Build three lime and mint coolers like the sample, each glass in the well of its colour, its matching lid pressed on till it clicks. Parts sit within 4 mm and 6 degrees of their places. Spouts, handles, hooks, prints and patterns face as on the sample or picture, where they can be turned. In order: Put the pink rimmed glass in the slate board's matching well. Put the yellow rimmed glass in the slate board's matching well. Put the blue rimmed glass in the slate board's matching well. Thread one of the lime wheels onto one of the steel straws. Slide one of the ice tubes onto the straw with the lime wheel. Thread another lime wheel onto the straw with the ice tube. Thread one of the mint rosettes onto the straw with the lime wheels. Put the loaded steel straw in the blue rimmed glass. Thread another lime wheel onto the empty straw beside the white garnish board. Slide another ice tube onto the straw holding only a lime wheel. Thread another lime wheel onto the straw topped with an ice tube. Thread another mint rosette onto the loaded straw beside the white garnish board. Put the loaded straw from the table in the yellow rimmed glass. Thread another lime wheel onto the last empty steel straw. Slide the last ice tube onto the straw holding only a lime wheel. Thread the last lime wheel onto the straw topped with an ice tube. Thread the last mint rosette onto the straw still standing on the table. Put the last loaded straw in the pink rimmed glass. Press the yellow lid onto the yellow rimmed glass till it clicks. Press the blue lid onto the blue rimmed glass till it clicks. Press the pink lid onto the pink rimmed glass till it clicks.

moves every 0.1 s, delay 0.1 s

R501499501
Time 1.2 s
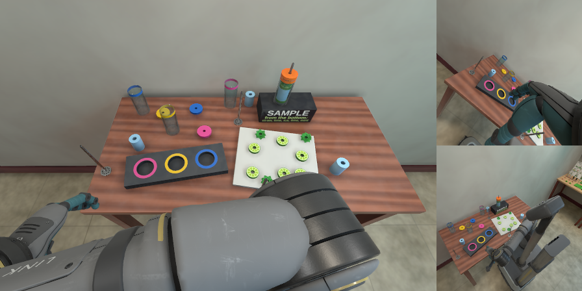C556 R441588267500600500509500600081t513490603i518589604m503590605e518547260

R502500505
R504502510
R506507522
R509512535
R512517549
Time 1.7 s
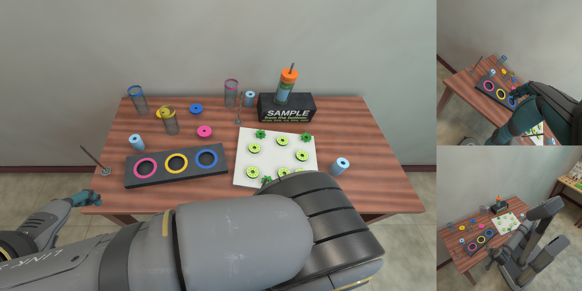C556 R442589271500600500509500600081t513490603i518589604m503590605e520546261

R514520560
R516522566
R517523568
R517524569
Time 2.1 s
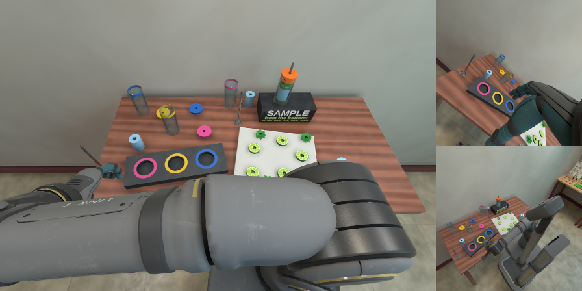C556 R446596290500600500509500600081t513490603i518589604m503590605e526545263

R518523569
R519522569
R521519569
R524515569
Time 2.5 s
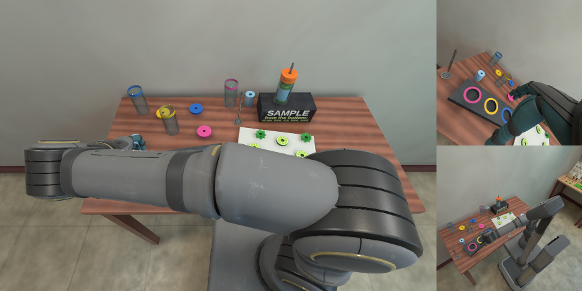C556 R451604312500600500509500600081t513490603i518589604m503590605e527544266

R527511569
R530507568
R533503567
R535501566
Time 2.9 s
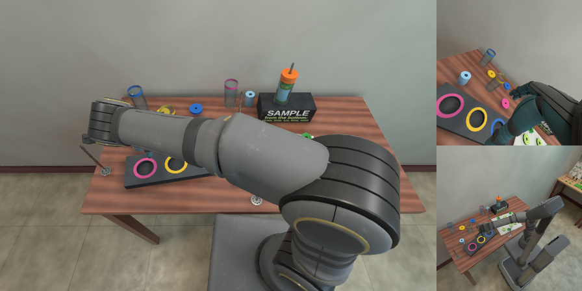C556 R460608335500600500509500600081t513490603i518589604m503590605e527545270

R536500566
R536500566
R536500566
R537501565
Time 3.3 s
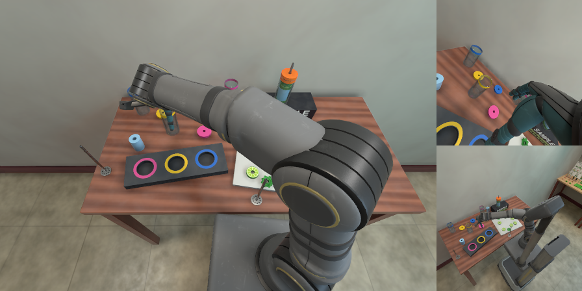C556 R471608356500600500508500600081t513490603i518589604m503590605e526547277

R538503564
R540507563
R542512560
R545516557
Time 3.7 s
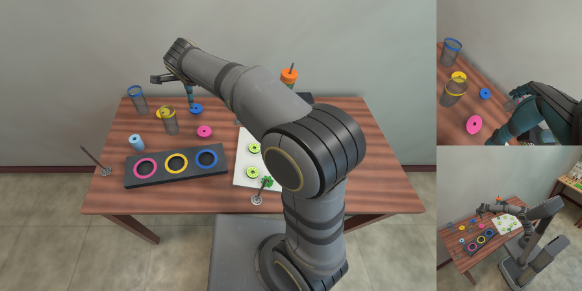C556 R483609377500600499509501600081t513490603i518589604m503590605e525551287

R547520555
R548523553
R548524552
R548525551
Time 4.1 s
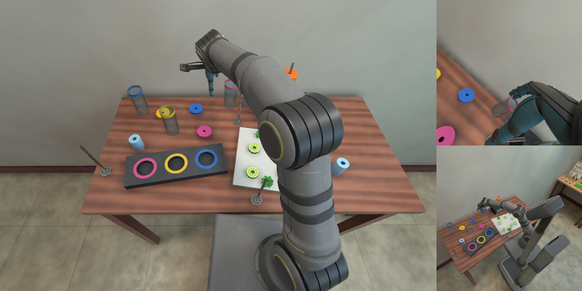C556 R498616396500600499508500600081t513490603i518589604m503590605e527557299

R548525551
R546524548
R543522544
R534518535
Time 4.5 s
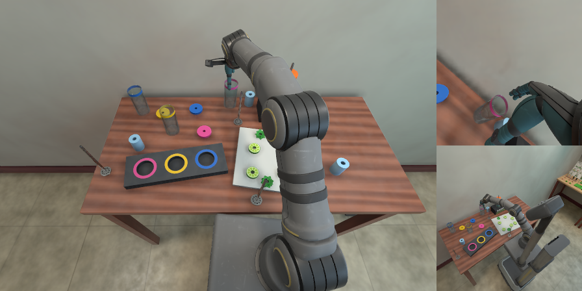C556 R513624412500600499509501600081t513490603i518589604m503590605e532569312

R526513526
R515507515
R508503507
R503501502
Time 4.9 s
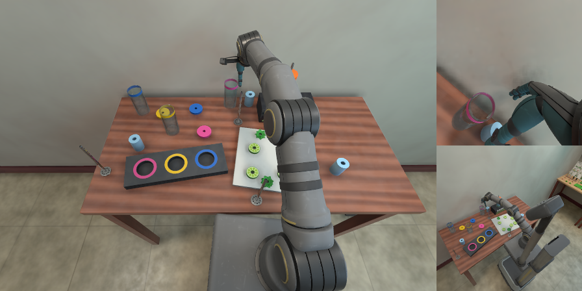C556 R521629421500600500509500600081t513490603i518589604m503590605e534577317

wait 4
Ri501500500
Rm501500500
Ri502500500m502500500
hold
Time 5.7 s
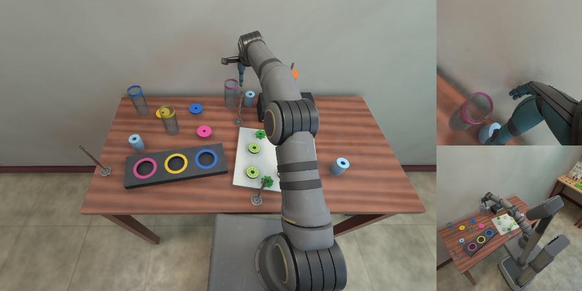C556 R522629421500600500509500600081t513490603i520589604m505590605e535577317

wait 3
R500500500i500499500
R495505499t500504501i500492501m500495500
R488511499
R482519498t500504501m500495500
R479523498t500505500m500495500
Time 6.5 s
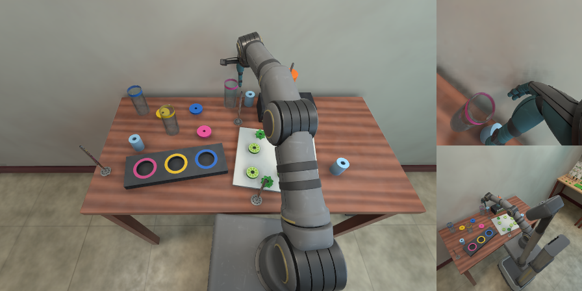C556 R519631421500600500509500600078t513493604i520581605m505585605e533578317

R480524498t500506501i500498500m500498500
R484522499t500518502i500491501m500492500
R490516500t500504500i500498500m500498500
R495511500t500513500i500494501m500492500
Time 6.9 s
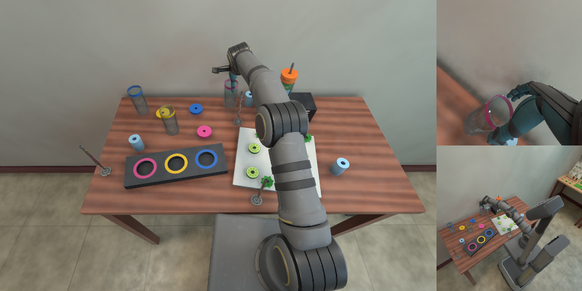C556 R513639420500600500509500600061t513504606i520576606m505579605e530580318

R498505500t500492499i500505500m500502500
Rt500491499
Rt500491499i500505499
hold
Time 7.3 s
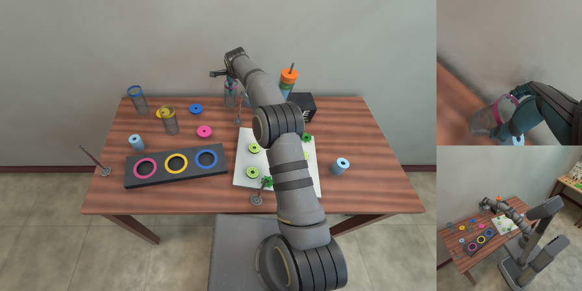C556 R512641420500600500509500600067t513500605i520579606m505580605e529581318

hold
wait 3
R502499500
hold
hold
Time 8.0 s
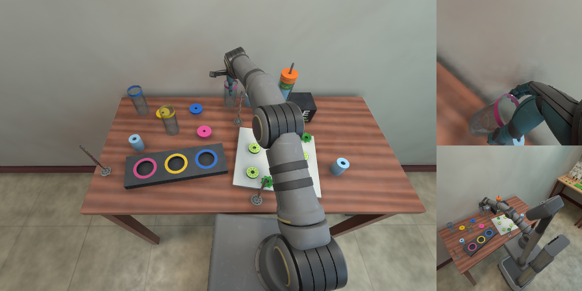C556 R512641420500600500509500600070t513498605i520580605m505580605e529581318

hold
Rt500502500i500497500m500497500
Rt500505500i500495500m500495500
Ri500495500m500495500
Rt500504500i500495500m500495500
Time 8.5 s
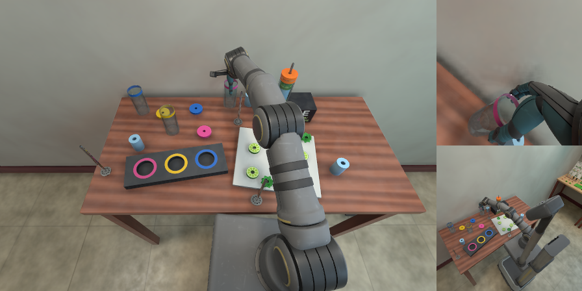C556 R512641420500600500509500600062t513502605i520576605m505576605e529581318

Rt500504500i500495500m500495500
Rt500504500i500495500m500495500
Rt500504500i500495500m500495500
Rt500504500i500495500m500495500
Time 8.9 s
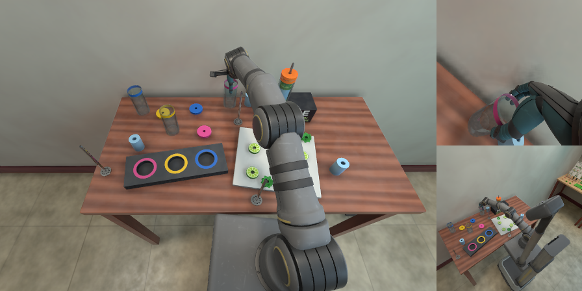C556 R512641420500600500509500600053t513505605i520571605m505571605e529581318

Rt500499500i501500500m500495500
Rt500504500i500498500m500499500
Rt500513500i499495500m500496499
Rt501522498i499491499m500493498
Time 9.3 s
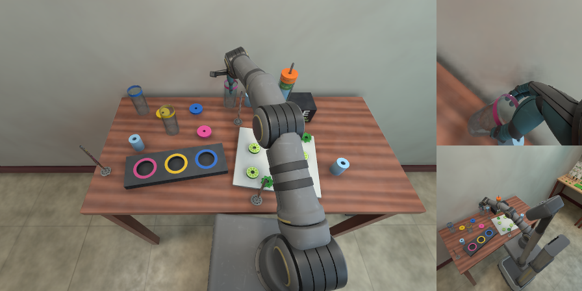C556 R512641420500600500509500600051t513506605i520570605m505569605e529581318

R500498499t501522497i499490499m500491498
R500494499i499489499m500489498
R498488497500499501500i499488499
R490481489500497501500
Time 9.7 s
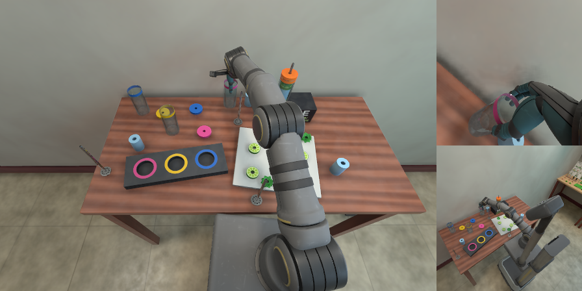C556 R512640420500600500508500600049t513508605i520569605m505569605e529580318

R480478478500495500500t501521497
R468479465500491500500
R461481456500488500500
R456484451500485500500
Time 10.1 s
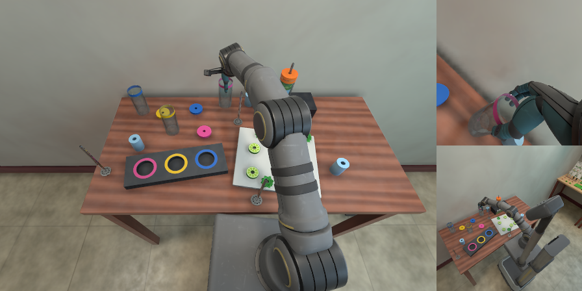C556 R503633411500600500500500600049t513507605i520569605m505568605e528569311

R454486449499483500500
R453488448499482500500
R453488449499481500500
R453489449500480500500
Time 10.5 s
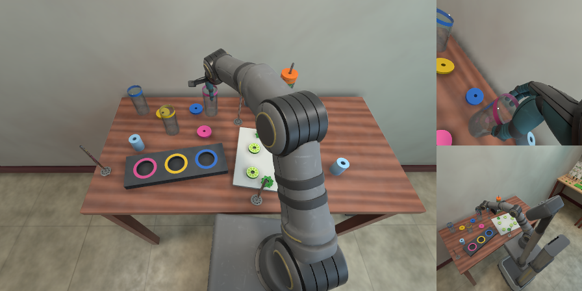C556 R488629394500600500480500598049t513507605i520569605m505568605e527559301

R453490449500479500500
R453492448499479501500
R453494448499479501500
R453496448499479500500
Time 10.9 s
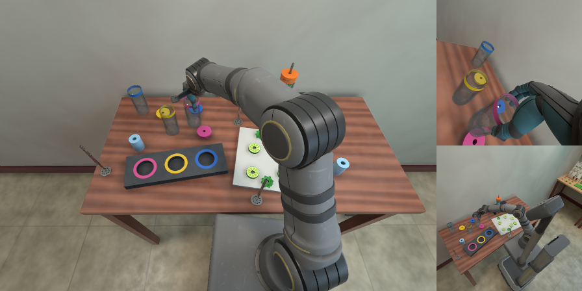C556 R472626377500600500457500591049t513507605i520569605m505568605e527553293

R453497448500479500500
R453498449500480500500
R453499449500481500500
R452501449499482501500
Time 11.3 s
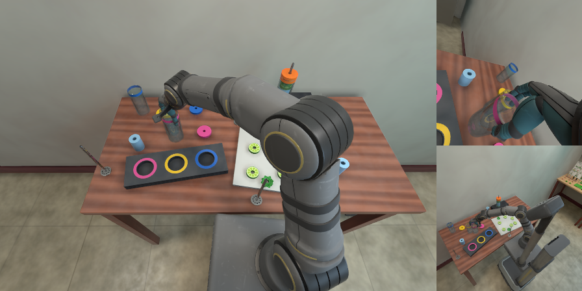C556 R456626360500600500438500578049t513507605i520569605m505568605e526551289

R453504449499483500500
R458507454499486501500
R463509460500488500500
R473509470500492501500
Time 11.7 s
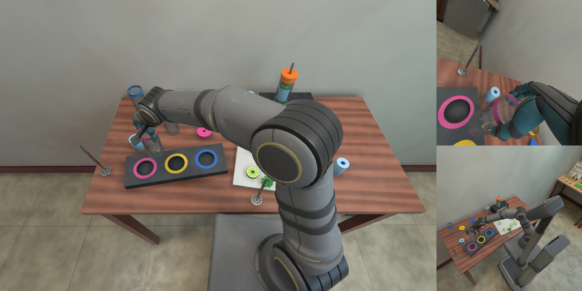C556 R441628344500600500425500566049t513507605i520569605m505568605e522551287

R482508479500495500500
R491504489
hold
hold
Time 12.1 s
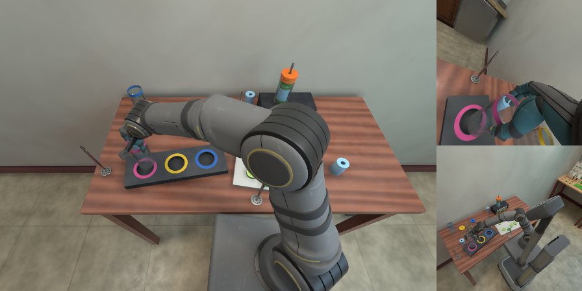C556 R436630339500600500422500563049t513507605i520569605m505568605e520552286

hold
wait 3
R501500501
hold
hold
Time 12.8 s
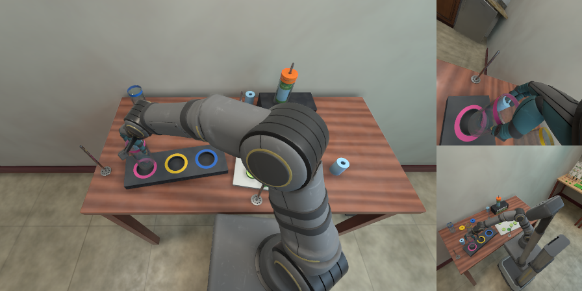C556 R436630339500600500422500563049t513507605i520569605m505568605e519552287

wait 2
R500499498
R498499496
R496500493
R496502493
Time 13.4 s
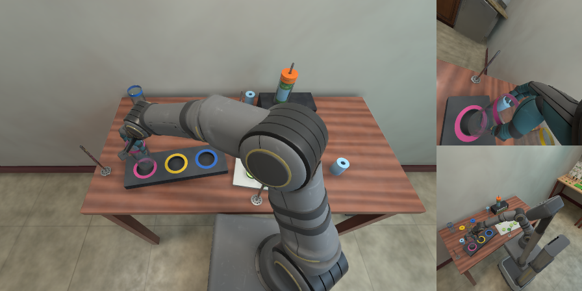C556 R435630338500600500422500563049t513507605i520569605m505568605e519552286

R497505494
R499507496
R500508498
R501509500
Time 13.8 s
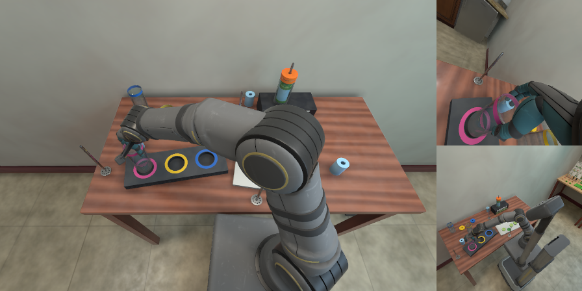C556 R434632336500600500422500563049t513507605i520569605m505568605e518553286

R501510500
R501511500
R501511500
R501510500
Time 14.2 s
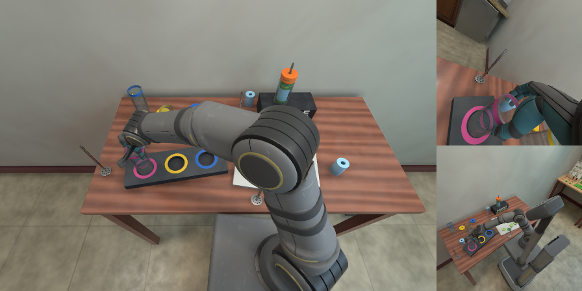C556 R434636336500600500422500563049t513507605i520569605m505568605e517553286

R501507501
hold
R501500500
hold
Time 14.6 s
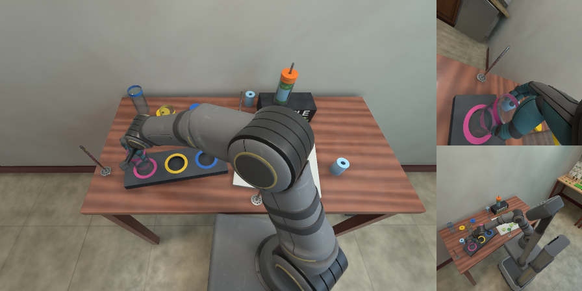C556 R434638336500600500422500563049t513507605i520569605m505568605e516554287

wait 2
Rt502516498i499492499m500492498
Rt501505500i500497500m500497500
Rt500499500i500501500m500501500
Rt499499500m500502500
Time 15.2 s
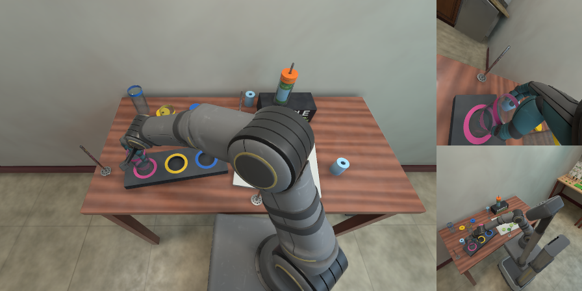C556 R434638336500600500422500563050t513506604i520569605m505569605e516554287

Rt499499500i500502500m500502500
Rt500498500i500503500m500502500
Rt500495500i500506500m500507500
Rt500492500i500509500m500510500
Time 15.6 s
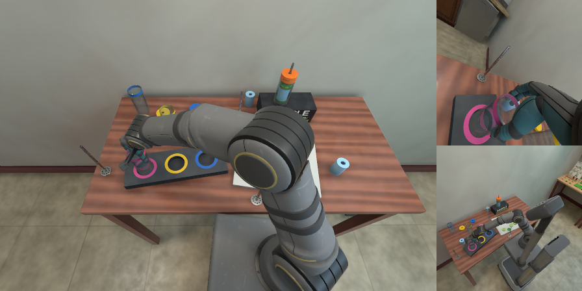C556 R434638336500600500422500563055t512504605i520572605m505571605e516554287

Rt500494500
Rt500497500
hold
hold
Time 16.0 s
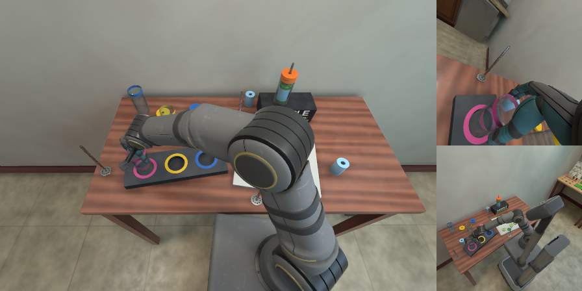C556 R434638336500600500422500563070t512497605i520580605m505581605e516554287

R501498501t500501500
R501493501
R501487501
R504479506
R508473515
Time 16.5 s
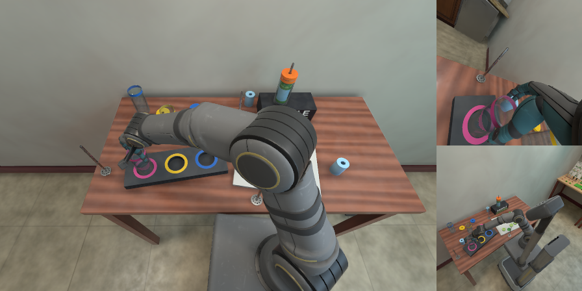C556 R434635336500600500422500563069t512498605i520580605m505581605e517553286

R515474530500503500500
R522480543500505500500
R527489554500508500500
R530495559500509501500
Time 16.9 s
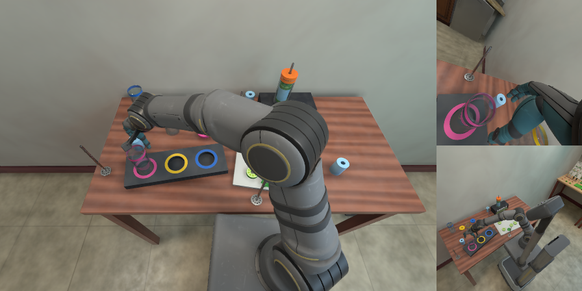C556 R440628348500600500425500566069t512498605i520580605m505581605e521553290

R531499561500511500500
R531500562500511500500
R531501561501511500500
R531501561501511500500
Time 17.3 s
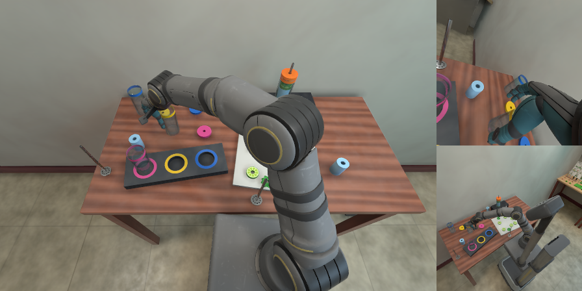C556 R449628368500600499434500575069t512498605i520580605m505581605e522558298

R529501555501509500500
R525501548500507500500
R519501536500505500500
R513500525
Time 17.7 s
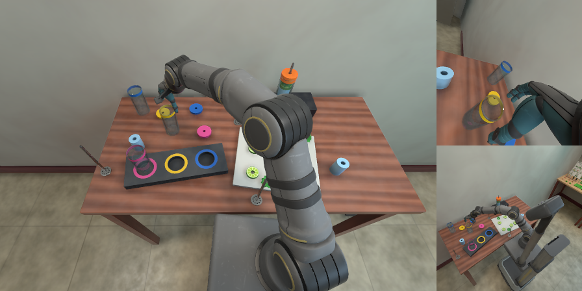C556 R458628385500600499441501581069t512498605i520580605m505581605e522564305

R507500514
hold
hold
hold
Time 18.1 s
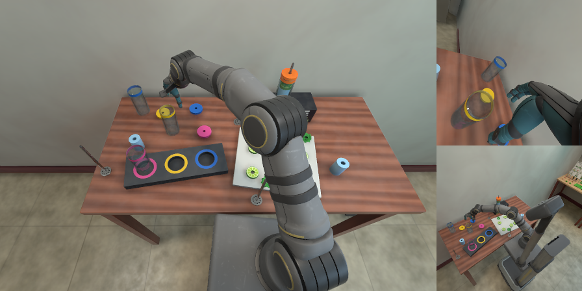C556 R459629389500600500442500581069t512498605i520580605m505581605e522566307

hold
hold
hold
R501499499
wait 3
R496505496500501500500
R491511492
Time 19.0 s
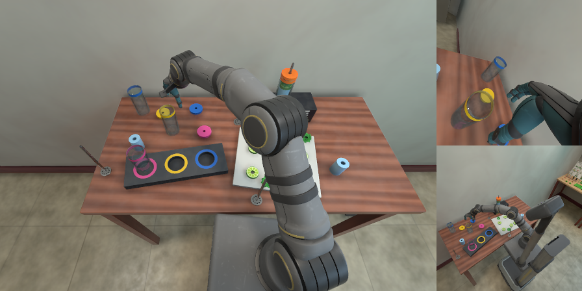C556 R459629388500600500442500581069t512498605i520580605m505581605e522566307

R485519488
R483523487
R484524488
R487522490
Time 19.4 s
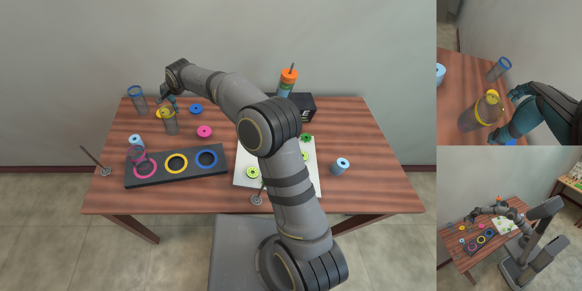C556 R454635385500600500443500582069t512498605i520580605m505581605e519567306

R492517493
R496512496
hold
hold
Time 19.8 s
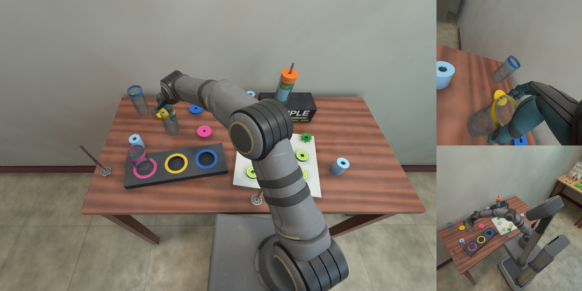C556 R451640382500600500443500582069t512498605i520580605m505581605e517568306

R501500500
hold
hold
Rt500505500i500495500m500495500
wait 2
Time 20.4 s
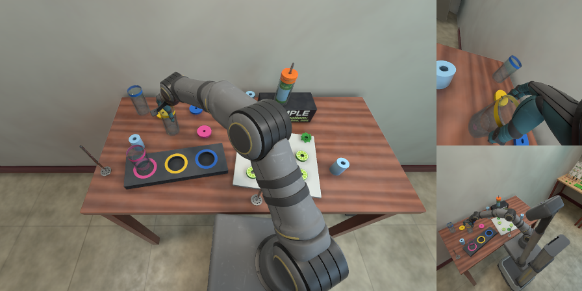C556 R451641382500600500443500582062t513502605i520577605m505577605e516568306

Rt500504500i500496500m500495500
Rt500504500i500495500m500495500
Rt500504500m500495500
Rt500504500i500496500m500495500
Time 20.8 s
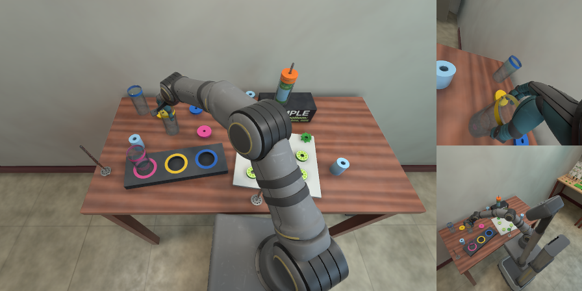C556 R451641382500600500443500582054t513506605i520572605m505572606e516568306

Rt500499500i500495500m500495500
Rm500500499
Rt500505500i500499500m500498499
Rt501515499i499497500m500496499
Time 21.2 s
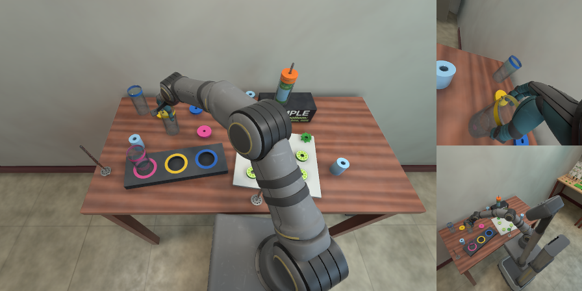C556 R451641382500600500443500582052t513505605i520569605m505570605e517568306

Rt501523498i499493500m500491499
R501496500t501522497i499491499m500490498
R501491499t501521497i499489499m500488498
R503483492500498501500
R507476479500495501500
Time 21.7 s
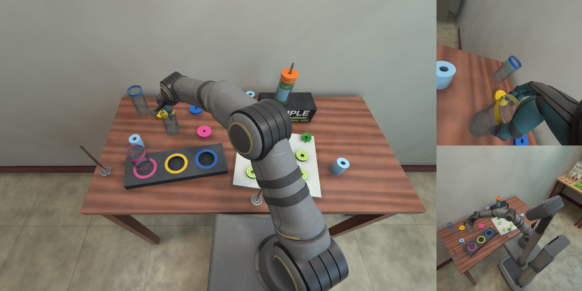C556 R451640382500600500443500582049t513508605i520569606m505570605e517567305

R512472463500490501500t501521497
R516472449500485500500
R519475441500481500500
R520479437500478500500
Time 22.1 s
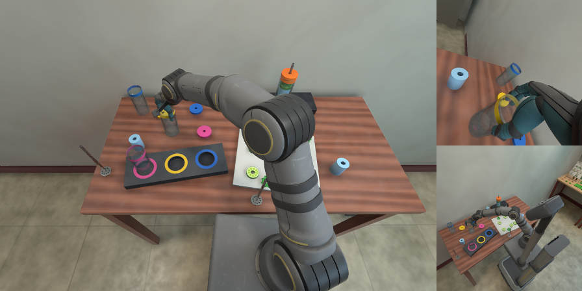C556 R455631370499600500433499575049t513508605i520569606m505570605e526556297

R519488439500479500500
R518500443500481499500
R514509454499485499500
R511511466499490499500
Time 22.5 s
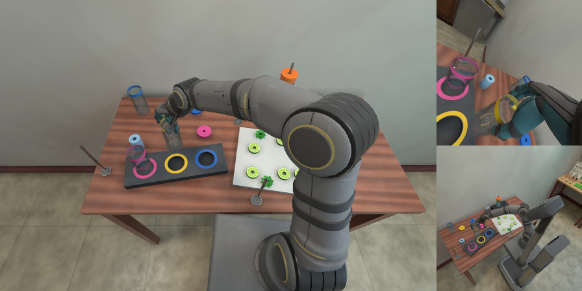C556 R460628351499600501418499558049t513508605i520569606m505570605e536549287

R507508480499494500500
R504504490
R502501496
hold
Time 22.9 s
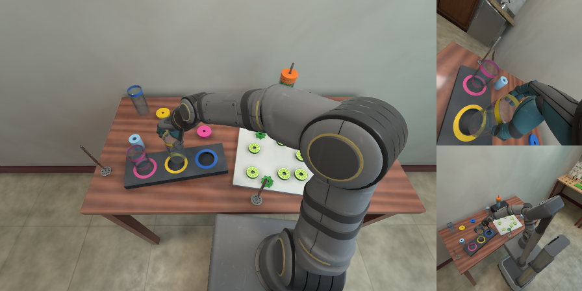C556 R463631344500600500414500552049t513508605i520569606m505570605e538548285

R501499500
hold
R501499500
R499499497
R497500494
R496501492
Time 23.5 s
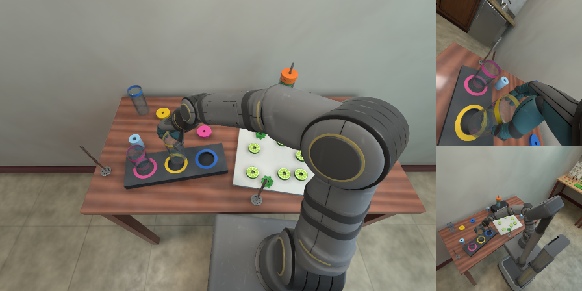C556 R462631343500600500414500551049t513508605i520569606m505570605e537547285

R496503492
R497504493
R498506495
R500507498
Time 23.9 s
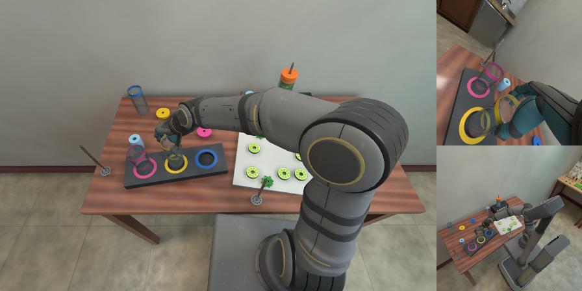C556 R461632340500600500414500551049t513508605i520569606m505570605e537547284

R501508500
R501510500
R501512500
R501512500
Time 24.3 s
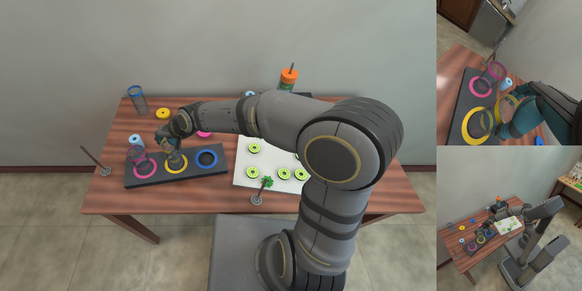C556 R461635340500600500414500551049t513508605i520569606m505570605e536548286

R501510501
hold
hold
R501500500
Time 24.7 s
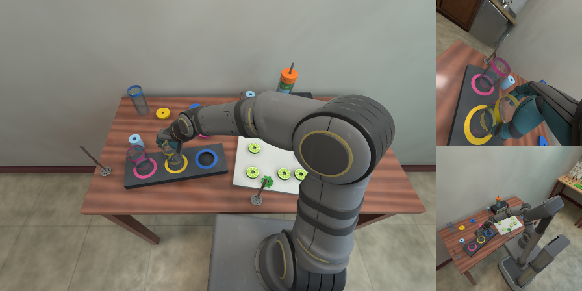C556 R461638340500600500414500551049t513508605i520569606m505570605e536549287

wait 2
Rt500511499i500495499m500494499
Rt500501500i500499500m500499500
Rt500499500i500501500m500501500
Rt500499500i500502500m500502500
Rt500499500i500503500m500502500
Rt500498500i500503500m500503500
Rt500492500i500508500m500508500
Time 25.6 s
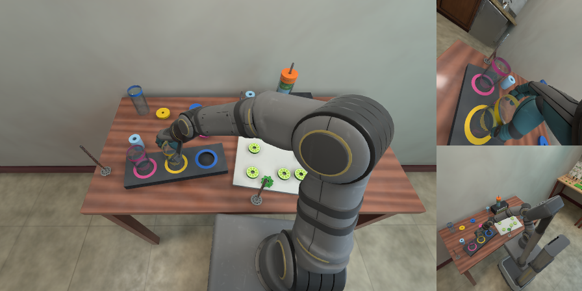C556 R461638340500600500414500552054t513505604i521572605m505572605e536549287

Ri500508500m500508500
Rt500495500
Ri499502500
hold
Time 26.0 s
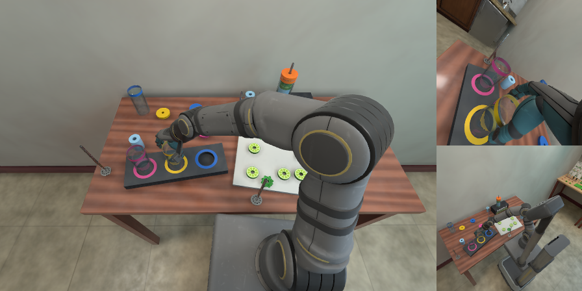C556 R461638340500600500414500552070t512498605i520580606m505580605e536549287

hold
R501496500
R501492500
R502485502
R504477506
R511474515500503500500
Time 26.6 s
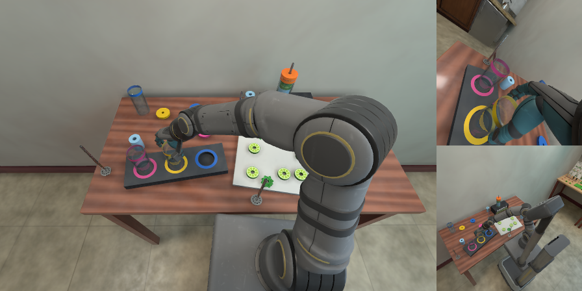C556 R461635340500600500414500552070t512498605i520580606m505580605e536548285

R519477527500508500500
R526484538500514500500
R531491545500518500500
R531497545500518500500
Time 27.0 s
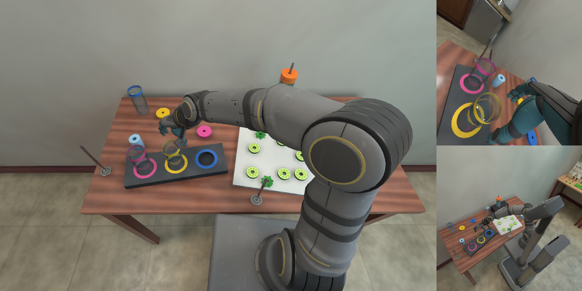C556 R467628349500600500420500560070t512498605i520580606m505580605e538547285

R529500541500516500500
R523501533500513500500
R517501524500509500500
R510500515
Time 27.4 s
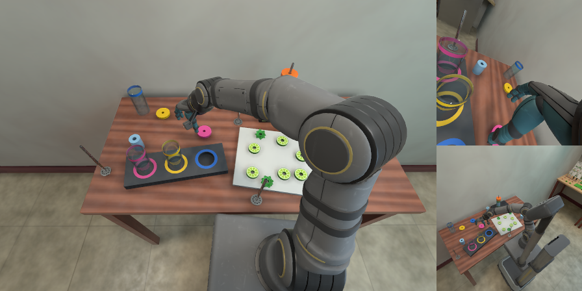C556 R475628362500600500432500573070t512498605i520580606m505580605e538549288

hold
R503500503
hold
hold
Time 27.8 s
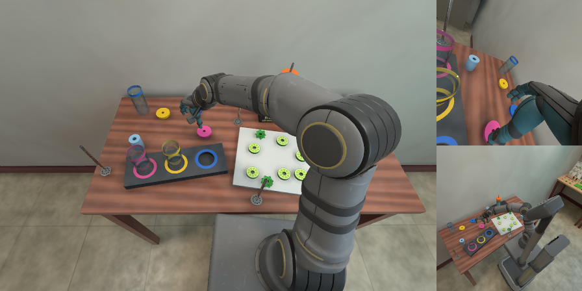C556 R477629365500600500434500575070t512498605i520580606m505580605e538549289

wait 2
B500506501
B499517503
B498531506
B498543508
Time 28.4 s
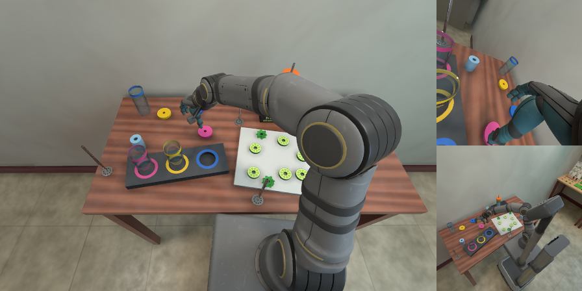C556 R474629365499600500433500575070t512498605i520580606m505580605e532549289

B498553510
B497560511
B496565512
B496568513
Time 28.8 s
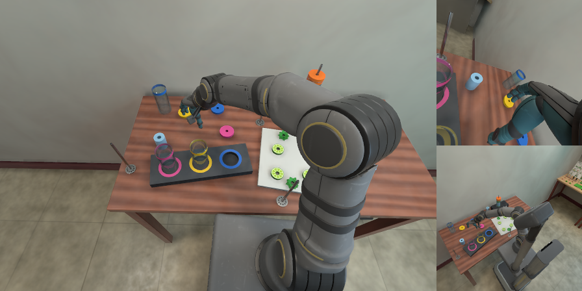C556 R468629365500600500433500574070t512498605i520580606m505580605e525549289

B497568513
B497565512
B497559511
B497551510
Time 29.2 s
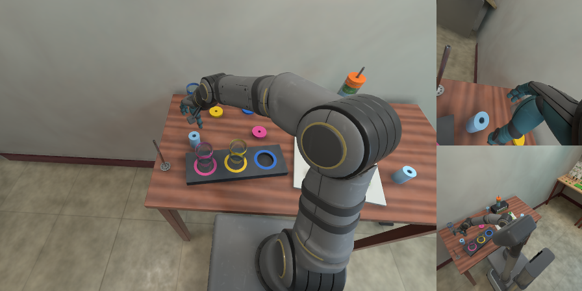C556 R468628364500600500433500574070t512498605i520580606m505580605e527549289

B498541508
B499530506
B499517503
hold
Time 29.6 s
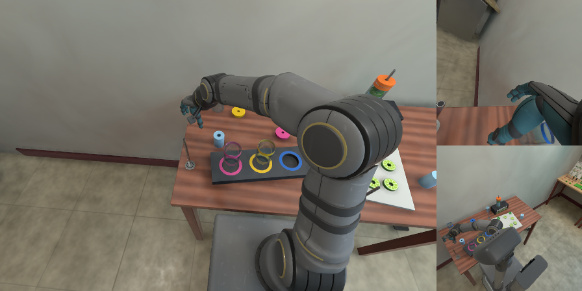C557 R477630363500600500433500574070t512498605i520580606m505580605e538551287

hold
hold
hold
hold
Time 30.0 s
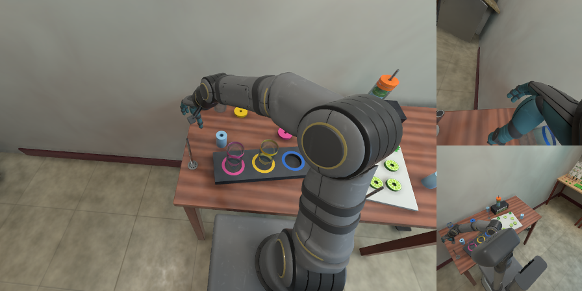C556 R479630364500600500434500575070t512498605i520580606m505580605e539551288

hold
hold
R504500505500501500500
R509500512500503500500
R517499524500507500500
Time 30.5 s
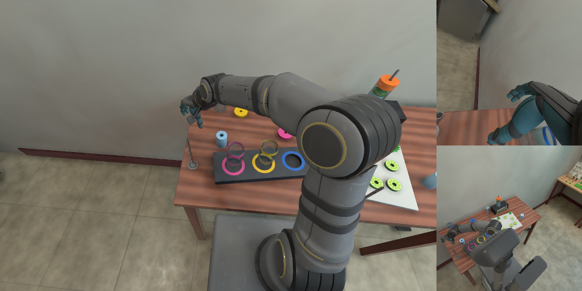C556 R479630365500600500434500575070t512498605i520580606m505580605e539551289

R525499536500511500500
R532499547500516500500
R537499555500520500500
R540500558500523500500
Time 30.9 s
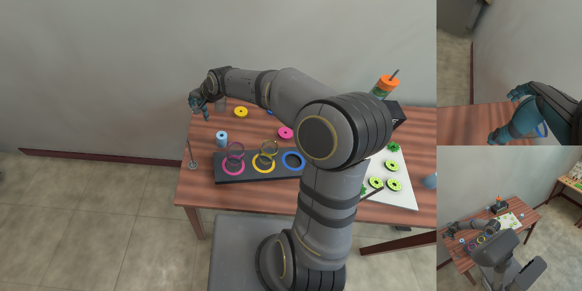C556 R487630377500600500445500583070t512498605i520580606m505580605e539554294

R541500560500524500500
R541500560501524500500
R541499560501524500500
R539499556501521499500
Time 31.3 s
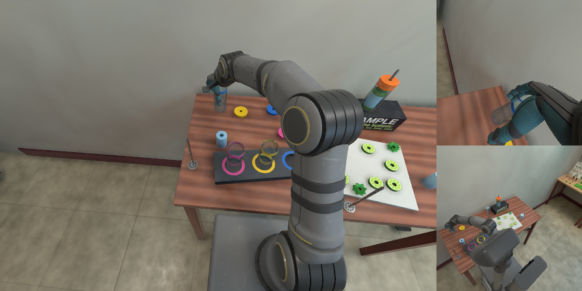C556 R500630396499600499469501595070t512498605i520580606m505580605e537561303

R535499550501518499500
R526499538501512499500
R518499526501508500500
R510499514
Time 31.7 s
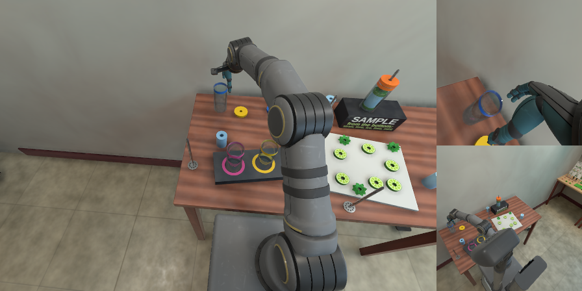C556 R511630412500600499488501599070t512498605i520580606m505580605e535571312

hold
R502500502
hold
hold
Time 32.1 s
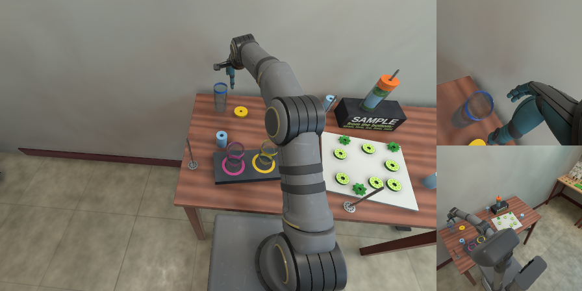C556 R513630415500600500490500599070t512498605i520580606m505580605e535573313

hold
R494505499
R488511498
R481519497
R479524497
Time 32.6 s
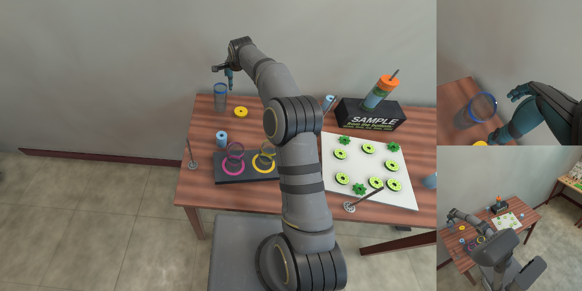C556 R509633414500600500490500599070t512498605i520580606m505580605e534573313

R480525497
R484523498
R489516499
R494512499
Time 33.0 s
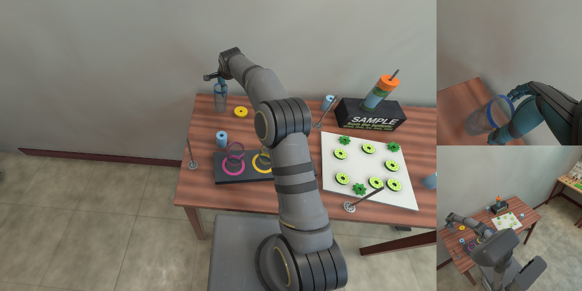C556 R503641413500600500490500599070t512498605i520580606m505580605e530576314

hold
hold
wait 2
Rt500505500i500496500m500495500
hold
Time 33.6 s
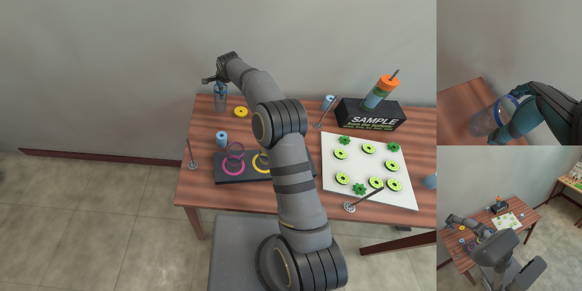C556 R503642413500600500490500599070t512498605i520580606m505580605e530577314

Ri500496500m500495500
Rt500504500i500496500m500495500
Rt500504500i500496500m500495500
Rt500504500i500496500m500495500
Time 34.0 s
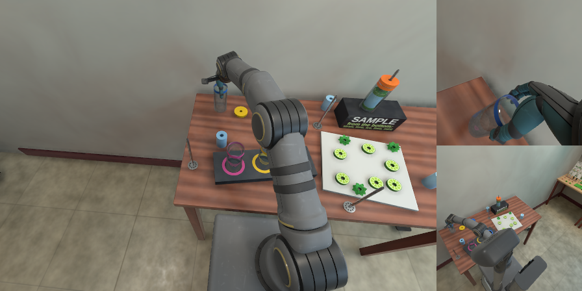C556 R503642413500600500490500599058t513504605i520575606m505574605e530577314

Rt500504500i500496500m500495500
Rt500501500i500496500m500495500
Rt500499500i500496500m500501500
Ri500496500m500501500
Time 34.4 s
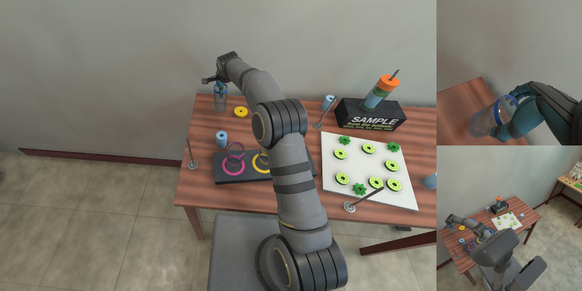C556 R503642413500600500490500599052t513505605i520570606m505570606e530577314

Rt500501500i500501500m500499500
Rt500510500i500498500m500495499
Rt501518499i500494499m500491498
Rt501522498i499490499m500489498
R501497500m500489498
R501491499t501521497i499489499m500488498
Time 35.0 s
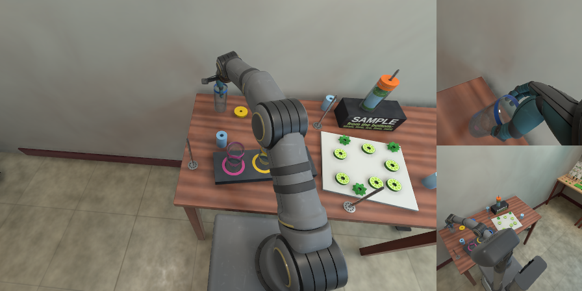C556 R503642413500600500490500599049t513507605i520569605m505569605e530577314

R497482494500498500500
R491471486500495500500
R485466478500490500500
R480464471500487500500
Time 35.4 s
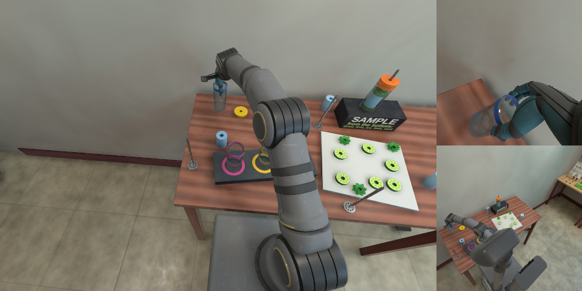C556 R501636411500600500487500599049t513507605i520568605m505569605e530572311

R481470471499487500500
R485478476499490500500
R491487485499494500500
hold
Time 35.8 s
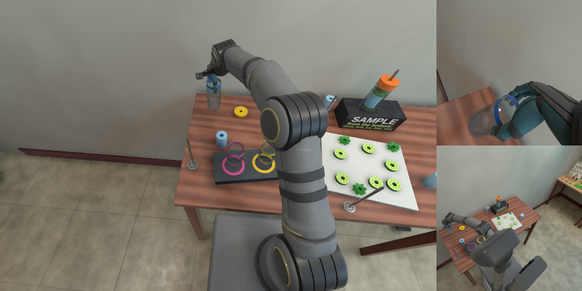C556 R495627402500600500474500596049t513507605i520568605m505569605e532565306

R499497497
hold
hold
hold
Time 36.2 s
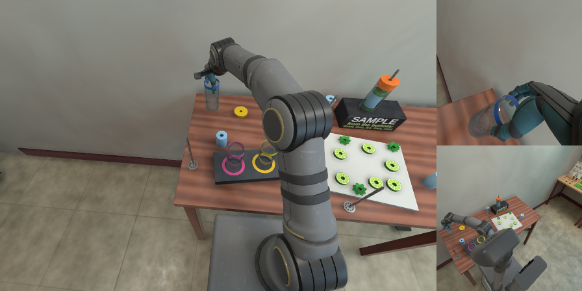C556 R494626401500600499472501596049t513507605i520568605m505569605e532564305

B499498500
B496492500
R501499500 B491483500
B486473500
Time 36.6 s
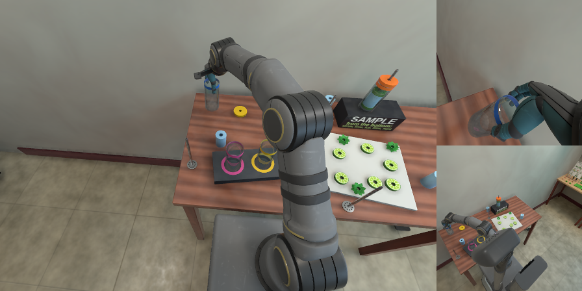C556 R496627400501600499472501596049t513507605i520568605m505569605e535564304

B482464500
B478456500
B474450500
B472444500
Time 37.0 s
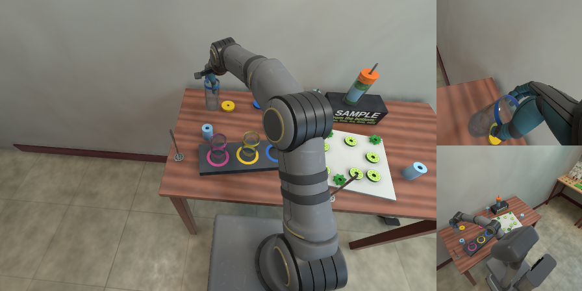C556 R499629394500600499473501596049t513507605i520568605m505569605e536567298

B470440500
B468437500
B467436499
B467436499
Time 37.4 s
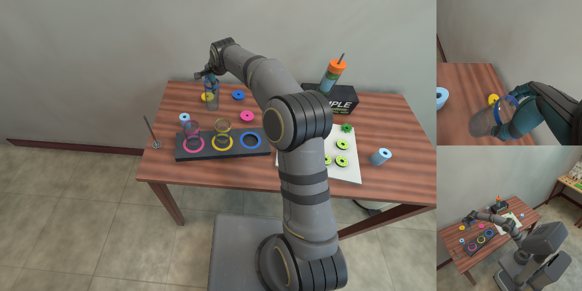C557 R503627396500600499473501596049t513507605i520568605m505569605e540565300

B469438500
B470441500
B472446500
B475451500
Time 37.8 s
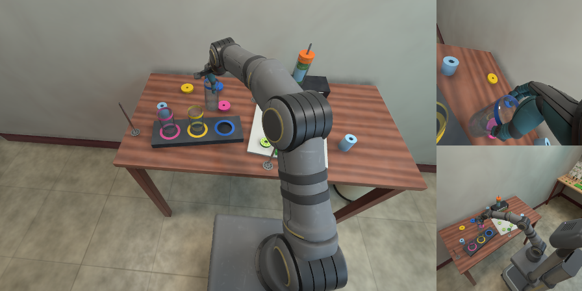C557 R501625397500600499472501596049t513507605i520568605m505569605e539563301

B479458500
B483466500
B487475500
B492484500
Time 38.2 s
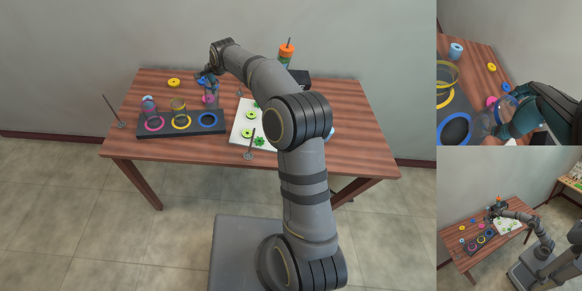C556 R490625398500600499471501596049t513507605i520568605m505569605e529563303

hold
hold
hold
hold
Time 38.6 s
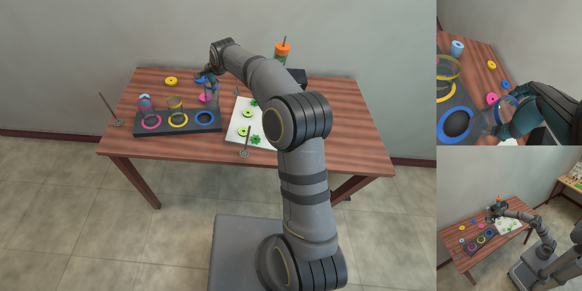C557 R492627399500600499472501596049t513507605i520568605m505569605e531564303

hold
R499502497500499500500
R496505494500497500500
R493509488500495500500
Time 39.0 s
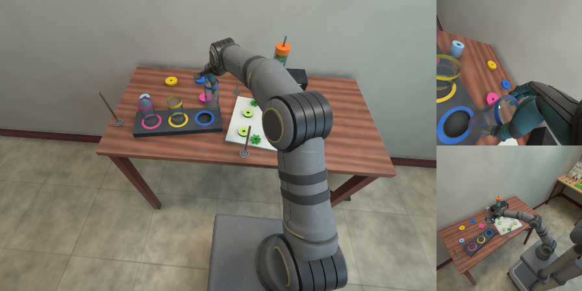C557 R492627398500600499471501596049t513507605i520568605m505569605e531564303

R491512485500493501500
R491512485501493501500
R493510488501494500500
R496506493500497500500
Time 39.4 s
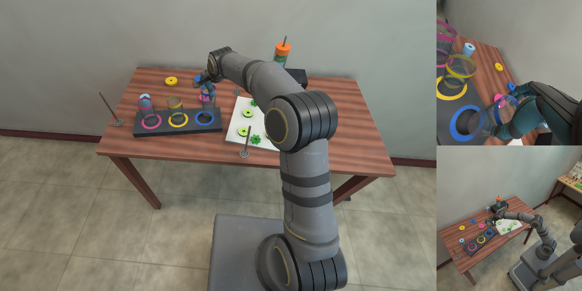C557 R489631394500600500464500593049t513507605i520568605m505569605e532562302

hold
hold
hold
R497499498
R494500497501500499500
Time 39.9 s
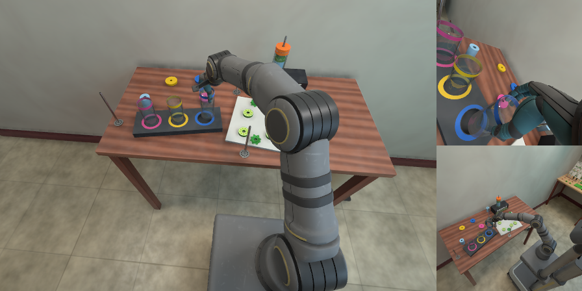C557 R488632393500600500463500593049t513507605i520568605m505569605e532562301

R491501496
R491503496
R493504497
R496506498
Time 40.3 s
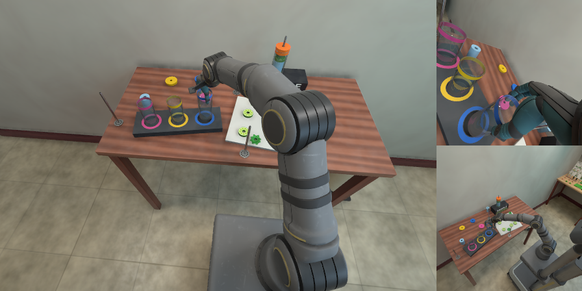C557 R486633392501600500463500593049t513507605i520568605m505569605e530562301

R498507499
R500509500
R501511500
R501512500
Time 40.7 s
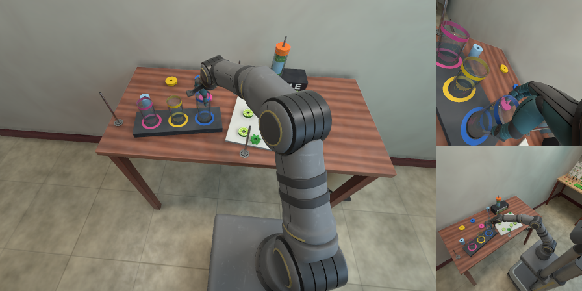C557 R485636392501600501463500593049t513507605i520568605m505569605e529563301

R501511500
R501510500
hold
hold
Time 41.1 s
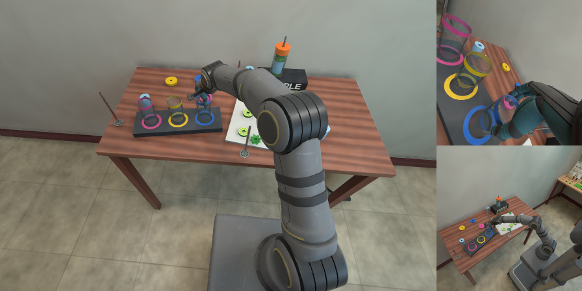C557 R485640392501600500463500593049t513507605i520568605m505569605e528564302

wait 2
Rt500511499i499495499m500494499
Rt500499500i500499500m500499500
Ri500501500m500501500
Rt500499500i500502500m500502500
Rt500499500i500503500m500503500
Rt500498500i500503500m500503500
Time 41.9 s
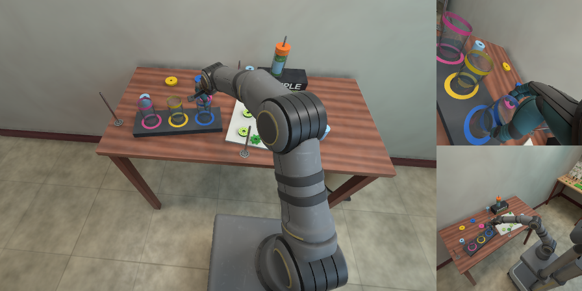C557 R485640392501600501463500593054t513504604i520571605m505571605e528564302

Rt500493500i500509500m500509500
Ri500509500m500509500
Rt500496500
hold
hold
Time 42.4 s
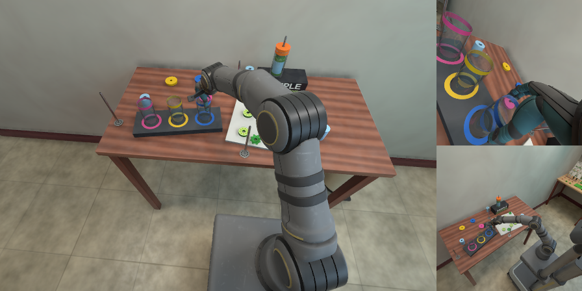C557 R485640392501600501463500593070t513498604i520580605m505580605e528564302

hold
R501496500
R501490500
R503480499
R508470498500500501500
R521468495499501502500
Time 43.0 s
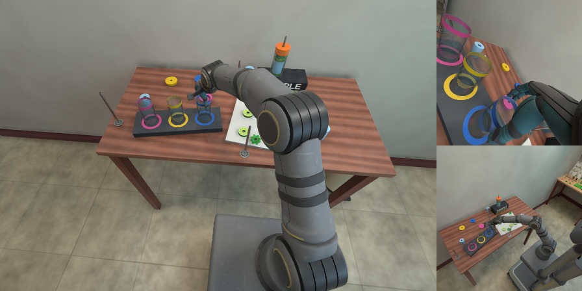C557 R485636392501600501463500593070t513498604i520580605m505581605e529562301

R538476491499503505500
R554488488498504507500
R565498485498505510500
R570507484497506511500
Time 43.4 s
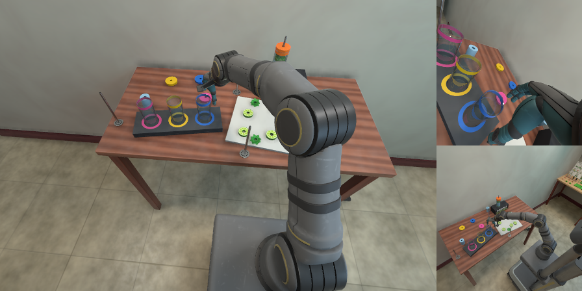C557 R497629389495600499466499594070t513498604i520580605m505581605e539556295

R571515483496507513500
R570522483496508513500
R569528484496508514500
R569531484496508514500
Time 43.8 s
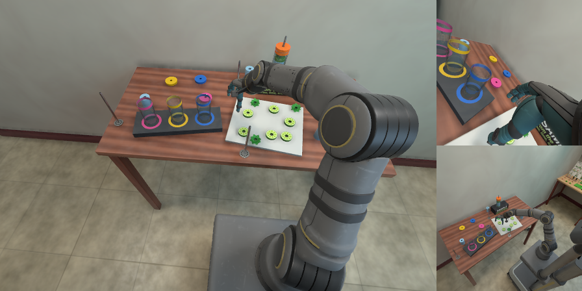C557 R519634383481598497474498596070t513498604i520580605m505581605e554555291

R569532484496508514500
R569532484497508514500
R568532484497507513500
R565532485497506511500
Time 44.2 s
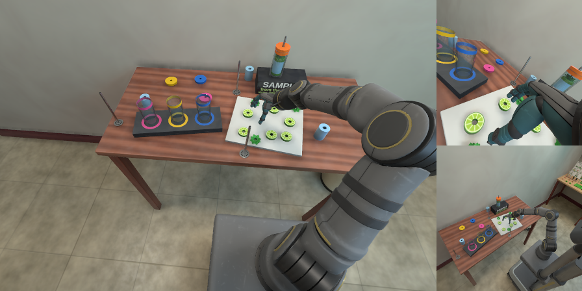C557 R541645378465594495483499598070t513498604i520580605m505581605e573561289

R559529486498505509500
R549524488498504507500
R536518491499503505500
R522511495499502503500
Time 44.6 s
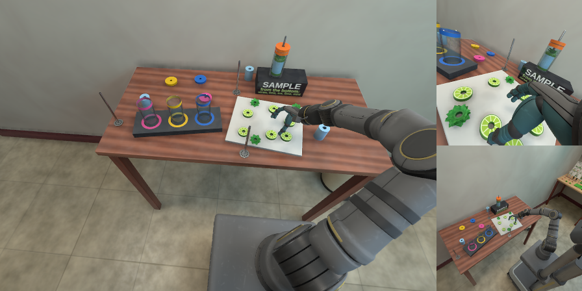C557 R559654374455589495488499599070t513498604i520580605m505581605e585570285

R511506498
hold
hold
hold
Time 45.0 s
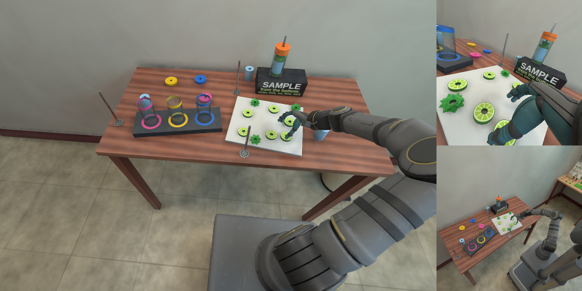C557 R563656373454588495490500599070t513498604i520580605m505581605e586571285

hold
hold
hold
R499500500
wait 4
Ri500501500m500499500
Rt500498500i498503500m499488498
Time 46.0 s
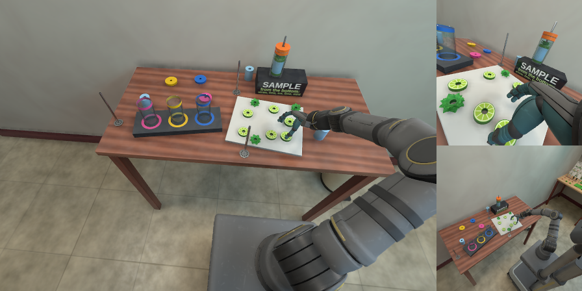C557 R563656373454588495490500599070t513498604i520580605m505580605e586571285

Rt500495500i495506500m499467484
Rt500493499i494507499m499461469
Rt500494499i495505499m500472464
Ri498502499m501487476
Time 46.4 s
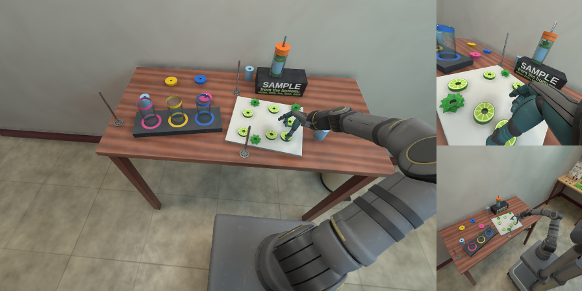C557 R563656373454588495490500599060t513491604i514588604m504540577e586571285

Ri498501499m501496490
Rm501498494
Rm500500495
R499501500t500505501i500490501
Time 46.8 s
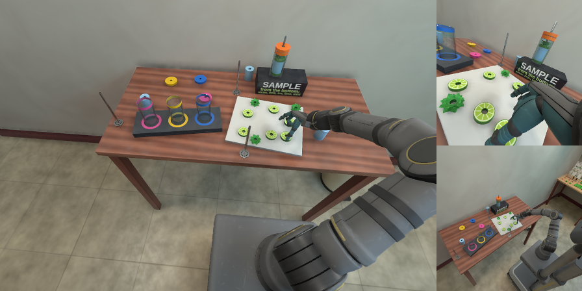C557 R563656373454588495490500599060t512490603i513589604m505536564e586571285

R497502500t500511501i500484502
R494504500t500514501i500490501
R491505499t500511500i500493500
R490506499t500504500i500494500
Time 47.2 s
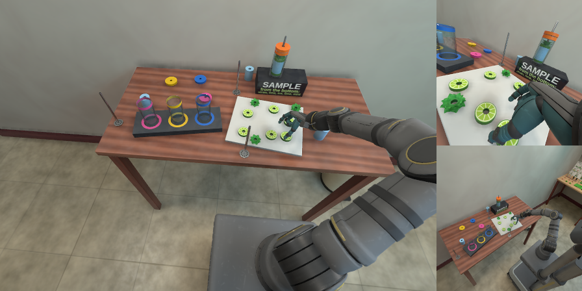C557 R561657373454588495490500599040t513503605i513575605m505537562e586571286

R488507499t500501500i500498500
R487507499t500502500
R487508499i500501500
R488508499
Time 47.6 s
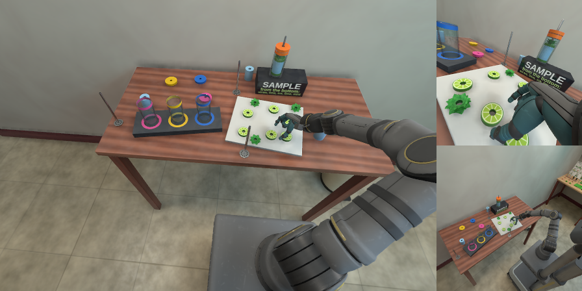C557 R557659372454588495490500599037t513505605i513573605m505537562e586572286

R489509499
R491508499
R493508499
R494506499
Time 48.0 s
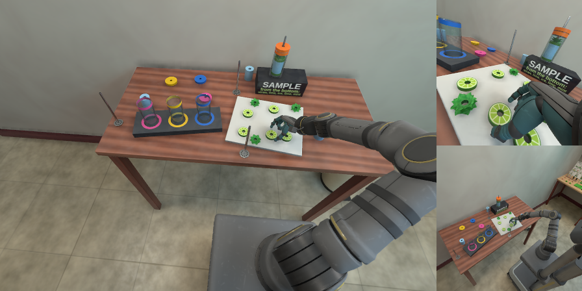C557 R554662372454588495490500599036t513506604i513573605m505537562e587573287

R496505500
R498503500
R499502500
hold
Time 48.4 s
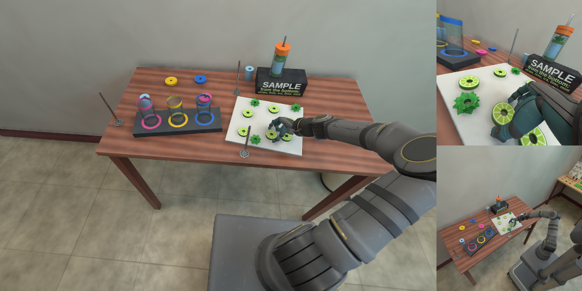C557 R553664372454588495490500599036t513506604i513573605m505537562e587574288

hold
Rt500502500i500496500
Rt500504500i500494500
hold
Rt500505500i500495500
Ri500495500
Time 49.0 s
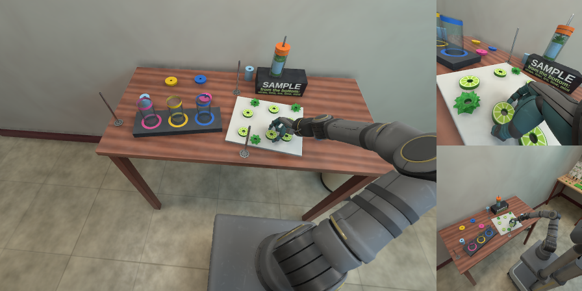C557 R553664372454588495490500599030t513509604i513567605m505537562e587574288

Rt499504500i500495500
Rt499504500i500495500
Rt499502500i500498500
Rt500507499i501495499m500500499
Rt500511499i501491499m500500497
R500500501t500511499i501490499
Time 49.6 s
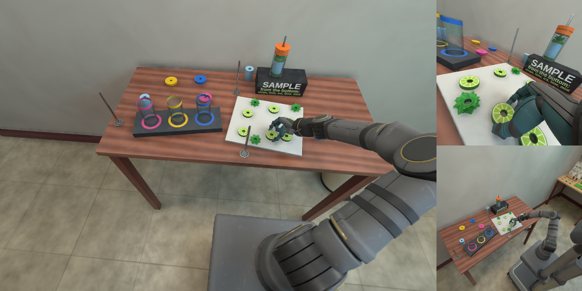C557 R553664372454588495490500599027t514511604i513563605m505537562e587574288

R500495501t500512498i501489498m500500497
R499489500t500512499i501488498m500500497
R495477497500497501500t500509499i500492498
R490466493500493501500t500505500i500495499m500500497
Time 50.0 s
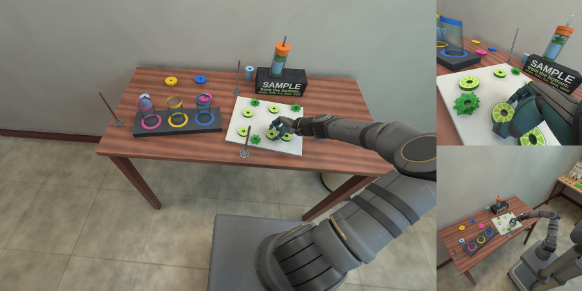C557 R553662372454588495489500599026t513512604i513563605m505537558e586572287

R484456490500487500500
R478451487499482500500t500506500
R475450485499479500500t500508499i501493499
R474451484499477501500t500509499i501492499m500500499
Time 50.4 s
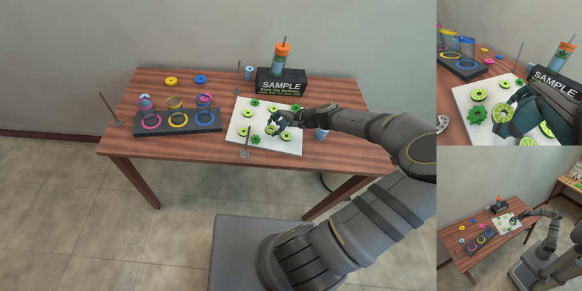C557 R547648368455588488475500597026t513511605i512563605m505537555e580564283

R474451484500477501500t501510499i501491499m500501498
R474452484500477501500t501511499i501489499
R474454484500479500500t501512498i501488498
R477459486499483500500m500500499
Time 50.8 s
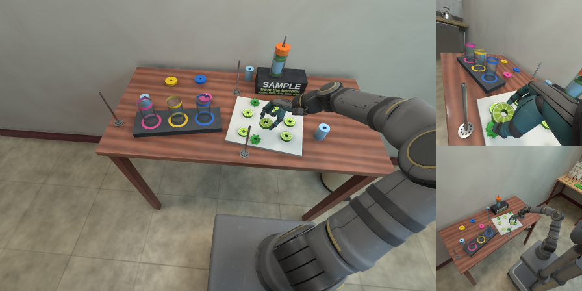C557 R539632362459588477451500587026t513512605i512563606m505538554e574558280

R482468489499488500500
R488478493499492501500
R493488496t501510499i502490498
Rt500507500i501494499
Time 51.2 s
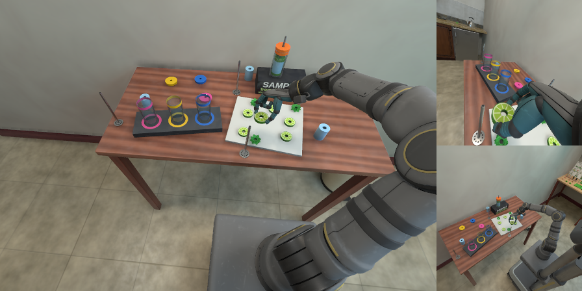C557 R533621358463588471439501579026t513512604i512563605m505538553e571555279

Rt500506500i501495499m500500501
Rm500500502
hold
Rm500499502
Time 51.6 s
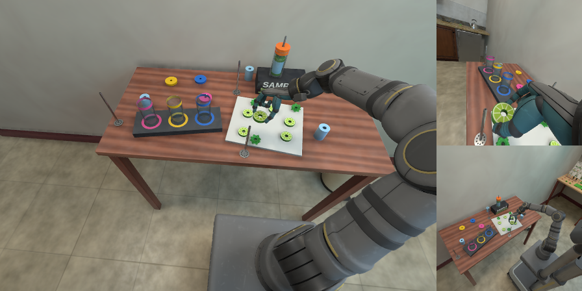C557 R532621358462588470439500579026t513511605i513563605m505537555e571555279

hold
hold
R501500500
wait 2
R496499497
R491500494
R486500490
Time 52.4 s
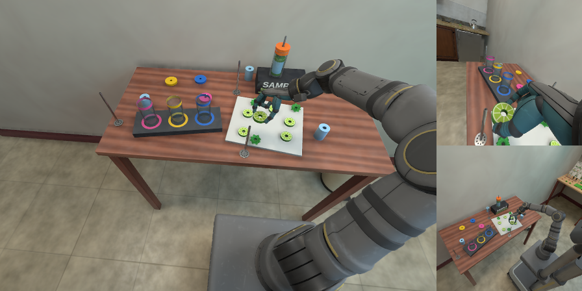C557 R532621357462588470439500579026t513511605i513563605m505537556e571555278

R483501488
R484502488
R486504489
R491505493
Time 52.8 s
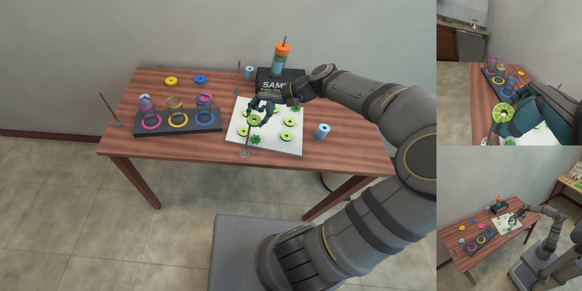C557 R526621353463588470439500579026t513511605i513563605m505537556e568553276

R495506496
R498506498
R499508499
R500510500
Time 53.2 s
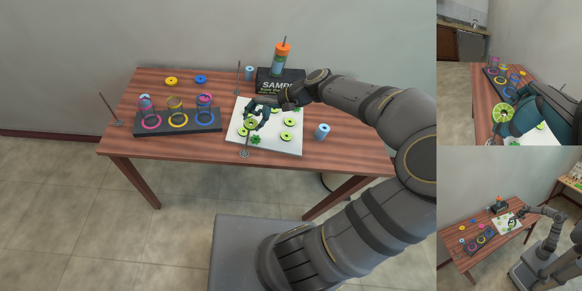C557 R525624352462588470439500579026t513511605i513563605m505537556e568553276

R500513500t501506499
R500519500
R500526500
R500534501
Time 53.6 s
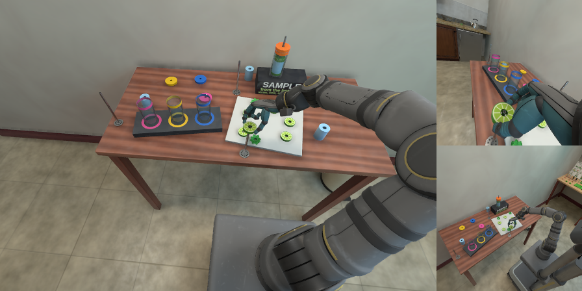C557 R525629352462588470439500579026t514511604i513564605m505537556e570554278

R501539501
R501543501
R501544500t501507499i500493499
R500545500t501508499i500492499
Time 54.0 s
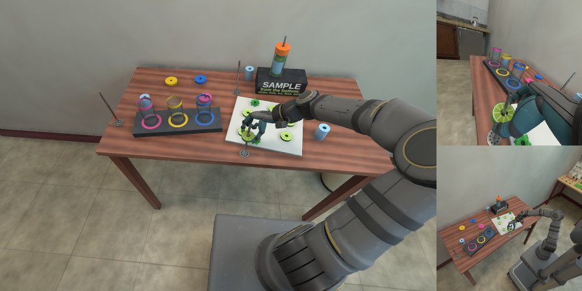C557 R525643352462588470439500579026t514511604i513563605m505537556e576560284

R500544500t501509499i501491499m500501499
R500544500t500510499i501490498m500501498
R500543500t500511499i501489498
R500535500t500512499i501488498m500500498
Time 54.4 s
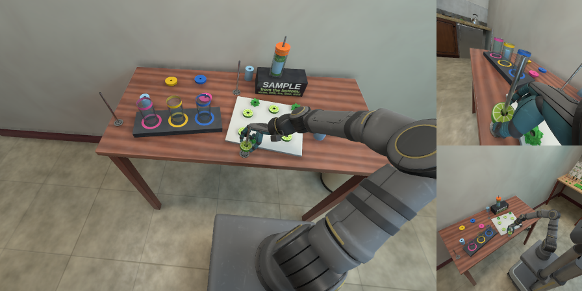C557 R525658352462588470438500579026t514512604i512563605m505538554e581569290

R500526500
R501516500t500510499i501491499
R500510500t500507499i501494499
Rt500505500i501495500m500500501
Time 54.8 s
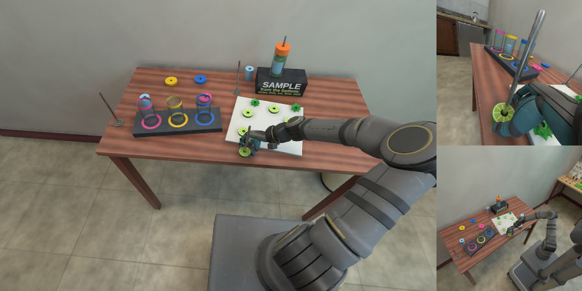C557 R525665352462588470438500579026t514512604i512563605m505537553e583573293

Rm500500502
Rm500500503
Ri501494499
hold
hold
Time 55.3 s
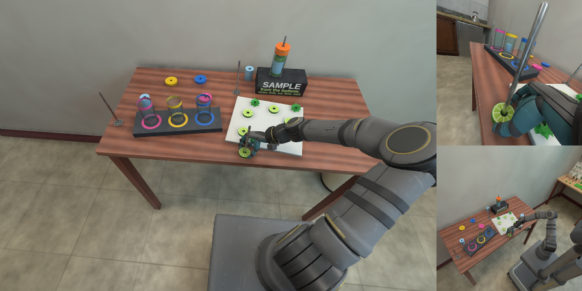C557 R525665352462588470439500579027t514511605i513563605m505537556e583574293

Rt500503500i500497500
Rt500501500i499500500
Rt500499500i500501500
Rt500498500i500502500
Rt500498500i500502500
Rt500497500i500503500
Rt500495500i500508500m500499502
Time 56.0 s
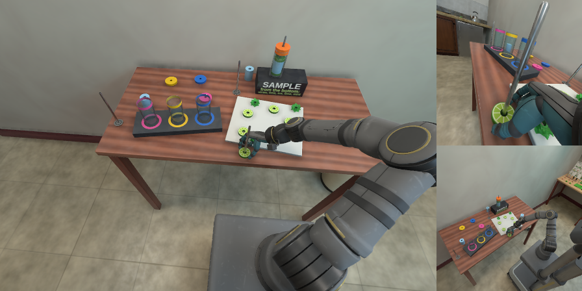C557 R525665352462588470439500579031t514508605i512566605m505537556e583574293

Rt499497500i500507500m500499504
Rm500500505
Ri500501500m500500504
R501499500
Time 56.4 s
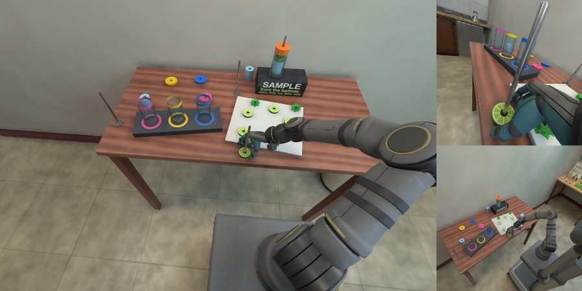C557 R525665352462588470439500579037t513505605i512573606m505537561e583574293

hold
R503497502t500501500m500500501
R506493504
R513485509500501500500
R523475513501503500500
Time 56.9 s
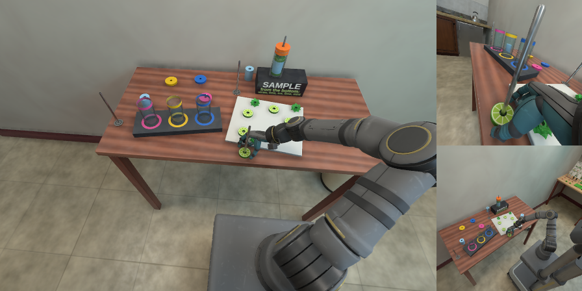C557 R526664353462588470439500579036t513506605i512573606m505536562e583573292

R534465515501508500500
R544458513500513500500
R554460511500518500500
R563470510500521500500
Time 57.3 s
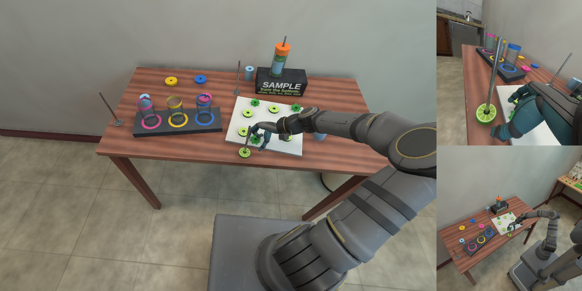C557 R537653358460588475447500585036t513506605i512573606m505537562e582566285

R568483509500524500500
R571492509500525500500
R570498509500525500500
R569500509500525500500
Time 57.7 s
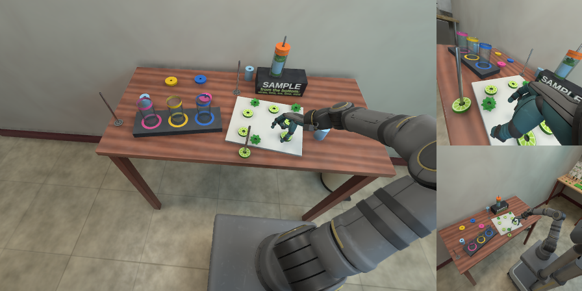C557 R559647361454588486471500596036t513506605i512573606m505537562e584564278

R569500509500525499500
R569500509500526499500
R570500509500525499500
R572500509500525500500
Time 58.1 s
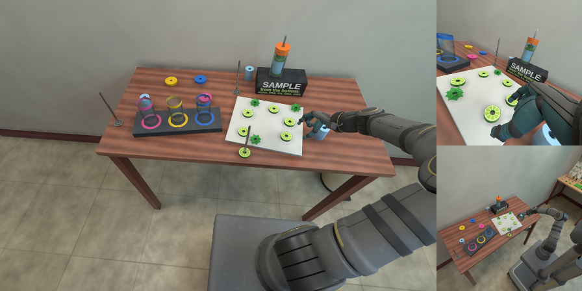C557 R582647365453588500500500600036t513506605i512573606m505537562e586565276

R570500510500522500500
R565500509500519499500
R553500508500514499500
R539500505500510499500
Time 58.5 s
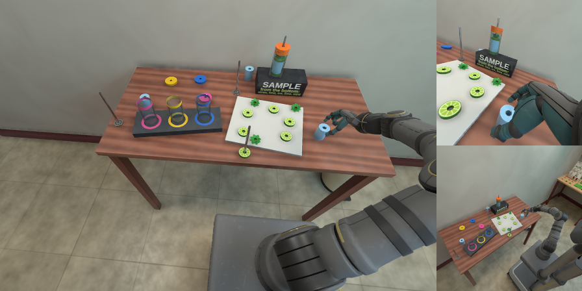C557 R604647368454588511524500597036t513506605i512573606m505537562e589569277

R524500504500506500500
hold
hold
hold
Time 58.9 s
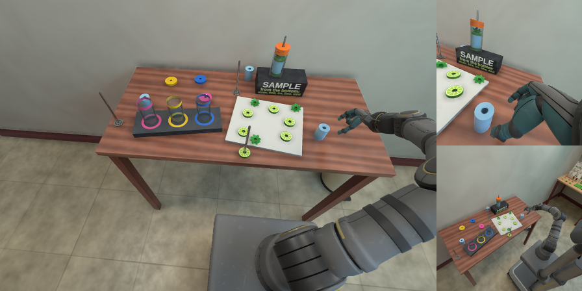C557 R612647369455588514531500595036t513506605i512573606m505537562e590571278

hold
hold
hold
R499500500
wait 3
R494504502
R487509504
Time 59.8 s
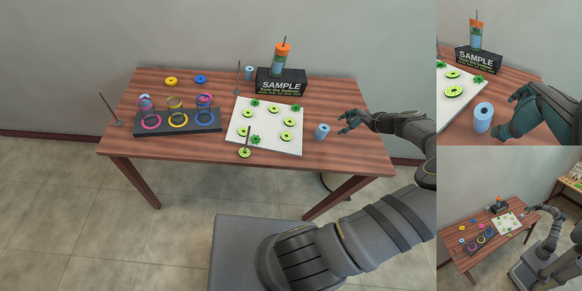C557 R612647369455588514531500595036t513506605i512573606m505537562e590571278

R480515506500501499500
R477518508
R479519507
R482518506
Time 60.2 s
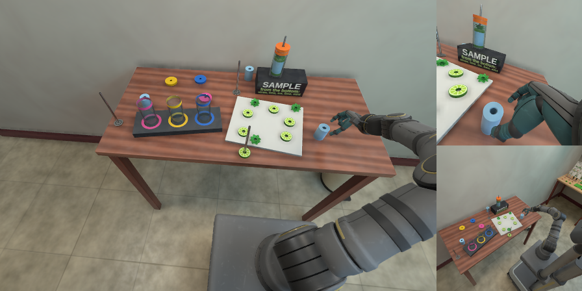C557 R605653372456589515532500595036t513506605i512573606m505537562e590572279

R489514504
R493509502
R498505501
hold
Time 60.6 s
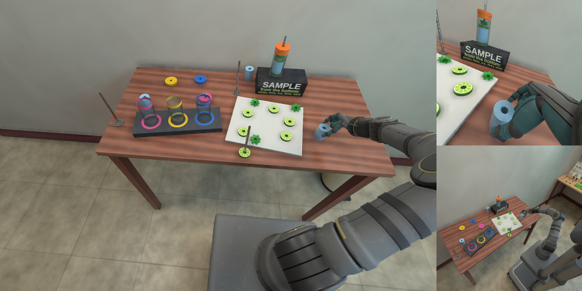C557 R602656372456589515532500595036t513506605i512573606m505537562e591573280

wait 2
Rt500501500i500499500
Rt500503500i500496500
hold
Rt500503500i500496500
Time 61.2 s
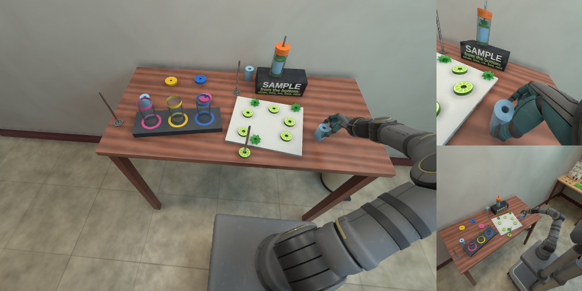C557 R602657372456589515532500595033t513508605i512570606m505537562e591573280

Rt500503500i500496500
Rt500503500i501495500
Rt500504500i501495500
Rt500504500i500494500
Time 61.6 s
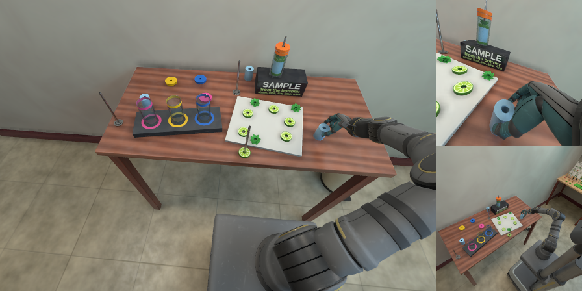C557 R602657372456589515532500595027t513511605i513565606m505537562e591573280

Rt500504500i500495500
Rt500501500i500499500
Rt500505499i500495499
Rt500510499i501490498m500500497
R499499500t500514498i501486497
R499494500
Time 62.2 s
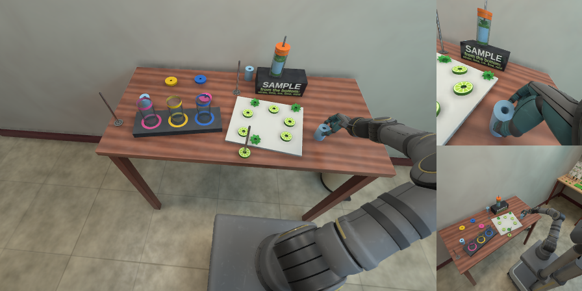C557 R602657372456589515532500595022t513514605i513561605m505537560e591573280

R496487499500499500500t501515497i502485496m500500497
R486477497500497500500i502485497
R474469494500494501500m500500497
R459463491500490501500m500500497
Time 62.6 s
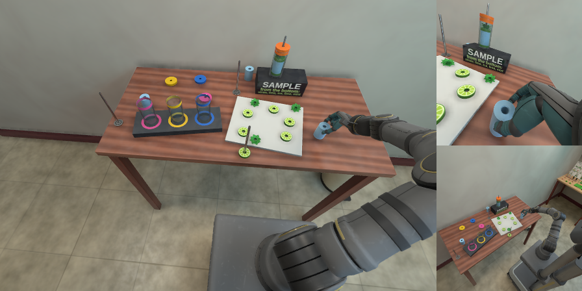C557 R599651371456589514529500596022t513514605i513561605m505537557e588569278

R448461489500486501500
R441461487500482500500
R439462486500480500500m500500498
R438463486500479500500
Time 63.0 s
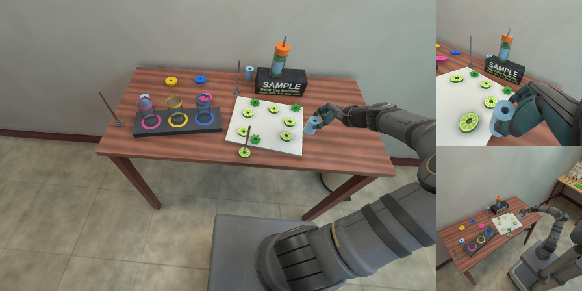C557 R581638367454589506512500599022t513514604i513561606m505537555e580559274

R438463486500478501500e475480489
R437463486500478501500m500501499e474482490
R438463486499478501500e473484491
R438463486499479500500e470484492
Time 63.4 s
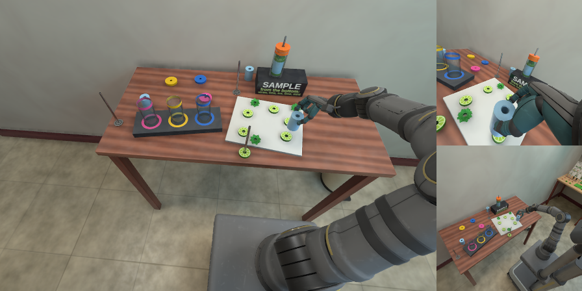C557 R560626362454588495487500599022t513514604i513561606m505537553e571553270

R438463487500480501500
R442466487500483501500
R449470488500486501500
R461477491500490501500
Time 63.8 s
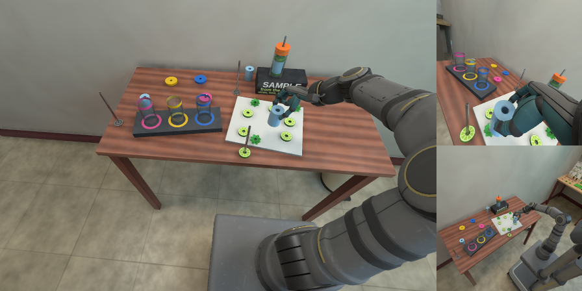C557 R541614357456588485468500595022t513514604i513561606m505538553e560548268

R473484494500494501500
R486491497
hold
R499498500
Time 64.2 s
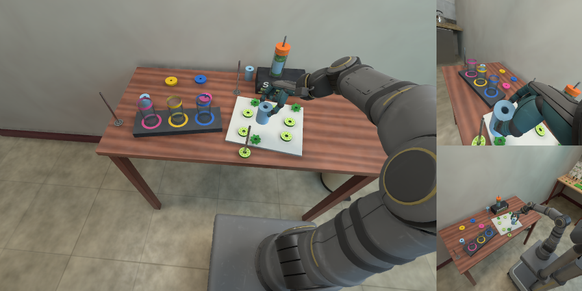C557 R534610356456588483463499593022t513514604i513561606m505538553e555546267

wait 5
R502500500
hold
hold
hold
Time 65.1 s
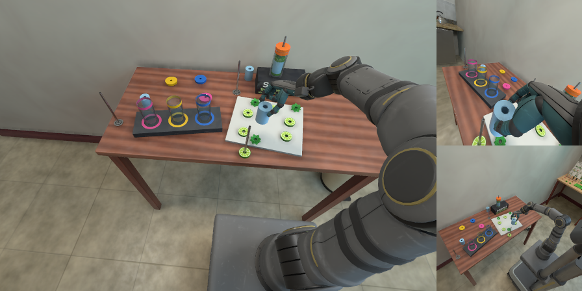C557 R534610355456588483463499593022t513514604i513561606m505538553e555546267

hold
R495499499
R489499497
R483500494
R480501492
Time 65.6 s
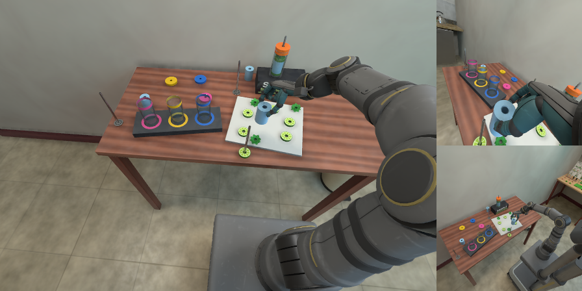C557 R532610355456588483463499593022t513514604i513561606m505538553e551546266

R481503493
R483504494
R489506496
R494506498
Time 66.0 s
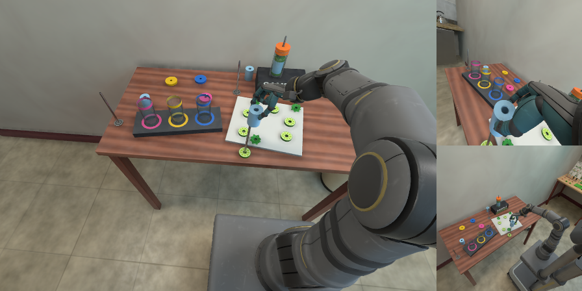C557 R526611353456588483463499593022t513514604i513561606m505538553e542545266

R498507499
R500508500
R500510500
R501513501
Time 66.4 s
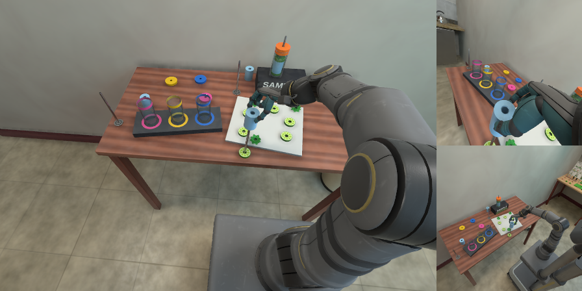C557 R525614352456588483463499593022t513514604i513561606m505538553e544545266

R501519501
R501526500
R501537500
R500545501
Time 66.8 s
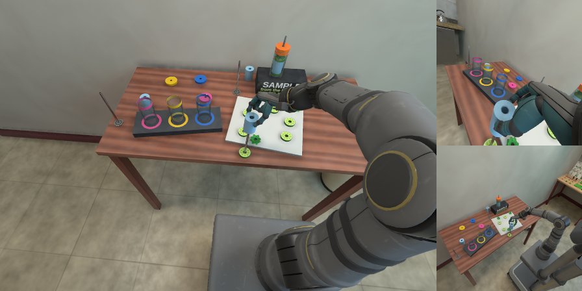C557 R525620352456588483463499593022t513514604i513561606m505538553e554546268

R500552501
R500555501
R500555500500500499500
R501553500
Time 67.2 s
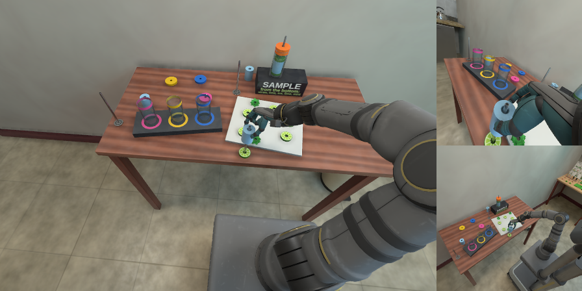C557 R525637352455588483463499593022t513514604i513561606m505538553e569553276

R501543500
R501530500
R500517500
R500510500
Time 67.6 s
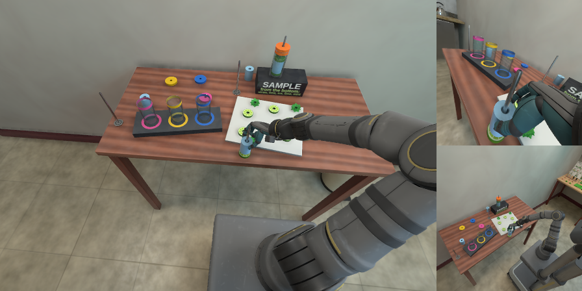C557 R525651352456588483462500593022t513514604i513561606m505538553e577560281

hold
hold
hold
hold
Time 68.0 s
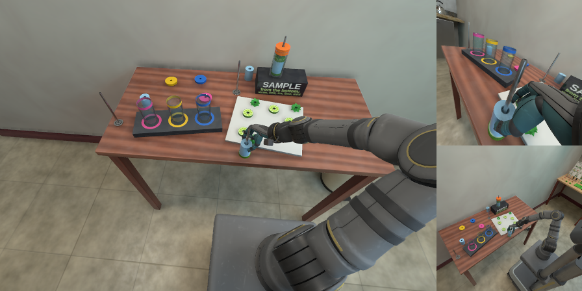C557 R525653352456588483463500593022t513514604i513561606m505538553e577561282

Rt501507499i500492498
Rt501500500i500499500
Rt500499500i500501500
Rt500499500i501502500
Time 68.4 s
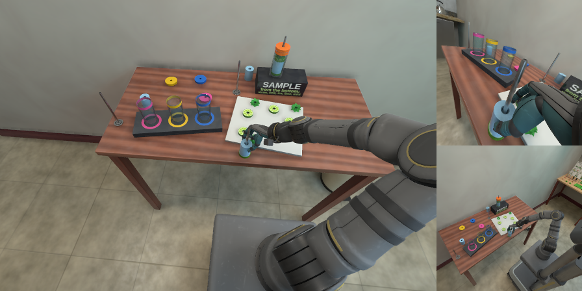C557 R525653352456588483463500593025t513513605i512562606m505538553e577561282

Rt500499500i501502500
Rt499498500i500503500
Rt500492500i500509500m500499504
Rt500493500m500499506
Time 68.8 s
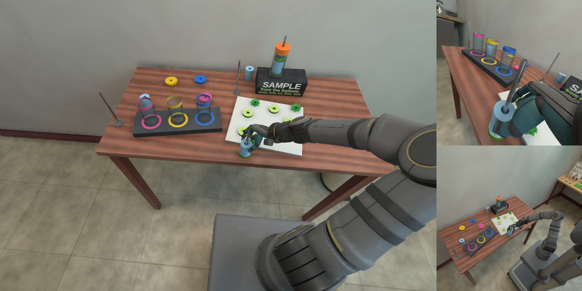C557 R525653352456588483463500593030t513510605i513567606m505537554e577561282

Rt500496500m500499506
Rm500500505
Rm500500504
R500499500
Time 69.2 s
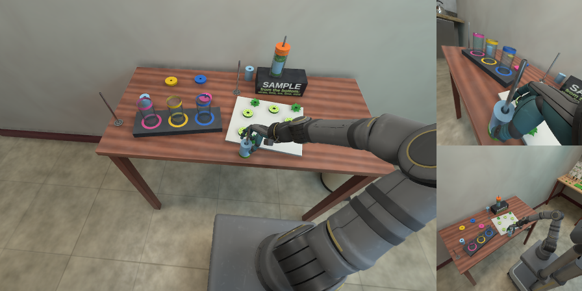C557 R525653352456588483463500593036t513506605i513572606m505536561e577561282

R502497501
R506493502
R516490506
R528487510500502500500
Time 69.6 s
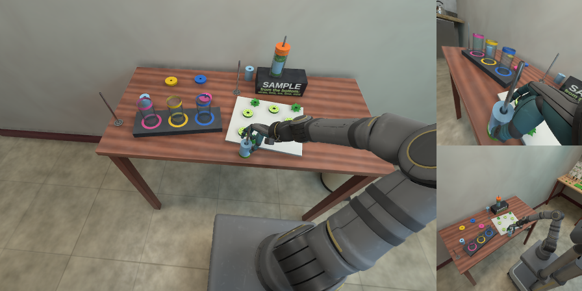C557 R526651353456588483463500593036t513506605i513573606m505536562e577560281

R542488514500505500500
R554494517500510500500
R562501519499514500500
R566508520499517500500
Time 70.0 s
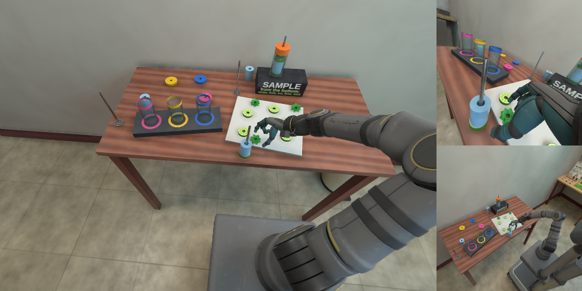C557 R542649358455588487471500596036t513506605i513573606m505536562e578560279

R566511520499519500500
R566513520500519500500
R563513518500518500500
R558512517500515499500
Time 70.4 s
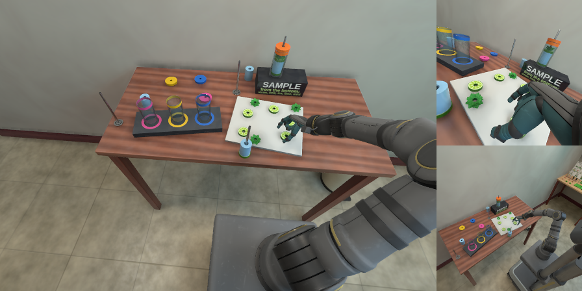C557 R564653365453588496492500600036t513506605i513573606m505536562e583564280

R547510513500512499500
R534507510
R520504506500504500500
R510502503500502500500
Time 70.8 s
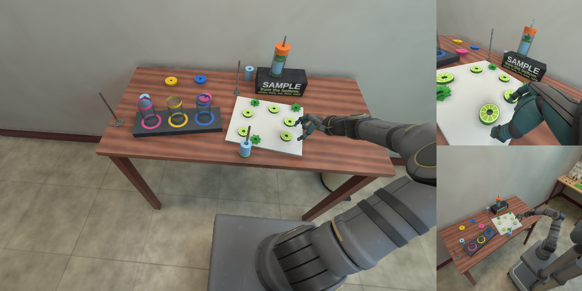C557 R577656369453588500502501600036t513506605i513573606m505536562e586568282

hold
hold
hold
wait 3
R499499501
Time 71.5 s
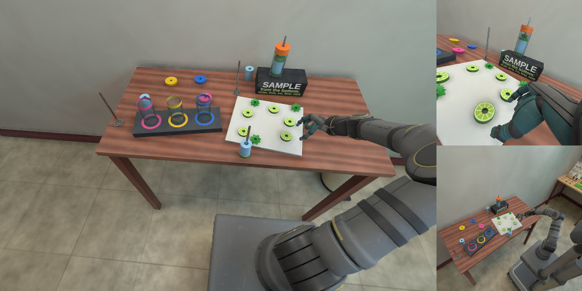C557 R578656369453588501503501600036t513506605i513573606m505536562e586569282

hold
hold
hold
R494504500
R487508500501500499500
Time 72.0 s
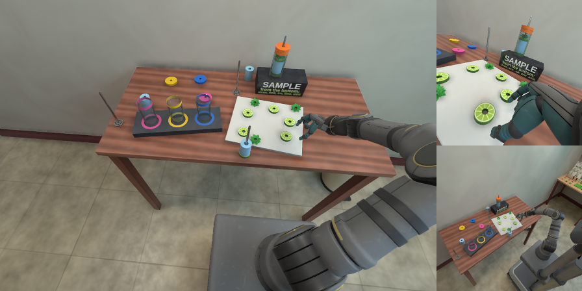C557 R577656369453588501503500600036t513506605i513573606m505536562e586569282

R480513501
R478515501
R479516501
R483514501
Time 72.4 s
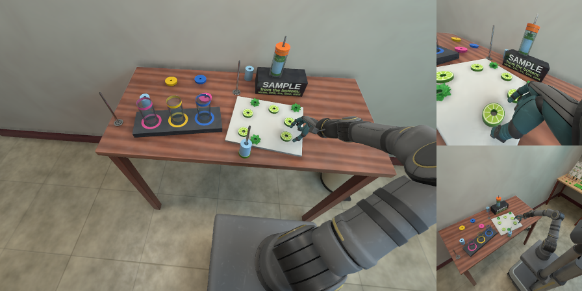C557 R570660369454589502503500600036t513506605i513573606m505536562e587570283

R489511501
R494508501
R497504500
hold
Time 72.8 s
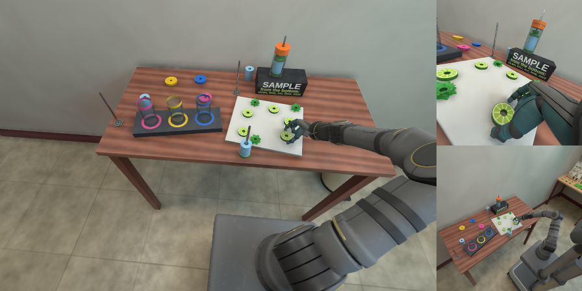C557 R568664370454589502503500600036t513506605i513573606m505536562e588572284

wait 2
Rt500502500i500498500
Rt500504500i500496500
Ri500496500
Rt500504500i500496500
Rt500504500i500496500
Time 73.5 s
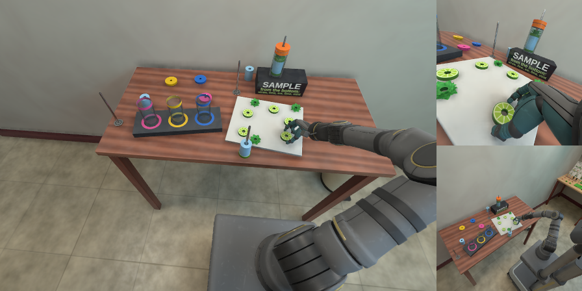C557 R567664370454589502503500600031t513509605i513569606m505536562e588572283

Rt500504500i500495500
Rt500504500i500495500
Rt499500500i500499500
Rt500504499i500496499
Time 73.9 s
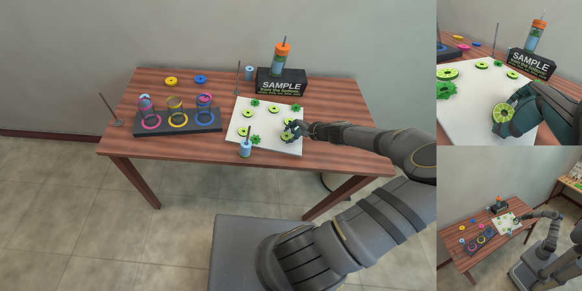C557 R568664370454589502503500600027t513511605i513565606m505536562e588572283

Rt500508499i501492499m500500498
Rt500512498i501489498m500500497
R499495500t500511499
R498488499t501512499i501489498m500500497
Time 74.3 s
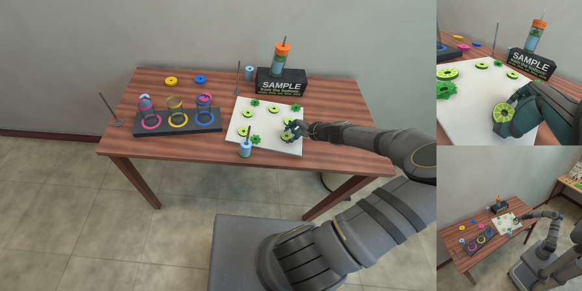C557 R567663370454589502503500600025t513512604i513564605m505536559e588572283

R492476497500498500500t500508499i500492499
R484465494500496500500t500505500i500495500m500500497
R472457489500491501500
R464452486499487501500t501506499i501494499m500501498
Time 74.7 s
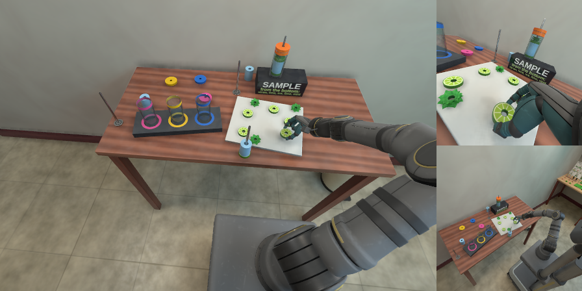C557 R563654368454589500499499600026t513512605i513564606m505537556e583565280

R458450484499484501500t501508499i501493499
R456449483499482500500t501509499i501492499m500501499
R455450482500482500500t501510499i501490499m500500498
R455451482499482501500t501511499i501489498m500500498
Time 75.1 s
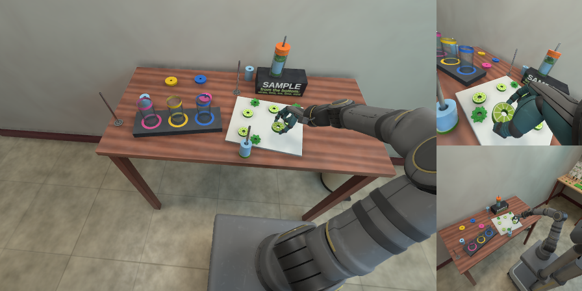C557 R549637362454589491480500598026t513512604i513564606m505538555e572554275

R459455484499484501500t501512499i501488498
R464460486499487501500
R473470489500491501500
R481480493
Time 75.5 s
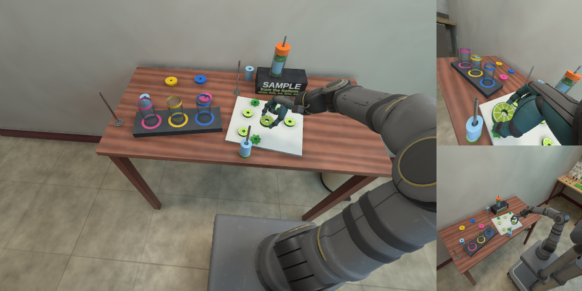C557 R537623357456588483465500594025t513512605i513564605m505537553e561549271

R490489496500497501500
Rt501508499i501492499
Rt500505499i500495499
Rm500500501
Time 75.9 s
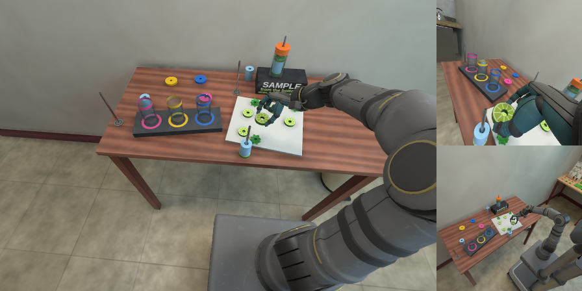C557 R534620355456588482463500593026t513512605i513564605m505537553e558548270

Rm500500502
hold
hold
hold
R501500501
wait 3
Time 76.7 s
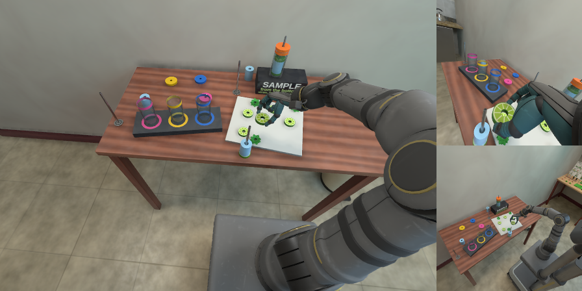C557 R534621356456588482463500593026t513512604i512564605m505537555e559548270

R495499498
R489500496
R483500493
R481502492
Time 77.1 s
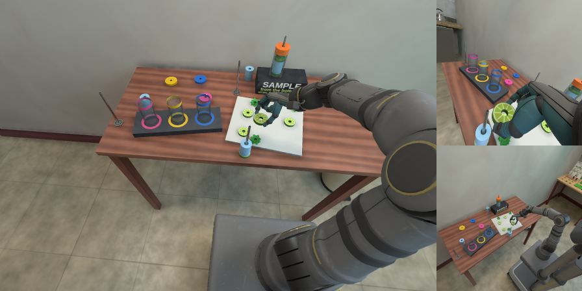C557 R531621354456588482463500593026t513512604i512564605m505537555e556547269

R482502493
R484504494
R489505496
R493506497
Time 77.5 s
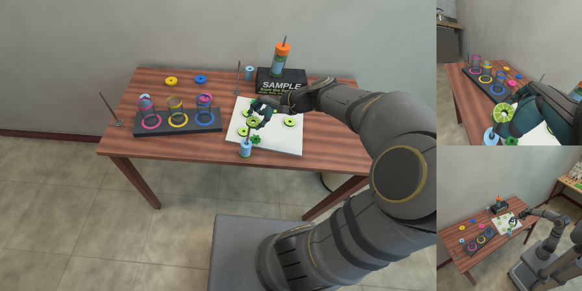C557 R526622352456588482463500593026t513512604i512564605m505537555e552546268

R497507499
R499507500
R500509500
R501513500
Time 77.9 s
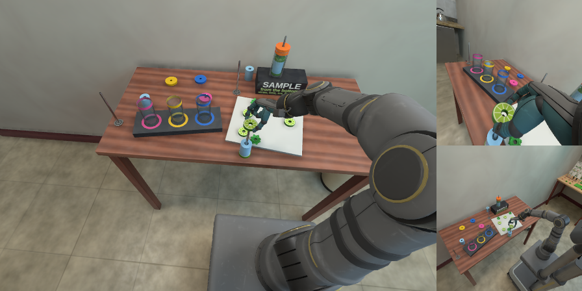C557 R525624352456588482463500593026t513512604i512564605m505537555e553546269

R501519500
R501526500
R500532500
R501536501
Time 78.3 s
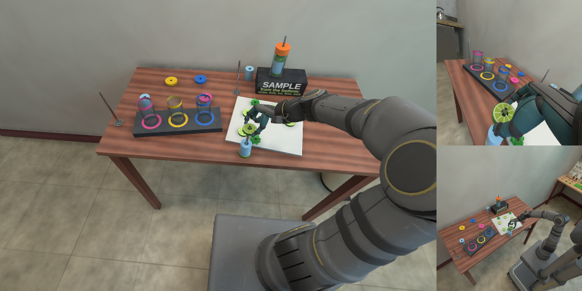C557 R525632352456588482463500593026t513512604i512564605m505537555e560548272

R500538501t500507500m500500501
R501538500
R500532500t500508499i501493499
R500524500t501509499i501492499m500500499
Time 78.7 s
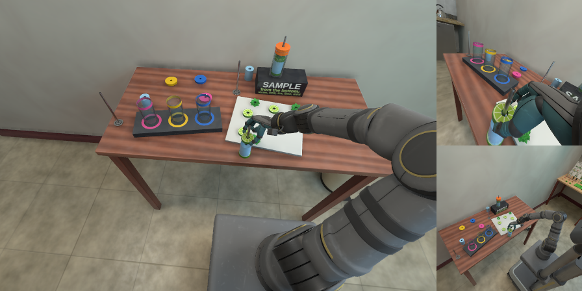C557 R525644352456588482463500593026t513512605i512564605m505537556e569554278

R500515500t501505500i501494500
R501509500
R501505500
Rt500506499m500500501
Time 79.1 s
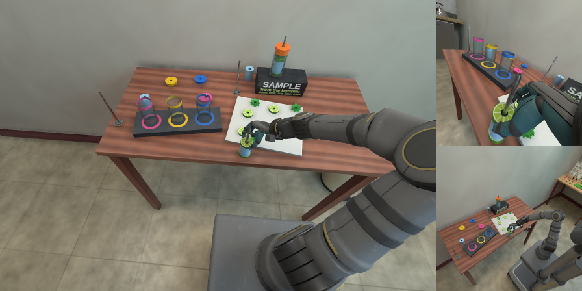C557 R525648352456588482463500593026t513512605i513564606m505537555e572557280

hold
hold
Rt500503500i500497500
Rt500500501i500499500m500500499
R500499501t500499500i500501500
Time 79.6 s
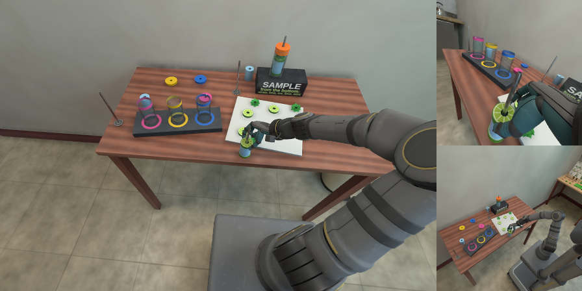C557 R525649352456588482463500593027t513511605i513564606m505537556e572557280

Rt500498500i500502500
Rt500498500i500503500
Rt500497500i500503500
Rt500495500i500507500m500499503
Rt500497500m500500505
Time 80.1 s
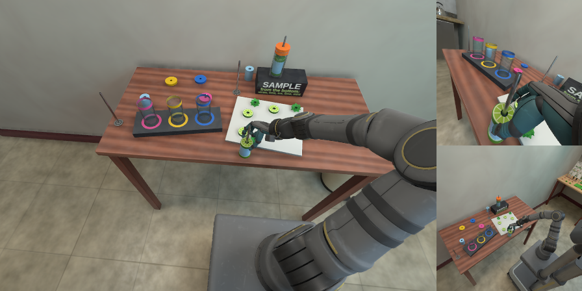C557 R525648352456588482463500593032t513508605i513568606m505537555e572557280

Rm500500505
Rm500500504
hold
Rm500500502
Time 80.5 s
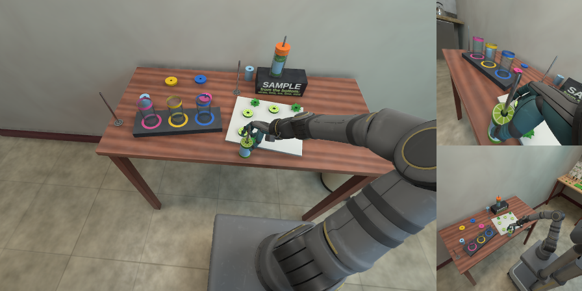C557 R525648352456588482463500593037t513506605i513573606m505537561e572557280

R502498500m500500501
R505494502i500499500
R513491506500501500500
R522490512
R532496520500503499500
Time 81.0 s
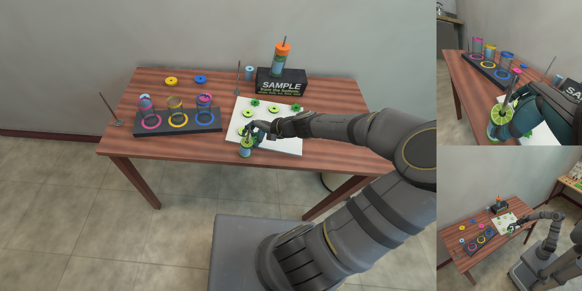C557 R527647353456588483463500593036t513506605i513572606m505537562e571556279

R539506528500507499500
R540516532500509499500
R537522531500510500500
R530521525500508500500
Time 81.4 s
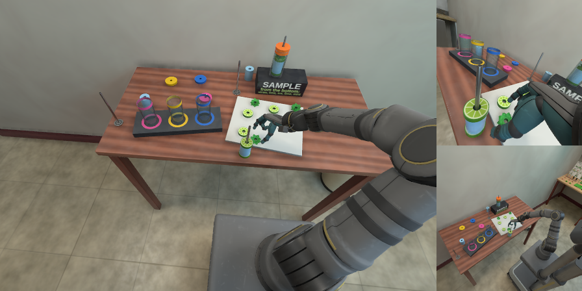C557 R539649362455588486470500595036t513506605i513572606m505537562e576561284

R521517518
R513510511501503499500
R506505506
hold
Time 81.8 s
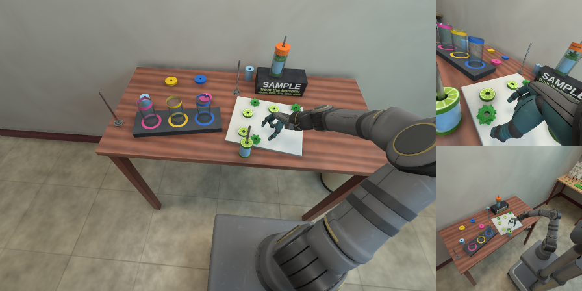C557 R546654368454588488476500597036t513506605i513572606m505537562e579565287

hold
hold
R500500500
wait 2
R494504499499500501500
R488508497
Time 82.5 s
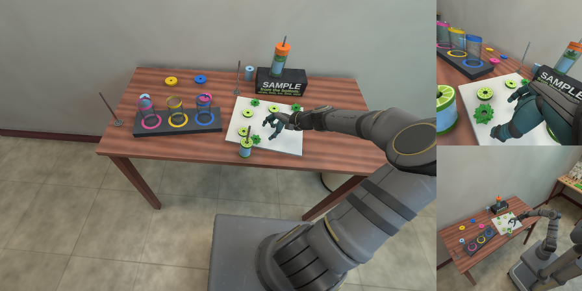C557 R546654368455589489476500597036t513506605i513572606m505537562e579565288

R481514495
R479517494
R480518495
R484516496
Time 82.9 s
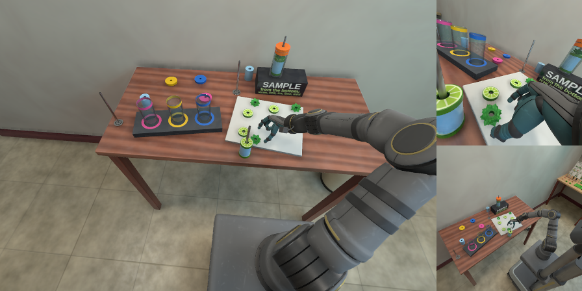C557 R540659367454588488476500597036t513506605i513572606m505537562e580568289

R489513497
R493509498
hold
R499502500
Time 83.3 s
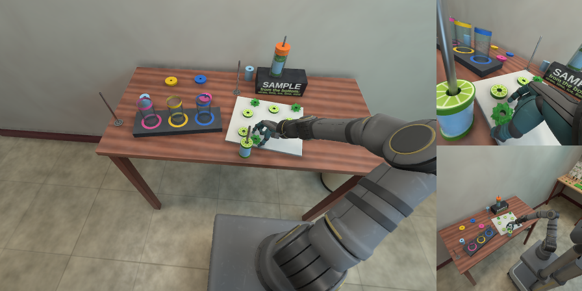C557 R537663366454588488476500597036t513506605i513572606m505537562e581570291

hold
hold
Rt500503500i500497500
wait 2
Rt500503500i500497500
hold
Rt500503500i500496500
Rt500503500i500496500
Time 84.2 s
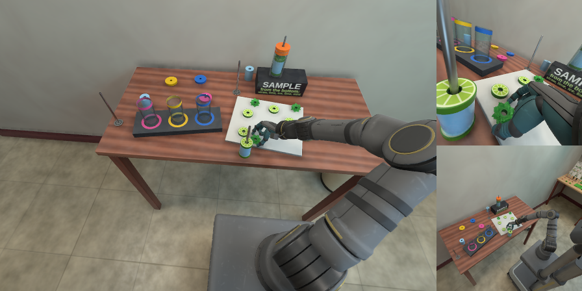C557 R536663366454588488476500597030t513510605i513568606m505537562e581570291

Rt500503500i500495500
Rt500504500i500494500
Rt500504500i500493500
Rt500504500i500493500
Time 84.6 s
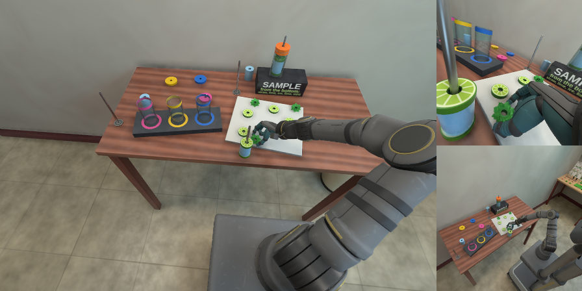C557 R536663366454588488476500597024t513513605i513562606m505537562e581570291

Rt500503499i500496499
Rt500506499i501494498m500500498
Rm500500497
R500497500t500508499i500493499
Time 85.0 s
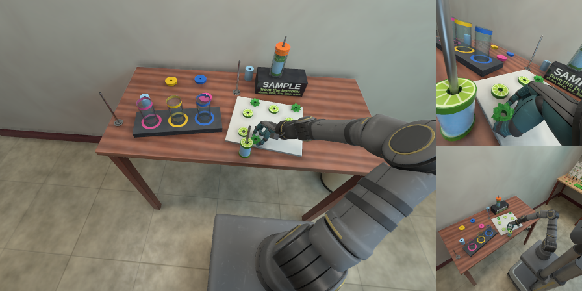C557 R536663366454588488476500597022t513513605i513560605m505537561e581570291

R500492500m500500497
R500481498500499500500
R499468496500498500500
R498455492500497500500m500500498
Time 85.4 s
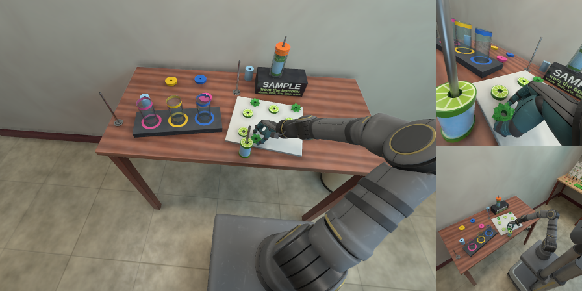C557 R536660365454588488476500597022t513514604i512560606m505537558e579566289

R497444488500495500500
R497438485500493500500
R496435483500492500500
R496438484500492500500
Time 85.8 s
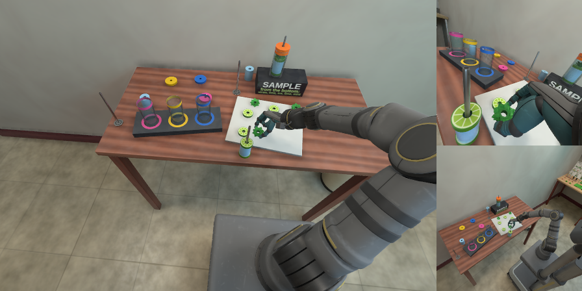C557 R536642361455588486470500595022t513514604i512560606m505537556e569554279

R496443485500493500500
R497454488
R498467491499497501500
R499480495499498501500
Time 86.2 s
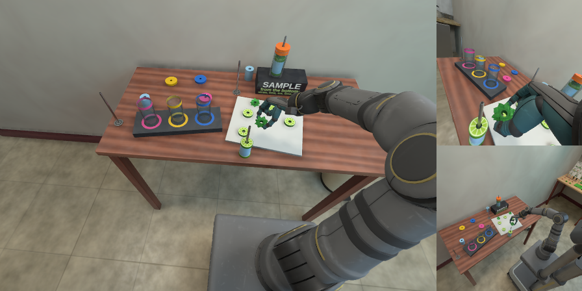C557 R534624357457589483464500593022t513514604i512560606m505537556e558548271

R500490498
hold
hold
hold
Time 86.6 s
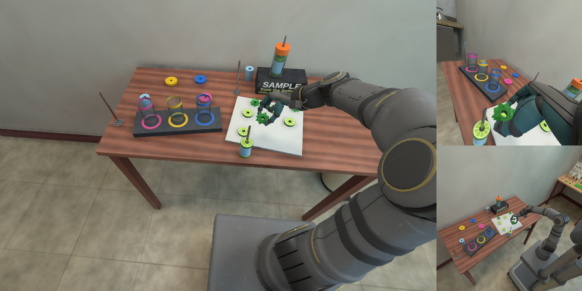C557 R534620355457588482462500593022t513514604i512560606m505537556e557547270

R495500498
R489500496
R483500494
R480501493
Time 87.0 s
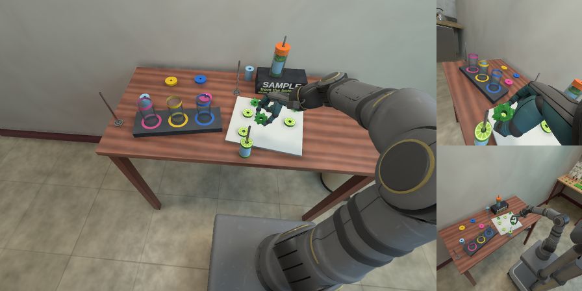C557 R531620354457588482462500593022t513514604i512560606m505537556e554547270

R481503494
R484505494
R489506496
R493507498
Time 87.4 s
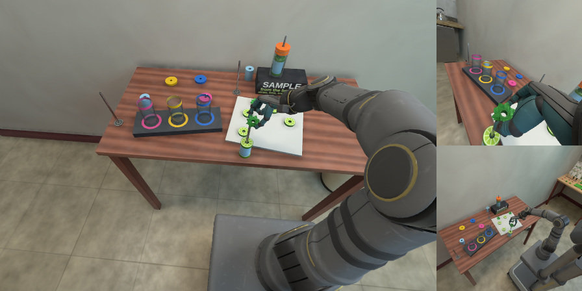C557 R526622352457588482462500593022t513514604i512560606m505537556e550546268

R497507499
R499508500
R500510500
R500513500
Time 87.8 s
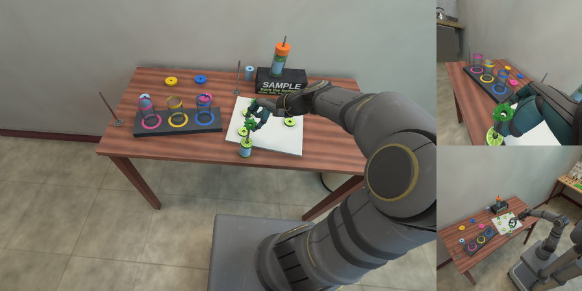C557 R525624352456588482462500593022t513514604i512560606m505537556e552546269

R501519500
R501525501
R501530500e528510513
R500532500
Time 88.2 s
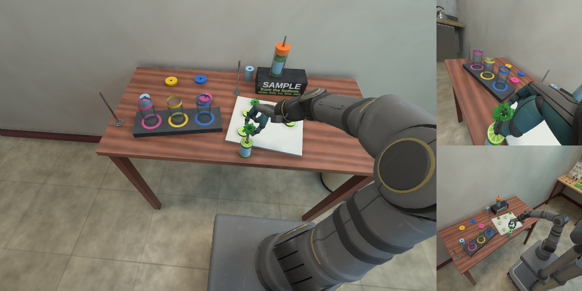C557 R525632352456588482462500593022t513514604i512560606m505537556e558548272

R501532500
R500531500t499507499i501492498
R500528500
R501522500
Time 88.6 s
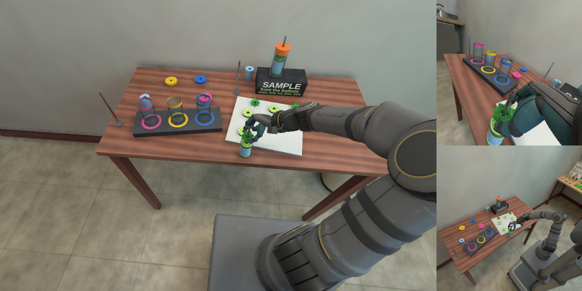C557 R525642352456588482462500593022t512514604i512559605m505537556e567553277

R501515501
R501509501
hold
R500502500
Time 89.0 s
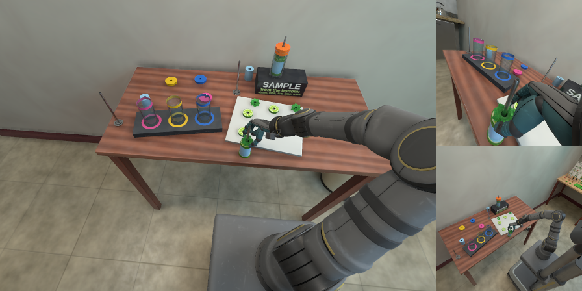C557 R525646352456588482462500593022t512514604i512559605m505537556e570555280

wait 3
Rt501503500i501497500
Rt500499500i500499500
R500499501i500501500
Rt500498500i500501500
Rt500498500i500502500
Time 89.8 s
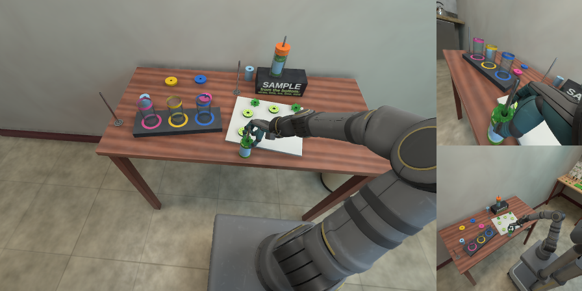C557 R525646352456588482462500593025t512512604i512561606m505537556e570555280

R501500500t500497500i500503500
Rt500493500i500510500m500500502
Ri500510500m500500504
Rt500497500m500500505
Rt501500500m500500504
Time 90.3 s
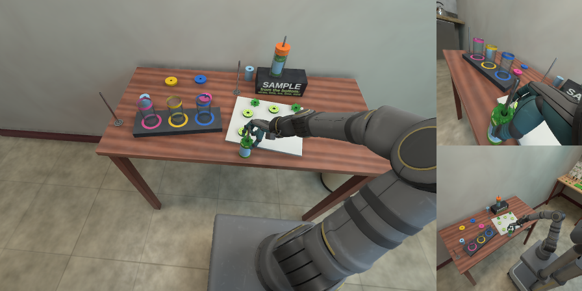C557 R525646352456588482462500593035t512506605i512570606m505537559e570555279

hold
hold
R502497501m500500501
R506493503
R512485505501500498500
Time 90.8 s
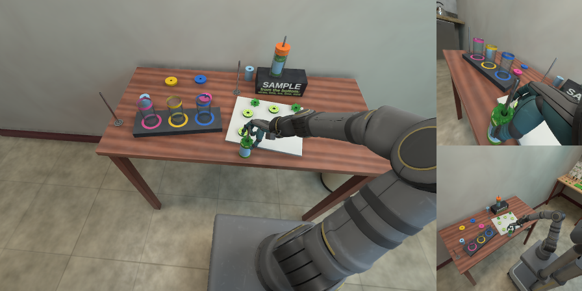C557 R525646352456588482462500593035t513506604i512572606m505537562e569554279

R516477507503498495500
R517471508505497490500
R513470507507495485500
R508471506509494481500
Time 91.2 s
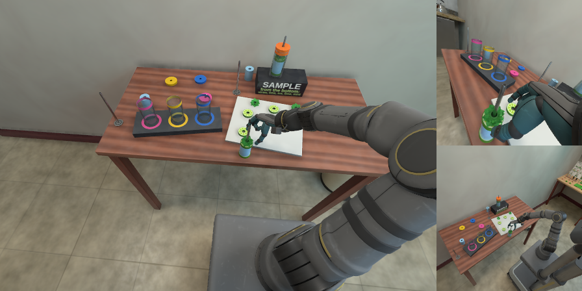C557 R530639354463592485461499592035t513506604i512572606m505537562e562550275

R504473504510493479500
R503474503510494479500
R502475502510494480500
R501478502508495484500
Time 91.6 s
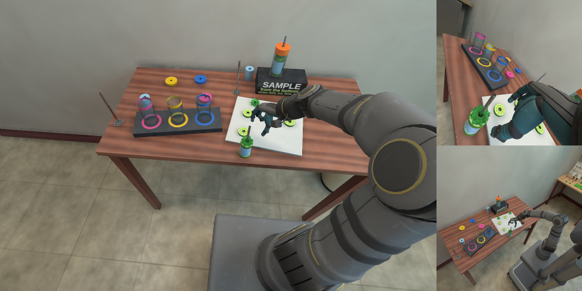C557 R532630356486599493454499589035t513506604i512572606m505537562e548545268

R500482502506496488500
R500488502
hold
hold
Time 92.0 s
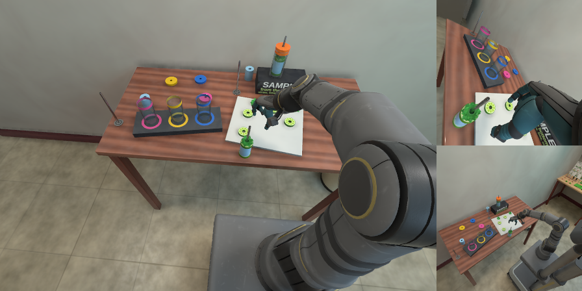C557 R533624357499600500450500587035t513506604i512572606m505537562e541545265

R501499500500500499500
hold
hold
hold
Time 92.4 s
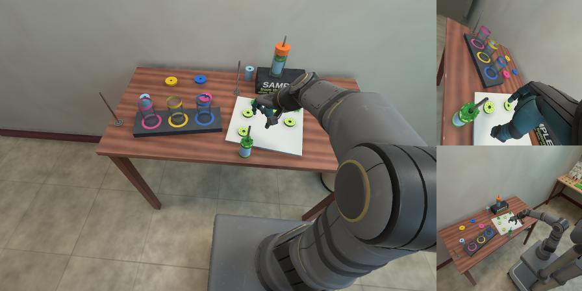C557 R533624357501600500450500587035t513506604i512572606m505537562e540545265

R496503498500500501500t500503500i500498500
R490507495t500508500i500493500
R484511491t500512500i500489500
R481513489t500511500i500489500
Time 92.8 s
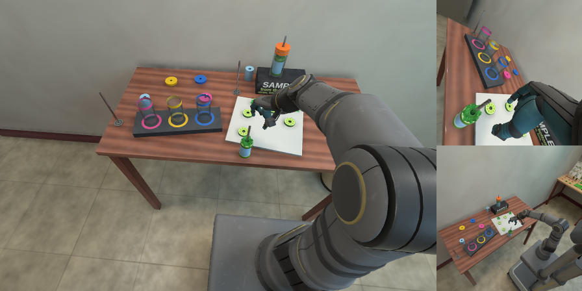C557 R530626355500600500450500587026t513513605i512566606m505537562e539545264

R483513490t500502500i501497500
R486512492t500505499i501494499m500500498
R491509495t500502500i500497500m499500500
R495506497t500504500m500500501
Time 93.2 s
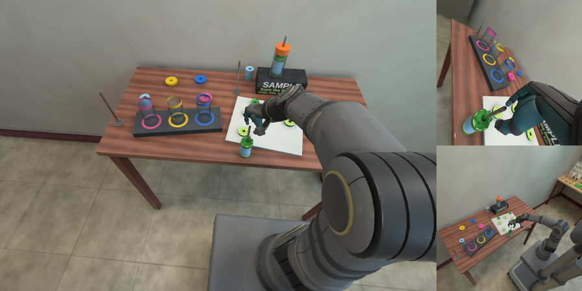C557 R525630352500600500450500587016t513519604i513559605m505537561e536545263

Rt500502500i500496500m500500501
R500502500t500501500i500499500
hold
hold
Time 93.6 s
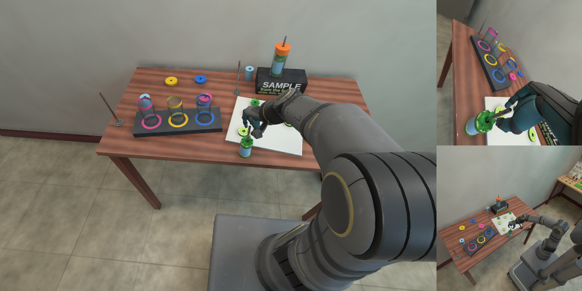C557 R524631352500600500450500587013t513521604i513557606m505537562e537545263

hold
Rt500502500i500496500
Rt500504500i500494500
Rt500505500i500494500
Rt500504500i501494500
Rt500504500i501494500
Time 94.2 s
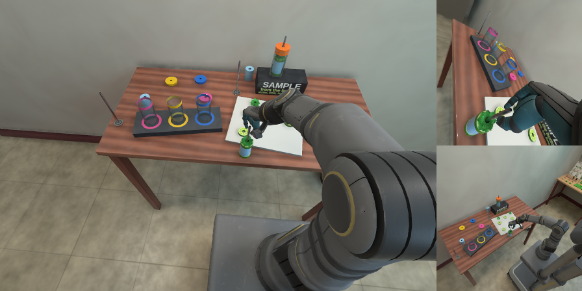C557 R524631352500600500450500587007t513525604i513552606m505537562e537545263

Rt500504500i501494500
Rt499504500i500494499
Rt499504500i500494499
Rt500501499i500497499
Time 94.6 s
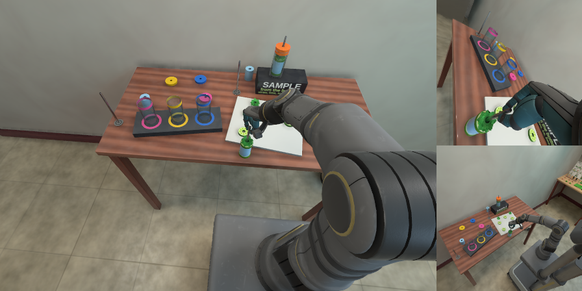C557 R524631352500600500450500587001t513528605i514546606m505537562e537545263

Rt501505498i501493498m500500499
Rt501507498i501492497m500500497
Rt501508498
R501499501m500500497
Rm500500497
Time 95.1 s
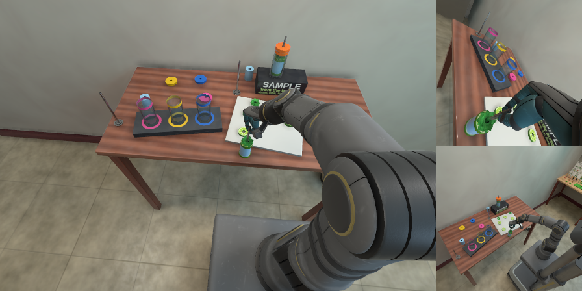C557 R524631352500600500450500587000t513528604i514545606m505537559e537545263

R501498501
R500498500
R500497500m500500497
R500496501
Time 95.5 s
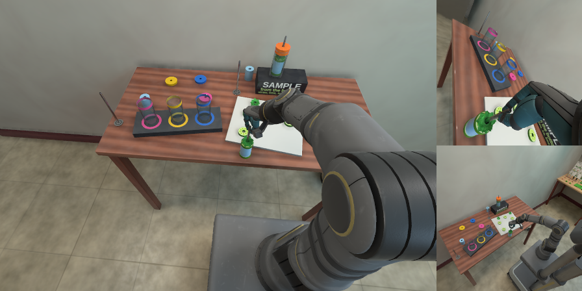C557 R524630352500600500450500587000t513528604i514545606m505537557e536545263

R500494502
R499490503
R497486504
R494479506
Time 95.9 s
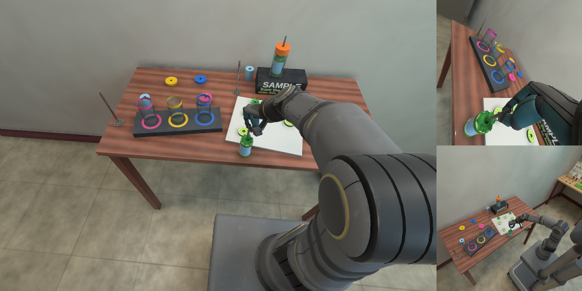C557 R524628353500600500450500587000t513528604i514545606m505537555e535545262

R491473510
R487466514e491501499
R484462517
R480458521
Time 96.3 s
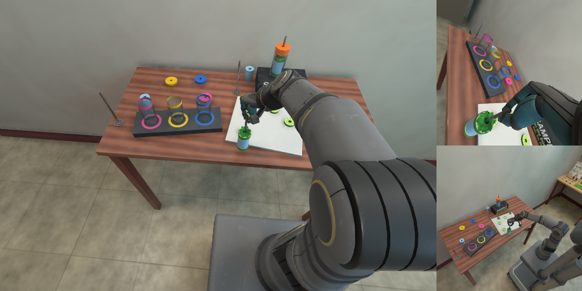C557 R520618357500600500450500587000t513528604i514545606m505537555e532545262

R477457523499500500500
R477457524e546500521
R478459525501500501500
R477462527
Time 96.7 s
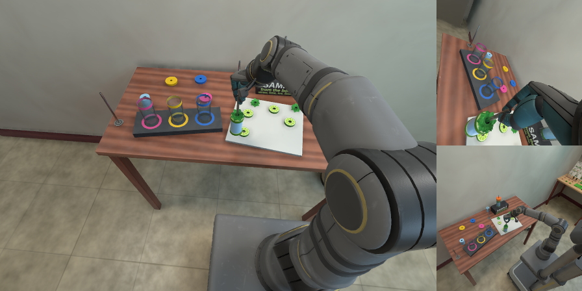C557 R512604364500600499450501586000t513528604i514545606m505537555e544545267

R473466531
R469471535
R466477537
R465484537
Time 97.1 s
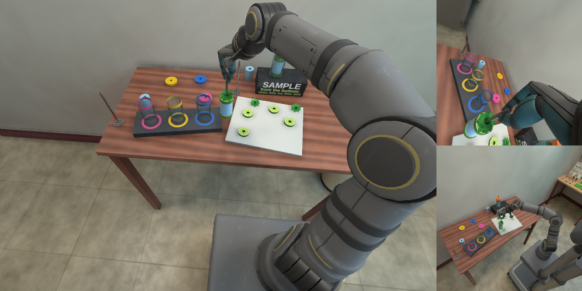C557 R503594374499600500450500586000t513528604i514545606m505537555e551550282

R465491535
R468496533500500500500
R471501529
R476503524
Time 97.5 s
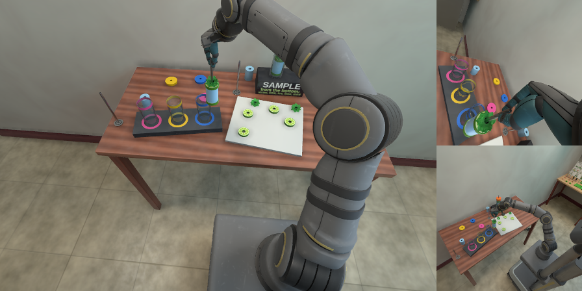C557 R492592385500600499450501587000t513528604i514545606m505537555e545558297

R481505519
R486504514
R491503510
R495501506
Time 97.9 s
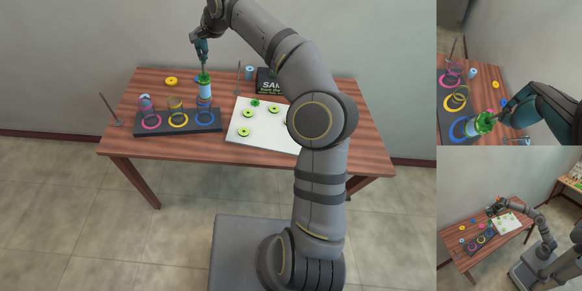C557 R486594391500600499450501587000t513528604i514545606m505537555e540563304

R498500503
hold
hold
R500499500
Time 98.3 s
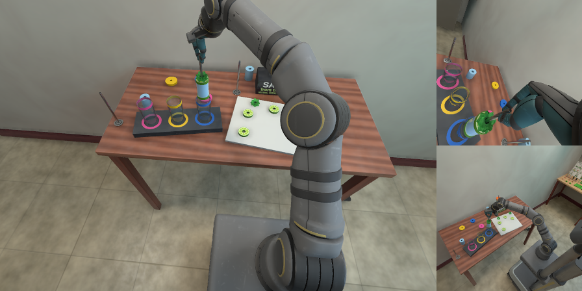C557 R485594392499600499450500587000t513528604i514545606m505537555e539564304

hold
hold
hold
hold
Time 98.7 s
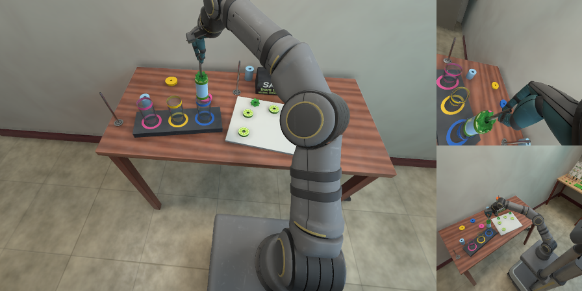C557 R485594392499600499450500587000t513528604i514545606m505537555e539564304

hold
hold
R502499499
hold
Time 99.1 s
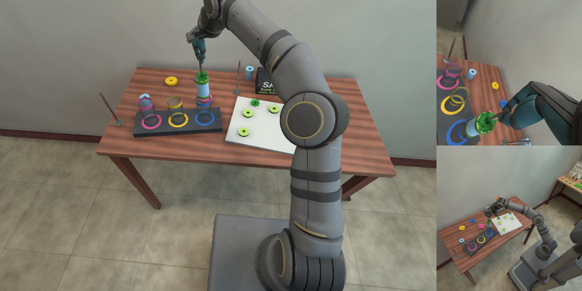C557 R485594392499600499450500587000t513528604i514545606m505537555e539564304

hold
hold
hold
hold
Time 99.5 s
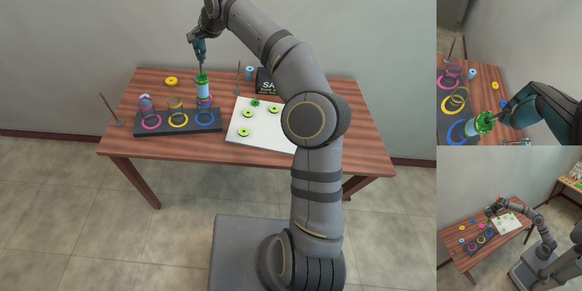C557 R485594392499600499450500587000t513528604i514545606m505537555e539564304

hold
hold
hold
hold
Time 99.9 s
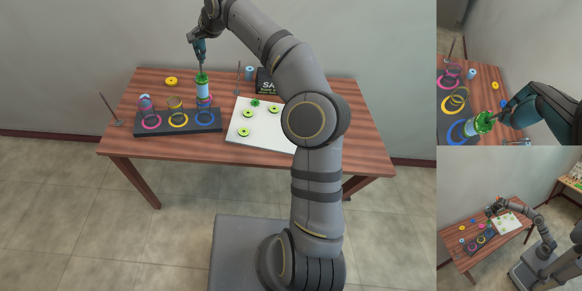C557 R485594392499600499450500587000t513528604i514545606m505537555e539564304

hold
hold
hold
hold
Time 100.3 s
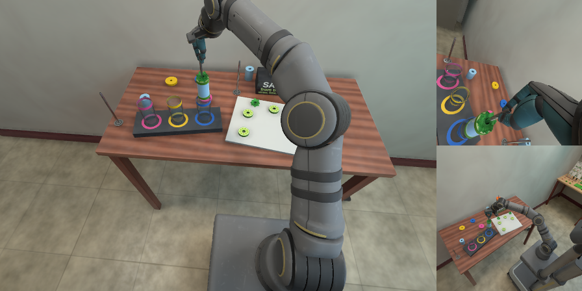C557 R485594392499600499450500587000t513528604i514545606m505537555e539564304

hold
hold
hold
hold
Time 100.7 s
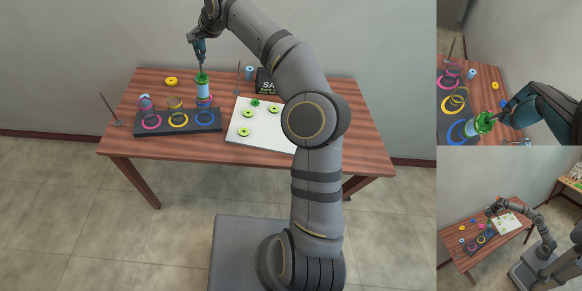C557 R485594392499600499450500587000t513528604i514545606m505537555e539564304

Rt501508498i501494498m500501499
hold
hold
hold
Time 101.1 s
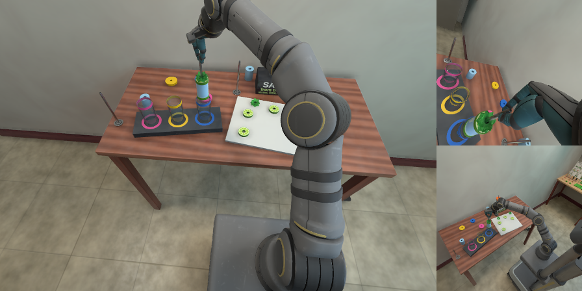C557 R485594392499600499450500587000t513529604i514545606m505538554e539564304

hold
hold
R501500500
R501501500
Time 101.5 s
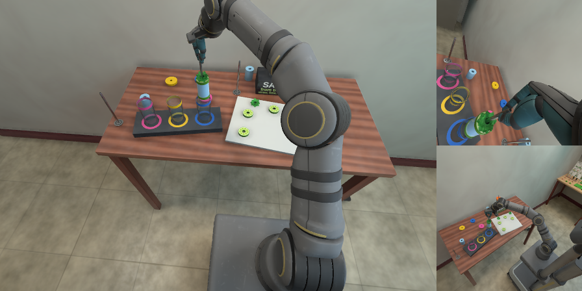C557 R485594392499600499450500587000t513529604i514545606m505538554e539564304

R500502501
R500502501
R500503502
R500503501
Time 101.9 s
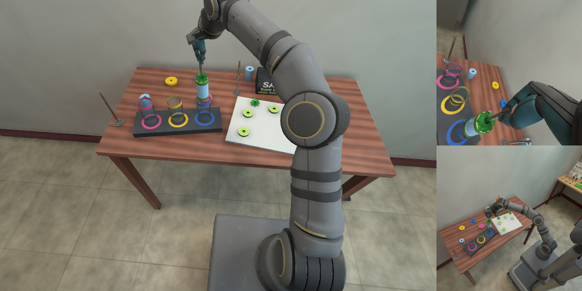C557 R485595392499600499450500587000t513529604i514545606m505538554e539564305

R500503501
R500503501
R501506501
R501511500
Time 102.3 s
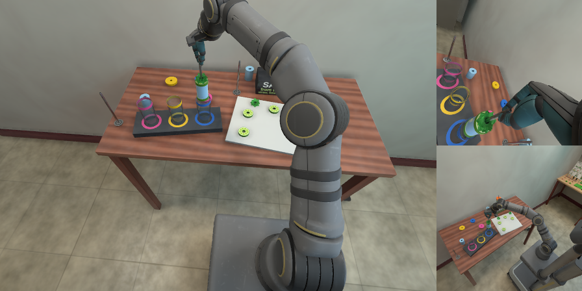C557 R485597393499600499450500587000t513529604i514545606m505538554e539565305

R501514500
R501516499
R501515500
R501514500
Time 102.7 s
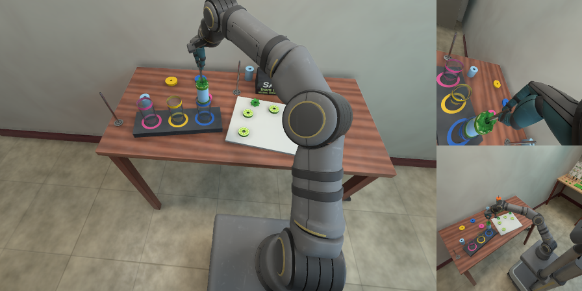C557 R485602392500600499450500587000t513529604i514545606m505538554e541564305

R501510500
R501507499
hold
hold
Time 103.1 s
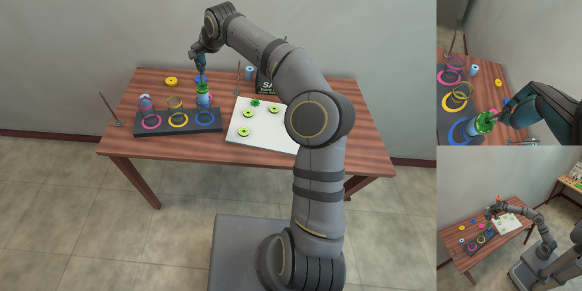C557 R485605392499600500450500587000t513529604i514545606m505538554e541564304

hold
R501499500
hold
hold
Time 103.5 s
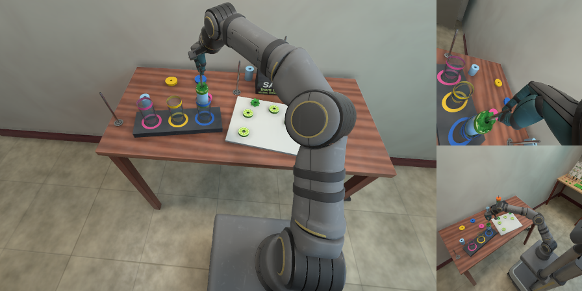C557 R485605392499600500450500587000t513529604i514545606m505538554e541564304

R501502500
R501505500
R502510499
R502513499501500500500
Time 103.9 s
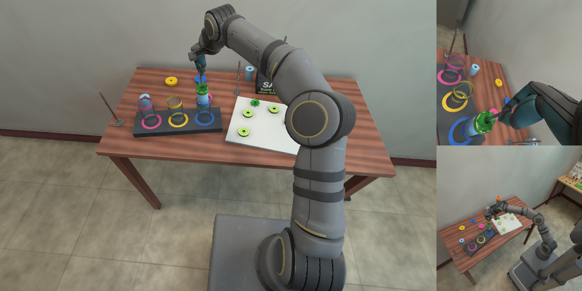C557 R485607392499600499450500587000t513529604i514545606m505538554e541564305

R502516499
R502519500
R502523500
R501526500e506504503
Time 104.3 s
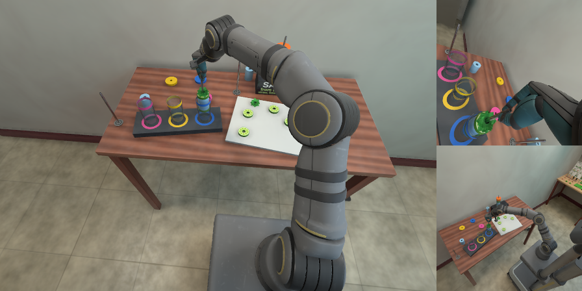C557 R485613392500600500450499587000t513529604i514545606m505538554e543564304

R501529499
R501529499
R501526500
R501520500
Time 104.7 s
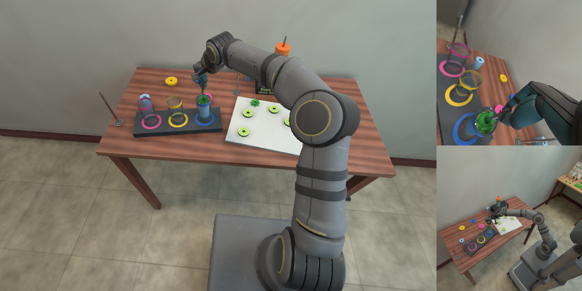C557 R485623392500600500450500587000t513529604i514545606m505538554e544566306

R501513500
R501507500
R501503500
hold
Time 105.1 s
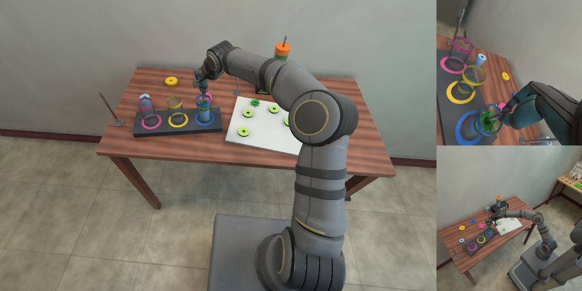C557 R485627392499600500450499587000t513529604i514545606m505538554e544567306

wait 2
Rt500504499i500497499
Rt500501500i500499500
Rt500499500i500501500
Rt500498500i500501500
Rt500498500i500502500
Rt500497500i499503500
Rt500492500i499510500m500500502
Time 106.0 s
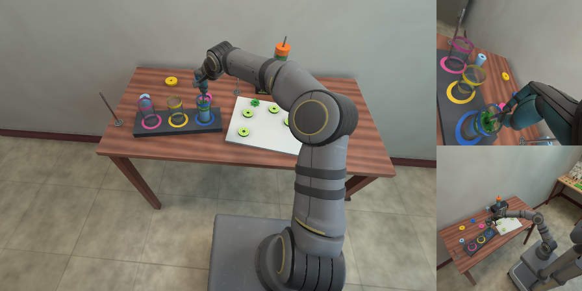C557 R485627392499600500450499587004t513526605i514547606m505538554e544566306

Rt500488500i499515500m500499506
Rt500484500i499518500
Rt500484499i500518499m500501503
Rt500490499m500500502
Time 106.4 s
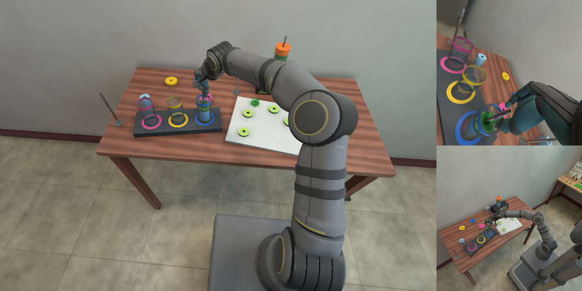C557 R485627392500600500450499587025t512513605i512564606m505537559e544567306

Rt500496500m500500503
Ri500502500m500499503
hold
hold
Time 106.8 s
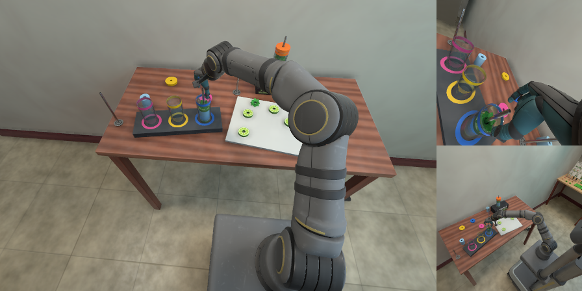C557 R485627392500600500450499587036t512506605i513573605m505536562e544567306

R501499500
R501496500
R501491500
R506486499500501501500
R515482499
R529487498500503502500
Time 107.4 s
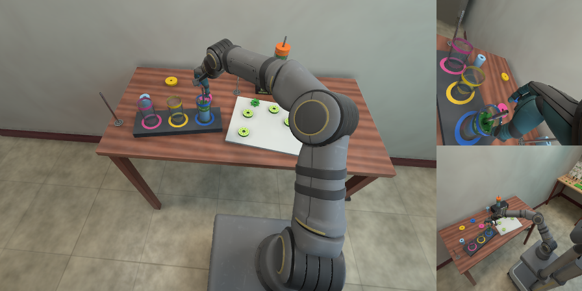C557 R486624392499600500450499587036t512506605i513573605m505536562e545565305

R543497497500505504500
R555508496499508506500
R563517496499510508500
R566522496498512509500
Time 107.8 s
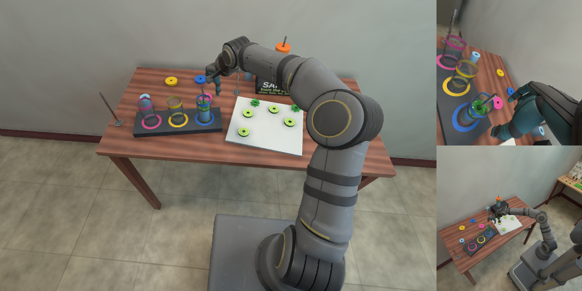C557 R500623391494600500456497590036t512506605i513573605m505536562e554562300

R567524496498513509500
R566524496498514510500
R566525495498515510500e537508487
R566525495497515511500e538511487
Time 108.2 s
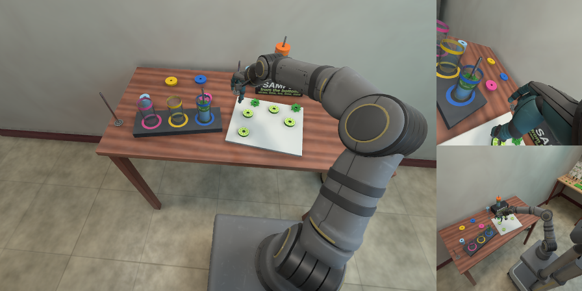C557 R521631390484599500470495595036t512506605i513573605m505536562e565562295

R566525495497516511500e538514487
R566524496498516511500
R566525495498515511500
R566525496498515511500
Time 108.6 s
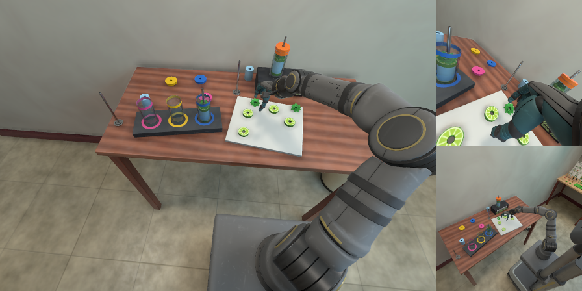C557 R542639389471596502488495599036t512506605i513573605m505536562e578567291

R566525495498514510500
R566525496498514510500
R566525495498513509500
R562524495498512508500
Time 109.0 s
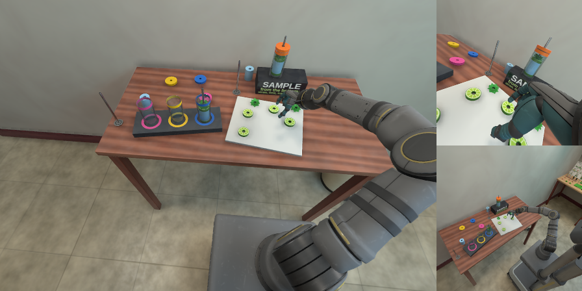C557 R563647387460592505505497600036t512506605i513573605m505536562e589576287

R556522495499510506500
R545518497499507505500
R533513498499505503500
R520508499
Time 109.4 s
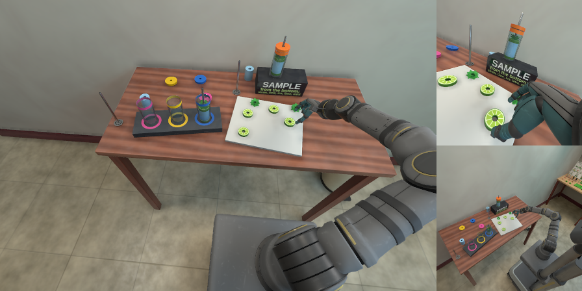C557 R581654386454589508516499599036t512506605i513573605m505536562e595584284

hold
hold
R501500500
hold
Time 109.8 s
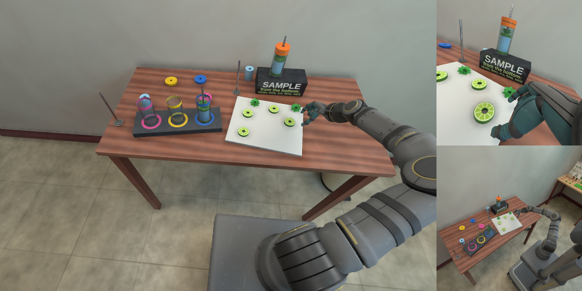C557 R585656386454588508518500598036t512506605i513573605m505536562e596585284

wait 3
R499499501
R498499501500500501500
hold
hold
R500500500
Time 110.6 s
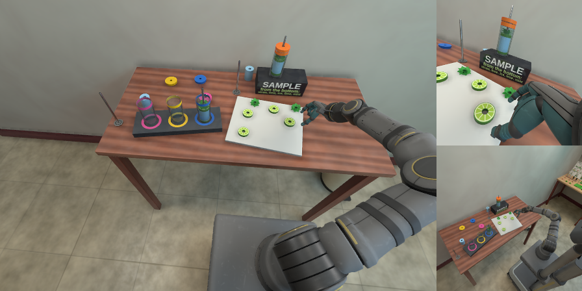C557 R584656386453588508518500598036t512506605i513573605m505536562e596585284

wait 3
Re493491505
Re487484509
Re483480512
Re482481513
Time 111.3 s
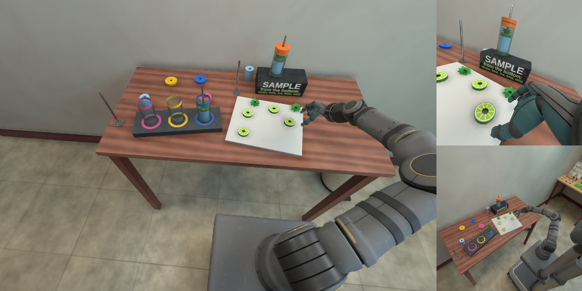C557 R584656386453588508518500598036t512506605i513573605m505536562e593581287

Re481482513
Re479484514
Re478485515
Re476486516
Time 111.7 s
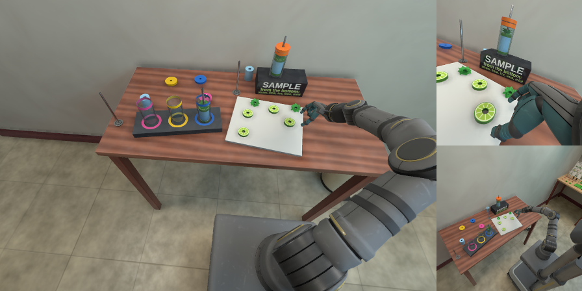C557 R584656386453588508518500598036t512506605i513573605m505536562e586576291

Re475487517
Re473489517
Re473491517
hold
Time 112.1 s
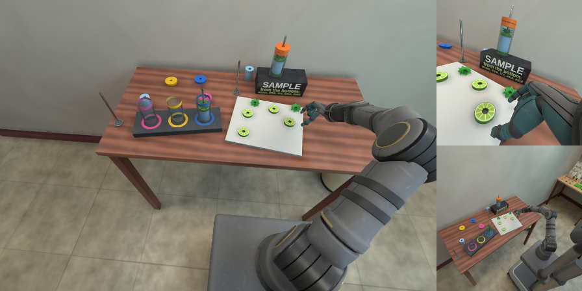C557 R584656386453588508518500598036t512506605i513573605m505536562e578572297

hold
hold
hold
hold
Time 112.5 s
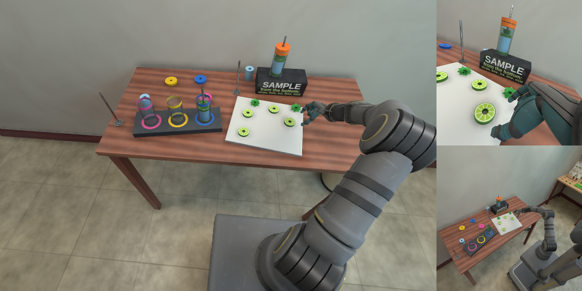C557 R584656386453588508518500598036t512506605i513573605m505536562e575571298

R494503502500500499500
R488508503
R481513504
R478515505
R479516504
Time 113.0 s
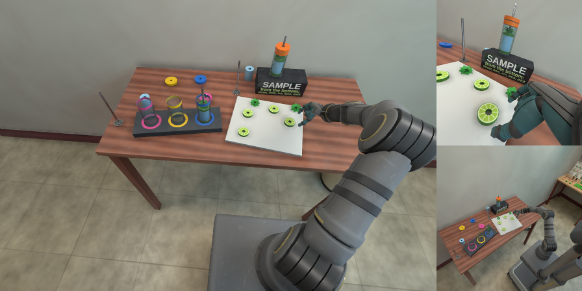C557 R580658387454588508518500598036t512506605i513573605m505536562e575572299

R483515503
R489511502
R494507501
hold
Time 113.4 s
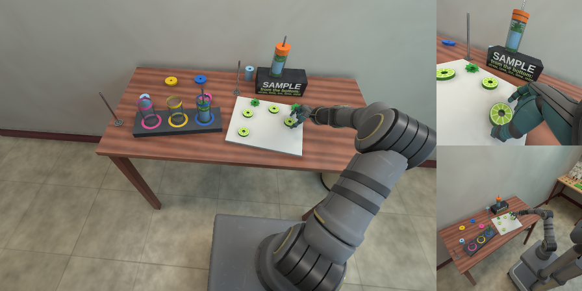C557 R575663388454588508518500598036t512506605i513573605m505536562e575574300

R499502500
hold
hold
Rt500502500i500498500
Rt500504500i500495500
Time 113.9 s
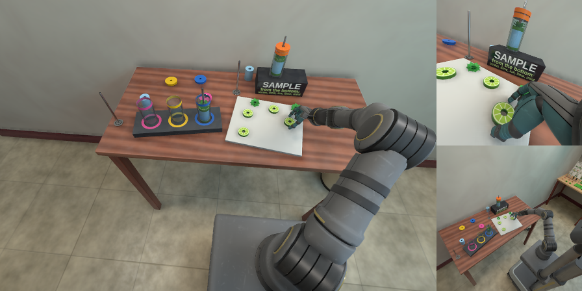C557 R575664388454588508518500598035t513506605i513572605m505536562e575574301

hold
Ri500495500
Rt499503500i500495500
Rt499503500i500495500
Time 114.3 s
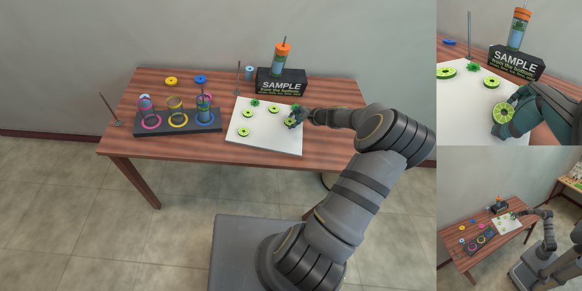C557 R575664388454588508518500598030t513509605i513566605m505536562e575574301

Rt499504500i500495500
Ri500495500
Rt499502500i500497500
Rt500506499i501493499m500500498
Rt500511499i501490498m500500497
Ri501490498
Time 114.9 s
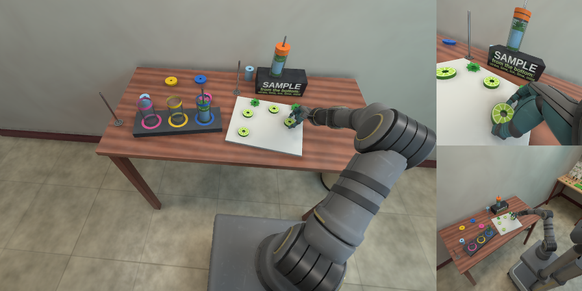C557 R575664388454588508518500598027t513510605i513563605m505536561e575574301

R500499500t500509499i501492499m500500497
R500494501t500510499i501491499m500500497
R501487500t500509499i501492499
R503473500500501500500t500506499i500495499m500500497
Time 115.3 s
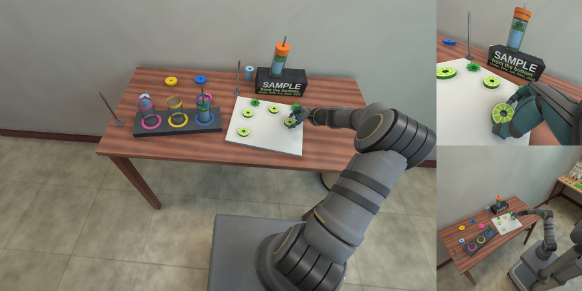C557 R575663388454588508518500598026t513510605i513563606m505537558e575573300

R506459498500502500500t500505500
R511445497500504500500
R514437496500506500500
R516432496500507500500
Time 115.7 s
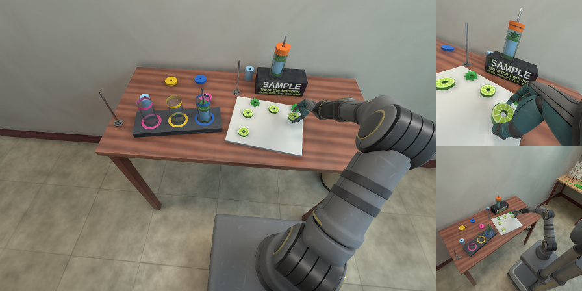C557 R577649388454588510521500598027t513510605i512563605m505537555e570565296

R517432495500507500500
R516436495500506500500
R514443496499505500500
R511457497499504500500
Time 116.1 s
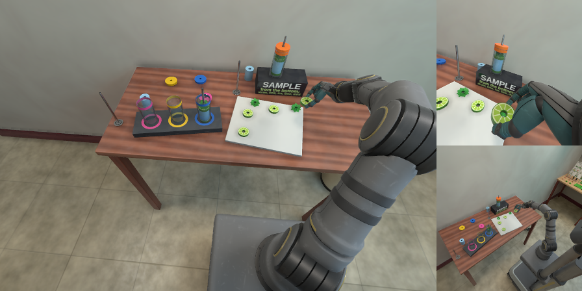C557 R582628386455588513528500596027t513510605i512563605m505537555e564557290

R508471498
R505484499
hold
hold
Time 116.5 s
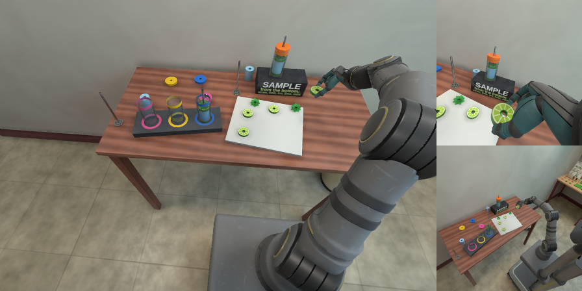C557 R585618385456589514531501595027t513510605i512563605m505537555e562556288

hold
hold
B502502500
B507509500
B514519500
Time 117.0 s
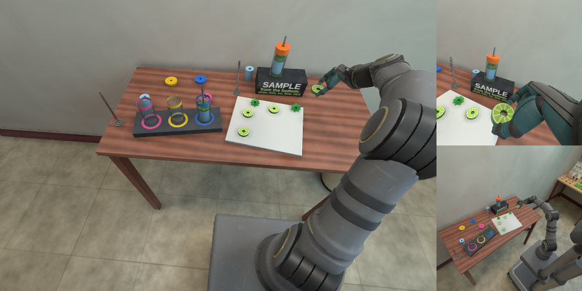C557 R585618386455588514531500595027t513510605i512563605m505537555e561556289

B522529500
B529537500
B534544500
B538550500
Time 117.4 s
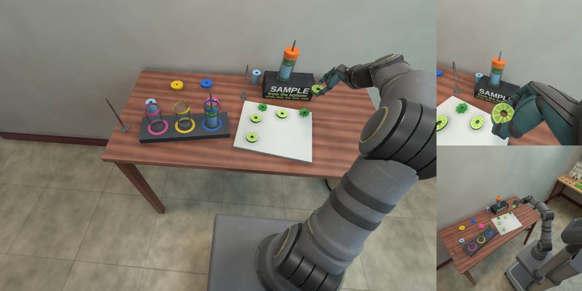C556 R581617392455588514531500595027t513510605i512563605m505537555e555555297

B540553500
B542554500
B541554500
B539551500
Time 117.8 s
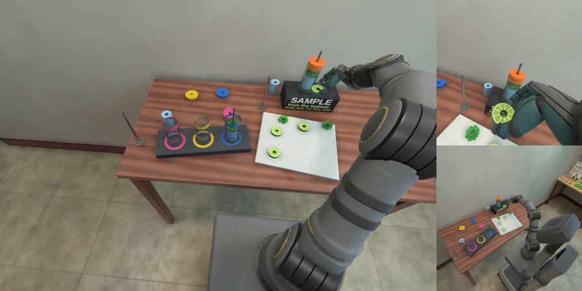C556 R581619390456589514532501595027t513510605i512563605m505537555e555558296

B535546500
B530539500
B524532500
B517523500
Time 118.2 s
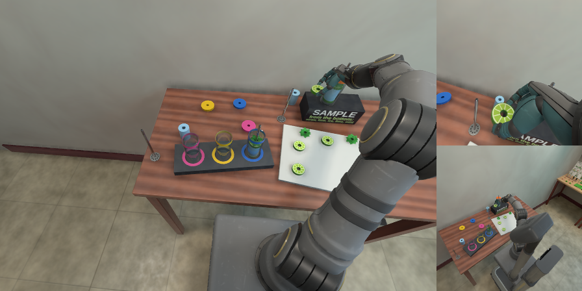C557 R581617388456589513530501595027t513510605i512563605m505537555e557554292

B510513500
hold
hold
hold
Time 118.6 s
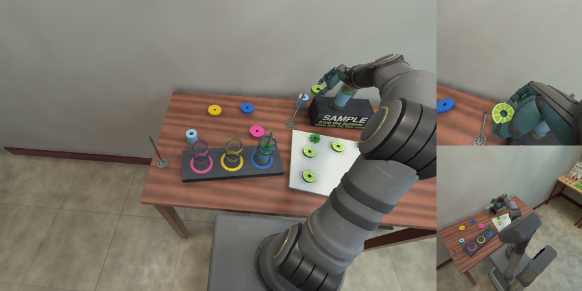C556 R586616387456589514531501595027t513510605i512563605m505537555e563554290

hold
hold
R500502500
R500505500
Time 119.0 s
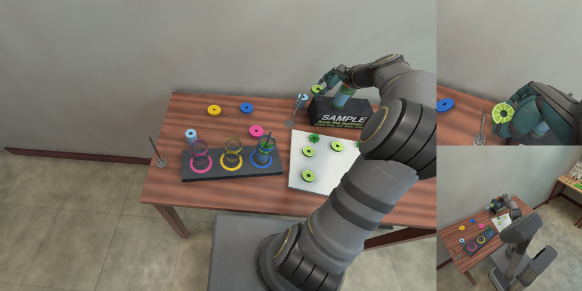C556 R592619388455589514530501595027t513510605i512563605m505537555e570557291

R500508500
R500508500
hold
R500503500
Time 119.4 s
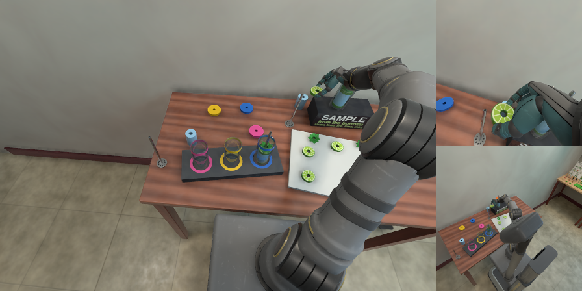C556 R592621388455589514530501595027t513510605i512563605m505537555e570557291

hold
hold
hold
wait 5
R495500502
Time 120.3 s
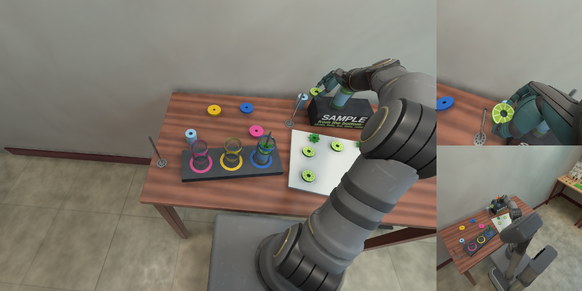C556 R592622388455589514530501595027t513510605i512563605m505537555e570557291

R489500504
R483500507
R481501508
R481502508
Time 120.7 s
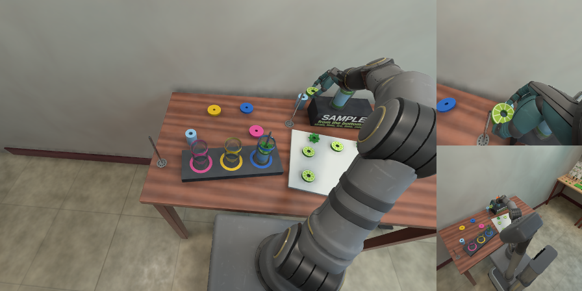C556 R587622390456589514530501595027t513510605i512563605m505537555e569557291

R484503506
R489505504
R493506503
R497507501
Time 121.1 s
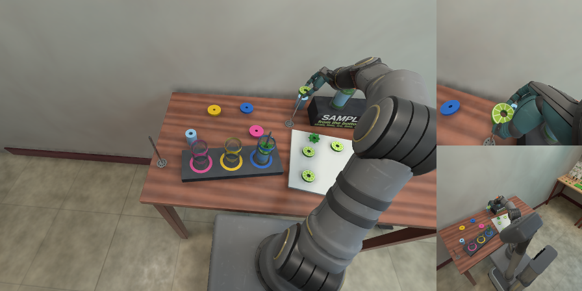C556 R583623391456589514530501595027t513510605i512563605m505537555e567557292

R499507501
R500510500
R500513500
R500519500
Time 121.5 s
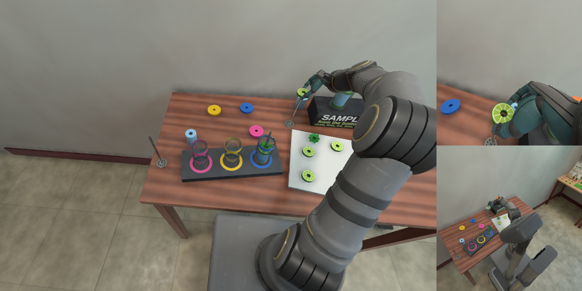C556 R582626391455588514530501595027t513510605i512563605m505537555e568557293

R501526500
R501534500
R501540500
R500543500
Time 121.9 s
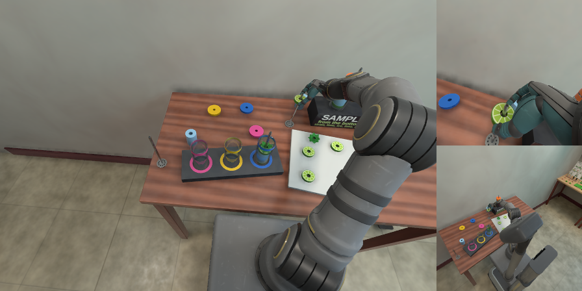C556 R583636391456589514530501595027t513510605i512563605m505537555e571560295

R500544500t499506499m500500501
R500545500
R500544500
R500545500
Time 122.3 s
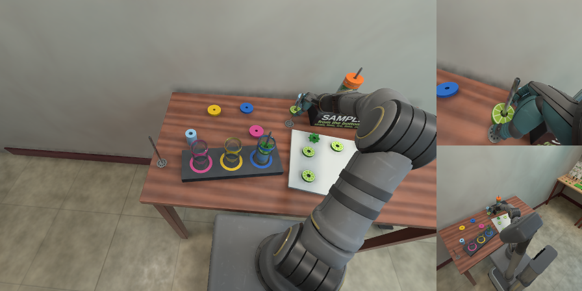C556 R582651391455588513530501595027t512510604i512563605m505537556e577566299

R500543500501501500500
R501535500
R501525499
R501516499500500500500
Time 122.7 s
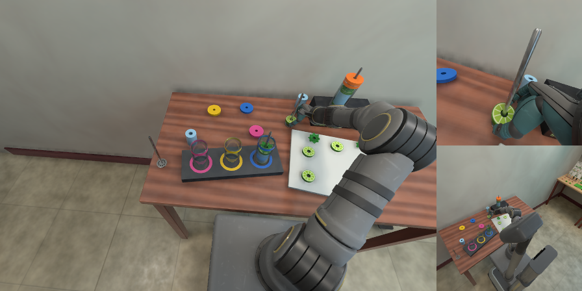C556 R583664391455588515531500595027t512510604i512563605m505537556e583573301

R500510500
hold
R500502500
hold
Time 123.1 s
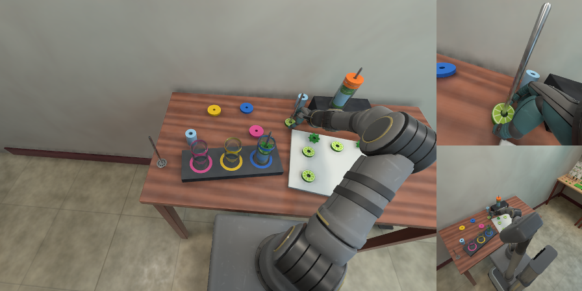C556 R583666391455588514531500595027t512510604i512563605m505537556e585575301

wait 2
Rt501504500i501496500
Rt500501500i500499500
Rt500499500i500501500
Rt500499500i500501500
Rt500498500i500502500
Rt500497500i500502500
Rt500495500i500507500m500500501
Rt500497500i500507500m500500503
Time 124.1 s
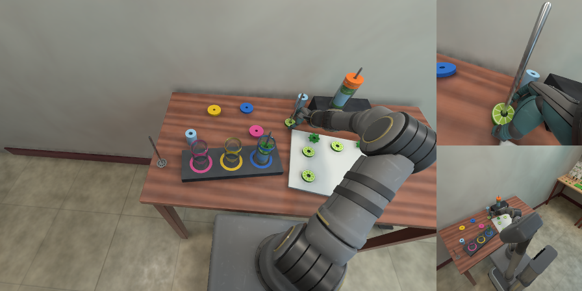C556 R583666391455588514531500595033t512506604i512567605m505537556e585575301

Rt500499500m500500505
Rt500501500
R500499500m500500503
Rm500500502
R500498500
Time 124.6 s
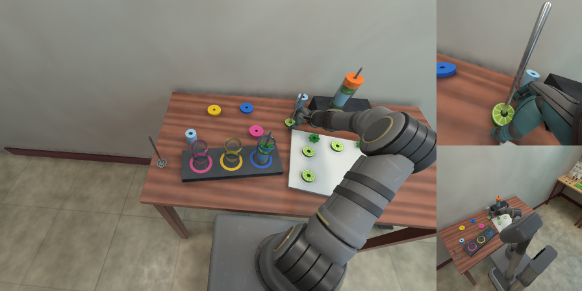C556 R583666391455588514531500595036t512506604i512572605m505536561e585575301

R501494500
R503488499
R505476499
R506463498500501500500
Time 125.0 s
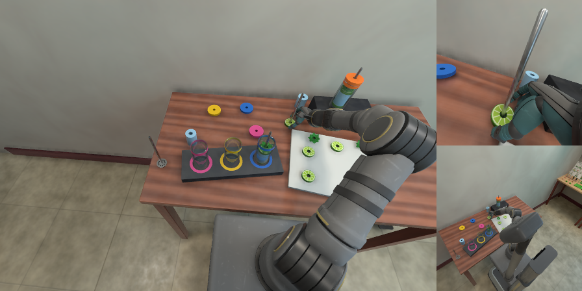C556 R583664391455588514531500595036t512506604i512572605m505536562e583573301

R506449498500504499500
R504439498499507499500
R503434499499509498500
R501432500498510498500
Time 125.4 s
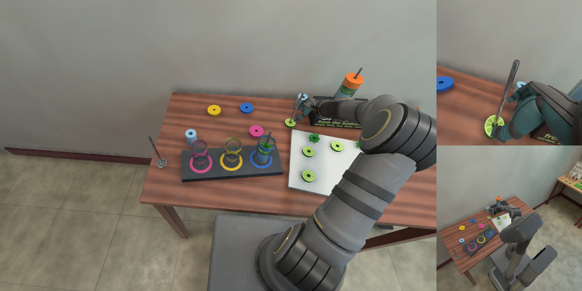C556 R585648391457589516535500594036t512506604i512572605m505536562e574562296

R503433504498511497500
R506436509499512498500
R512449518499511498500
R517465527499511498500
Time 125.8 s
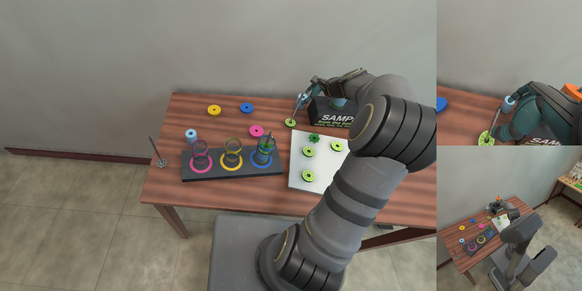C556 R586626392462590520547500588036t512506604i512572605m505536562e564556293

R522489535498510498500
R525510540499511498500
R525531539499511498500
R523545535499511497500
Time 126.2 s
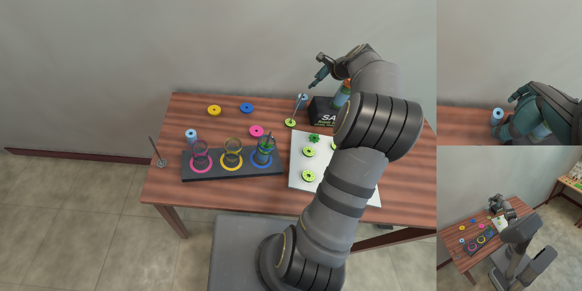C556 R594622404466591522557501582036t512506604i512572605m505536562e564564303

R518550528499509497500
R514547522500507498500
R510537515500505499500
R507526510
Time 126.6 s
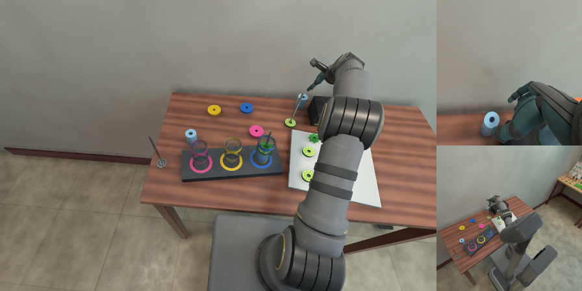C556 R599638413471593524565501576036t512506604i512572605m505536562e565576312

R504514505500502500500
hold
hold
hold
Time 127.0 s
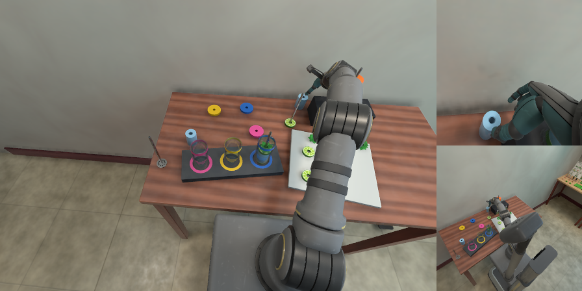C556 R601643415471593525566501575036t512506604i512572605m505536562e566578314

R499502501501501499500
R497504503
R495508504
R494512505
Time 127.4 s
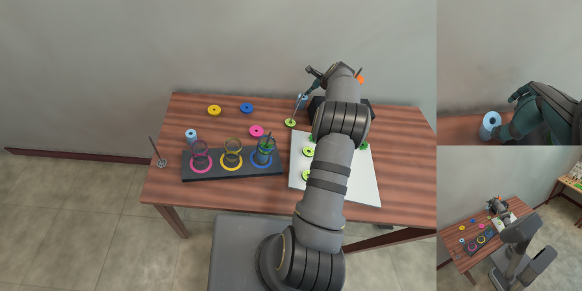C556 R600644416472593526567499574036t512506604i512572605m505536562e565579315

R495516505
R496519505
R497522503
R498522502
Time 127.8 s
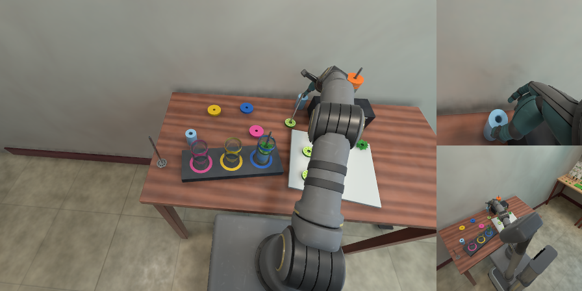C556 R598650417472593526567499574036t512506604i512572605m505536562e565582316

R499521500
R500518500
R500513500
R500509500
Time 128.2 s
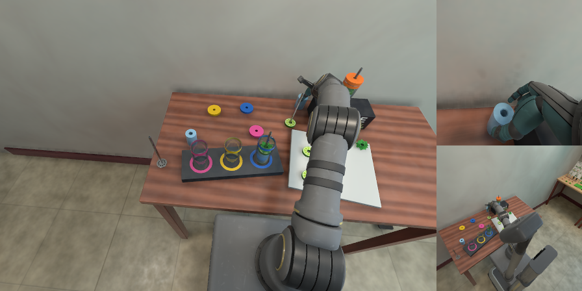C556 R598656417473593526567499574036t512506604i512572605m505536562e566585318

hold
hold
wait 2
Rt500505500i500495500
hold
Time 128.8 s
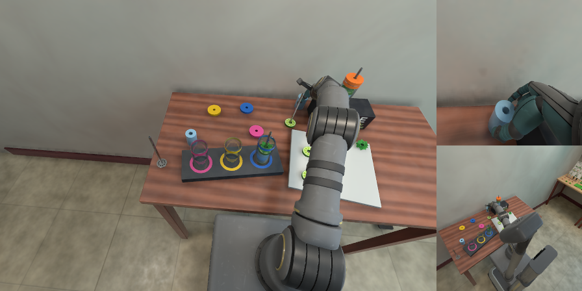C556 R598657417472593526567499574035t512507604i512571605m505536562e566586318

Rt500505500
Rt500505500i500495500
Ri500495500
Rt500504500i500495500
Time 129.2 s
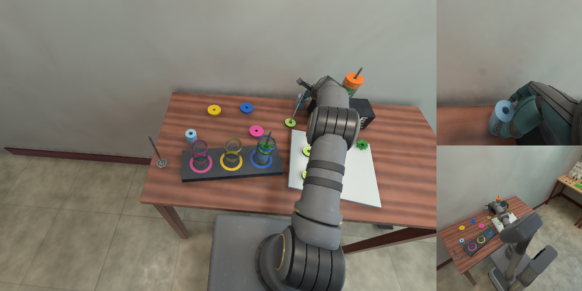C556 R598657417472593526567499574025t512513604i512565605m505536562e566585318

Rt500504500i500495500
Rt500499500i500499500
Rt501504500i501494499m500500499
Rt501510499i502489498m500500497
Rt501514498i502486497
Rm500500497
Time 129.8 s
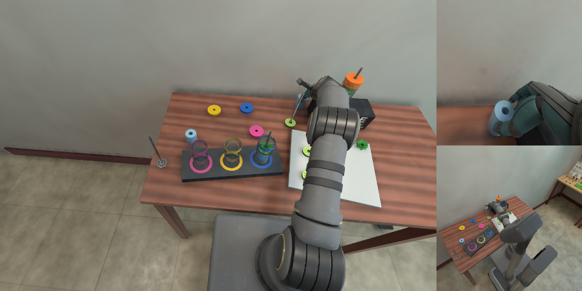C556 R598657417472593526567499574022t513514605i513562605m505536560e566586318

R501497499t501515497i501486497m500500497
R500491499
R500481496500499500500m500500497
R498468491500496500500
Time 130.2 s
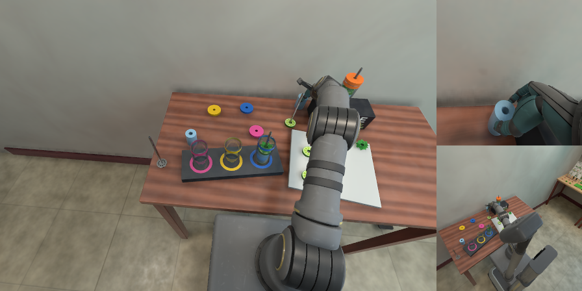C556 R598656417472593526567499574022t513515604i513562605m505536557e566584317

R497456483500491500500
R495447475499487500500m500500498
R494442470499483500500
R493440467499480500500
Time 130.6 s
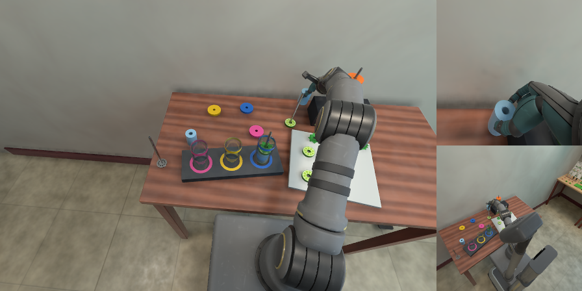C556 R597642411470593523559499580022t513515604i513562605m505537555e567572309

R493439465499478500500m500501499
R493439465500477500500e504472468
R492441466500478501500
R493445468500480501500
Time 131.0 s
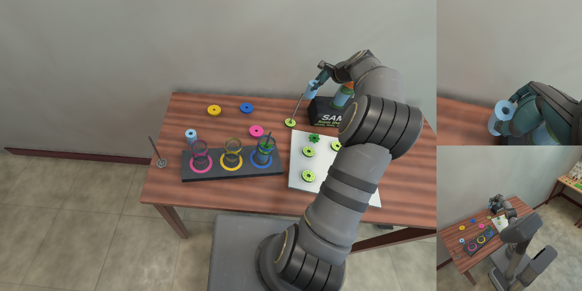C556 R595622400466593515539499592022t513515604i513562605m505537553e569562298

R494456472499484501500
R495471477499487500500
R496488484499491500500
R498503491499494500500
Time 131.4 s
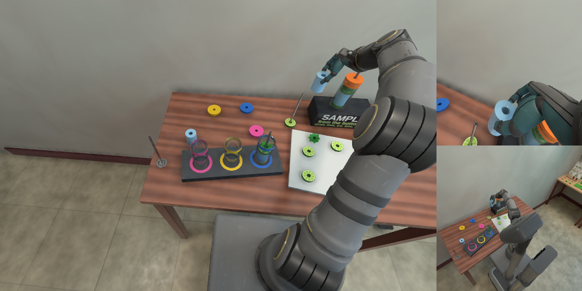C556 R592609391464593508521500598022t513515604i513562605m505537553e569558292

R500509496
R501507499500498501500
R501503500
hold
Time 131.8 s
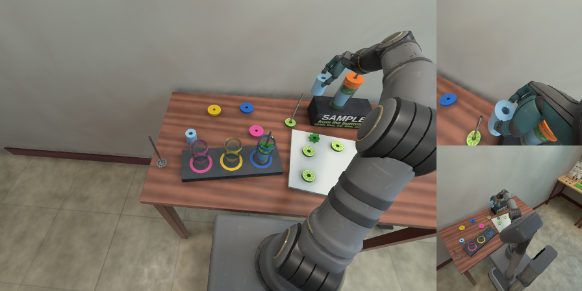C556 R592611389463593506517500598022t513515604i513562605m505537553e570558292

hold
R494500501
R488500502501500499500
R481500504
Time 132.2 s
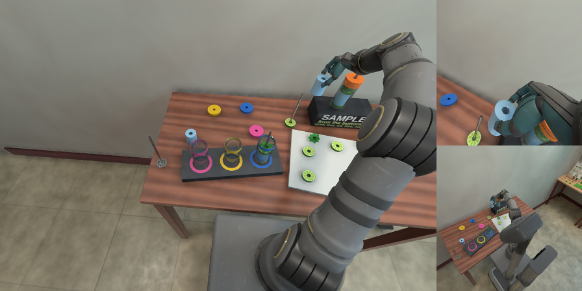C556 R592611389463593506517500599022t513515604i513562605m505537553e569557292

R478501504
R479502504
R482503504
R488505503
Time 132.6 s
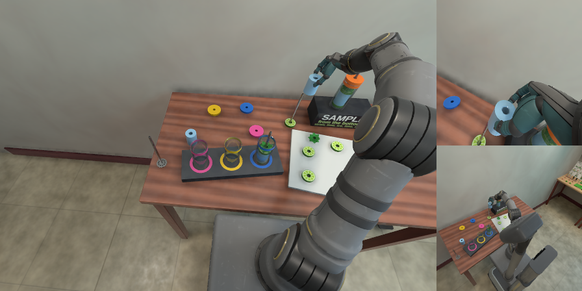C556 R585611391464593507517499599022t513515604i513562605m505537553e566556291

R493506502
R497507501
R499508500
R500511500
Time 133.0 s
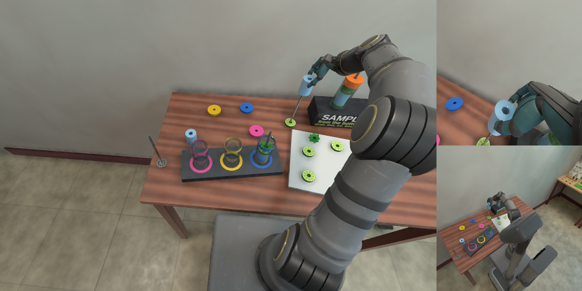C556 R582613391464593507517499599022t513515604i513562605m505537553e566556291

R501513500
R501519500
R500526500
R500537500
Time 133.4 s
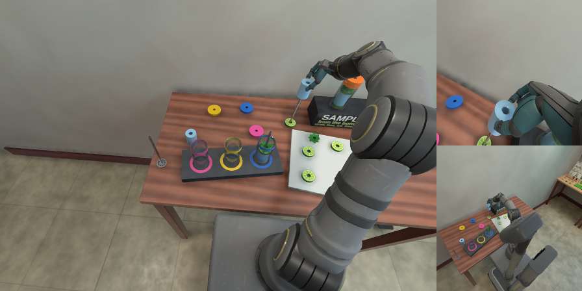C556 R582618391464593507517499599022t513515604i513562605m505537553e567557292

R500546500
R501553500
R500554500
R500555500
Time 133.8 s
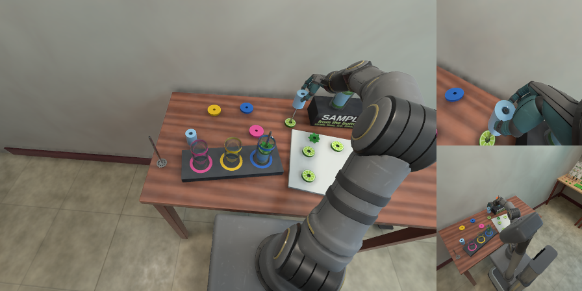C556 R582634391464593507517499599022t513515604i513562605m505537553e571561296

R500553499
R501542499
R501529499
R500517500
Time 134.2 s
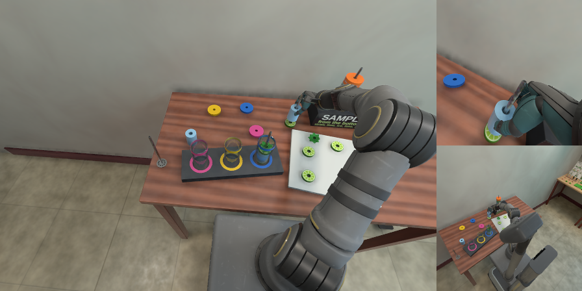C556 R582650391464593507517499599022t513515604i513562605m505537553e576566299

R500510500
hold
hold
hold
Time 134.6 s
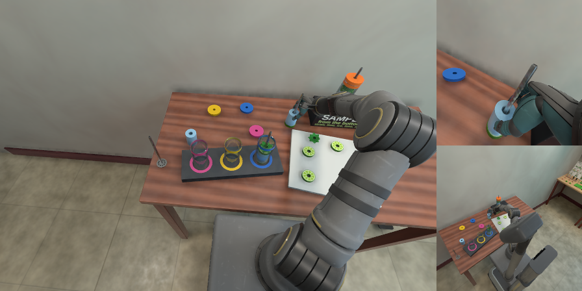C556 R582654391464593507517499599022t513515604i513562605m505537553e577567300

Rt501511498i501489498
Rt500504500i500496500
Rt500499500i500501500
Rt500499500i500501500
Rt500498500i500502500
Rt500498500i500502500
Rt500494500i500506500m500500501
Rt500493500i500508500m500499505
Rt500495500m500500505
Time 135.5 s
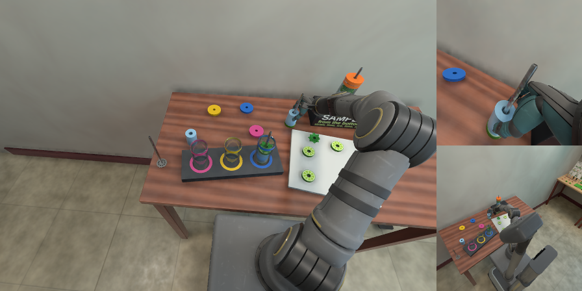C556 R582654391464593507517499599030t513510605i513568606m505537554e577567300

Rm500500505
Rm500500505
hold
R501498500
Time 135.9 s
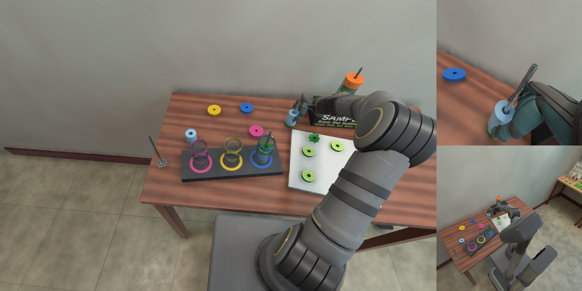C556 R582654391464593507517499599036t512506605i513572606m505537561e577567300

R504495499
R509491498
R519484495500501501500
R528478490500502501500
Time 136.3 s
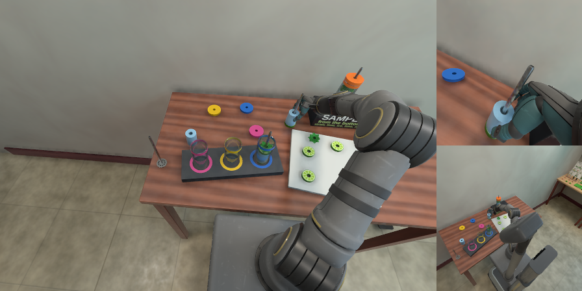C556 R584652391464593507517499599036t512506605i513572606m505537562e577566299

R539475480500504502500
R546476470501506502500
R550483462501508503500
R551492458501509504500
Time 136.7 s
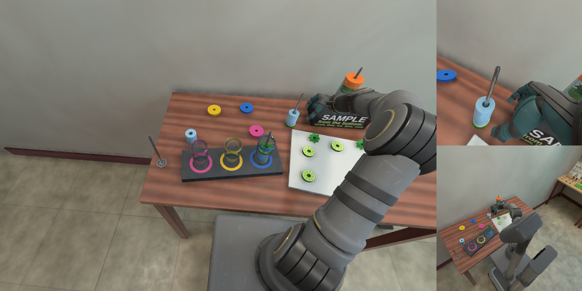C556 R596644384462592509522499598036t512506605i513572606m505537562e579563293

R551504457501510504500
R550514457501511504500
R549522458501511504500
R547527459501510504500
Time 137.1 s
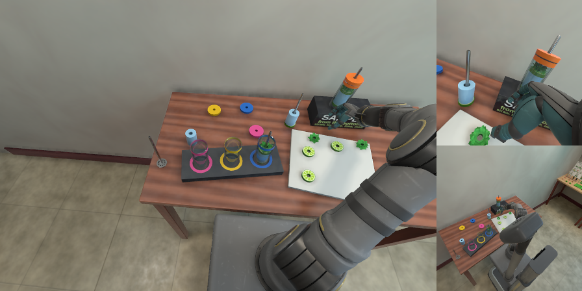C556 R613645370460590515533499594036t512506605i513572606m505537562e585563286

R543527463500508503500
R537525468500507503500
R528518477
R519513484500503501500
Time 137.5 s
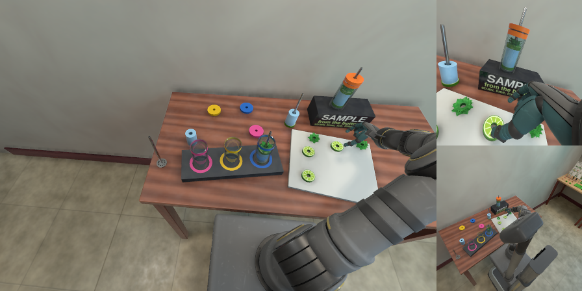C556 R627654359458588520542500591036t512506605i513572606m505537562e592567282

R510507492
hold
hold
hold
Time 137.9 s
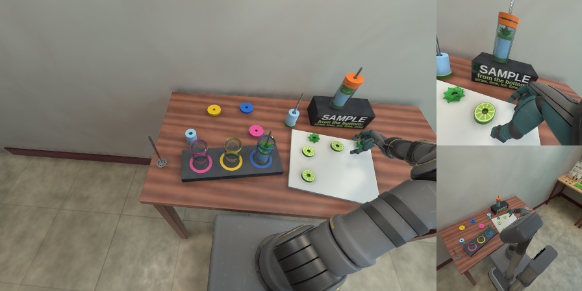C556 R631656356458588520544500590036t512506605i513572606m505537562e594568282

R495503503
R489507506
R482513509
R479516511
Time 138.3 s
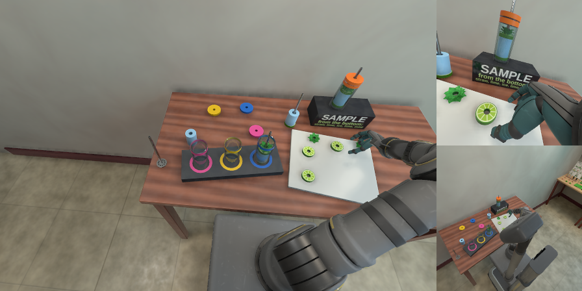C556 R628658357458588520544500590036t512506605i513572606m505537562e594569282

R481516510
R485514508
R490511505
R494508503
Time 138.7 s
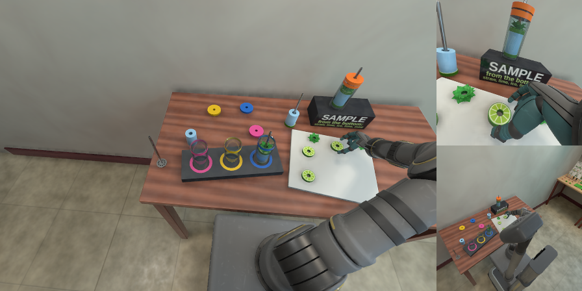C556 R622663360458588520544500590036t512506605i513572606m505537562e594570283

hold
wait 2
Rt500503500i500498500
Rt500505500i500496500
hold
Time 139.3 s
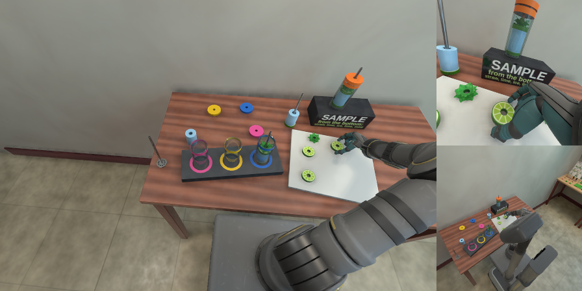C556 R622664360458588520544500590033t513508605i513571606m505537562e595570284

Rt500504500i500496500
Rt500504500i500496500
Rt500504500i500495500
Rt500504500i500495500
Rt499500500i500499500
Rt500504499i501495499
Rt500509499i501491499m500500497
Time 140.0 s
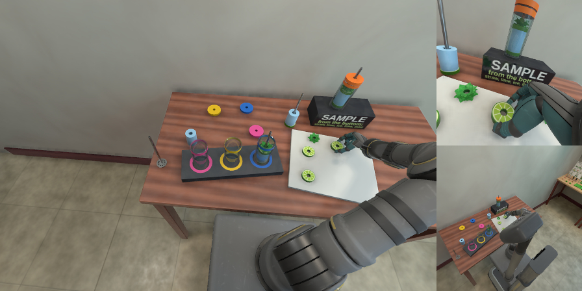C556 R622664360458588520544500590027t513512605i513566606m505537562e595570283

R500499501t500511498i501489498
R499494501t500509499i500492499
R498487502t500507499i500494499m500500497
R492475508500499500500t501505500i501495500
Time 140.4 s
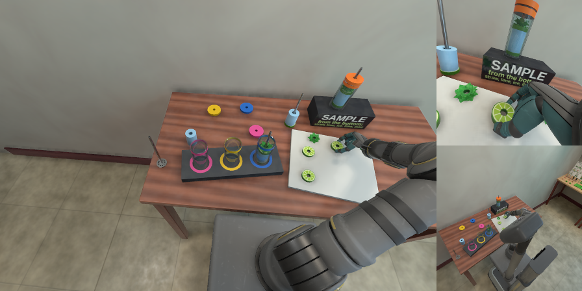C556 R622664360458588520544500590025t513513604i512564605m505537559e594569283

R485465516500497500500m500500497
R475456526500494500500
R469452533500491500500i500495499
R464450537500489500500
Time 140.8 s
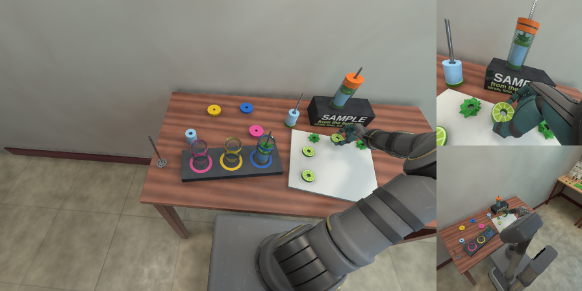C556 R616652366457588519540500592026t513512605i513565606m505537556e587564285

R462450539500488500500
R461450540500488500500t500507499i500494499
R462451540500488500500t500506499i501495499
R464455537500490500500
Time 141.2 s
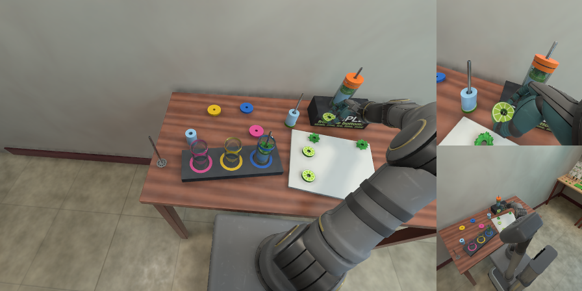C556 R604636378455588513527500596025t513512604i512564605m505537556e579561289

R469460532500492500500
R476470524500494500500i500494500
R483479517t500507500i500493500
R491488510t500508499i500491499m500501499
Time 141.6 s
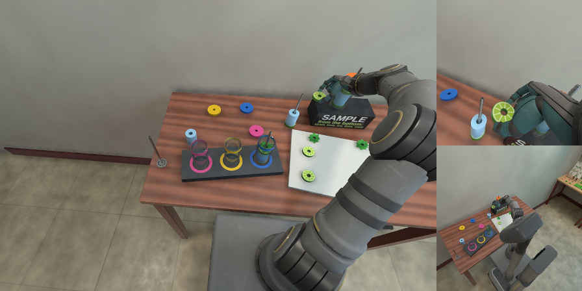C556 R594623388454589508518500598025t513513604i513565605m505537556e576561293

Rt500505500i501494500
R499498501i501495499
Rm500500501
hold
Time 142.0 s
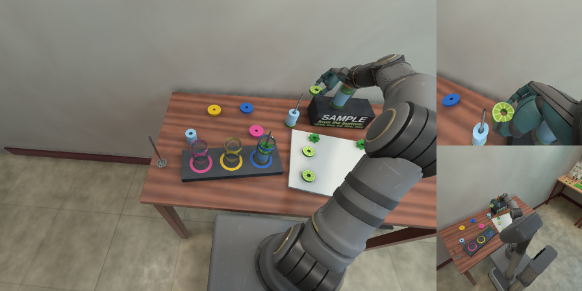C556 R592621390454589508517500598026t513512605i513564605m505538555e575561293

hold
R495500501
R489500502
R482500504
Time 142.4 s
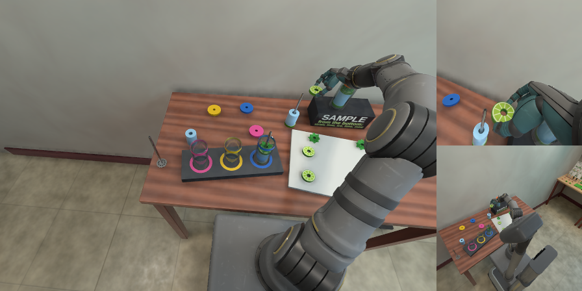C556 R591621390454589508518500598026t513512605i513564605m505538556e575561293

R479501504
R480502504
R483504502
R489505502
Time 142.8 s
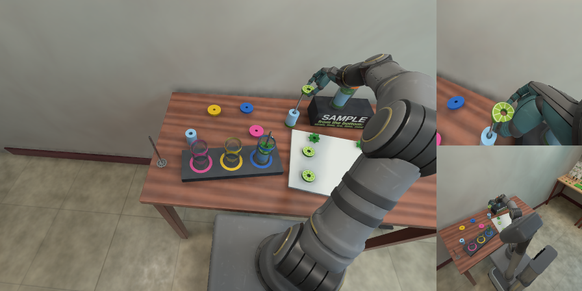C556 R584622391454589508518500598026t513512605i513564605m505538556e572559293

R493506501
R497507501
R499508500
R500511500
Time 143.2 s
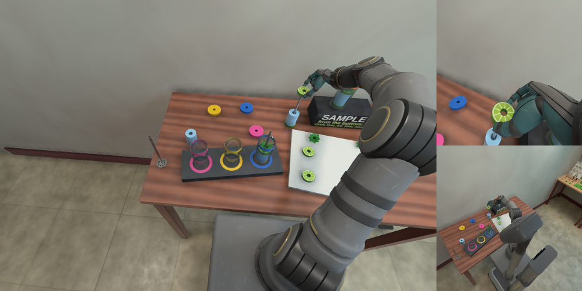C556 R583624391454589508518500598026t513512605i513564605m505538556e572559293

R500514500
R500520500
R500526500
R500531500
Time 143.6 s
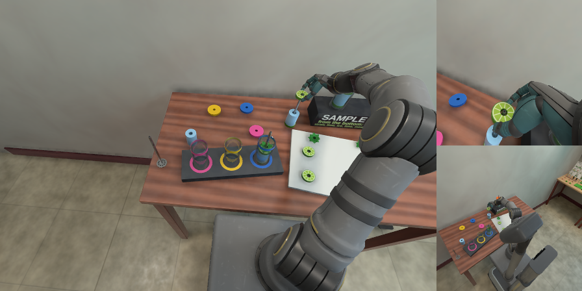C556 R582630391454588508517500598026t513512605i513564605m505538556e574561294

R501536500
R501538500
R500538500
R500532500
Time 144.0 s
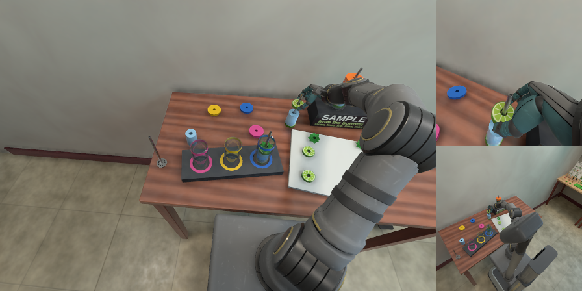C556 R582642391454588508517500598026t513512605i513564605m505538556e577565297

R500524500
R500515500
R501510500
hold
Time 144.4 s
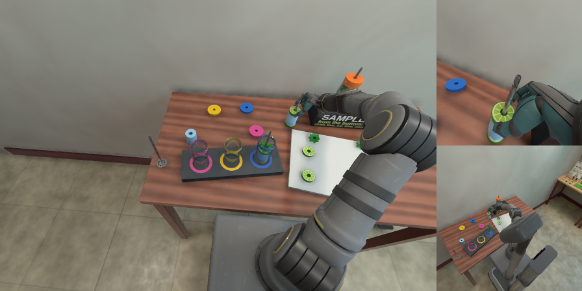C556 R582649391454589508518500598026t513512605i513564605m505538556e580568298

R500502500
hold
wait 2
Rt501505500i500496500
Rt500502500i500499500
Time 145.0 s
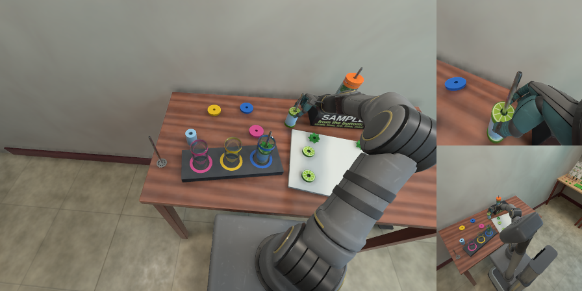C556 R583650391454589508518500598026t513512605i513565605m505538556e580568299

Rt500499500i500501500
Rt499498500i500501500
Rt499497500i500502500
Rt500497500i500502500
Rt500495500i500506500m500500501
Rm500499503
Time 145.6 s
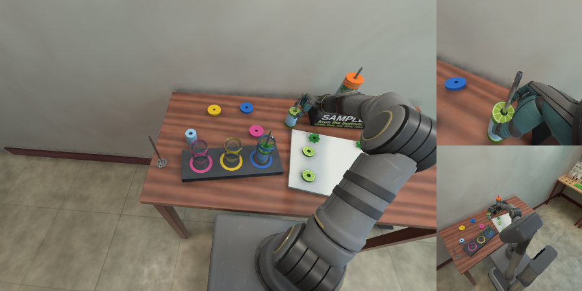C556 R582650391454589508518500598031t513509605i513568605m505538556e580568299

Rm500499504
Rm500500504
R500499500m500500503
Rm500500502
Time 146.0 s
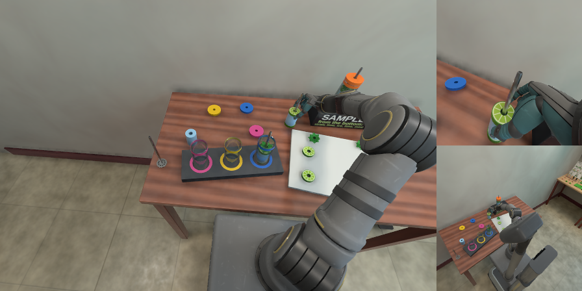C556 R582650391454589508518500598036t513506605i513572605m505537560e580568299

R501498500
R504495499m500500501
R510491498
R520486493
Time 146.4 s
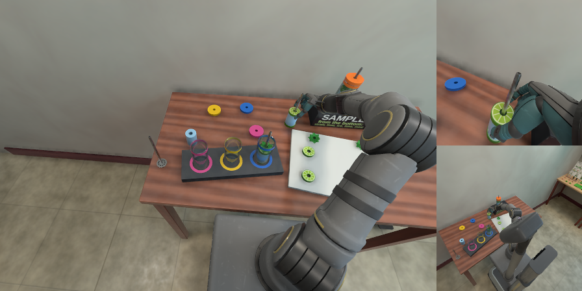C556 R583648391454588508517500598036t513505605i513572605m505537562e580567298

R530482486500501500500
R539484474500503500500
R544490463500505501500e506488479
R545503456500507501500
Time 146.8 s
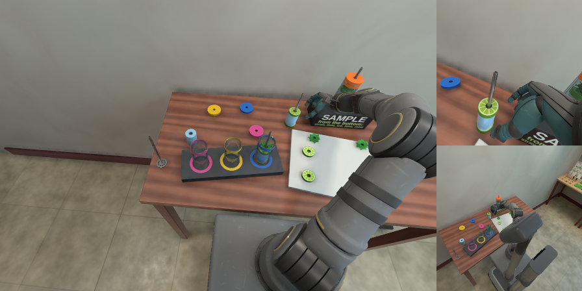C556 R595643384454588509520500598036t513505605i513572605m505537562e581565293

R543516454500508501500
R536526459500507500500
R529530466500506500500
R520526477
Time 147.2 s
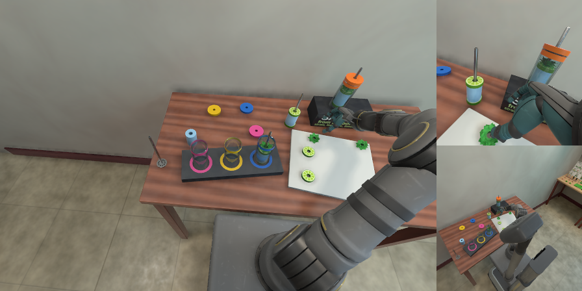C556 R608650370455588514528500596036t513505605i513572605m505537562e586564287

R513519485500502500500
R507511492500501500500
hold
hold
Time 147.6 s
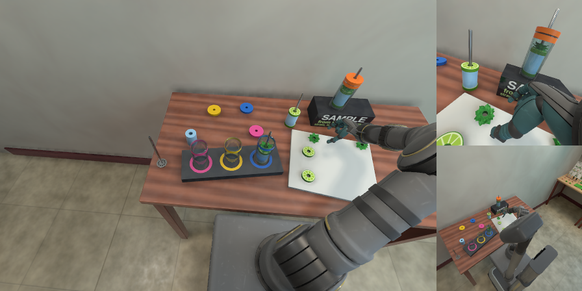C556 R611655366455588515530500595036t513505605i513572605m505537562e589566286

hold
R494504503
R488509505499500500500
R481514507
R479518508
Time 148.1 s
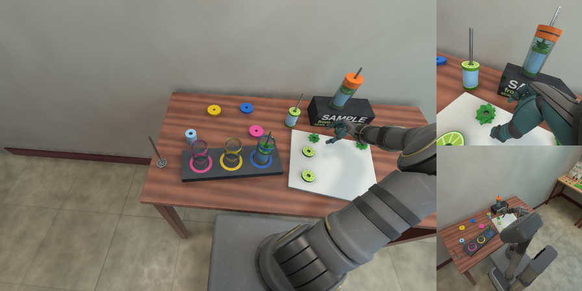C556 R609657367455588514530500595036t513505605i513572605m505537562e589567287

R480518507
R484517506
R489512504
R494509502
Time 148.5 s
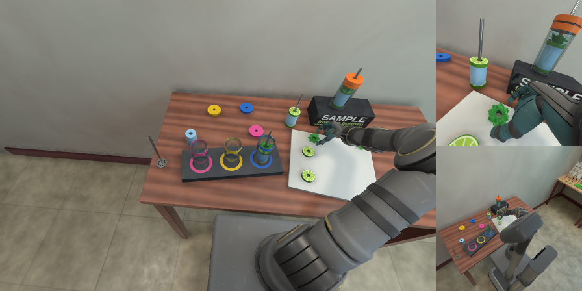C556 R603663369455588514530501595036t513505605i513572605m505537562e590569288

hold
hold
hold
hold
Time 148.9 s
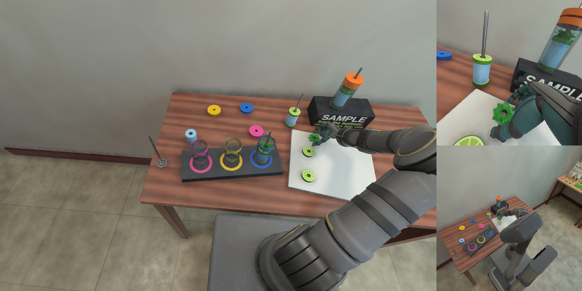C556 R602664370455588514530500595036t513505605i513572605m505537562e591569288

Rt500504500i500495500
hold
Ri500495500
Rt500503500i500495500
Rt500504500i500495500
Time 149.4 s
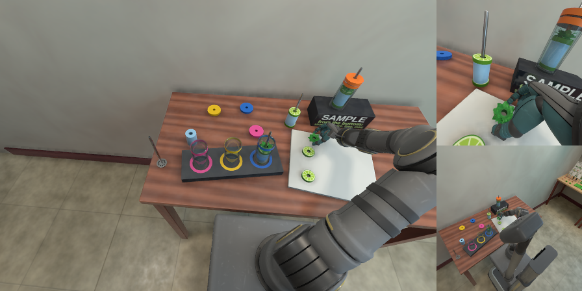C556 R602664370455588514530500595030t513509605i513566605m505537562e591569288

Ri500495500
Rt500504500i500495500
Rt500504500i500495500
Rt499500500i500499500
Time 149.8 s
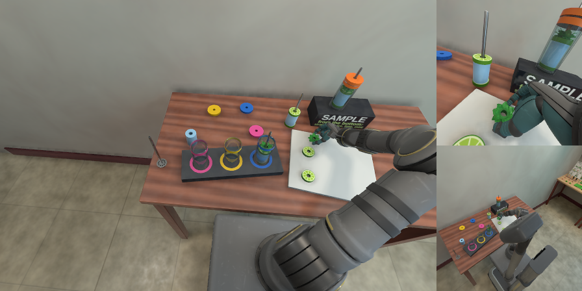C556 R602664370455588514530500595024t513512605i513561605m505537562e591569288

Rt500504499i501496499m500500499
Rt500506499i501495499m500500497
Rt500507499i500494499
R500497500m500500497
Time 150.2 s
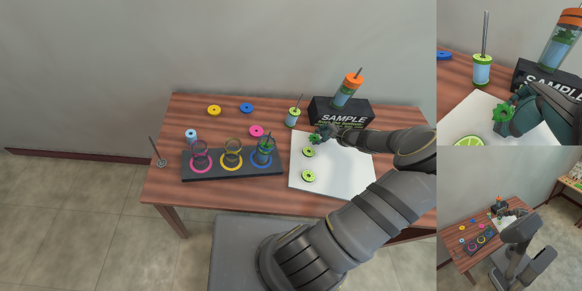C556 R602664370455588514530500595023t513513604i513561605m505537560e591569288

R499491501m500500497
R498480504
R495466510500499499500m500500498
R492454518500497499500
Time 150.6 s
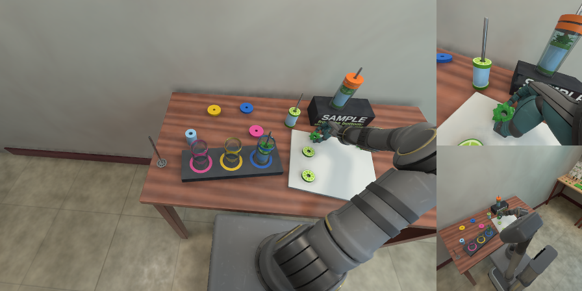C556 R601659371455588514530500595022t513514604i512561605m505537557e588566288

R488444525500495500500
R486439530500494500500
R485437532500493500500
R485439532500493500500
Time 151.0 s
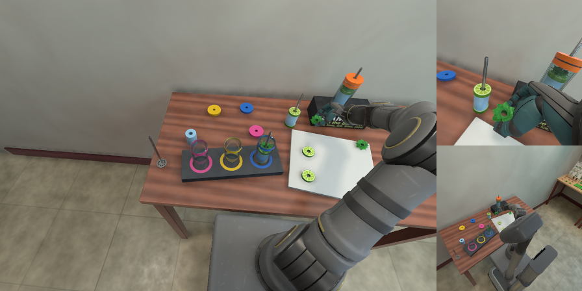C556 R597640379455588511524500597022t513514604i512561605m505537556e579561290

R486443530500494500500
R488454525500495500500
R491466518
R495479511
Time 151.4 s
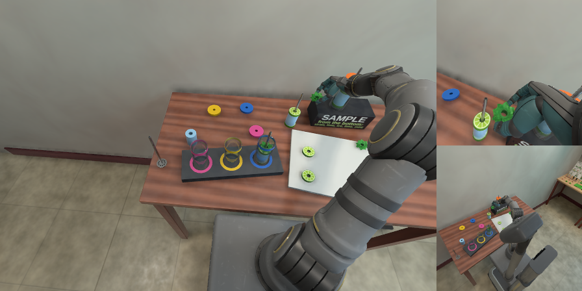C556 R593624388454589508518500598022t513514604i512561605m505537556e575561293

hold
R499496502
R500499501
hold
hold
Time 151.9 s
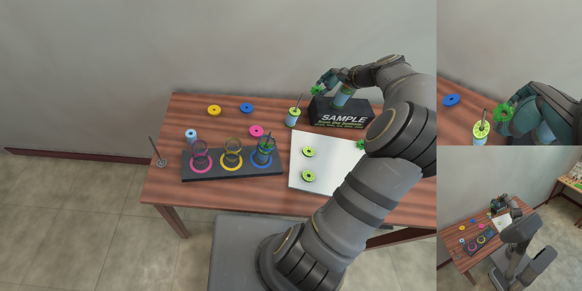C556 R592621389454589508518500598022t513514604i512561605m505537556e575561293

R495500501
R489500502
R482500504
R478501505
R479502505
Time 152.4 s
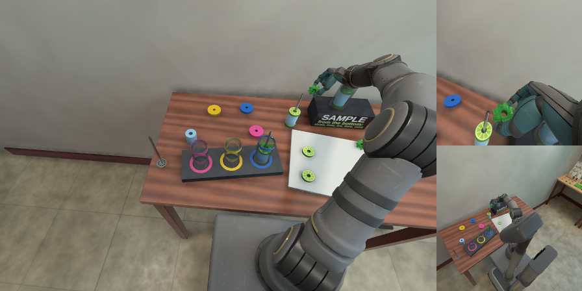C556 R588621390454589508518500598022t513514604i512561605m505537556e573560293

R482504504
R488506503
R493507502
R497508501
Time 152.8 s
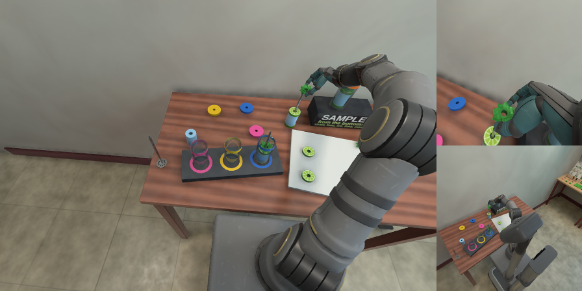C556 R583623391454589508518500598022t513514604i512561605m505537556e572559293

R500508500
R500510500
R501513500
R500520500
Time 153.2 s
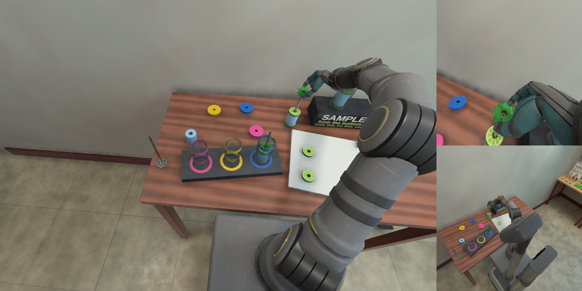C556 R582626392454589508518500598022t513514604i512561605m505537556e572560294

R500526500
R500530500
R500531500
R501532500
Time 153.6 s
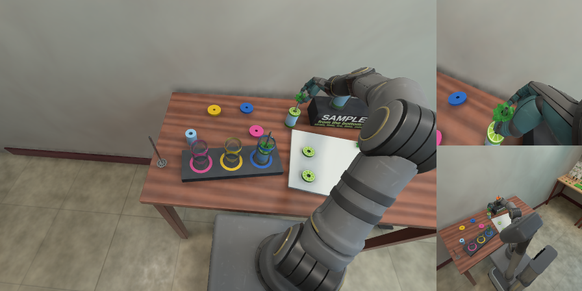C556 R582634392454588508518500598022t513514604i512561605m505537556e575562296

R500532500
R500527500
R500522500
R501515500
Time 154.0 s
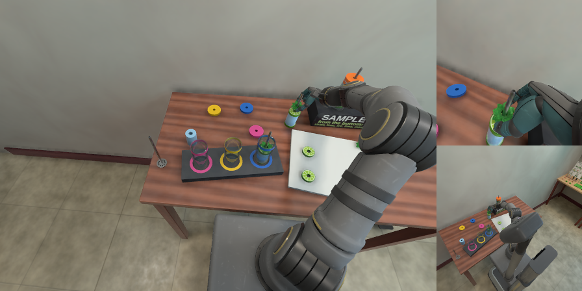C556 R582644392454589508518500598022t513514604i512561605m505537556e578566298

R500510500
hold
hold
hold
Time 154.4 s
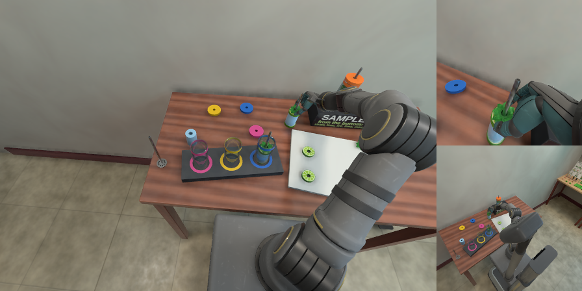C556 R582647391454589508518500598023t513513604i512561605m505537556e579567298

Rt500504500i501496500
Rt500501500i500499500
Rt500499500i500501500
R500500500t500499500i500501500
Rt500498500i500502500
Rt500497500i500502500
Rt500494500i500507500m500500501
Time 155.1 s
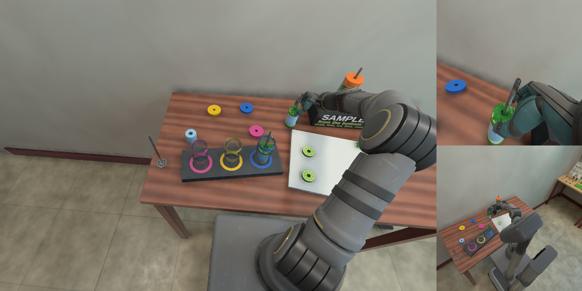C556 R582647391454589508518500598026t513511604i512563605m505537556e579567298

Rt500494500i500509500m500500503
Rt500496500m500500504
Rm500500504
Rm500500503
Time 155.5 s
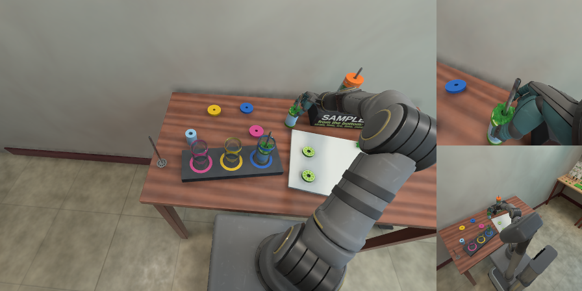C556 R582647391454589508518500598036t513506605i512572605m505537561e579567298

R500499500
R501498500m500500501
R505495499
R510490498
R515482497499501497500
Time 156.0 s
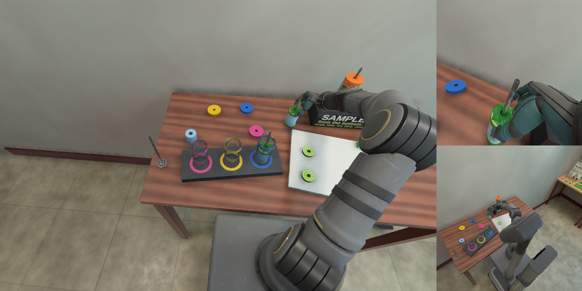C556 R583646391454589508518500598036t513506604i512572605m505537562e579567298

R518474496498502493500
R516470495497503486500
R512470495495505481500
R506471496494506478500
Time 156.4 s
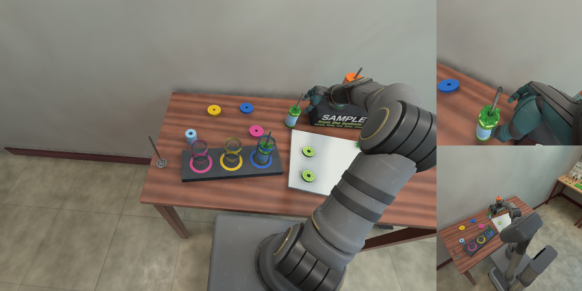C556 R589638390466594506521501598036t513506604i512572605m505537562e573562296

R504472497494507477500
R502473497495506478500
R502475497496505481500
R501479498497504485500
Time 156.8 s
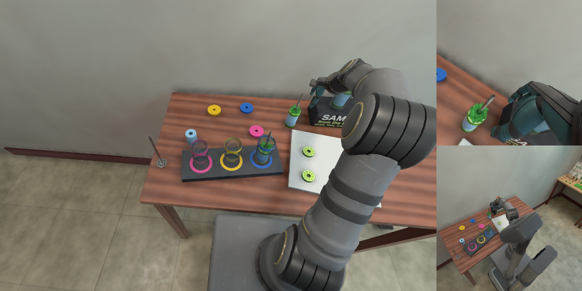C556 R591629388490600502528500596036t513506604i512572605m505537562e562556294

R501484498498503490500
R501490499498502494500
R501495499499501497500
hold
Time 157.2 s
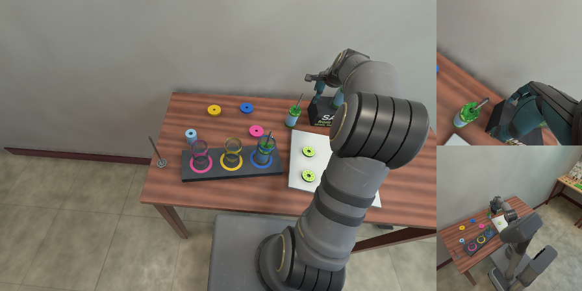C556 R592625388500600500531500595036t513506604i512572605m505537562e558555293

hold
hold
R494504502t500505500i500495500
R488507505499500500500t500511500i500489500
R482511507t500512500i500489500
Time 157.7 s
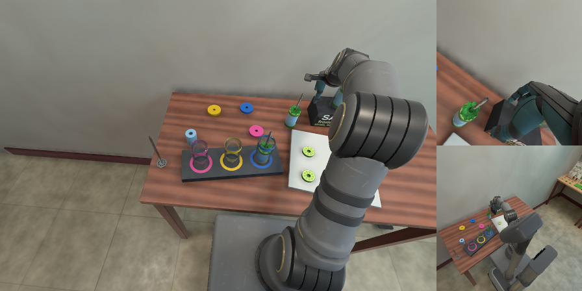C556 R591625388500600500531500595033t513508605i512569605m505537562e557555293

R479513508t500511500
R481514507t500503500i500494500
R484512505t500503500
R490509504t500501500
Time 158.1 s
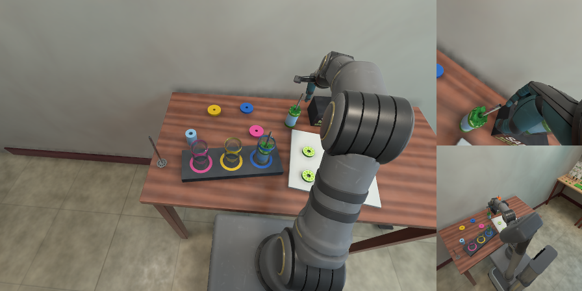C556 R584630390500600499531500595017t513518605i512559606m505537562e555556295

R494506502t500506499i501494499m500500498
Rt500501500i500499500m500500501
Rt500501500i500501500m500500501
R500500500
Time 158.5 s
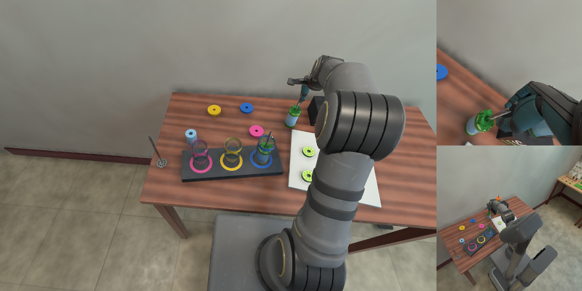C556 R582632391500600499531500595012t513521604i513556605m505536562e554556296

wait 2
Rt500505500i500495500
R501500500
Rt500505500i500494500
Rt500504500i501494500
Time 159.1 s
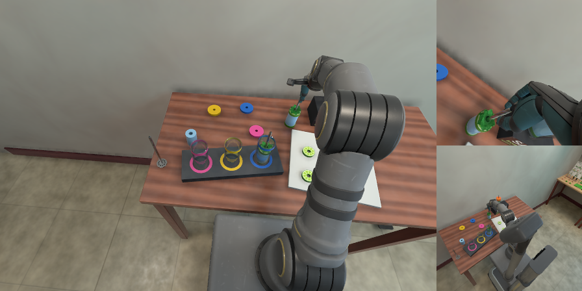C556 R582632391500600500531500595007t513525604i513554606m505537562e554556296

Rt500504500i501494500
Rt500504500i501494500
Rt500505500i501494500
Rt500505500i500496500
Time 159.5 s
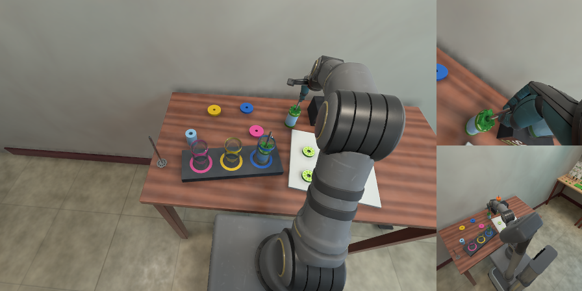C556 R582632391500600500531500595001t513529605i514548606m505537562e554556296

Rt500503499i500495498
Rt500506497i501491496m500500498
Rm500500497
Rt501509497i502491497
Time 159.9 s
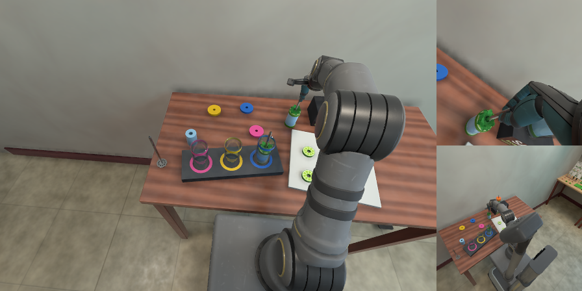C556 R582632391500600500531500595000t513529605i514545605m505537561e554556296

Ri501492498m500500497
Rm500500497
hold
Rm500500497
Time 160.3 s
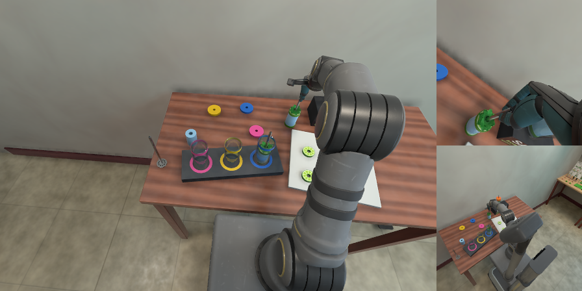C556 R582632391500600500531500595000t513530604i514546606m505537557e554556296

hold
hold
Rm500501498
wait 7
R501499500
hold
R500498500
R500498500
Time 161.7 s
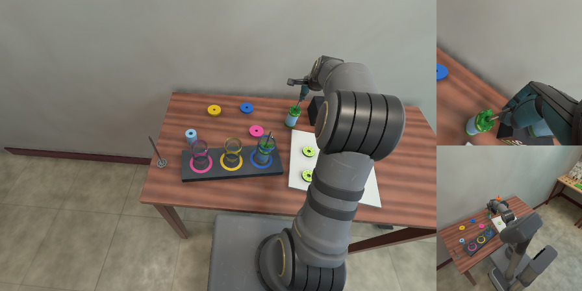C556 R582632391500600500531500595000t513530604i514546606m506538554e554556296

R500497500
R500495499500499500500
R498492498
R495489496500498500500
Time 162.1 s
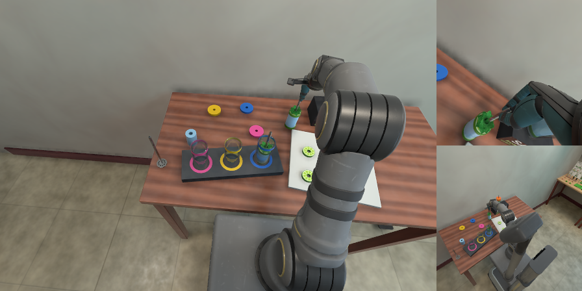C556 R582631391500600500530500595000t513530604i514546606m506538554e554556295

R492486494500497500500
R488481491500495500500
R483476487500492500500
R477472483500489500500
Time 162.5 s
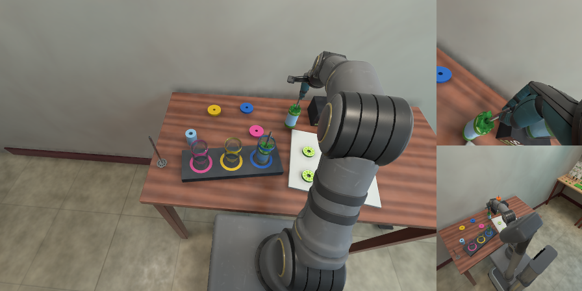C556 R579626389500600500526500596000t513530604i514546606m506538554e553553291

R472470478500486500500
R468468475500484500500
R465467473500481501500
R462466472499479501500
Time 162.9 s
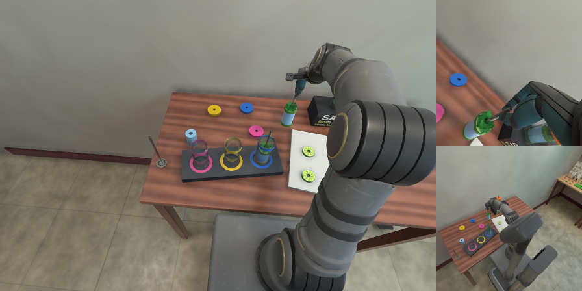C556 R570616382501600500511500599000t513530604i514546606m506538554e552548280

R461466470499477501500
R460467470499476500500
R460468469500476500500
R460469470500476500500
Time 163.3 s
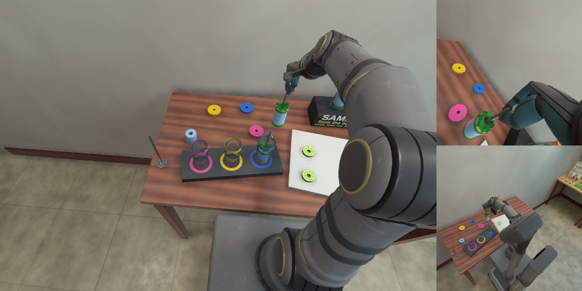C556 R557606372500600500485500599000t513530604i514546606m506538554e551546269

R459471469500476501500
R458474469499476501500
R458478468499476501500
R458482468499477500500
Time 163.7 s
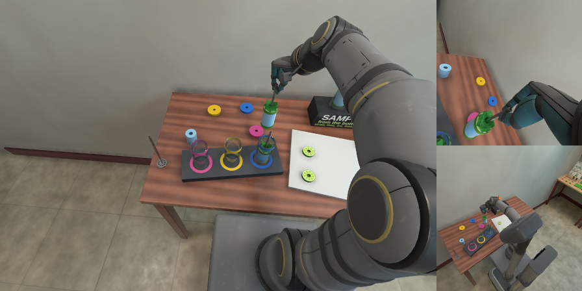C556 R543596361500600500459500591000t513530604i514546606m506538554e549545260

R459488469499479500500
R461494470500481500500
R464498473500484501500
R469502476500487501500
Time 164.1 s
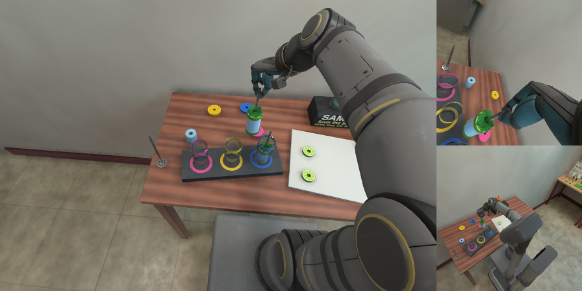C556 R530593351501600500439500579000t513530604i514546606m506538554e549545253

R474503481499489501500
R480505485499492500500
R486505489499494500500
R490503493
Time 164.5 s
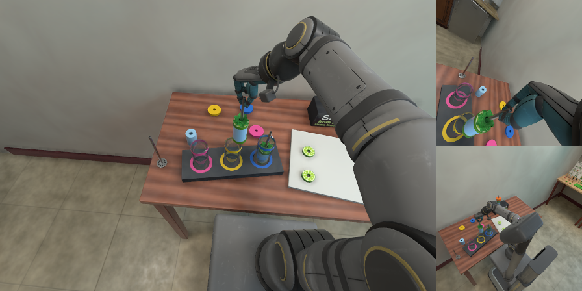C556 R521594344500600500430500571000t513530604i514546606m506538554e549546250

R494502496500498501500
hold
R499500499500499500500
hold
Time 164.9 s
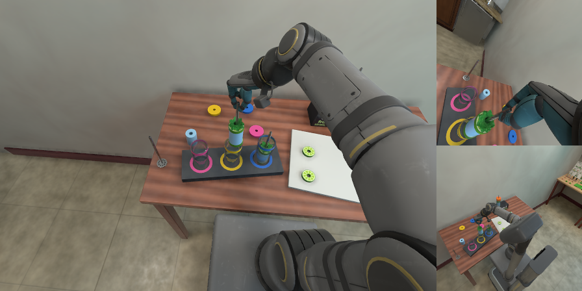C556 R519595343500600500428500569000t513530604i514546606m506538554e549546249

hold
R501499501
hold
hold
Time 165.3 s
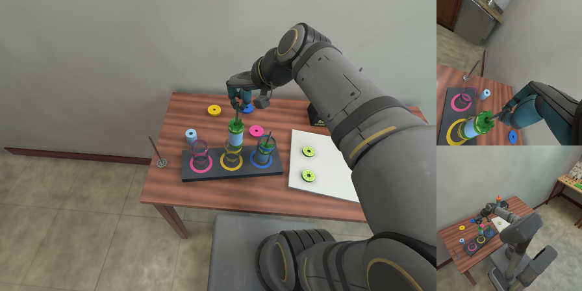C556 R518595343500600500427500569000t513530604i514546606m506538554e549546249

hold
hold
R501500501
hold
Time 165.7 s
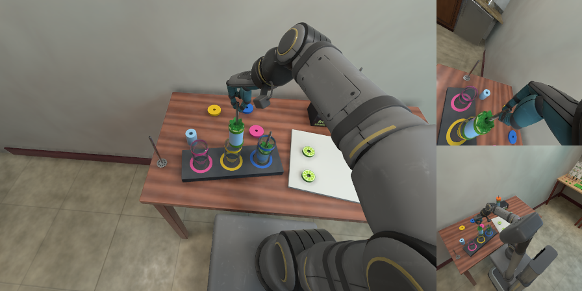C556 R519595343500600500427500569000t513530604i514546606m506538554e549546249

Rt502508498i502491497
hold
hold
hold
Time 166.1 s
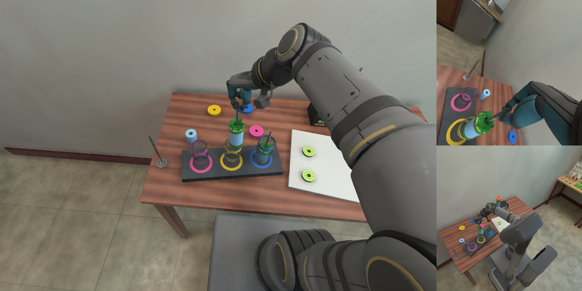C556 R519595343500600500427500569000t513530605i514546606m506538554e549546249

hold
hold
hold
hold
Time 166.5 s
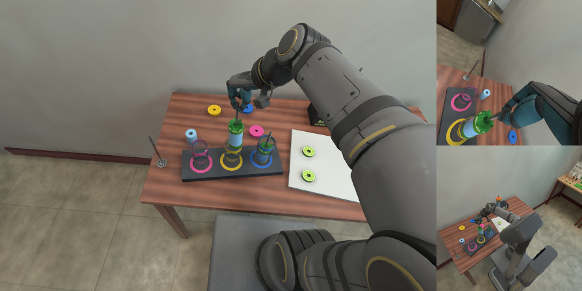C556 R519595343500600500427500569000t513530605i515546606m506538554e549546249

hold
hold
hold
hold
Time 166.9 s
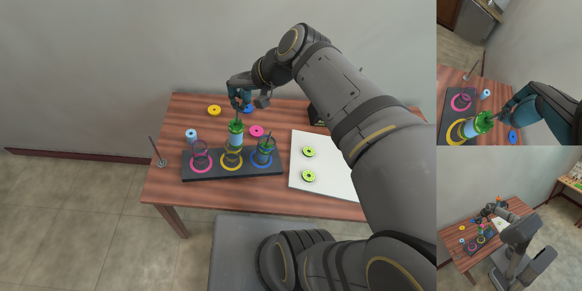C556 R519595343500600500427500569000t513530605i515546606m506538554e549546249

hold
hold
hold
hold
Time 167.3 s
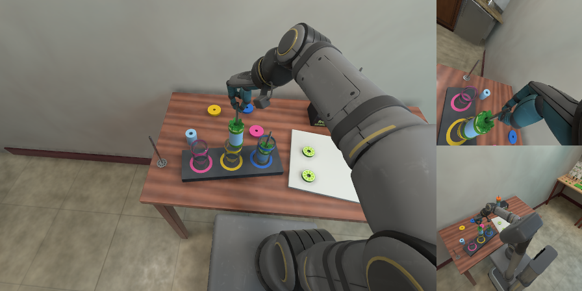C556 R519595343500600500427500569000t513530605i515546606m506538554e549546249

hold
hold
hold
hold
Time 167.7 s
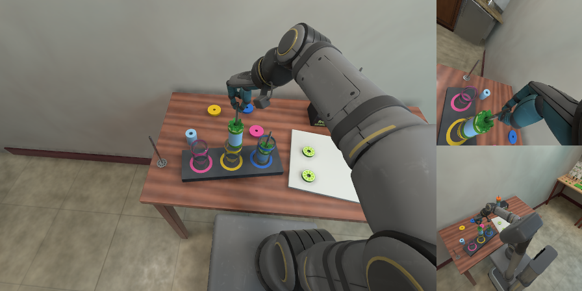C556 R519595343500600500427500569000t513530605i515546606m506538554e549546249

R501500501
R501501501
R501502501
R500502501
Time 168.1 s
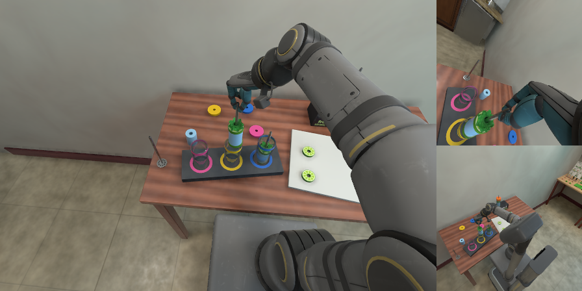C556 R519595343500600500427500569000t513530605i515546606m506538554e549546250

R499502502
hold
R498502503
hold
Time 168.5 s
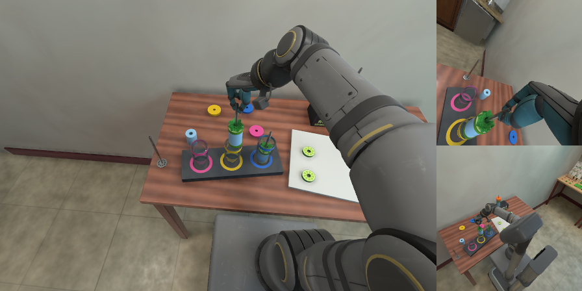C556 R518596343500600500427500569000t513530605i515546606m506538554e549546250

R498502503
R499502502
hold
R500503501
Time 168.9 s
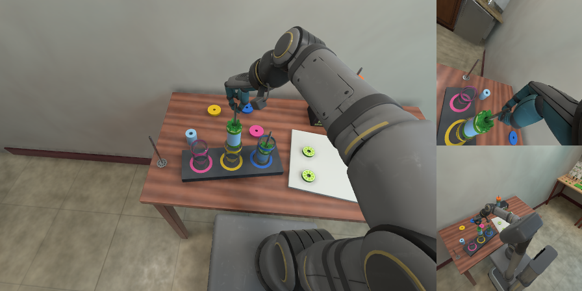C556 R517597344500600500428500569000t513530605i515546606m506538554e549546251

R500506501
R501511501
R501515500
R501517500
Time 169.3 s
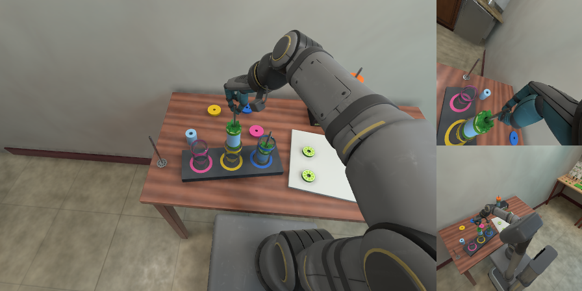C556 R517599344500600500427500569000t513530605i515546606m506538554e549546251

R501516500
R501514501
R501510501
R501506501
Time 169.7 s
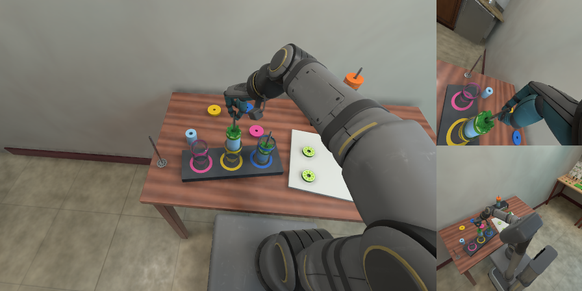C556 R517605344500600500427500569000t513530605i515546606m506538554e549546252

R501503500
hold
hold
hold
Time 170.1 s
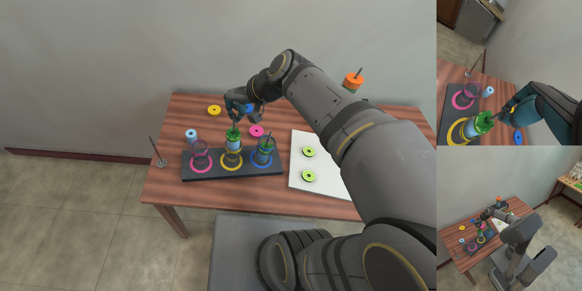C556 R517606344500600500427500569000t513530605i515546606m506538554e549546252

R501502501
R502505500501500501500
R502510500
R503513499502500502500
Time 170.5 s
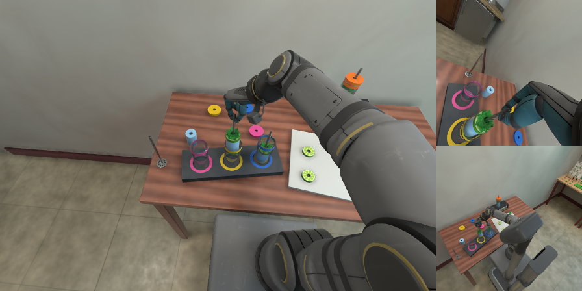C556 R518607344500600501427499569000t513530605i515546606m506538554e549546252

R502516499502500502500
R502519499502500502500
R502523499
R502527499501500502500
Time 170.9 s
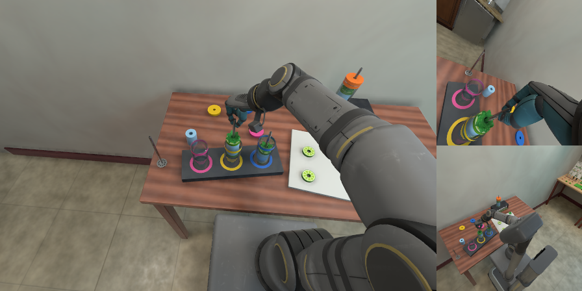C556 R518613343498600503428496569000t513530605i515546606m506538554e550546252

R502529500
R502530500
R501526501
R501521500
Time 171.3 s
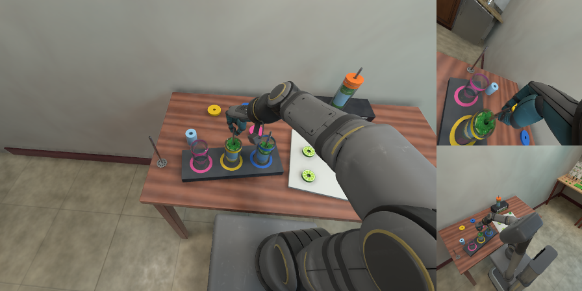C556 R518623343496600503428495569000t513530605i515546606m506538554e550545256

R501513500
R501508500
hold
R500501501
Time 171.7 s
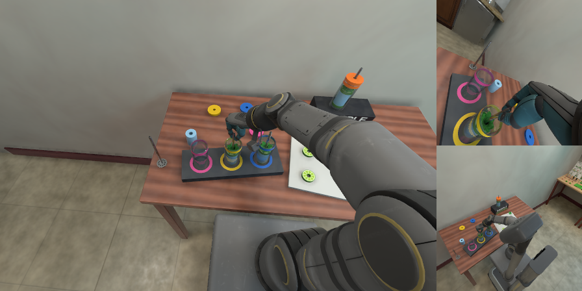C556 R518627343496600503428495569000t513530605i515546606m506538554e550545257

hold
hold
Rt501504499i500495498
Rt499500500i500499500
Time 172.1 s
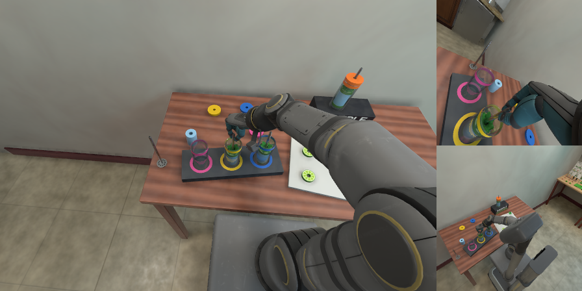C556 R518628343496600503428495569000t513529605i514546606m506538554e550545258

Rt500499500i500501500
Rt500498500i500502500
Rt500498500i500502500
Rt500498500i500504500
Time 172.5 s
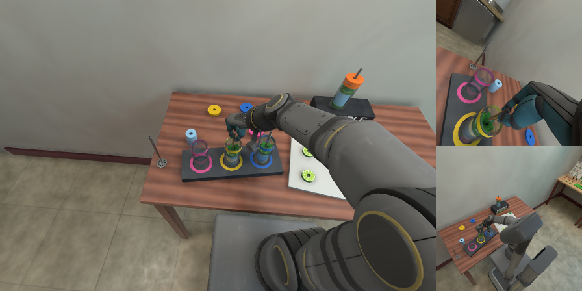C556 R518628343496600503428495569002t513526605i514545606m506538554e550545258

Rt500492499i499515499m500499503
Rt500486499i499519499m500499506
Rt500484499i499519498m500499506
Rt500483500i499517499m500500505
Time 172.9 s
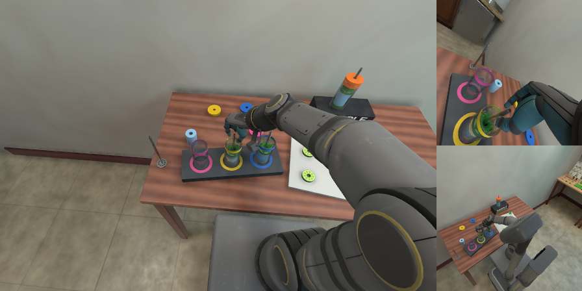C556 R518628343496600503428495569022t513515604i514562605m506536559e550545258

Rt500490500
Rt500496500m500500502
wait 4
R501496500
R501490500
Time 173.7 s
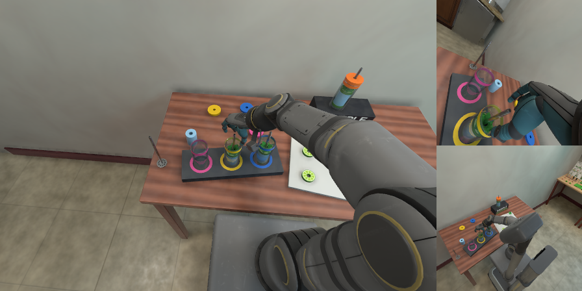C556 R518628343496600503428495569036t513506604i513572605m505536562e550545257

R507481501500501500500
R518473503499503501500
R534470504499507503500
R551474506497511506500
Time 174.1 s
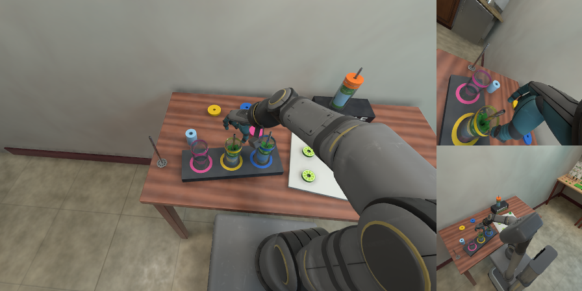C556 R521621344496600503429495570036t513506604i513572605m505536562e550545254

R563480507497515508500
R569486508496517509500
R568497507496519509500
R563513507495520509500
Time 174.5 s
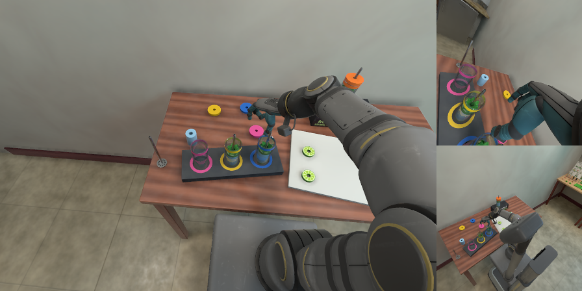C556 R541615346487599501442491581036t513506604i513572605m505536562e551545254

R559528506495521509500
R557537506495521510500
R556541506495522510500
R556543506495523510500
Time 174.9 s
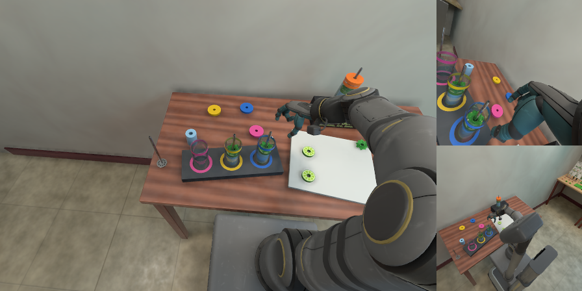C556 R560623348476597500464491593036t513506604i513572605m505536562e553545264

R556544506495523510500
R558545505495523510500
R559545505496522510500
R559545505496521510500
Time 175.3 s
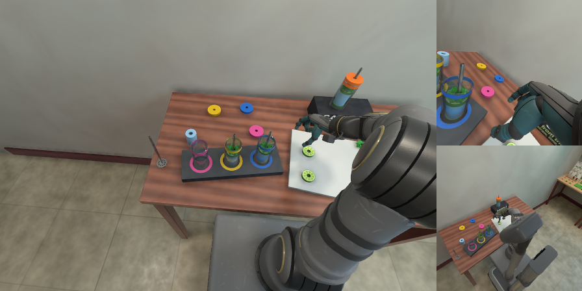C556 R578637350464593502490494599036t513506604i513572605m505536562e558549281

R556544505496519509500
R552541504497516507500
R543534504498513505500
R532524503499509503500
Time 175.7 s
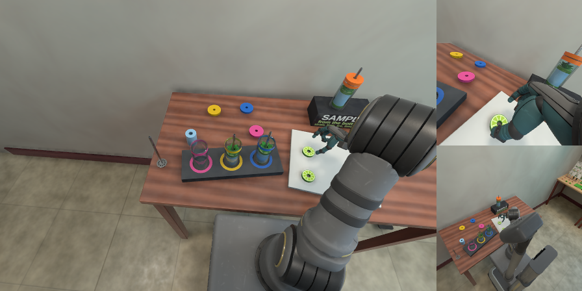C556 R596652352456589506511499599036t513506604i513572605m505536562e568559295

R519515502499505502500
R509507501
hold
hold
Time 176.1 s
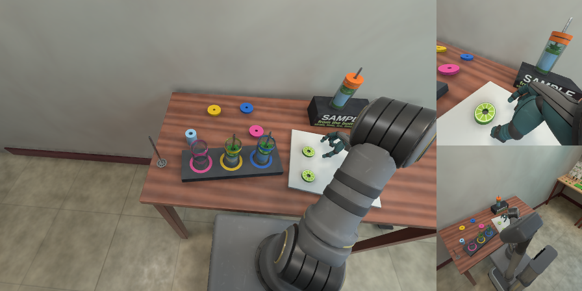C556 R602657352454588508517500599036t513506604i513572605m505536562e572563298

hold
hold
hold
hold
R499500500
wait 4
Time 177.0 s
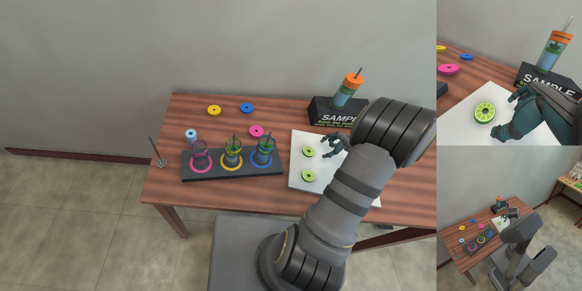C556 R602657352454588508517500599036t513506604i513572605m505536562e571562298

R494503501
R488507502
R481512504
R479515505
R480516504
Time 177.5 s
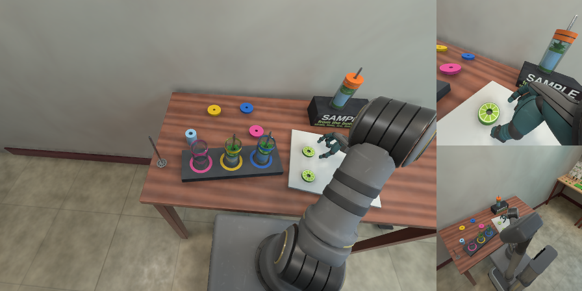C556 R598659353454588508517500599036t513506604i513572605m505536562e570562298

R484514503
R489511502
R494507502
R497504501
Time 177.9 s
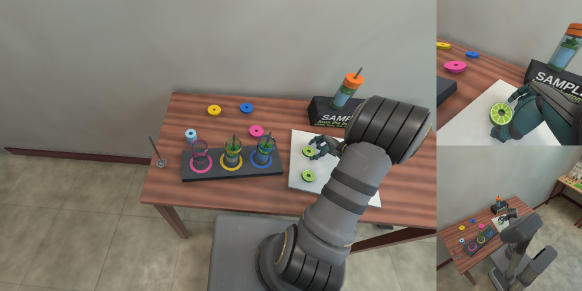C556 R593664354454588508517500599036t513506604i513572605m505536562e570563300

hold
hold
hold
Rt500506500i500494500
hold
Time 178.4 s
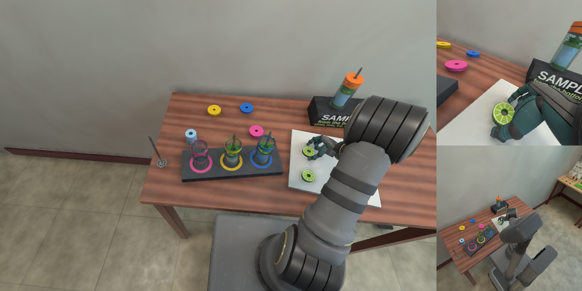C556 R593665354454588508517500599036t513506604i513572605m505536562e570563300

Rt500506500
Rt500504500i500495500
Rt500504500i500495500
Rt500502500i500498500
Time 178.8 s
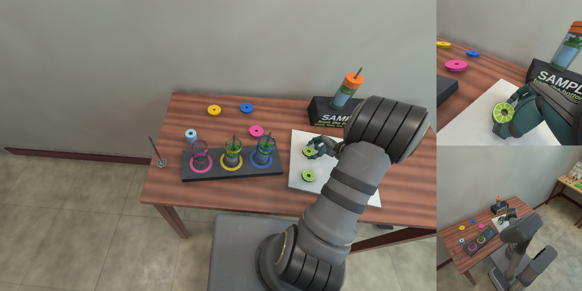C556 R593665354454588508517500599027t513511604i513566605m505536562e570563300

Rt500506500i500495500m500500499
Rt500510499i501491499m500500497
R500497500t500511499i501490499
R499492500t500512498i501488498m500500497
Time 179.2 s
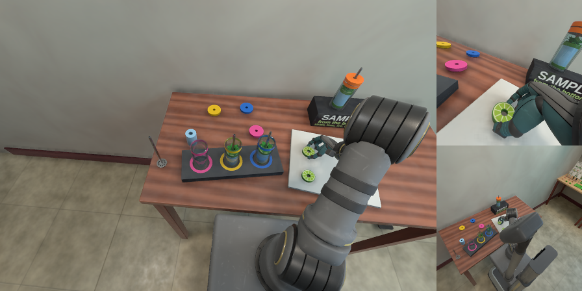C556 R593664354454588508517500599026t513513605i513565605m506536560e570563300

R492485502500499500500t501512498m500500497
R480478506500496500500
R464474511500492500500m500500497
R451473515500488500500
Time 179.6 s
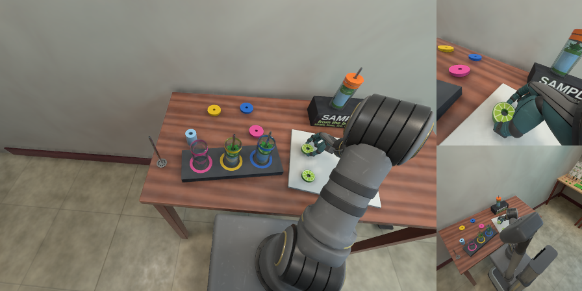C556 R587658355454588506514500599025t512513604i512565605m506536557e566559297

R441475518500484500500e474487490
R437477519500482500500m500500498
R435479519500480501500
R435479519500479501500
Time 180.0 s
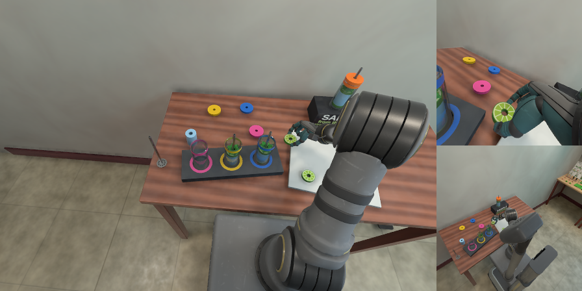C556 R567651361454589497495500600025t513513604i512565605m506537554e558555293

R434480519500477501500m500501499
R434481518500477500500
R433483516500476500500
R433485514500476500500
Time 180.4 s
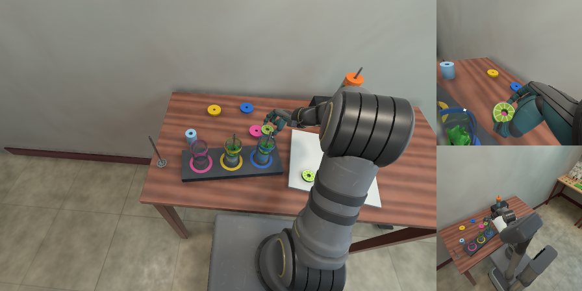C556 R545644366456588485469500595025t513513604i512565605m506537553e553555294

R433489511500476501500
R433493507500476501500
R433494503500476501500
R433493499500476500500
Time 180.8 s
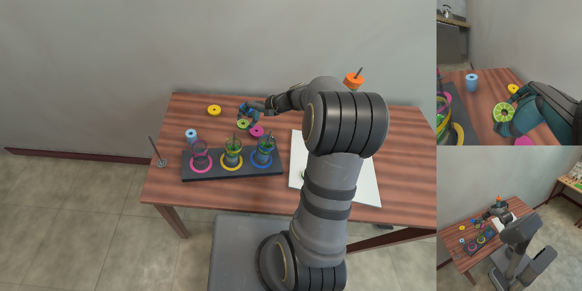C556 R523641369461588473444500583025t513513604i512565605m506537553e548557297

R433490495500476500500
R433486492500476500500e478507507
R434483488500476501500e477507506
R434480486500476501500
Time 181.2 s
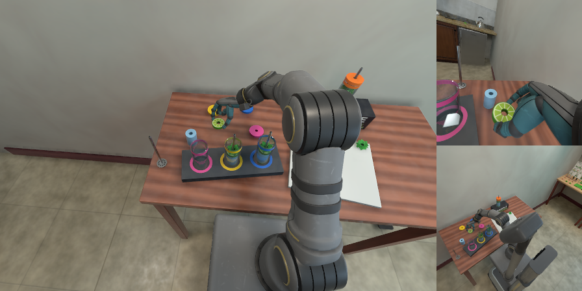C556 R501637366471588464423501564025t513513604i512565605m506537553e541560300

R435478484500477501500
R435476483500478501500
R435476483500479500500
R435476483500480500500
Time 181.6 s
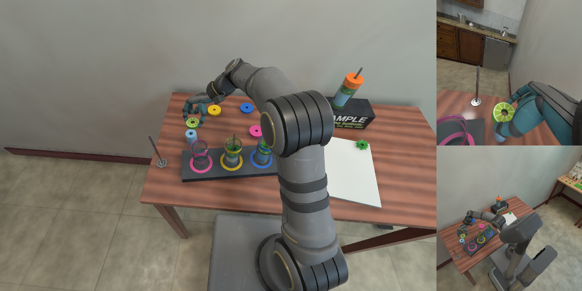C556 R480630360481588457409500542025t513513604i512565605m506537553e534562301

R438477484500482500500
R444479485500485501500
R455482487500489501500
R468487491500493501500
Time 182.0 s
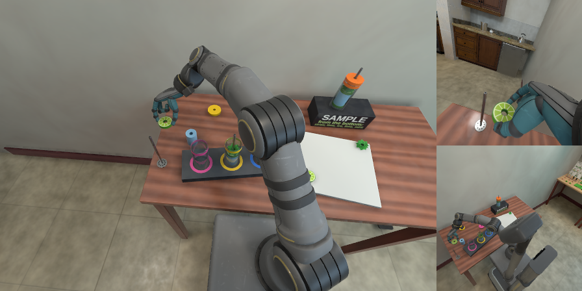C556 R461623355489588454403501524025t513513604i512565605m506537553e526568304

R481492494500496501500
R491496497
hold
hold
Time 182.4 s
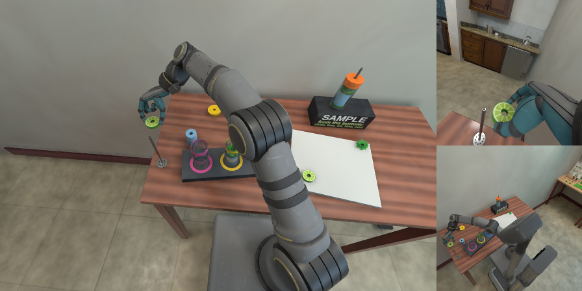C556 R456621353490588454402500521025t513513604i512565605m506537553e524570305

hold
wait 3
R503499501
hold
hold
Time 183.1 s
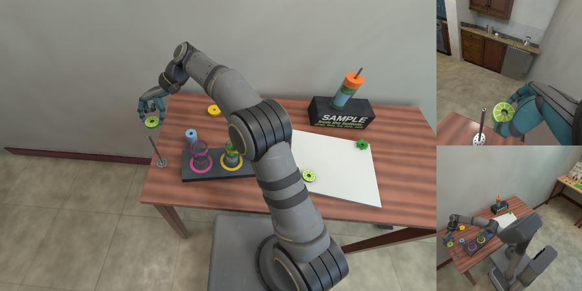C556 R456621354490588454402500521025t513513604i512565605m506537553e524570305

hold
hold
R500499494
R499499488
R497499481
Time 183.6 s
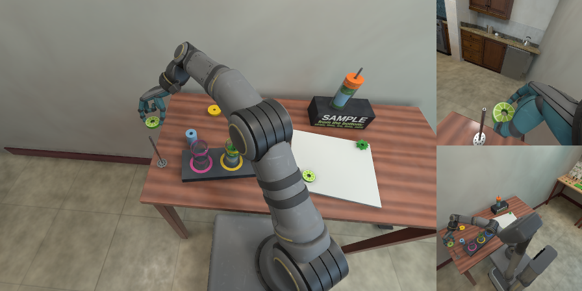C556 R456621352490588454402500521025t513513604i512565605m506537553e525569304

R497500478
R497502478
R498503481
R499505487
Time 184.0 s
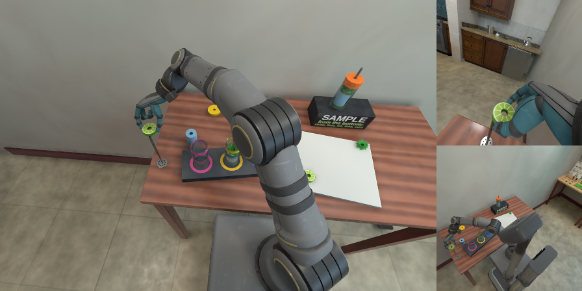C556 R454622345490588454402500521025t513513604i512565605m506537553e526564299

R500505492
R500507497
R501507499
R501509500
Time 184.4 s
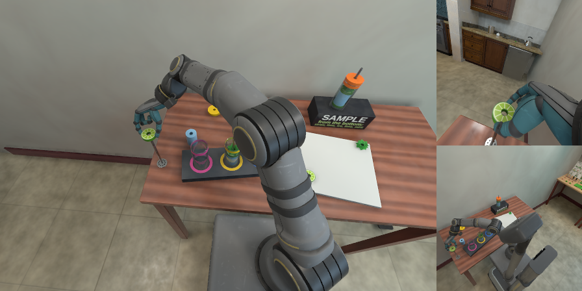C556 R454624343490588454402500521025t513513604i512565605m506537553e526563298

R501512500
R501519500e495505502
R501526500
R501534500
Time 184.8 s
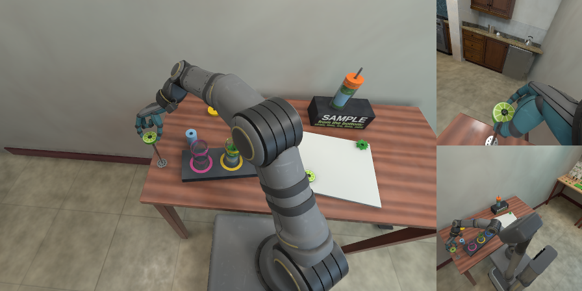C556 R454630343490588454402500521025t513513604i512565605m506537553e524565299

R502539501
R502543501
R502543500
R501544500
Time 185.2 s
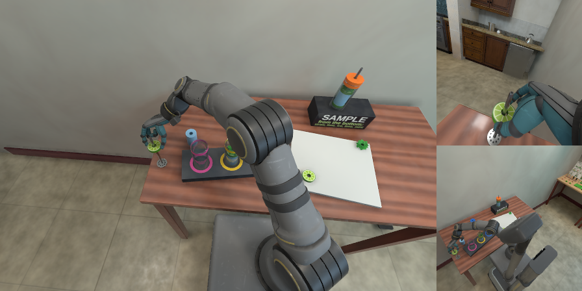C556 R454643343490588454402500521025t513513604i512565605m506537553e523569303

R501544500
R501545500
R501542500
R501535500
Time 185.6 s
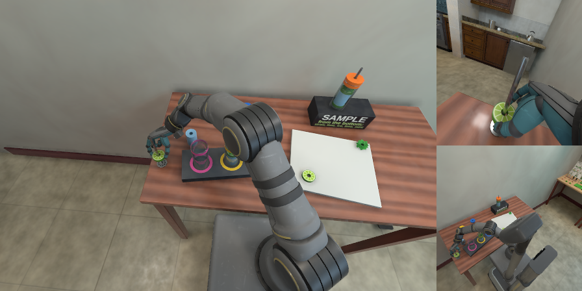C556 R454658343490588454402500521025t513513604i512565605m506537553e521576308

R501525500
R501516500
R501509500
R501504500
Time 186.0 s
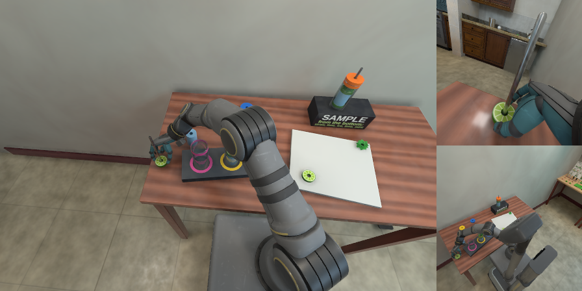C556 R454666343490588454402500521025t513513604i512565605m506537553e521580310

R501501500
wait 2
Rt501506499i501494499
Rt500501500i500499500
Rt500499500i500501500
Rt500499500i500502500
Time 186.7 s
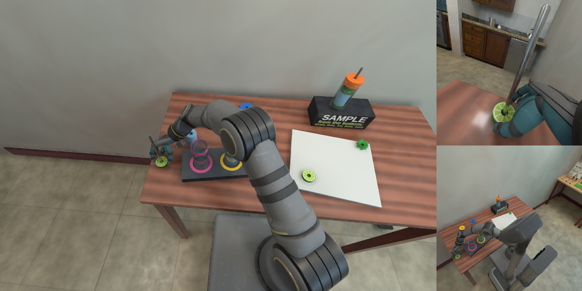C556 R454666343490588454402500521028t512511604i512567605m506537553e521580310

Rt500498500i500502500
Rt500497500i500502500
Rt500495500i500505500m500499503
Rm500500505
Rm500500505
Rm500500505
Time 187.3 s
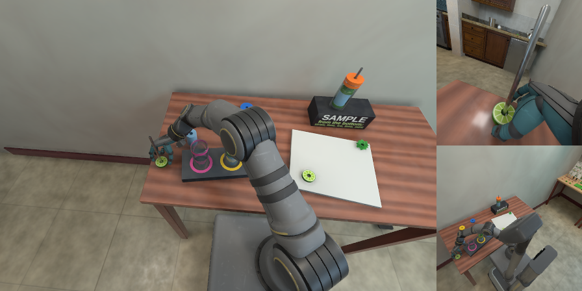C556 R454666343490588454402500521035t512507604i512572605m506537557e521580310

Rm500500504
R501498500m500500503
R501496502m500500502
R502493506
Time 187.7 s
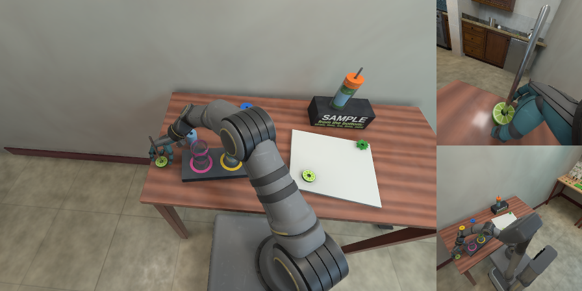C556 R454666343490588454402500521036t512506604i512572605m506537562e521580310

R505486513500501500500
R510477522500503500500
R518468528500507500500e507489497
R527461532500514500500
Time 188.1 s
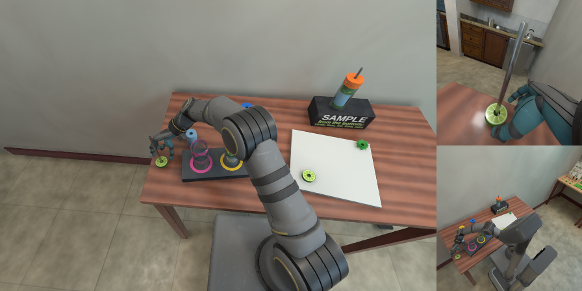C556 R457660349489588454403500524036t512506604i512572605m506537562e522578310

R536462533500519500500
R542469533500522500500
R547480534500524500500
R549488535500524500500
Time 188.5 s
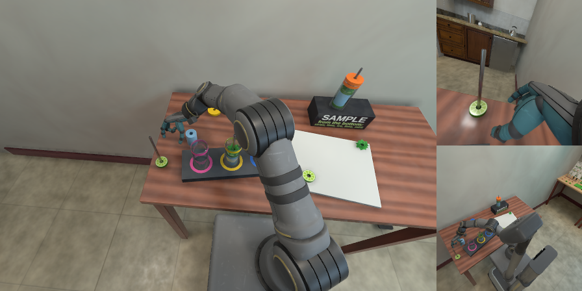C556 R468649360479588458411500545036t512506604i512572605m506537562e529571307

R549494535500523500500
R547497533500520500500
R539499528500516500500
R530499521500510500500
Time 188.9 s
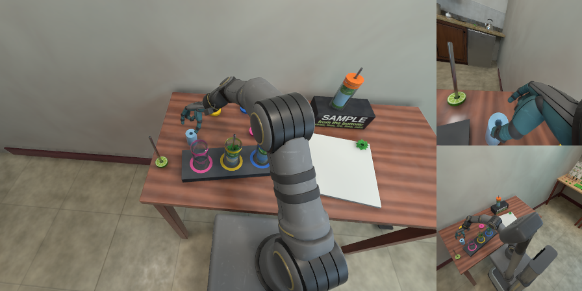C556 R483648372469588464424500565036t512506604i512572605m506537562e535568307

R519500513501506500500
hold
hold
hold
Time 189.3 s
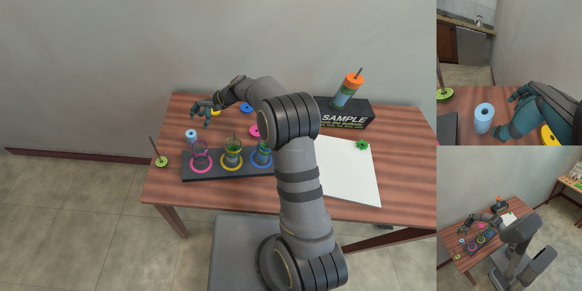C556 R488648375467588467428499569036t512506604i512572605m506537562e536568308

hold
hold
hold
R500499499
hold
hold
R500500500
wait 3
R497504495499500500500
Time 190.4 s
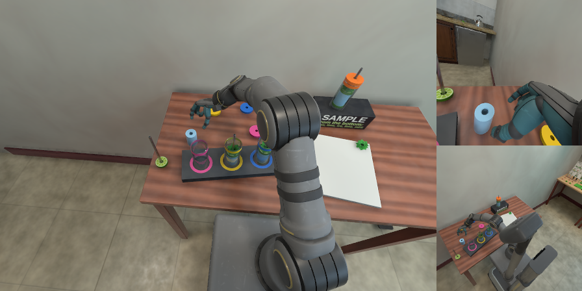C556 R487648375467588467428499569036t512506604i512572605m506537562e536568308

R492509491
R487515486
R485518484
R487519485
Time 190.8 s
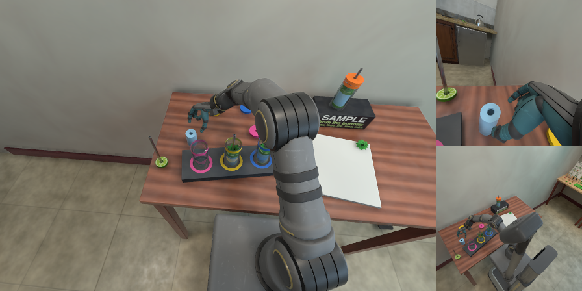C556 R484652371467588466428500569036t512506604i512572605m506537562e535568308

R489517488
R493513492
R497509496
R499504498
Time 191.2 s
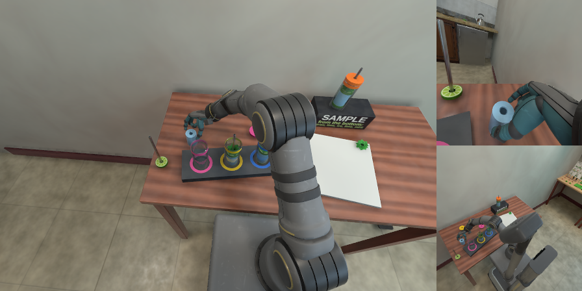C556 R481657368467588466428500569036t512506604i512572605m506537562e534569308

hold
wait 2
Rt500506500i500495500
R501500500
Ri500495500
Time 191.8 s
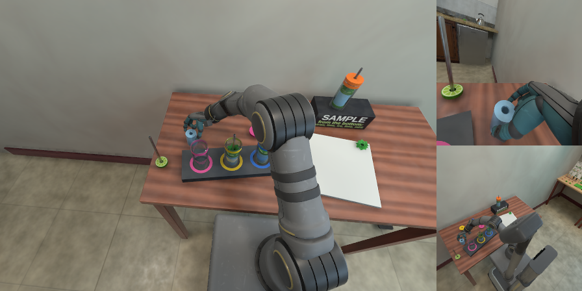C556 R481657368467588466428500569031t512510604i512569605m506537562e534569308

Rt500504500i500495500
Rt500504500i500495500
Rt500504500i500495500
Rt500504500i500495500
Rt500503500
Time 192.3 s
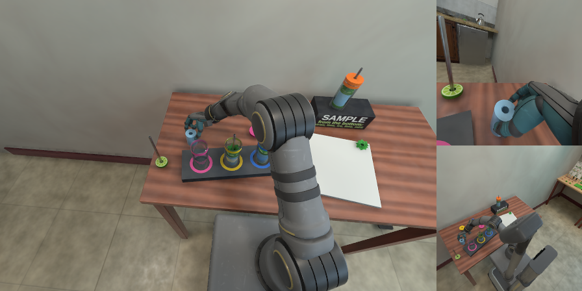C556 R481658368467588466428500569024t513513604i512564605m506537562e534569308

Rt500508499i501492499m500500498
Rt501513498i502487497m500500497
R501497500t501513498
R500492500t501515497i501486497m500500497
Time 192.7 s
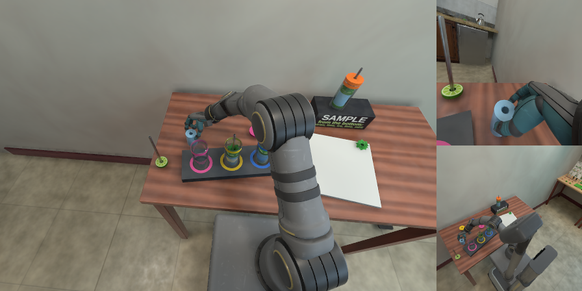C556 R481658368467588466428500569023t512514604i513562605m506537560e534569308

R498482498500499500500e495492492
R493471495500498500500m500500497
R487459490500495500500i502486497
R480450486499493500500
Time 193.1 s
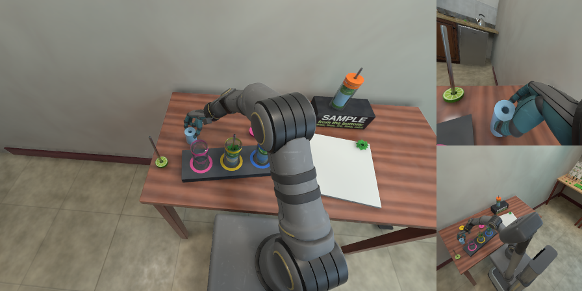C556 R479652367468588465427500568022t512515604i512562605m506537557e533566305

R475445482500490500500m500500498
R472444480500488500500
R470444479500487500500
R469443479499487500500m500501498
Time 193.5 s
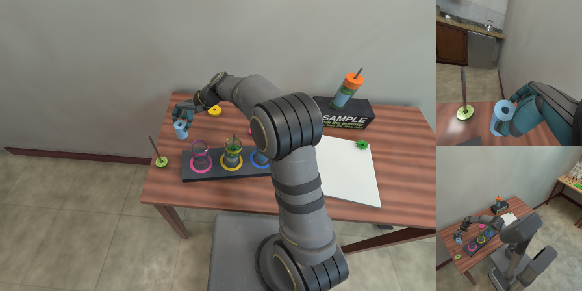C556 R471634361472588462420500560022t512515604i513562605m506537555e531561298

R471446480499489500500
R475451482500491500500
R480462485500493500500
R486472489
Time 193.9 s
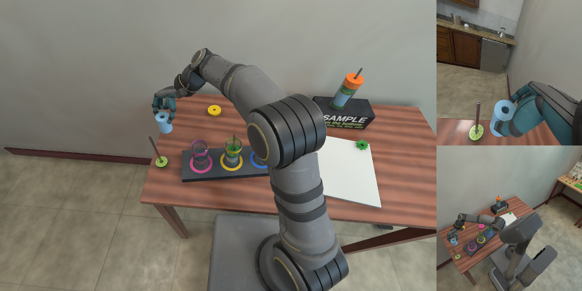C556 R462617354478588459413501549023t512515604i513562605m506538553e530559294

R492483493
R497491497
R500496499500499501500
hold
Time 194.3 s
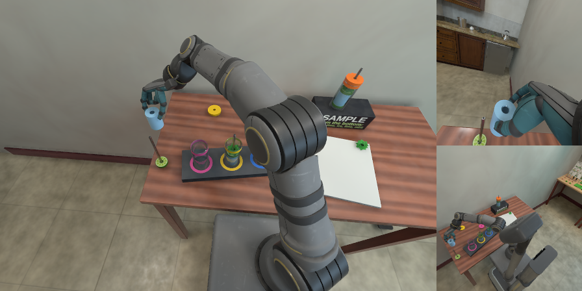C556 R459612352479588458412501547023t512515604i513562605m506538553e530558294

hold
hold
R498499495
R496499490499500501500
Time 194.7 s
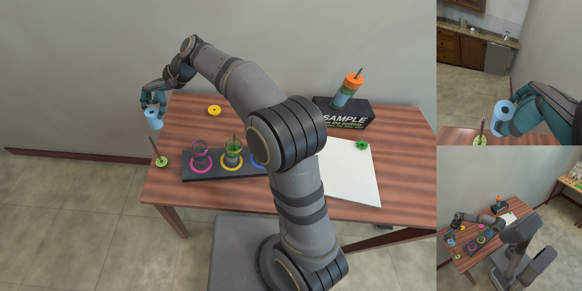C556 R459612352478588458411500546023t512515604i513562605m506538553e530558294

R492500484
R491501481
R491502482
R493503484
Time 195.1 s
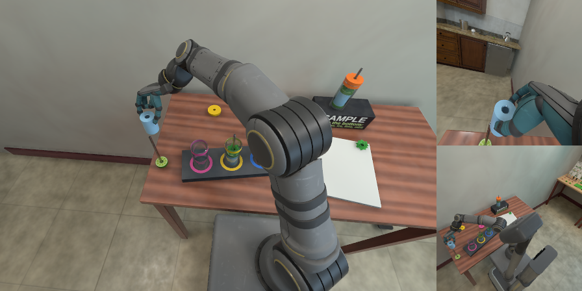C556 R455612346478588457411500546023t512515604i513562605m506538553e530556291

R496504489
R498506493
R500506497
R500508499
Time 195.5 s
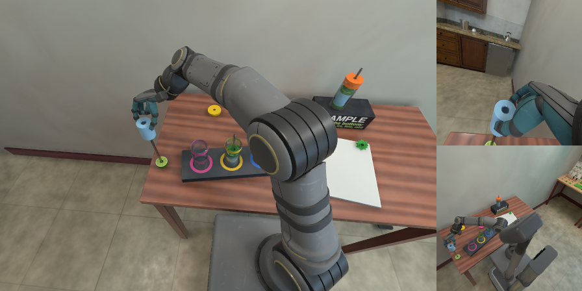C556 R454614343478588457411500546023t512515604i513562605m506538553e530555289

R501510500
R501513501
R501518501
R501526500
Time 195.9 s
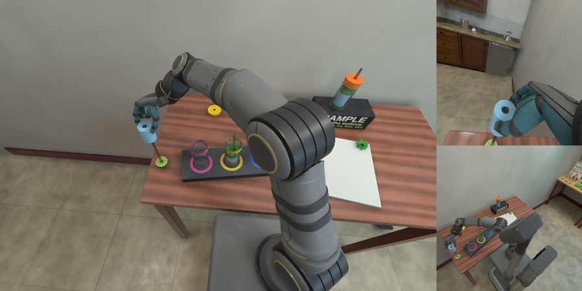C556 R454618343478588457411500546023t512515604i513562605m506538553e530556290

R501537500e493507507
R502546500
R502552500
R501554500
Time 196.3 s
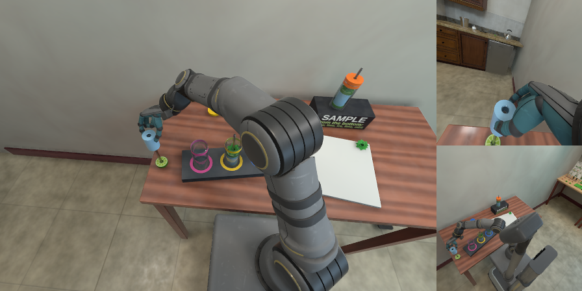C556 R454632343478588457411500546022t512515604i513562605m506538553e527559294

R501554500
R501552500
R502542500
R502529500
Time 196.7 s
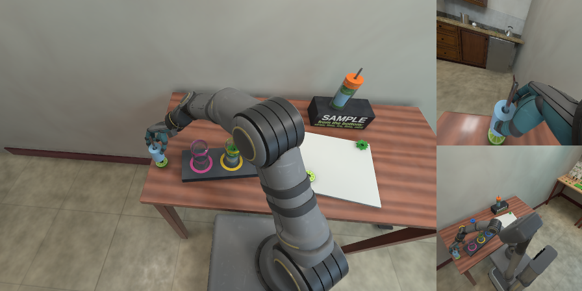C556 R454649343478588457411500546022t512515604i513562605m506538553e525565300

R501517500
R501509500
hold
R501501500501500500500t502514498
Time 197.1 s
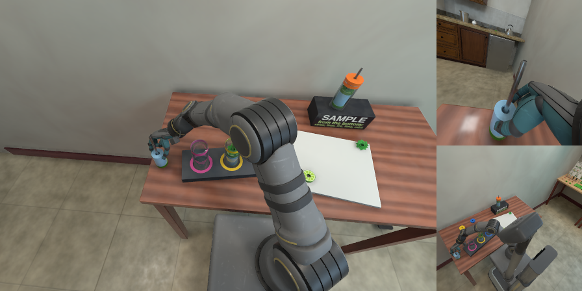C556 R454654343478588457411500546022t512515604i513562605m506538553e525567302

hold
hold
hold
Rt501507499i501493499
Rt499500500i500499500
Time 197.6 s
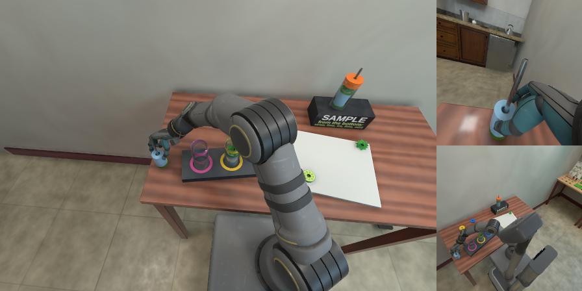C556 R454654343478588458411500546024t513513605i513563605m506538553e525567302

Rt500499500i500501500
Rt500499500i500501500
Rt500498500i500502500
Rt500497500i500503500
Rt500492500i500508500m500499503
Rt500494500m500500505
Rm500500505
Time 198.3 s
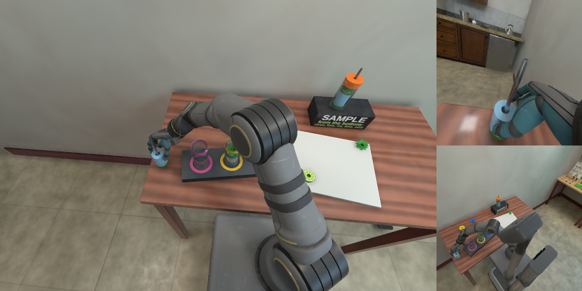C556 R454654343478588458411500546034t513507605i512571606m506537556e525567302

Rm500500505
Rm500499504
Rm500499504
R502496502
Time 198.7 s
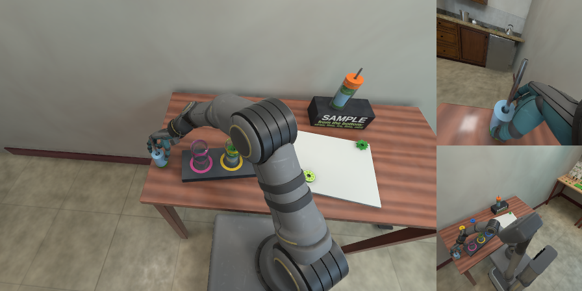C556 R454654343478588458411500546036t513506605i512572605m506537561e525567302

R504493506
R511487513500501500500
R522483521500502500500
R536481526500504500500
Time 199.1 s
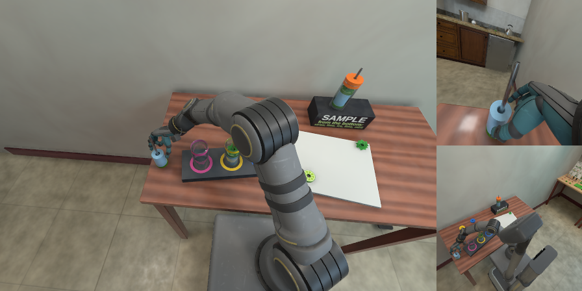C556 R457651347478588458412500547036t513506605i512572605m506536562e526566302

R550482529500507500500
R560486530500510500500e521490498
R566490528499512500500e522491498
R567493527499512500500e521492498
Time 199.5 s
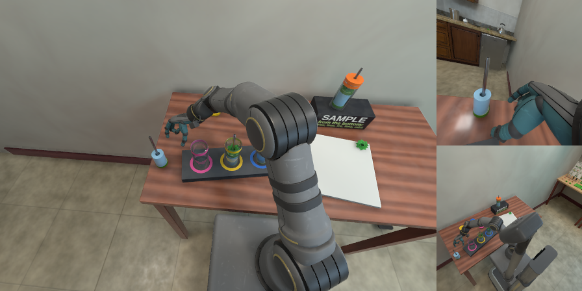C556 R474646356474588461417500556036t513506605i512572605m506536562e532563301

R568494526500513500500
R568494526500514500500
R569494525500515500500
R569495523500516500500
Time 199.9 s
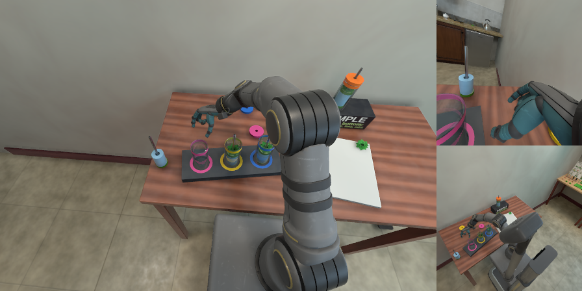C556 R496644365467588465427500568036t513506605i512572605m506536562e540561301

R570496520500516500500
R571496515500517500500
R572496509500517499500
R573498501500517499500
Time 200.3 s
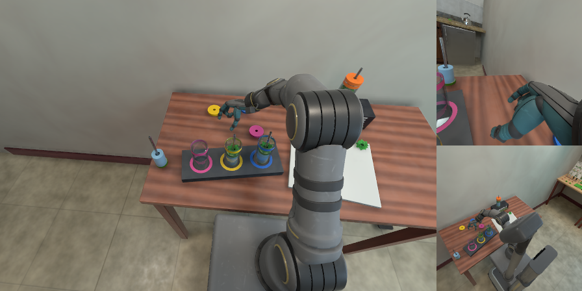C556 R519643371461588472441500581036t513506605i512572605m506536562e547559300

R572500493500517499500
R571502486500517500500e516492488
R569504478500517500500
R566507471500517500500
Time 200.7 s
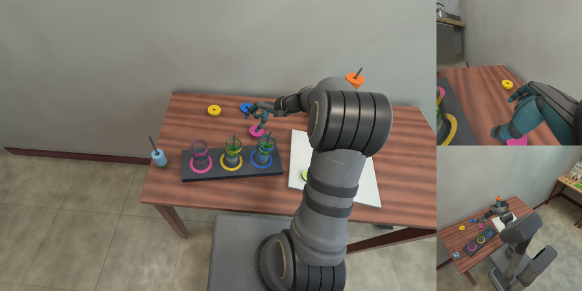C556 R542643368457588480458500591036t513506605i512572605m506536562e553557297

R563510465500517500500
R560512460500516499500
R557513457499516499500
R555514455499515500500
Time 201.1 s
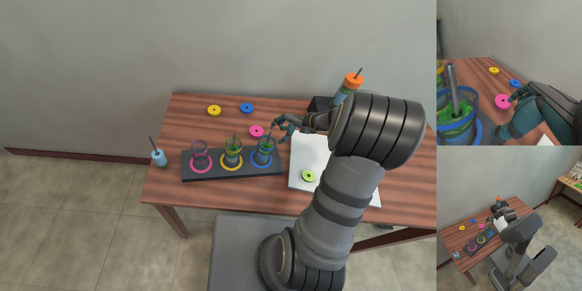C556 R563647356454588489476500597036t513506605i512572605m506536562e558554291

R554515455499514500500
R554516455500514500500
R554516455500513499500
R552515456500512500500
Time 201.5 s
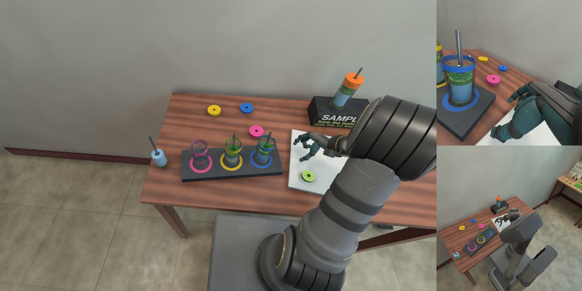C556 R580652342453588497492500600036t513506605i512572605m506536562e564554289

R548513460499510500500
R539510467499507500500
R528508477499505500500
R517505486
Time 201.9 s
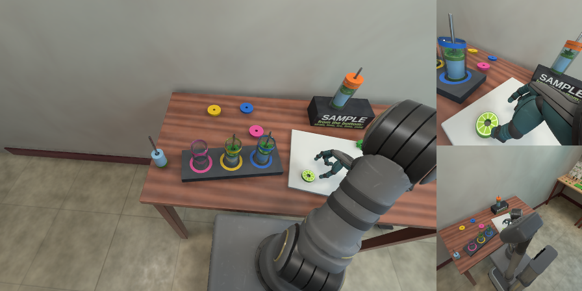C556 R594656330453588501502500600036t513506605i512572605m506536562e571556289

R509502493
hold
R501500500500500499500
hold
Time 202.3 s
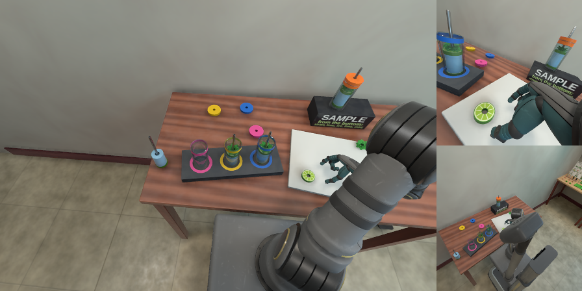C556 R597656328453588501503500600036t513506605i512572605m506536562e572557289

hold
R494504501e497501504
R488508501
R481513501
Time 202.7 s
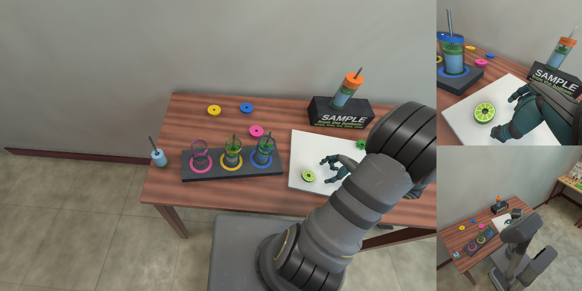C556 R595658328453588501503500600036t513506605i512572605m506536562e571557290

R477515502
R478516502
R482514502
R488511501
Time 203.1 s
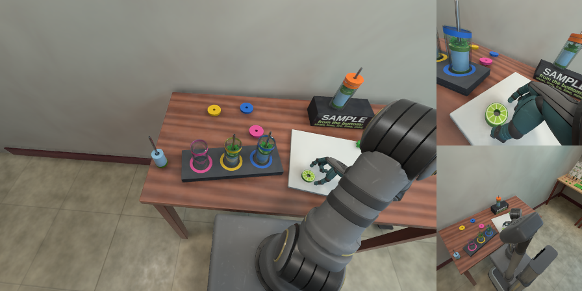C556 R588663329453588501503500600036t513506605i512572605m506536562e570557291

R494508500
hold
hold
hold
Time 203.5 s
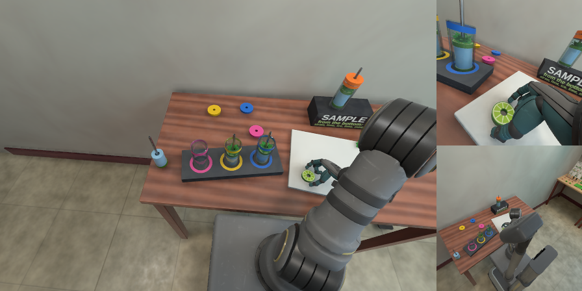C556 R587665329453588501503500600036t513506605i512572605m506536562e571558292

hold
hold
R500500501t500501500
R499500501
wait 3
Rt500503500i500498500
Rt500505500i500495500
hold
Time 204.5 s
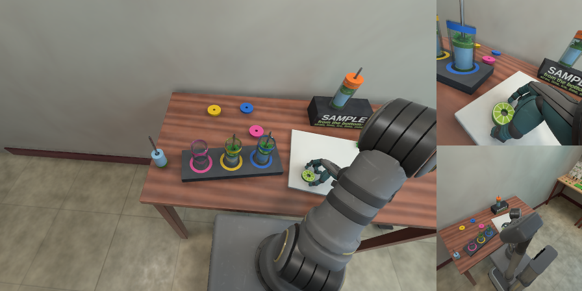C556 R586665329453588501503500600034t513507605i512571605m506536562e571558292

Rt500504500i500495500
Rt499504500i500495500
Rt499504500i500495500
Ri500495500
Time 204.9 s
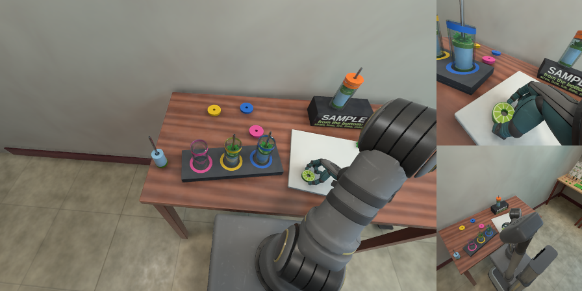C556 R586665329453588501503500600027t513511605i512566605m506536562e571558292

Rt500502500i501497500
Rt500506499i501494499m500500498
Rt500511498i501490498m500500497
Rt500510499i500491499
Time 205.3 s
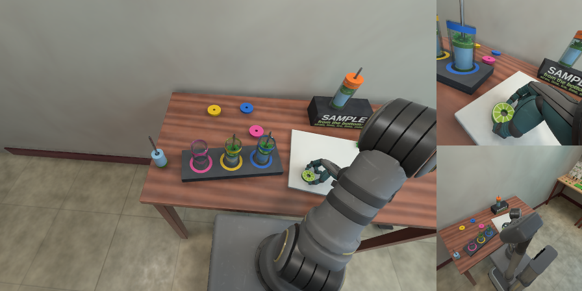C556 R586665329453588501503500600025t513512604i513564605m506536561e571558292

R500494501t500505500i500496500m500500497
R499487501t500504500i500497500m500500497
R493473502500498500500
R486460503500496500500m500500498
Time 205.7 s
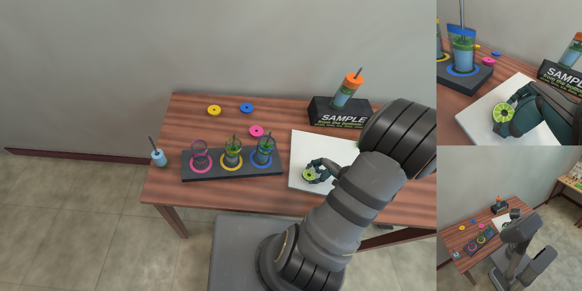C556 R586661329453588501503500600026t513512605i512564606m506536557e569556290

R477447505500493500500
R471440507500491500500t500505499i501494499
R466437507500489501500t500506499i501493499m500501499
R464437507500488501500t501508499i501492499m500501498
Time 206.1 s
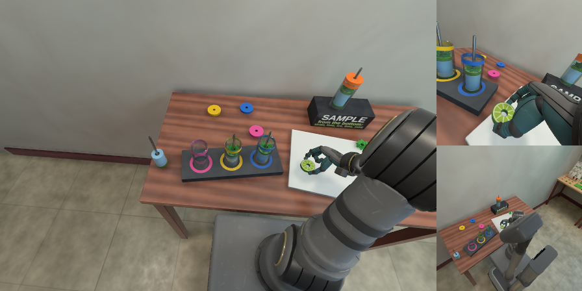C556 R577643331454589497494500600026t513512604i513564605m506537556e559547274

R463437508500487501500t501509499
R461438509500487500500t501510499i501491498m500500498
R456443510500486500500t501511499i501490498
R449451511500485501500t501513499i501488498
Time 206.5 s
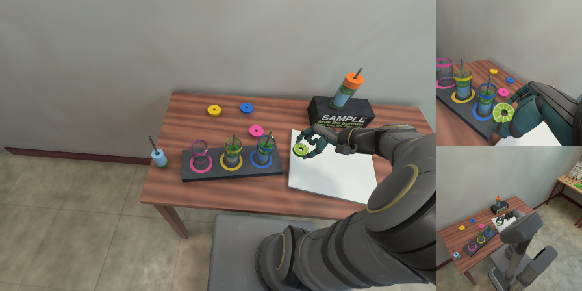C556 R564622333455589490479500598026t513512604i513563605m506537554e552545258

R441463512500485501500m500501499
R435474513500484501500
R431485514500484501500
R429493515500484501500
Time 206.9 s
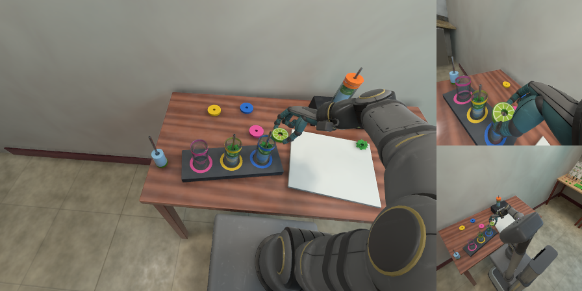C556 R544612337457589482462500592026t513513605i512564605m506538553e551545253

R428499515500484501500
R427502515500484501500
R427504514500485501500
R428506514500485501500
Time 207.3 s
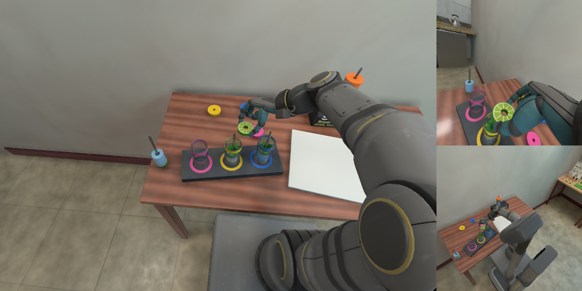C556 R520612341461588474445500584026t513513605i512564605m506538553e550545260

R428508514500485501500
R428510515500485500500
R428512515500486501500
R428513515501487501500
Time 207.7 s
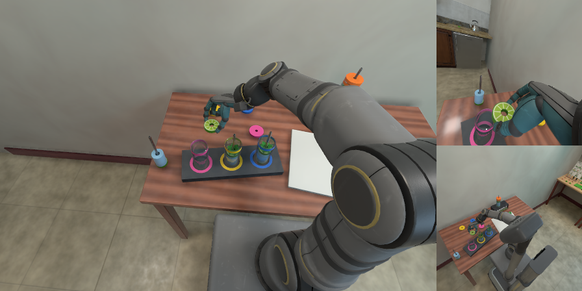C556 R496615345466588467432501573026t513513605i512564605m506538553e547546272

R429513515501488501500
R430513514501489501500
R434513513500490501500
R442512512500492501500
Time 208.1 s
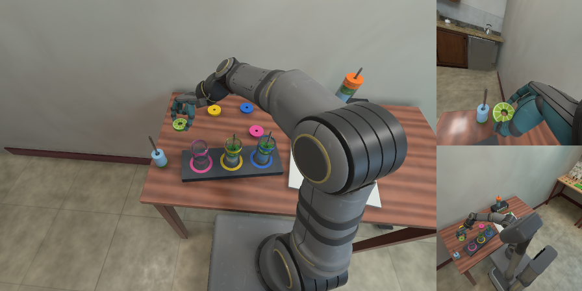C556 R473619349471588463422500563026t513513605i512564605m506538553e540551286

R456509510500495500500
R470506507501497500500
R484503504
R494501503t500508499i501491499
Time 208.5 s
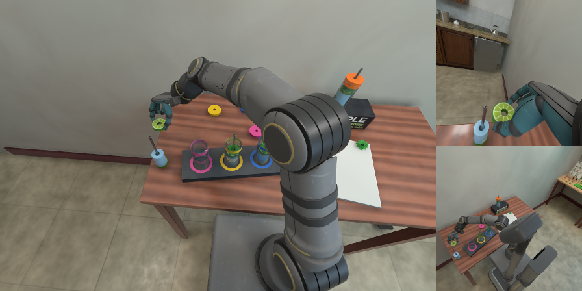C556 R460621351473588462419501559026t513513605i512564605m506538553e535556293

Rt500505499i501494499m500499501
R501500501500500501500m500499502
hold
Rm500500502
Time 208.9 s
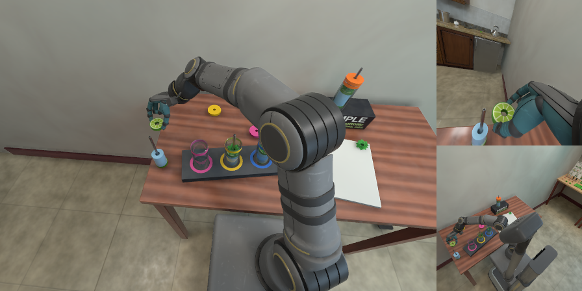C556 R460622352472588462419500559026t513512604i513564605m506537554e534556293

hold
hold
R502499500
hold
R503498500
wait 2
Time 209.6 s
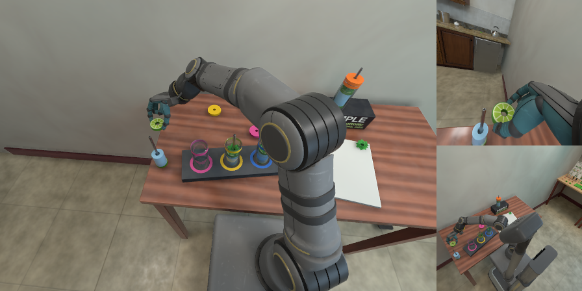C556 R460622352472588462419500559026t513512604i513564605m506538556e535556293

hold
hold
R497500496
R493500491
R489500485
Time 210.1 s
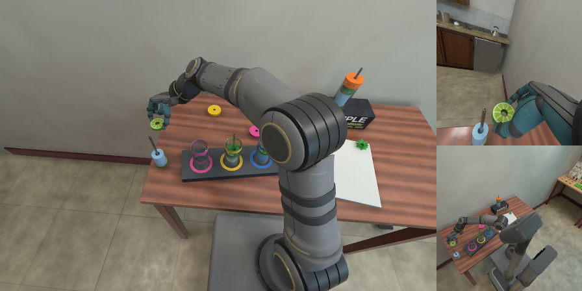C556 R459622351472588462419500559026t513512604i513564605m506538556e534556293

R488501482
R488502482
R490503485
R493505490
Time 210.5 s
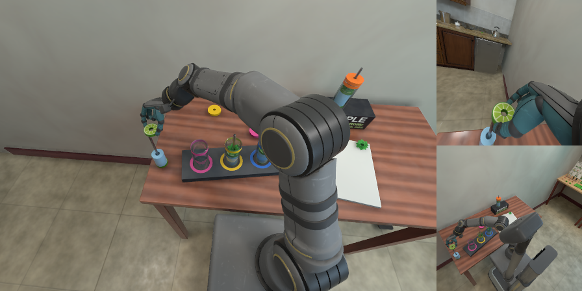C556 R455622345472588462419500559026t513512604i513564605m506538556e534555290

R497506494
R499507498
R500508499
R501510500
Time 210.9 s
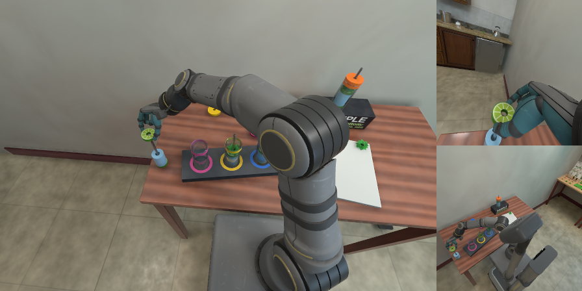C556 R454625344472588462419500559026t513512604i513564605m506538556e533555290

R501513500
R501519500
R501525501
R501531501
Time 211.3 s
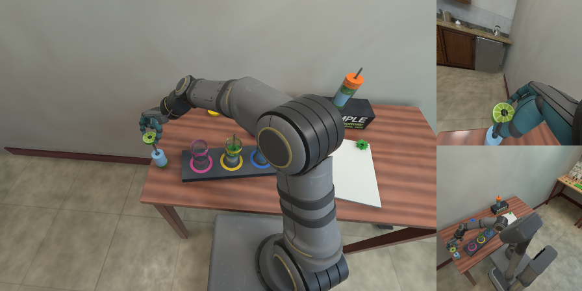C556 R454630344472588462419500559026t513512604i513564605m506538556e533556292

R501535501
R501538500
R501537500e494513515
R502531500
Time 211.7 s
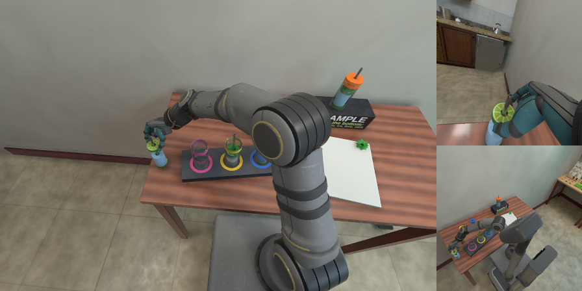C556 R454643344472588462419500559026t513512604i513564605m506538556e532560298

R501523500
R501516500
R501510500
hold
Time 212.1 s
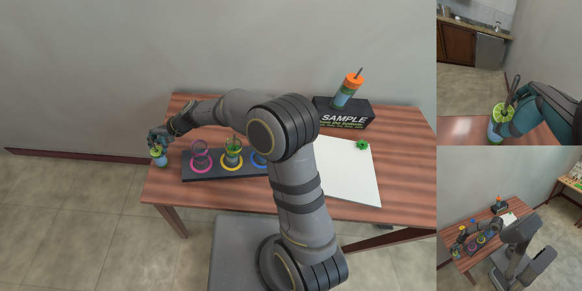C556 R454649344472588462419500559026t513512604i513564605m506538556e531563300

hold
hold
Rt501505500i500496500
Rt500502500i500499500
Rt500499500i500501500
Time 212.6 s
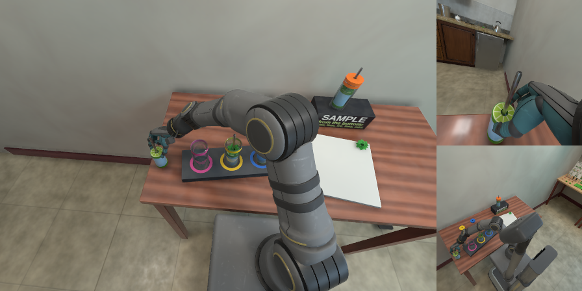C556 R454650344472588462419500559026t514512604i513564605m506538556e531563301

R501499500t499498500i500501500
Ri500502500
Rt500497500i500502500
Rt500495500i500506500m500500501
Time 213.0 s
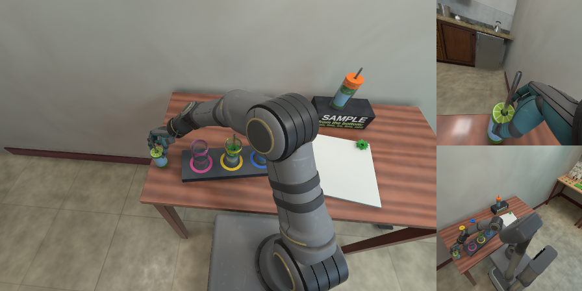C556 R454650344472588462419500559030t513510604i513566605m506538556e531563301

Rt500496500i500506500m500499504
hold
Rm500500504
Rm500500503
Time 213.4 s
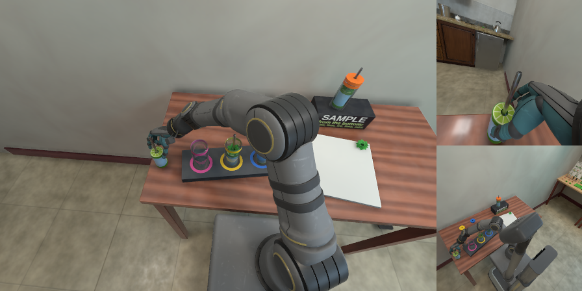C556 R454650344472588462419500559036t513506604i513572605m506537560e531563301

hold
R501498501
R503495504m500500501
R507491508
R517485516500501500500
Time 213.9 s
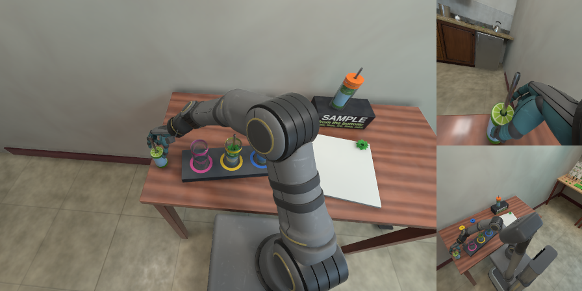C556 R454649345472588462419500559036t513505604i513572605m506537562e531563300

R527480524500503500500
R541479531500506500500
R551481534500508500500
R559485534500510500500
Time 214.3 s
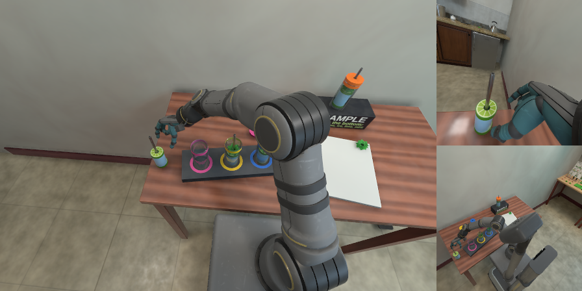C556 R465642354470588464422500563036t513505604i513572605m506537562e535560299

R563488532500512500500
R567491527500513500500
R569493522500514500500
R571495515500514500500
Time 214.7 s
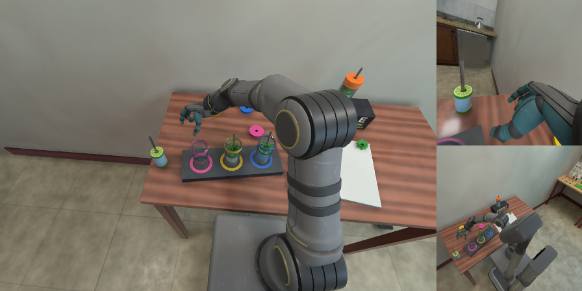C556 R486639363465588468432500573036t513505604i513572605m506537562e543558298

R572497510500515500500
R572499505499515499500
R573499502499516500500
R572499501500516500500
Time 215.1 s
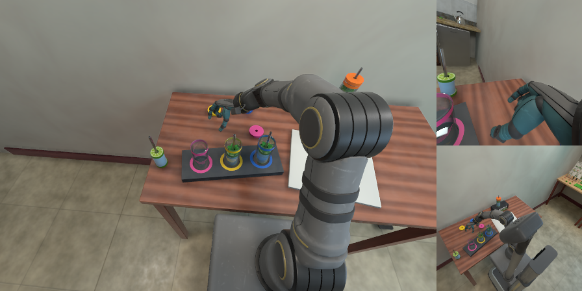C556 R510638366460588475446500584036t513505604i513572605m506537562e550554293

R573499501500517500500
R572500501500517499500
R573500501500518499500
R572500500500518500500
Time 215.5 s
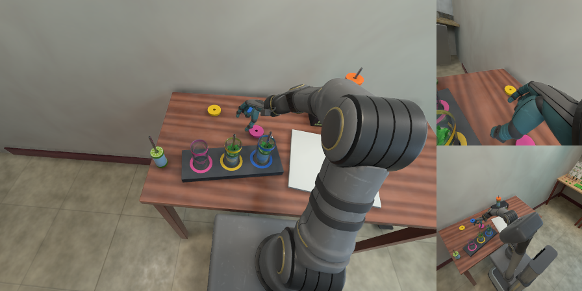C556 R533638367456588483464500593036t513505604i513572605m506537562e555553289

R572500500500518500500
R572500501500518500500e511501499
R572500501500518500500
R572500501500518500500
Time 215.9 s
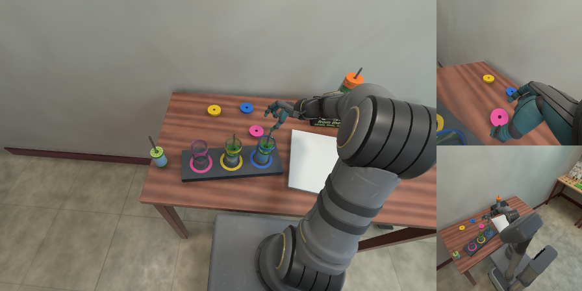C556 R557638368453588493484499599036t513505604i513572605m506537562e559553289

R572500501499519499500
R572500501499518499500
R572500500500518499500
R572502498500518500500
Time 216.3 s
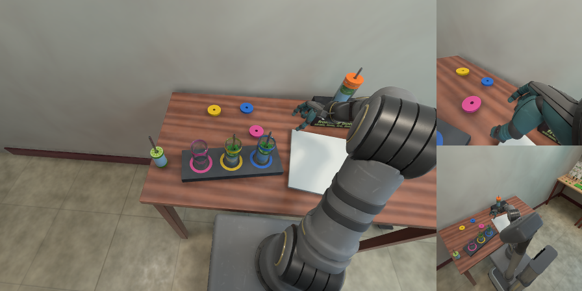C556 R581638369453588502504500600036t513505604i513572605m506537562e564555290

R571505496500518500500
R570508493500517500500
R569511491500516500500
R569515488500516499500
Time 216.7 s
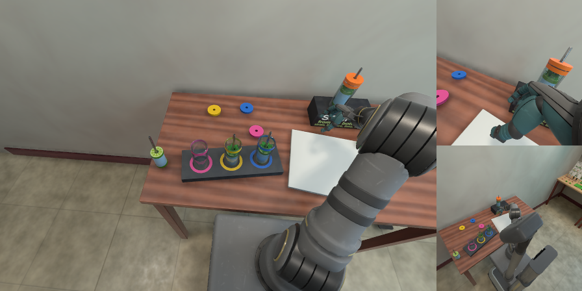C556 R604640367454588511524500597036t513505604i513572605m506537562e572559293

R568518486500516499500
R567519484500515499500
R566519483501514500500
R566520483501513500500e529528506
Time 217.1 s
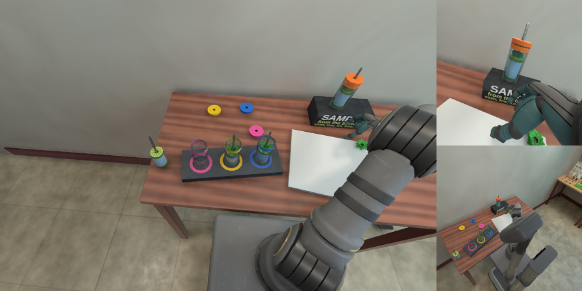C556 R627646363457588519540500592036t513505604i513572605m506537562e581566295

R565520483500513500500
R560519484500511499500
R553516486500510499500
R540512490500507499500
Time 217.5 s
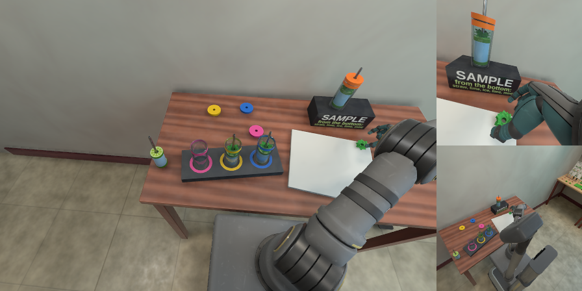C556 R647653358460588524552500586036t513505604i513572605m506537562e591576296

R528508493
R515505497500502500500
hold
hold
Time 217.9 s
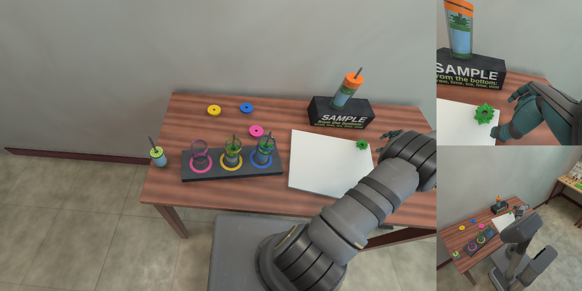C556 R654655356461588526555500583036t513505604i513572605m506537562e595581296

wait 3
R499499500
hold
hold
R499499501
hold
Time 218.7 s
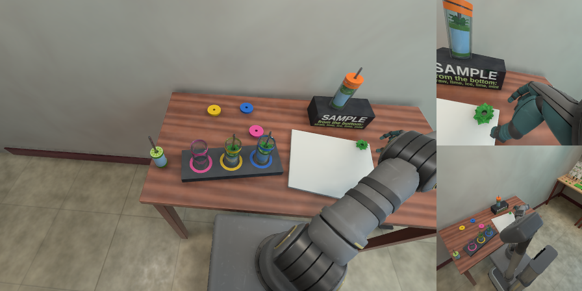C556 R654655356461588526555500583036t513505604i513572605m506537562e594581296

hold
R495504504500501500500
R489509507
R483515511
R481518513
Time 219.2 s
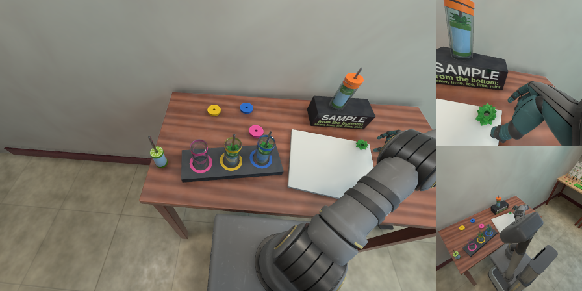C556 R651657358461588526556500583036t513505604i513572605m506537562e593580297

R483519512
R486517510
R490513507
R494509504
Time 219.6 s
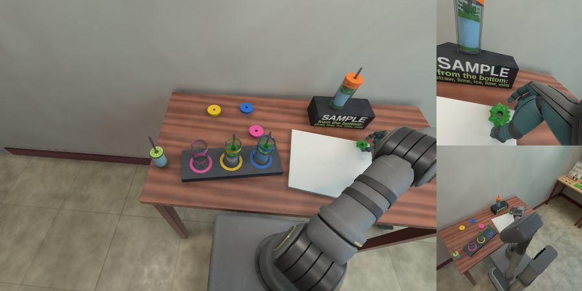C556 R646663361461588526556500583036t513505604i513572605m506537562e592581299

hold
hold
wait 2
Rt500505500i500495500
hold
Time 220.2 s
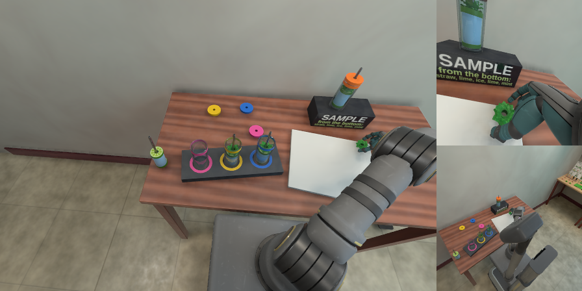C556 R646664362461588526556500583036t513506604i513572605m506537562e592581299

Rt500505500i500495500
Rt500504500i500495500
Rt500504500i500495500
Rt500504500i500495500
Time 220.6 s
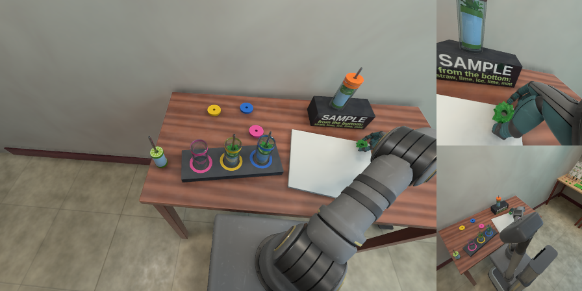C556 R646664362461588526556500583027t513511604i513565605m506537562e592581299

Rt499504500i500495500
Rt499504500i500495500
Rt500501500i500498500
Rt501505499i501495499m500500498
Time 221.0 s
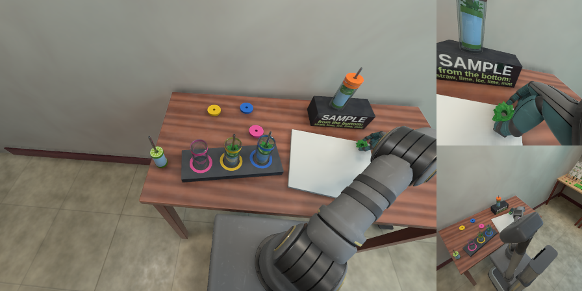C556 R646664362461588526556500583023t513514605i513562606m506537562e592581299

R499497500m500500497
R498491500t500507499i500494499
R490483503500499499500i500494499m500500497
R476476506500497499500m500500497
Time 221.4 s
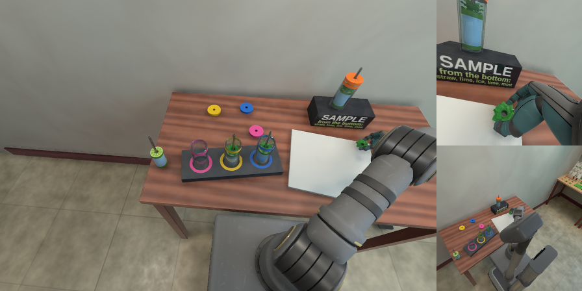C556 R645662362461588526556500583021t513515604i512561605m506537559e591579299

R459473510500494500500
R445473513500491500500
R436475515500489500500
R432477515500487500500
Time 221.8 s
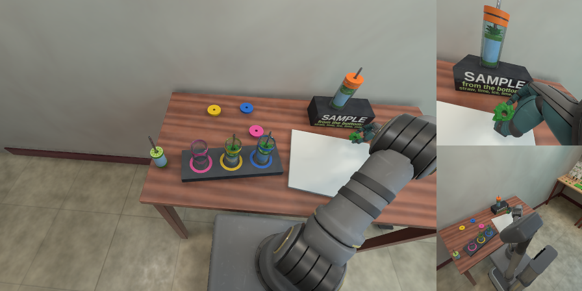C556 R629653365460589523549499587021t513515604i512561605m506537557e583569297

R431478515499486500500e467474496
R430478516499485501500
R429479515499485501500
R429481513500484501500
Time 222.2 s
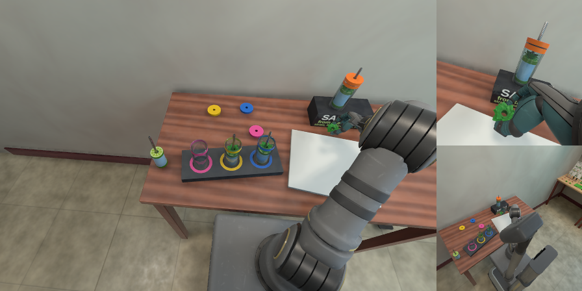C556 R606646370457589516534500594021t513515604i512561605m506537557e572561295

R428484510500483500500
R428488508500483500500
R427492505500482500500
R426495502500482501500
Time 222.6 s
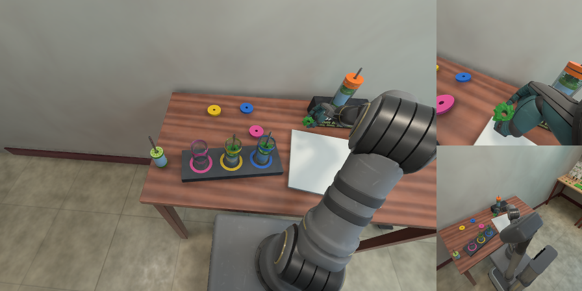C556 R582642373455589507516500599021t513515604i512561605m506537557e564556292

R426498499500482501500
R426499498499482501500
R426500497499481500500
R426500497499481500500
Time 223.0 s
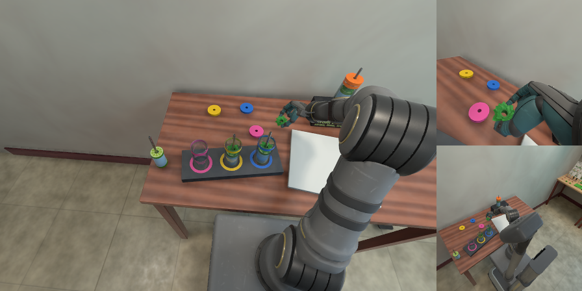C556 R558641372454589497495500600021t513515604i512561605m506537557e559553290

R426500497500481500500
R426499497500482501500
R426498496500482501500
R426496495500482501500
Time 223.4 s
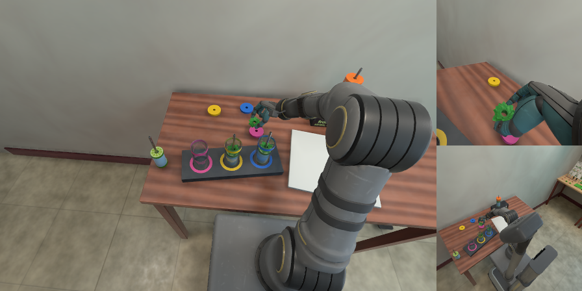C556 R533641370455589487474500596021t513515604i512561605m506537557e554553290

R427493492500482500500t502506499m500500499
R428489489500483500500
R429485486500483500500
R430481483500484500500
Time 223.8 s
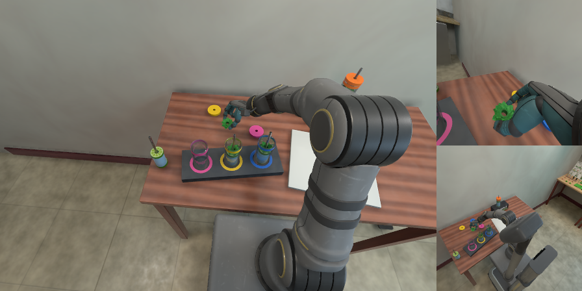C556 R509638366459589479455501589021t514515604i512561605m506537556e549553291

R432478481500484501500t500505500
R432476479500485501500
R433475479500486501500
R433475479500487500500
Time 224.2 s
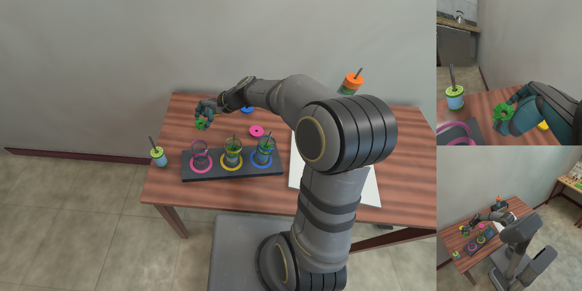C556 R486631360463589472440500580022t514514605i512561605m506537556e544552289

R436476480500488500500t499506499
R441478481500489500500
R452481484500492501500
R465486488500494501500
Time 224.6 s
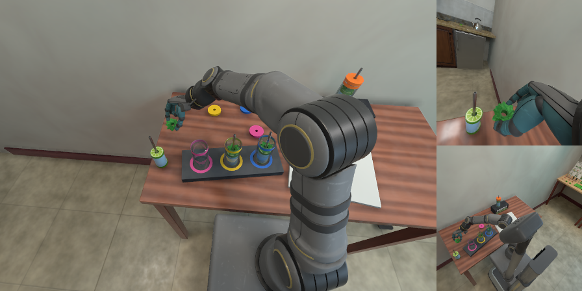C556 R466624353467589467430501572021t513515604i512561605m506537556e538553289

R479491493
hold
R497498499
hold
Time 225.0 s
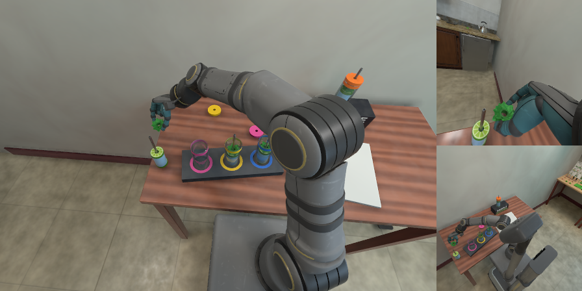C556 R461622351468588466428500570021t513515604i512561605m506537556e537553289

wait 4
R502499500
R503499500
hold
hold
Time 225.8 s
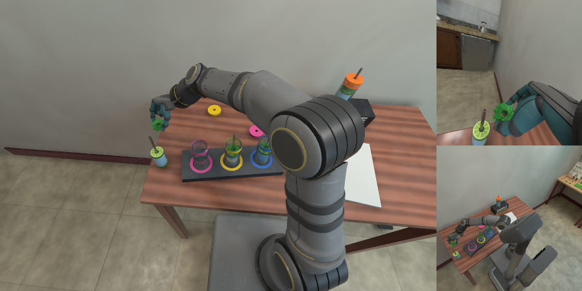C556 R461622351468588466428500570021t513515604i512561605m506537556e537553289

hold
R497500497
R492500492
R488501487e493499493
R486501484e493498492
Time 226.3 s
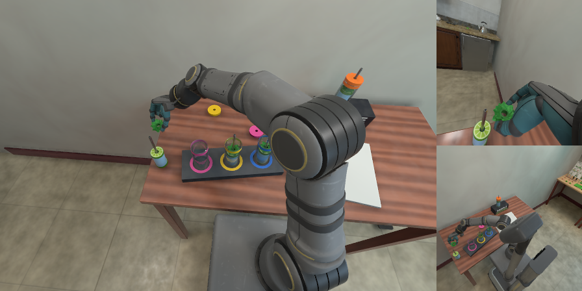C556 R459622349468588466428500570021t513515604i512561605m506537556e536553288

R486502485
R488503487
R492504492
R496505495
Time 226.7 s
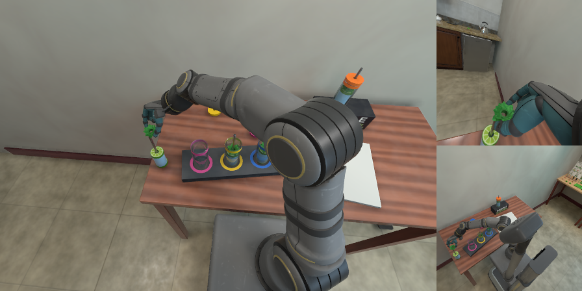C556 R455623345468588466428500570021t513515604i512561605m506537556e535553286

R499506498
R500507499
R501509500
R501513500
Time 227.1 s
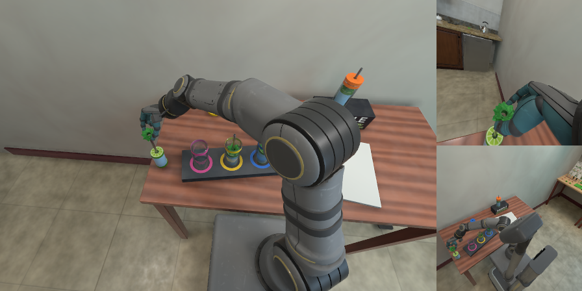C556 R454625344468589466428500570021t513515604i512561605m506537556e534553287

R501519500
R501525500
R501529500
R502532501
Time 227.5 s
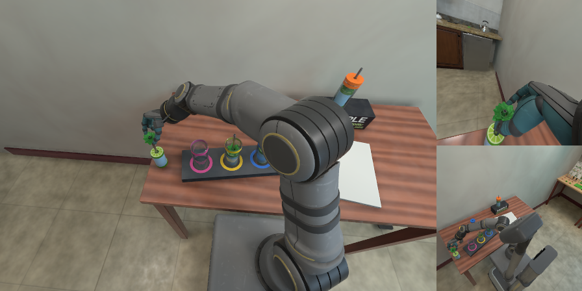C556 R454631343468588466428500570021t513515604i512561605m506537556e533555290

R501532500
R501531500
R501527500
R501521500
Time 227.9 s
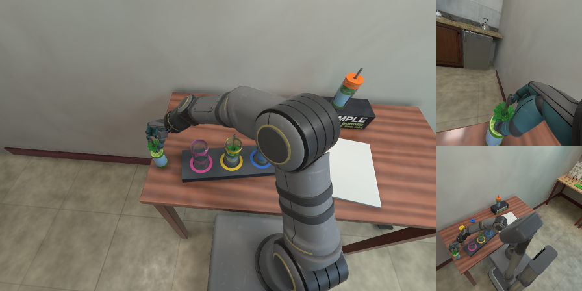C556 R454642343468588466428500570021t513515604i512561605m506537556e533558295

R501514501
R501509500
hold
hold
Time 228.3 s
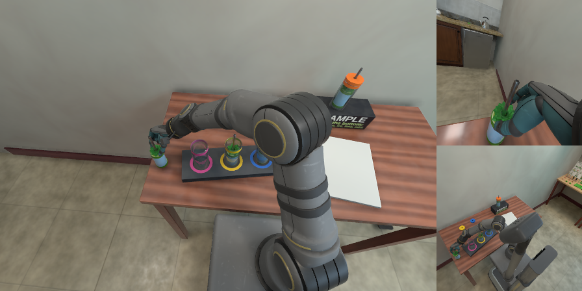C556 R454647344468588466428500570021t513515604i512561605m506537556e533560298

hold
Rt500504500i501496500
Rt500501500i500499500
Rt500499500i500501500
Rt500499500
Rt500498500i500502500
Rt500497500i500502500
Rt500494500i500507500m500500501
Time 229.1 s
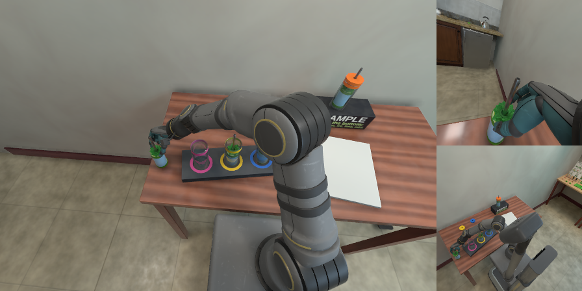C556 R454647343468588466428500570025t513512605i512564605m506537556e533560298

Rt500493500i500509500m500500503
Rt500495500m500500505
hold
Rm500500503
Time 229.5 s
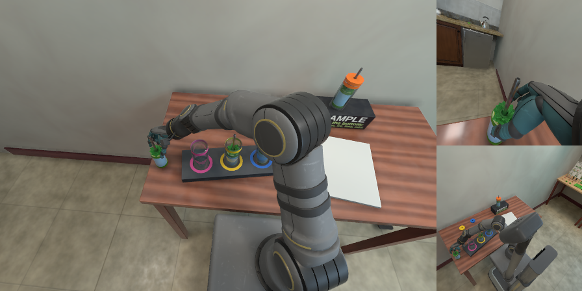C556 R454647343468588466428500570035t513506605i512572605m506537561e533560298

hold
R502498501
R504494504m500500501
R508489507500499499500
R511481511503499497500
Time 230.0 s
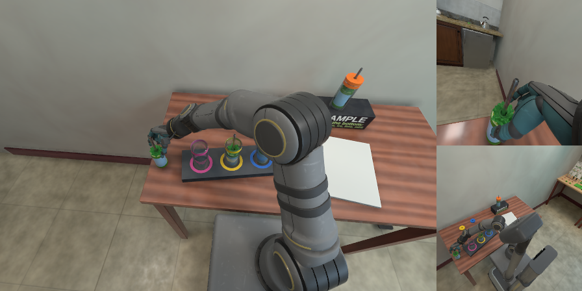C556 R455646344468588466428500570036t513506604i512572605m506536562e533559297

R513474514506497495500
R511469513511496491500
R509469510514494488500
R505471506517494486500
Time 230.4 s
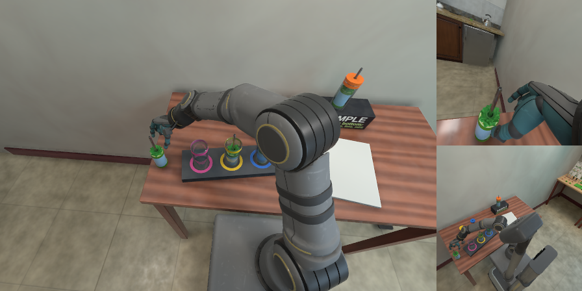C556 R458637349477594474425500567036t513506605i512572605m506536562e533556292

R503473504518493485500
R501474504517494486500
R501475503515494487500
R501479502512496490500
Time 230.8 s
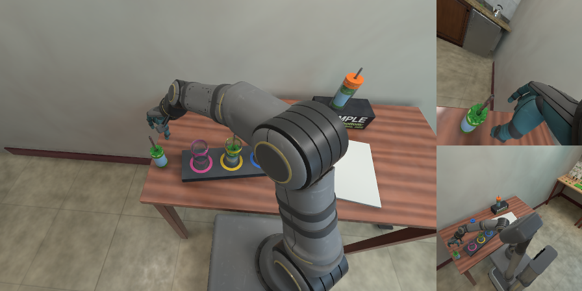C556 R459629351494599492421500561036t513506605i512572605m506536562e531553284

R501484502509497493500
R501490501505498496500
hold
hold
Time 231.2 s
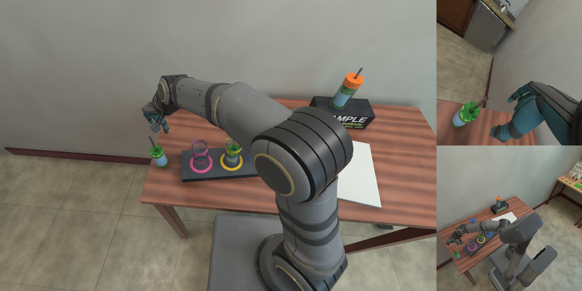C556 R460625351500600500419500558036t513506605i512572605m506536562e530552282

hold
R497503495t500503500i500498500
R493507490t500508500i500492500
R489511485t500512500i500489500
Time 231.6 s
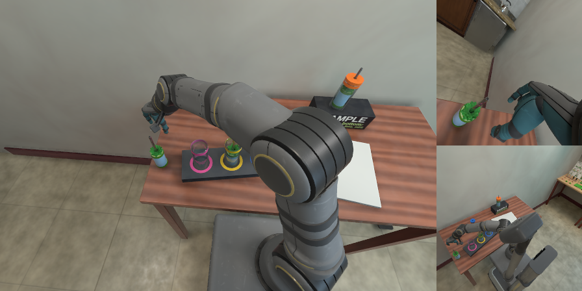C556 R459626350500600500419500558032t513508605i512570605m506536562e530552281

R488513482t500511500i500489500
R489513484t500500499i500498500
R491512486t500504499i501494499m500500498
R494509491t500502500i500497500m499500500
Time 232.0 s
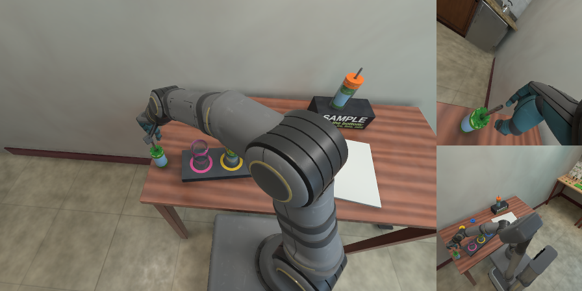C556 R455630345500600500419500558020t513516604i513561605m506536562e528552280

R497506495
Rt500503500m500500501
Ri500496499
Rt500505499i501493498m500500498
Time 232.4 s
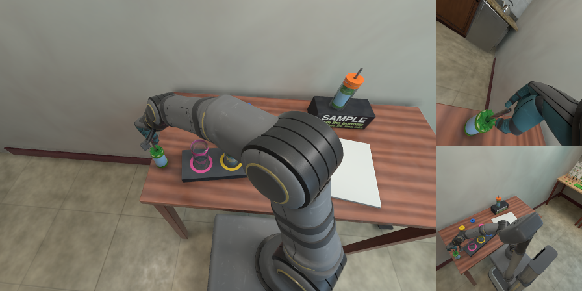C556 R454632343500600500419500558015t513520604i513558605m505536562e527552280

Rt499500500i500499500m500500501
Rt500503500i500497500m500500499
Rt500499501i500504501m500500501
Rt500503500i500497500
Rt500504500i500497500
Rt500505500i500496500
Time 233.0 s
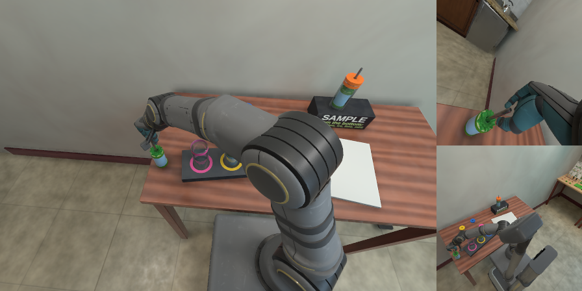C556 R454632343500600500419500558010t513523604i513555605m505536562e528552280

Ri500496500
Rt500504500i500496500
Rt500504500i500496500
Rt500504500i501496500
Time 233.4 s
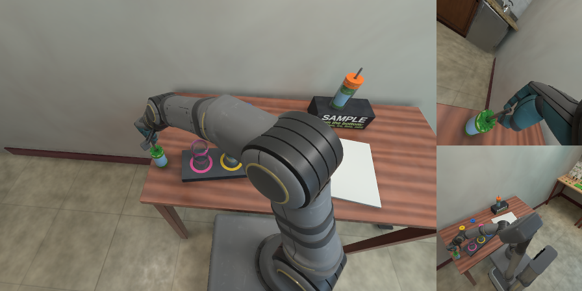C556 R454632343500600500419500558003t513528604i513550605m505536562e528552280

Rt500504500i501496500
Rt500499500
Rt500503499i500496499
Rt500507497i500494497m500500498
Rm500500497
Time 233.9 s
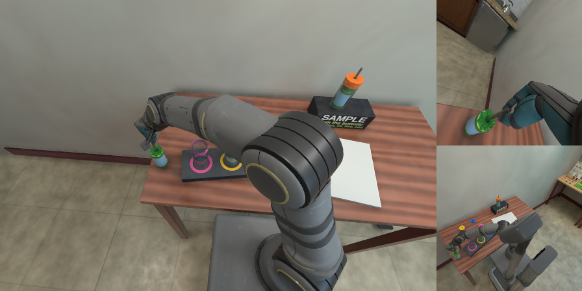C556 R454632343500600500419500558000t513530604i514546605m505536561e527552280

Rt501508498i501494498
Rm500500497
R501498500
Rm500500497
R501498500
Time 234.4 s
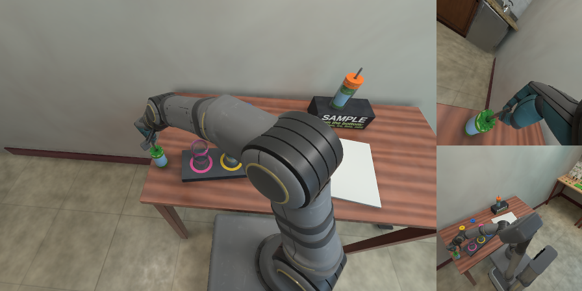C556 R454632343500600500419500558000t513531604i514547605m505536558e528552280

hold
R501496500m500500498
R502494500
R502490501500501500500
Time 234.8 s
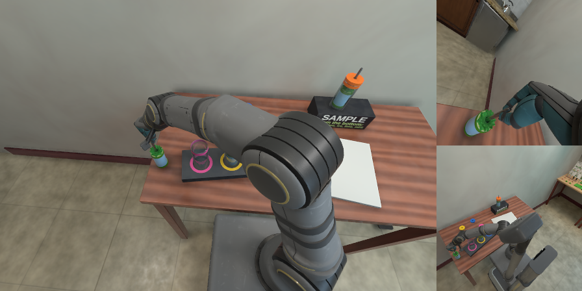C556 R454631343500600500419500558000t513531604i513547605m505537555e528552280

R503486501
R505480500499502500500
R507472499499503501500
R510464500500504501500
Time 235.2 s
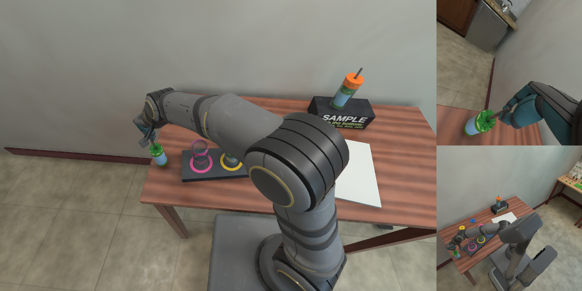C556 R454627343501600500419501559000t513531604i513547605m505537555e529551278

R513457500500505500500
R516452499500506500500
R520449498500507500500
R525449498500507500500
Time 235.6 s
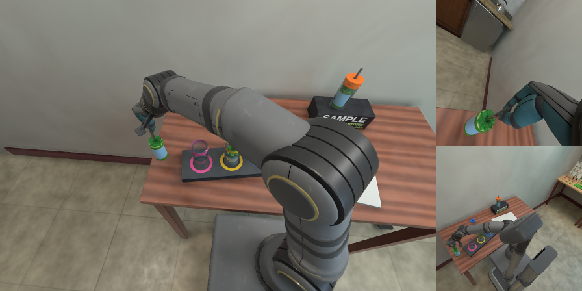C556 R458613343500600500423500564000t513531604i513547605m505537555e535548273

R529452498500508500500
R533458498500508500500
R537466498500508500500
R541475498499508500500
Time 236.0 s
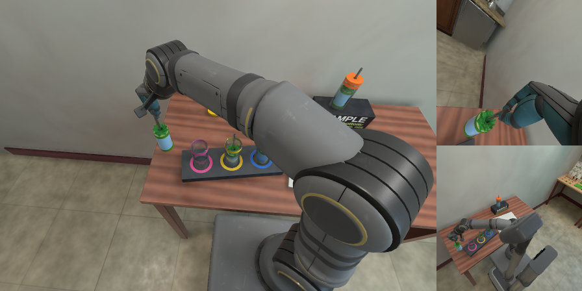C556 R467598342500600500429500571000t513531604i513547605m505537555e542546267

R543485497499507500500
R541492497499506499500
R538498497500505499500
R533502497500505499500
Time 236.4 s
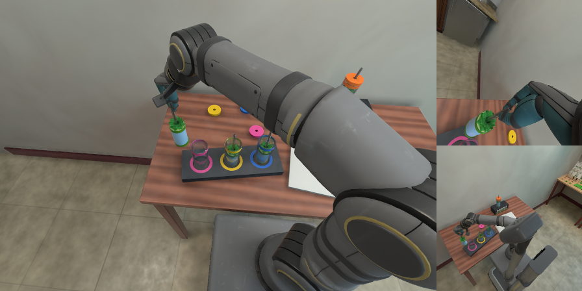C556 R481593341500600499435500576000t513531604i513547605m505537555e550545261

R527504498
R521504499500503500500
R515504500
R510502500
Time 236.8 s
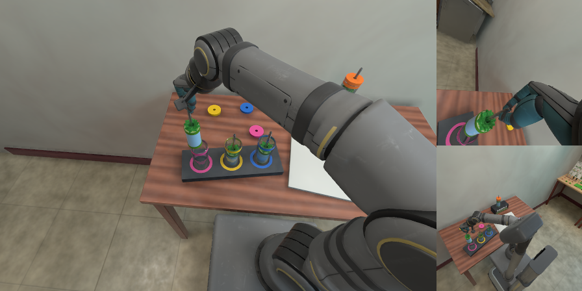C556 R489594340500600500438500579000t513531604i513547605m505537555e554545258

R506501500
hold
hold
hold
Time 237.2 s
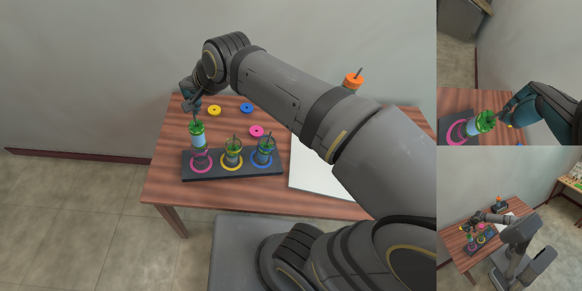C556 R491595340500600500439500579000t513531604i513547605m505537555e554545257

hold
hold
hold
hold
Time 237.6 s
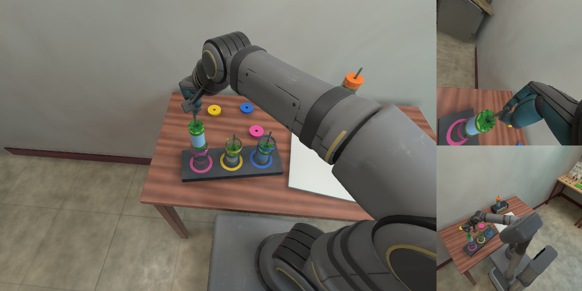C556 R491595340500600500439500579000t513531604i513547605m505537555e554545257

hold
hold
hold
hold
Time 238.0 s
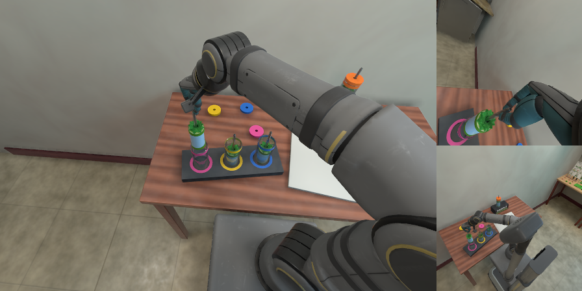C556 R491595340500600500439500579000t513531604i513547605m505537555e554545257

hold
hold
hold
hold
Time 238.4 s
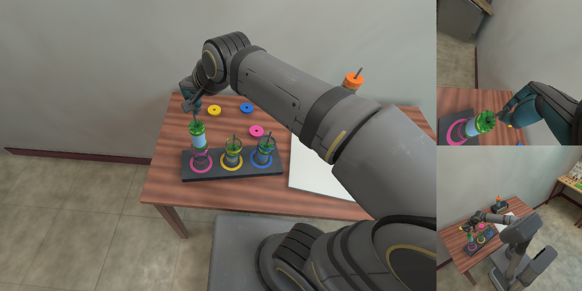C556 R491595340500600500439500579000t513531604i513547605m505537555e554545257

hold
hold
hold
hold
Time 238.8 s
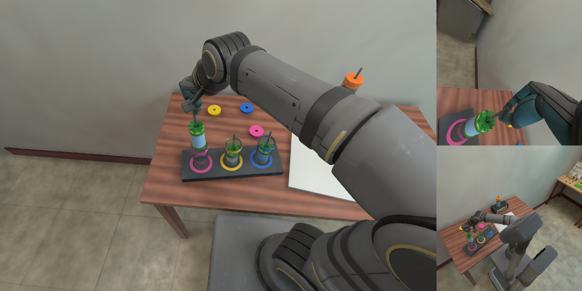C556 R491595340500600500439500579000t513531604i513547605m505537555e554545257

hold
hold
hold
hold
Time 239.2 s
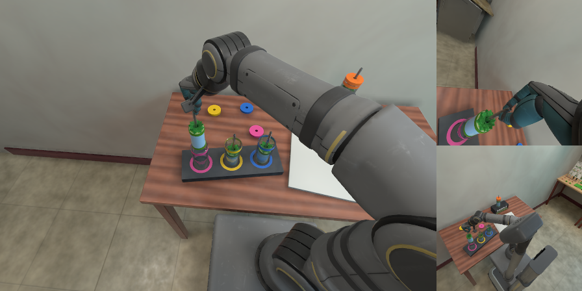C556 R491595340500600500439500579000t513531604i513547605m505537555e554545257

hold
R501500501
R501502501
R501503501
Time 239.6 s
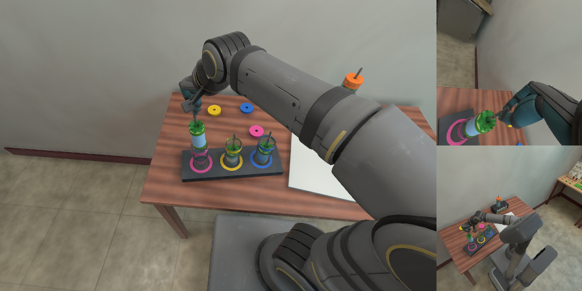C556 R491595340500600500439500579000t513531604i513547605m505537555e554545257

R501503501
R500503501
R500503502
R500503502
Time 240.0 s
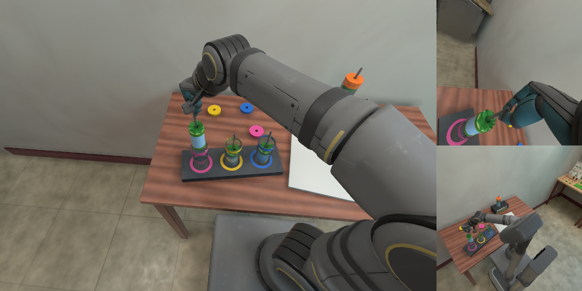C556 R491596341500600500439500579000t513531604i513547605m505537555e554545257

R501504502
R501507501
R501511500
R501515500
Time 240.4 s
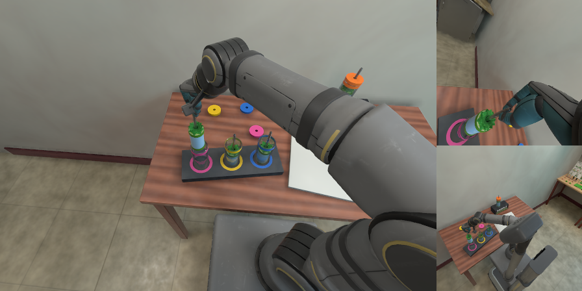C556 R491598341500600500439500579000t513531604i513547605m505537555e554545258

R501517500
R501516501
R501514501
R501510501
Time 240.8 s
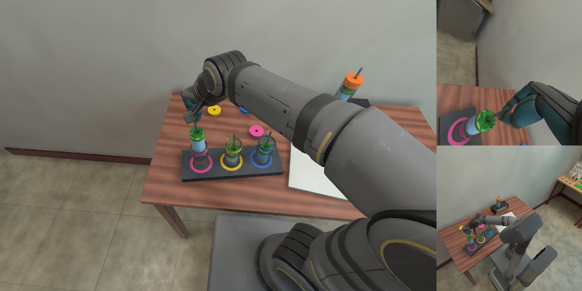C556 R491604341500600500439500579000t513531604i513547605m505537555e553545258

R501507500
hold
R501501500
hold
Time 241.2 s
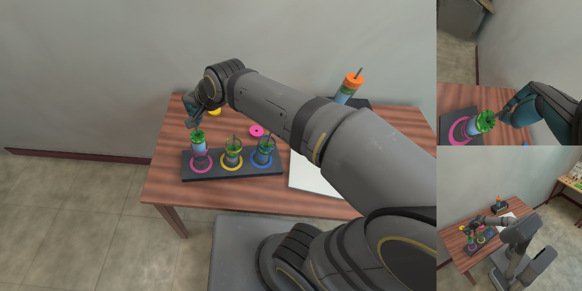C556 R491606341500600500439500579000t513531604i513547605m505537555e553545258

hold
R501502501
R501506500
R502510500
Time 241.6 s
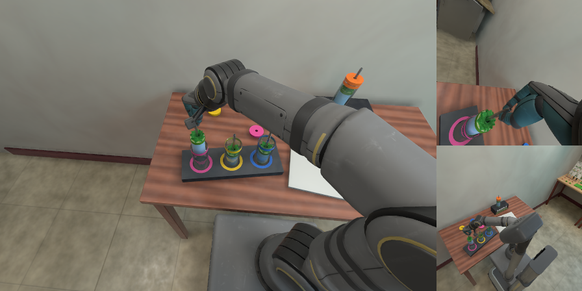C556 R491607341500600500439500579000t513531604i513547605m505537555e553545258

R502514499501500501500
R502516499
R502519499
R501522500
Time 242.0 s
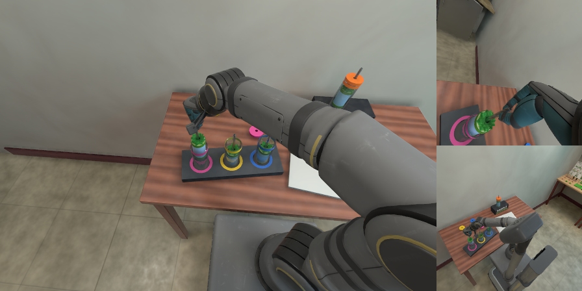C556 R491611340499600500439499579000t513531604i513547605m505537555e553545259

R501526500
R501529500
R501529500
R501526500
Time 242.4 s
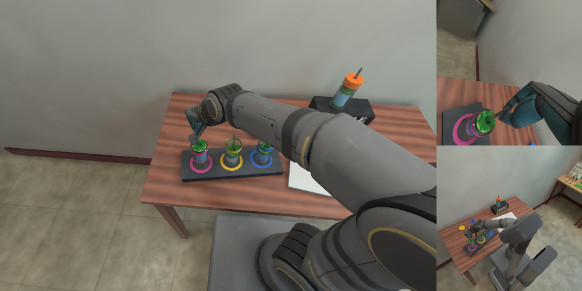C556 R491620340499600500439499579000t513531604i513547605m505537555e551545261

R501521500
R501514500501500501500
R501508501
R501503501
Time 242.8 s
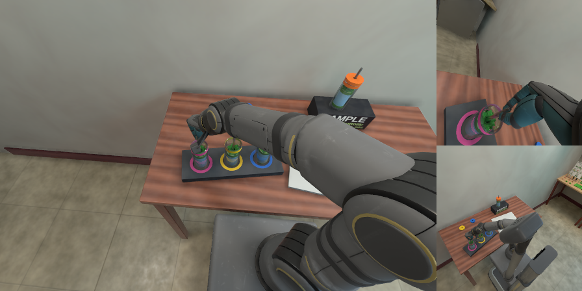C556 R491627340499600501439498579000t513531604i513547605m505537555e549545263

R501500501500500500500
hold
hold
hold
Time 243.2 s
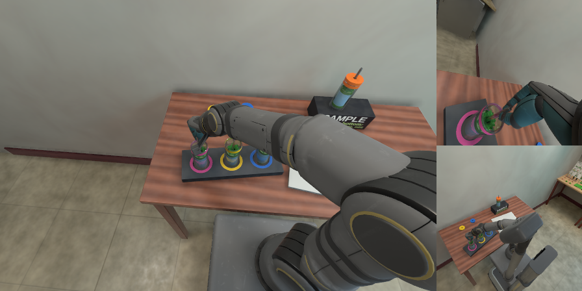C556 R491628340499600501439498579000t513530604i514547606m505537555e549545263

R501500500t501503499i501496499
Rt500501500i500499500
Rt500499500i500501500
Rt500498500i500502500
Rt500498500i500503500
Rt500497500i499503500
Rt500492500i499509500m500500502
R501499501t500487500i499513500m500500504
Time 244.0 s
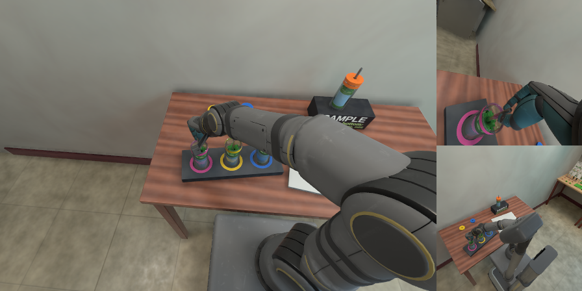C556 R491628340499600501439498579006t513526605i513552606m505536555e549545263

Rt500483500i500517500m500500503
Rt500484500i500516500
Rm500500504
hold
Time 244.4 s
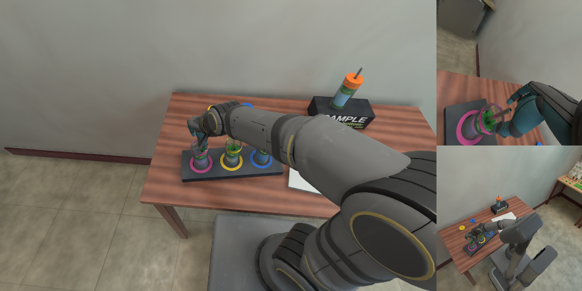C556 R491628340499600501439498579033t513508605i513571606m505536559e549545263

hold
Rm500500502
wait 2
R501496500
R501490500
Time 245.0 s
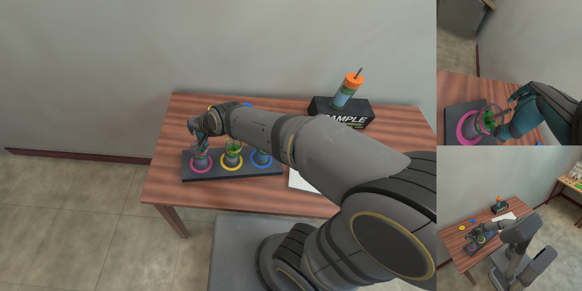C556 R491628340499600501439498579036t513505605i513572606m505536563e549545263

R502482504
R503474511500501500500
R507475524500502500500
R512482541500503500500
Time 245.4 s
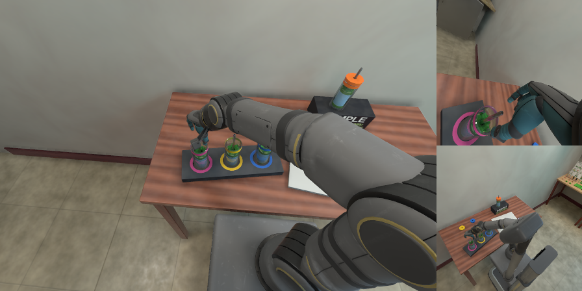C556 R492620343499600501439498579036t513505605i513572606m505536563e550545262

R516496554499504500500
R518510562499505500500
R518523563500507500500
R518533562500507500500e467517547
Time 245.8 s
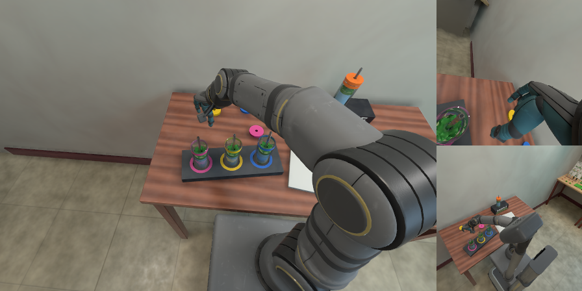C556 R497622362499600500443499582036t513505605i513572606m505536563e541547273

R518539560501508500500
R517542558500508499500
R517543558501508499500
R517543557500508499500
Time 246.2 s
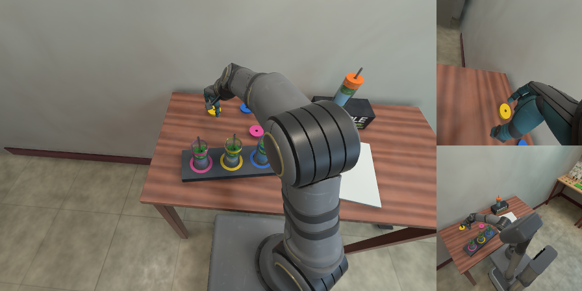C556 R502635381500600500451500587036t513505605i513572606m505536563e532555290

R517544557500508500500
R517544557500507500500
R516542554501507500500
R515538550501506500500
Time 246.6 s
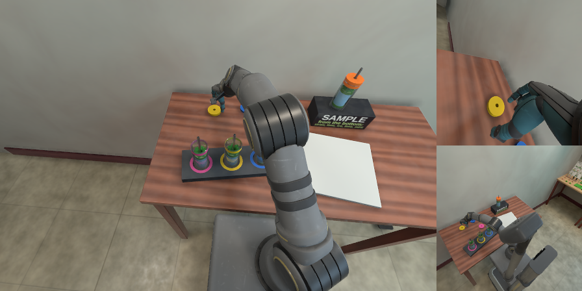C556 R508649400500600499458501591036t513505605i513572606m505536563e529570307

R512531541
R509523530501503501500
R505514518
R503507509
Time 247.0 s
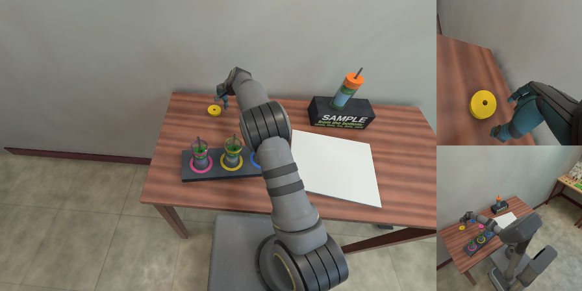C556 R511658411500600499462501593036t513505605i513572606m505536563e530582315

hold
R501500501500500500500
hold
hold
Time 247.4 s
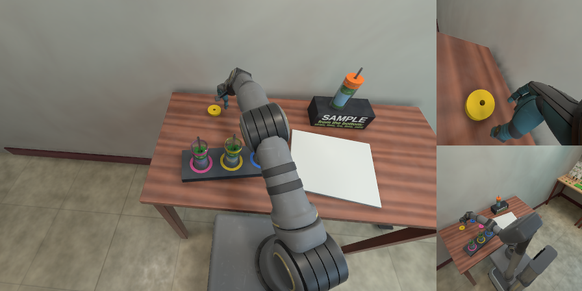C556 R511659412500600500462500593036t513505605i513572606m505536563e530584316

hold
Rt500499500i501503500m500500503
Rt500494500i503509500m499505518
Rt500488500i505511500m499524537
Rt500486498i505510499m499546537
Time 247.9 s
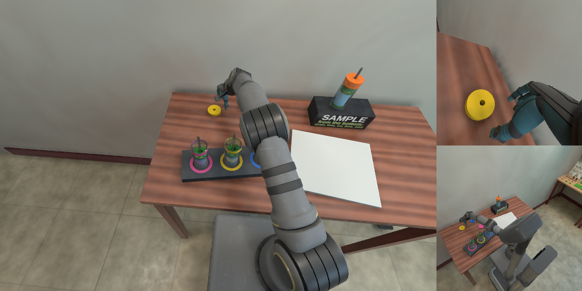C556 R511659412500600499462500593048t513500605i515580606m504541582e530584316

Rt500490498i505509498m500544523
Rm502532507
Rm501515500
Ri500501500
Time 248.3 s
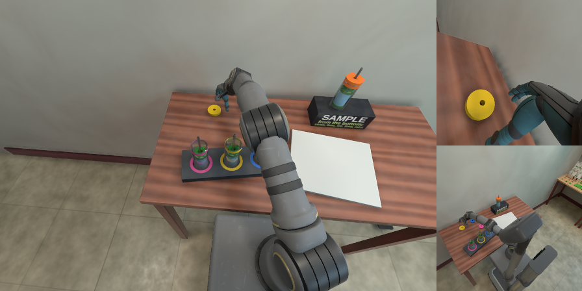C556 R511658412500600499462500593081t513490603i520589604m505587606e530584316

hold
hold
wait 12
R495503497t500508501i500494501m500496500
R489508495i500493501m500495500
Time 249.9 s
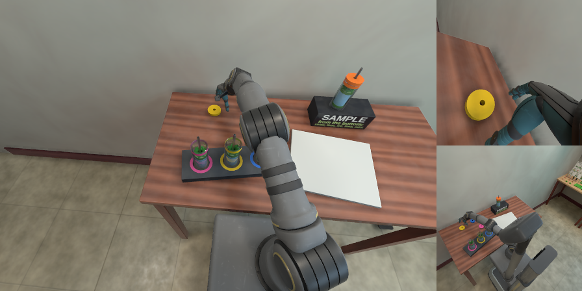C556 R511659412500600500462500593081t513491603i520587605m505589605e530584316

R483513492t500506501i500494500m500495500
R480516491i500499500m500499500
R481515491i500499500m500496500
R485514493
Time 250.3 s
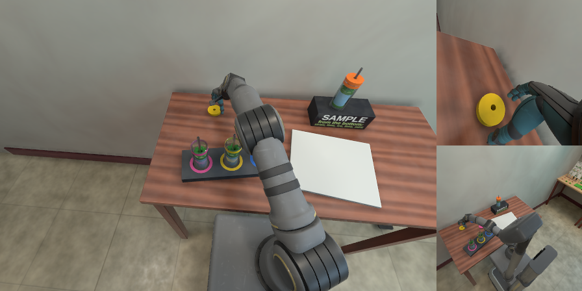C556 R505663409500600499462500593073t513497604i520582605m505584605e527585315

R490510496
R495507498
R498504499
hold
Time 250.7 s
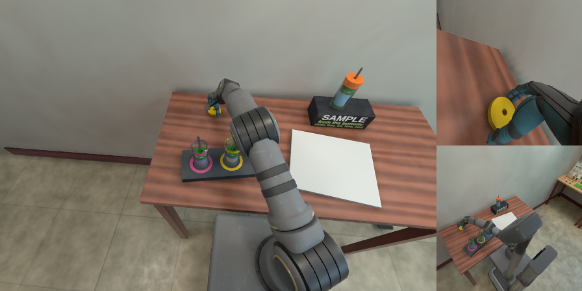C556 R502666408500600500462500593071t513497604i520581605m505581605e526586315

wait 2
R501499500t500504500i500497500m500497500
Rt500506500i500495500m500495500
Ri500495500m500495500
Rt500505500i500495500m500495500
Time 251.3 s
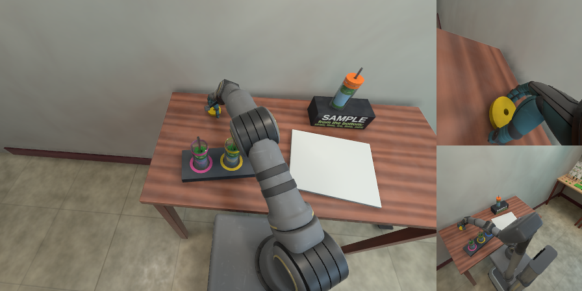C556 R502667408500600499462500593063t513502604i520577605m505578605e525586315

Rt500506500i500495500m501495500
Ri500495500m501495500
Rt500505500i500495500m500495500
Rt500501500i500499500m500499500
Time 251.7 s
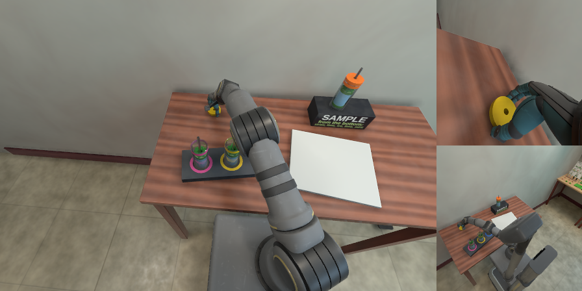C556 R502667408500600499462500593053t513506604i520572605m506572605e525586315

Rt501516499i500493500m500494499
Rt502531494i499486499m500487497
R501498500t503541489i499480497m499481495
R501494499t503539489
R502487497t503540488i498478497m499479495
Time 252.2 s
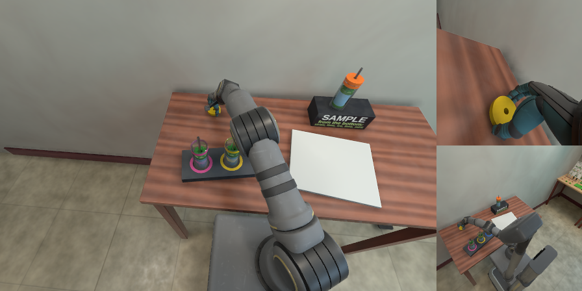C556 R502666408500600499462500593049t513509604i520571605m505571605e526585315

R504477489500498500500
R508467480500496500500
R513459468500492500500e513453474
R517455458500489500500
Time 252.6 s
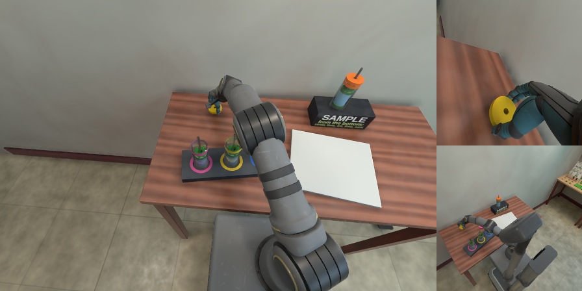C556 R504657403500600500459500591049t512509605i520571605m505571605e528576311

R520453452500486500500
R521454449500485500500
R521454448500483500500
R521455448499483500500
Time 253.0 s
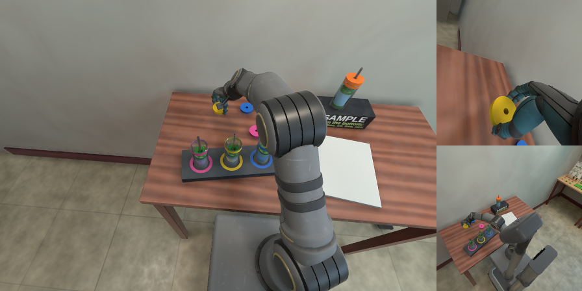C556 R510642387500600501445499583049t512509605i520571605m504571605e537559298

R521455448499482500500
R521455448499483500500
R521455447499483499500
R521457447499484500500
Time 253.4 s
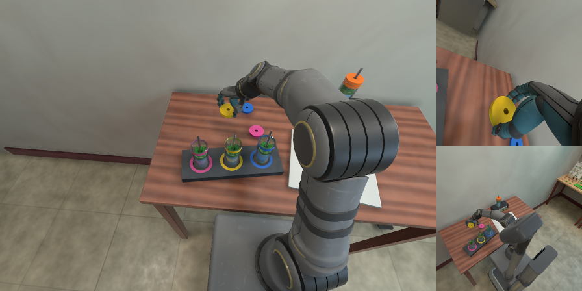C556 R517627370500600501429499571049t512509605i520571605m504571605e544549282

R521463450499487500500
R519471454499489500500
R515482464499492500500
R511491474
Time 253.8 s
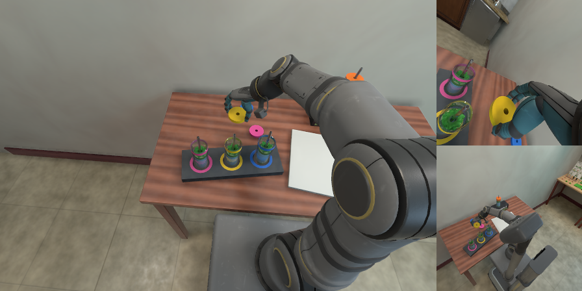C556 R523617355500600501420499561049t512509605i520571605m504571605e549545267

R506497486
hold
R502499499
hold
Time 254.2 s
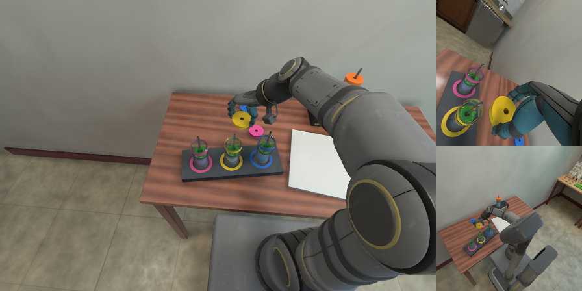C556 R524616351500600500419500559049t512509605i520571605m504571605e550545263

hold
R498500496
R494500491
R490500485
R489501482
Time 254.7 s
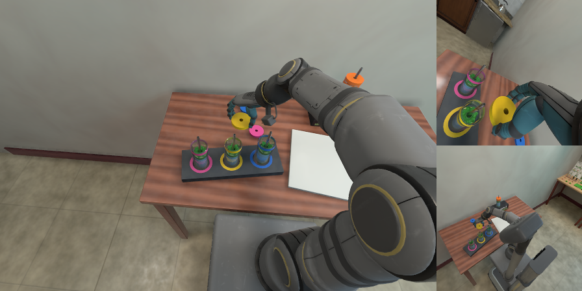C556 R523616348500600500419500559049t512509605i520571605m504571605e550545261

R489502483
R491504486
R494506491
R497507494
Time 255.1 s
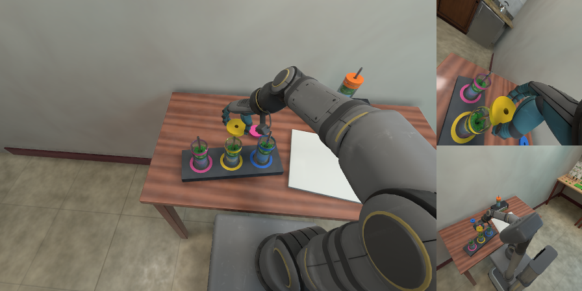C556 R519617343500600500419500559049t512509605i520571605m504571605e551545257

R499508498
R500508499
R500510500
R501513500
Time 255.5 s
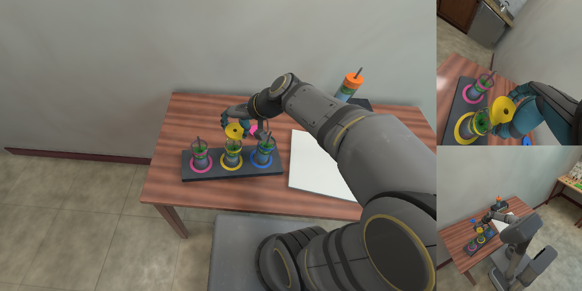C556 R519620342500600500419500559049t512509605i520571605m504571605e551545257

R501518501
R501522501
R501523501
R501522501
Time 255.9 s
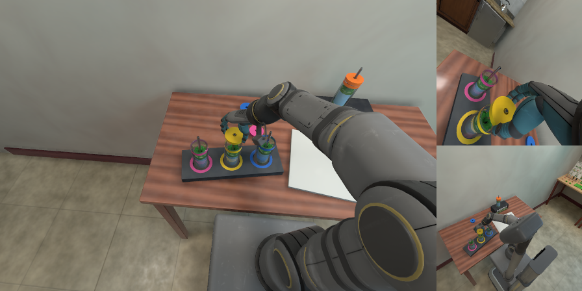C556 R519627343500600500419500559049t512509605i520571605m504571605e550545260

R501520501
R501516501
R501513501
R501510500
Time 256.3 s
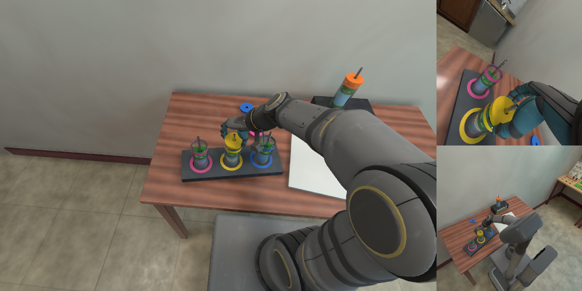C556 R519633343500600500419500559049t512509605i520571605m504571605e550545263

R501510500
R500509500
R500510500
R500511500
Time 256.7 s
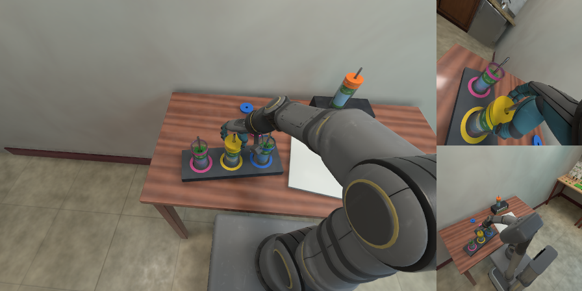C556 R519634343500600501419500559049t512509605i520571605m504571605e549545265

R501512500
R501513501
hold
hold
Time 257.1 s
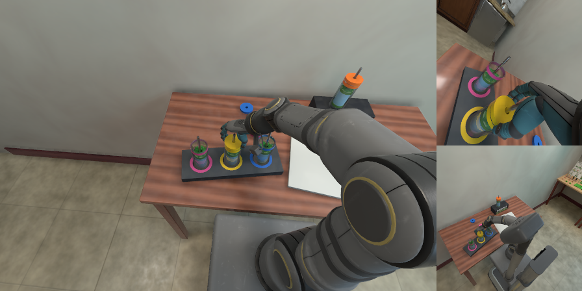C556 R511633341499600501421499561049t512509605i520571605m504571605e539543263

R501507500
R501503500
R501502500
hold
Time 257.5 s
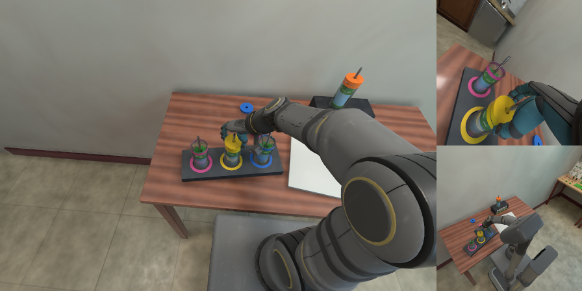C556 R519635343500600501419499559049t512509605i520571605m504571605e549545265

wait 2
R501501500t503531493i499484498m500485497
R500499500t501511499i500494500m500495499
Rt500499500i500501500m500501500
R500499501t500499500m500501500
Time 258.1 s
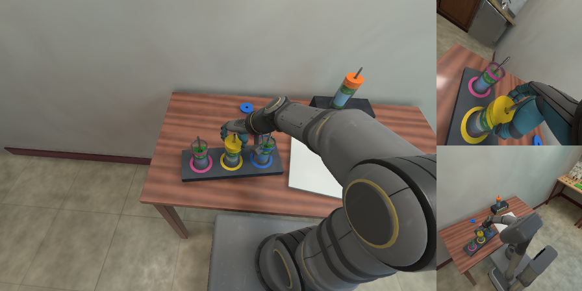C556 R519634343500600500419500559052t512507605i520572605m504572605e549545264

R501499501t500499500i500502500m500501500
R501497501t500499500i500502500m500502500
R501492500t500495499i500506500m500505500
R501485501t500489499i500510500m501511500
R502474503t501491500
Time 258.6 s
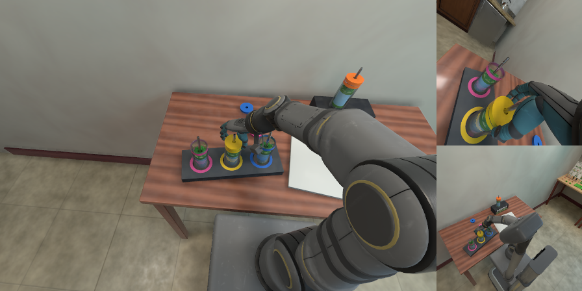C556 R519633343500600500419500559060t512503604i520577606m504576605e550545263

R504467509t501495500i500504500m501504500
R509472521500503500500i500499500m500499500
R515485534500507500500t500501500
R520505548500512500500
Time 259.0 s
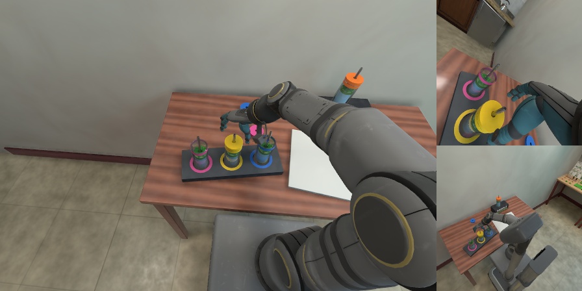C556 R520624347500600500420500560073t513496604i520582606m505582605e550545263

R524519556500516500500
R525530560500520500500
R526534561500523499500
R527536561501525499500
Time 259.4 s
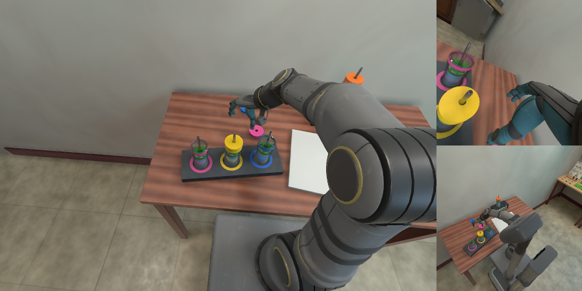C556 R528629364500600499432500574072t513497604i520581606m505581605e547548280

R526536561501525499500e488523552
R526536561501526500500
R526536561501526500500
R526536561501525500500
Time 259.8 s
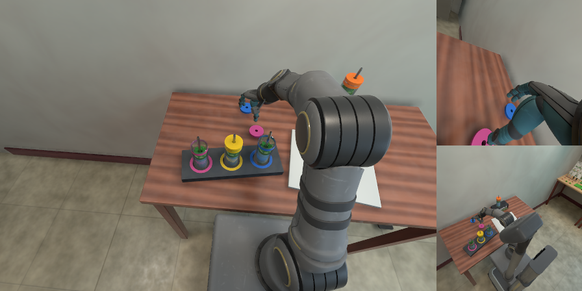C556 R536641384500600499456501590072t513497604i520581606m505581605e543557297

R525535560501523500500
R523533557501520500500
R521530551501516500500
R516523539501512499500
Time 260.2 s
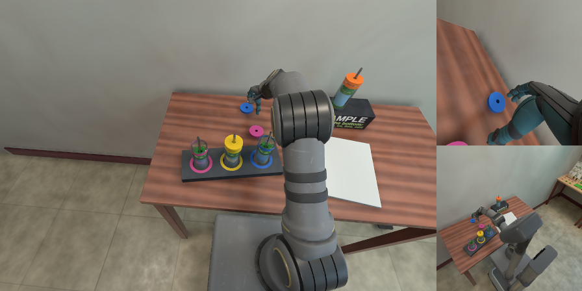C556 R544653404500600499480501598072t513497604i520581606m505581605e540572312

R512516527501508499500
R506508515
hold
hold
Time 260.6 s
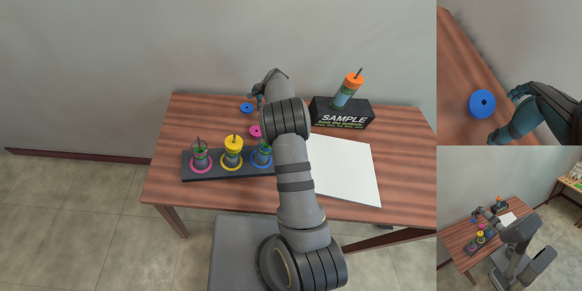C556 R547658413501600499489501599072t513497604i520581606m505581605e539580317

R501500500
hold
hold
R495504499501500501500
R488508498
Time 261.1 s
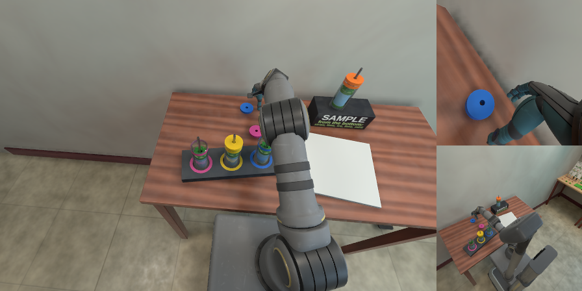C556 R547658413501600500489500599072t513497604i520581606m505581605e539580317

R481513498
R478516498
R480517498
R484515498
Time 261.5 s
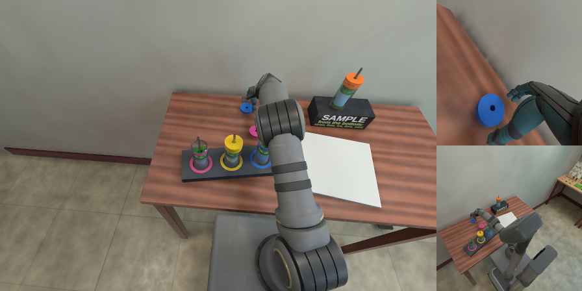C556 R541663412500600500489500599072t513497604i520581606m505581605e537581317

R490511498
R494508499
hold
hold
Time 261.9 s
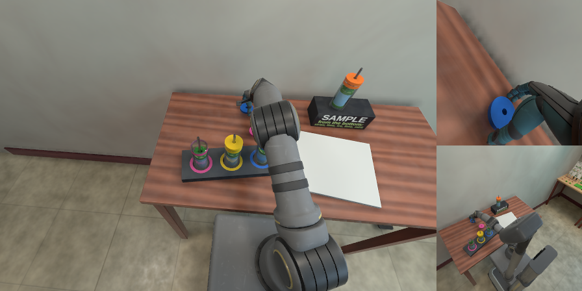C556 R538667412500600500489500599072t513497604i520581606m505581605e535583317

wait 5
R500500499
hold
hold
hold
Rt500504500i500498500m500497500
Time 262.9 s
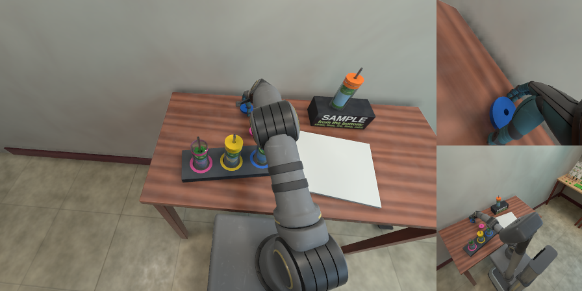C556 R537667412500600500489500599071t513497604i520581606m505581605e535583317

R501499500t500506500i500496500m500495500
Rt500506500i500496500m500495500
Rt500506500i500496500m500495500
Rt500506500i500496500m500495500
Rt500506500i500496500m500495500
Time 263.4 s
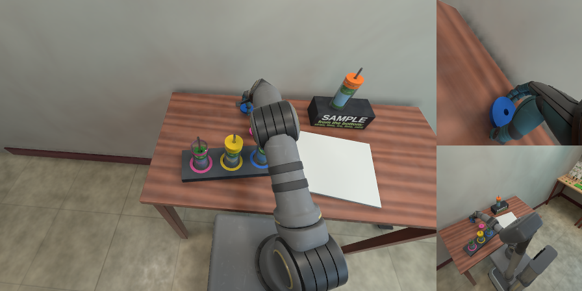C556 R538667412500600500489500599059t513504604i520576606m505575605e535583317

Rt500505500i500496500m500495500
Rt499500500i500496500m501500500
Ri500496500
Rt500509500i499498500m500496500
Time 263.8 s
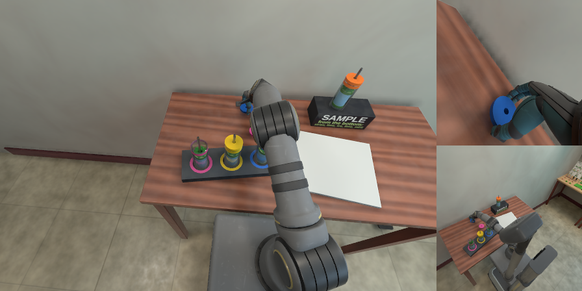C556 R538667412500600500489500599054t513506604i520572606m505573605e535583317

Rt502525497i499491500m500488499
Rt504538490i498484498m499482496
R500499500t504540488i498480497m499480495
R500495499i498479497m500478495
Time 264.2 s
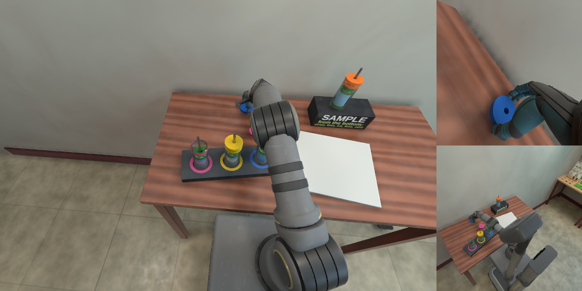C556 R538667412500600500489500599050t513510604i520572606m505572605e535583317

R499488498i499478497
R494479491500498500500
R488471484500495500500t503539487m500479494
R479465473500490500500e496465476
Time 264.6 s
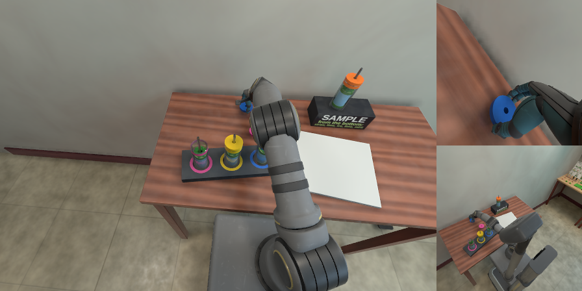C556 R536663410500600500488500599049t513510605i521572606m506572605e535578314

R473462466500486500500e497461470
R470464463500485501500
R473469466499487500500
R480477473499490500500
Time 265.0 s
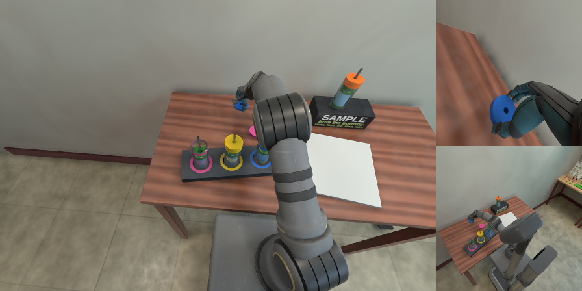C556 R528651400500600501474499597049t513510605i521572606m506572605e534566305

R486485482499494500500
R493492490
R497496496
hold
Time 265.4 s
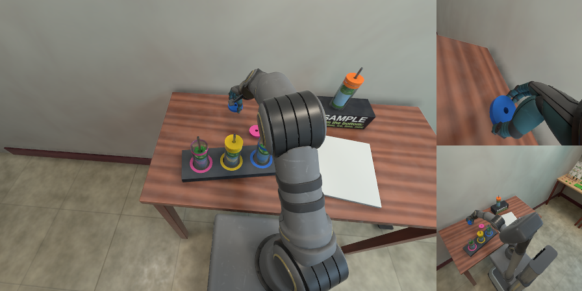C556 R523646394500600500467500595049t513510605i521572606m506572605e534562301

hold
hold
B500497500
B500488500
B500474500
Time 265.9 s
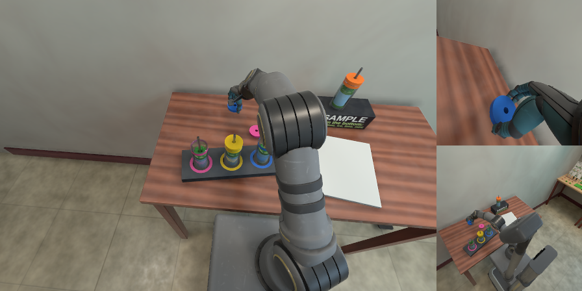C556 R523646394500600500467500594049t513510605i521572606m506572605e536562300

B500460500
B500448500
B500440500
B499436500
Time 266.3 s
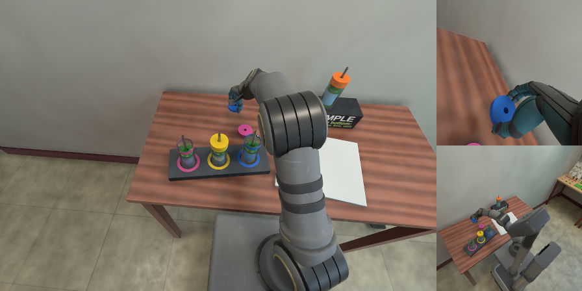C557 R525645392500600500468500595049t513510605i521572606m506572605e539561299

B499435500
B500436500
B500441500
B500450500
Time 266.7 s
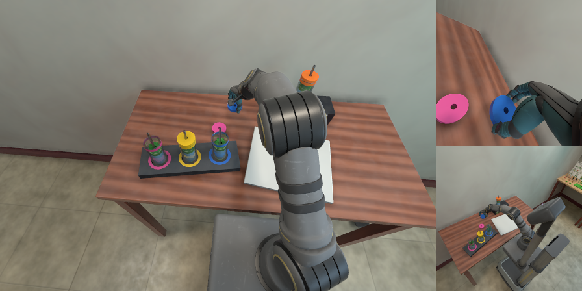C556 R524644394500600500468500595049t513510605i521572606m506572605e538560301

B500461500
B500474500
B500488500
hold
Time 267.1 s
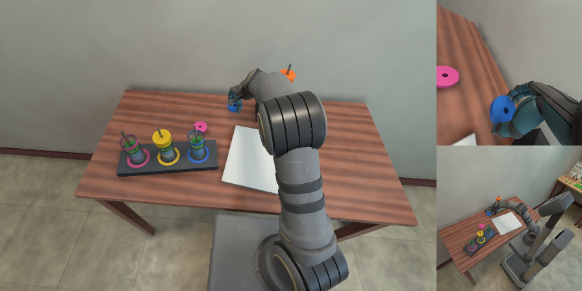C556 R513646392499600500467500594049t513510605i521572606m506572605e524562299

hold
hold
hold
R498497496500499500500
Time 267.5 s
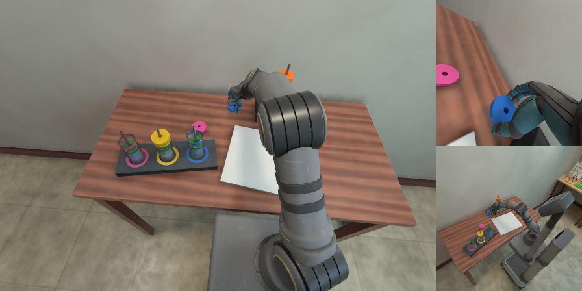C556 R512646392500600500467500594049t513510605i521572606m506572605e523562299

R494493492500498500500
R487486484500495500500
R481479476500492500500
R474472467500488500500
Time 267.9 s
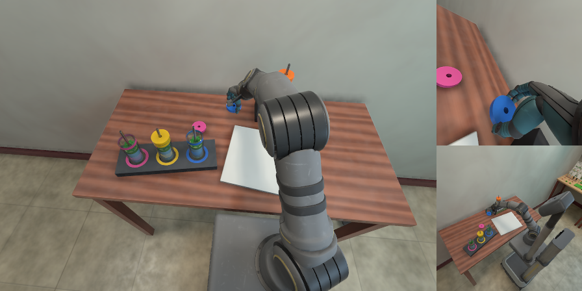C556 R509644389500600500464500593049t513510605i521572606m506572605e523559295

R469467460500485500500
R466465457499482500500
R465464455499481500500
R465464455499481500500
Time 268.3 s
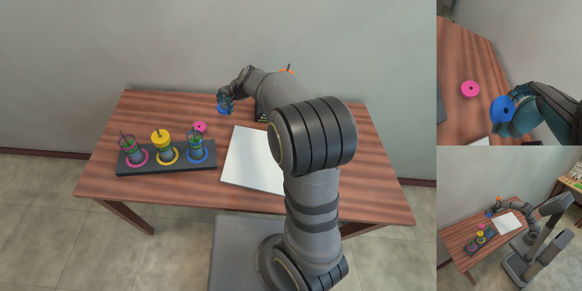C556 R499633376500600501449500586049t513510605i521572606m506572605e526552283

R465463456499482500500
R468466460499484500500
R472471465499487500500i496478496
R480478474500491500500
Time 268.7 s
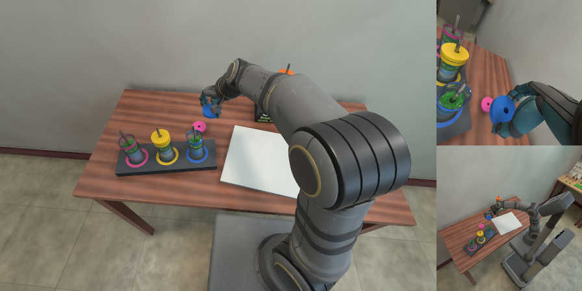C556 R488622361500600500432500574049t513510605i521572606m506572605e530548273

R486485482500494501500
R493492491
hold
hold
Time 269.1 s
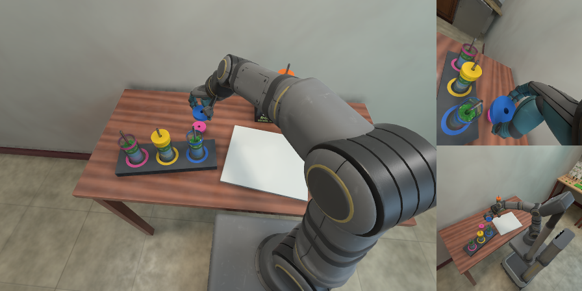C556 R483617356500600500428500569049t513510605i519571605m505571605e532547270

hold
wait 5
R497500496
R493500492
R489500486
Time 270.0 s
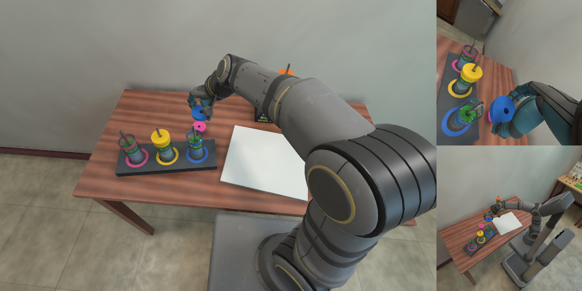C556 R482617355500600500428500569049t513510605i519571605m505571605e532547269

R488500484t502539487i499479497
R488502484
R490503486
R493505491
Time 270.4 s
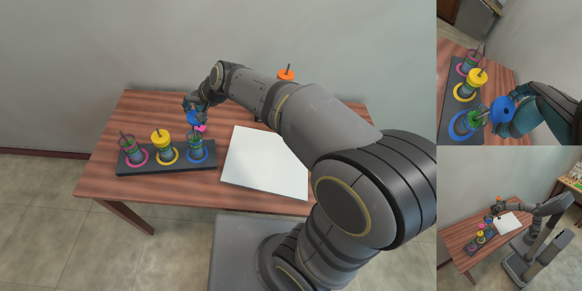C556 R478617350500600500428500569049t513510604i520571605m505571605e533547267

R496506495
R499508498
R500509499
R501510500
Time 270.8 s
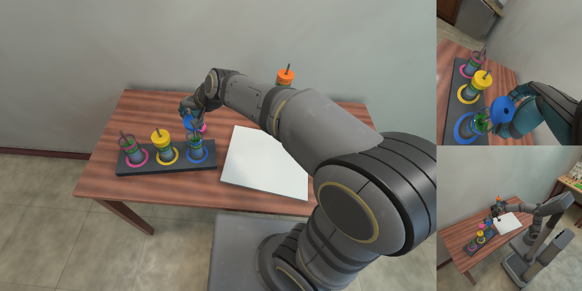C556 R477619348500600500428500569049t512510604i520571605m505571605e533547267

R501512500
R501517501
R500521501
R500524501
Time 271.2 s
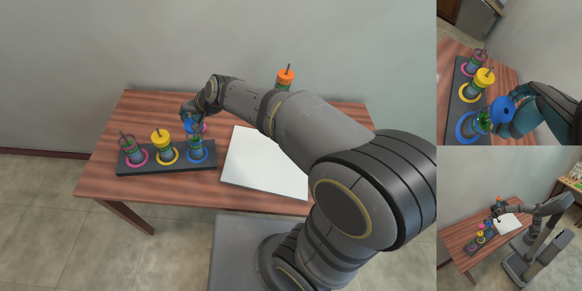C556 R477624348500600500428500569049t512510604i520571605m505571605e531547269

R500522501
R501520500
R501516500
R501513500
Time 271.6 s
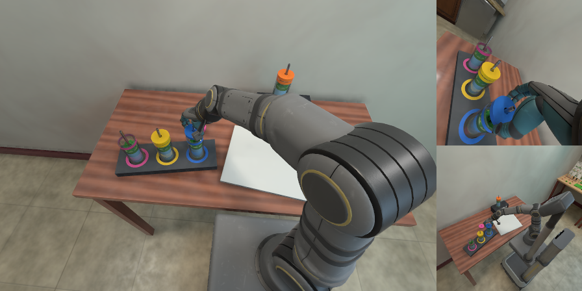C556 R476631348500600500428500569049t512510604i520571605m505571605e529548271

R501511500
R501509500
R501508500
R501510500
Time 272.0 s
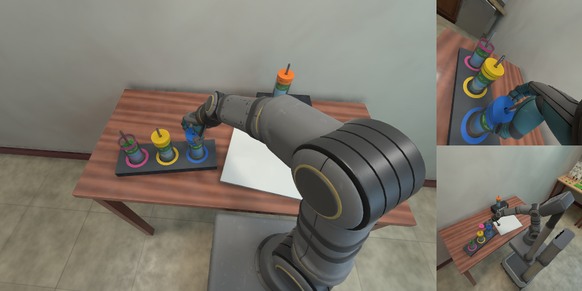C556 R476634348499600500428499569049t512510604i520571605m505571605e529548272

R501511500
R501512500499500499500
R501513500
hold
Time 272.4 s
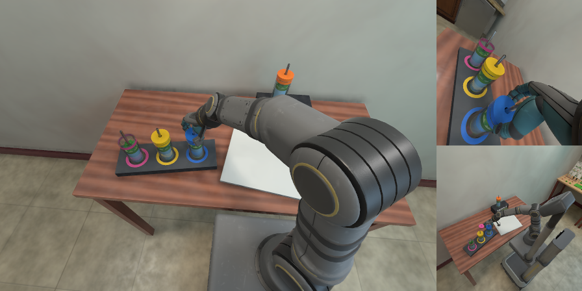C557 R478636348499600501428499569049t512509604i520571605m505571605e530549273

R501511500
R501507500
R502503500
R502503500
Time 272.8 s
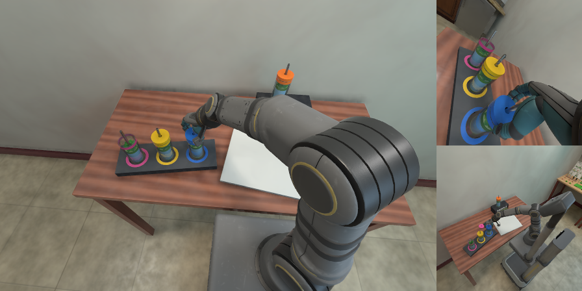C557 R478636349499600501428499569049t512509604i520571605m505570604e530549273

R502503500
hold
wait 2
R501501500t502521497i499490500m500490499
R501500500t500501500i500499500m500499500
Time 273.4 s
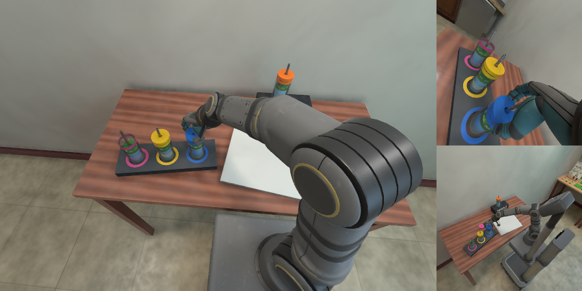C556 R476635348499600500428499569049t512509604i520571605m505571604e529548272

R501499500t500499500i500501500m500501500
Rt500499500i500501500m500501500
Rt500499500i500502500m500501500
R501498500t500498500i500502500m500502500
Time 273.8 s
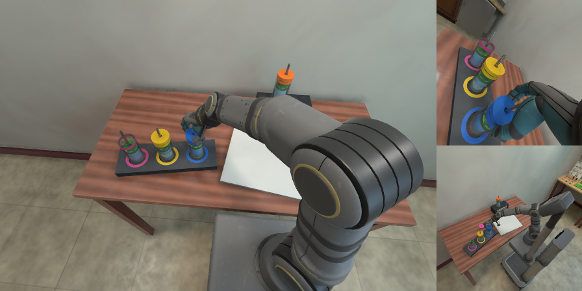C556 R476635348500600500428500569054t512506604i521573605m505573605e529548272

R501493500t500491499i499508500m500508500
R501486501t501489500i499509500m500514500
R501474502t501492500m500509500
R501466504t501498500i500502500m500503500
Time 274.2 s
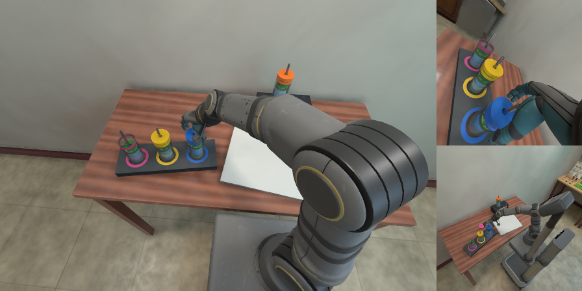C556 R476631348500600500428500569074t512496604i520582605m505585605e530548271

R502468510500499500500i500499500m500497500
R503478518500497500500t500501500
R503497529500494500500
R503514538500492500500
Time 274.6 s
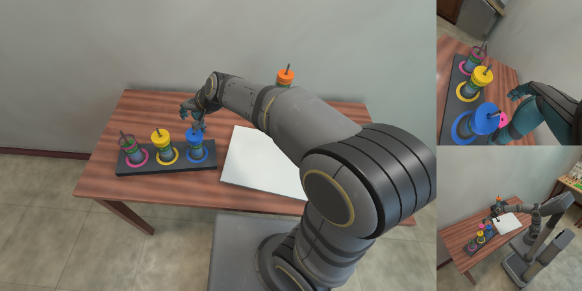C556 R477623353500600500426500567072t513497604i520581605m505582605e529548272

R503527545500489500500e476518544
R504533548500488500500e477525550
R504539550500485501500
R504545549500484501500
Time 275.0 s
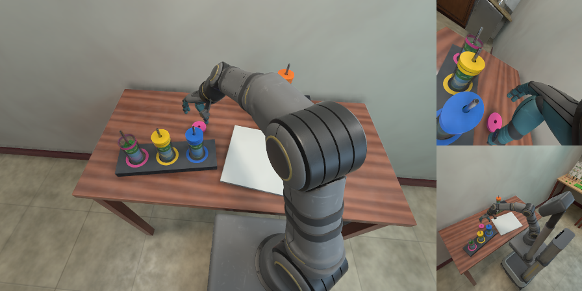C556 R477633368501600499417501556072t513497604i520581605m505582605e522555287

R504550548500484501500
R503551547500484500500
R503548543501486500500
R503543538501489500500
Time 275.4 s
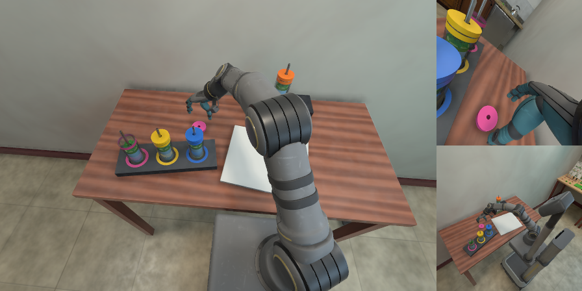C556 R478649383501600499408501540072t513497604i520581605m505582605e519571306

R503532528501493501500
R502522519500496501500
R501511511
hold
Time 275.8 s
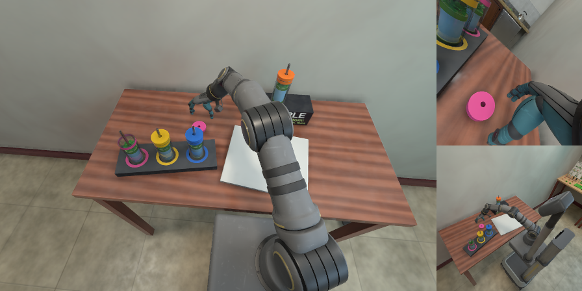C556 R478658391500600499406501534072t513497604i520581605m505582605e520583314

hold
R501500500501500500500
hold
hold
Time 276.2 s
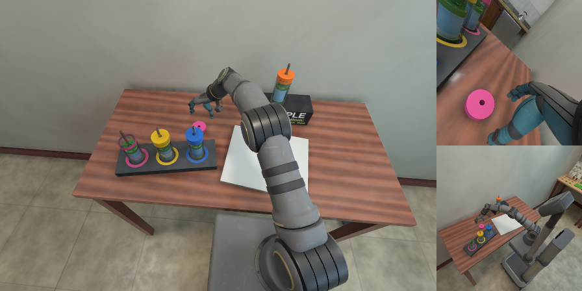C556 R478659392500600499406501534072t513497604i520581605m505582605e520584314

hold
R499503494
R497507487
R494512481
R493515478
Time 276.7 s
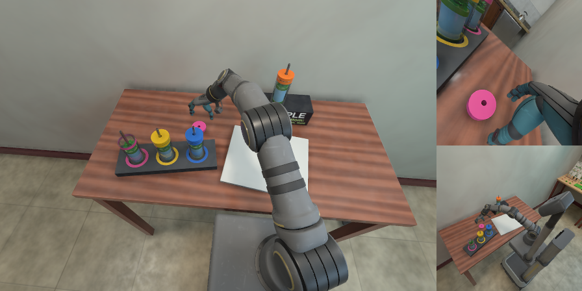C556 R478660389500600500406500534072t513497604i520581605m505582605e520582313

R493516480
R495515483
R497511489
R498507494
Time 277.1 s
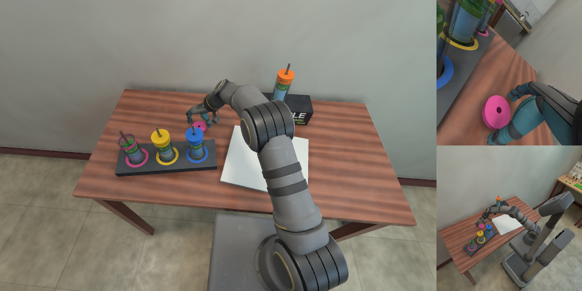C556 R476665383500600500406500534072t513497604i520581605m505582605e519579312

hold
hold
R501500499
hold
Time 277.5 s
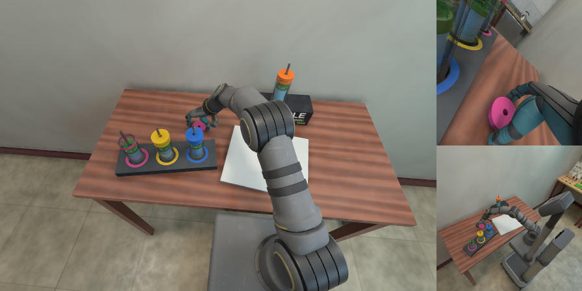C556 R475667382500600500406500534072t513497604i520581605m505582605e519579312

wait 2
Rt500507500i500496500m500494500
hold
Rt500506500i500496500m500494500
Rt500506500i500496500m500495500
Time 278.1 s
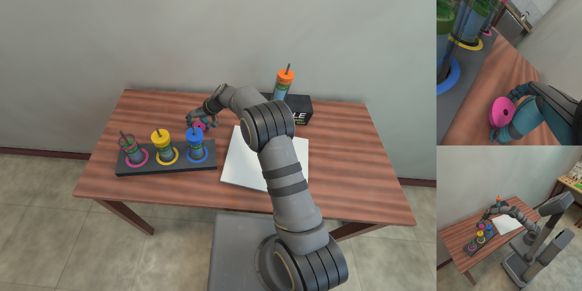C556 R475667382500600500406500534061t513503604i520577605m505576605e519579312

Rt500506500i500496500m500495500
Rt500506500i500496500m500495500
Rt500501500i500496500m500500501
Ri500495500
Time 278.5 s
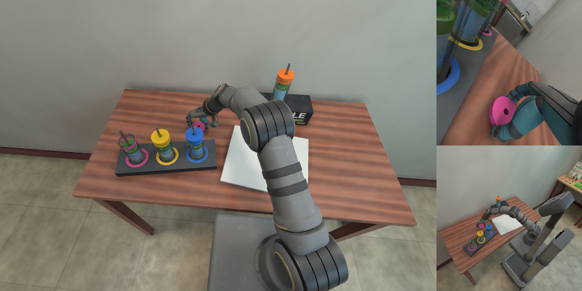C556 R475667382500600500406500534054t513507604i520573605m505573605e519579312

Rt500502500i501500500m500499500
Rt501517499i500494500m500492499
Rt502532494i499487499m500485497
Rt503540488i498480497m500480495
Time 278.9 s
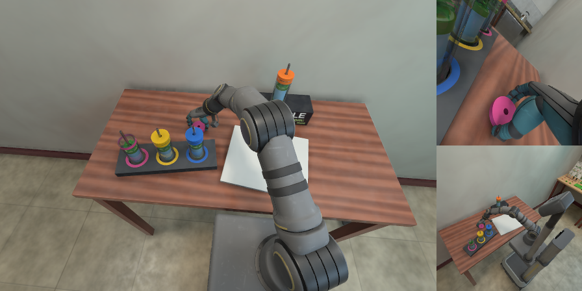C556 R475667382500600500406500534051t513509604i520572605m505573605e519579312

R501496500t503538489
R500490500t504539488i498478497m500478495
R498478498e496489492
R495464496500501500500e495481486
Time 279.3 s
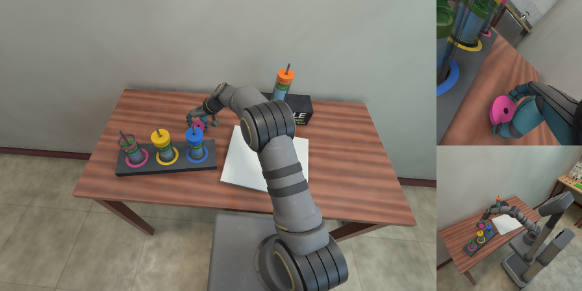C556 R475664382500600500406501534049t513510605i521572605m505572605e519578311

R490449493500503500500e494474479
R487438491500505500500e494470474
R482432488500507501500
R478431486500507501500
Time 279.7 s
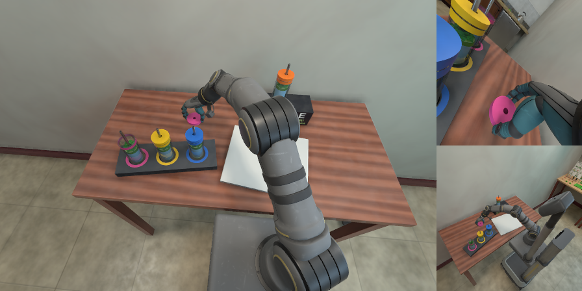C556 R471646379500600500408500538049t513510605i521571605m505572605e517569303

R471438481500508500500
R463450476500508500500
R454464470500508500500
R446476466500508500500
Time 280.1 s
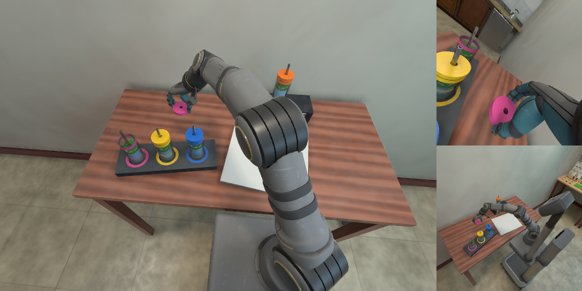C556 R459628372500600500411500546049t513510605i521571605m505572605e514562293

R442481463500508500500
R440481462500508500500
R443479463500507501500
R448479466500506501500
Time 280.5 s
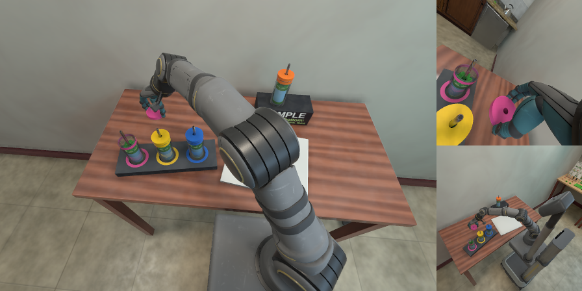C556 R440622360500600500416500554049t513510605i521571605m505572605e508560285

R458482472500505501500
R469486480
R481491488
R491495495
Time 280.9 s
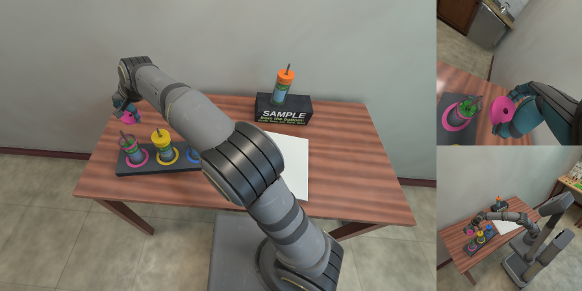C556 R428617352500600500418500558049t513510605i521571605m505572605e503561281

hold
Rt505540487
hold
hold
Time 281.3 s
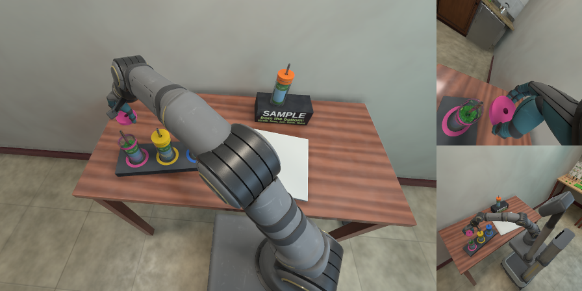C556 R427617351500600500418500558049t513510605i521572605m505572605e503561281

R498499495
R495499490
R492500484e495499489
R491501482e495499488
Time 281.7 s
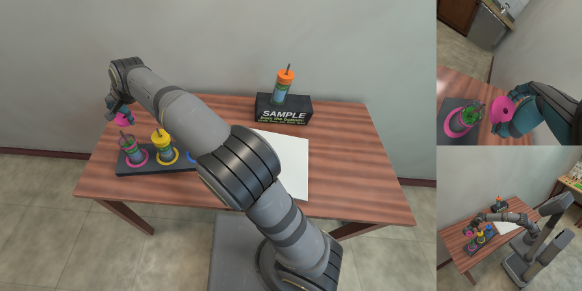C556 R425617349500600500418500558049t514510605i521572605m505571605e502561279

R491502482
R492503485
R495504490
R497506494
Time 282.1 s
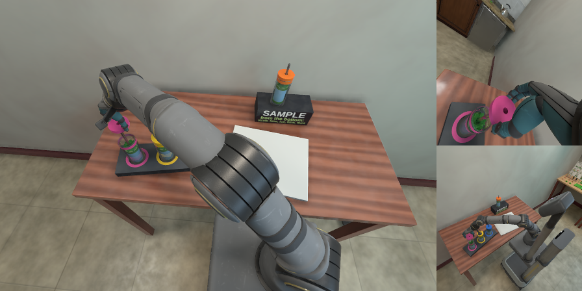C556 R422618343500600500418500558049t514510605i521572605m505571605e501560276

R499507497
R501508499
R501509500
R501512501
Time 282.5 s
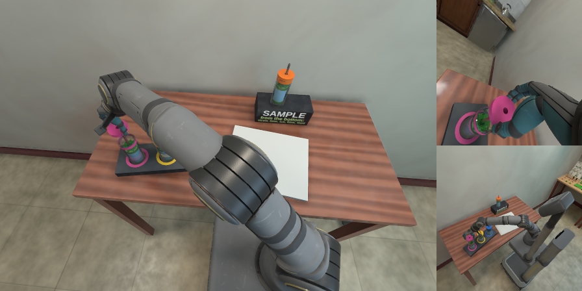C556 R422620342500600500418500558049t514510605i521572605m505571605e501561276

R501517501
R501521501
R501523501
R501523501
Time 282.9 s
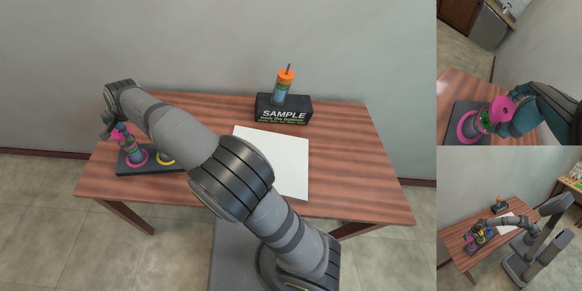C556 R422627343500600500418500558049t514510605i521572605m505571605e500562277

R500519501
R501516501
R501512500
R501510500
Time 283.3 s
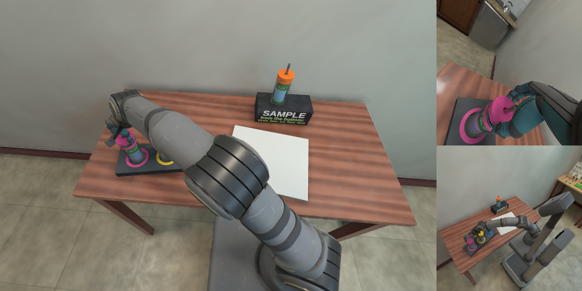C556 R422633343500600500418500558049t514510605i521572605m505571605e499563278

R501509500
R501509501
R501509500
R501511500
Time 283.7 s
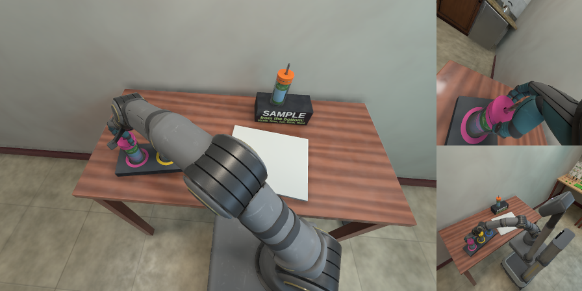C556 R422634343499600500418499558049t514510605i521572605m505572605e498563278

R501512500
R501513500
hold
hold
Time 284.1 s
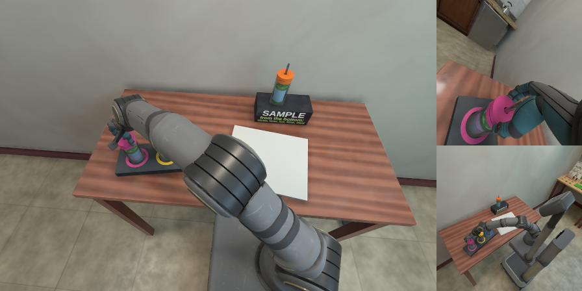C557 R422634344499600501419499559049t514510605i521572605m505571605e497563278

R501507500
R501504500
R501503500
hold
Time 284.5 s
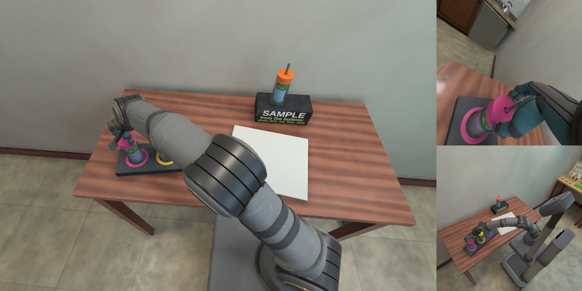C556 R421635343499600500418499558049t514510605i521572605m505571605e498563279

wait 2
R501501500t501521496i499489499m500489498
R501499500t499500500i500499500m500499500
Rt500499500i500501500m500501500
R501498500t500499500i500502500m500501500
Rt501499500i500502500m500502500
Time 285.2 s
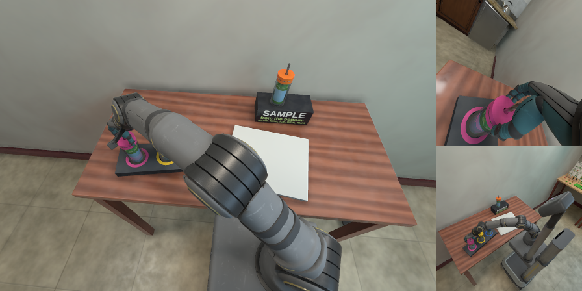C556 R422634343500600500418500558054t514507605i521573605m505573605e499563278

R501497500t500499500i500503500m500502500
R501494500t500491499i500508500m500508500
R501488500t499489499i499509500m500511500
R502478500t499492500m500508500
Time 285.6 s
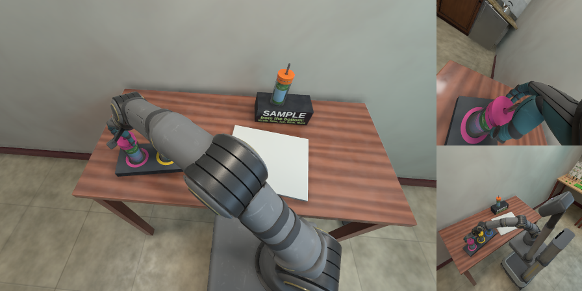C556 R422633343500600500418500558068t514500604i521581605m505581605e499563278

R503467499t499497500i499502500m500502500
R508456495i500498500m500498500
R514448490t500501500
R522446485m500498500
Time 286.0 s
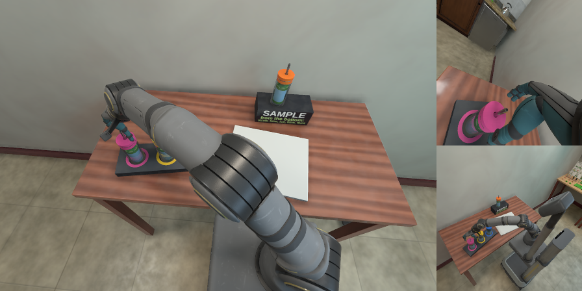C556 R424620341500600500418500558072t513497604i520581605m505582605e503559275

R528449481
R529457480
R527465481
R521475486
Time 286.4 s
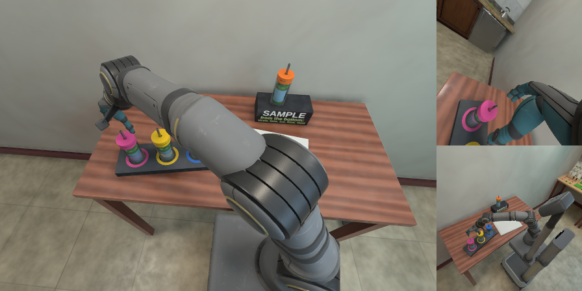C556 R432605335499600500418499558071t513497604i520581605m505581605e513552269

R516483491
hold
R505496498
hold
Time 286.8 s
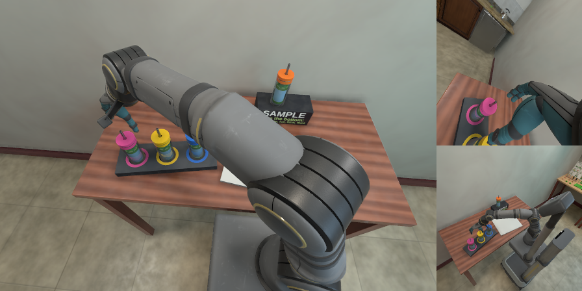C556 R436601333500600500418500558071t513497604i520581605m505581605e517550268

hold
hold
hold
hold
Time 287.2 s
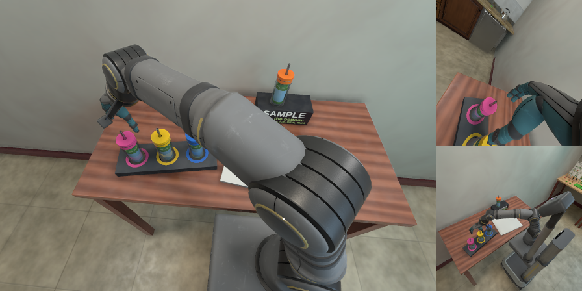C556 R436601333500600500418500558071t513497604i520581605m505581605e518550268

hold
hold
hold
hold
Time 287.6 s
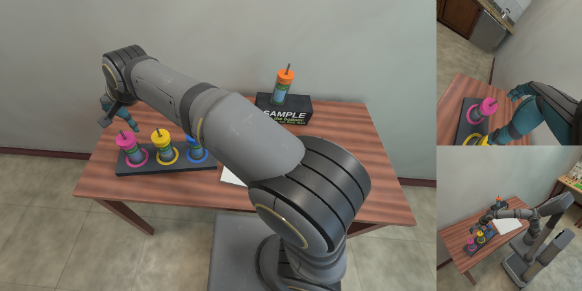C556 R436601333500600500418500558071t513497604i520581605m505581605e518550268

done
